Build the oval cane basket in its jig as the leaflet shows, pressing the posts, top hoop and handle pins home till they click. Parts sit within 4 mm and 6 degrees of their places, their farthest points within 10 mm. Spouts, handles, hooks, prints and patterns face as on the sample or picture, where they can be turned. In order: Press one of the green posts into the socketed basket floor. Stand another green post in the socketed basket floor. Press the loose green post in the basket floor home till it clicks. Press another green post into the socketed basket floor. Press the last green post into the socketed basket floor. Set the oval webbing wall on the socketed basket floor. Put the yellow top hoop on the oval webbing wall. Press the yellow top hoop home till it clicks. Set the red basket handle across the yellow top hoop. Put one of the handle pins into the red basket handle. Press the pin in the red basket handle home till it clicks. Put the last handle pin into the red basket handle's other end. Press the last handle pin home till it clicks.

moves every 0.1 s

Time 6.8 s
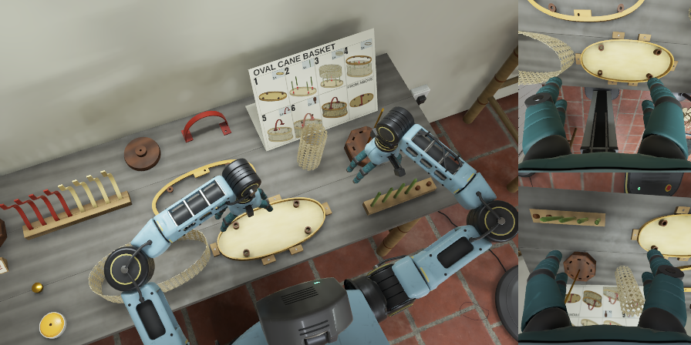C566 R581802387500600500409500459112t519434631i519566631m481566631r481434631e631756330 L491799352500600500591500541111t519566631i519434631m481434631r481566631e432755304

R500499498 L499499498
hold
R502499498500501500500
R506499498500502500500e502503498 L500500499
R510499498500503501500e505506495 L500500499
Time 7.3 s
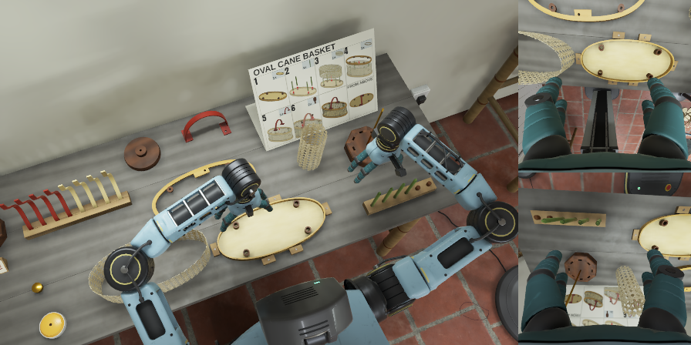C566 R582802387500600500408500460112t519434631i519566631m481566631r481434631e631757330 L491799352500600500591500541111t519566631i519434631m481434631r481566631e432755304

R513500497500504501500e506509494
R514501496500505502500e507513493
R513503496500505502500e506516495
R510504496499504502500e506519496
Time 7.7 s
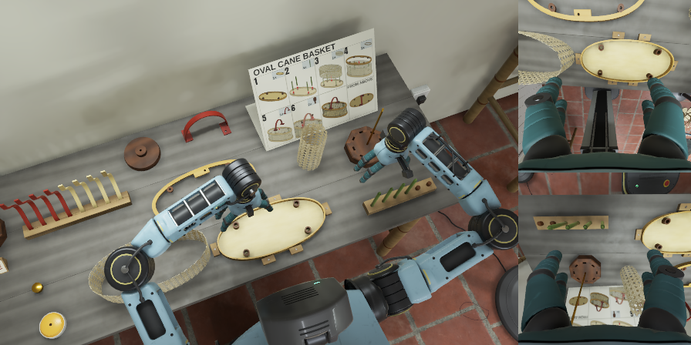C566 R587803387497600500406497466112t519434631i519566631m481566631r481434631e634761327 L491799352500600500591500541111t519566631i519434631m481434631r481566631e433755304

R506504496e503521501
R501504496499500501500e501524506
R495503497499499501500
R491501499499497500500
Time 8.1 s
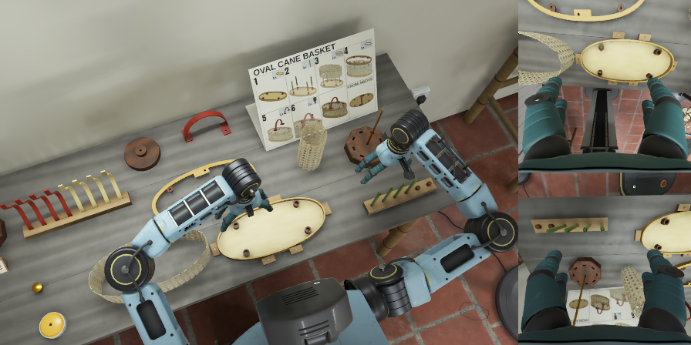C566 R587804386495600498406495466112t519434631i519566631m481566631r481434631e635768328 L491799352500600500591500541111t519566631i519434631m481434631r481566631e433755304

R488499500500496499500e493518515
R487497501501496498500e491513515 Le501498500
R487495501501496497500e491507514 Le501498500
R489494501502496497500e492505513
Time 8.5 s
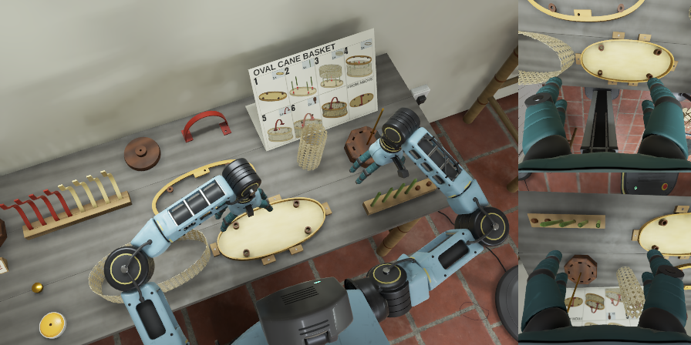C566 R583804387498600499408497462112t519434631i519566631m481566631r481434631e632773332 L491799352500600500591500541111t519566631i519434631m481434631r481566631e432755304

R491494501501497497500e493503512
R494496501501498498500e495500508 Le501499500
R497497500
R498498499
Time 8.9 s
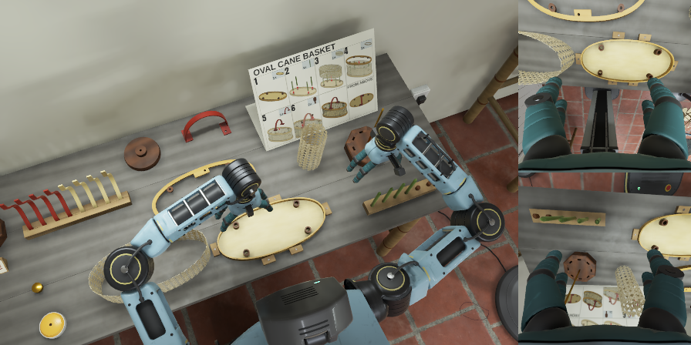C566 R581802388500600500409500459112t519434631i519566631m481566631r481434631e630773335 L491799352500600500591500541111t519566631i519434631m481434631r481566631e432754304

hold
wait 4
R499499497
hold
hold
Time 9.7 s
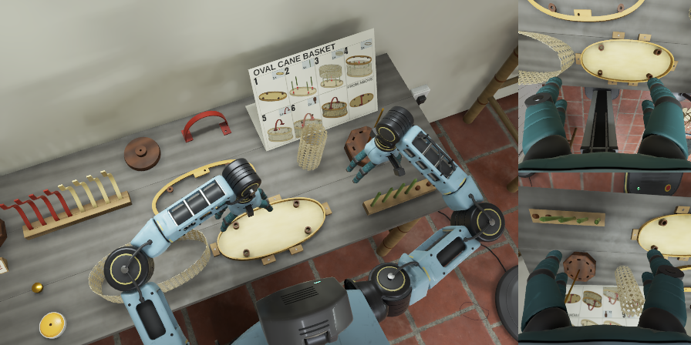C566 R581802388500600500409500459112t519434631i519566631m481566631r481434631e630773335 L491799352500600500591500541111t519566631i519434631m481434631r481566631e433754304

hold
R501502497500495500500t500507500i500493500m500493500r500507500 L494499493
R501505495500489500500t500512500i500488500m500488500r500512500 L487499487
R503512492501479500500t500511500 L475499476
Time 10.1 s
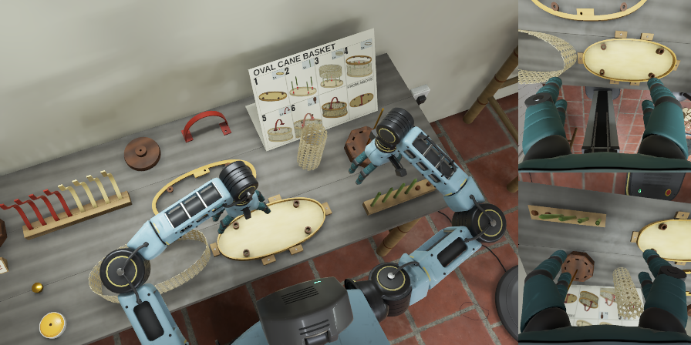C566 R582803387500600500411500455103t519441632i519560632m481560632r481440632e631773334 L490799351500600500591500541111t519566631i519434631m481434631r481566631e430754303

R504517489501471500500t500511499i500489499m500489499r500511499 L465500466
R505521487501465500500t500511500i500489500m500489500r500511500 L458500459
R506523486500462500500t500511500i500489500m500489500r500511500 L454500455
R506524486500461500500t500512500i500488500m500488500r500512500 L453500454
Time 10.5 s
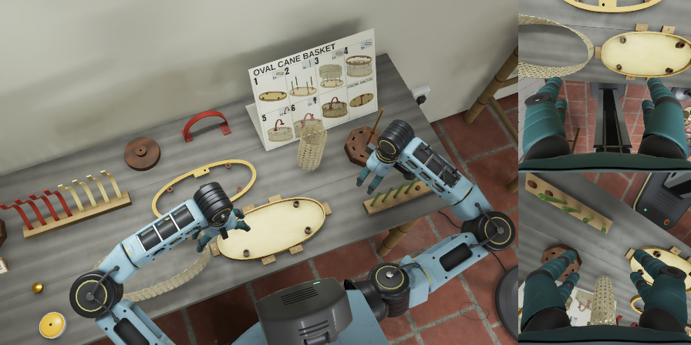C566 R583811383500600500439500421073t519456631i519546631m481546631r481454631e634771329 L475799337500600501591499541111t519566631i519434631m481434631r481566631e417756292

R506524486500462500500t500512500i500489500m500489500r500511500 L452500454
R505522487500465500500t500512500i500489500m500489500r500511500 L452499455
R505519488500469500500t500512500i500488500m500488500r500512500 L453500455
R504513491500477500500t500512500i500488500m500488500r500512500 L458500459
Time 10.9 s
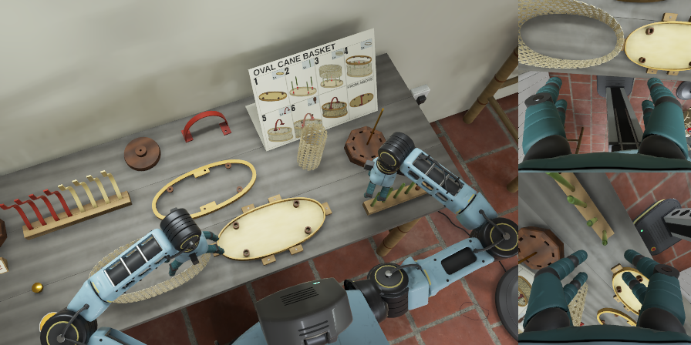C566 R585819379500600500476500403045t519471631i519533631m481533631r481467631e637768323 L458799322500600501591499541111t519566631i519434631m481434631r481566631e404760273

R502509494501484500500t500512500i500488500m500488500r500512500e502500495 L464500464
Rt500505500i500487500m500488500r500512500e501502498 L473500474
Rt500506500i500494500m500494500r500506500 L482500482
R501500499500499500500i500494500m500494500r500506500
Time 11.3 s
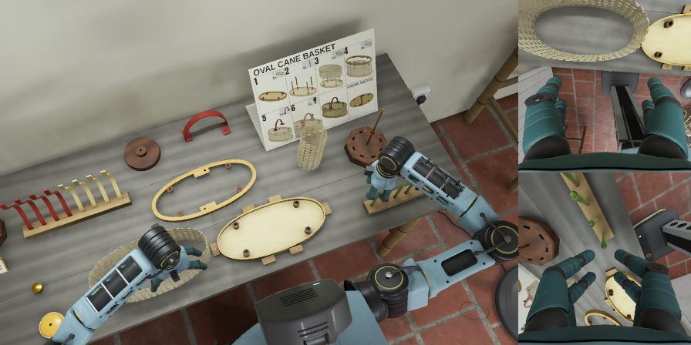C566 R586821378500600501486501401024t519480631i519521631m481521631r481479631e638768321 L449799313500600500591500541111t519566631i519434631m481434631r481566631e399763259

Rt500504499i500495498m500495498r500505498 L496500495
Rt500509497i500485495m500485495r500515495
R500499499t500501500i500498500m500498500r500502500 L500499498500500500500
hold
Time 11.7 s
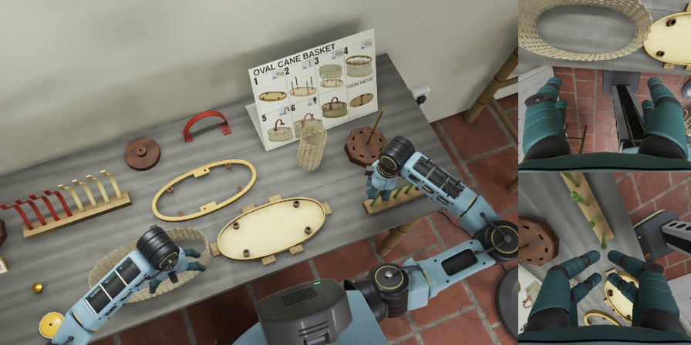C566 R586821378500600500487500401011t519486630i519513629m481513629r481487629e638768321 L449799313500600500591500541111t519566631i519434631m481434631r481566631e399763258

hold
Ri500503501
Rt500499500
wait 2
L499500499
R500501499
R500508499
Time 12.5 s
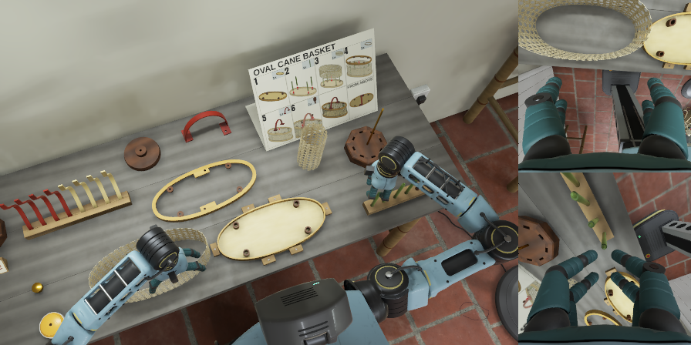C566 R586821378500600500486500401018t519483631i519517631m481517631r481483631e638768321 L449799313500600500591500541111t519566631i519434631m481434631r481566631e399763258

R500518499 L500500499
R500532499
R500544499500501500500
R501550498
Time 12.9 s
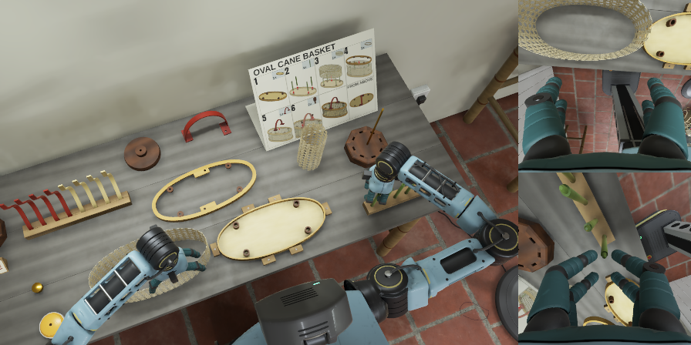C566 R586828378500600500486500401018t519483631i519517631m481517631r481483631e637769322 L449799313500600500591500541111t519566631i519434631m481434631r481566631e399763258

R501548498
R501537498
R500525499
R500513499
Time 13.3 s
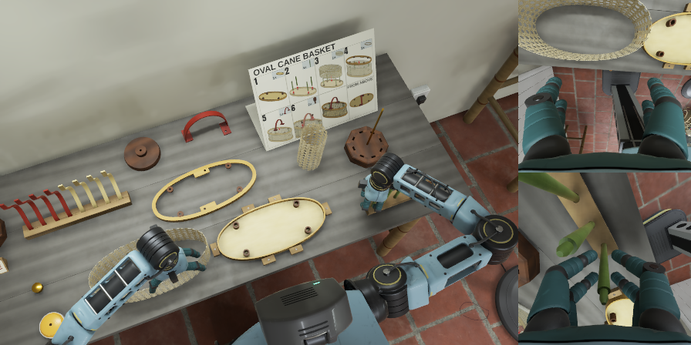C566 R586845378500600500486500401018t519483631i519517631m481517631r481483631e637770324 L449799313500600500591500541111t519566631i519434631m481434631r481566631e399763258

hold
hold
Rt500505500i500495500m500495500r500505500
hold
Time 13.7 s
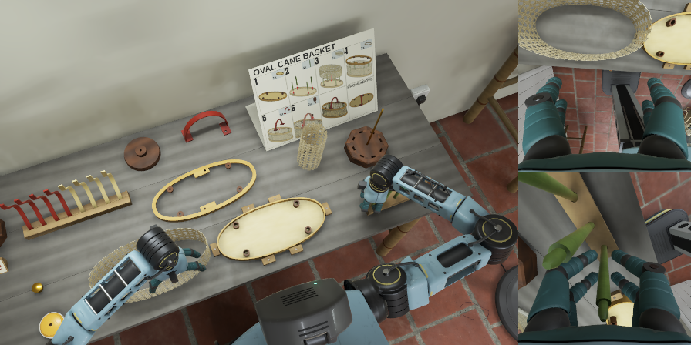C566 R586846378500600500486500401016t519484631i519516631m481516631r481484631e636771324 L449799313500600500591500541111t519566631i519434631m481434631r481566631e399763258

Rt500505500i500495500m500495500r500505500
Rt500502499i500497499m500497499r500503499
Rt500505498i500492497m500492497r500508497
Rt500505498i500491497m500492497r500508497
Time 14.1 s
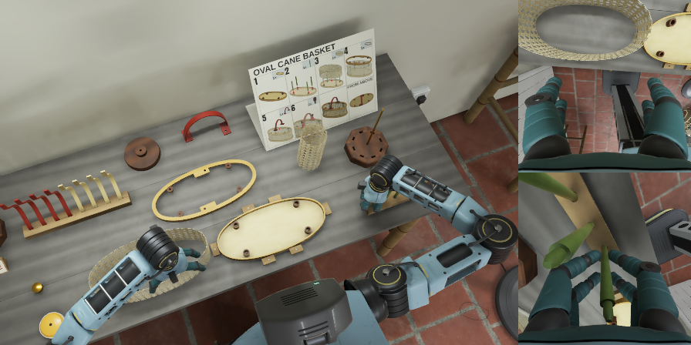C566 R586846378500600500486500401007t519488630i519512631m481511630r481489630e636771324 L449799313500600500591500541111t519566631i519434631m481434631r481566631e399763258

R500498499t500503499i500495498m500496498r500504498
R500492499m500499500r500501500
R499484499
R496475498
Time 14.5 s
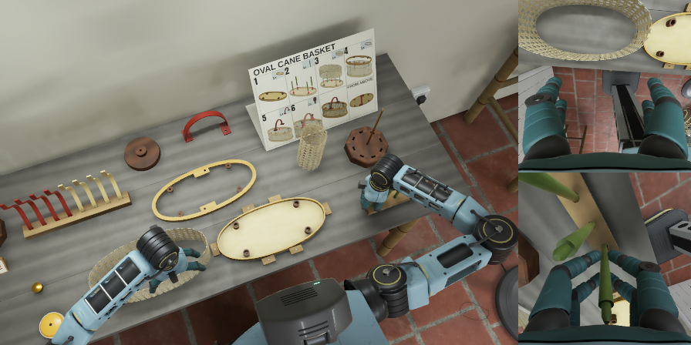C566 R586844378500600500486500401006t519489630i519511630m481507629r481493629e637770324 L449799313500600500591500541111t519566631i519434631m481434631r481566631e399763258

R490471497t500503499i500495498m500498499r500502499
R475473495
R459480492t500504499i500494498m500497499r500503499
R445486491i500493498m500497499r500503499
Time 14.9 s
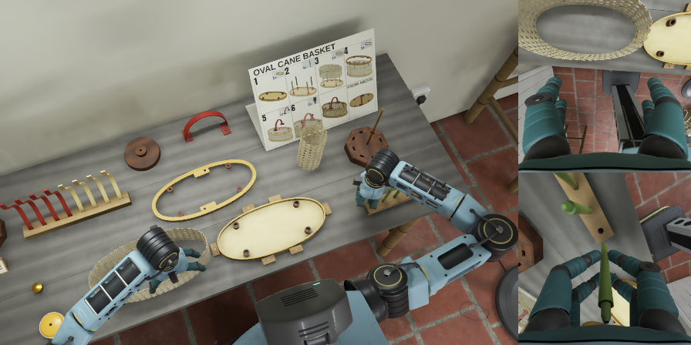C566 R579835377500600500486500401006t519489630i519511630m481507629r481493629e635771326 L449799313500600500591500541111t519566631i519434631m481434631r481566631e399763258

R439488490
R436490489t500505499m500497499r500503499
R435491488t500505498i500493497e461525544
R435492488e456521543
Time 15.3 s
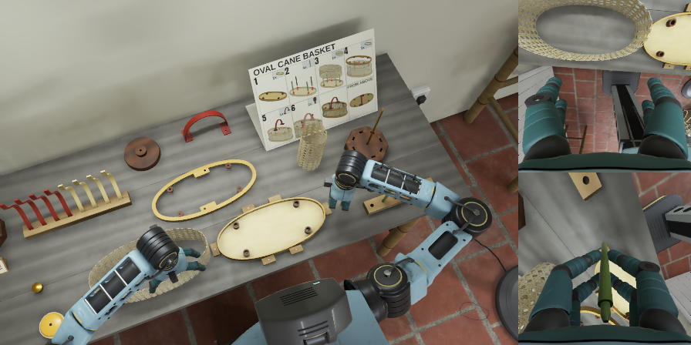C566 R557832374500600500485500401006t519489631i519511631m481507629r481493629e626781341 L449799313500600500591500541111t519566631i519434631m481434631r481566631e399763258

R435493489
R435495489
R435496488
R436498488
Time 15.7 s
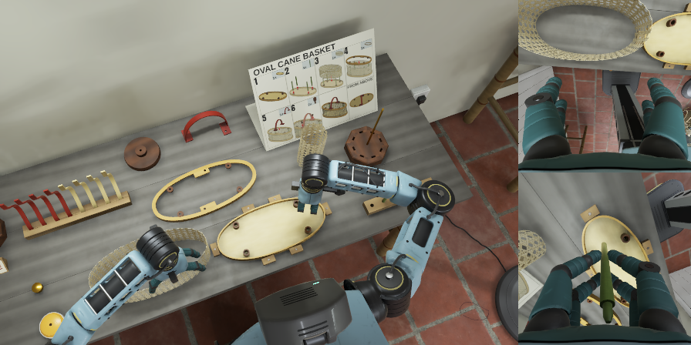C566 R537830371500600500485500401006t519489630i519511631m481507629r481493629e608787354 L449799313500600500591500541111t519566631i519434631m481434631r481566631e399763258

R436499488
R436500488
R435502488
R435503489
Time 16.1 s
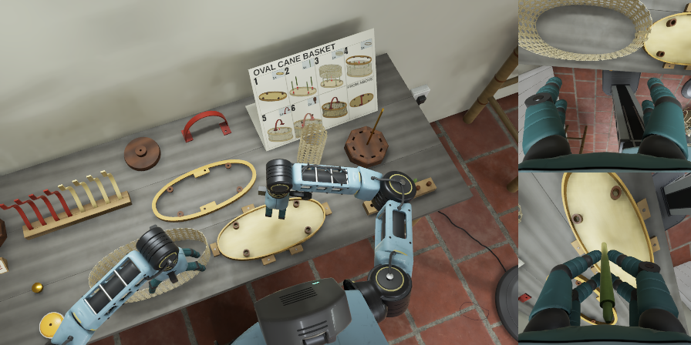C566 R511830367501600500485500401005t519489630i519511631m481507629r481493629e586791361 L449799313500600500591500541111t519566631i519434631m481434631r481566631e399763258

R436505489
R439506489
R444507490
R455507492
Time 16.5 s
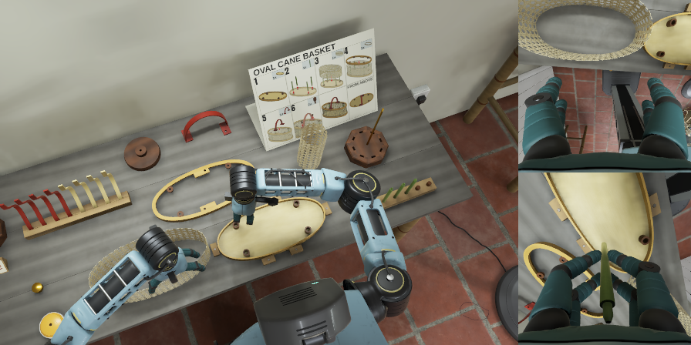C566 R489832364501600500485500401005t519489630i519511631m481507629r481493629e564791362 L448799313500600500591500541111t519566631i519434631m481434631r481566631e399763258

R466507494
R478510496e480499495
R488513498
R495514500
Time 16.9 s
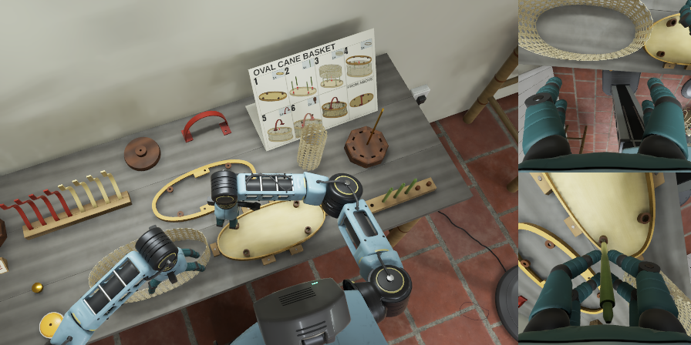C566 R479836362500600500486500401005t519489630i519511631m481507629r481493629e555791360 L448799313500600500591500541111t519566631i519434631m481434631r481566631e399763258

R499513500
R501508500
hold
R502501499
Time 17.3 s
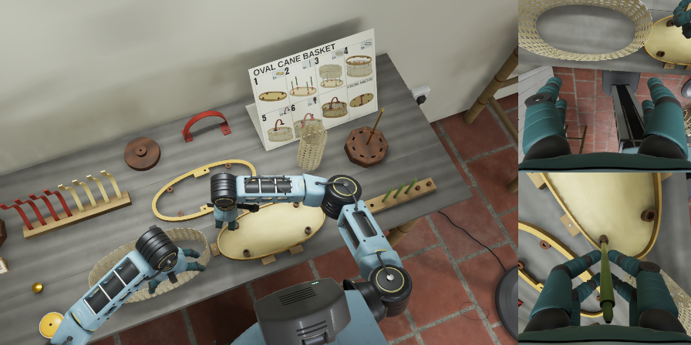C566 R479839362500600500486500401005t519489630i519511631m481507629r481493629e555793359 L448799313500600500591500541111t519566631i519434631m481434631r481566631e399763258

hold
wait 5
R503500501
hold
hold
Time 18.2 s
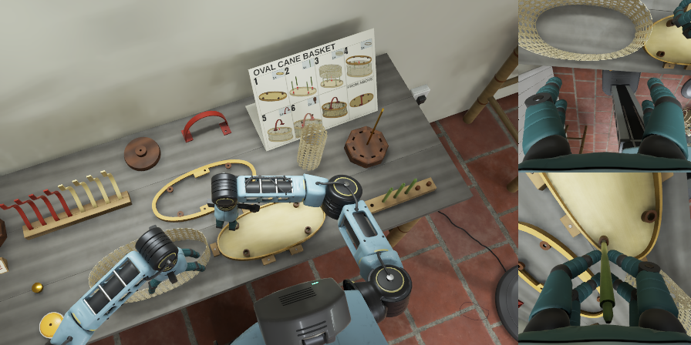C566 R479839362500600500485500401005t519489630i519511631m481507629r481493629e556793359 L448799313500600500591500541111t519566631i519434631m481434631r481566631e399763258

hold
hold
R502502499
R503505500
R503507500
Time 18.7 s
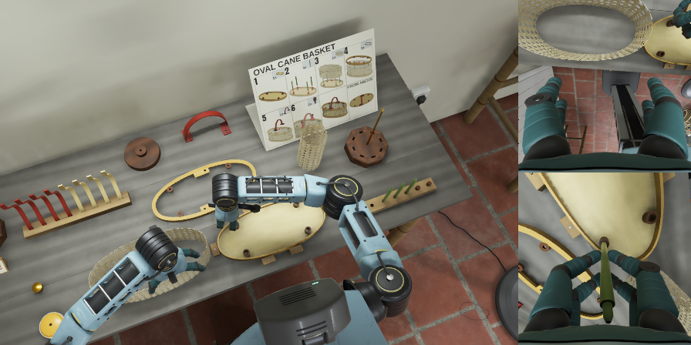C566 R480840362500600500485500401005t519489630i519511631m481507629r481493629e556793359 L448799313500600500591500541111t519566631i519434631m481434631r481566631e399763258

R502506500
R501504499
hold
hold
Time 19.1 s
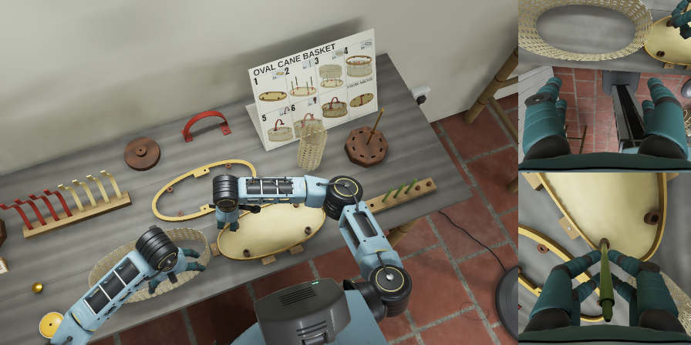C566 R480842362500600500485500401005t519489630i519511631m481507629r481493629e556794359 L448799313500600500591500541111t519566631i519434631m481434631r481566631e399763258

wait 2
R501500500
R502502500500500503500
R502503500501500505500
R502505500501500507500
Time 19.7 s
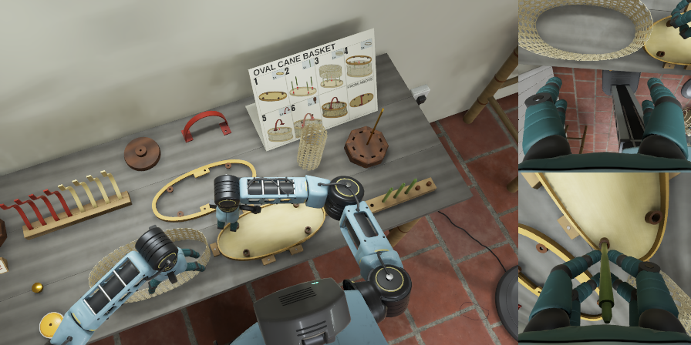C566 R480842363498600500485500401005t519489630i519511631m481507629r481493629e558795359 L448799313500600500591500541111t519566631i519434631m481434631r481566631e399763258

R502506500501500507500
R502506499501500506500
R502506499501500505500
R502507499500500503500
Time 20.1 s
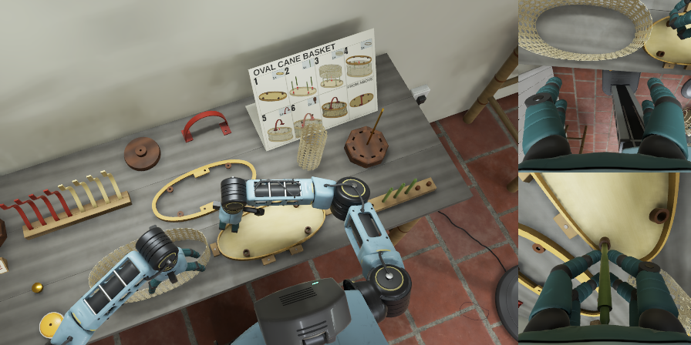C566 R480845363490599502486500401005t519489630i519511631m481507629r481493629e562797359 L448799313500600500591500541111t519566631i519434631m481434631r481566631e399763258

R501507499
R501508500
R501508500
R501508500
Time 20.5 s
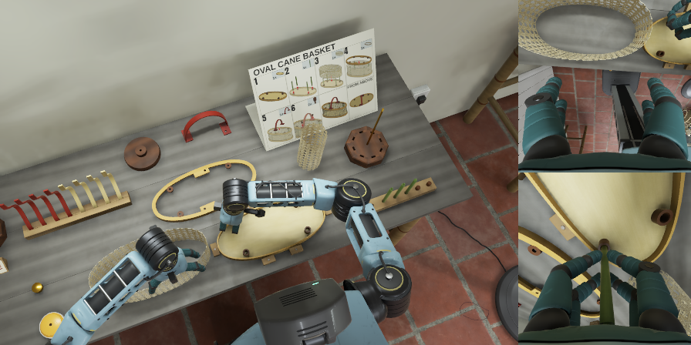C566 R480847363489599502486500401004t519490630i519510630m481507629r481493629e562798359 L449799313500600500591500541111t519566631i519434631m481434631r481566631e399763258

R501509500
R501511500
R501513500
R501514500
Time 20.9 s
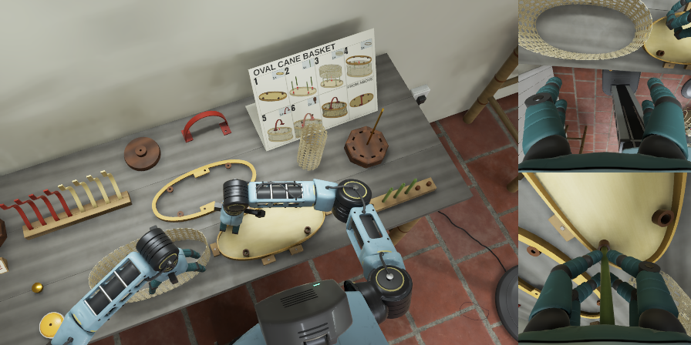C566 R480847362489599502486500401004t519490630i519510630m481507629r481493629e562798359 L449799312500600500591500541111t519566631i519434631m481434631r481566631e399763258

R500500501
R500500500
hold
hold
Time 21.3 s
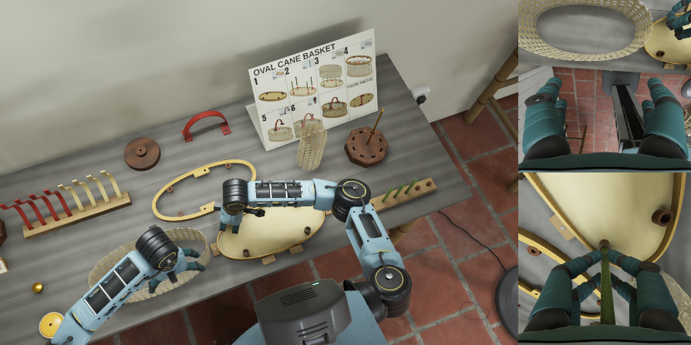C566 R480847363489599501486500401004t519490630i519511630m481507629r481493629e562798359 L448799313500600500591500541111t519566631i519434631m481434631r481566631e399763258

hold
hold
R501495500t500502499i500495498
R501487500t500501500i500498500m500499500r500501500
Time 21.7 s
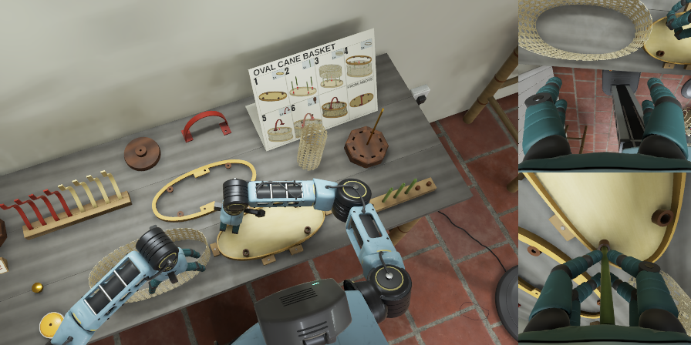C566 R480847363489599501486500401004t519490630i519511630m481507629r481493629e562798359 L449799313500600500591500541111t519566631i519434631m481434631r481566631e399763258

R500472500t500499500i500501500m500501500r500499500
R500458499t500497500i500503500m500504500r500496500
R501449499t500495500i500504500m500505500r500495500
R502447499
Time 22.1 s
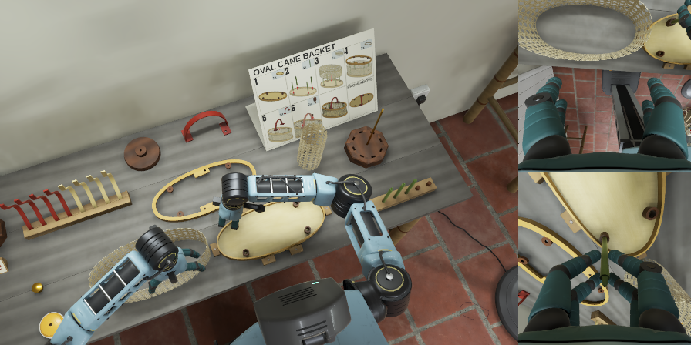C566 R480837363489599502486500401009t519488630i519513631m481509629r481491629e562793361 L448799313500600500591500541111t519566631i519434631m481434631r481566631e399763258

R505450500500500499500i500503500m500505501r500495501
R511455501500500498500t500498500m500505501r500495501e500477505
R527466504499500496500i500502500e515472508
R544476507499500493500t500499501m500503501r500497501e530469509
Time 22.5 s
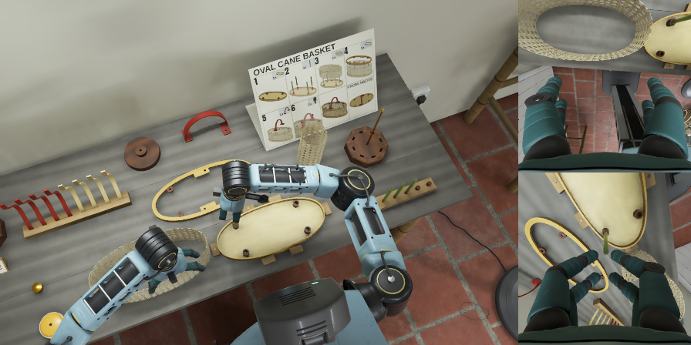C566 R483819363490600502485500401016t519484630i519516631m481515630r481485630e562785363 L448799313500600500591500541111t519566631i519434631m481434631r481566631e399763258

R557485509499500492500t500499501m500502501r500498501e544475507
R564491510499500493500e551475504
R567496511499500495500m500501500r500499500e558484499
R568500511m500501500r500499500e560492494
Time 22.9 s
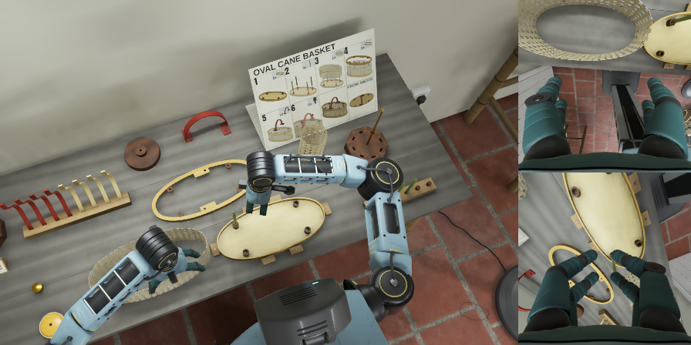C566 R504815367498600501485501401018t519483631i519517631m481516631r481484631e580777364 L449799313500600500591500541111t519566631i519434631m481434631r481566631e399763257

R568503511
R568505511499500498500
R568505511
R568506510
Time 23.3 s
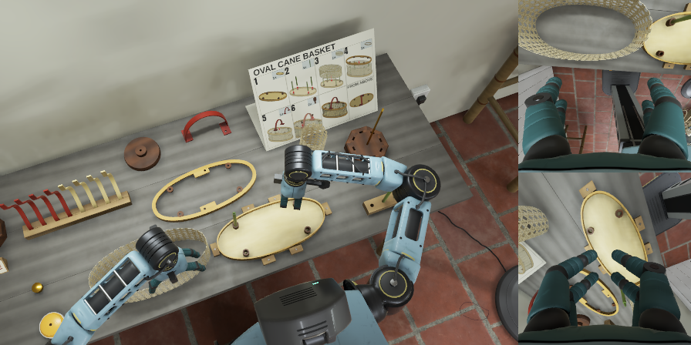C566 R524816370499600501485501401018t519483631i519517631m481517631r481483631e601777359 L449799313500600500591500541111t519566631i519434631m481434631r481566631e399763258

R568506510
R568506511
R568505511
R568505511
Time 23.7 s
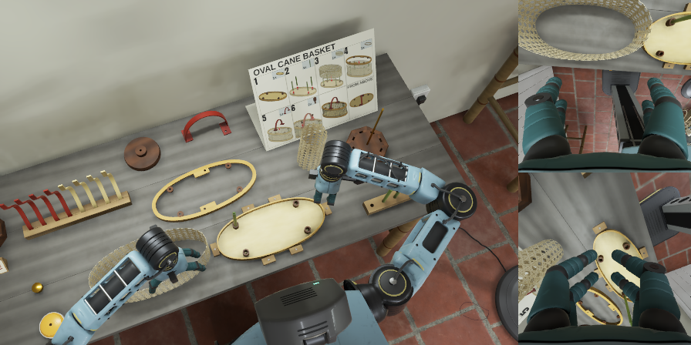C566 R550818375499600500485500401018t519483631i519517631m481517631r481483631e621776346 L449799313500600500591500541111t519566631i519434631m481434631r481566631e399763258

R567505510
R567505510
R567505510
R565505510
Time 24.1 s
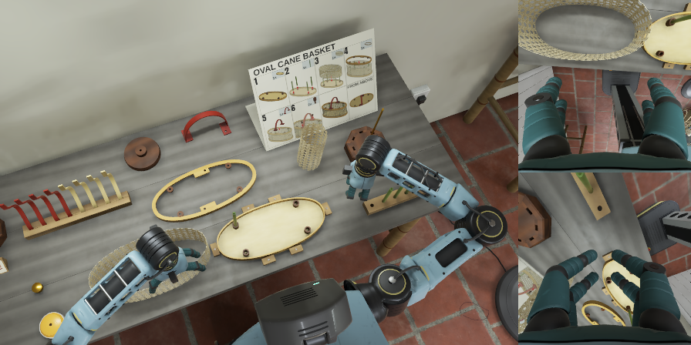C566 R574820378499600500486500401018t519483631i519517631m481517631r481483631e633773331 L449799313500600500591500541111t519566631i519434631m481434631r481566631e399763258

R560504509
R552503508
R538502506
R525501503
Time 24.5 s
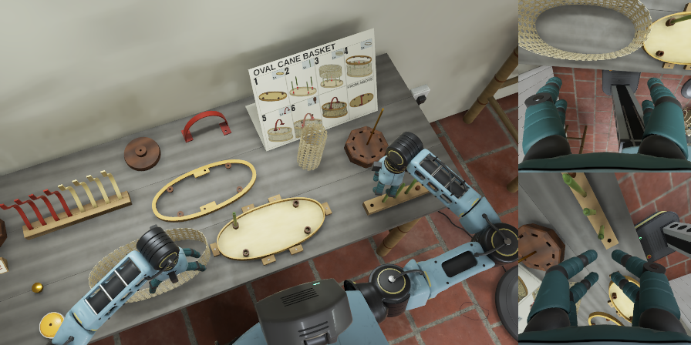C566 R592821381499600500486500401018t519483631i519517631m481517631r481483631e638770320 L449799313500600500591500541111t519566631i519434631m481434631r481566631e399763258

R513501501
hold
hold
R500499499
hold
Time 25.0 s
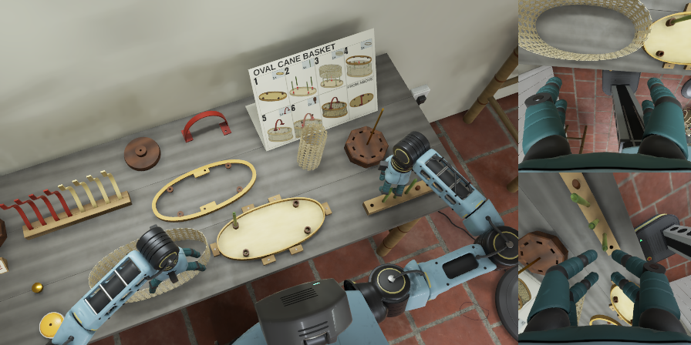C566 R596821382500600500486500401018t519483631i519517631m481517631r481483631e639770319 L449799313500600500591500541111t519566631i519434631m481434631r481566631e399763258

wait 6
R499499498
hold
hold
R499500499
hold
hold
hold
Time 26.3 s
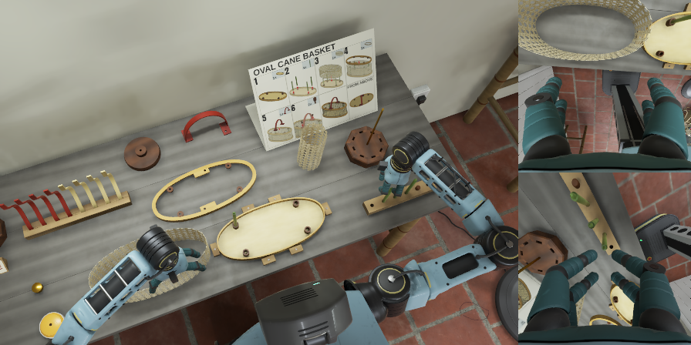C566 R595821382500600500486500401018t519483631i519517631m481517631r481483631e639770319 L449799313500600500591500541111t519566631i519434631m481434631r481566631e399763258

R500507499
R500517499
R500532499
R500544498
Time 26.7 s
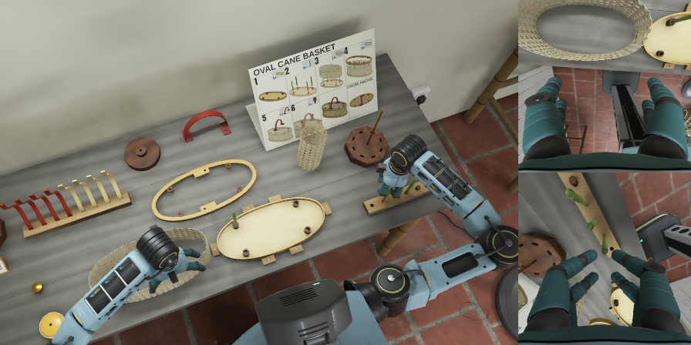C566 R595825382500600500486500401018t519483631i519517631m481517631r481483631e639770319 L449799313500600500591500541111t519566631i519434631m481434631r481566631e399763258

R500549498
R500547498
R500537498
R500525498
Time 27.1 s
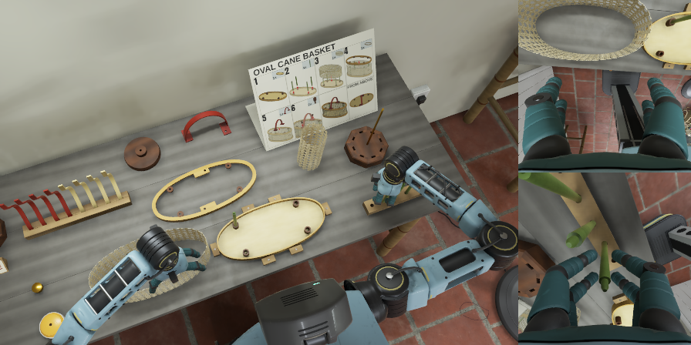C566 R595843382500600500486500401018t519483631i519517631m481517631r481483631e638771321 L449799313500600500591500541111t519566631i519434631m481434631r481566631e399763258

R500513499
hold
hold
Rt500506500i500495500m500495500r500505500
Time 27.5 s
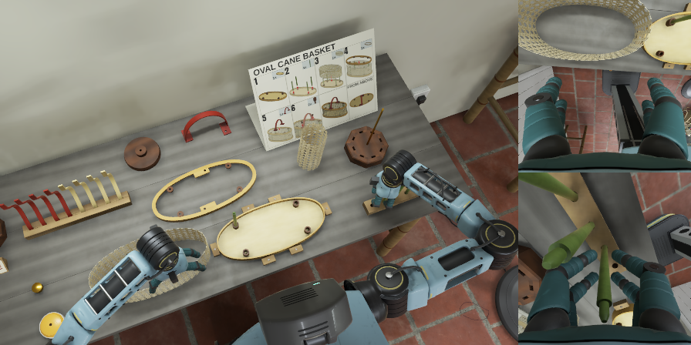C566 R595847382500600500486500401018t519483631i519517631m481517631r481483631e638771321 L449799313500600500591500541111t519566631i519434631m481434631r481566631e399763258

hold
Ri500495500m500495500r500505500
Rt500502499i500497499m500497499r500503499
R500498498t500506498i500492497m500493497r500507497
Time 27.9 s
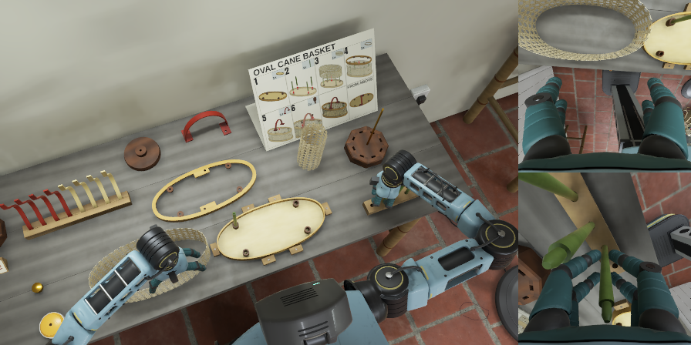C566 R595847382500600500486500401009t519488631i519513631m481513631r481487631e638771321 L449799313500600500591500541111t519566631i519434631m481434631r481566631e399763258

R500491499i500492497m500492497r500508497
R499483499
R495474497
R488470494
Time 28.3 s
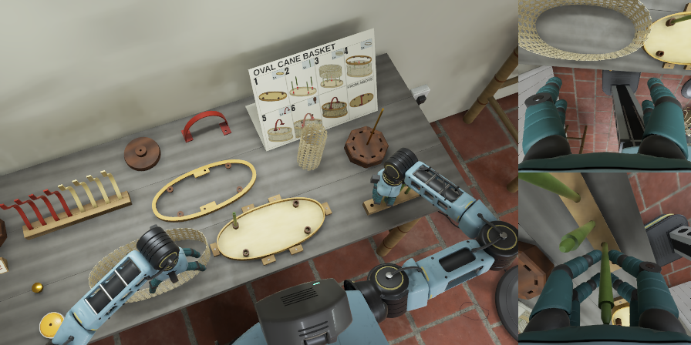C566 R595842382500600500486500401006t519490631i519512631m481507629r481493629e638771320 L449799313500600500591500541111t519566631i519434631m481434631r481566631e399763258

R472473488i500492497
R456480482
R444486478
R439489476
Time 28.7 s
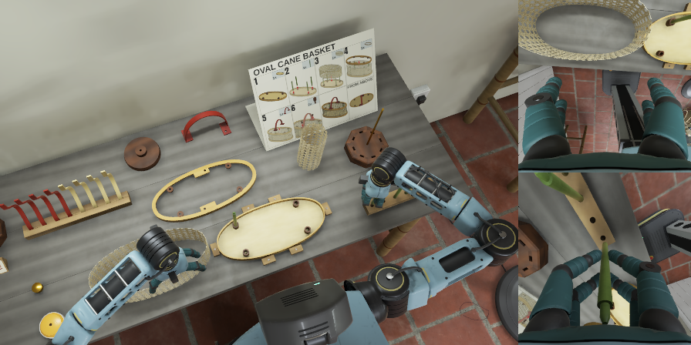C566 R582834377500600501486501401006t519490631i519512630m481507629r481493629e637772324 L449799313500600500591500541111t519566631i519434631m481434631r481566631e399763258

R437490475
R436491474e477512539
R436492473e472511542
R436494474
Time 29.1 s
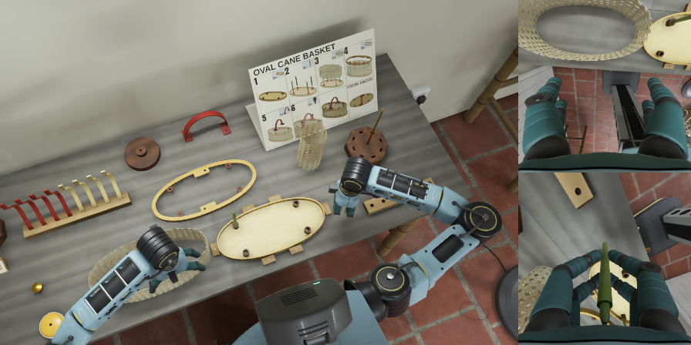C566 R560831368501600500485500401006t519490631i519512630m481507629r481493629e629776337 L449799313500600500591500541111t519566631i519434631m481434631r481566631e399763258

R436495474
R436496474
R436498474
R436499474
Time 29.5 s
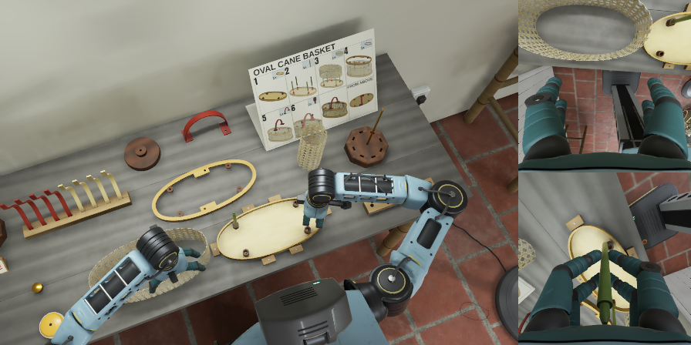C566 R537830360501600500485501401006t519490631i519512630m481507629r481493629e613781352 L449799313500600500591500541111t519566631i519434631m481434631r481566631e399763258

R436501474e437509531
R437502474
R437503474
R437504474
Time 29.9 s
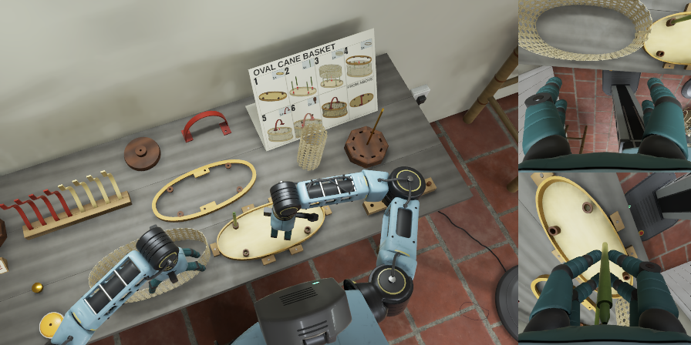C566 R515831352501600500485500401006t519490631i519512630m481507629r481493629e590784362 L449799313500600500591500541111t519566631i519434631m481434631r481566631e399763258

R438505475
R442507476
R452507480
R464507485
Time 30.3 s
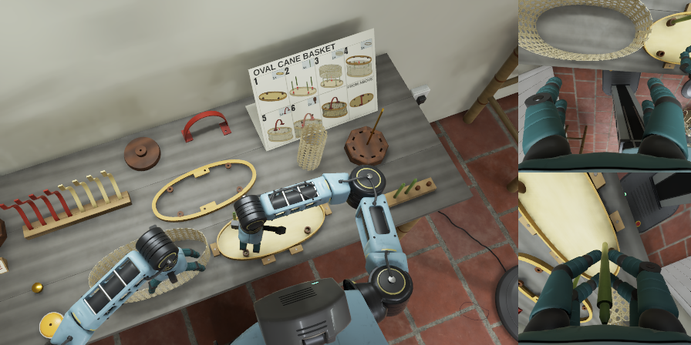C566 R494833344501600500485500401006t519490631i519512630m481507629r481493629e567786363 L448799313500600500591500541111t519566631i519434631m481434631r481566631e399763258

R477510490
R487514495
R494515498
R498513499
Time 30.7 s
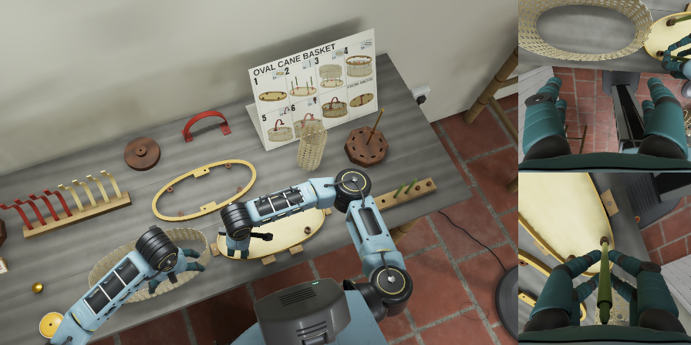C566 R488837341500600500486500401006t519490631i519512630m481507629r481493629e561788362 L448799313500600500591500541111t519566631i519434631m481434631r481566631e399763258

R501509499
hold
hold
R501500500
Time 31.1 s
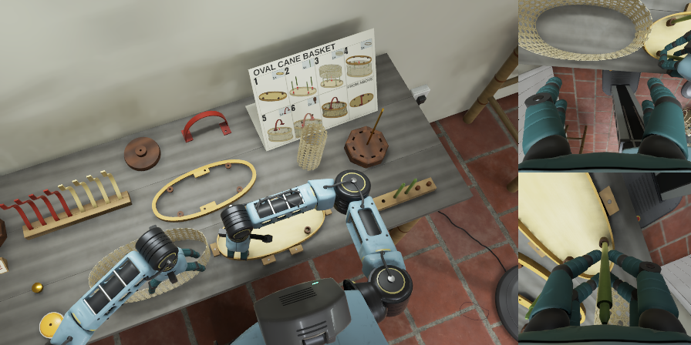C566 R488839341500600500486500401006t519490631i519512630m481507629r481493629e561790361 L448799313500600500591500541111t519566631i519434631m481434631r481566631e399763258

hold
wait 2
Ri500493498m500498499r500502499
hold
R502499500
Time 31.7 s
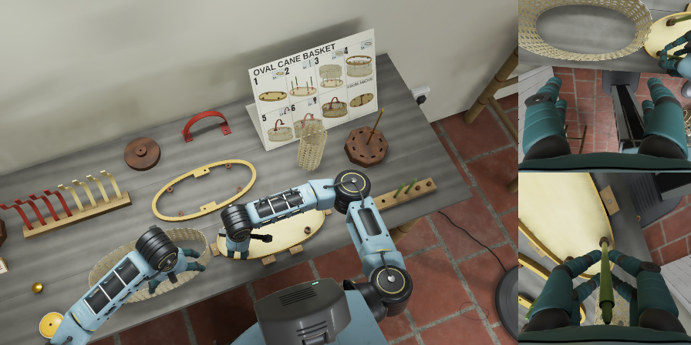C566 R488839341500600500486500401006t519490631i519512631m481507629r481493629e561790361 L448799313500600500591500541111t519566631i519434631m481434631r481566631e399763258

hold
R502499500
Ri500494497
Rm500499500r500501500
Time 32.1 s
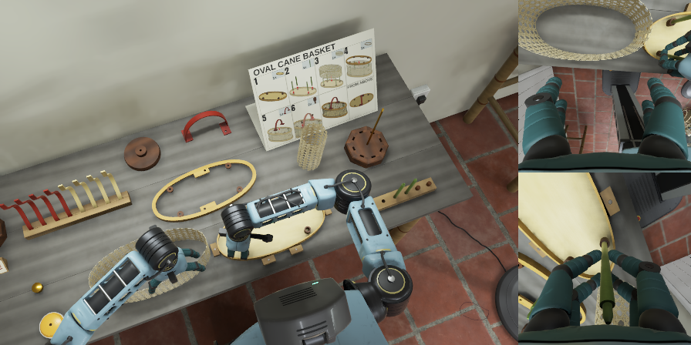C566 R488839341500600500486500401006t519490631i519512631m481507629r481493629e561790362 L448799313500600500591500541111t519566631i519434631m481434631r481566631e399763258

Ri500494498
hold
hold
R500503499
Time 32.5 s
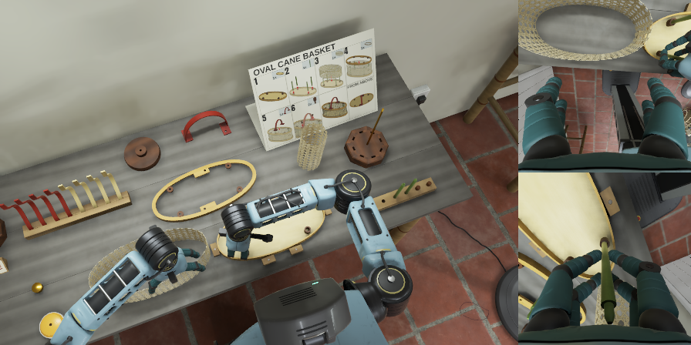C566 R488839341500600500486500401006t519490631i519512631m481507629r481493629e561790362 L448799313500600500591500541111t519566631i519434631m481434631r481566631e399763258

R499507499t500503499i500494498
R499509499i500495498m500499500r500501500
R500508500m500500499r500500499
Rt500502499i500496498m500501500r500499500
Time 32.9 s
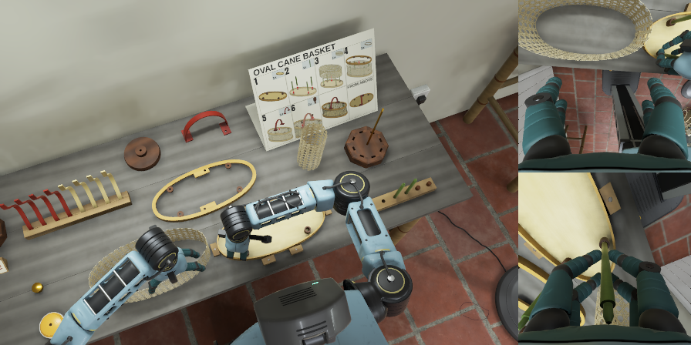C566 R487842341500600500485500401006t519490631i519512631m481507629r481493629e561791361 L448799313500600500591500541111t519566631i519434631m481434631r481566631e399763258

hold
Rt500503499i500495498m500499500r500501500
Rt500505498i500493497m500497499r500503499
hold
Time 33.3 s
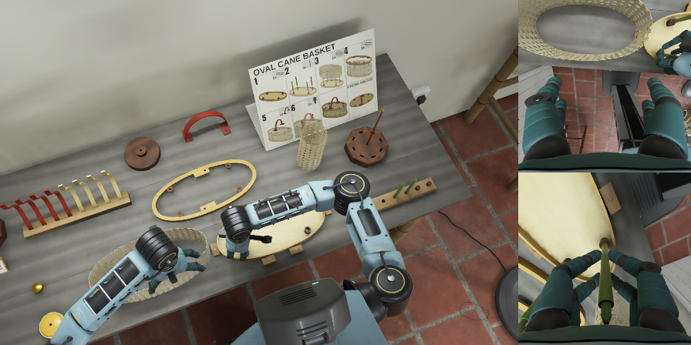C566 R487842341500600500486500401006t519490631i519512631m481507629r481493629e561791361 L448799313500600500591500541111t519566631i519434631m481434631r481566631e399763258

Rt500505498i500492497m500497499r500503499
Rm500497499r500503499
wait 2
R501500499500500501500
R502502499500499503500
R502504499500500506500
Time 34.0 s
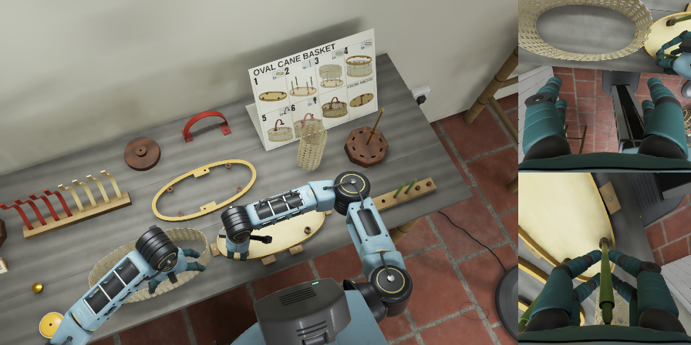C566 R487842341499600500486500401006t519490631i519512630m481507629r481493629e562791361 L448799313500600500591500541111t519566631i519434631m481434631r481566631e399763258

R503505500501500507500
R502505500501500508500
R502506500501500507500
R502506499500500505500
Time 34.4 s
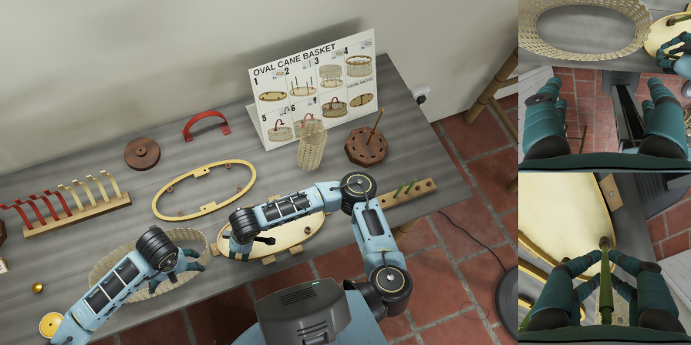C566 R487844341491600501486500401006t519490631i519512630m481507629r481493629e566793361 L448799313500600500591500541111t519566631i519434631m481434631r481566631e399763258

R502507499
R501506499
R501508499
R501508500e500500500
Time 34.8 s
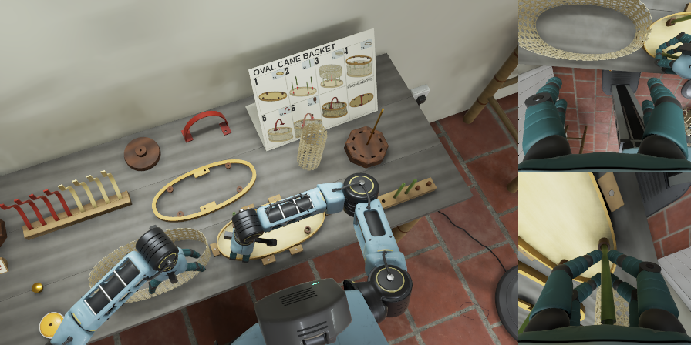C566 R488847341488599501486499401005t519490630i519511630m481507629r481493629e568794361 L449799313500600500591500541111t519566631i519434631m481434631r481566631e399763258

R501509500
R501510500
R500511500
R500510500
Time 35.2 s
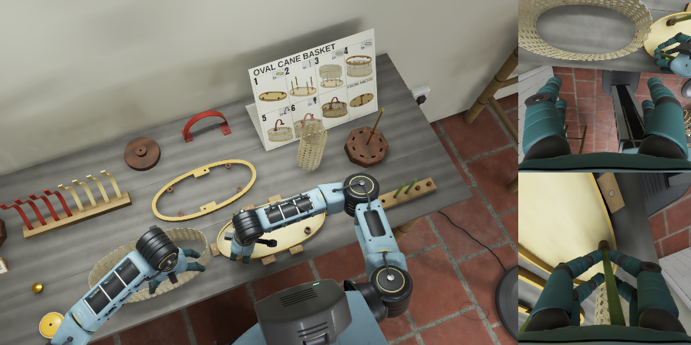C566 R488849341488599500486499401004t519492630i519512630m481507629r481493629e568794361 L449799313500600500591500541111t519566631i519434631m481434631r481566631e399763258

R500510500
R500510500
R500509500
hold
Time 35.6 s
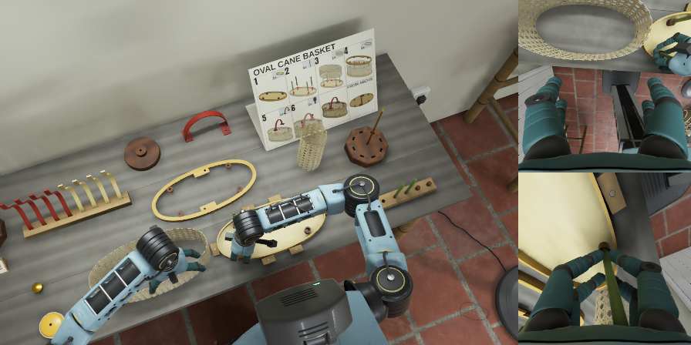C566 R488850341488599500486498401004t519492630i519512630m481507629r481493629e568795361 L449799312500600500591500541111t519566631i519434631m481434631r481566631e399763258

hold
R500505499
R500503499i500494498m500498499r500502499
R500502499t500501500i500498500m500499500r500501500
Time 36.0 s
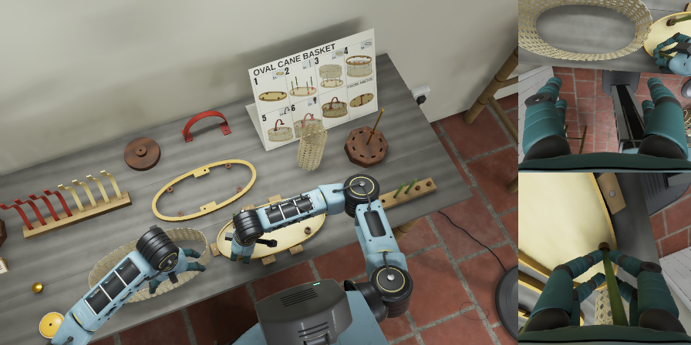C566 R488850341488599499486498401004t519492630i519512631m481507629r481493629e568795361 L449799313500600500591500541111t519566631i519434631m481434631r481566631e399763258

Rt500499500i500501500m500501500r500499500
Rt500497500i500503500m500503500r500497500
Rt500495500i500505500m500505500r500495500
Rt500492501i500506500m500508501r500492501
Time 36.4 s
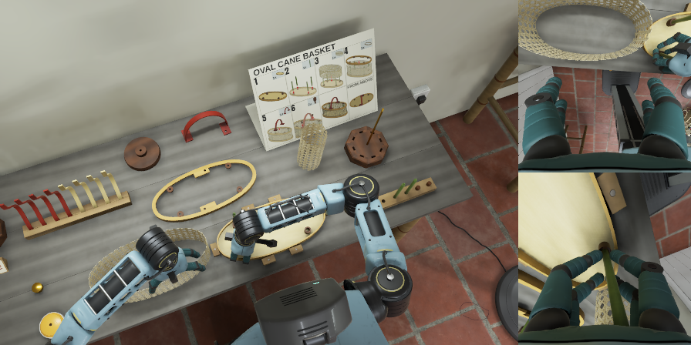C566 R488850341488599500486498401010t519489630i519515631m481509629r481491629e568795361 L449799313500600500591500541111t519566631i519434631m481434631r481566631e399763258

Ri500504500m500507501r500493501
Ri500501500m500506501r500494501
R500502499m500504501r500496501
R500499499t500499500
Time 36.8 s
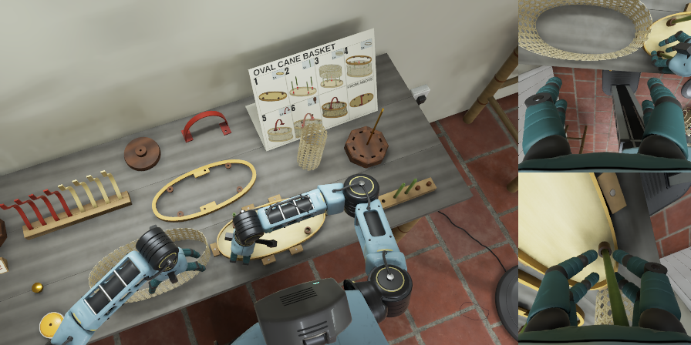C566 R488850341488599500486498401020t519483631i519519631m481516630r481484630e568795361 L449799313500600500591500541111t519566631i519434631m481434631r481566631e399763258

R499496498
R499492497
R499489497
R499488497
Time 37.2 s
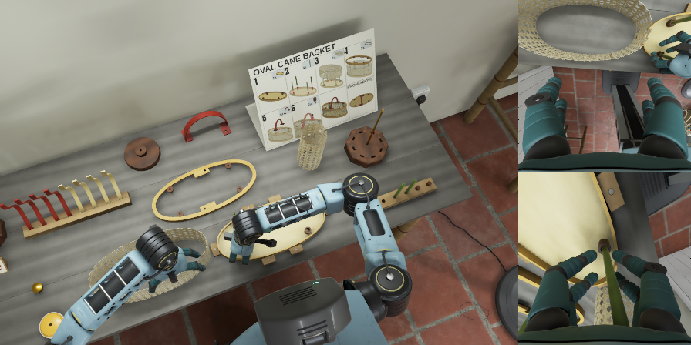C566 R487848341488599500486499401020t519482631i519518631m481517631r481483631e568794361 L448799313500600500591500541111t519566631i519434631m481434631r481566631e399763258

R499490497
R500493498501500500500
hold
hold
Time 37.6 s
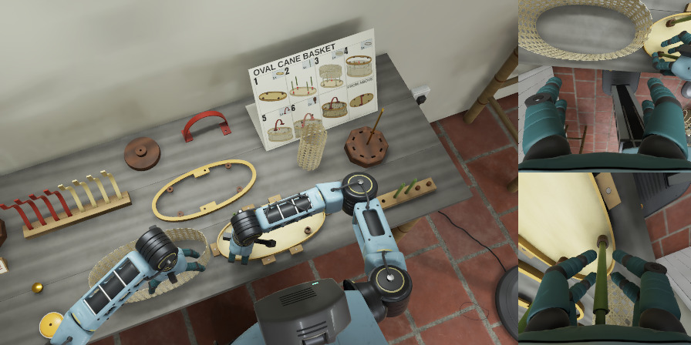C566 R487845340488599501486500401020t519482631i519518631m481517631r481483631e567793361 L448799313500600500591500541111t519566631i519434631m481434631r481566631e399763258

hold
hold
hold
hold
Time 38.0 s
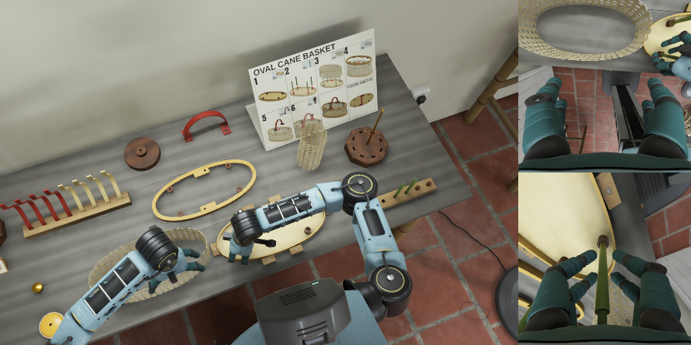C566 R487845340488599501486500401020t519482631i519518631m481517631r481483631e567793361 L448799313500600500591500541111t519566631i519434631m481434631r481566631e399763258

hold
hold
hold
hold
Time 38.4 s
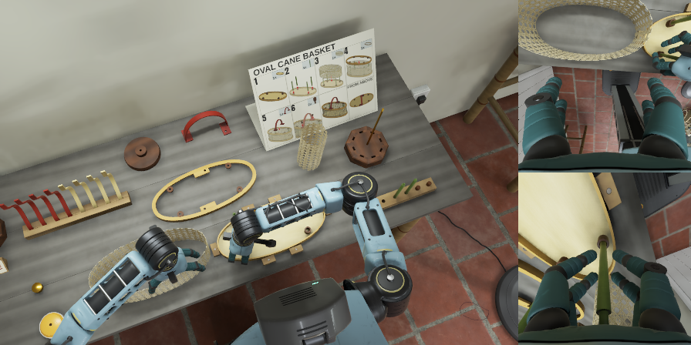C566 R487845340488599501486500401020t519482631i519518631m481517631r481483631e567793361 L448799313500600500591500541111t519566631i519434631m481434631r481566631e399763258

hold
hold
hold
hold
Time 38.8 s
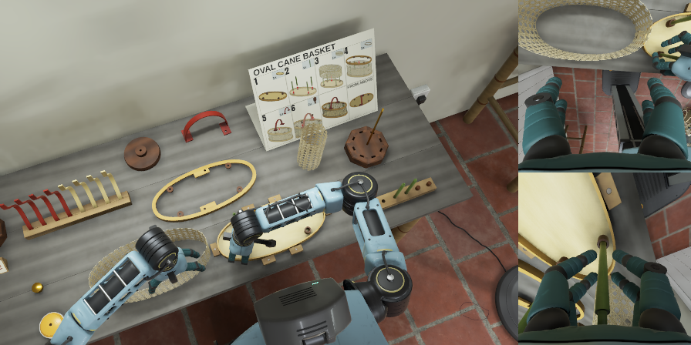C566 R487845340488599501486500401020t519482631i519518631m481517631r481483631e567793361 L448799313500600500591500541111t519566631i519434631m481434631r481566631e399763258

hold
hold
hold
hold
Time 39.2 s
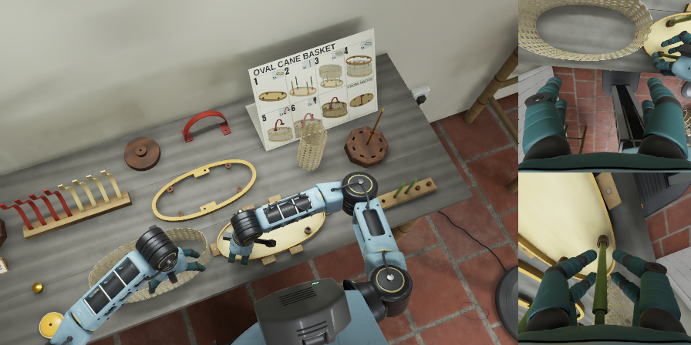C566 R487845340488599501486500401020t519482631i519518631m481517631r481483631e567793361 L448799313500600500591500541111t519566631i519434631m481434631r481566631e399763258

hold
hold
R501500500i500499500m500499500r500501500
Rt500504499i500494498m500494498r500506498
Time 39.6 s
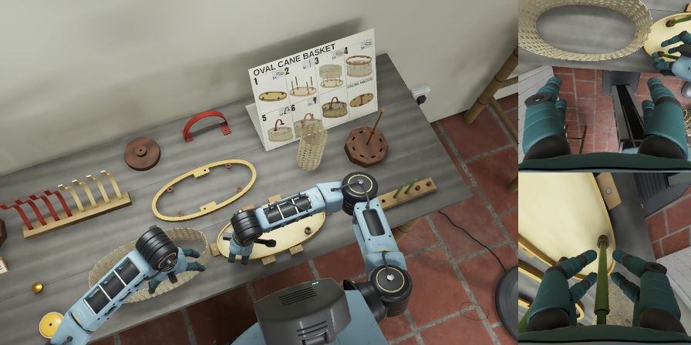C566 R487845340488599501486500401020t519482631i519518631m481517631r481483631e567793361 L448799313500600500591500541111t519566631i519434631m481434631r481566631e399763258

Rt500504500i500496500m500496500r500504500
Rt500504500i500496500m500496500r500504500
Rt500503501i500497501m500498501r500502501
Ri500499501m500499501r500501501
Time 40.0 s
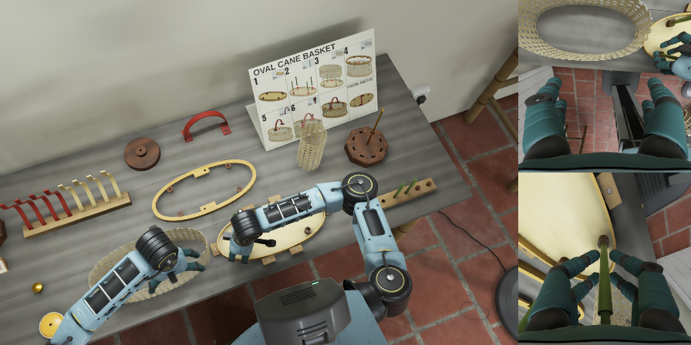C566 R487845340488599501486500401011t519487631i519513631m481513631r481487631e567793361 L448799313500600500591500541111t519566631i519434631m481434631r481566631e399763258

Rt500503499i500495499m500496499r500504499
Rt500502500i500498500m500498500r500502500
Rt500504498i500495498m500496498r500504498
Rt500505498i500493497m500494498r500506498
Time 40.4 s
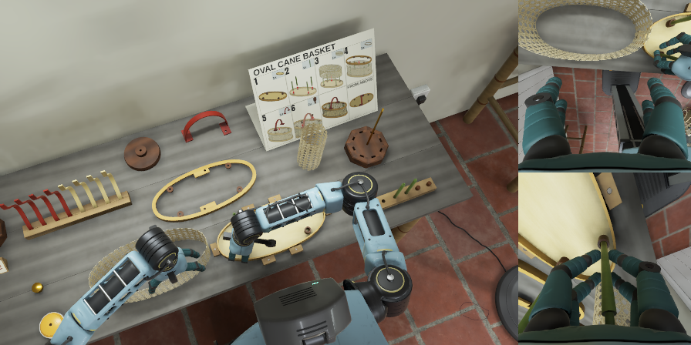C566 R487845340488599501486500401008t519488631i519512631m481511630r481489630e567793361 L448799313500600500591500541111t519566631i519434631m481434631r481566631e399763258

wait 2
Ri500493498
hold
Rm500497499r500503499
Ri500492497
Rt500505499
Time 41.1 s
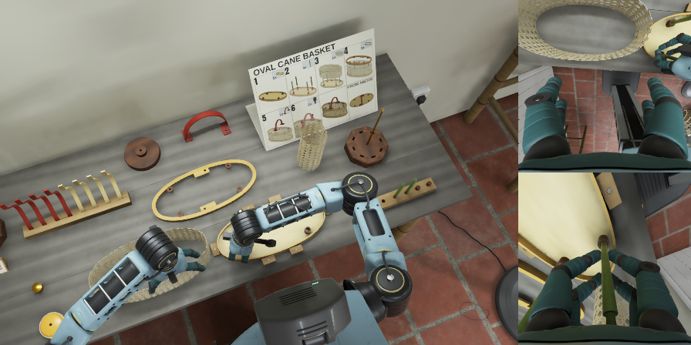C566 R487845340488599501486500401006t519489630i519511631m481507629r481493629e567793361 L448799313500600500591500541111t519566631i519434631m481434631r481566631e399763258

hold
hold
R501499501
R502499502t500503499i500494498m500499500r500501500
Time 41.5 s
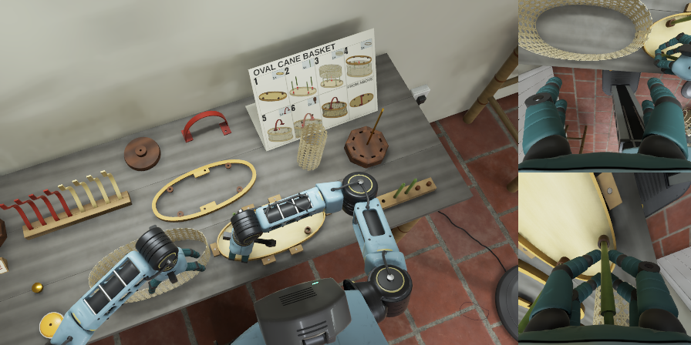C566 R487845341488599501486500401005t519489631i519511631m481507629r481493629e567793361 L448799313500600500591500541111t519566631i519434631m481434631r481566631e399763258

Rt500502499i500496498m500501500r500499500
Ri500497499
R501500500t500502499i500498499m500502500r500498500
Ri500497499m500501500r500499500
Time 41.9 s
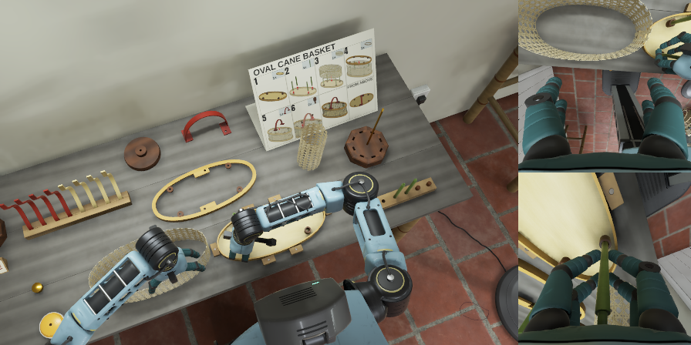C566 R487845341488599501486500401007t519489631i519512631m481508629r481492629e567793362 L448799313500600500591500541111t519566631i519434631m481434631r481566631e399763258

Rt500504498i500494497m500498499r500502499
Rt500505498i500492497m500496499r500504499
hold
hold
R501499499
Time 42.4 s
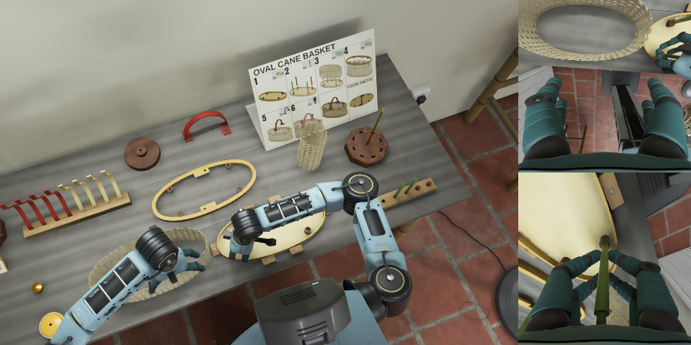C566 R487845341488599501486500401005t519489631i519511631m481507629r481493629e567793361 L448799313500600500591500541111t519566631i519434631m481434631r481566631e399763258

R501499498
hold
hold
hold
R501500499
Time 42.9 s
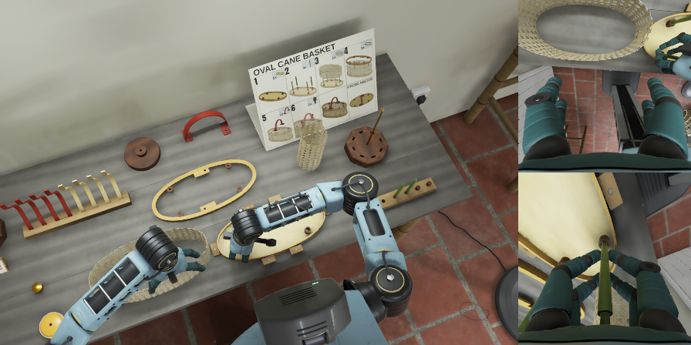C566 R487845341488599501486500401005t519489631i519511631m481507629r481493629e567793362 L448799313500600500591500541111t519566631i519434631m481434631r481566631e399763258

R501502499
R501504499
R501505500t500504499i500494498m500498499r500502499
R501506500
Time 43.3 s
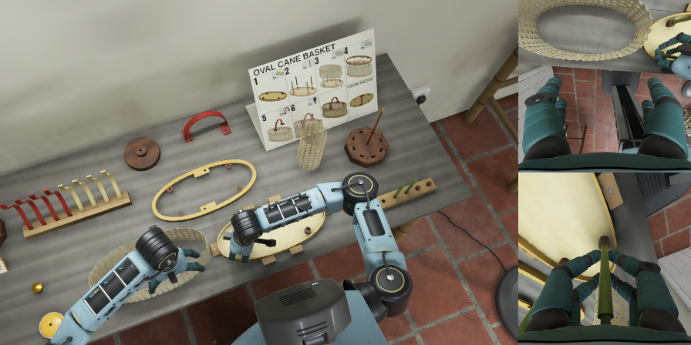C566 R487846341488599501486500401005t519490631i519511631m481507629r481493629e567793361 L448799313500600500591500541111t519566631i519434631m481434631r481566631e399763258

R501507500i500493498
R501508499i500494498
R501510499t500503499m500499499r500501499
R501511500i500495499
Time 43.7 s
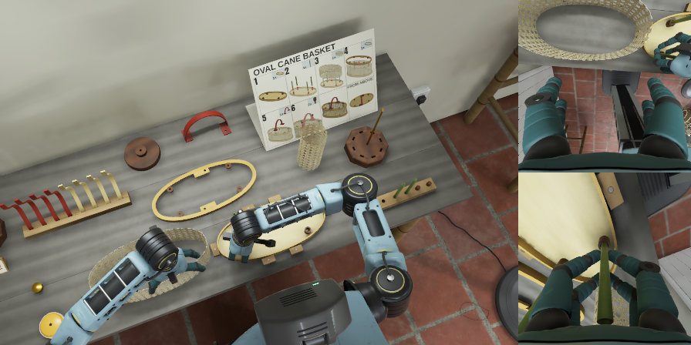C566 R487847341488599501486500401005t519489631i519511631m481507629r481493629e567794361 L449799312500600500591500541111t519566631i519434631m481434631r481566631e399763258

R502510500t500503499i500496499m500499500r500501500
Ri500495498
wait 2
R502504500t500502499i500498499m500499499r500501499
R502498500t500499500i500500501m500500499r500500499
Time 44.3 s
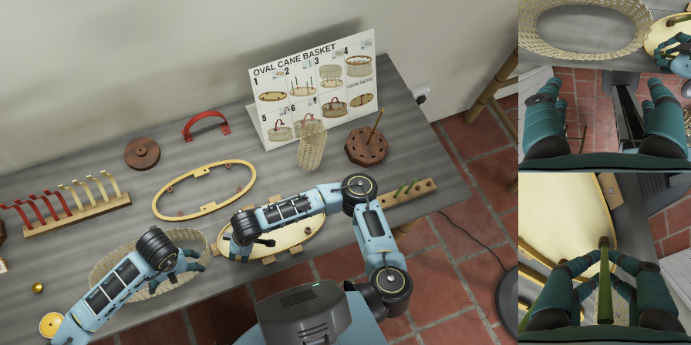C566 R487847341489599501486500401005t519489631i519511631m481507630r481493630e567794361 L449799312500600500591500541111t519566631i519434631m481434631r481566631e399763258

R502488500t500498500i500502500m500502500r500498500
R501475499t500496500i500504500m500505500r500495500
R501460499t500495500i500505499m500507501r500493501
R501451499m500507501r500493501
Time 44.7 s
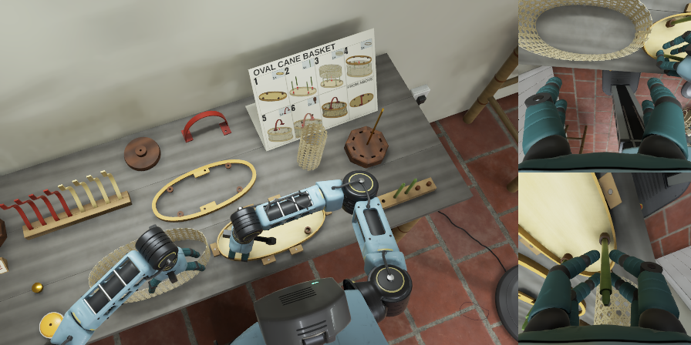C566 R487840341488599501486500401013t519485631i519515631m481511630r481489630e567791362 L448799313500600500591500541111t519566631i519434631m481434631r481566631e399763258

R501446499t500497500m500505501r500495501
R503447500i500501500m500504501r500496501
R512455504500499498500
R525466509499500496500e514481504
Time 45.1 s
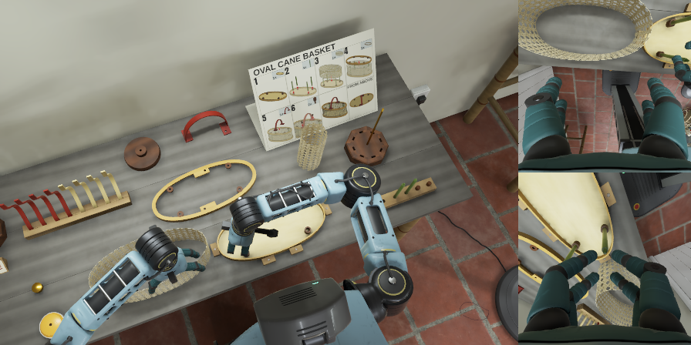C566 R488822341488599501486500401018t519483631i519517631m481516631r481484631e566783363 L448799313500600500591500541111t519566631i519434631m481434631r481566631e399763258

R541476515499500493500
R554484520499500492500e544483503
R561490523499500492500e555482500
R565495524499500494500e559486494
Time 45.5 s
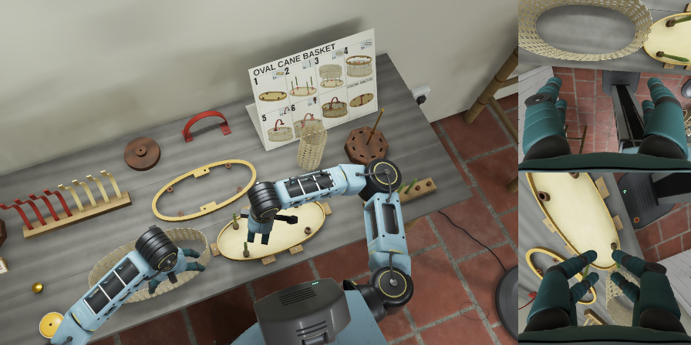C566 R501816346495600501486500401019t519483631i519517631m481517631r481483631e579777364 L448799313500600500591500541111t519566631i519434631m481434631r481566631e399763258

R565499525
R566502525500500497500
R566504524
R566505524
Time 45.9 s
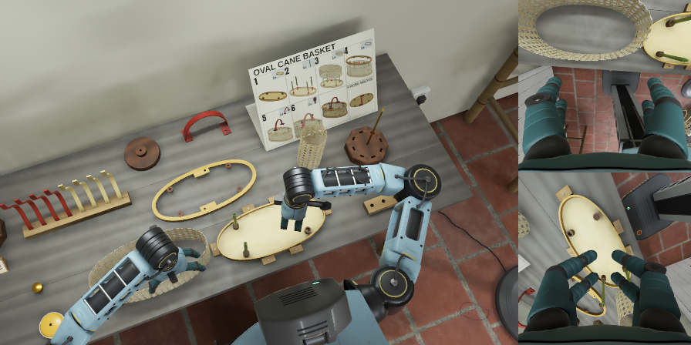C566 R527815356499600500486500401019t519483631i519517631m481517631r481483631e602776359 L449799313500600500591500541111t519566631i519434631m481434631r481566631e399763258

R566505524
R566506524
R566505524
R566505524
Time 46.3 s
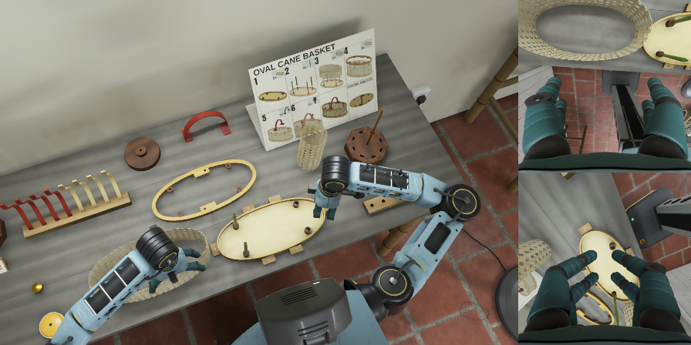C566 R549817364499600500486500401019t519483631i519517631m481517631r481483631e622775345 L449799313500600500591500541111t519566631i519434631m481434631r481566631e399763258

R566505524
R566506524
R566505524
R566505524
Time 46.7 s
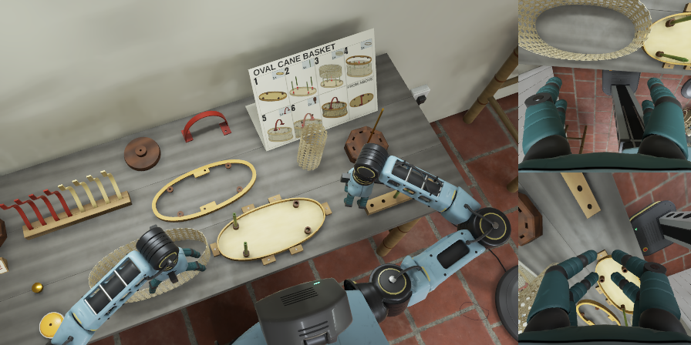C566 R569819372499600500486500401019t519483631i519517631m481517631r481483631e634772329 L449799313500600500591500541111t519566631i519434631m481434631r481566631e399763258

R566505524
R565505524
R560505522
R553504519e505499487
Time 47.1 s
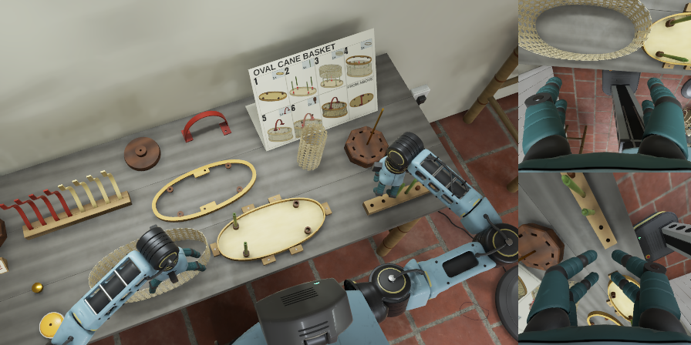C566 R591820380499600500486499401019t519483631i519517631m481517631r481483631e638769319 L449799313500600500591500541111t519566631i519434631m481434631r481566631e399763258

R540503514
R527502509
R515501504
hold
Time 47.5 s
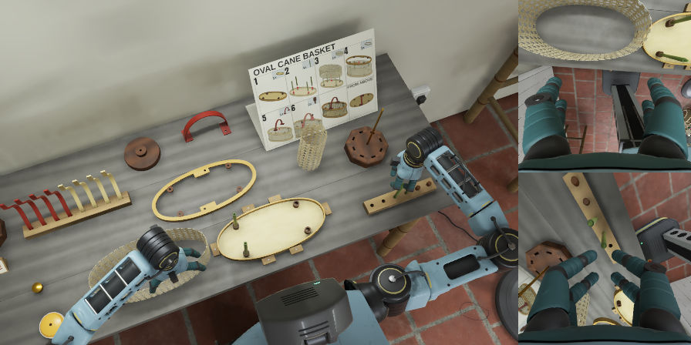C566 R604821385499600500486500401019t519483631i519517631m481517631r481483631e639769317 L449799313500600500591500541111t519566631i519434631m481434631r481566631e399763258

hold
hold
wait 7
R498499499
hold
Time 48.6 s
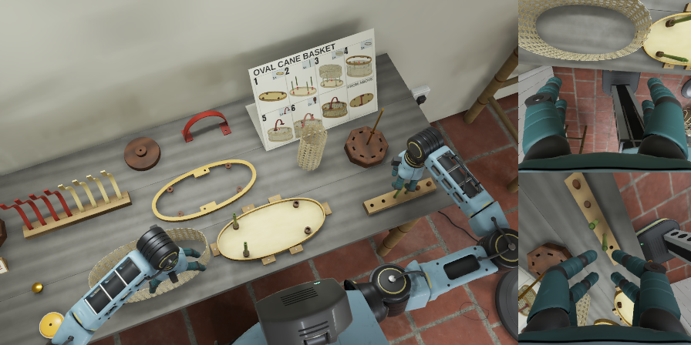C566 R605821385500600500486500401019t519483631i519517631m481517631r481483631e639769317 L449799313500600500591500541111t519566631i519434631m481434631r481566631e399763258

hold
hold
R500508498
R499518498
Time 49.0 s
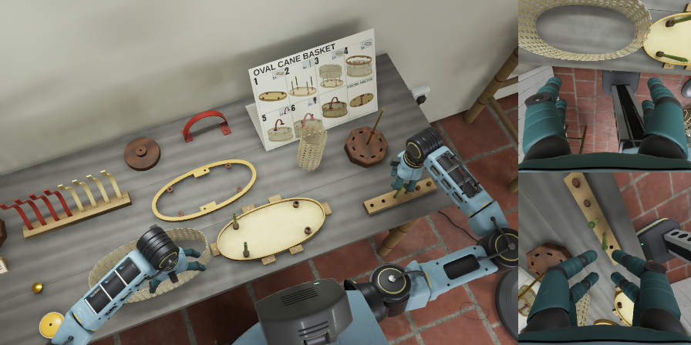C566 R605823385500600500486500401019t519483631i519517631m481517631r481483631e639769317 L449799313500600500591500541111t519566631i519434631m481434631r481566631e399763258

R499532498
R499543499500500501500
R499549499
R499547498
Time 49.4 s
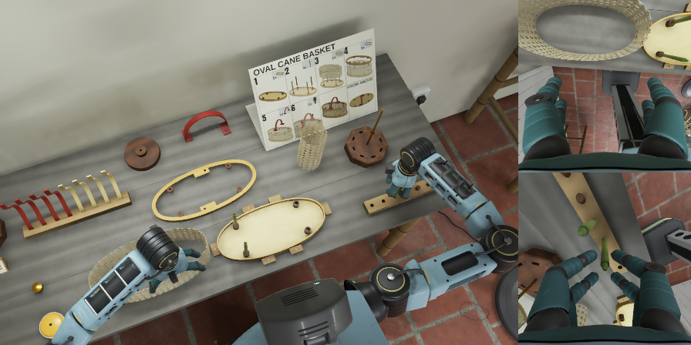C566 R604838385499600499486499401019t519483631i519517631m481517631r481483631e639770318 L449799313500600500591500541111t519566631i519434631m481434631r481566631e399763258

R499537498
R500525498
hold
R500505498
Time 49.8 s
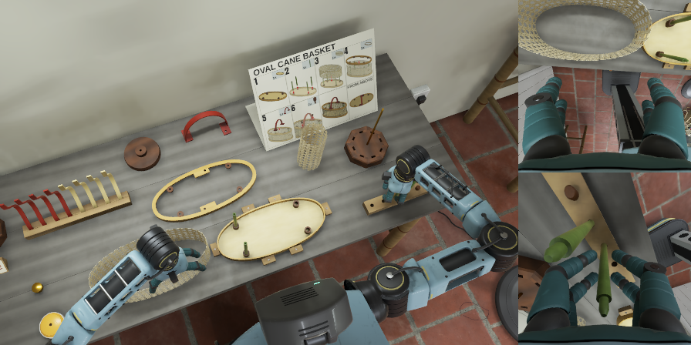C566 R604846385499600500486499401019t519483631i519517631m481517631r481483631e638770320 L449799313500600500591500541111t519566631i519434631m481434631r481566631e399763258

hold
Rt500505500i500496500m500496500r500504500
hold
Rt500505500i500496500m500496500r500504500
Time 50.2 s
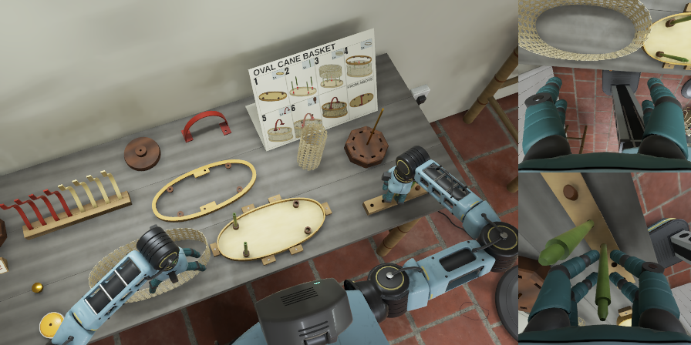C566 R604847385499600500486500401012t519487631i519514631m481514631r481486631e638770320 L449799313500600500591500541111t519566631i519434631m481434631r481566631e399763258

Rt500503500i500496500m500496500r500504500
Rt500502499i500497499m500497499r500503499
Rt500505498i500492497m500492497r500508497
R500497499i500494498m500494498r500506498
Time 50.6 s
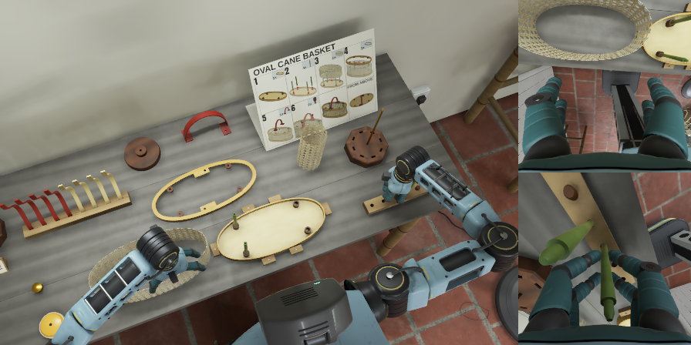C566 R604847385499600500486500401006t519489630i519511630m481509629r481491629e638770320 L449799313500600500591500541111t519566631i519434631m481434631r481566631e399763258

R500491499t500503499i500496499m500497499r500503499
R499483499
R495474499i500495499m500499500r500501500
R487469498t500503499i500495498
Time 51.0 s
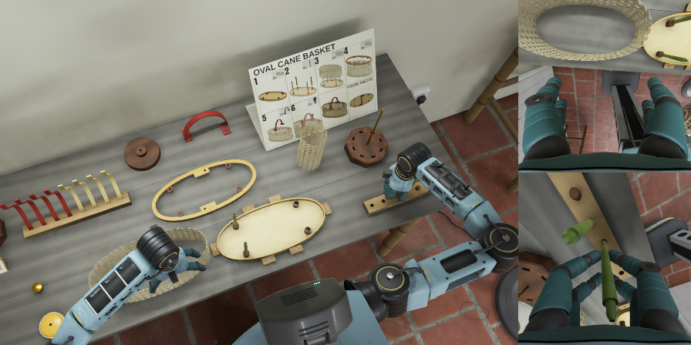C566 R603840385499600500486500401006t519489630i519512631m481507629r481493629e639770319 L449799313500600500591500541111t519566631i519434631m481434631r481566631e399763258

R471471497
R455477496t500504499i500494498m500498499r500502499
R442483494t500505499i500493498m500497499r500503499
R436486494
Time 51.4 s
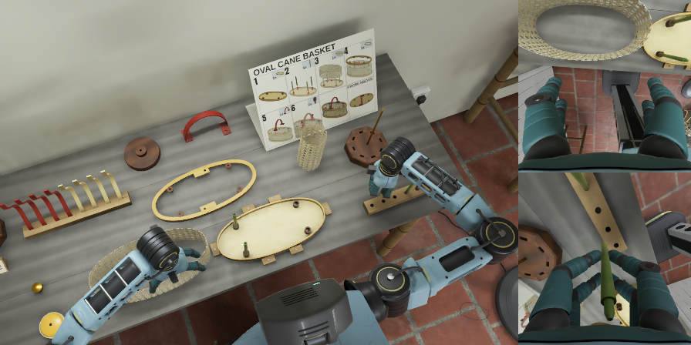C566 R588833384500600500486500401005t519490631i519511631m481507629r481493629e637771324 L449799313500600500591500541111t519566631i519434631m481434631r481566631e399763258

R433488494i500493497m500497499r500503499
R432491494
R432494493t500504498i500494497m500498499r500502499e470512543
R432497493t500503499i500495498m500499500r500501500
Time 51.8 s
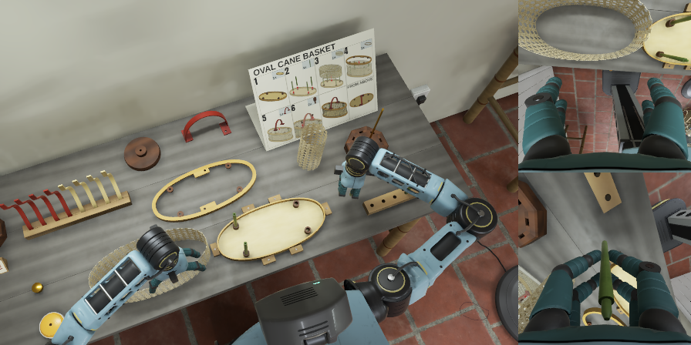C566 R564830383500600500486500401005t519490631i519511630m481507629r481493629e629776337 L449799313500600500591500541111t519566631i519434631m481434631r481566631e399763258

R433500494i500496499m500500501r500500501
R433503494i500495498m500499500r500501500
R435506494
R439507493t500502499i500496498m500500499r500500499
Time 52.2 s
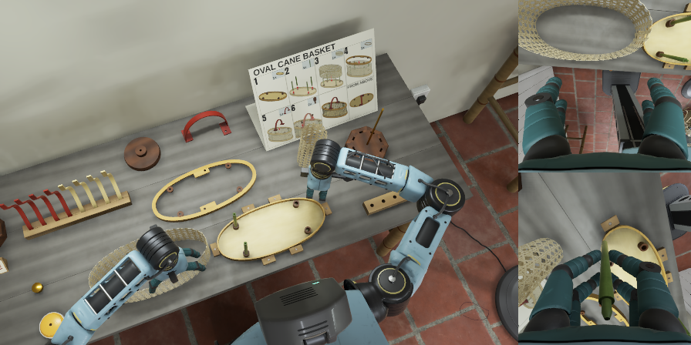C566 R541831381500600500486500401006t519490631i519512631m481507630r481493630e614780351 L449799313500600500591500541111t519566631i519434631m481434631r481566631e399763258

R449508494i500497499m500501500r500499500
R461509495t500501499i500498499m500502500r500498500
R475512497t500503499i500496499m500499500r500501500
R485514498t500504499i500493498m500497499r500503499
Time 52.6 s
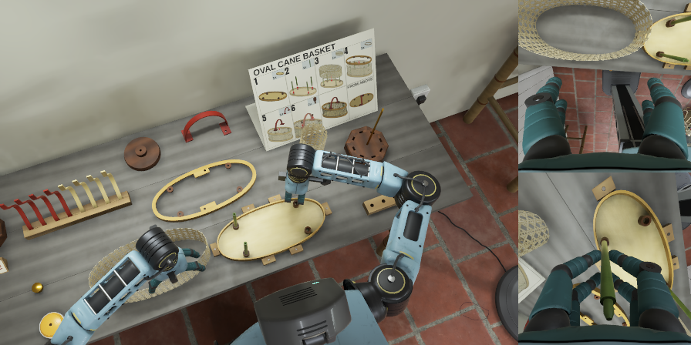C566 R528835380500600500486500401006t519489631i519512631m481508630r481492630e602784358 L449799313500600500591500541111t519566631i519434631m481434631r481566631e399763258

R493515498t500505498i500492497m500495498r500505498
R498513499
R500509499i500493498m500497499r500503499
Rt500504499i500494498m500498499r500502499
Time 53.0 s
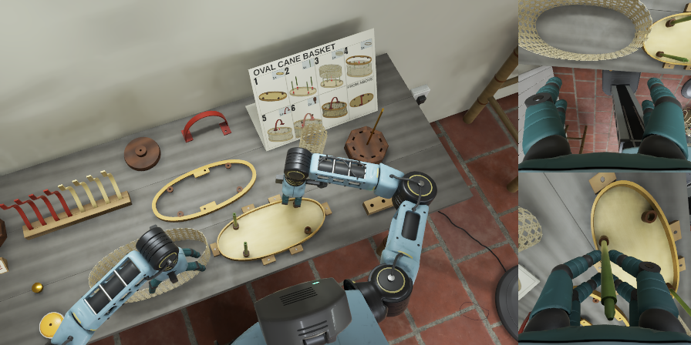C566 R526839380499600500486500401005t519490631i519511631m481507629r481493629e600785358 L449799313500600500591500541111t519566631i519434631m481434631r481566631e399763258

hold
hold
Rt500503499i500494498m500499500r500501500
Ri500496498m500500501r500500501
Rt500502499m500501500r500499500
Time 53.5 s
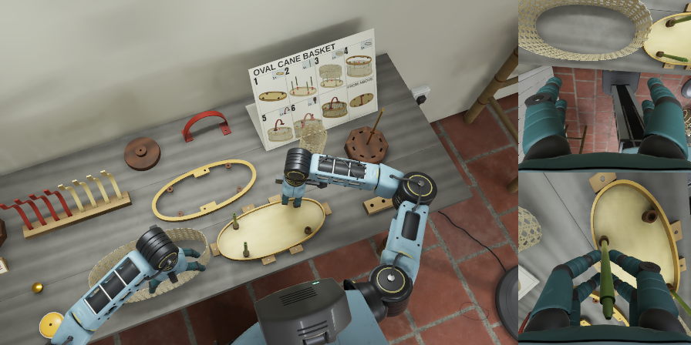C566 R526839380499600500486500401006t519490631i519512631m481507630r481493630e600786358 L449799313500600500591500541111t519566631i519434631m481434631r481566631e399763258

Ri500497499m500501500r500499500
Rt500501499i500498499m500501500r500499500
Ri500497499
Rt500503499i500495498m500499499r500501499
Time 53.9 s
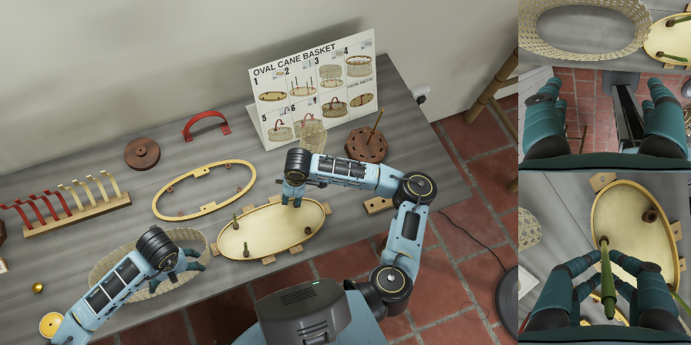C566 R526839380499600500486500401007t519489631i519512631m481508630r481492630e600786358 L449799313500600500591500541111t519566631i519434631m481434631r481566631e399763258

Rt500505498i500492497m500496498r500504498
Rm500495498r500505498
Ri500492497
hold
R501499499
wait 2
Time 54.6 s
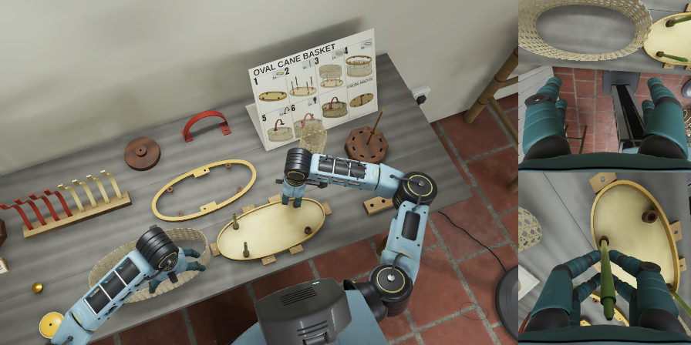C566 R527839380499600500486500401005t519490630i519511630m481507629r481493629e600786358 L449799313500600500591500541111t519566631i519434631m481434631r481566631e399763258

R500503500500500499500
R499506500
R498507499
R499506499
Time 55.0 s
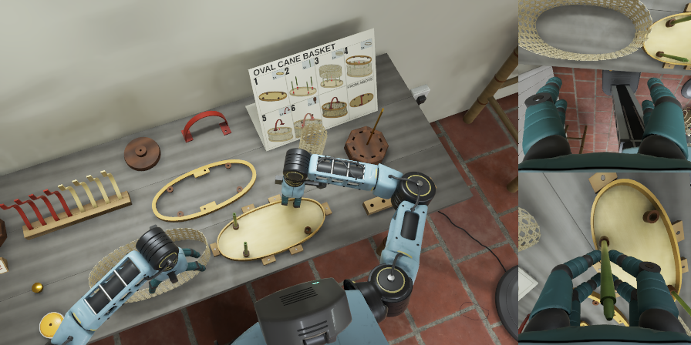C566 R526841380500600500486500401005t519490630i519511630m481507629r481493629e599786358 L449799313500600500591500541111t519566631i519434631m481434631r481566631e399763258

R500504499
hold
hold
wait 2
R501500499501500501500
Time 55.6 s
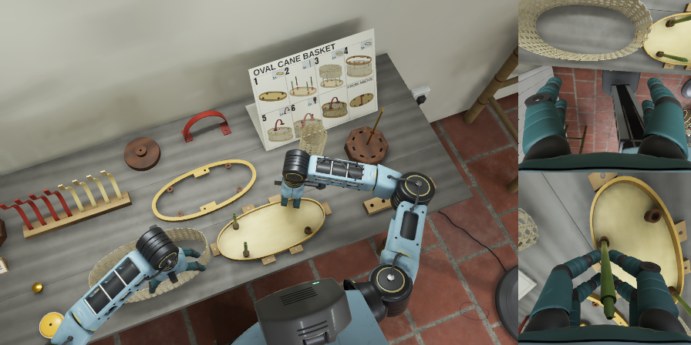C566 R526842380500600500486500401005t519490630i519511630m481507629r481493629e599787358 L449799313500600500591500541111t519566631i519434631m481434631r481566631e399763258

R501501500501500503500
R501503500501500505500
R501503499501500506500
R502504499501500506500
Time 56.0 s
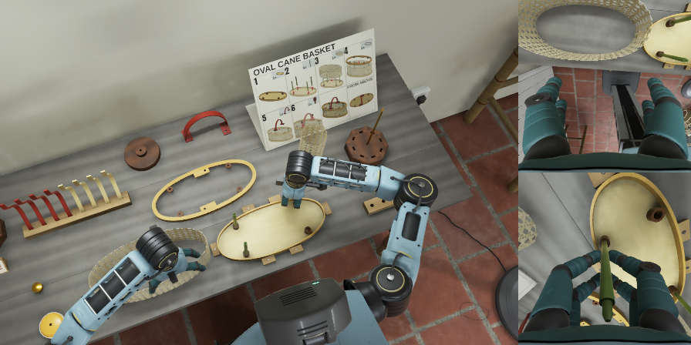C566 R526843380496600501486500401005t519490630i519511630m481507629r481493629e602787357 L449799313500600500591500541111t519566631i519434631m481434631r481566631e399763258

R502503500501500506500
R501503500501500505500
R501503499500500504500
R501502499500500503500
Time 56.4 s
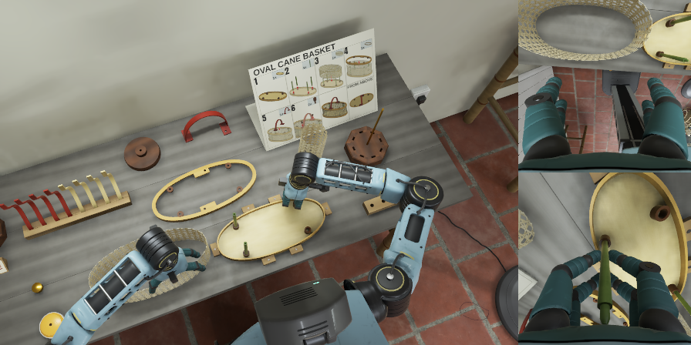C566 R526844380489599502486500401005t519490630i519511630m481507629r481493629e605787356 L449799313500600500591500541111t519566631i519434631m481434631r481566631e399763258

hold
hold
hold
hold
R500501499
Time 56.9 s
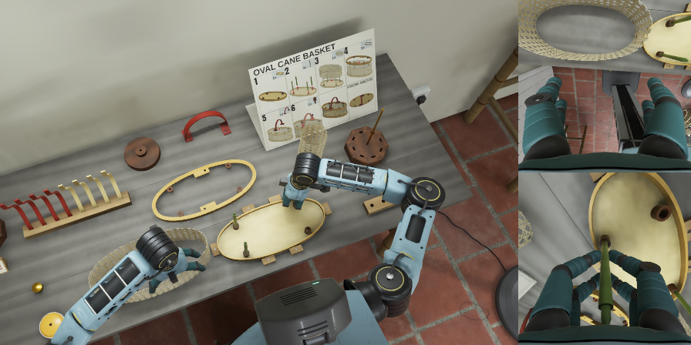C566 R526845380488599502486500401005t519490630i519511630m481507629r481493629e606788355 L449799313500600500591500541111t519566631i519434631m481434631r481566631e399763258

R500503499
R500505499
R501506499
R501508499
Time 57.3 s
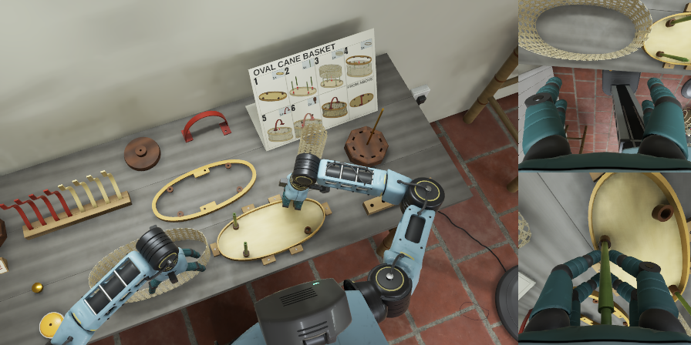C566 R526846380488599502486500401004t519490630i519511630m481507629r481493629e605788355 L449799313500600500591500541111t519566631i519434631m481434631r481566631e399763258

R501509499
R501509499e498499501
R501510499
R501512499500500500500
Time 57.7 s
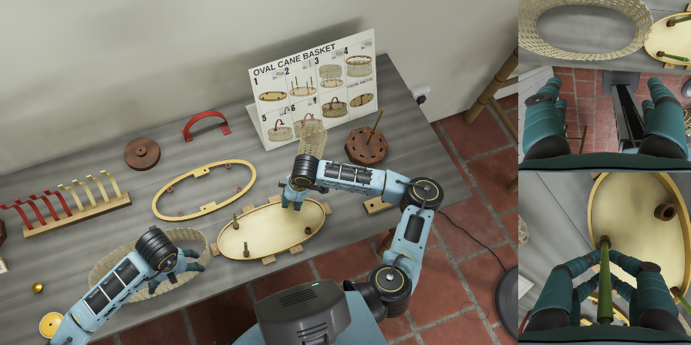C566 R526847380489599502486500401004t518490630i519511630m481507629r481493629e605788356 L448799312500600500591500541111t519566631i519434631m481434631r481566631e399763258

R502514499
R502515499
R502516499
R502501500
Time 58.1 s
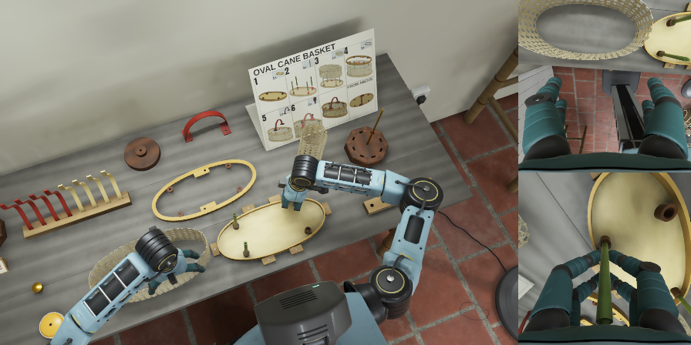C566 R526847380489599502486501401004t518490630i519511630m481507629r481493629e604788356 L448799312500600500591500541111t519566631i519434631m481434631r481566631e399763258

hold
hold
hold
hold
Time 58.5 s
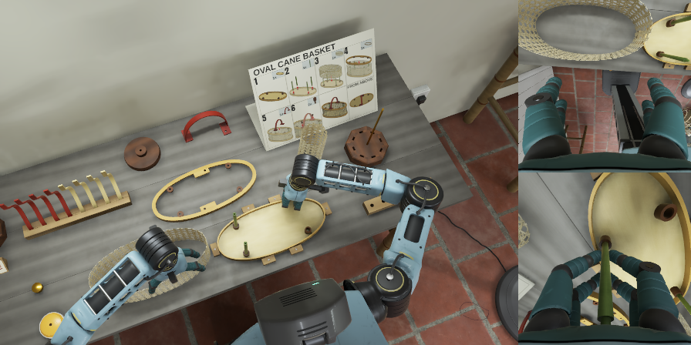C566 R526847381489599502486501401004t518491630i519511630m481507629r481493629e605787356 L448799313500600500591500541111t519566631i519434631m481434631r481566631e399763258

hold
R502495499t500502499i500496498m500498499r500502499
R502486499t500501500i500501500m500499500r500499500
R501470499t500498500i500502500m500502500r500498500
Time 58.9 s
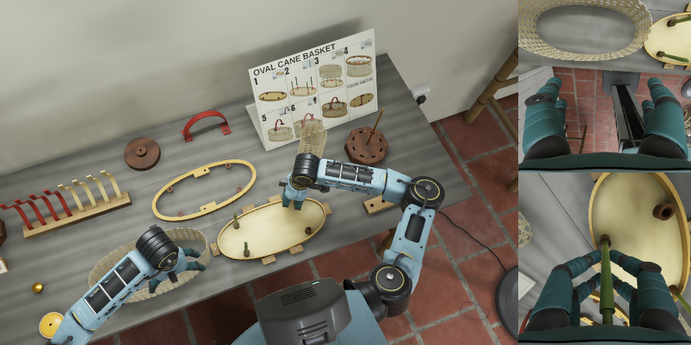C566 R526844381488599502486500401006t518490630i519513631m481507629r481492629e605787356 L449799313500600500591500541111t519566631i519434631m481434631r481566631e399763258

R501456499t500496500i500504500m500505500r500496500
R501447498t500495500i500504500m500505500r500496500
R501445498
R506450500499500497500t500497500m500505501r500495501
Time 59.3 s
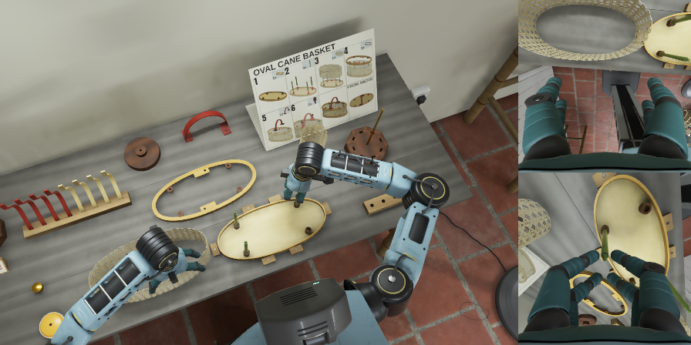C566 R527827380488599502486501401015t518485630i519516631m481512629r481489629e606782356 L449799313500600500591500541111t519566631i519434631m481434631r481566631e399763258

R515458501499500495500m500505501r500495501
R533471503498500492500t500498500r500495501
R550483504498500491500t500498501m500503501
R563494505498500492500m500502501r500498501e536491478
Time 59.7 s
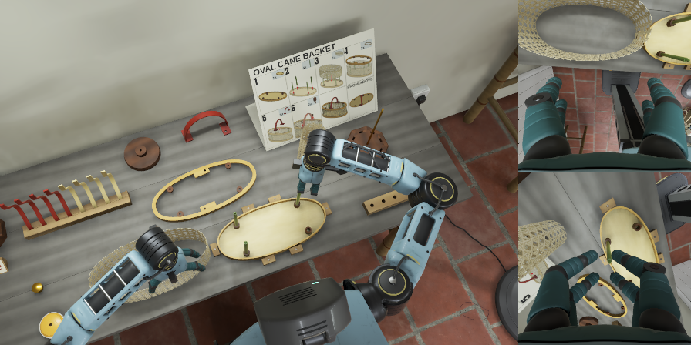C566 R539817382497600500486500401018t518483631i519517631m481516630r481484630e609778355 L448799313500600500591500541111t519566631i519434631m481434631r481566631e399763258

R569501506e544491469
R571504506500500498500
R571504506
R570504506
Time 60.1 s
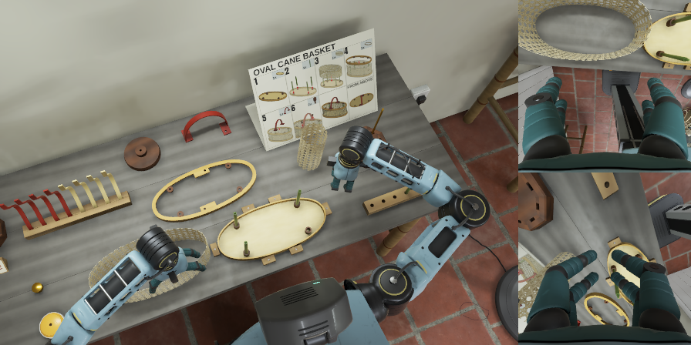C566 R563818384498600500486500401018t518482631i519517631m481517631r481483631e624775343 L449799313500600500591500541111t519566631i519434631m481434631r481566631e399763258

R570504506
R570504506
R570504506
R570504505
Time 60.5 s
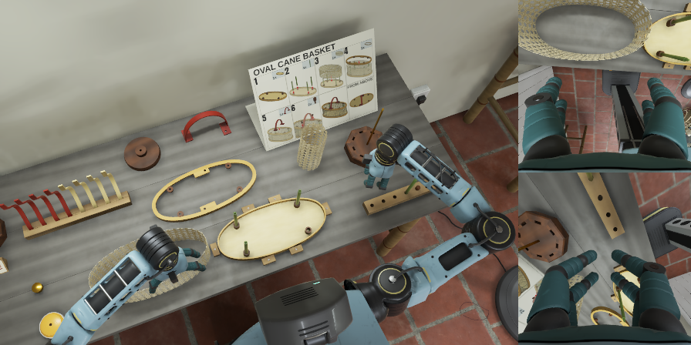C566 R588820386499600500486500401018t518482631i519517631m481517631r481483631e635772328 L449799313500600500591500541111t519566631i519434631m481434631r481566631e399763258

R569504505
R563503505
R555503505e507499482
R542502503
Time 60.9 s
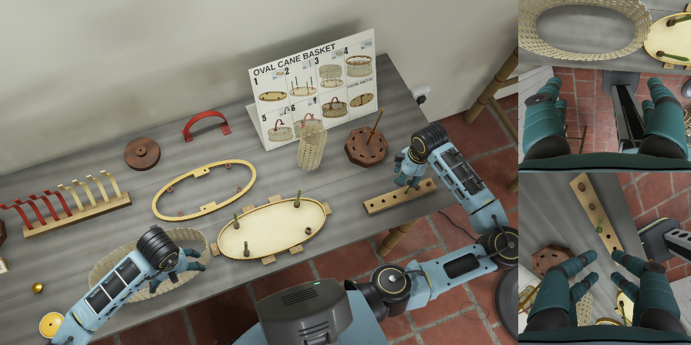C566 R609821388499600500486500401018t518482631i519517631m481517631r481483631e639769318 L449799313500600500591500541111t519566631i519434631m481434631r481566631e399763258

R528501502
R514500500
hold
R501499499
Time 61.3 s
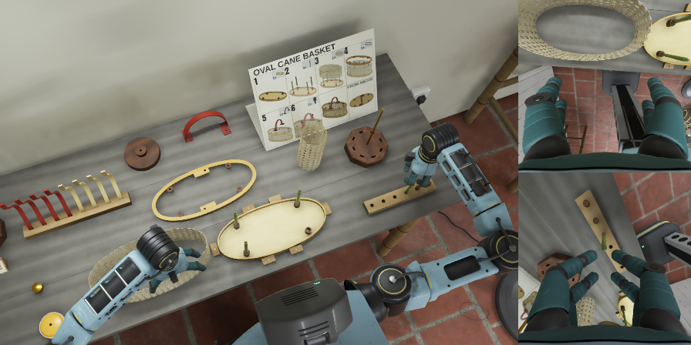C566 R614821388499600500486500401018t518482631i519517631m481517631r481483631e639769316 L449799313500600500591500541111t519566631i519434631m481434631r481566631e399763258

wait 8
R499499499
hold
hold
R499507498
R499517498
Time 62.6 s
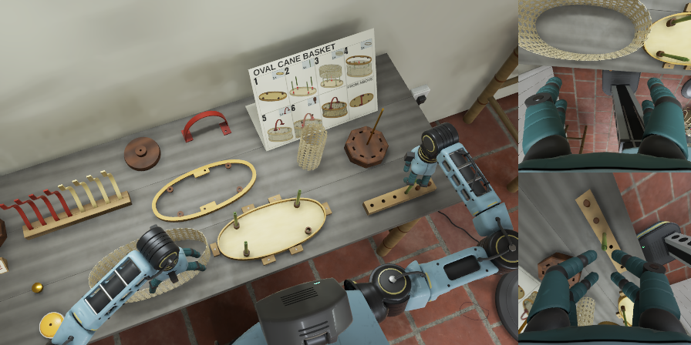C566 R614822389499600500486500401018t518482631i519517631m481517631r481483631e639769316 L449799313500600500591500541111t519566631i519434631m481434631r481566631e399763258

R499532499
R500543499
R500549499
R500547498500501499500
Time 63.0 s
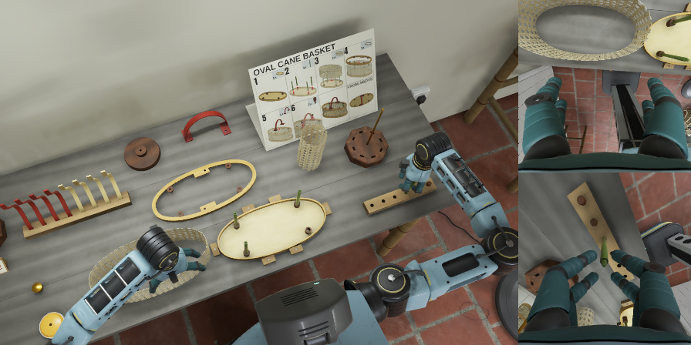C566 R614833389499600500486499401018t518482631i519517631m481517631r481483631e639770317 L449799313500600500591500541111t519566631i519434631m481434631r481566631e399763258

R499537498
R499525498
R500513499501500500500
R500505499
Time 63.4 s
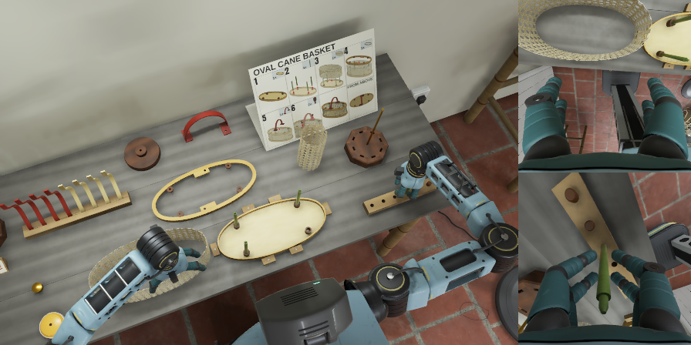C566 R614846389500600499485499401018t518482631i519517631m481517631r481483631e639771319 L449799313500600500591500541111t519566631i519434631m481434631r481566631e399763258

hold
Rt500506500i500496500m500495500r500505500
hold
Rt500506500i500496500m500495500r500505500
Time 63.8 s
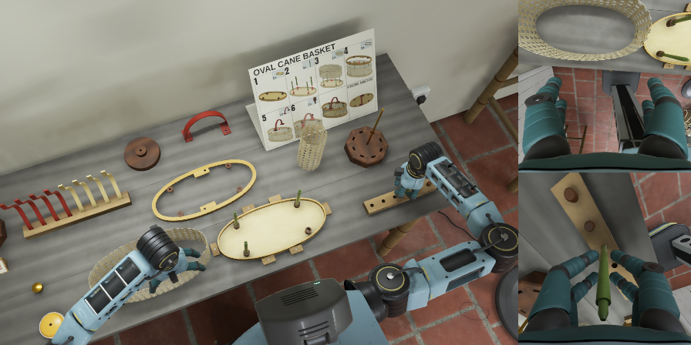C566 R614846389500600500485500401012t518486631i519515631m481514631r481486631e639771319 L449799313500600500591500541111t519566631i519434631m481434631r481566631e399763258

Rt500501500i500499500m500499500r500501500
Rt500504498i500494498m500494498r500506498
Rt500506498i500491497m500491497r500509497
R500498499t500506498m500492497
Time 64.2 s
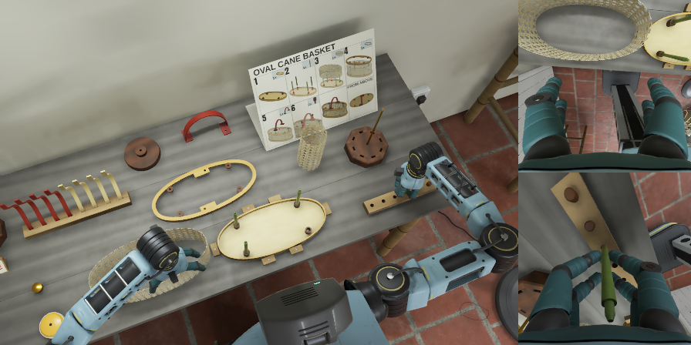C566 R614846389500600500485500401007t518489631i519512631m481510630r481490630e639771319 L449799313500600500591500541111t519566631i519434631m481434631r481566631e399763258

R500491499r500505498
R499483499
R496474497i500494498m500498499r500502499
R490470495t500504498
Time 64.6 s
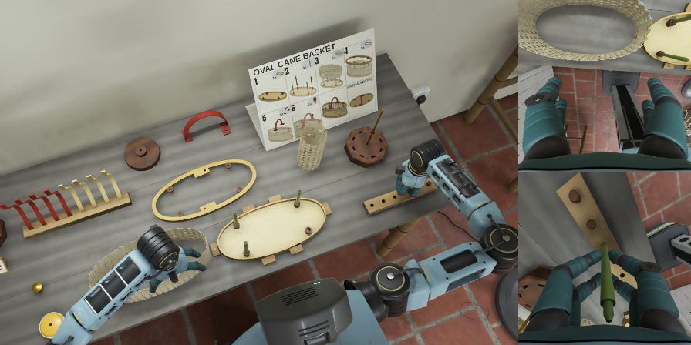C566 R614842389500600500485500401006t518490631i519512631m481507629r481493629e639770318 L449799313500600500591500541111t519566631i519434631m481434631r481566631e399763258

R475472489
R460478484t500503499i500494498m500499500
R449483479t500504499i500493498m500498499
R443486476m500497499r500503499
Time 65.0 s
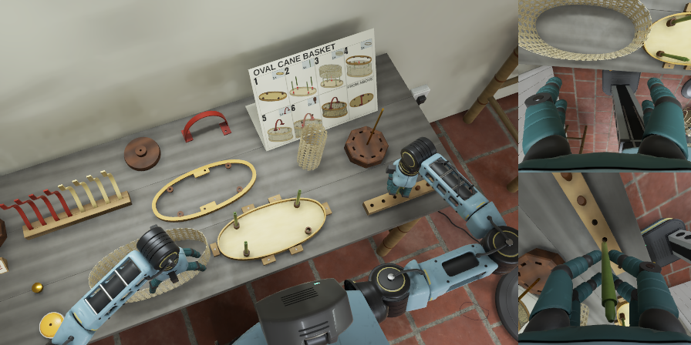C566 R602833384500600500485501401006t518490631i519512631m481507629r481493629e639769318 L449799313500600500591500541111t519566631i519434631m481434631r481566631e399763258

R440489475t500505498i500492497
R439491474i500493497
R438493475t500504499i500495498m500499500r500501500
R438495475t500503499
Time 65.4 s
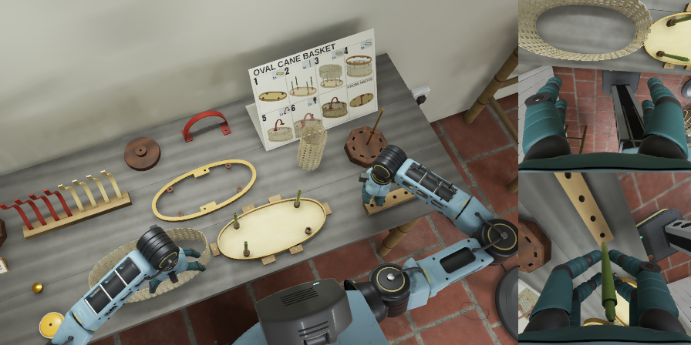C566 R584830377501600501485501401006t518490631i519512631m481507629r481493629e637771324 L449799313500600500591500541111t519566631i519434631m481434631r481566631e399763258

R438498474i500496498m500499500r500501500
R438500474t500502499i500496499m500501500r500499500
R438503474i500497499e471512542
R439505475i500498499m500502500r500498500
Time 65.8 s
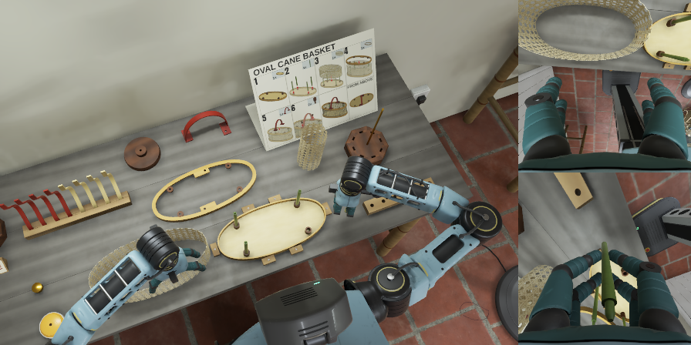C566 R560830368501600500485500401007t518489631i519512631m481508630r481492630e629776337 L449799313500600500591500541111t519566631i519434631m481434631r481566631e399763258

R442506476i500497499m500501500r500499500
R446507477t500503499i500495498m500499499r500501499
R455508481t500504498i500492497m500496498r500504498
R466508485t500505498i500491497m500495498r500505498
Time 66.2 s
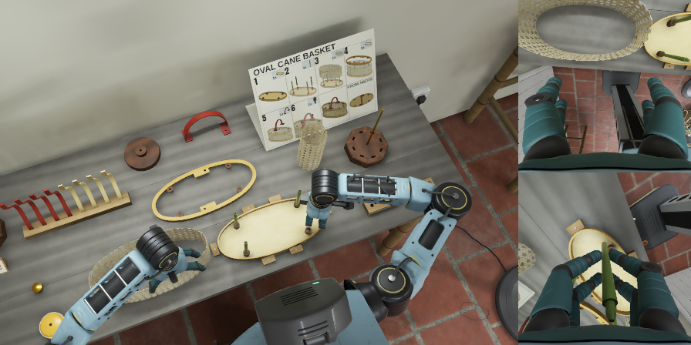C566 R543832361501600500485500401007t518490631i519512631m481508629r481492629e616780350 L449799313500600500591500541111t519566631i519434631m481434631r481566631e399763258

R478511490
R488513494
R495515497
R498513498
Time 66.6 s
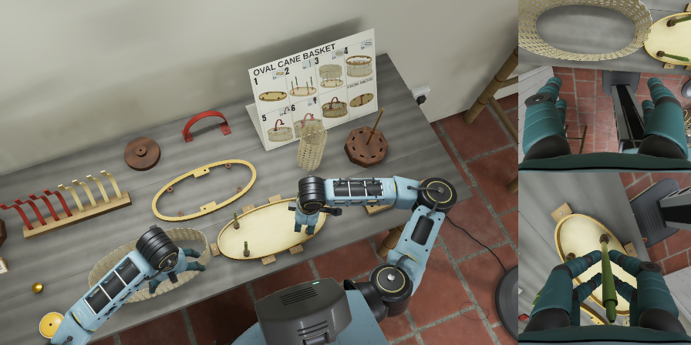C566 R535837358500600500485500401006t518490631i519512631m481507629r481493629e611783353 L449799313500600500591500541111t519566631i519434631m481434631r481566631e399763258

R500509499
hold
hold
hold
hold
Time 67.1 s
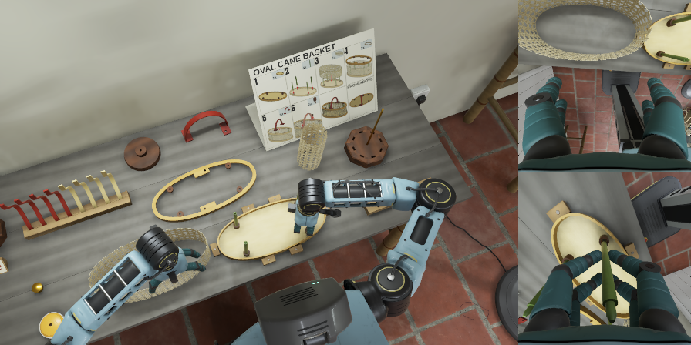C566 R535839358500600500485500401006t518490631i519512631m481507629r481493629e611784353 L449799313500600500591500541111t519566631i519434631m481434631r481566631e399763258

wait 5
R501499499
hold
hold
R502503499
R502506499
R502508499
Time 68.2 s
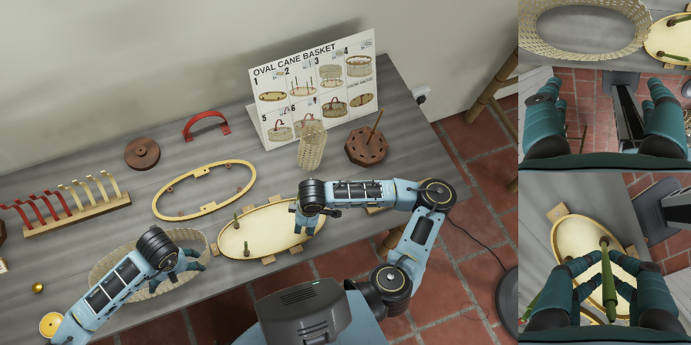C566 R535840358500600500485500401006t518490631i519512631m481507629r481493629e611784353 L449799313500600500591500541111t519566631i519434631m481434631r481566631e399763258

R501508499
hold
hold
hold
hold
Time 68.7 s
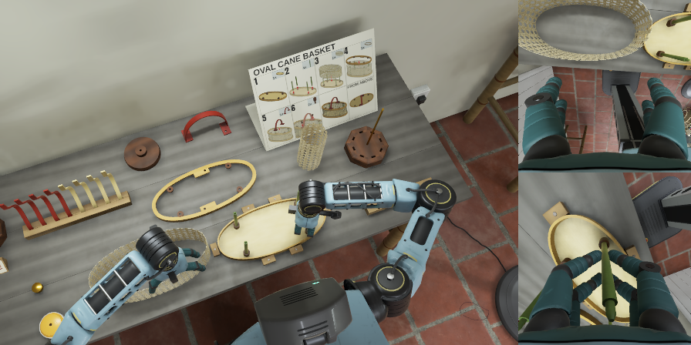C566 R535842358500600500485500401006t518490631i519512631m481507629r481493629e611785352 L449799313500600500591500541111t519566631i519434631m481434631r481566631e399763258

hold
R501500499500500501500
R501501499500500503500
R501503499501500504500
R501503500501500505500
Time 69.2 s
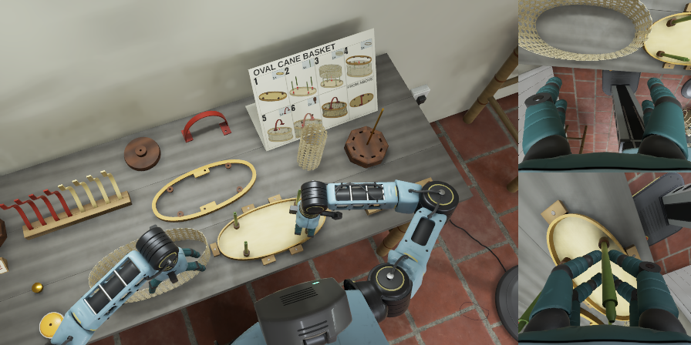C566 R535843358497600501485500401006t518490631i519512631m481507629r481493629e613785351 L449799313500600500591500541111t519566631i519434631m481434631r481566631e399763258

R502503500501500506500
R501503500501500506500
R501503500501500505500
R501503500501500504500
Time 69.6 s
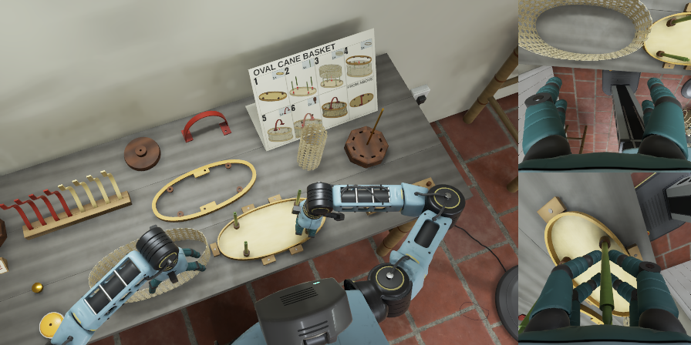C566 R535844359490600502485500401006t518490631i519512631m481507629r481493629e616785349 L449799313500600500591500541111t519566631i519434631m481434631r481566631e399763258

hold
R501501499500500502500
hold
hold
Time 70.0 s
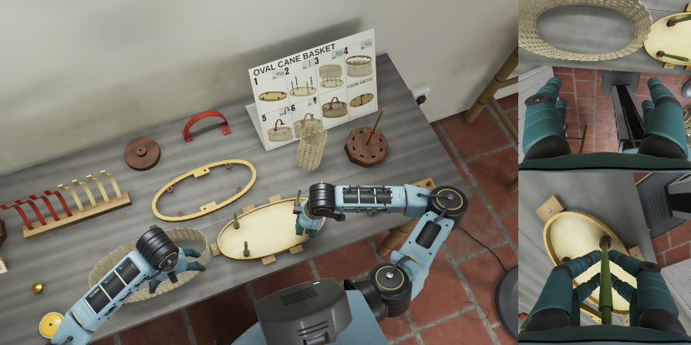C566 R535845359488599502485500401006t518490631i519512631m481507629r481493629e618784348 L449799313500600500591500541111t519566631i519434631m481434631r481566631e399763258

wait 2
R500502499
R500504499
R500506499
R500507499
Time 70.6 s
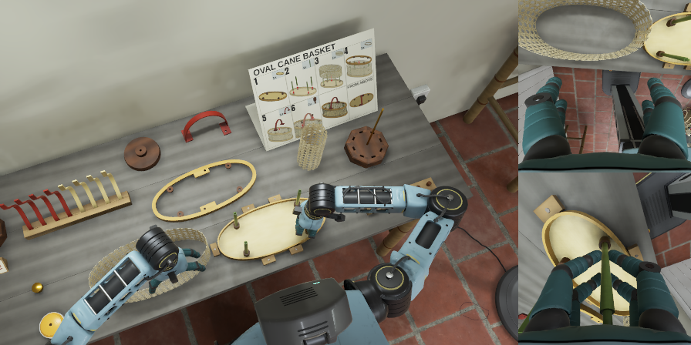C566 R535845359488599502485500401005t518490630i519512631m481507629r481493629e617785348 L449799313500600500591500541111t519566631i519434631m481434631r481566631e399763258

R501508499
R501509500t500504499i500491496
R501509500
R500510500
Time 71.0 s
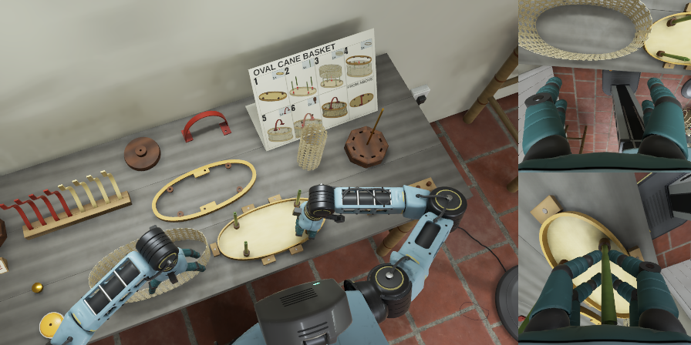C566 R535847358488599502485500401005t518490631i519512630m481507629r481493629e617785348 L449799312500600500591500541111t519566631i519434631m481434631r481566631e399763258

R500512500
R500514500t500505498i500493498
R501515499
R500500500
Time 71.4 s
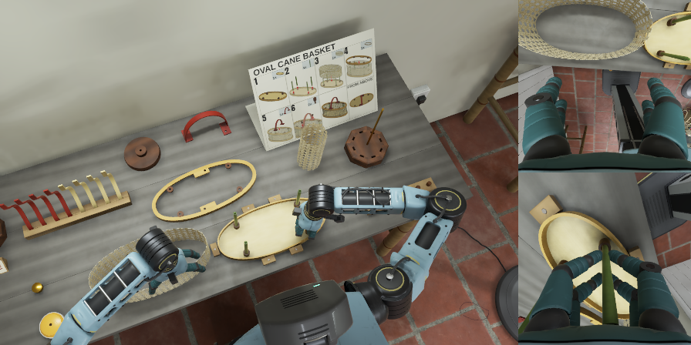C566 R535847359489599501485500401005t518491630i519512631m481507629r481493629e617785348 L449799312500600500591500541111t519566631i519434631m481434631r481566631e399763258

hold
hold
hold
hold
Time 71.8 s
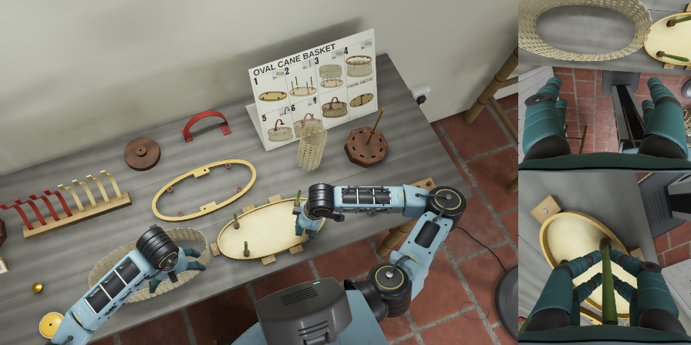C566 R535847359488599501485499401006t518491630i519513631m481507629r481493629e617785348 L449799313500600500591500541111t519566631i519434631m481434631r481566631e399763258

hold
R500495498t500502499i500495498m500498499r500502499 L496502502500496500500t500489500i500511500m500511500r500489500
R500487498t500501500i500499500m500499500r500501500 L492505505500490500500t500488500i500512500m500512500r500488500
R500476499t500498500i500502500m500502500r500498500 L484510510500481500500t500489500i500511500m500511500r500489500
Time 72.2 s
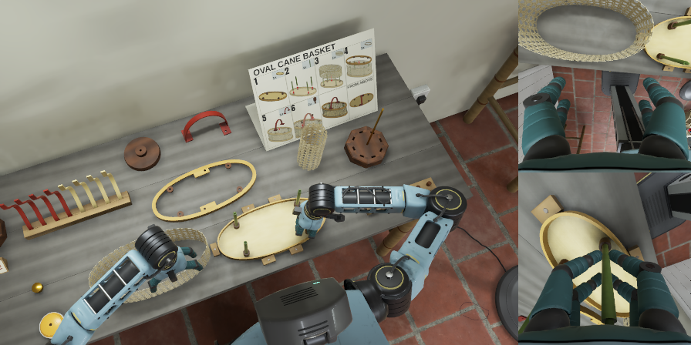C566 R535846359488599501485499401007t518490631i519513631m481507629r481493629e617785348 L448800314500600500589500545099t519557632i519442632m481442632r481559632e399763257

R501466499t500496500i500504500m500504500r500496500 L477514514500473500500t500489499i500511499m500511499r500489499
R500460499t500494500i500506500m500506501r500494501 L471517517500467500500t500489500i500511500m500511500r500489500
R500459499i500504500m500507501r500493501 L469518520500465501500t500488500i500511500m500511500r500489500
R500459499i500501499m500506501r500494501 L468518521501463501500t500488500i500512500m500512500r500488500
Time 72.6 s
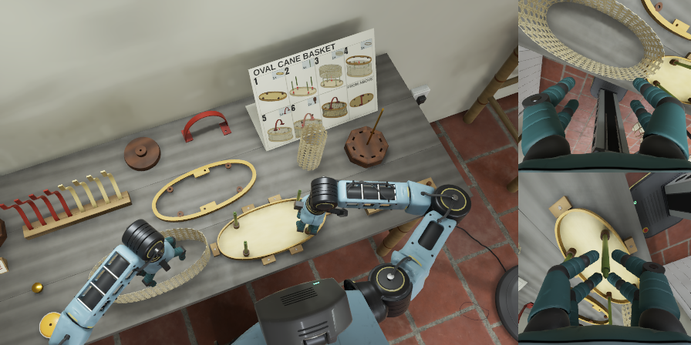C566 R535833359488599502485500401017t518485631i519518631m481512630r481488630e618781348 L439805320501600499568500573074t519544631i519454631m481454631r481546631e398766257

R502460499500500499500t500498500i500499500m500505501r500495501 L468519521501463501500t500488500i500511500m500511500r500488500
R509463499500500496500i500499500m500503501 L468519521501463501500t500488500i500511500m500511500r500488500
R519469499499500494500 L468519521500463501500t500488500i500512500m500512500r500488500e500502504
R537481499499500491500 L468519521500463501500t500489500i500512500m500512500r500488500
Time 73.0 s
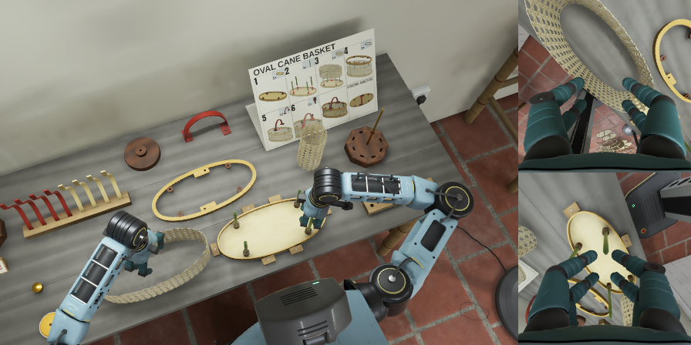C566 R537821359490599502485501401018t518483631i519517631m481516631r481484630e618778349 L429811326501600499535500594050t519531631i519465631m481465631r481535631e398768257

R552492499499500491500 L468518521501462501500t500495500i500512500m500512500r500489500
R563502499499500493500 L469518521501462501500t500496500i500506500m500506500r500494500
R566508498 L469518520501463501500i500502499m500502499r500498499
R561510498 L472516518501467501500t500493499i500507498m500507498r500493498
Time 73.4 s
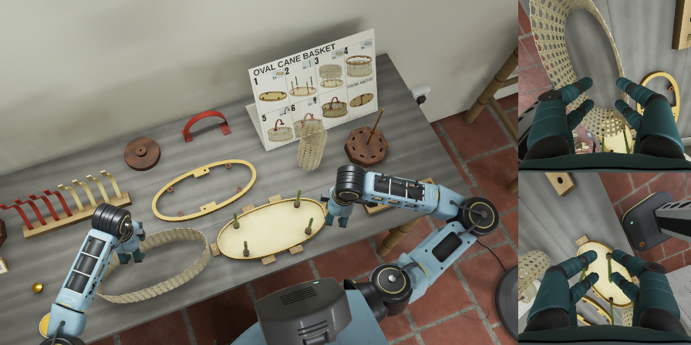C566 R557819358499600501485501401018t518483631i519517631m481517631r481483631e631773335 L416818335501600499485501599030t519523631i519476631m481476631r481524631e399769261

R553510498 L476514516501472501500t500499500i500502500m500502500r500498500
R539507498 L482511512501479501500
R526505499 L488507508501486501500
R514502499 L493504504
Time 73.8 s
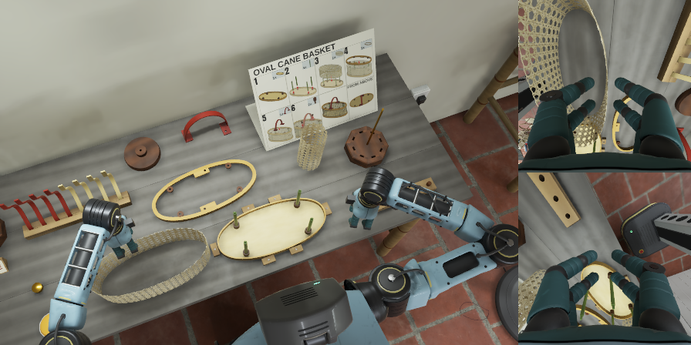C566 R573822358499600501485500401018t518483631i519517631m481517631r481483631e639768319 L409823340500600500458500591027t519521631i519478631m481478631r481522631e400770264

L497501501500497500500
hold
hold
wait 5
L501499498
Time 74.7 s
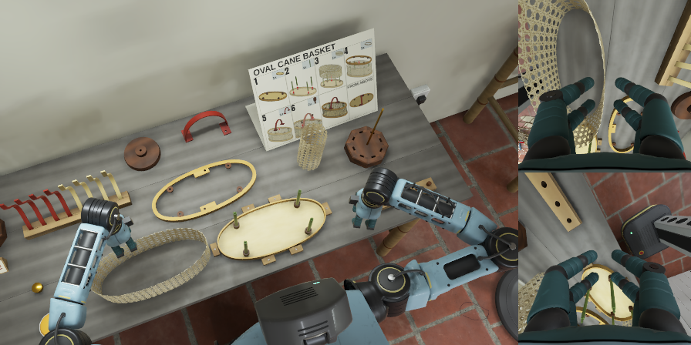C566 R574822358500600501485501401018t518483631i519517631m481517631r481483631e639768317 L408823340500600500455500590027t519522631i519478631m481478631r481522631e400770264

hold
hold
hold
L501508499
L501518499t500495500i500505500m500505500r500495500
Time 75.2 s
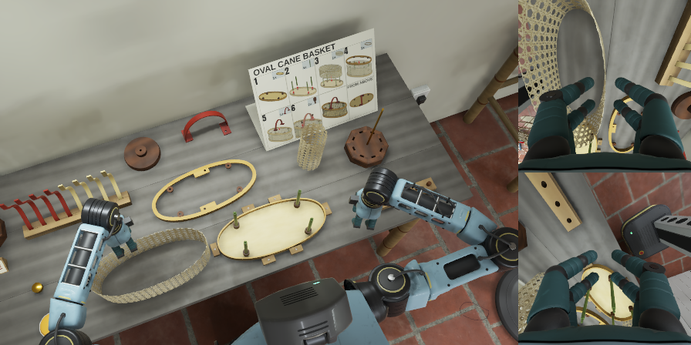C566 R574822358500600501485501401018t518483631i519517631m481517631r481483631e639768317 L409823340500600500455500590027t519522631i519478631m481478631r481522631e400771264

L501530499t500493498i500510497m500510497r500490497
L500535499t500496500i500504500m500504500r500496500
L500532499t500492497i500512496m500512496r500488496
L500524498501500501500t500501501i500499501m500499501r500501501
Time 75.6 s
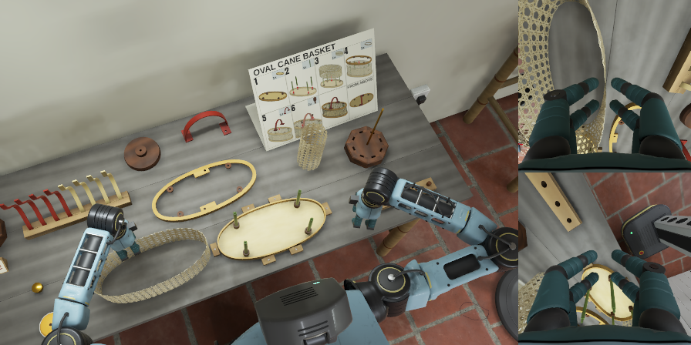C566 R574822358500600501485501401018t518483631i519517631m481517631r481483631e639768317 L409833340500600499455501590015t519516630i519484630m481484630r481515630e400774264

L500514499
Lr500505502
hold
Lt500495500i500504500m500504500r500496500
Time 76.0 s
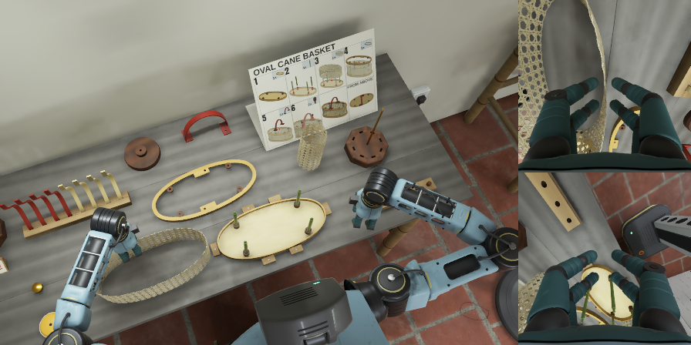C566 R574822358500600501485501401018t518483631i519517631m481517631r481483631e639768317 L409838340500600500456500590016t519517631i519484631m481484631r481516631e400775264

Li500504500m500504500
Lt500495500i500504500m500504500
Lt500495500i500504500m500504500r500496500
Lt500495500i500504500m500504500r500496500
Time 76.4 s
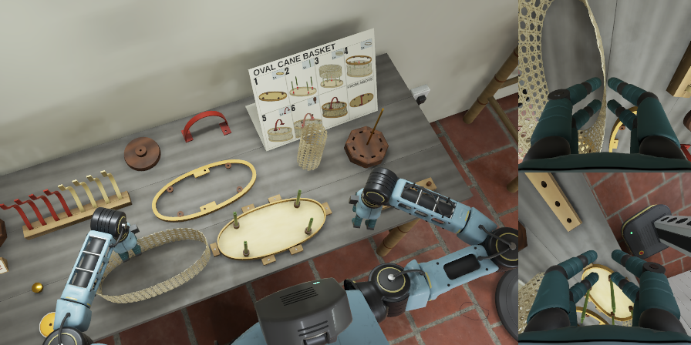C566 R574822358500600501485501401018t518483631i519517631m481517631r481483631e639768317 L409838340499600500455499590006t519511631i519488631m481488631r481511631e400775264

Lt500495500i500504500m500504500r500496500
Lt500495500i500504500m500504500r500496500
Lt500499500i500504500m500504500r500496500
Lt500498499i500501500m500501500r500499500
Lt500489494i500515492m500515492r500486493
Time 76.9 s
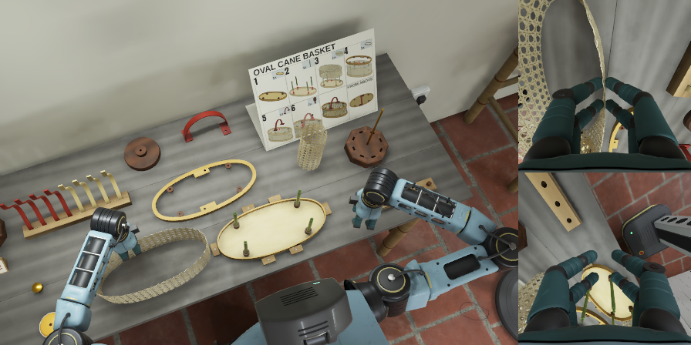C566 R574822358500600501485501401018t518483631i519517631m481517631r481483631e639768317 L409838340499600500455499590000t519506631i519492631m481492631r481507631e400775264

Lt500480489i500528483m500527483r500473483
Lt500475484i500535473m500535474r500466474
L500498499i500534474r500467475
L501491499t500477485
L501483499
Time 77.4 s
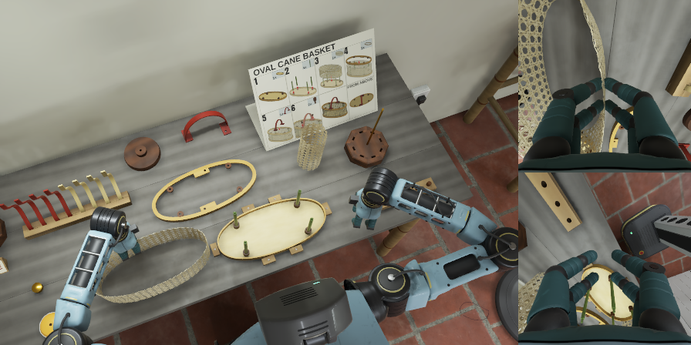C566 R574822358500600501485501401018t518483631i519517631m481517631r481483631e639768317 L409837340499600500456499590000t519505630i519493630m481493630r481506630e400775264

L502473500
L504465500
L507461502e502485506
L510460503
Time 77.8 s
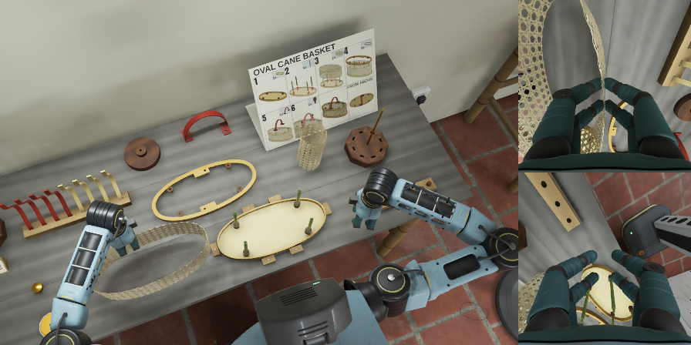C566 R574822358500600501485501401018t518483631i519517631m481517631r481483631e639768317 L410825341499600501455499590000t519505630i519493630m481493630r481506630e400772264

L514461505
L519462507
L527461510499501499500
L536460514
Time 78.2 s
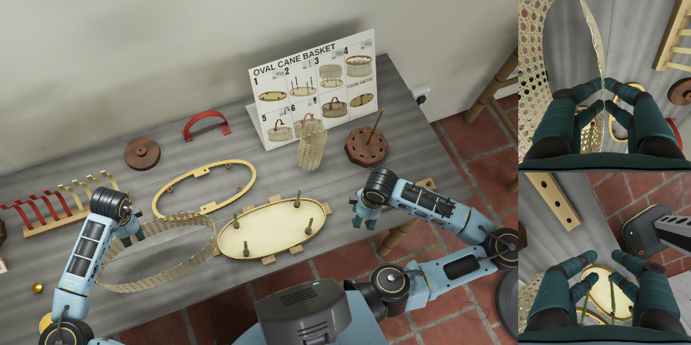C566 R574822358500600501485501401018t518483631i519517631m481517631r481483631e639769317 L417811344500600500456500590000t519505630i519493630m481493630r481506630e401767268

L545462517
L551466520500501500500
L555471521
L558476522
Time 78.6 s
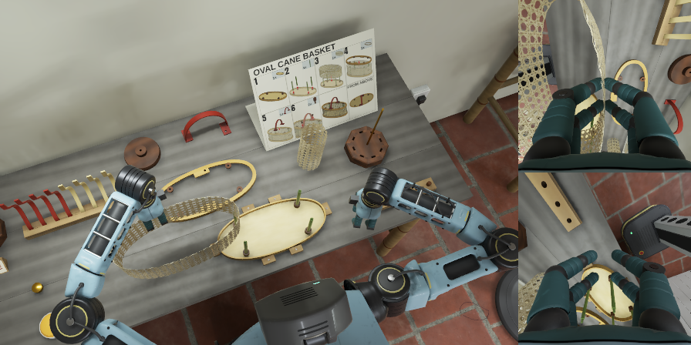C566 R574822358500600501485501401018t518483631i519517631m481517631r481483631e639769317 L433801350499600500457500590000t519505630i519493630m481493630r481506630e407761280

L560482522
L561488522
L562494522500501499500
L563498521e537492536
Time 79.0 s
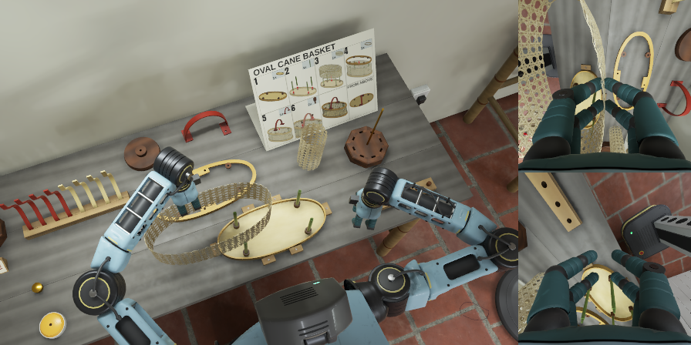C566 R574822358500600501485501401018t518483631i519517631m481517631r481483631e639769317 L457796359499600499457500590000t519505630i519493630m481493630r481506630e417758293

L563502521501501500500
L563505521501501500500
L562507521
L561507521501501499500
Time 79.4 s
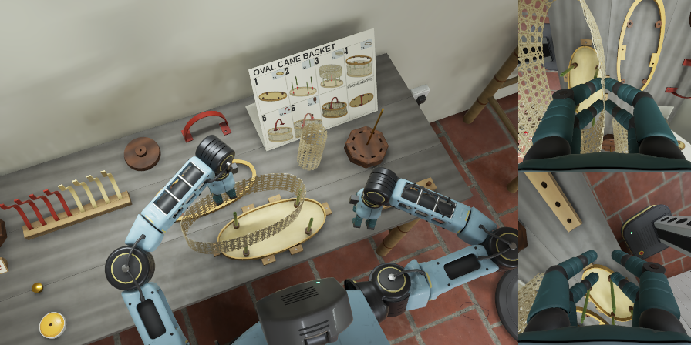C566 R574822358500600501485501401018t518483631i519517631m481517631r481483631e639768317 L479798367499600499458500591000t519505630i519493630m481493630r481506630e433756305

L555506519
L548505516t500478486i500534474
L535504511
L523502507
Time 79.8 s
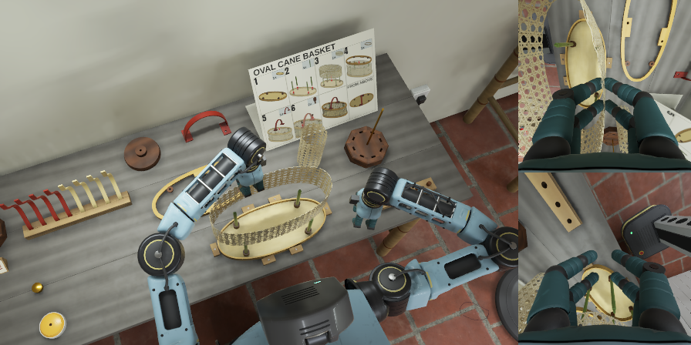C566 R574822358500600501485501401018t518483631i519517631m481517631r481483631e639768317 L495800372499600499459500591000t519505630i519493630m481493630r481506630e448756312

L511501503
hold
hold
hold
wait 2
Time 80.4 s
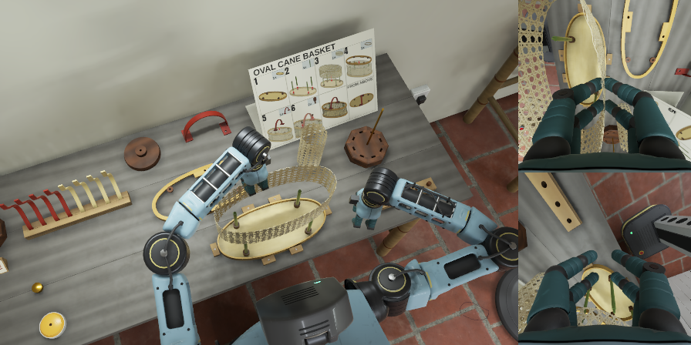C566 R574822358500600501485500401018t518483631i519517631m481517631r481483631e639768317 L497800373500600500459500591000t519505630i519493630m481493630r481506630e451757313

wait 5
L499499498
hold
hold
L498505497499502499500
L498513496499503499500
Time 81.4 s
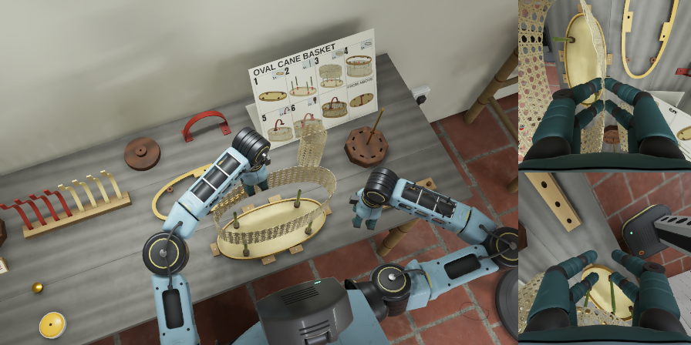C566 R574822358500600501485500401018t518483631i519517631m481517631r481483631e639768317 L497801373500600500460501592000t519505630i519493630m481493630r481506630e451757312

L498525497
L498535497
L499543498
L499548498t500479487i500535474
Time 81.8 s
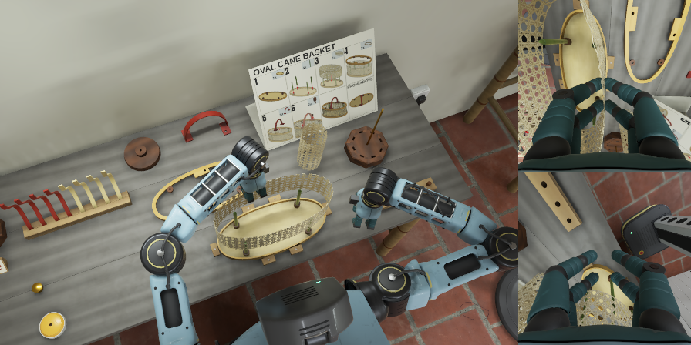C566 R574822358500600501485500401018t518483631i519517631m481517631r481483631e639768317 L496811373500600499461501592000t519505630i519493630m481493630r481506630e448762313

L500548498
L499544498
L499534498
L499523499
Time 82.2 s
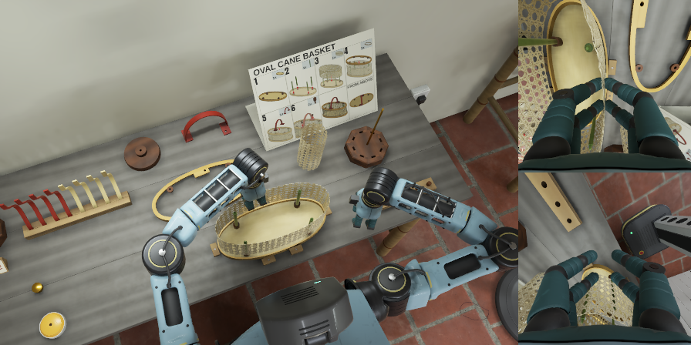C566 R574822358500600501485500401018t518483631i519517631m481517631r481483631e639768317 L496828372501600499461501592000t519505630i519493630m481494630r481506630e447769313

L500512498
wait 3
L499499499
hold
hold
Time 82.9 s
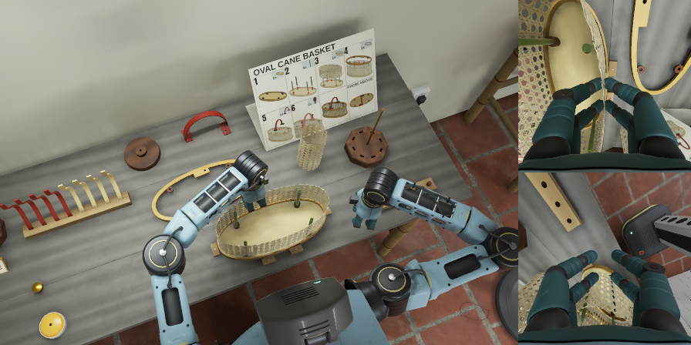C566 R574822358500600501485500401018t518483631i519517631m481517631r481483631e639768317 L496830373501600499461501592000t519505630i519493630m481494630r481506630e447771314

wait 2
L500500499
L499503499
L499505500500500499500
L499506500
L499506499
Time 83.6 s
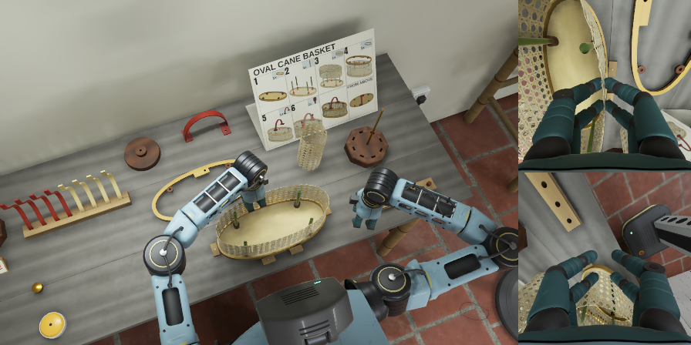C566 R574822358500600501485500401018t518483631i519517631m481517631r481483631e639768317 L496832373501600499461501592000t519505630i519493630m481494630r481506630e447772314

L500506499
L500506499
L500506499
L499506498
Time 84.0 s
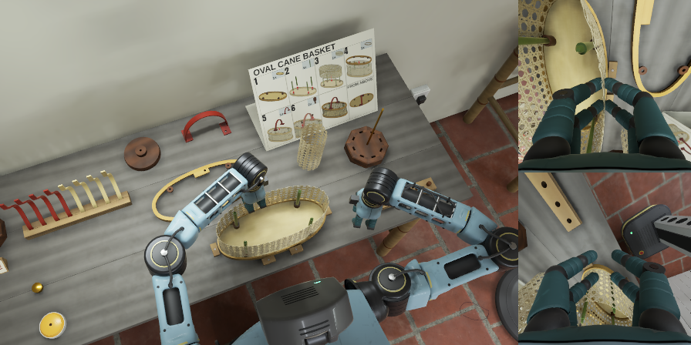C566 R574822358500600501485500401018t518483631i519517631m481517631r481483631e639768317 L496834373501600499461501592000t519505630i519493630m481494630r481506630e448773314

L499507498
L499506498
hold
hold
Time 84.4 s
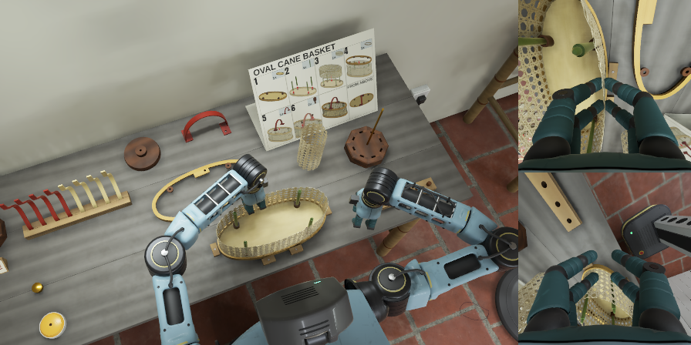C566 R574822358500600501485500401018t518483631i519517631m481517631r481483631e639768317 L496836373501600499461501592000t519505630i519493630m481494630r481506630e448774314

hold
Lt500482490i500531478m500530479r500471479
Lt500492497i500514493m500514493r500487493
Lt500501500i500499500m500499500r500501500
Lt500503500i500497500m500497500r500503500
Lt500504500i500496500m500495500r500504500
Lt500508500i500494500m500493500r500507500
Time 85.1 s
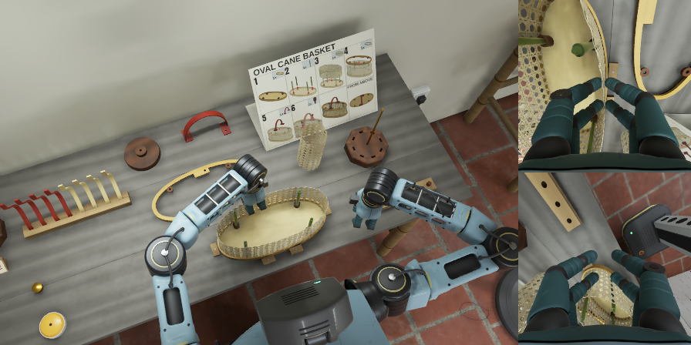C566 R574822358500600501485500401018t518483631i519517631m481517631r481483631e639768317 L496836373501600499461502592001t519508631i519490631m481491631r481508630e448774314

Li500494500m500495500
Li500497500
hold
L499493499
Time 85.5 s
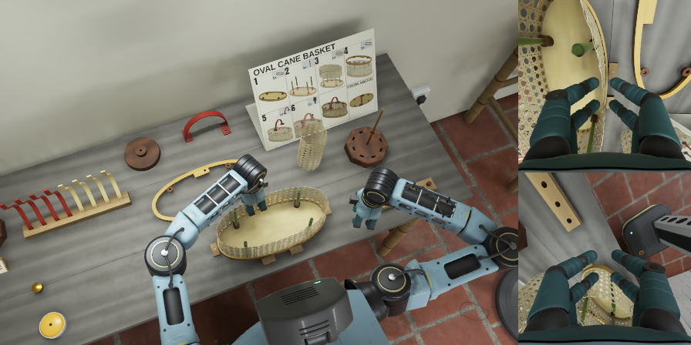C566 R574822358500600501485500401018t518483631i519517631m481517631r481483631e639768317 L496836373501600499461502592013t519515631i519485631m481485631r481515631e448774314

L499484499
L499471499
L497462500t500504500i500496500m500495500r500505500
L487465506500499501500t500516500i500484500m500483500r500516500
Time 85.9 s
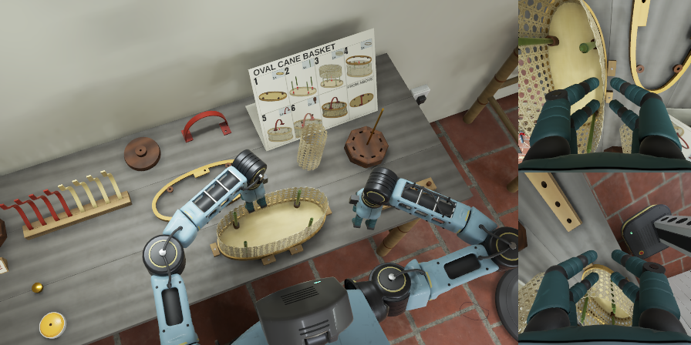C566 R574822358500600500485500401018t518483631i519517631m481517631r481483631e639768317 L496828373501600499461501592015t519516631i519485631m481485631r481516631e447770313

L474477514t500517500i500483500m500483500r500517500
L459494519m500487500r500513500
L448507521501499501500t500505500
L443521513
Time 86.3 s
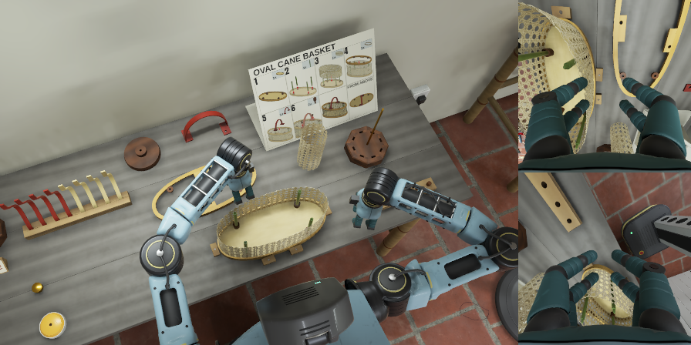C566 R574822358500600501485500401018t518483631i519517631m481517631r481483631e639768317 L484824379501600499460501592047t519532631i519469631m481469631r481531631e446768313

L444532502501499501500
L452538492501499501500
L462538486
L473531486
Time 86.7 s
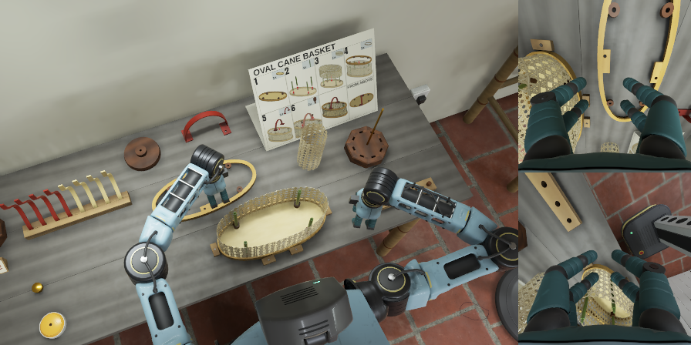C566 R574822358500600501485501401018t518483631i519517631m481517631r481483631e639768317 L467836379500600500459500591048t519532631i519468631m481468631r481532631e436774309

L483522489
L491512493
hold
hold
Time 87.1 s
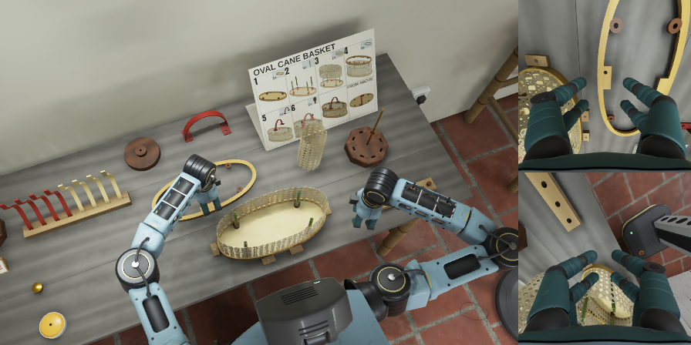C566 R574822358500600501485500401018t518483631i519517631m481517631r481483631e639768317 L462842377500600500459500591048t519532631i519468631m481468631r481532631e432776307

hold
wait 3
L499507498
L499517498500499499500
L499529498
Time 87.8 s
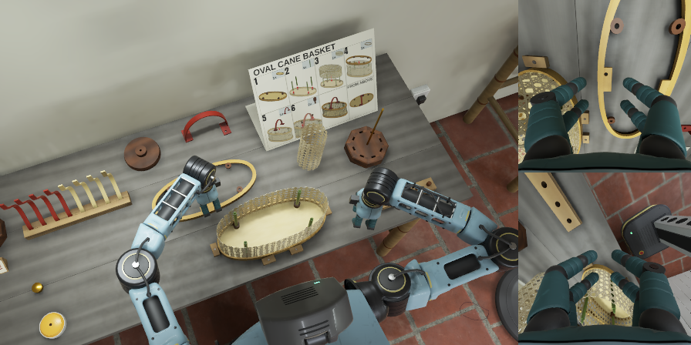C566 R574822358500600501485501401018t518483631i519517631m481517631r481483631e639768317 L462844376500600500459500591048t519532631i519468631m481468631r481532631e432777307

L499536498
L499533498
L500524498
L500513499
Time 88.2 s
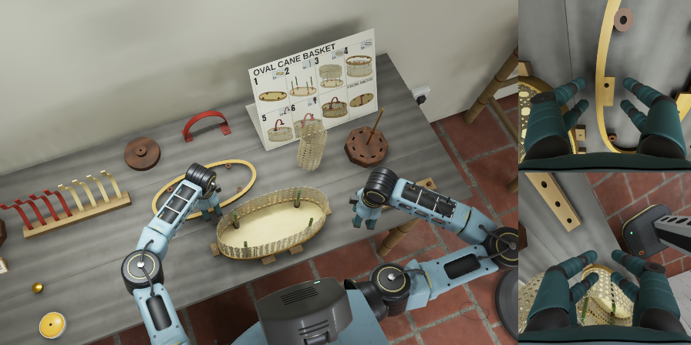C566 R574822358500600501485500401018t518483631i519517631m481517631r481483631e639768317 L462855376500600499458501591048t519532631i519468631m481468631r481532631e433783307

hold
hold
Lt500495500i500505500m500505500r500495500
L499499498
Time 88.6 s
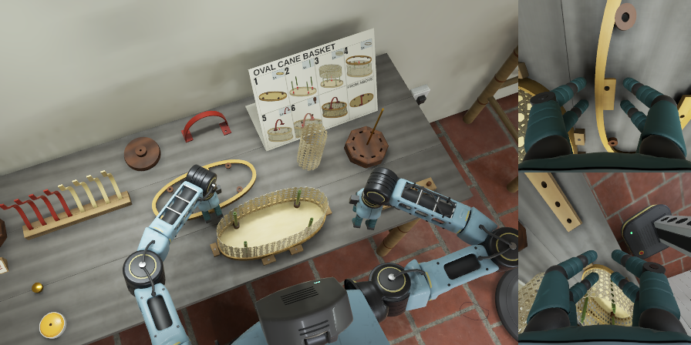C566 R574822358500600501485501401018t518483631i519517631m481517631r481483631e639768317 L462857376500600500458500591047t519532631i519468631m481468631r481532631e434784307

Lt500495500
Lt500495500i500505500m500505500r500496500
Lt500495500i500505500m500505500r500496500
Lt500495500i500505500r500496500
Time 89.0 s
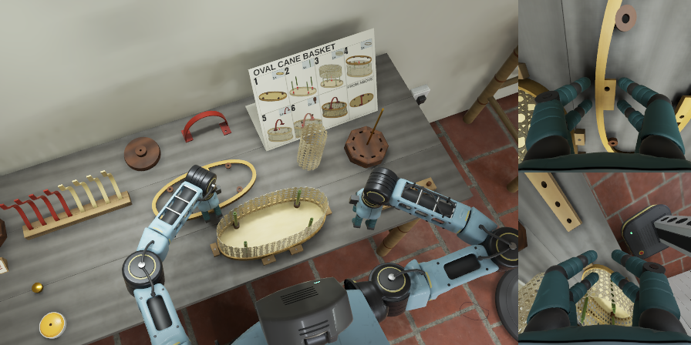C566 R574822358500600501485500401018t518483631i519517631m481517631r481483631e639768317 L462857376500600500458500591034t519525631i519474631m481474631r481526631e433783307

Lt500495500i500505500m500505500r500496500
Lt500495500i500505500m500504500r500496500
Lt500495500i500505500m500504500r500496500
Lt499500500i500505500m500501500r500496500
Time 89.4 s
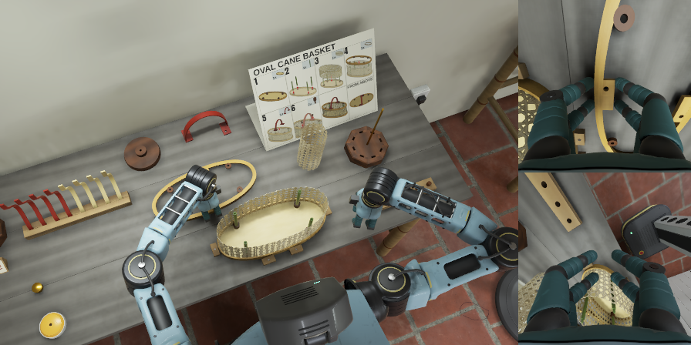C566 R574822358500600501485500401018t518483631i519517631m481517631r481483631e639768317 L462857376500600500458500591024t519520631i519479631m481478631r481522631e434783307

Lt500501500i500499500m500499500r500496500
Li500499500r500499501
Lt500488496i500515494m500515495r500487495
Lt500479491i500530486m500530487r500473487
L500498499t500473487i500539478m500538479r500463478
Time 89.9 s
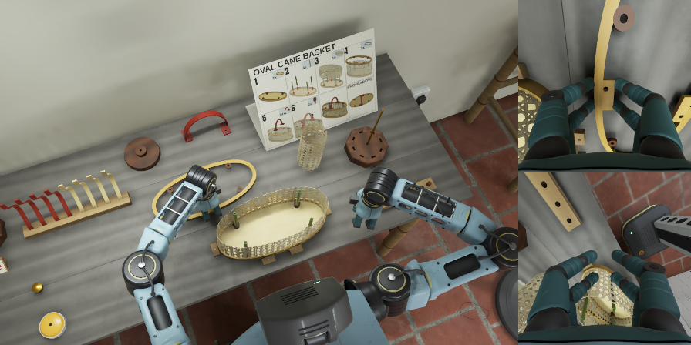C566 R574822358500600501485500401018t518483631i519517631m481517631r481483631e639768317 L462857376500600500458500591021t518518630i519481631m481480631r481518630e434783307

L500491499t500475488r500465479
L500481499
L499465499
L500450497r500465480
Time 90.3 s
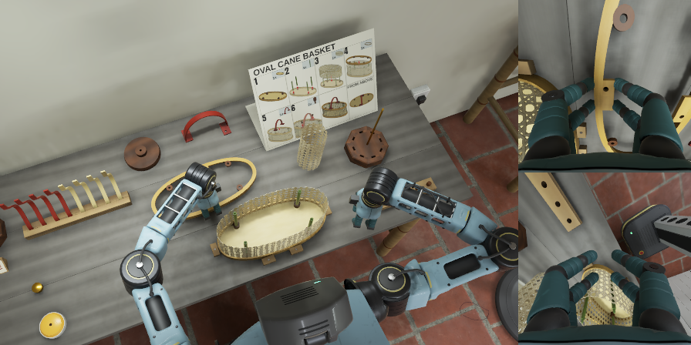C566 R574822358500600500485500401018t518483631i519517631m481517631r481483631e639768317 L462853376500600500458500591020t518518630i519481631m481481631r481518630e432781307

L504440494
L510436490500501500500
L519440483
L526445476500502500500
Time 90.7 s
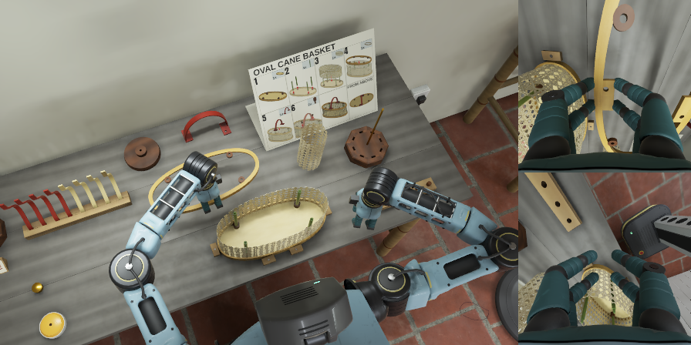C566 R574822358500600500485500401018t518483631i519517631m481517631r481483631e639768317 L465830374500600500459500591020t518518630i519481631m481481631r481518630e429771305

L531457471
L532468470499502500500
L528480474
L523489477499502499500
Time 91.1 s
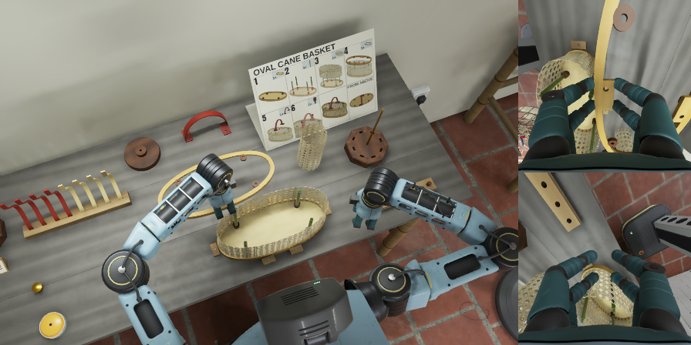C566 R574822358500600500485500401018t518483631i519517631m481517631r481483631e639768317 L474819365500600500460499592020t518518630i519481631m481481631r481518630e428765304

L525496475
L529500469500502499500e500497500
Re500503501 L537503461500502500500e502496501
L542504456500503500500e505497503
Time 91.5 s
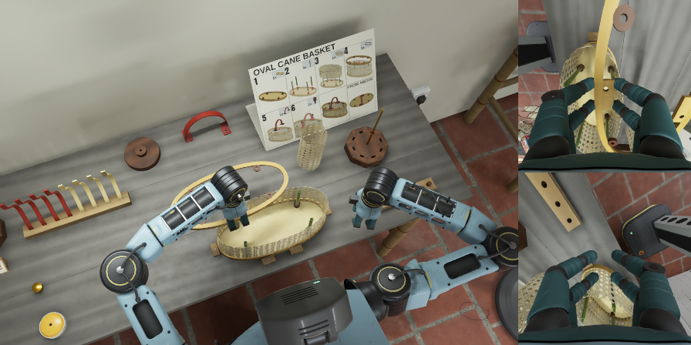C566 R574822358500600500485500401018t518483631i519517631m481517631r481483631e639768317 L485817355500600500462500593020t518518630i519481631m481481631r481518630e428764304

L542504457e508498505
L537503462499503499500e510498506
L527502471
L517501480
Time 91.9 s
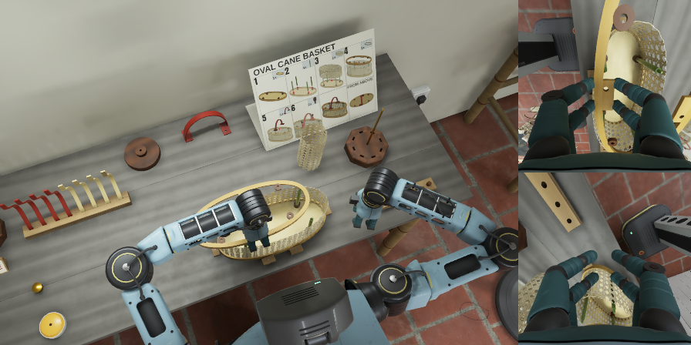C566 R574822358500600500485500401018t518483631i519517631m481517631r481483631e639769317 L499819342500600500465500594020t518518630i519481631m481481631r481518630e431763306

L509501489
hold
hold
hold
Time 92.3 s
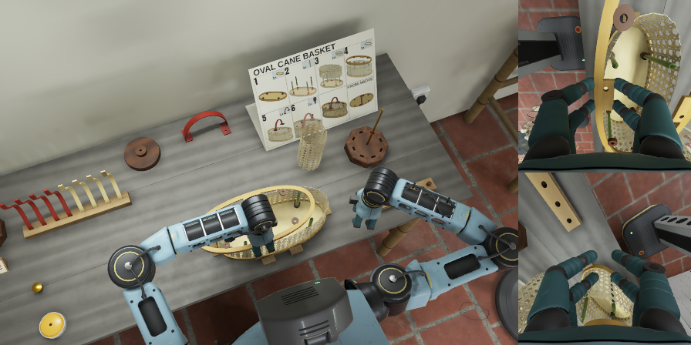C566 R574822358500600501485500401018t518483631i519517631m481517631r481483631e639769317 L501819339501600500466501594020t518518630i519481631m481481631r481518630e432763306

hold
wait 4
L507499501501500500500
L515500504
L525501508
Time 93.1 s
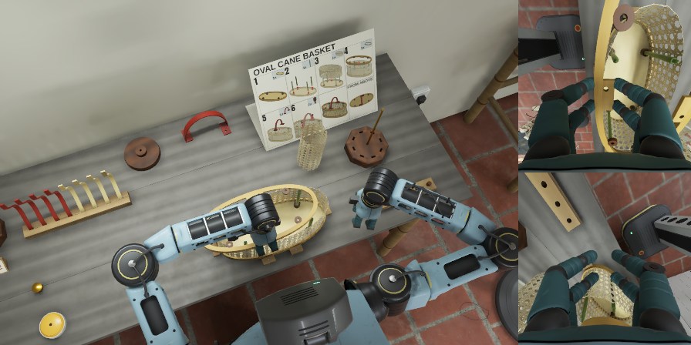C566 R574822358500600501485501401018t518483631i519517631m481517631r481483631e639769317 L504819340501600500466500594020t518518630i519481631m481481631r481518630e434763307

L531503510501500500500
L528508508
L520513506502500500500
L511515502
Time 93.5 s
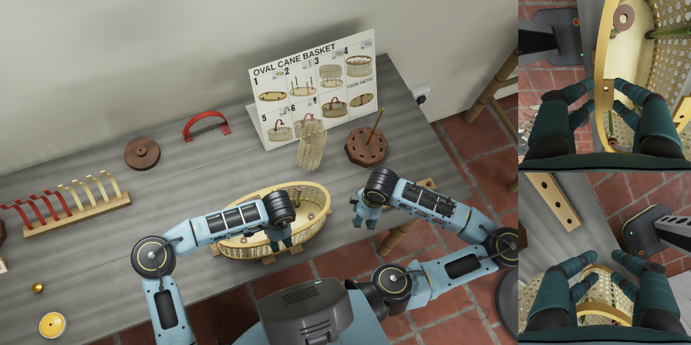C566 R574822358500600501485500401018t518483631i519517631m481517631r481483631e639769317 L513823344500600501466499594020t518518630i519481631m481481631r481518630e443764311

L504515500
L501512499i500537478m500537478
L500510499t500481492i500529485m500529485r500473486
L499506498500500500500t500494498i500511497m500511497r500490497
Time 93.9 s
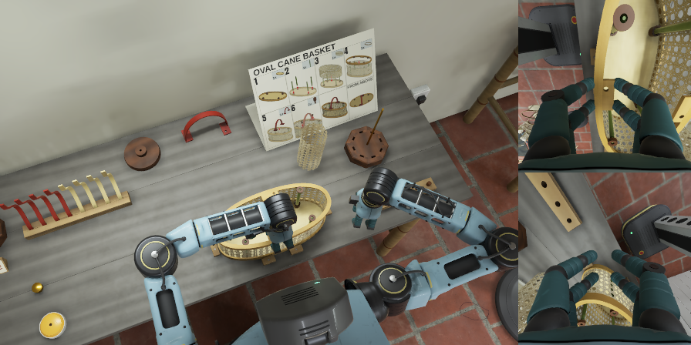C566 R574822358500600501485501401018t518483631i519517631m481517631r481483631e639769317 L514827344500600501466499594020t518518630i519481630m481481630r481518630e444766312

L499503498t500501500i500499500m500499500r500501500
Lt500503500i500497500m500497500r500503500
Lt500504500i500495500m500495500r500504500
Lt500507500i500493500m500493500r500506500
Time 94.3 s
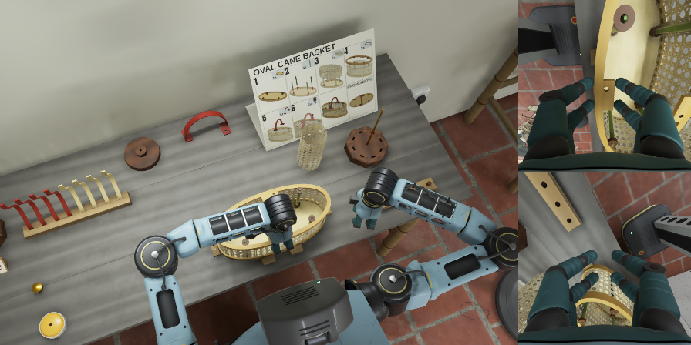C566 R574822358500600501485500401018t518483631i519517631m481517631r481483631e639769317 L514828344500600501466499594027t518521630i519478631m481477631r481521631e444766312

Lm500495500r500506500
hold
L500498499t500506500i500494500m500495500r500507500
L500492499t500517500i500483500m500483500r500517500
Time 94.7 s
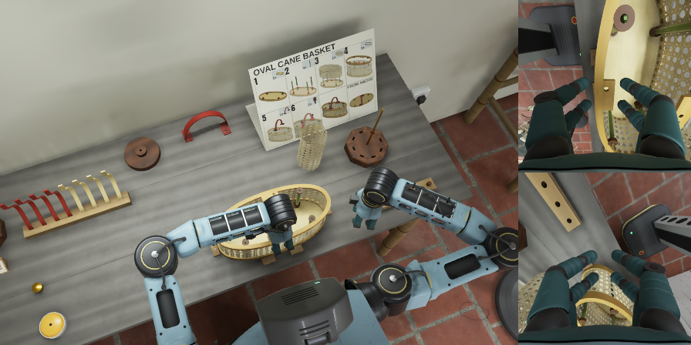C566 R574822358500600501485500401018t518483631i519517631m481517631r481483631e639769317 L514827344500600501466499594042t518530631i519471631m481471631r481529631e444766312

L499486500500501500500t500528500i500472500m500472500r500528500
L498482505500503500500t500527500i500472500m500471500r500529500
L498483512500505500500t500518500r500520500
L497488519500507500500
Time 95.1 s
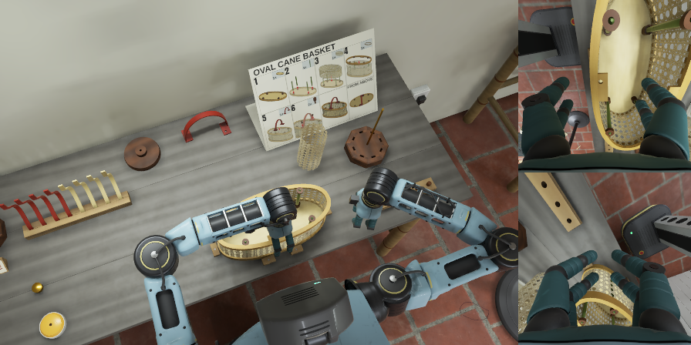C566 R574822358500600501485501401018t518483631i519517631m481517631r481483631e639769317 L513822346500600501468499595097t518558631i519444632m481444632r481556631e444764312

L496494524500509500500
L496499526500510500500i500498500
L495500526500510500500
L496500522500508501500
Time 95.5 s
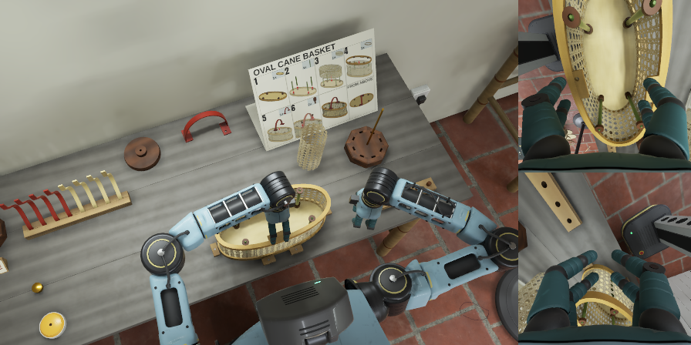C566 R574822358500600501485501401018t518483631i519517631m481517631r481483631e639769317 L512821356500600500481500598104t518560631i519440631m481440631r481560631e448765313

L496500517501506501500
L498500510501504500500
hold
hold
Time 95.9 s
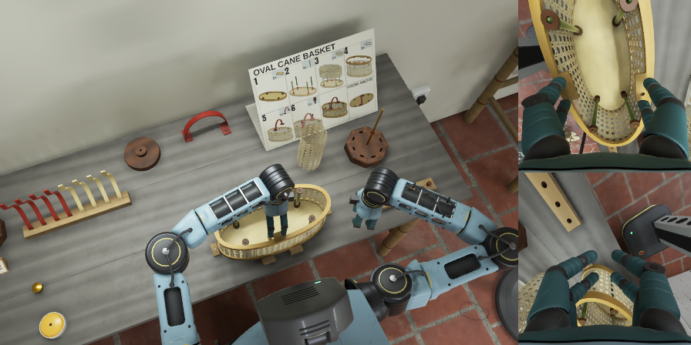C566 R574822358500600501485501401018t518483631i519517631m481517631r481483631e639769317 L512821360500600500485500599104t518560631i519440631m481440631r481560631e450765314

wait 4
L499500498
L499502498
L499504498
L499506499
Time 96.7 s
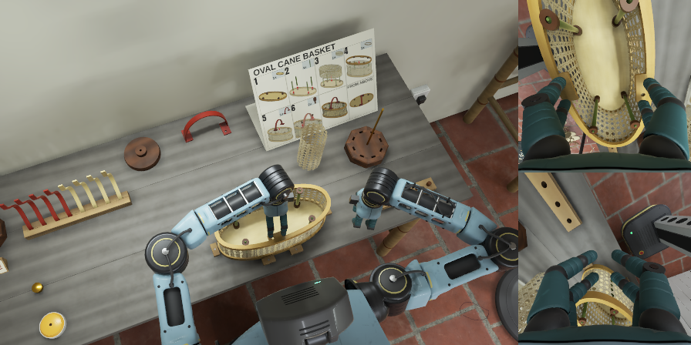C566 R574822358500600501485500401018t518483631i519517631m481517631r481483631e639769317 L512822359500600500485500599104t518560631i519440631m481440631r481560631e450765314

L499506499
L499506499
L499506498
L500506498
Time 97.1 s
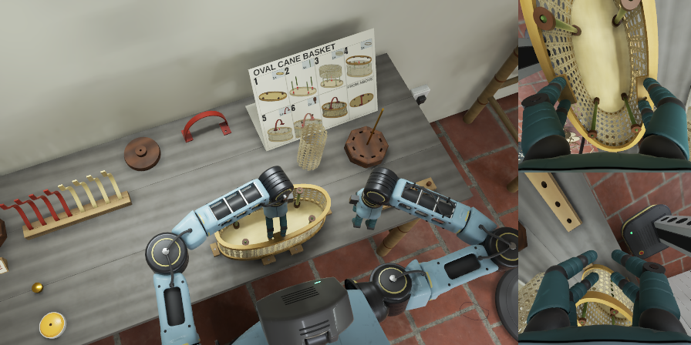C566 R574822358500600501485500401018t518483631i519517631m481517631r481483631e639769317 L511824360500600500485500599104t518560631i519440631m481440631r481560631e450766314

L500506498
L500507498
R500500499 L500509499
L500511499
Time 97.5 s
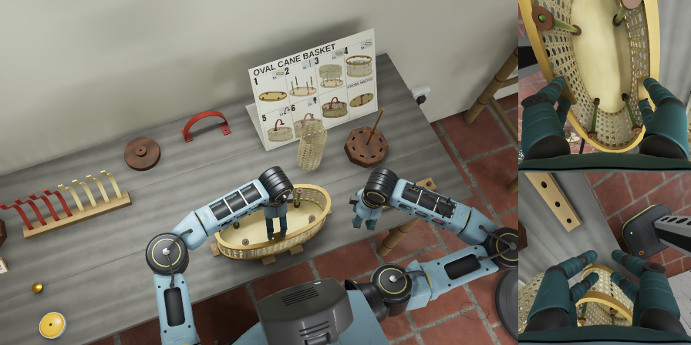C566 R574822358500600501485501401018t518483631i519517631m481517631r481483631e639769317 L511825359500600500485500599105t518561631i519440631m481440631r481561631e450767314

L500513499
L500515498t500499500
L500500500500500500500
L500500499r500499500
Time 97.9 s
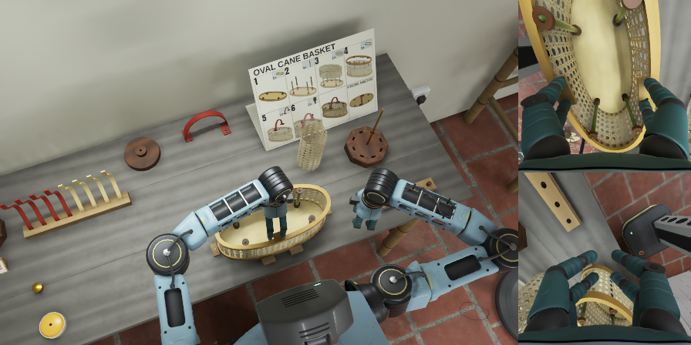C566 R574822358500600501485501401018t518483631i519517631m481517631r481483631e639769317 L511825359500600499485501599105t518561631i519440631m481440631r481561631e450767314

hold
L499500498501500500500r500499500
hold
hold
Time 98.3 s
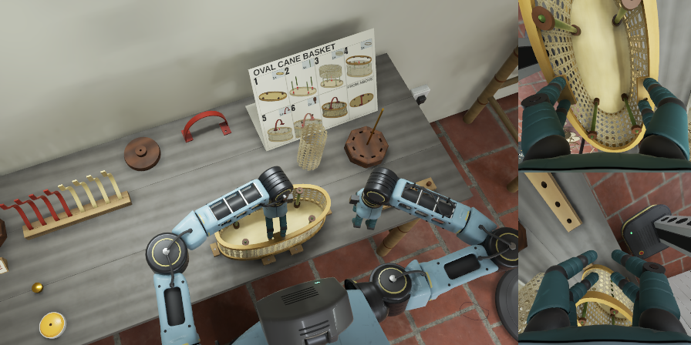C566 R574822358500600500485500401018t518483631i519517631m481517631r481483631e639769317 L511825360500600500485500599104t518560631i519439631m481439631r481560631e450767314

R500493499t500497500i500503500m500503500r500497500 L500493498
R499486499t500492500i500508500m500509500r500491500 L499485497
R499483498i500508500 L493474493
R499484498 L485468487
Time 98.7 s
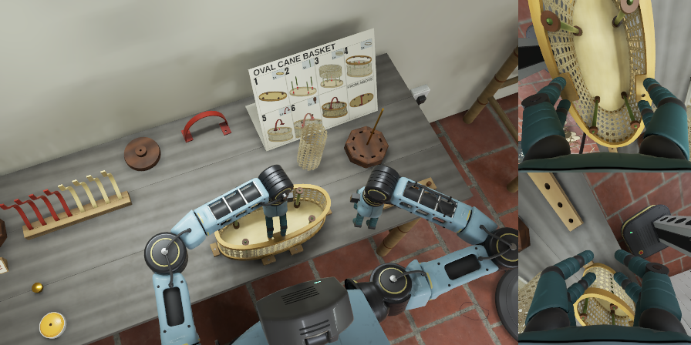C566 R574820358500600501485501401027t518478631i519521631m481521631r481479631e639769317 L511822359500600500485500599104t518560631i519440631m481439631r481560631e449765313

R500489498 L474465477
L464466469
L457470463
L454472461
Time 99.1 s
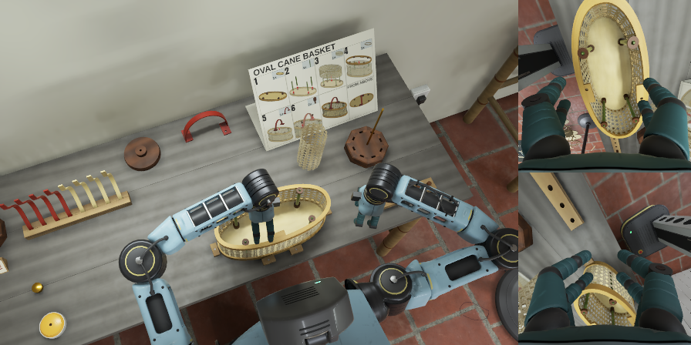C566 R574816358500600500485500401034t518475631i519525631m481526631r481475631e639769317 L500809350500600501485499599104t518560631i519440631m481439631r481560631e436759308

L453474460
L453475460
L458478463
L463482468
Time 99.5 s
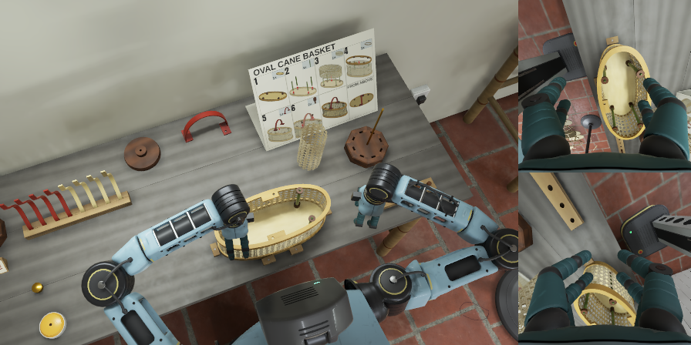C566 R574816358500600500485500401034t518475631i519525631m481526631r481475631e639769317 L484801337501600501485499599104t518560631i519440631m481439631r481560631e420757296

L473486476
L482491483
L490495491
hold
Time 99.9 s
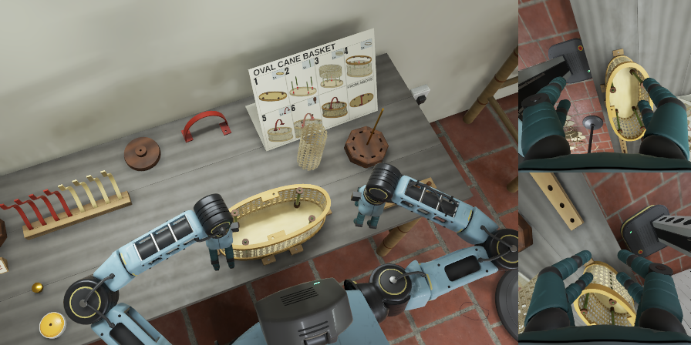C566 R574816358500600500485500401034t518475631i519525631m481526631r481475631e639769317 L477797331500600501485499599104t518560631i519440631m481439631r481560631e414756289

hold
hold
hold
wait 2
R498500499
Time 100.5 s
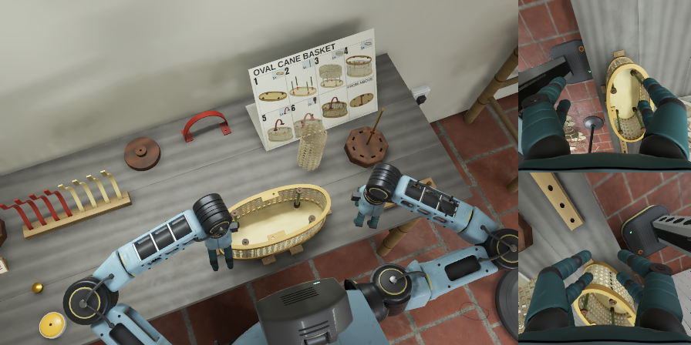C566 R574816358500600501485500401034t518475631i519525631m481526631r481475631e639769317 L476797331500600500485500599104t518560631i519440631m481439631r481560631e414756289

hold
hold
R500499498
R500499498
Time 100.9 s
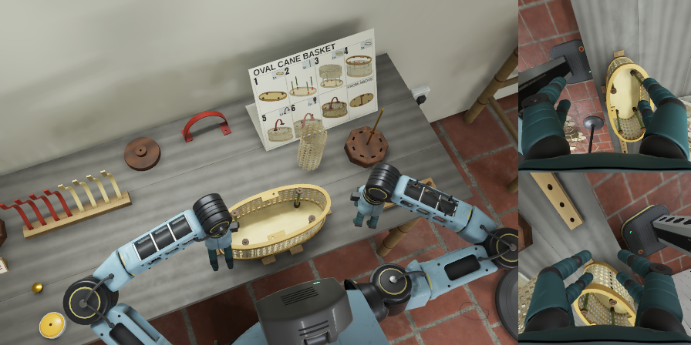C566 R574816358500600500485500401034t518475631i519525631m481526631r481475631e639769318 L476797331500600500485500599104t518560631i519440631m481439631r481560631e414756289

hold
hold
B504504499
B511511498
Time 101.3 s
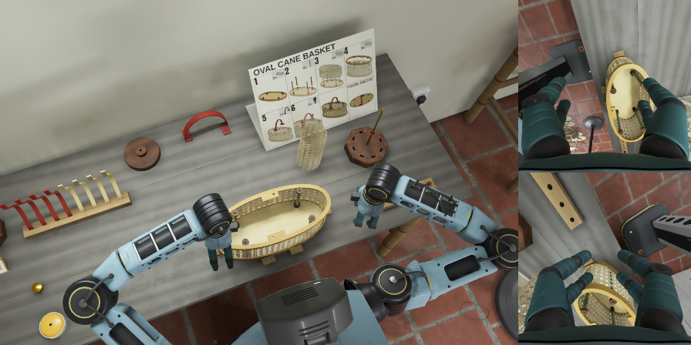C566 R574816358499600501485501401034t518475631i519525631m481526631r481475631e638769318 L476796331500600500486500599104t518560631i519440631m481439631r481560631e413756289

B518519497
R495499500499500499500 B525527496
B531534495
B536539494
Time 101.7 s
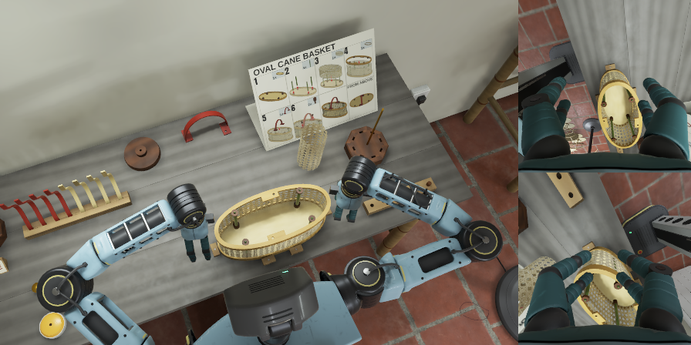C566 R558816363500600500484500401034t518475631i519525631m481526631r481475631e624769322 L460797338500600500487500599104t518560631i519440631m481439631r481560631e399756295

B540542493
B543545493
B545548492
B546548492
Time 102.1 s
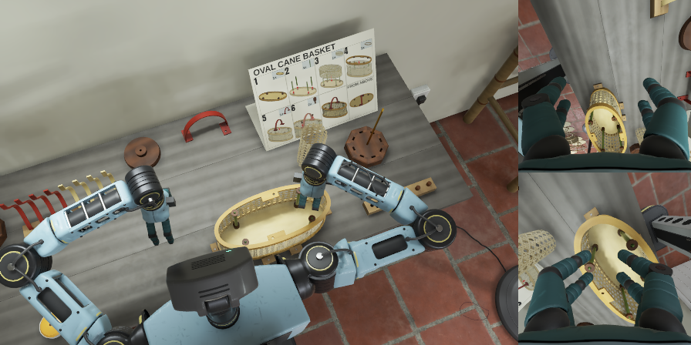C566 R534816372500600500481500402034t518475631i519525631m481526631r481475631e600769329 L435797349500600500489500599104t518560631i519440631m481439631r481560631e375756307

B545547493
B542545493
B539542493
B535537494
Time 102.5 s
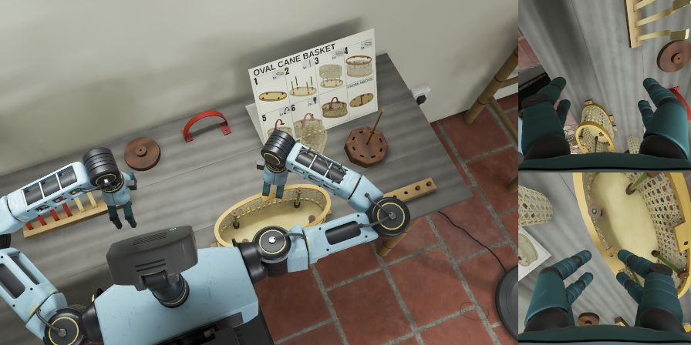C566 R513816380500600500480500402034t518475631i519525631m481526631r481475631e576769336 L414797358500600500491500600104t518560631i519440631m481439631r481560631e350756320

B530531495
B523525496
B516517497
B509509499
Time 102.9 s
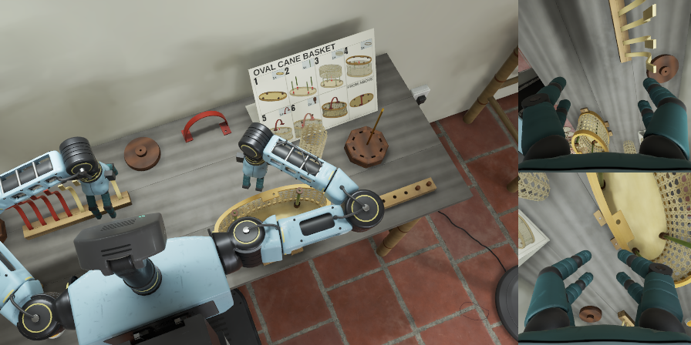C566 R499816385501600500478500402034t518475631i519525631m481526631r481475631e563769340 L400797365500600500492500600104t518560631i519440631m481439631r481560631e336756327

hold
hold
hold
hold
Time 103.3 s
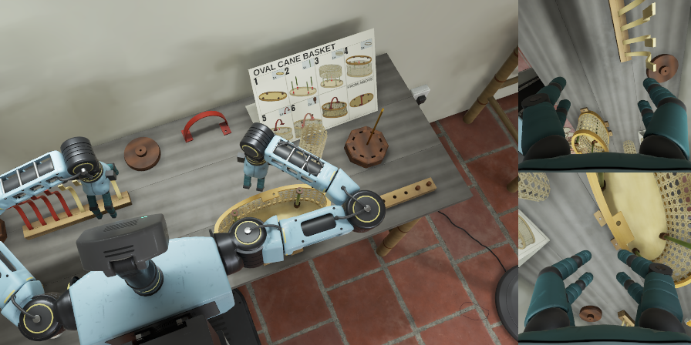C566 R500816385500600500478500402034t518475631i519525631m481526631r481475631e562769341 L401797365500600500492500600104t518560631i519440631m481439631r481560631e335756328

hold
L498500499
hold
hold
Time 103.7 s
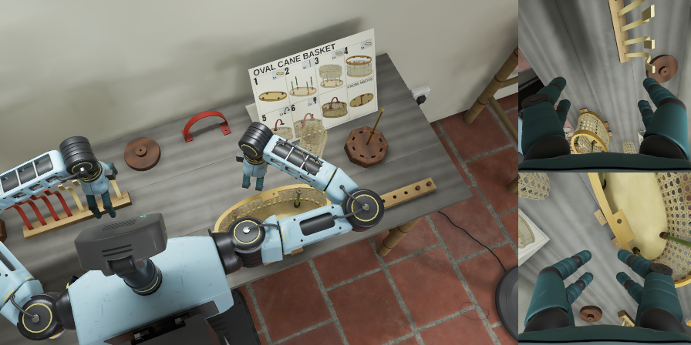C566 R500816385500600500478500402034t518475631i519525631m481526631r481475631e562769341 L400797365500600500492500600104t518560631i519440631m481439631r481560631e335756328

hold
hold
hold
R496500503500505500500
R493500508500511500500
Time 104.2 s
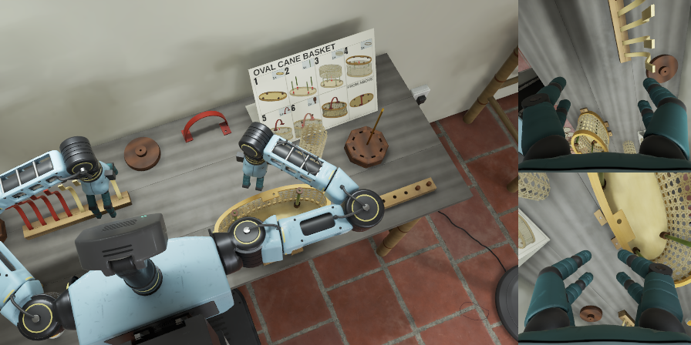C566 R500816385500600500478500402034t518475631i519525631m481526631r481475631e561769342 L401797365500600500492500600104t518560631i519440631m481439631r481560631e335756328

R486502517500522500500
R481503525500530500500
R477503530500536500500
R475503532501539500500
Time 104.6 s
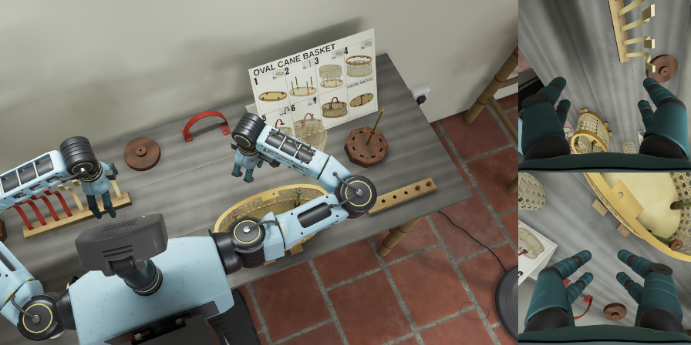C566 R494817394500600499448499415034t518475631i519525631m481526631r481475631e558771353 L401797365500600500492500600104t518560631i519440631m481439631r481560631e335756328

R475503532501540500500
R475504532501541500500
R475503532501541500500
R475503533501541500500
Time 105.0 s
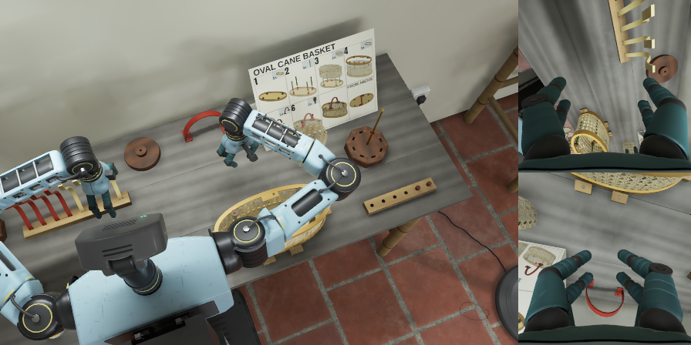C566 R487819404500600499417499444034t518475631i519525631m481526631r481474631e550776366 L401797365500600500492500600104t518560631i519440631m481439631r481560631e335756328

R475503533501540500500e472507530
R475503533501540500500e471505528
R475503533501541499500e471503526
R475503533501541499500e470504524
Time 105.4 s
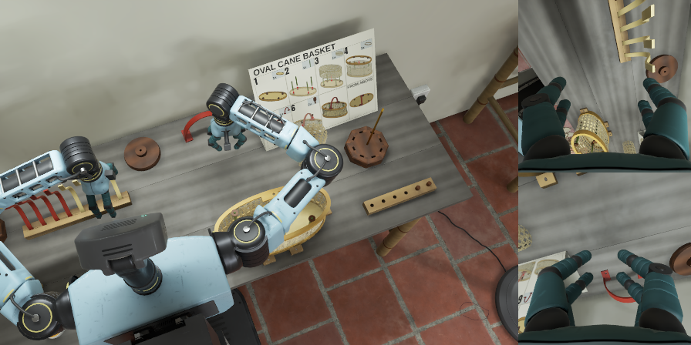C566 R477820417500600499400500496034t518475631i519525631m481526631r481474631e540778376 L401797365500600500492500600104t518560631i519440631m481439631r481560631e335756328

R475503533501541500500
R475503533501540500500
R475503533502540500500
R475503533502540500500
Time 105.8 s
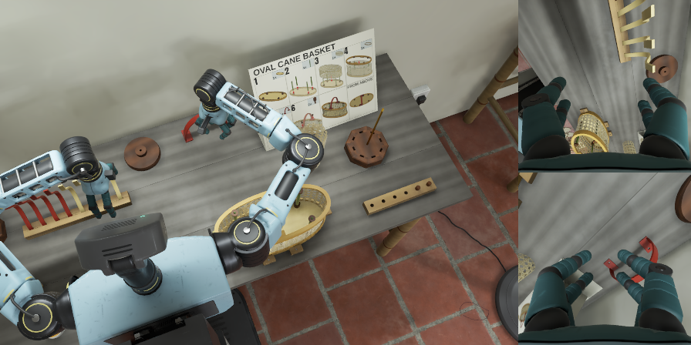C566 R470822428500600498407501538034t518475631i519525631m481526631r481474631e528779384 L400797365500600500492500600104t518560631i519440631m481439631r481560631e335756328

R476503533501541500500
R476503532501540500500
R478503530501537500500
R480502526502532500500
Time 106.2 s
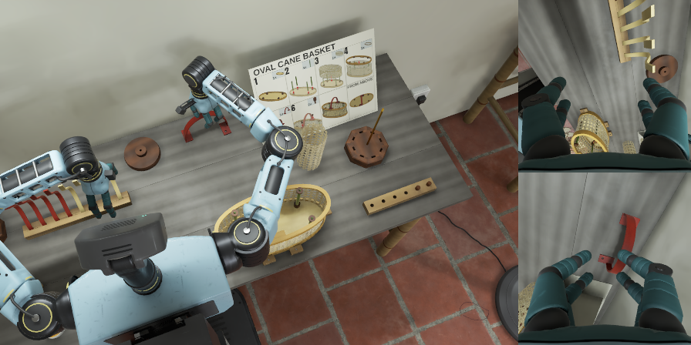C566 R461823440500600498436502576034t518475631i519525631m481526631r481474631e515780389 L400797365500600500492500600104t518560631i519440631m481439631r481560631e335756328

R485501520502524500500
R491500513502517500500
R496500506
R499499502501504500500
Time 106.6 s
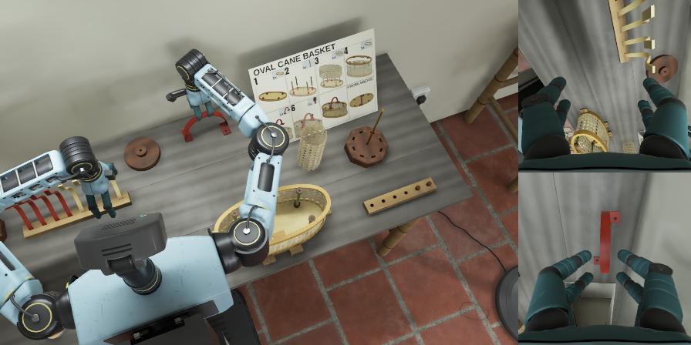C566 R456824447500600499460501592034t518475631i519525631m481526631r481474631e508780391 L400797365500600500492500600104t518560631i519440631m481439631r481560631e335756328

hold
hold
hold
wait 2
R501504499
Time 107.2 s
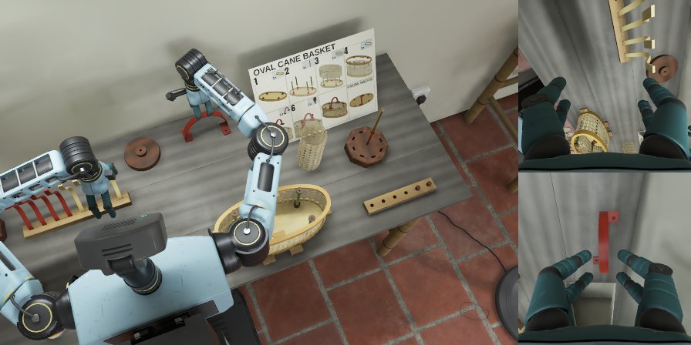C566 R456824447500600500461500592034t518475631i519525631m481526631r481474631e507780391 L400797365500600500492500600104t518560631i519440631m481439631r481560631e335756328

R502510499
R502518499
R502522499
R502520499
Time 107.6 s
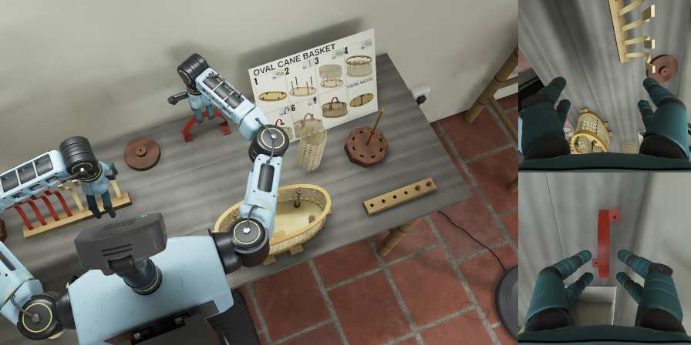C566 R457829447500600500461501592034t518475631i519525631m481526631r481474631e508782391 L400797365500600500492500600104t518560631i519440631m481439631r481560631e335756328

R501515498e501503499
R501508498
hold
hold
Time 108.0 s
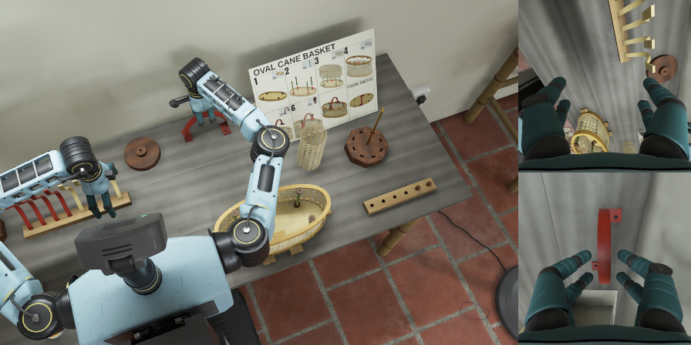C566 R457833447500600500461500592034t518475631i519525631m481526631r481474631e509783390 L400797365500600500492500600104t518560631i519440631m481439631r481560631e335756328

R500499499t500506500i500494500m500494500r500505500
Rt500512500i500488500m500488500r500511500
Rr500511500
Rt500502499i500496498m500496499r500503499
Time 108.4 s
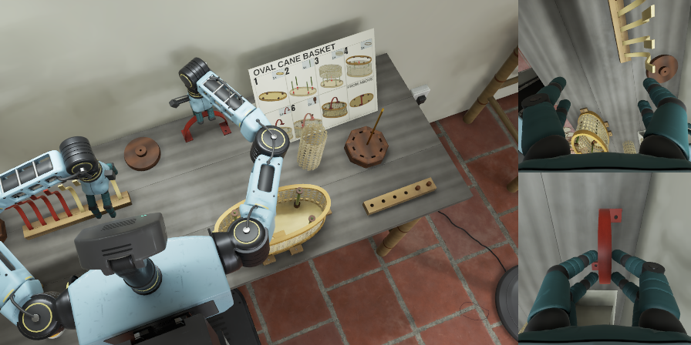C566 R457833447500600500461500592016t518485631i519516632m481516631r481483631e508783390 L400797365500600500492500600104t518560631i519440631m481439631r481560631e335756328

Rt500505498i500491497m500492497r500508498
hold
R500498499i500493498
R500492499
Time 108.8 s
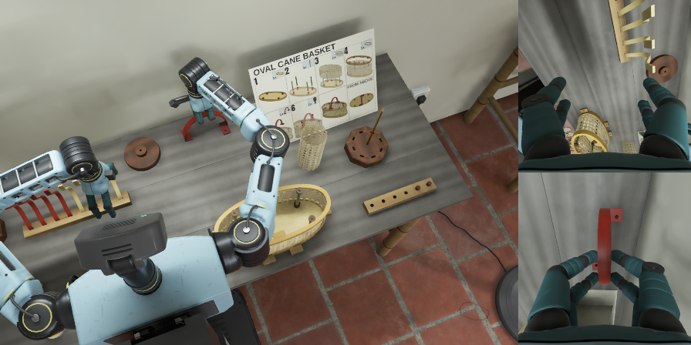C566 R457833447500600500461500592014t518485630i519515631m481515630r481485630e508783390 L400797365500600500492500600104t518560631i519440631m481439631r481560631e335756328

R500484499
R500474498
R500467498
R500462498
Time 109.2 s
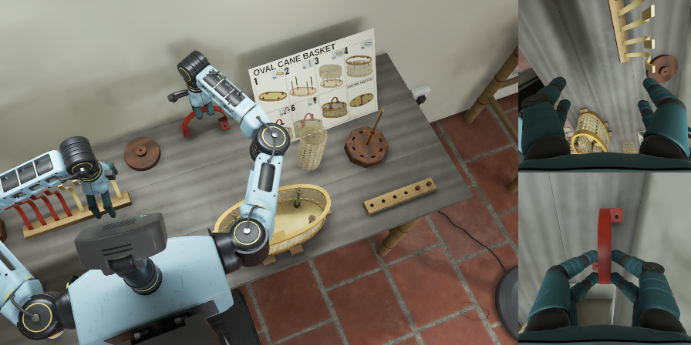C566 R457826447500600500461500592014t518485630i519515631m481515630r481485630e508780391 L400797365500600500492500600104t518560631i519440631m481439631r481560631e335756328

R500460499
R500458499
R500456499
R499450498
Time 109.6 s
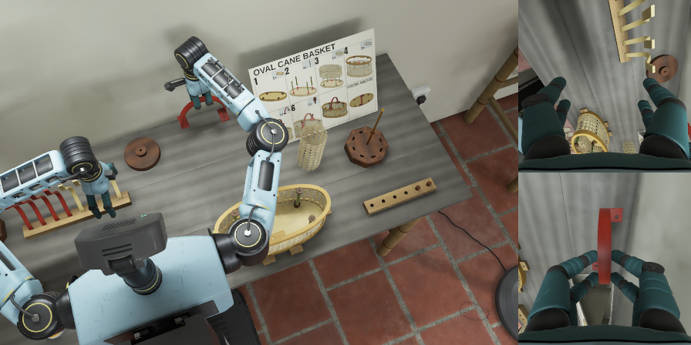C566 R457810447500600500461500592014t518485630i519515631m481515630r481485630e507774391 L400797365500600500492500600104t518560631i519440631m481439631r481560631e335756328

R499443498
R500438498e484465499
R500438498e483457496
R500443498e483457493
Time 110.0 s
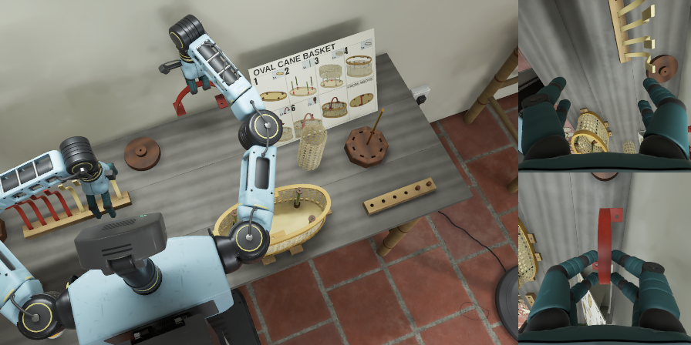C566 R457789447500600499461500592014t518485630i519515631m481515630r481485630e502763391 L400797365500600500492500600104t518560631i519440631m481439631r481560631e335756328

R500451498
R500464499501500500500
R500476499
R500488499
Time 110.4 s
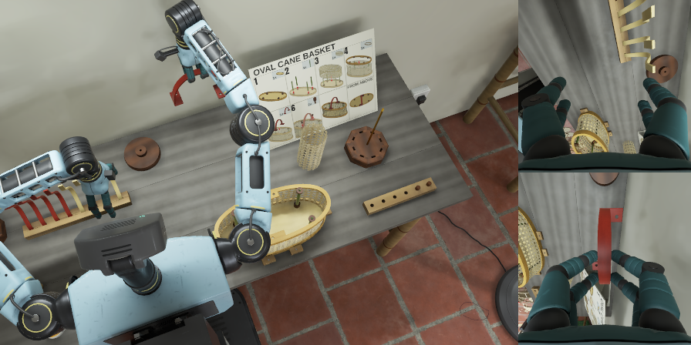C566 R457777447500600500461500592014t518485630i519515631m481515630r481485630e497753389 L400797365500600500492500600104t518560631i519440631m481439631r481560631e335756328

R500495498
hold
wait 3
R501500498
Rr500507497
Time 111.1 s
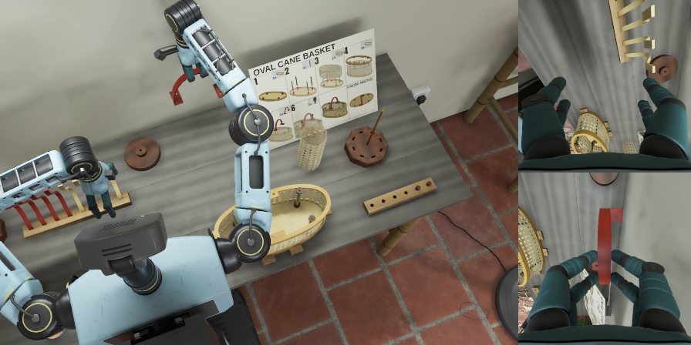C566 R457776447500600500461500592014t518485630i519515631m481515630r481485630e497753389 L400797365500600500492500600104t518560631i519440631m481439631r481560631e335756328

hold
hold
hold
B495496500
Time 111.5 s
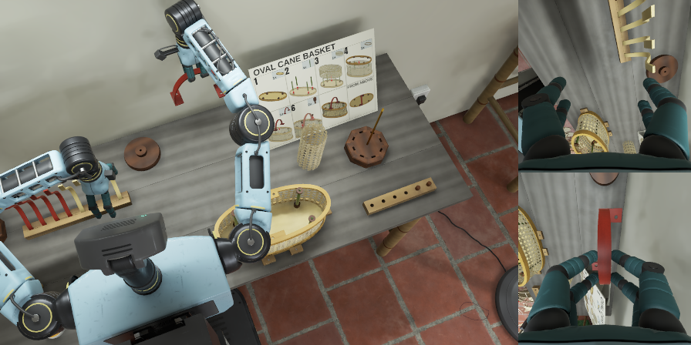C566 R457776447500600500461500592014t518485630i519515631m481515630r481485630e497753389 L400797365500600500492500600104t518560631i519440631m481439631r481560631e335756328

B487489500
B479480501
B471473501
B464467501
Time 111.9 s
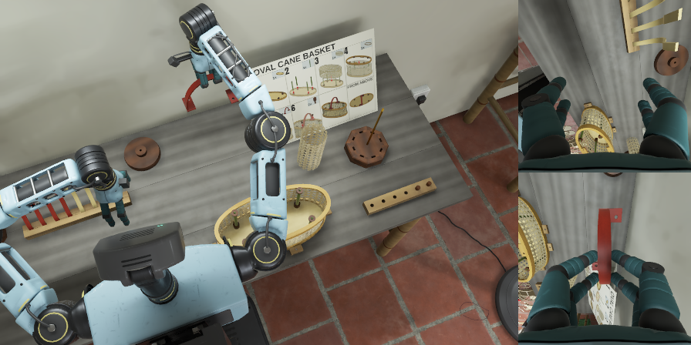C566 R469776441500600500461500592014t518485630i519515631m481515630r481485630e508753384 L412797358500600500492500600104t518560631i519440631m481439631r481560631e345756322

B458463500
B455459501
B453457501
B453457501
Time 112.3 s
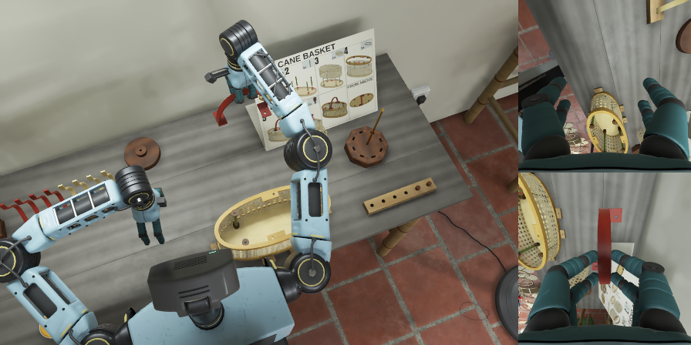C566 R490776430500600500461500592014t518485630i519515631m481515630r481485630e530753372 L433797347500600500492500600104t518560631i519440631m481439631r481560631e369756310

B454458501
B457461501
B461465501
B467471501
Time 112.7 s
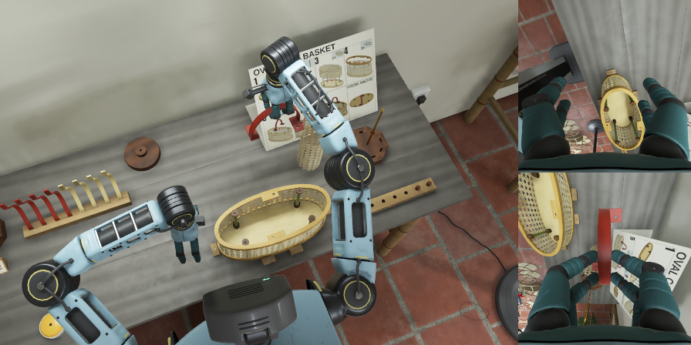C566 R513776418500600500460500592014t518485630i519515631m481515630r481485630e552753360 L457797335500600500492500600104t518560631i519440631m481439631r481560631e391756298

B475477501
B484485500
B492493500
hold
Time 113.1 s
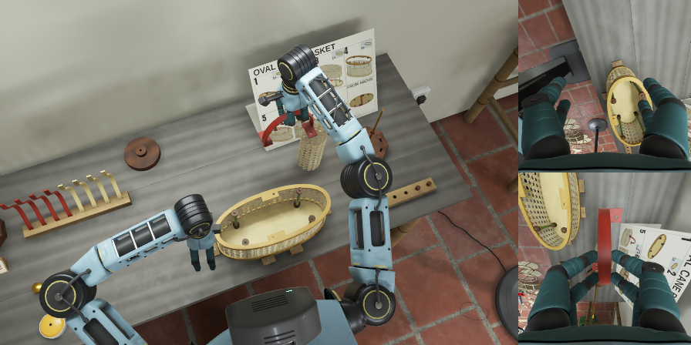C566 R522777413500600500460500592014t518485630i519515631m481515630r481485630e561753355 L466797331500600500491500600104t518560631i519440631m481439631r481560631e401756293

hold
hold
hold
hold
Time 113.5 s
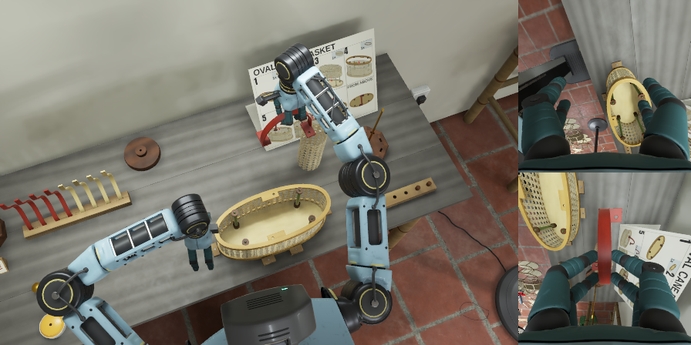C566 R521776413500600500460500592014t518485630i519515631m481515630r481485630e562753356 L465797331500600500491500600104t518560631i519440631m481439631r481560631e401756293

hold
hold
hold
hold
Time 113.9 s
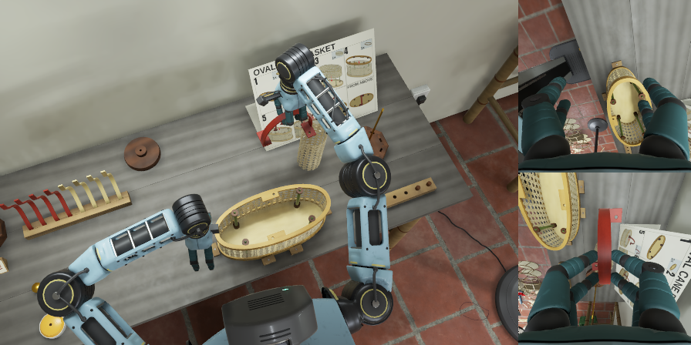C566 R522776413500600500460500592014t518485630i519515631m481515630r481485630e562753356 L465797331500600500491500600104t518560631i519440631m481439631r481560631e401756293

hold
hold
R500501494500497500500
R498502490500493500500
R497505482500487500500e517500499
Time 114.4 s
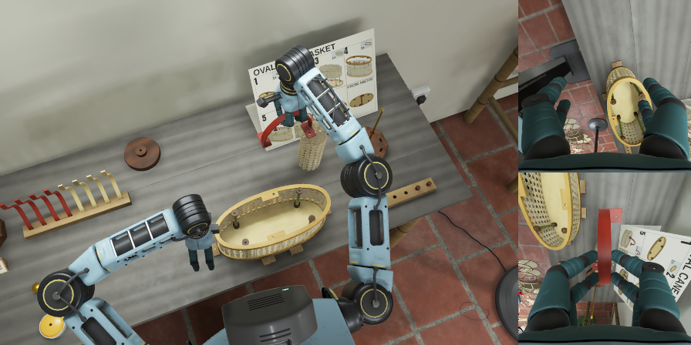C566 R521777412500600500459500591014t518485630i519515631m481515630r481485630e563753356 L466797331500600500491500600104t518560631i519440631m481439631r481560631e401756293

R496508476500482500500e524497497
R496510470500478500500e526495496
R495510468499476500500e523494495
R495511468499476500500e522496494
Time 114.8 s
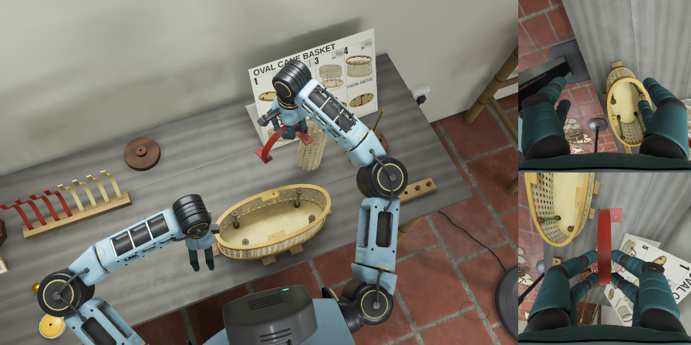C566 R520780403500600501437499578014t518485630i519515631m481515630r481485630e572752354 L466797331500600500491500600104t518560631i519440631m481439631r481560631e401756293

R494511468499476500500e518498496
R494511468499476500500e516502497
R494510468499475500500
R495510468499475500500
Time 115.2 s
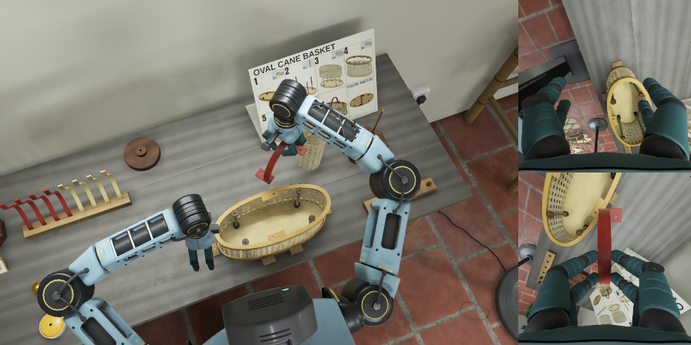C566 R518784393500600501417500557014t518485630i519515631m481515630r481485630e579752353 L466797331500600500491500600104t518560631i519440631m481439631r481560631e401756293

R495510468499475501500i500495499
R494510468499476501500
R494510468499476500500
R494510468499476500500
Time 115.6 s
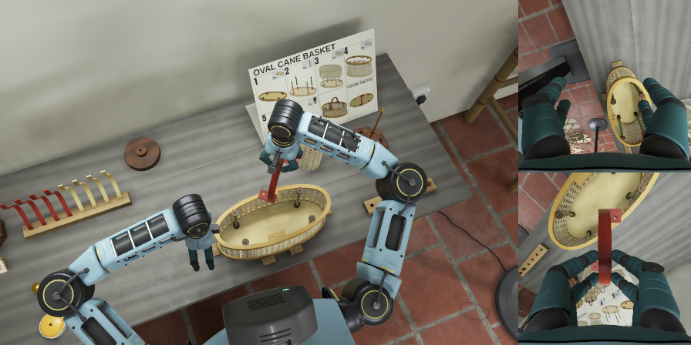C566 R516788382500600501405500530014t518485630i519516631m481515630r481485630e583755352 L466797331500600500491500600104t518560631i519440631m481439631r481560631e401756293

R494511469499476500500
R494511469499476500500e504503499
R494510469499476500500
R495510468500475500500
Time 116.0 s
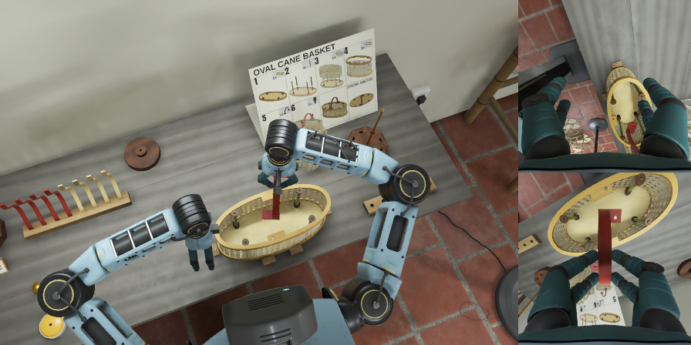C566 R513792372500600500400500501014t518485630i519516631m481515630r481485630e585756352 L466797331500600500491500600104t518560631i519440631m481439631r481560631e401756293

R495510469500476500500t500503499i500493498
R495509472500478500500
R496508475499481500500
R497506481499485500500
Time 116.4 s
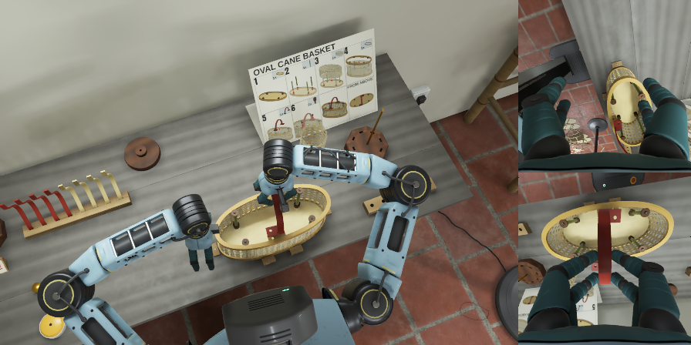C566 R512795362500600501403500474014t518485630i519515631m481515630r481485630e585757352 L466797331500600500491500600104t518560631i519440631m481439631r481560631e401756293

R498504486499490500500
hold
hold
hold
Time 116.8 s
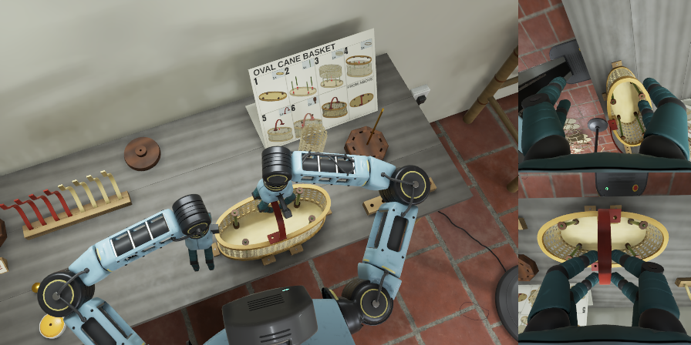C566 R511796359500600500406500466014t518485630i519515631m481515630r481485630e585758352 L466797331500600500491500600104t518560631i519440631m481439631r481560631e401756293

hold
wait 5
R501504500
R502509501500500501500
R502510502
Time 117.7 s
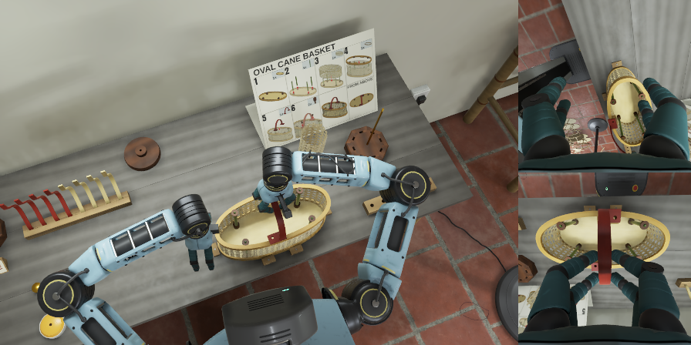C566 R511798359499600499406499466014t518485630i519515631m481515630r481485630e586759352 L465797331500600500491500600104t518560631i519440631m481439631r481560631e401756293

R502509501
hold
hold
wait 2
Rt500502500i500497499m500497499r500503499
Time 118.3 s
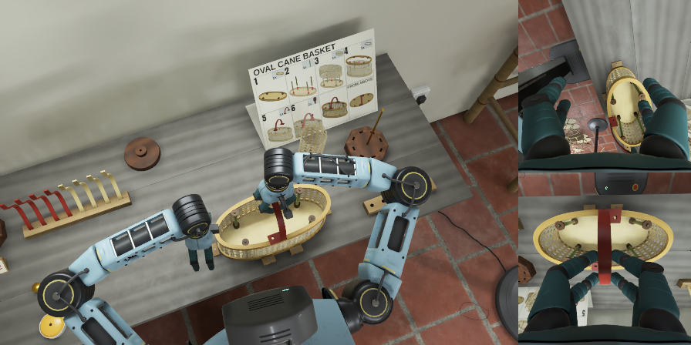C566 R512800360499600499406499466014t518485630i519515631m481515630r481485630e587760352 L465797331500600500491500600104t518560631i519440631m481439631r481560631e401756293

R500500499t500501500i500501500m500499500r500499500
Rt500498500i500502500m500502500r500498500
Rt500496500i500504500m500504500r500496500
Rt500493500i500507500m500507500r500494500
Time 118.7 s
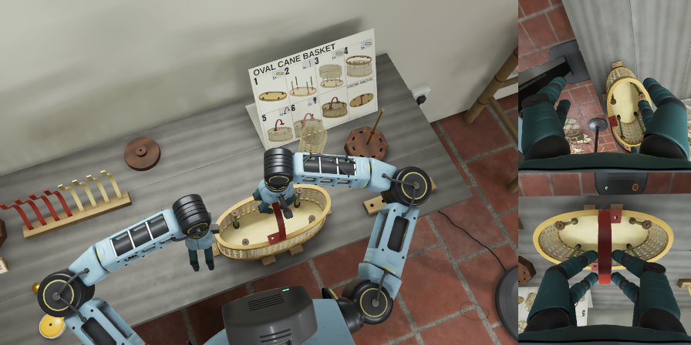C566 R512800360499600499406499466020t518482631i519518631m481518630r481482630e587760352 L466797331500600500491500600104t518560631i519440631m481439631r481560631e401756293

hold
Ri500504500r500496501
hold
R500495499
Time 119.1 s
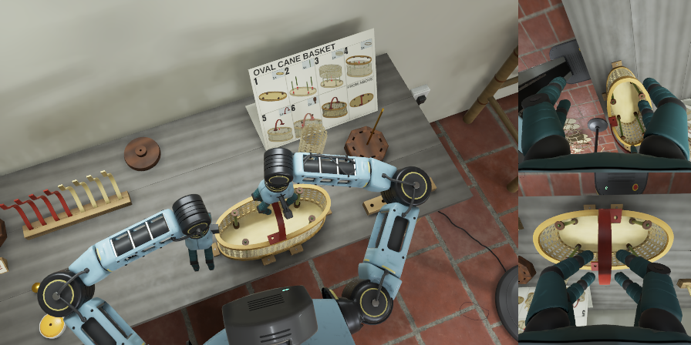C566 R512800360499600499406499466029t518477631i519523631m481523631r481477631e587760352 L466797331500600500491500600104t518560631i519440631m481439631r481560631e401756293

R500487499
R503479500500501500500
R508475501500503500500e503489496
R521479505501507500500t500501500i500497499m500499500r500502499
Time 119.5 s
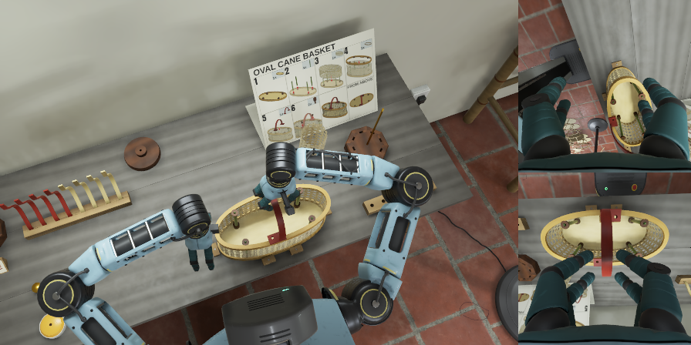C566 R513793360499600499405499468030t518477631i519523631m481523631r481477631e587758352 L465797331500600500491500600104t518560631i519440631m481439631r481560631e401756293

R538490509501513499500t500504499i500492498m500493499r500508498
R553501513501517499500t500501500i500498499m500499500r500502500
R561510515500520499500t500504499i500494498m500495499r500506499
R563516516500520499500t500500501i500499500m500499500r500500501
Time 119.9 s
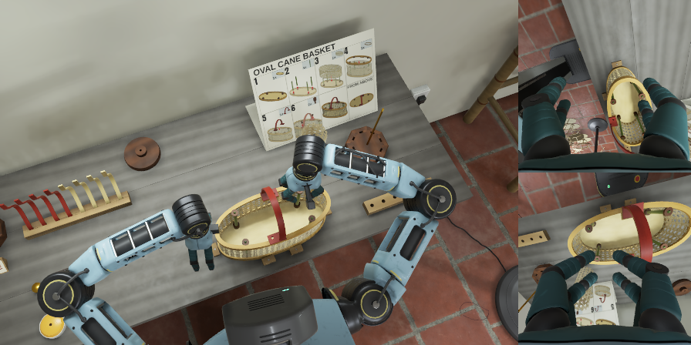C566 R528793364499600500401499484023t518480630i519519630m481520630r481481630e599760345 L466797331500600500491500600104t518560631i519440631m481439631r481560631e401756293

R562520516500520499500t500503499i500495499m500494499r500505499
R562523515500520499500t501500500i500500501m500499500r500501500
R561525515500520499500t500500501i500503502m500502501r500498501
R561526515500520499500t500499501
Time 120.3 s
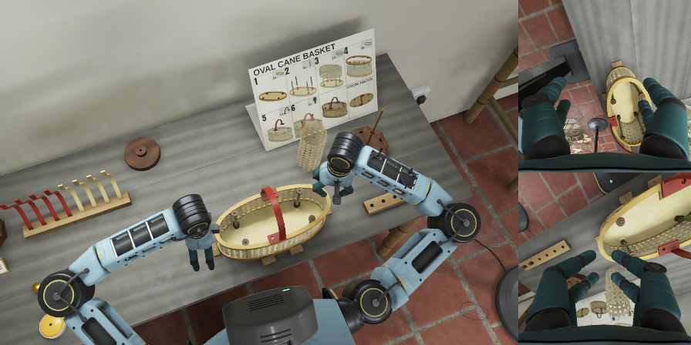C566 R552802371499600500401499511021t519481631i519518631m481518630r481483630e614767333 L466797331500600500491500600104t518560631i519440631m481439631r481560631e401756293

R561527515500520499500i500503501r500497501
R561527515500520499500
R561527515500520498500
R561527516501520498500
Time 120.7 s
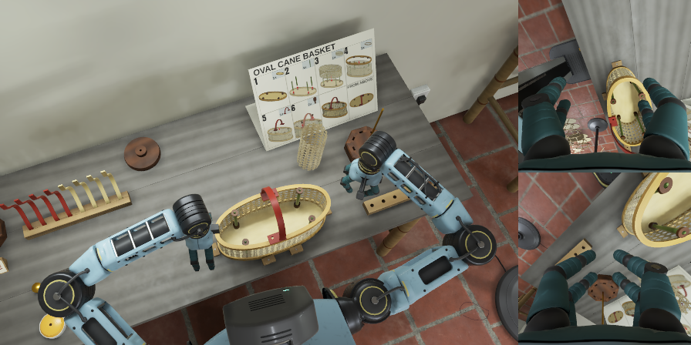C566 R574811376499600499406500535023t518481631i519520631m481520631r481481631e622771321 L466797331500600500491500600104t518560631i519440631m481439631r481560631e401756293

R561527516501520499500
R561527516501520499500
R561526515501520499500e506506484 Le500499500
R561527515500520499500
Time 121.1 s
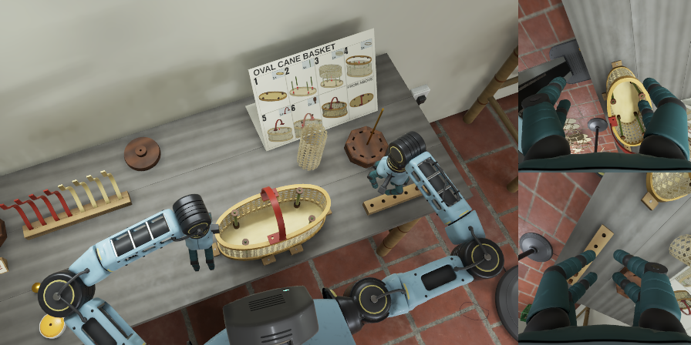C566 R595821382499600500417500556023t518481631i519520631m481520631r481481631e626773313 L466797331500600500491500600104t518560631i519440631m481439631r481560631e401756293

R560527515501520499500
R559526515501519499500
R556524514501518499500
R548521512501515499500
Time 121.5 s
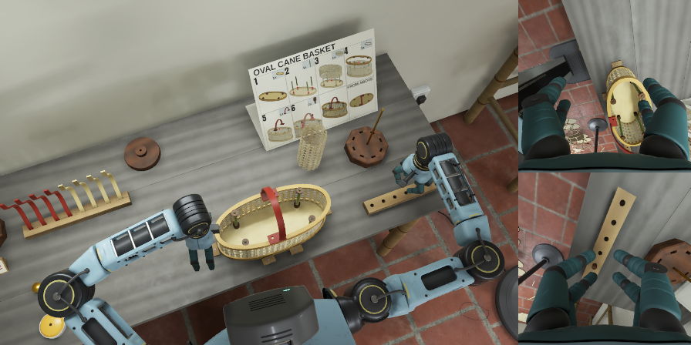C566 R613829386499600500430500571023t518481631i519520631m481520631r481481631e626774311 L466797331500600500491500600104t518560631i519440631m481439631r481560631e401756292

R537517509501512498500
R525515506500508498500
R515515504501505499500
R508515502501503499500
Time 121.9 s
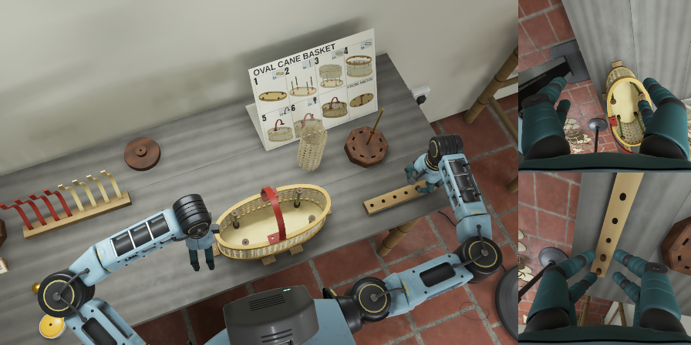C566 R624836389500600500439500579023t518481631i519520631m481520631r481481631e625774313 L466797331500600500491500600104t518560631i519440631m481439631r481560631e401756292

R503515500
R501511499
hold
R500501499500500500500
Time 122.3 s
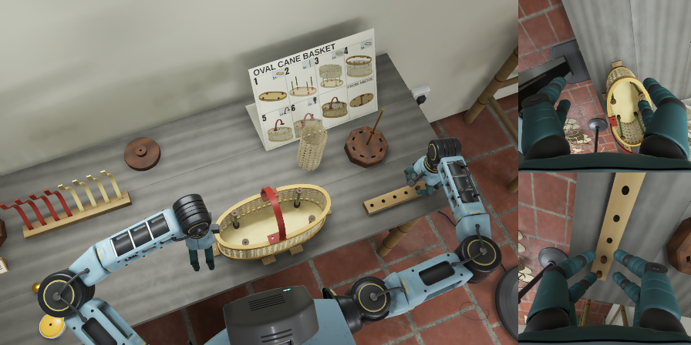C566 R625840390501600500440500580023t518481631i519520631m481520631r481481631e625774313 L466797331500600500491500600104t518560631i519440631m481439631r481560631e401756292

hold
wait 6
R498499499
hold
hold
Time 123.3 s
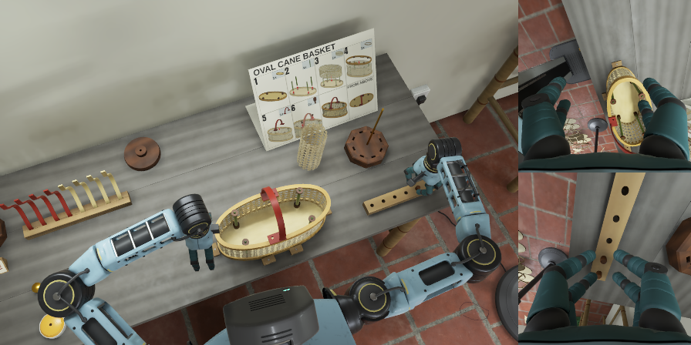C566 R624840390500600500440500580023t518481631i519520631m481520631r481481631e625774314 L466797331500600500491500600104t518560631i519440631m481439631r481560631e401756292

hold
R499507498
R499516497
R499523496
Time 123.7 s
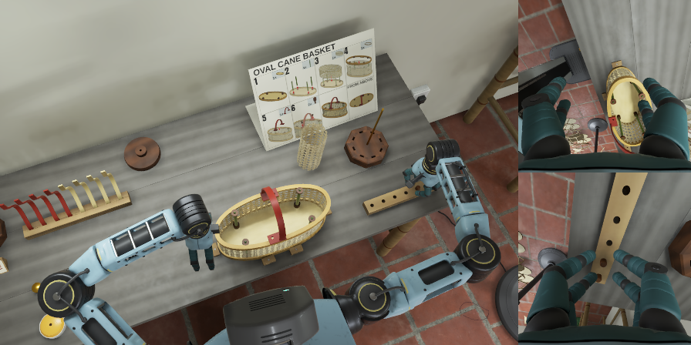C566 R624843389500600500440500580023t518481631i519520631m481520631r481481631e625774314 L466797331500600500491500600104t518560631i519440631m481439631r481560631e401756292

R499524496
R499521497
R499516498
R499509499
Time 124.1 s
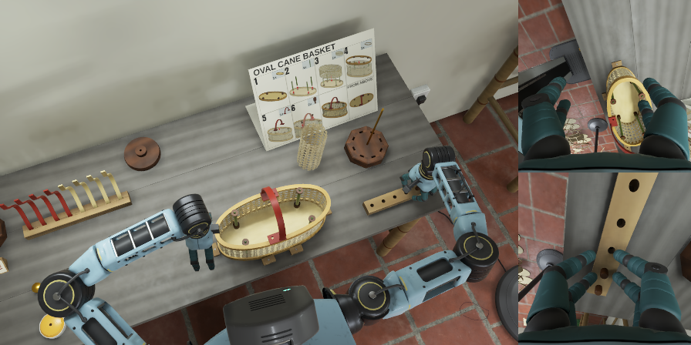C566 R624850389500600500440500580023t518481631i519520631m481520631r481481631e625775315 L466797331500600500491500600104t518560631i519440631m481439631r481560631e401756292

hold
R500501499
Rt500505500i500494500m500496500r500505500
hold
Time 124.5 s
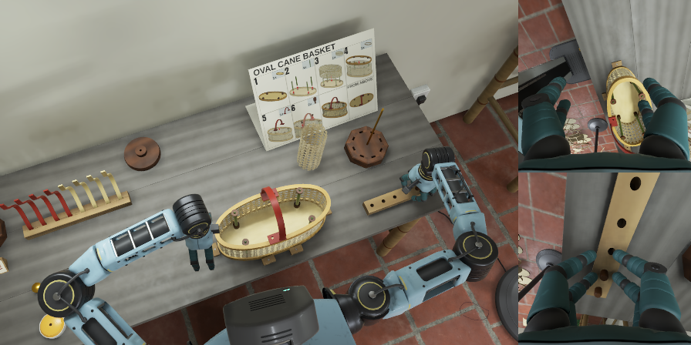C566 R624851389500600500440500580018t518483631i519518631m481518631r481483631e625775315 L466797331500600500491500600104t518560631i519440631m481439631r481560631e401756292

Rt500505500m500496500r500505500
Rt500504500i500495500m500496500r500505500
Ri500497500m500496500r500503500
Rt500503499i500495498m500496499r500504498
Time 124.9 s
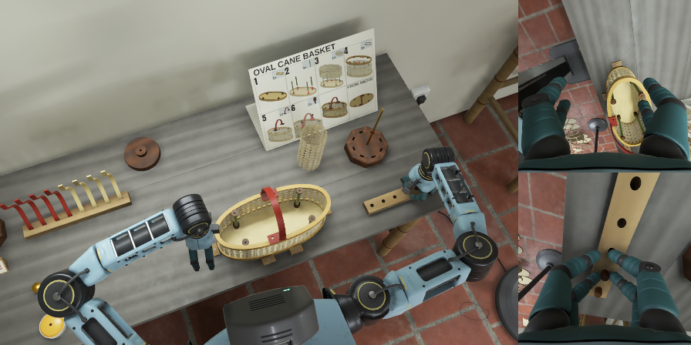C566 R624851389500600500440500580008t518488631i519512631m481514631r481487631e625775315 L466797331500600500491500600104t518560631i519440631m481439631r481560631e401756292

Rt500504498i500492497m500493497r500508497
Rt500501500i500500501m500497500r500502500
Rt500499501i500502501
hold
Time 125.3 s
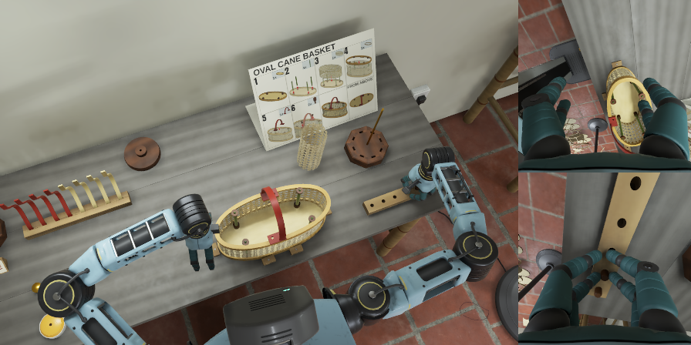C566 R624851389500600500440500580005t518489631i519510631m481514631r481487632e625775315 L466797331500600500491500600104t518560631i519440631m481439631r481560631e401756292

Rm500496500
Rr500503499
hold
Rm500496499r500504499
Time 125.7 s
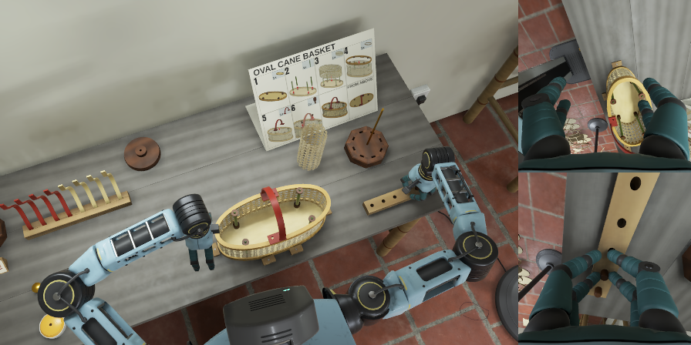C566 R624851389500600500440500580007t518488631i519511631m481513632r481486632e625775315 L466797331500600500491500600104t518560631i519440631m481439631r481560631e401756292

hold
Rr500505498
Rm500495498
Rr500505498
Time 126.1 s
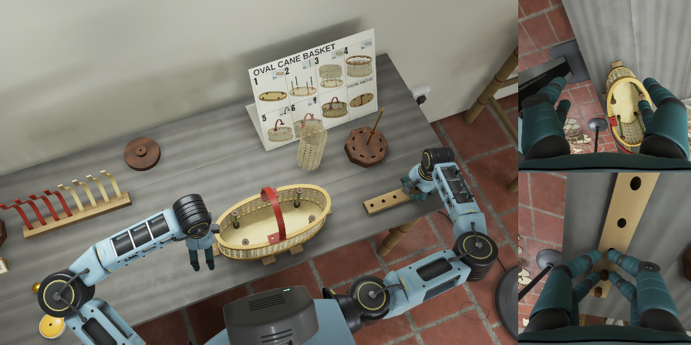C566 R624851389500600500440500580007t518488631i519511631m481513632r481487632e625775315 L466797331500600500491500600104t518560631i519440631m481439631r481560631e401756292

Rr500505498
hold
Rm500495497r500506498
Rm500494497
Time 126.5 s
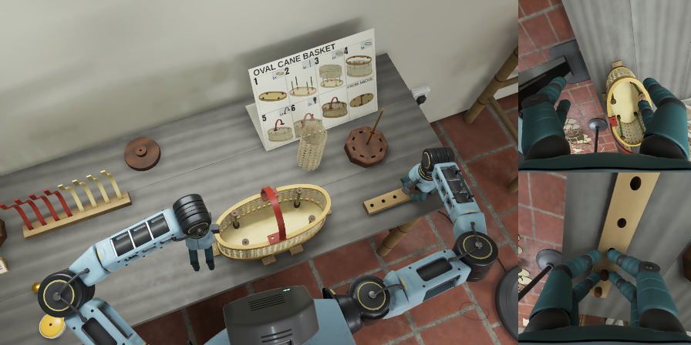C566 R624851389500600500440500580007t518488631i519511631m481513631r481487631e625775315 L466797331500600500491500600104t518560631i519440631m481439631r481560631e401756292

hold
Rr500506498
Rr500507498
R499497499
R499490499m500493497
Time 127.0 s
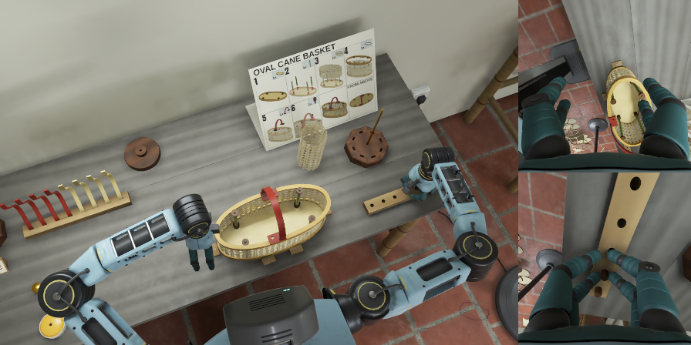C566 R624851389500600500440500580007t518488631i519511631m481513631r481487632e625775315 L466797331500600500491500600104t518560631i519440631m481439631r481560631e401756292

R498482498r500507497
R493474496
R484469492r500508497
R470467486e504501486
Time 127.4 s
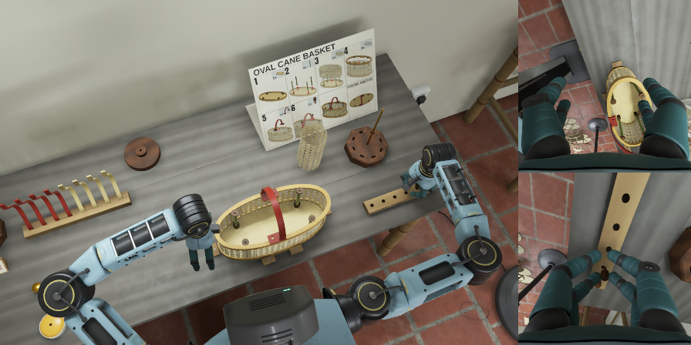C566 R621842388500600500440500580007t518488631i519511631m481513631r481487631e626774313 L466797331500600500491500600104t518560631i519440631m481439631r481560631e401756292

R457468481m500492498e504502486
R449469477r500508497e503502488
R446469476e502501492
R445469475
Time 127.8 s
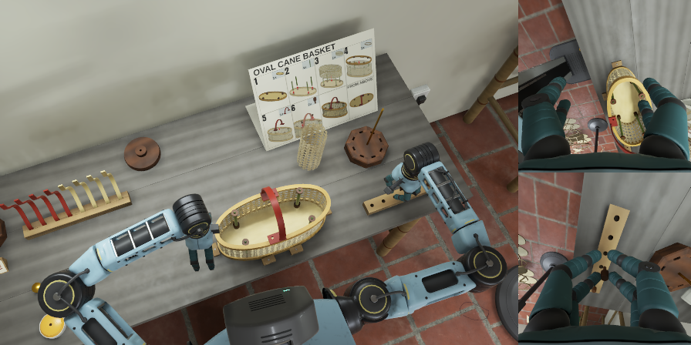C566 R606833382501600501440500580007t518488631i519511631m481513632r481487631e627775308 L466797331500600500491500600104t518560631i519440631m481439631r481560631e401756292

R444469475m500491497r500509497
R444469475
R444469475m500491496
R444469475
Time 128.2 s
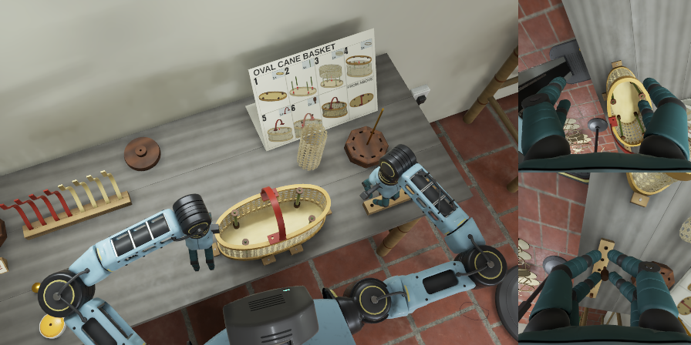C566 R585821373501600501440500580007t518488631i519511631m481513632r481488631e627774309 L466797331500600500491500600104t518560631i519440631m481439631r481560631e401756293

R444469475
R444469474r500509496
R444469474m500490496
R444469475r500510496
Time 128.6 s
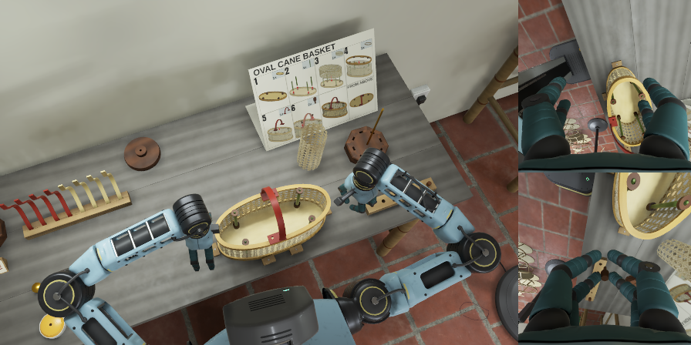C566 R568811366501600501440500580007t518488631i519511631m481513631r481488631e624772317 L466797331500600500491500600104t518560631i519440631m481439631r481560631e401756293

R444469475
R444468475e475482539
R444468474e470480541
R444468475m500489496e466476540
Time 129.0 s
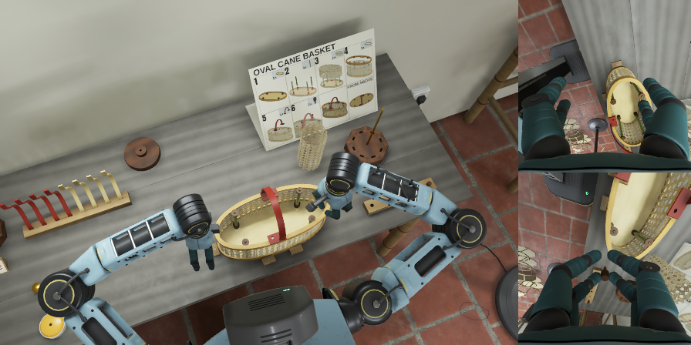C566 R549801358501600501440500580007t518488631i519511631m481513631r481488631e616767330 L466797331500600500491500600104t518560631i519440631m481439631r481560631e401756293

R443469474e459475540
R443469475e455471536
R443469474m500489495r500510496
R443471474
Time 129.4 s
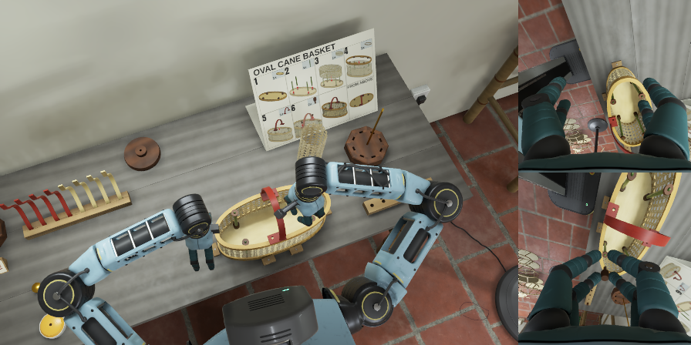C566 R527789349501600501440500580007t518488631i519511631m481513631r481488631e601757343 L466797331500600500491500600104t518560631i519440631m481439631r481560631e401756293

R444476474m500488495
R449492476r500511496
R457510480
R470533486
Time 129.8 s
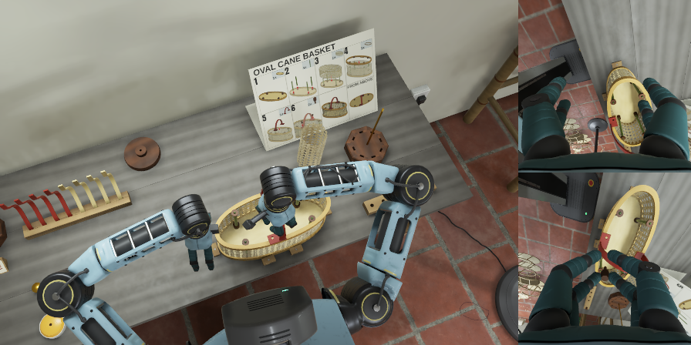C566 R510787342501600501440500580007t518488631i519511631m481513631r481488631e584750350 L465797330500600500491500600104t518560631i519440631m481439631r481560631e401756293

R483550491m500488495
R492558495e498519507
R497556497
R500545498
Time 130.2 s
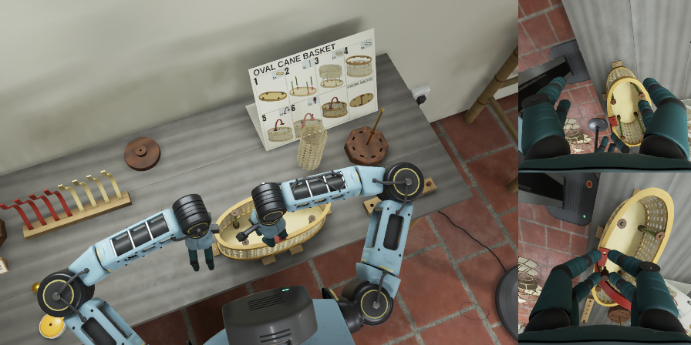C566 R507804341501600500440500580007t518488631i519512631m481513631r481488631e581756353 L466797331500600500491500600104t518560631i519440631m481439631r481560631e401756293

R500534498m500487495r500512496
R500523498
R500516499
R500509499
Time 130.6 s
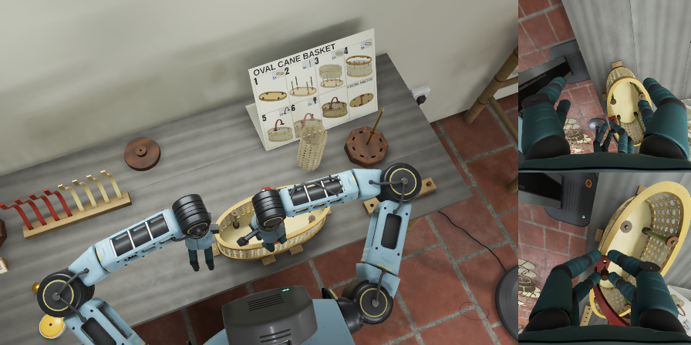C566 R507814340500600500440500580007t518488631i519512631m481512631r481487632e582760354 L465797331500600500491500600104t518560631i519440631m481439631r481560631e401756293

hold
Rr500513495
Rm500487495
hold
Rr500513494
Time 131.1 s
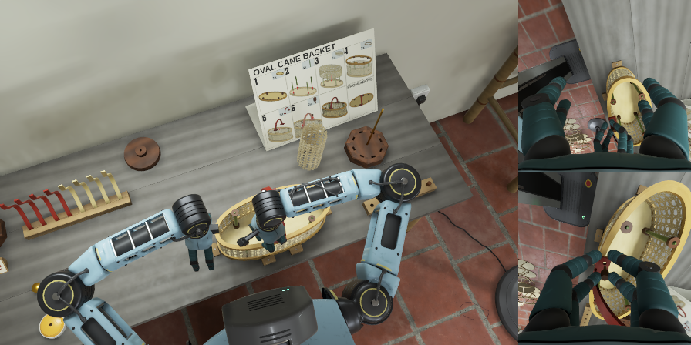C566 R507815340500600500440500580007t518488631i519512631m481512631r481487632e582761354 L465797331500600500491500600104t518560631i519440631m481439631r481560631e401756293

hold
hold
Rr500513494
Rm500486494
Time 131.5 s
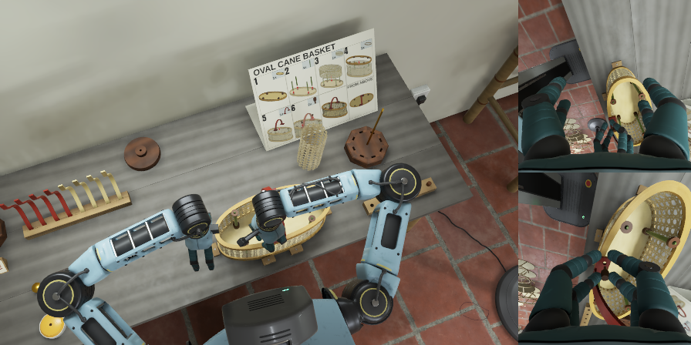C566 R507815340500600500440500580007t518488631i519512631m481513632r481488631e582761354 L465797331500600500491500600104t518560631i519440631m481439631r481560631e401756293

hold
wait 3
R501500499
Rm500485493
hold
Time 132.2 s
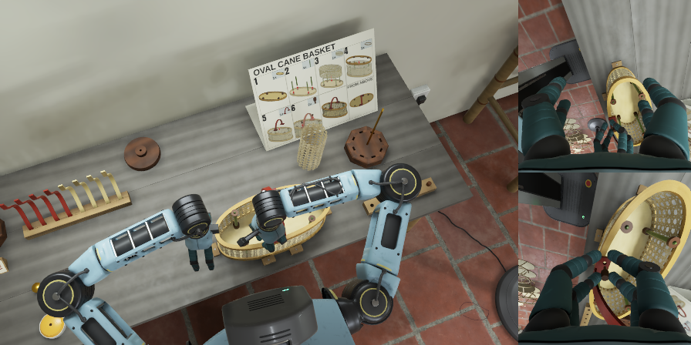C566 R507815340500600500440500580007t518488631i519512631m481513632r481488631e582761354 L465797331500600500491500600104t518560631i519440631m481439631r481560631e401756293

hold
hold
Rm500485493r500514494
hold
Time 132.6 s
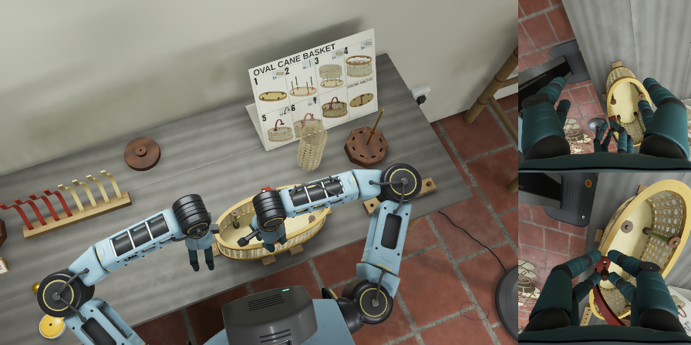C566 R507815340500600500440500580007t518488631i519512631m481512631r481488631e582761354 L465797331500600500491500600104t518560631i519440631m481439631r481560631e401756293

hold
hold
hold
hold
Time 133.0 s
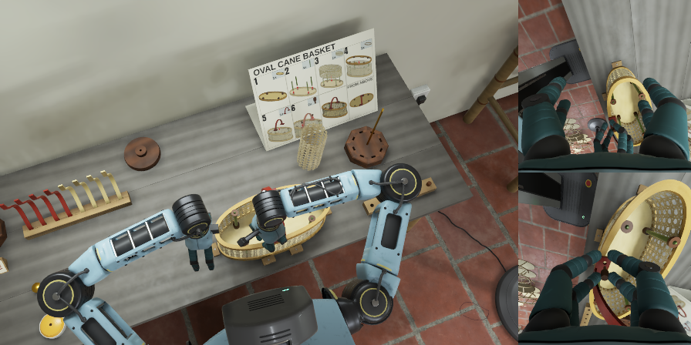C566 R507815340500600500440500580007t518488631i519512631m481512631r481488631e582761354 L465797331500600500491500600104t518560631i519440631m481439631r481560631e401756293

hold
Rr500515494
hold
hold
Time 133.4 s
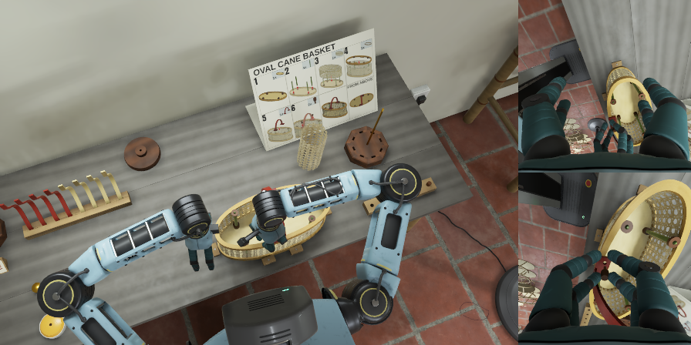C566 R507815340500600500440500580007t518488631i519512631m481512631r481488631e582761354 L465797331500600500491500600104t518560631i519440631m481439631r481560631e401756293

R500503499m500484493
R500507499
R500509499
R500508499
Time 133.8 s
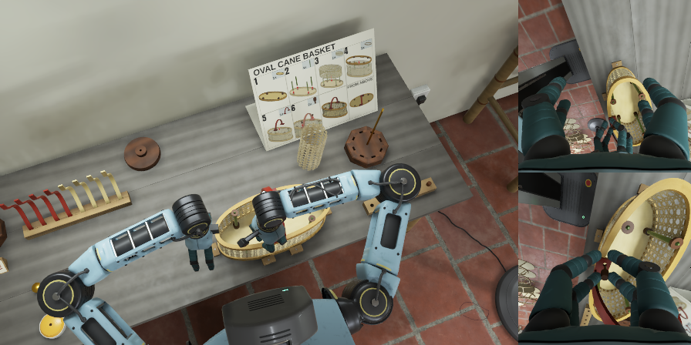C566 R507817340500600500440500580007t518488631i519512631m481512631r481487631e582761354 L465797331500600500491500600104t518560631i519440631m481439631r481560631e401756293

R500506499r500516494
R501505499
hold
Rr500516493
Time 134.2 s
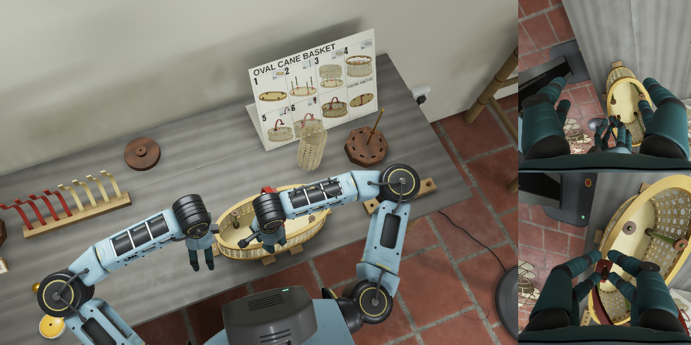C566 R507819340500600500440500580007t518488631i519512631m481512631r481488632e582762354 L465797331500600500491500600104t518560631i519440631m481439631r481560631e401756293

hold
hold
hold
hold
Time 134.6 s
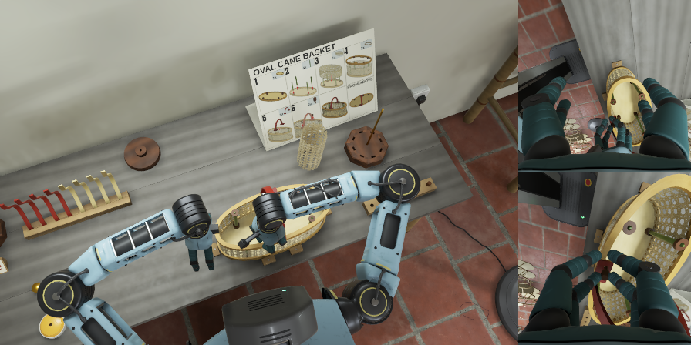C566 R507819340500600500440500580007t518488631i519512631m481512631r481488632e582762354 L465797331500600500491500600104t518560631i519440631m481439631r481560631e401756293

hold
Rr500517492
hold
hold
Rm500484492
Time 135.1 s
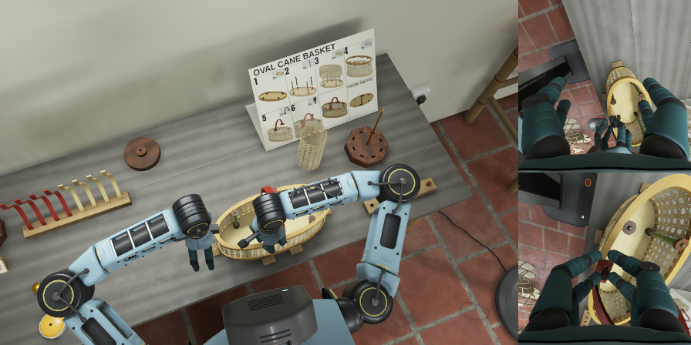C566 R507819340500600500440500580007t518488631i519512631m481512631r481488631e582762354 L465797331500600500491500600104t518560631i519440631m481439631r481560631e401756293

R500501500
R500502500
R500503500m500483492
R500505499
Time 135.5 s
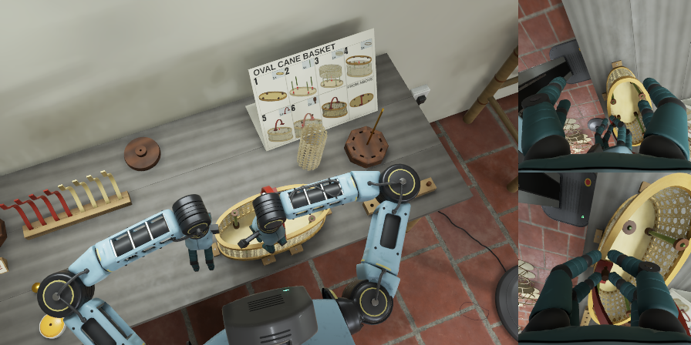C566 R507819341500600500440500580007t518488631i519512631m481512631r481488631e582763354 L466797330500600500491500600104t518560631i519440631m481439631r481560631e401756293

R500506499
R500506499
R500504499
R500502499
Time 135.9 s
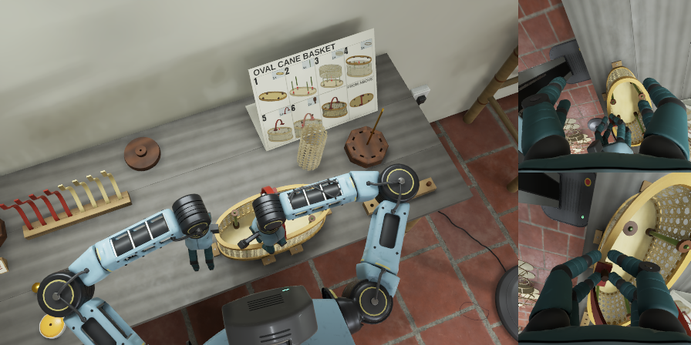C566 R507821341500600500440500580007t518488631i519512631m481512631r481488631e582763354 L465797331500600500491500600104t518560631i519440631m481439631r481560631e401756293

hold
hold
hold
Rm500482493
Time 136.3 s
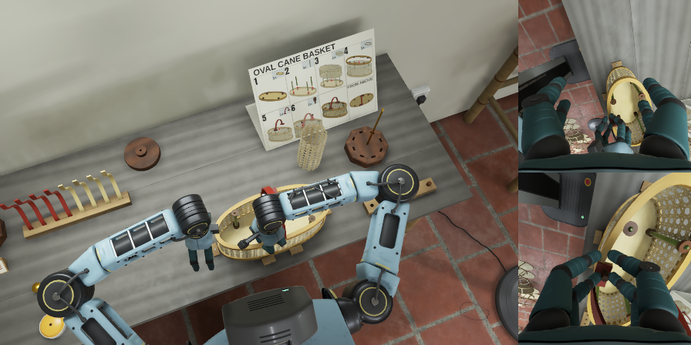C566 R507821341500600500440500580007t518488631i519512631m481512631r481488631e582763355 L465797331500600500491500600104t518560631i519440631m481439631r481560631e401756293

hold
hold
hold
Rm500482492
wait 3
Rr500517492
hold
Rt500491500i500509500m500491494r500508494
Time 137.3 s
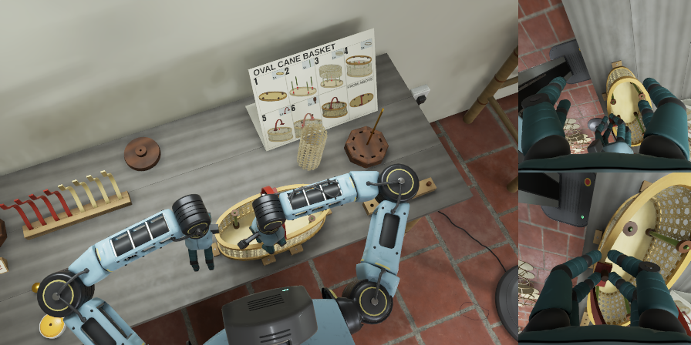C566 R507821341500600500440500580007t518488631i519512631m481512631r481488631e582763355 L465797331500600500491500600104t518560631i519440631m481439631r481560631e401756293

Rm500492494r500507494
R501500499t500493500m500494494r500506494
Rm500496496r500505496
Rm500497497r500504497
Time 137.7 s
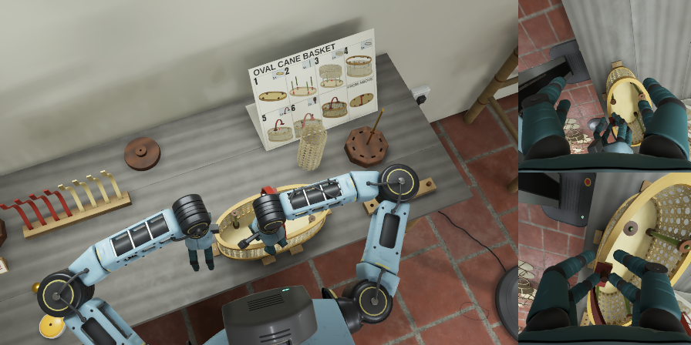C566 R507822341500600500440500580024t518480631i519520631m481512628r481487628e582764354 L465797331500600500491500600104t518560631i519440631m481439631r481560631e401756293

Rm500498498r500502498
Rm500499499r500501499
Rm500501500r500501500
Rm500502501r500499501
Rm500503502r500498502
Rm500504502r500497502
Rm500505502r500496502
Rm500504502r500496502
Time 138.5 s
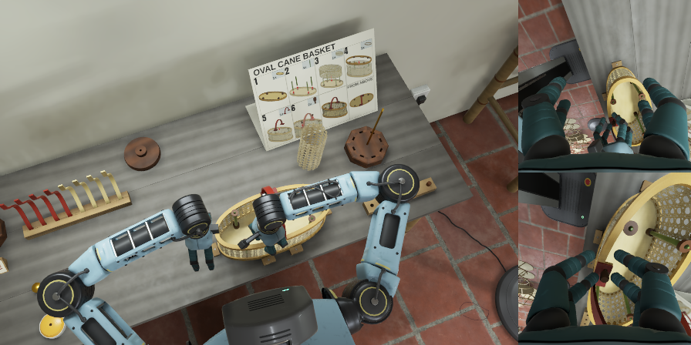C566 R507821341500600500440500580024t518480631i519520631m481517630r481483630e582764354 L465797331500600500491500600104t518560631i519440631m481439631r481560631e401756293

R500496499r500497501
R500492499t500505500i500495500m500497501r500504501
R499489499r500505500
R500489499t500505500i500495500m500495500r500505500
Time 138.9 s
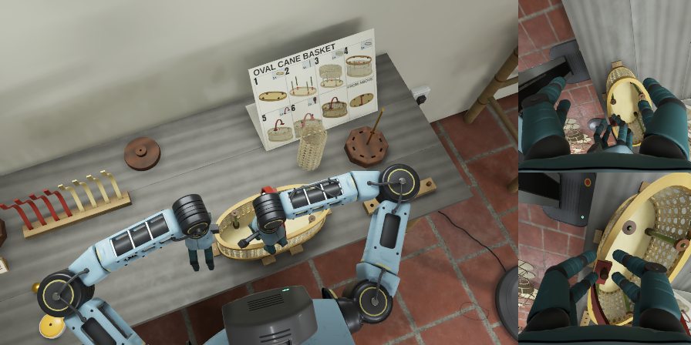C566 R507819341500600500440500580018t518483631i519517631m481517631r481484631e582763354 L465797331500600500491500600104t518560631i519440631m481439631r481560631e401756293

R500492499t500505500i500495500m500495500r500506500
R500496499t500505500i500495500m500495500r500505500
Rt500505500i500495500m500495500r500506500
Rt500505500i500495500m500495500r500506500
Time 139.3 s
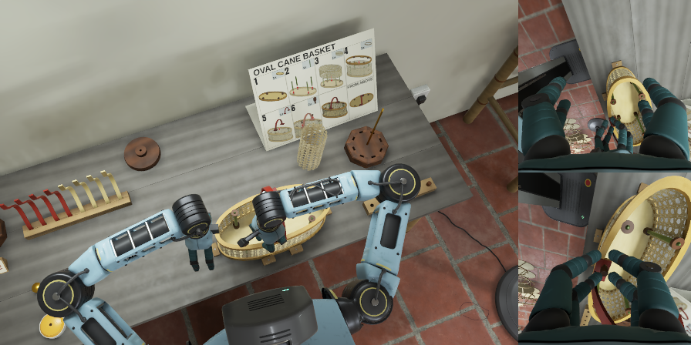C566 R507818341500600500440500580007t518489631i519512631m481512631r481490631e582762354 L465797331500600500491500600104t518560631i519440631m481439631r481560631e401756293

Rt500505500i500495500m500495500r500506500
Rt500505500i500495500m500495500
Rt500504500i500495500m500495500
Rt500504499i500495498m500494498r500506498
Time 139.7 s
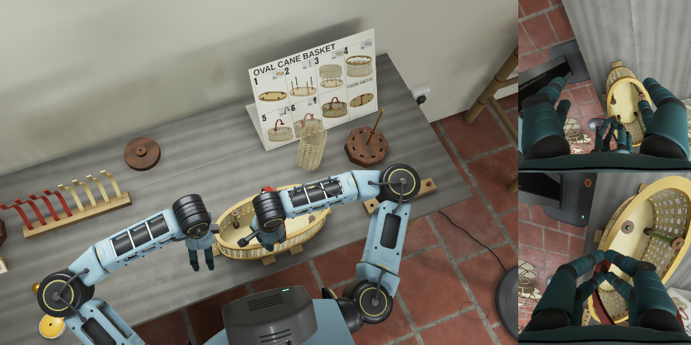C566 R507818341500600500440500580000t518494632i519508632m481508632r481494632e582762354 L465797331500600500491500600104t518560631i519440631m481439631r481560631e401756293

R500500499t500505498i500493497m500492497r500508497
R500502499t500504498i500494497m500494497r500507497
R500505498t500504498m500494497r500508497
R500507498r500506497
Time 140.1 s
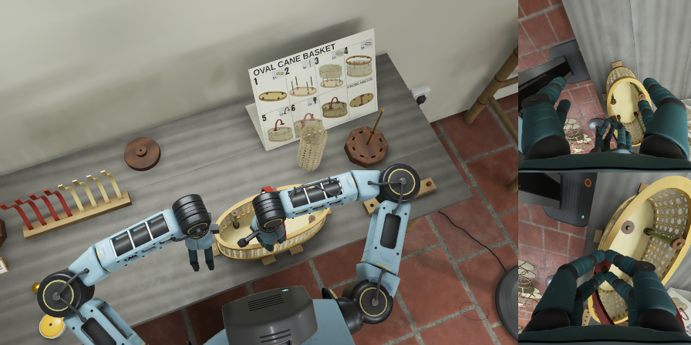C566 R507818341500600500440500580000t518495631i519507631m481507632r481495632e582762354 L465797330500600500491500600104t518560631i519440631m481439631r481560631e401756293

R501508499500500501500r500507497
R501509500
R501510500r500506498
R500510500i500495498m500494498
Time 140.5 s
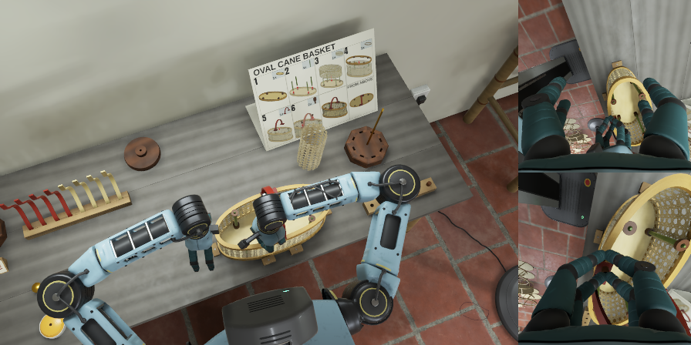C566 R507820340500600500440500580000t518495631i519507631m481507631r481495631e582763354 L465797330500600500491500600104t518560631i519440631m481439631r481560631e401756293

R500510500m500495498r500505498
R500513500t500503499
R500515500
R500500501500500500500t500502498
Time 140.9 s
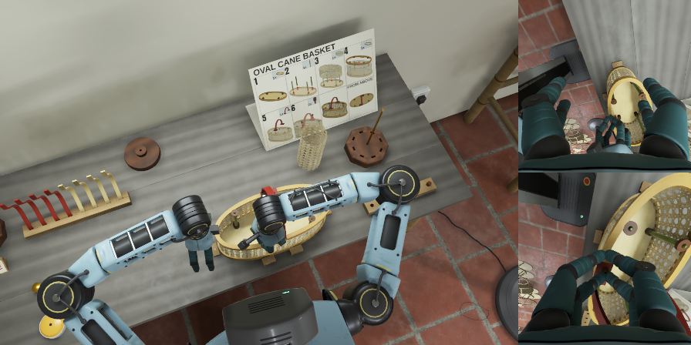C566 R507820340500600501440499580000t518495631i519507631m481507630r481495630e582763355 L466797330500600500491500600104t518560631i519440631m481439631r481560631e401756293

Rr500505499
R500500501499500501500i500496498m500496499
hold
Rt500503499i500496498m500496498
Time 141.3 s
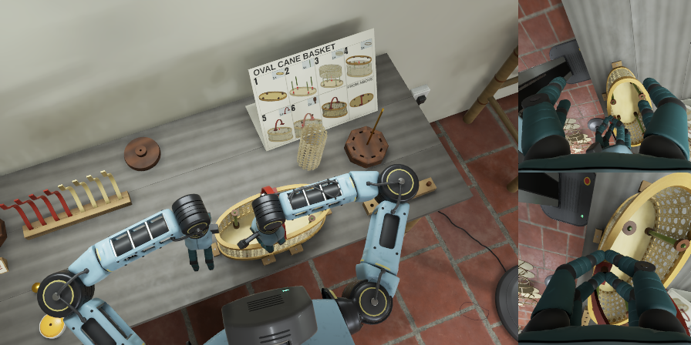C566 R507820341501600501440500580000t518494630i519507631m481507631r481494631e582763355 L465797331500600500491500600104t518560631i519440631m481439631r481560631e401756293

R500501499
R500499499
R500492499r500505498
R500481499t500502499i500497498m500496498
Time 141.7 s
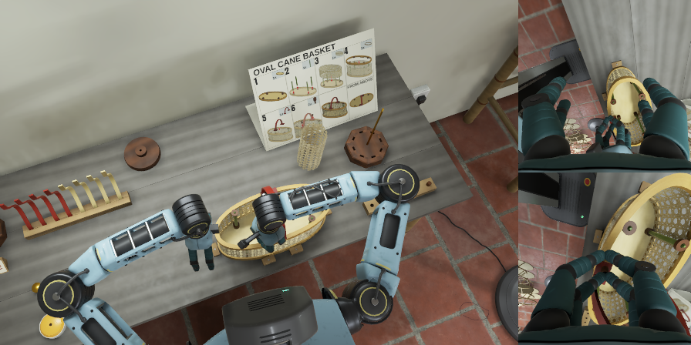C566 R507820341500600501440500580000t518494631i519507631m481507631r481495631e582763354 L465797331500600500491500600104t518560631i519440631m481439631r481560631e401756293

R500463499t500498500i500501499m500501499r500499499
R501447499t500490500i500509500m500509500r500490500
R502437499499499500500t500485500i500514500m500514500r500484500e500474494
R506435501499497500500i500513501
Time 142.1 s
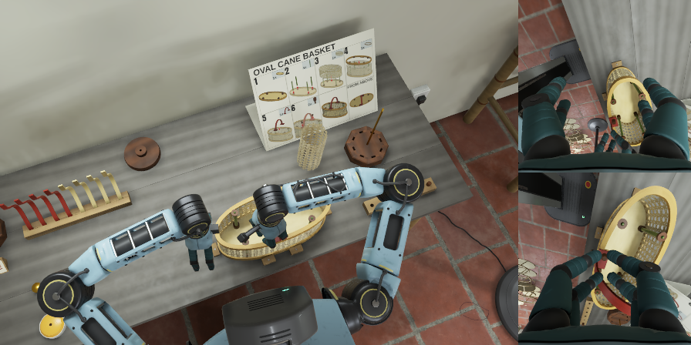C566 R507804341499600501440499580011t518486631i519513631m481514631r481487631e582757353 L465797331500600500491500600104t518560631i519440631m481439631r481560631e401756293

R519446506499493500500i500508500
R533462512500488500500t500498500i500503500m500503500
R548486517500484500500r500499500
R557504521500481499500t500501500m500499500
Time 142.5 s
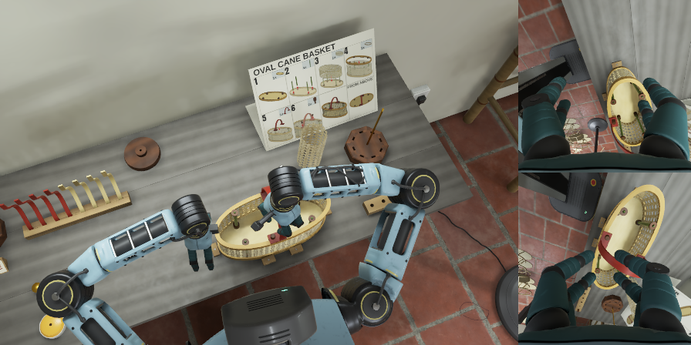C566 R517789344499600500431499572026t518479631i519521631m481521631r481479631e591755349 L465797330500600500491500600104t518560631i519440631m481439631r481560631e401756293

R562517523499479499500i500499500r500501500
R563522523499478499500
R563523523500478499500
R563524523500478499500r500501500
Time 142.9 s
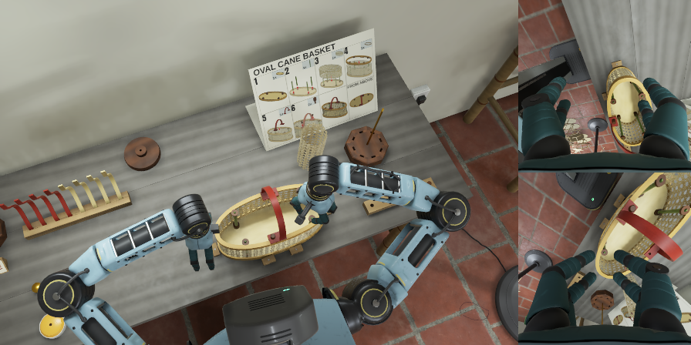C566 R535794352498600499417499555024t518480631i519520631m481520631r481479631e610764337 L466797331500600500491500600104t518560631i519440631m481439631r481560631e401756292

R563524523501478499500
R563524523501478499500
R563523523501478499500
R563523523501478498500
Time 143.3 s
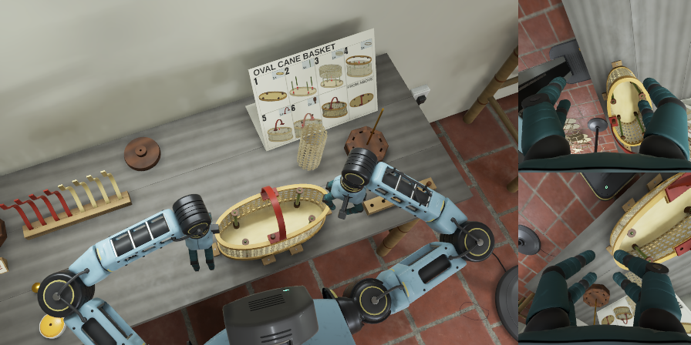C566 R560804361498600499404499528024t518480631i519520631m481520631r481480631e622770321 L466797331500600500491500600104t518560631i519440631m481439631r481560631e401756293

R563523523501478498500
R563524523501478498500e512508470 Le500499500
R563524522501479499500
R562524523501479499500
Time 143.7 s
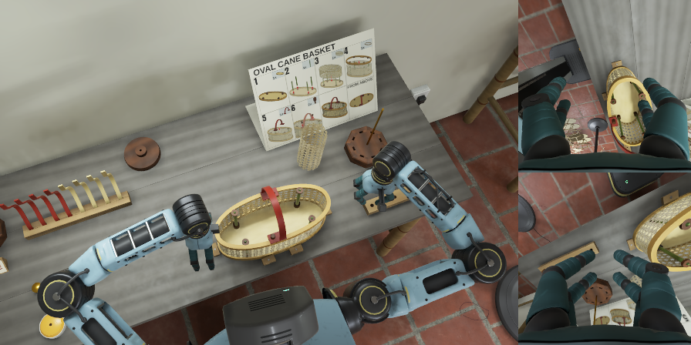C566 R581812369499600499400499503024t518480631i519520631m481520631r481480631e626773310 L466797331500600500491500600104t518560631i519440631m481439631r481560631e401756292

R563524523501478499500
R563523523501478498500
R563523522501478498500
R563523522501478498500
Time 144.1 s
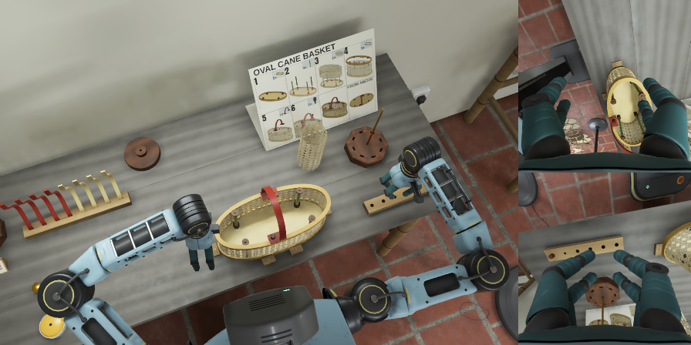C566 R603820378499600498403499477024t518480631i519520631m481520631r481480631e628773306 L466797331500600500491500600104t518560631i519440631m481439631r481560631e401756292

R563524523501478499500
R563524523501478499500
R560523522501479498500
R556521520501481498500
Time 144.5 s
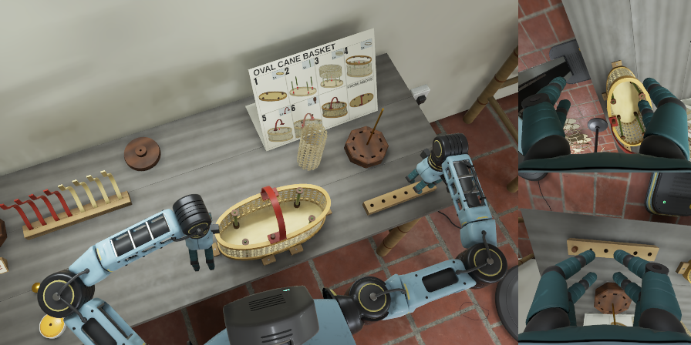C566 R624828386499600498412498453024t518480631i519520631m481520631r481480631e626773310 L466797331500600500491500600104t518560631i519440631m481439631r481560631e401756292

R547517516501484498500
R536514512501488498500
R523514507501492498500
R514516504501495499500
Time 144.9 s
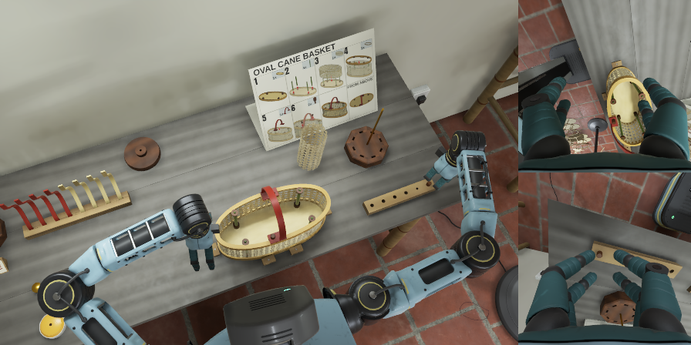C566 R637833391500600498420499440024t518480631i519520631m481520631r481480631e624773316 L466797331500600500491500600104t518560631i519440631m481439631r481560631e401756292

R507516501501497499500
R503514499
R501509499
hold
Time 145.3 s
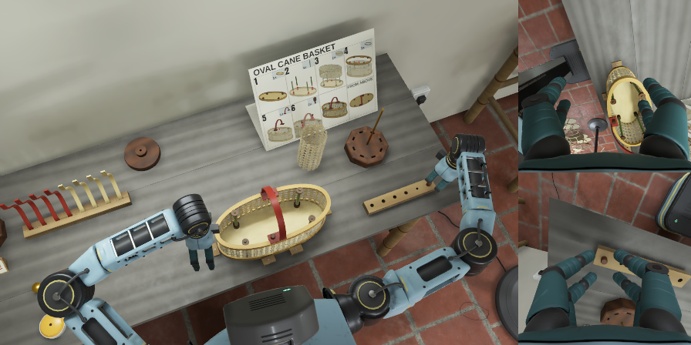C566 R640839391500600499422500437024t518480631i519520631m481520631r481480631e624774317 L466797331500600500491500600104t518560631i519440631m481439631r481560631e401756292

hold
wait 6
R499498498
hold
hold
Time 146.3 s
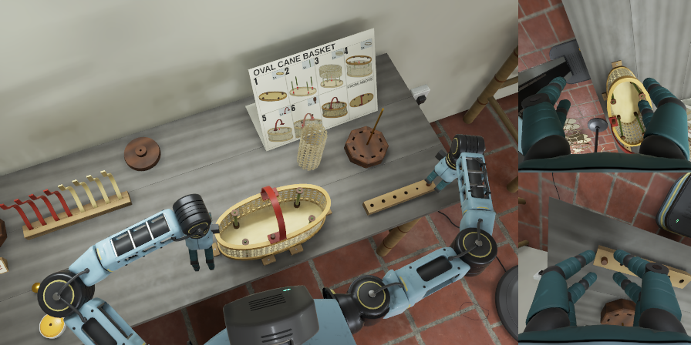C566 R640839391501600499422500437024t518480631i519520631m481520631r481480631e624774317 L466797331500600500491500600104t518560631i519440631m481439631r481560631e401756292

hold
R499508498
R499517498
R500523498501500500500
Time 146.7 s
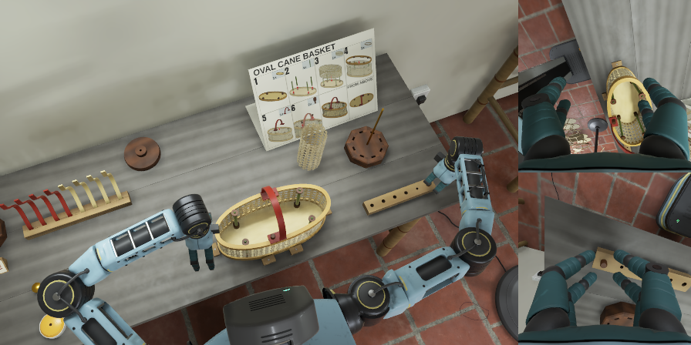C566 R640843391501600499422500437024t518480631i519520631m481520631r481480631e624774318 L466797331500600500491500600104t518560631i519440631m481439631r481560631e401756292

R500524499
R500521498
R500516499
R499510499
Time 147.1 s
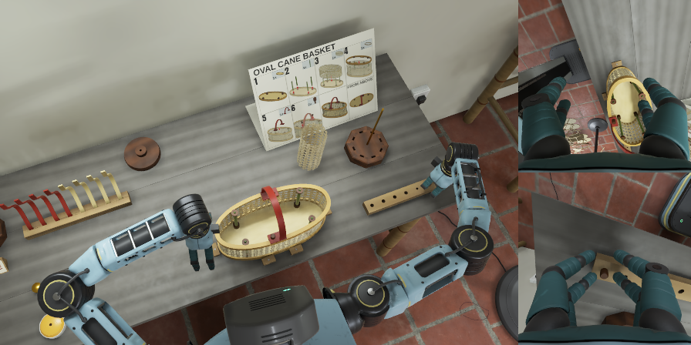C566 R640850391500600500422500437024t518480631i519520631m481520631r481480631e623775319 L466797331500600500491500600104t518560631i519440631m481439631r481560631e401756292

R499504499
hold
Rt500504500i500496500m500496500r500504500
hold
Rt500504500i500496500r500504500
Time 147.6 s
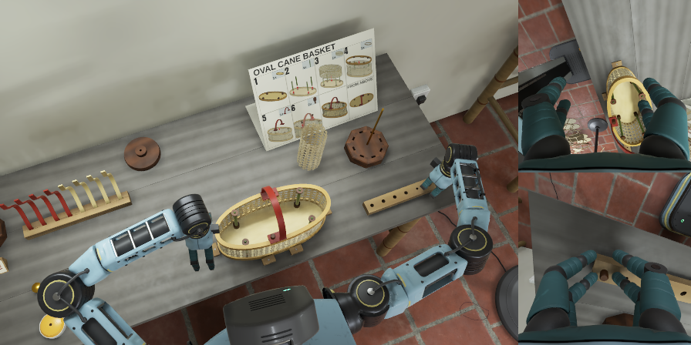C566 R640851391501600500422500437019t518483631i519518631m481518631r481483631e623775319 L466797331500600500491500600104t518560631i519440631m481439631r481560631e401756292

Rt500504500i500496500m500496500r500504500
Rt500504500i500496500m500496500r500504500
Rt500504500i500496500r500504500
Rt500501500i500498500m500499500r500502500
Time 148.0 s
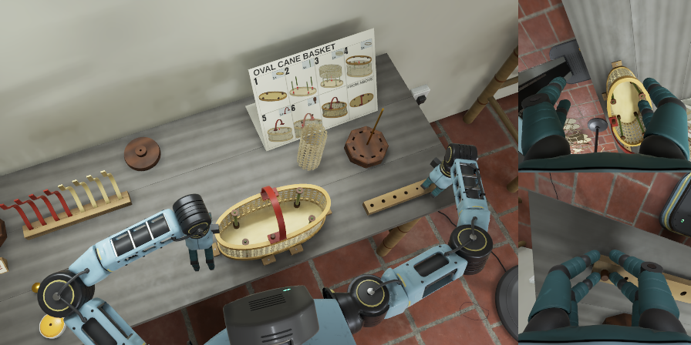C566 R640851391501600500422500437009t518488631i519513631m481514631r481486631e623775319 L466797331500600500491500600104t518560631i519440631m481439631r481560631e401756292

Rt500503499i500495498m500494498r500506498
Rt500503498i500494497m500493497r500507497
Rt500504498i500493497m500492497r500509496
Rt500503499r500508497
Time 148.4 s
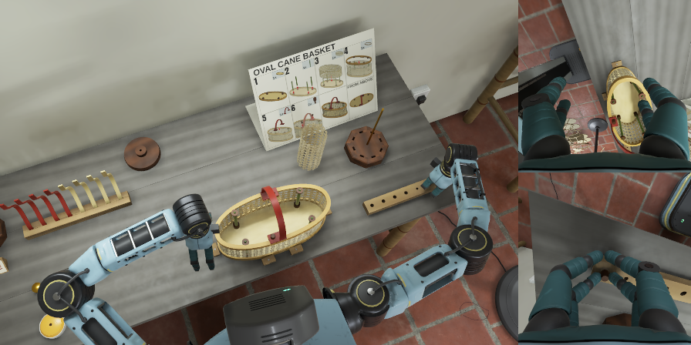C566 R640851391501600500422500437000t518491629i519507628m481513630r481488630e623775319 L466797331500600500491500600104t518560631i519440631m481439631r481560631e401756292

hold
Ri500499500
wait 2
R500491498
R498482498
R491473498500497501500
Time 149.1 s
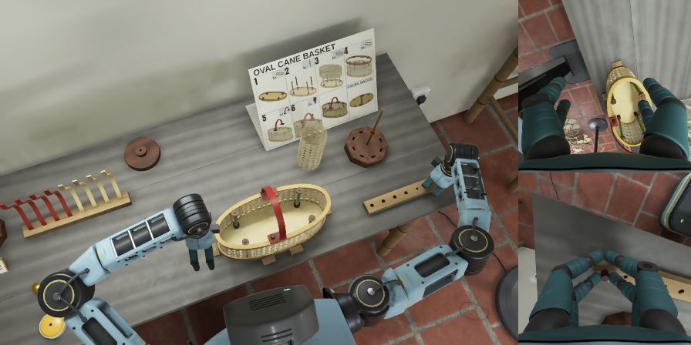C566 R640849391501600500422501437000t518492629i519506628m481513630r481488631e623775318 L466797331500600500491500600104t518560631i519440631m481439631r481560631e401756292

R481469497500494501500
R465469495500488500500
R450471494500482500500e505499489
R440473493500479500500e503501492
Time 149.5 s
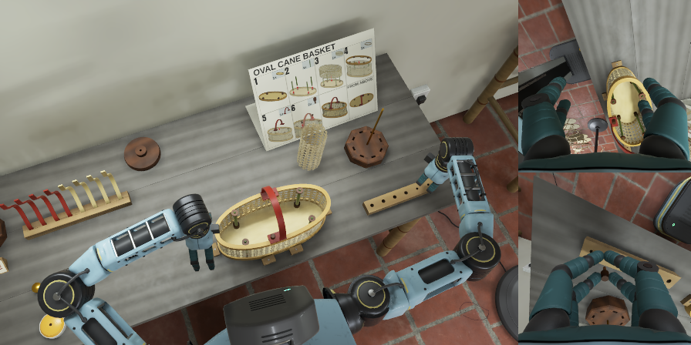C566 R630839390500600500430501428000t518492629i519506628m481513630r481488630e625773314 L466797331500600500491500600104t518560631i519440631m481439631r481560631e401756292

R436474492500477501500e501501497
R435475492499477501500e499500502
R434476492499476501500
R433477492499476501500
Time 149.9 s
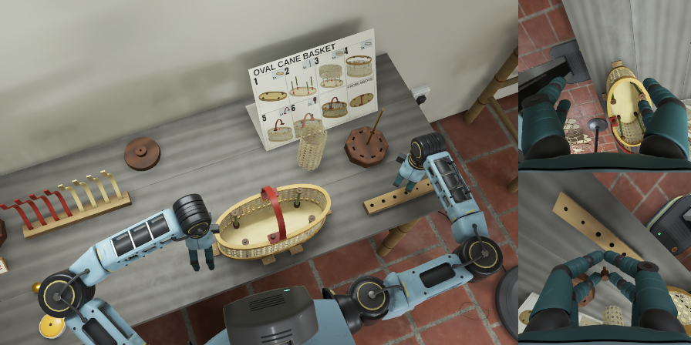C566 R608830388501600500452500412000t518492629i519506628m481513630r481488630e625773313 L466797331500600500491500600104t518560631i519440631m481439631r481560631e401756292

R433477492499476501500
R432479491499476501500
R432480491500476501500
R432481491500476501500e485496528
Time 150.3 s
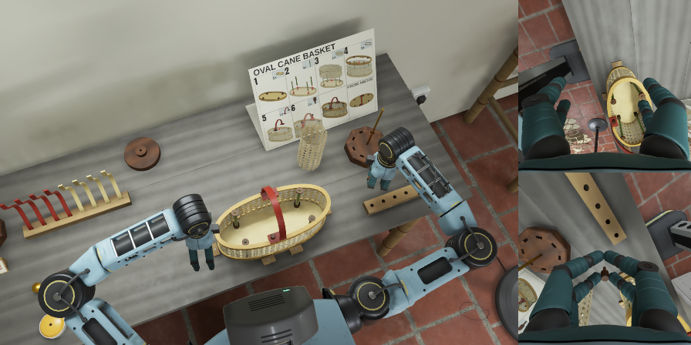C566 R585823386501600500479500402000t518492629i519506628m481513630r481488630e623773320 L466797331500600500491500600104t518560631i519440631m481439631r481560631e401756292

R432482492500476501500e482493531 Le500498500
R432482492499476501500e478491534
R433483492499476501500
R433484491500476501500
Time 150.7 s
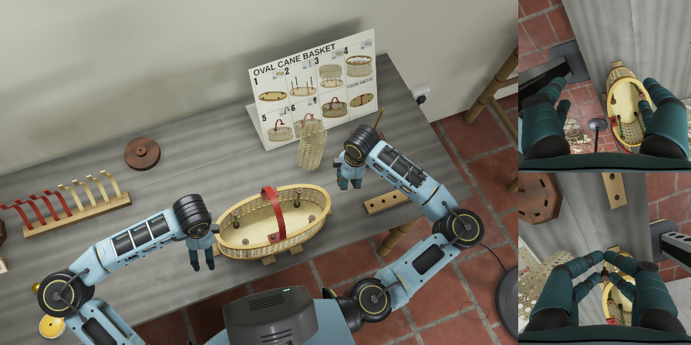C566 R562817384500600500508500400000t518492629i519506628m481513630r481488630e616771331 L466797331500600500491500600104t518560631i519440631m481439631r481560631e401756292

R433486491500476501500
R433487491500476501500
R433488491500477501500
R435489492500477501500e455489532
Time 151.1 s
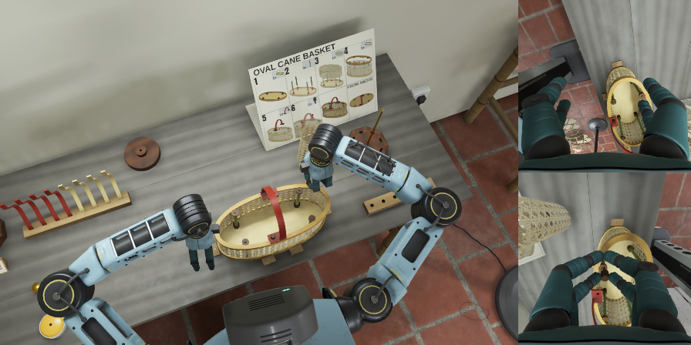C566 R541813382500600500532500405000t518492629i519506628m481513630r481488630e604768343 L466797331500600500491500600104t518560631i519440631m481439631r481560631e401756292

R439491492500479500500
R449493493500482500500
R461497494500486501500
R475504496500491501500
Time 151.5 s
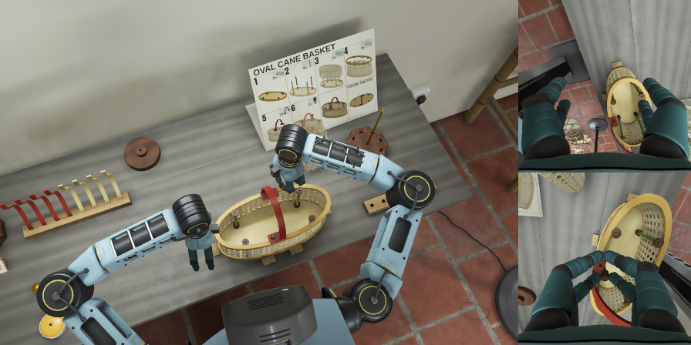C566 R520810380501600499556499417000t518492629i519506628m481513630r481488630e590765352 L465797331500600500491500600104t518560631i519440631m481439631r481560631e401755292

R485510497500494501500
R493513498
R497513499
R500509499
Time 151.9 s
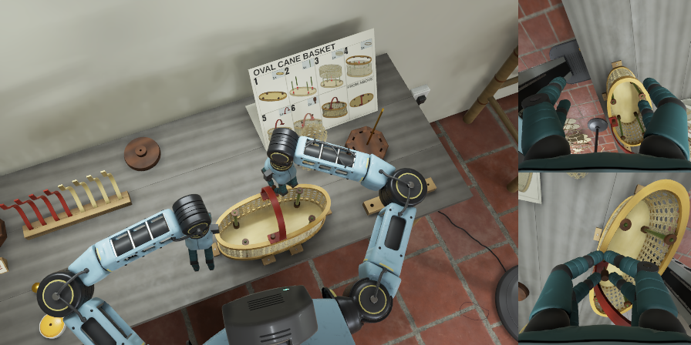C566 R516814379500600499560499420000t518492629i519506628m481513630r481488630e587767353 L466797331500600500491500600104t518560631i519440631m481439631r481560631e401755292

R500504499
hold
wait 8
R501500499
hold
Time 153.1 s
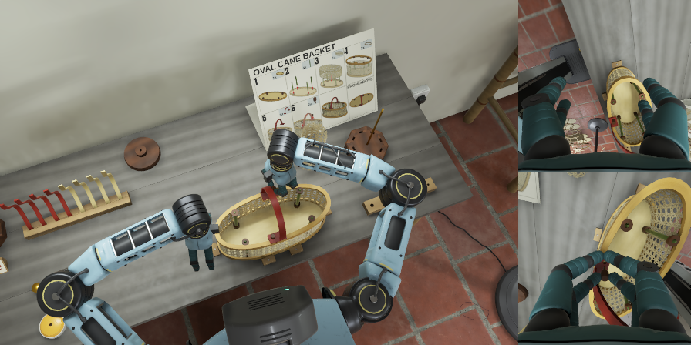C566 R516815379500600499560499420000t518492629i519506628m481513630r481488630e587767353 L466797331500600500491500600104t518560631i519440631m481439631r481560631e401755292

hold
hold
R501502500
R501505500
R501508500
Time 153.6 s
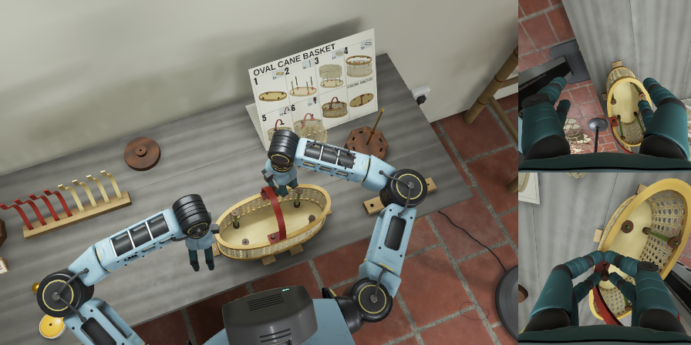C566 R516816380500600499560499420000t518492629i519506628m481513630r481488630e587768353 L466797331500600500491500600104t518560631i519440631m481439631r481560631e401755292

R501508500
R501507499
R501505499
hold
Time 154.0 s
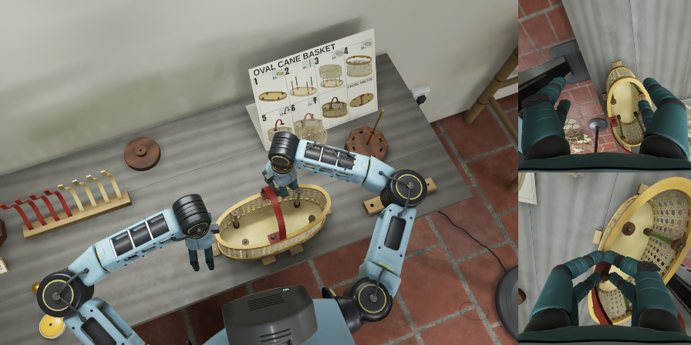C566 R517819380500600499560499420000t518492629i519506628m481513630r481488630e588769353 L466797331500600500491500600104t518560631i519440631m481439631r481560631e401755292

R500501499
hold
hold
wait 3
R500501499t500501500i500498499m500491497r500509497
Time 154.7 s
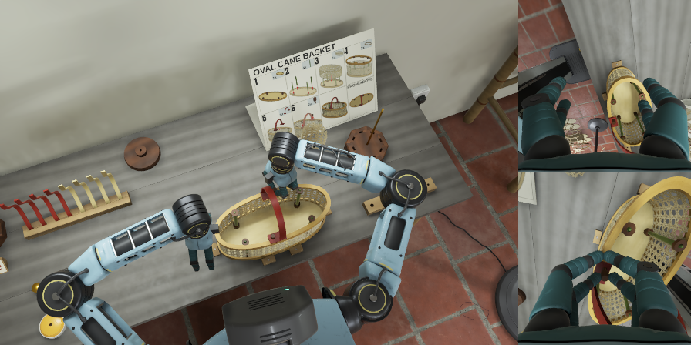C566 R517819380500600499560499420000t518492629i519506628m481513630r481488630e588769353 L466797331500600500491500600104t518560631i519440631m481439631r481560631e401755292

R500502499i500497499
R500504498
R500505498
R500505498
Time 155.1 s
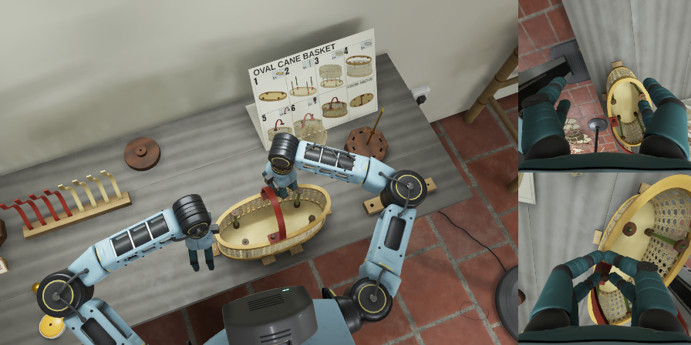C566 R516820380500600499560500420000t518492629i519506628m481513630r481488631e588769353 L466797330500600500491500600104t518560631i519440631m481439631r481560631e401755292

R500505499t500497502i500506503m500499501r500500501
R500504499m500498501
Rr500501500
Rm500497500
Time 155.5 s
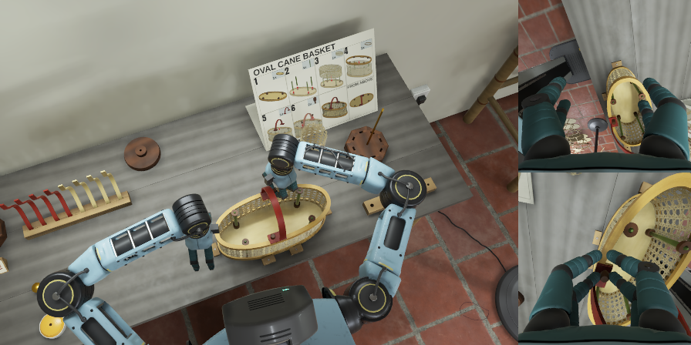C566 R516822380500600499560499420005t518489631i519511631m481513632r481486632e588770353 L466797331500600500491500600104t518560631i519440631m481439631r481560631e401756292

Rt500499500r500503500
Rm500497499r500503499
Rm500496499r500504499
hold
Rr500504499
Rm500496498r500505498
hold
Rt500492500i500509500m500505498r500496498
Rm500506498r500494498
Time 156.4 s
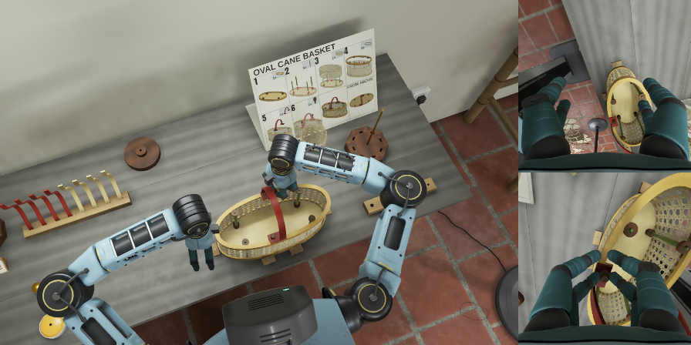C566 R516822380500600499560499420010t518487631i519513631m481514631r481486631e588770353 L466797331500600500491500600104t518560631i519440631m481439631r481560631e401755292

Rt500493500m500507499r500493499
hold
Rm500502501r500498501
Rr500499501
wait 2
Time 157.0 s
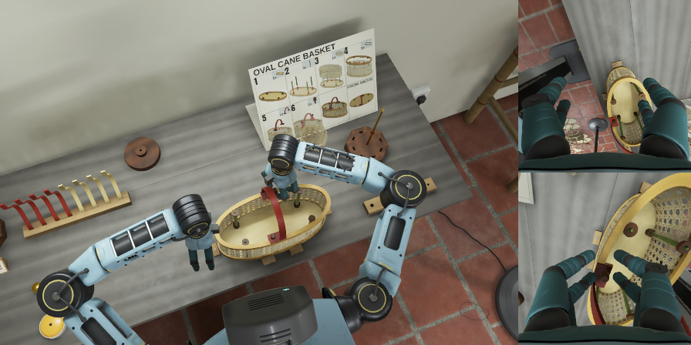C566 R516822380500600499560499420024t518480631i519520631m481520631r481480631e588770353 L466797331500600500491500600104t518560631i519440631m481439631r481560631e401755292

R500495499
R500490499t500505500i500495500m500495500r500505500
R500488499
R500489499t500505500i500495500m500495500r500505500
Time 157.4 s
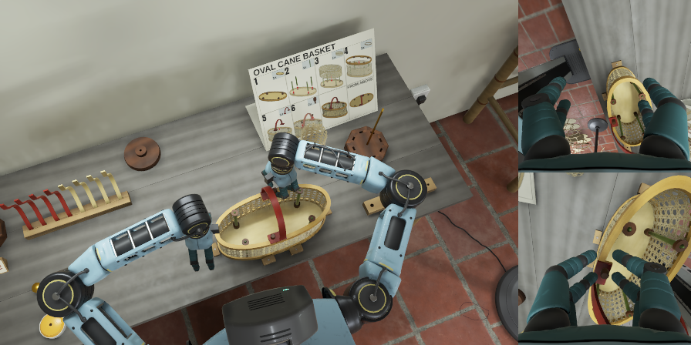C566 R517819380500600499560499420018t518483631i519517631m481517631r481482631e588769353 L466797331500600500491500600104t518560631i519440631m481439631r481560631e401755292

R500492499t500506500i500495500m500495500r500505500
Rt500505500i500495500m500495500r500505500
Rt500506500i500495500m500495500r500505500
Rt500506500i500495500m500495500r500505500
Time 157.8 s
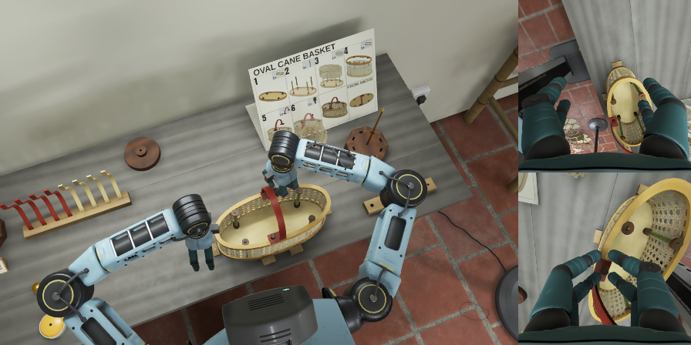C566 R517817380500600499560499420006t518489631i519512631m481512631r481488631e588769353 L466797331500600500491500600104t518560631i519440631m481439631r481560631e401755292

Rt500506500i500495500m500495500r500505500
Rt500505500i500495500m500495500r500505500
Ri500495500m500495500r500505500
Rt500504498i500494498m500495498r500505498
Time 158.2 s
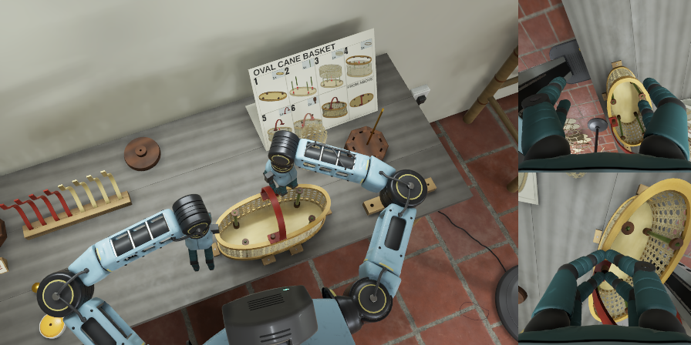C566 R517817380500600499560499420000t518495632i519508632m481507631r481493632e588769353 L466797331500600500491500600104t518560631i519440631m481439631r481560631e401755292

R500500498t500505497i500493497m500494497r500506497
R500502498501500500500t500504498i500494497m500495498r500505498
R501504498t500504498i500494497m500495498r500505498
R501505499
R500505499
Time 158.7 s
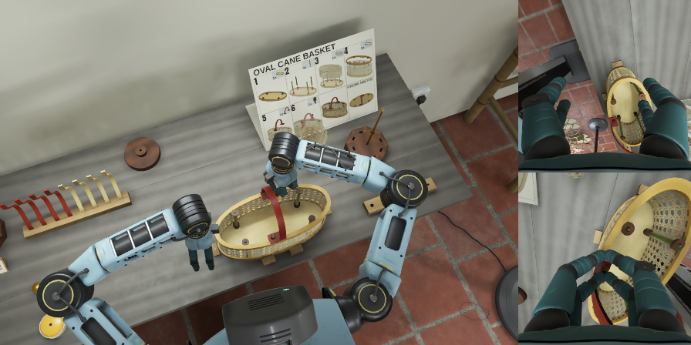C566 R517818380500600500560500420000t518495631i519507631m481506631r481494631e588769353 L466797331500600500491500600104t518560631i519440631m481439631r481560631e401755292

R500506499
R500508498
R500509498i500495498e500500500
R500510498
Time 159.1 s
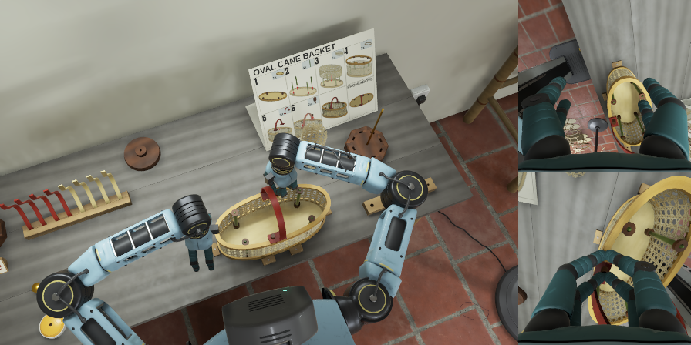C566 R517819380499600500560501420000t518495631i519507631m481506631r481493631e588769353 L466797330500600500491500600104t518560631i519440631m481439631r481560631e401755292

R500511499
R501511500m500496498
R501513500
R502515500t500503499r500504499
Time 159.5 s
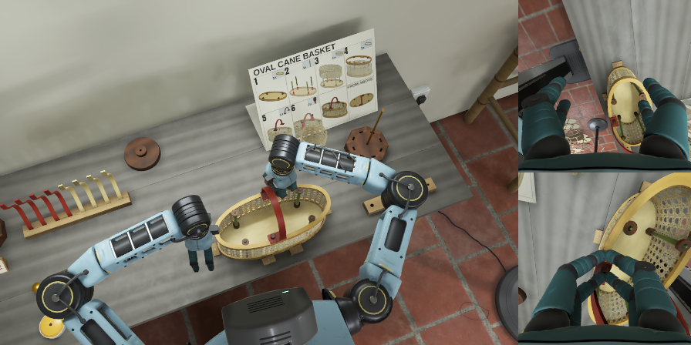C566 R516820380499600500560501420000t518495631i519507631m481507630r481494630e588769353 L465797330500600500491500600104t518560631i519440631m481439631r481560631e401756292

R502517500i500496498
R501500500500500499500
Rt500503498
hold
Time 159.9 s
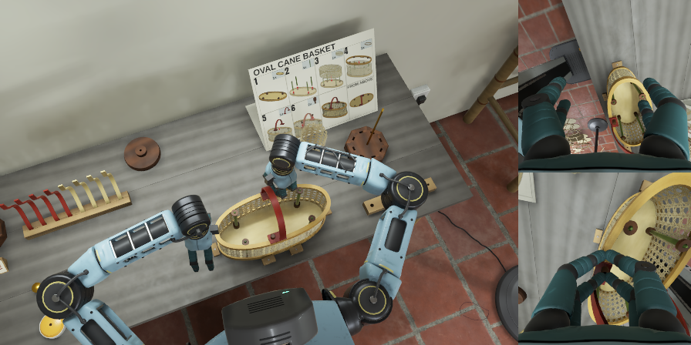C566 R516820380498600500560501420000t518495631i519508631m481507630r481494630e588770353 L465797330500600500491500600104t518560631i519440631m481439631r481560631e401756292

Rr500503499
Rt500502499i500496498
hold
R501498499t500502499m500496499
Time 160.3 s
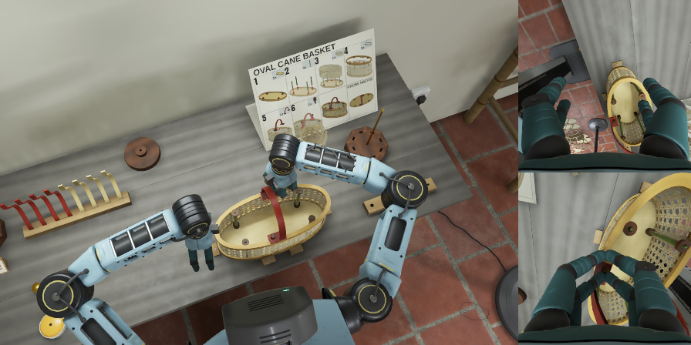C566 R516820380499600500560501420000t518495631i519508631m481506630r481494630e588769353 L465797330500600500491500600104t518560631i519440631m481439631r481560631e401756292

R501491499500500499500
R502481500
R505469501501500499500t500502499
R509459505501500499500t500499500i500499499m500499499r500501499
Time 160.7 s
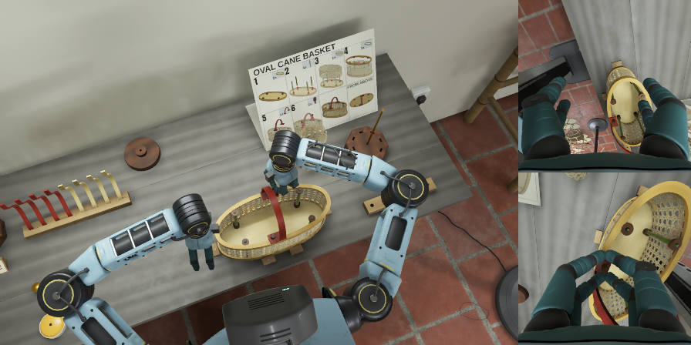C566 R517815380500600500560500420000t518495631i519507631m481507631r481494631e588768353 L466797331500600500491500600104t518560631i519440631m481439631r481560631e401755292

R516451510t500488501i500510501m500510501r500490501
R520448514500500499500t500475501i500524501m500524501r500476501e501481497
R520450515500500499500t500472500i500528500m500528500r500472500e500481497
R517459512i500521499m500521499e498484498
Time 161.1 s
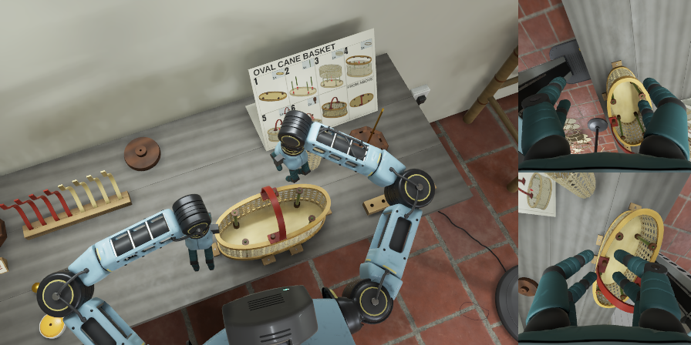C566 R523798385500600500560500420036t518473632i519525632m481524632r481476632e589762351 L466797331500600500491500600104t518560631i519440631m481439631r481560631e401755292

R512470508t500491499i500510499m500511499r500489499
R507481504
Rt500501500m500501500r500499500
R501496500t500501500
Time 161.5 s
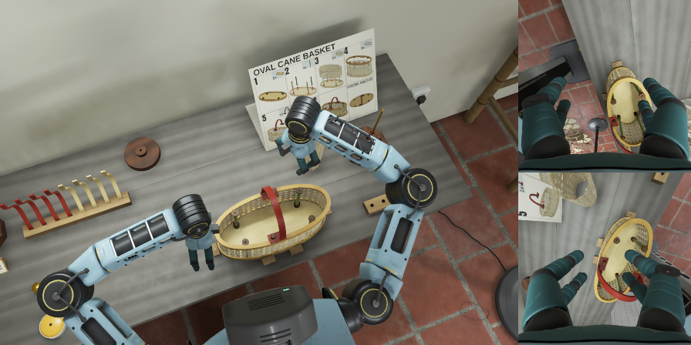C566 R527790387501600500560500420054t518464631i519535631m481535631r481465631e589759351 L466797331500600500491500600104t518560631i519440631m481439631r481560631e401755292

hold
hold
Rt500501500i500499500m500499500r500501500
hold
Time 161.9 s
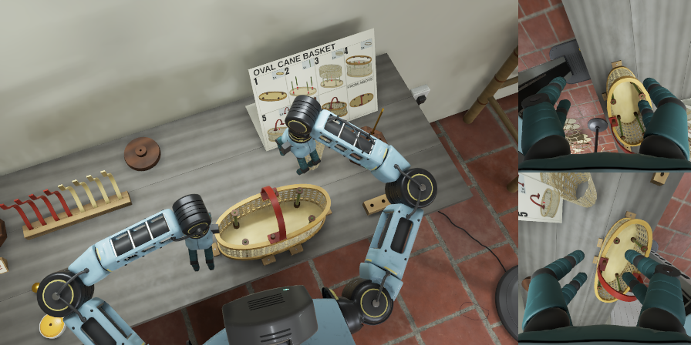C566 R527789387501600500560500420054t518465631i519535631m481535631r481465631e589759351 L466797331500600500491500600104t518560631i519440631m481439631r481560631e401755292

hold
hold
hold
hold
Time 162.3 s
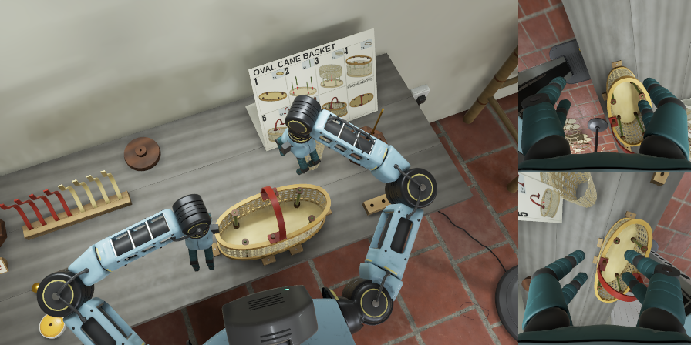C566 R527790387501600501560500420052t518466631i519534631m481534631r481466631e589759351 L466797331500600500491500600104t518560631i519440631m481439631r481560631e401755292

done
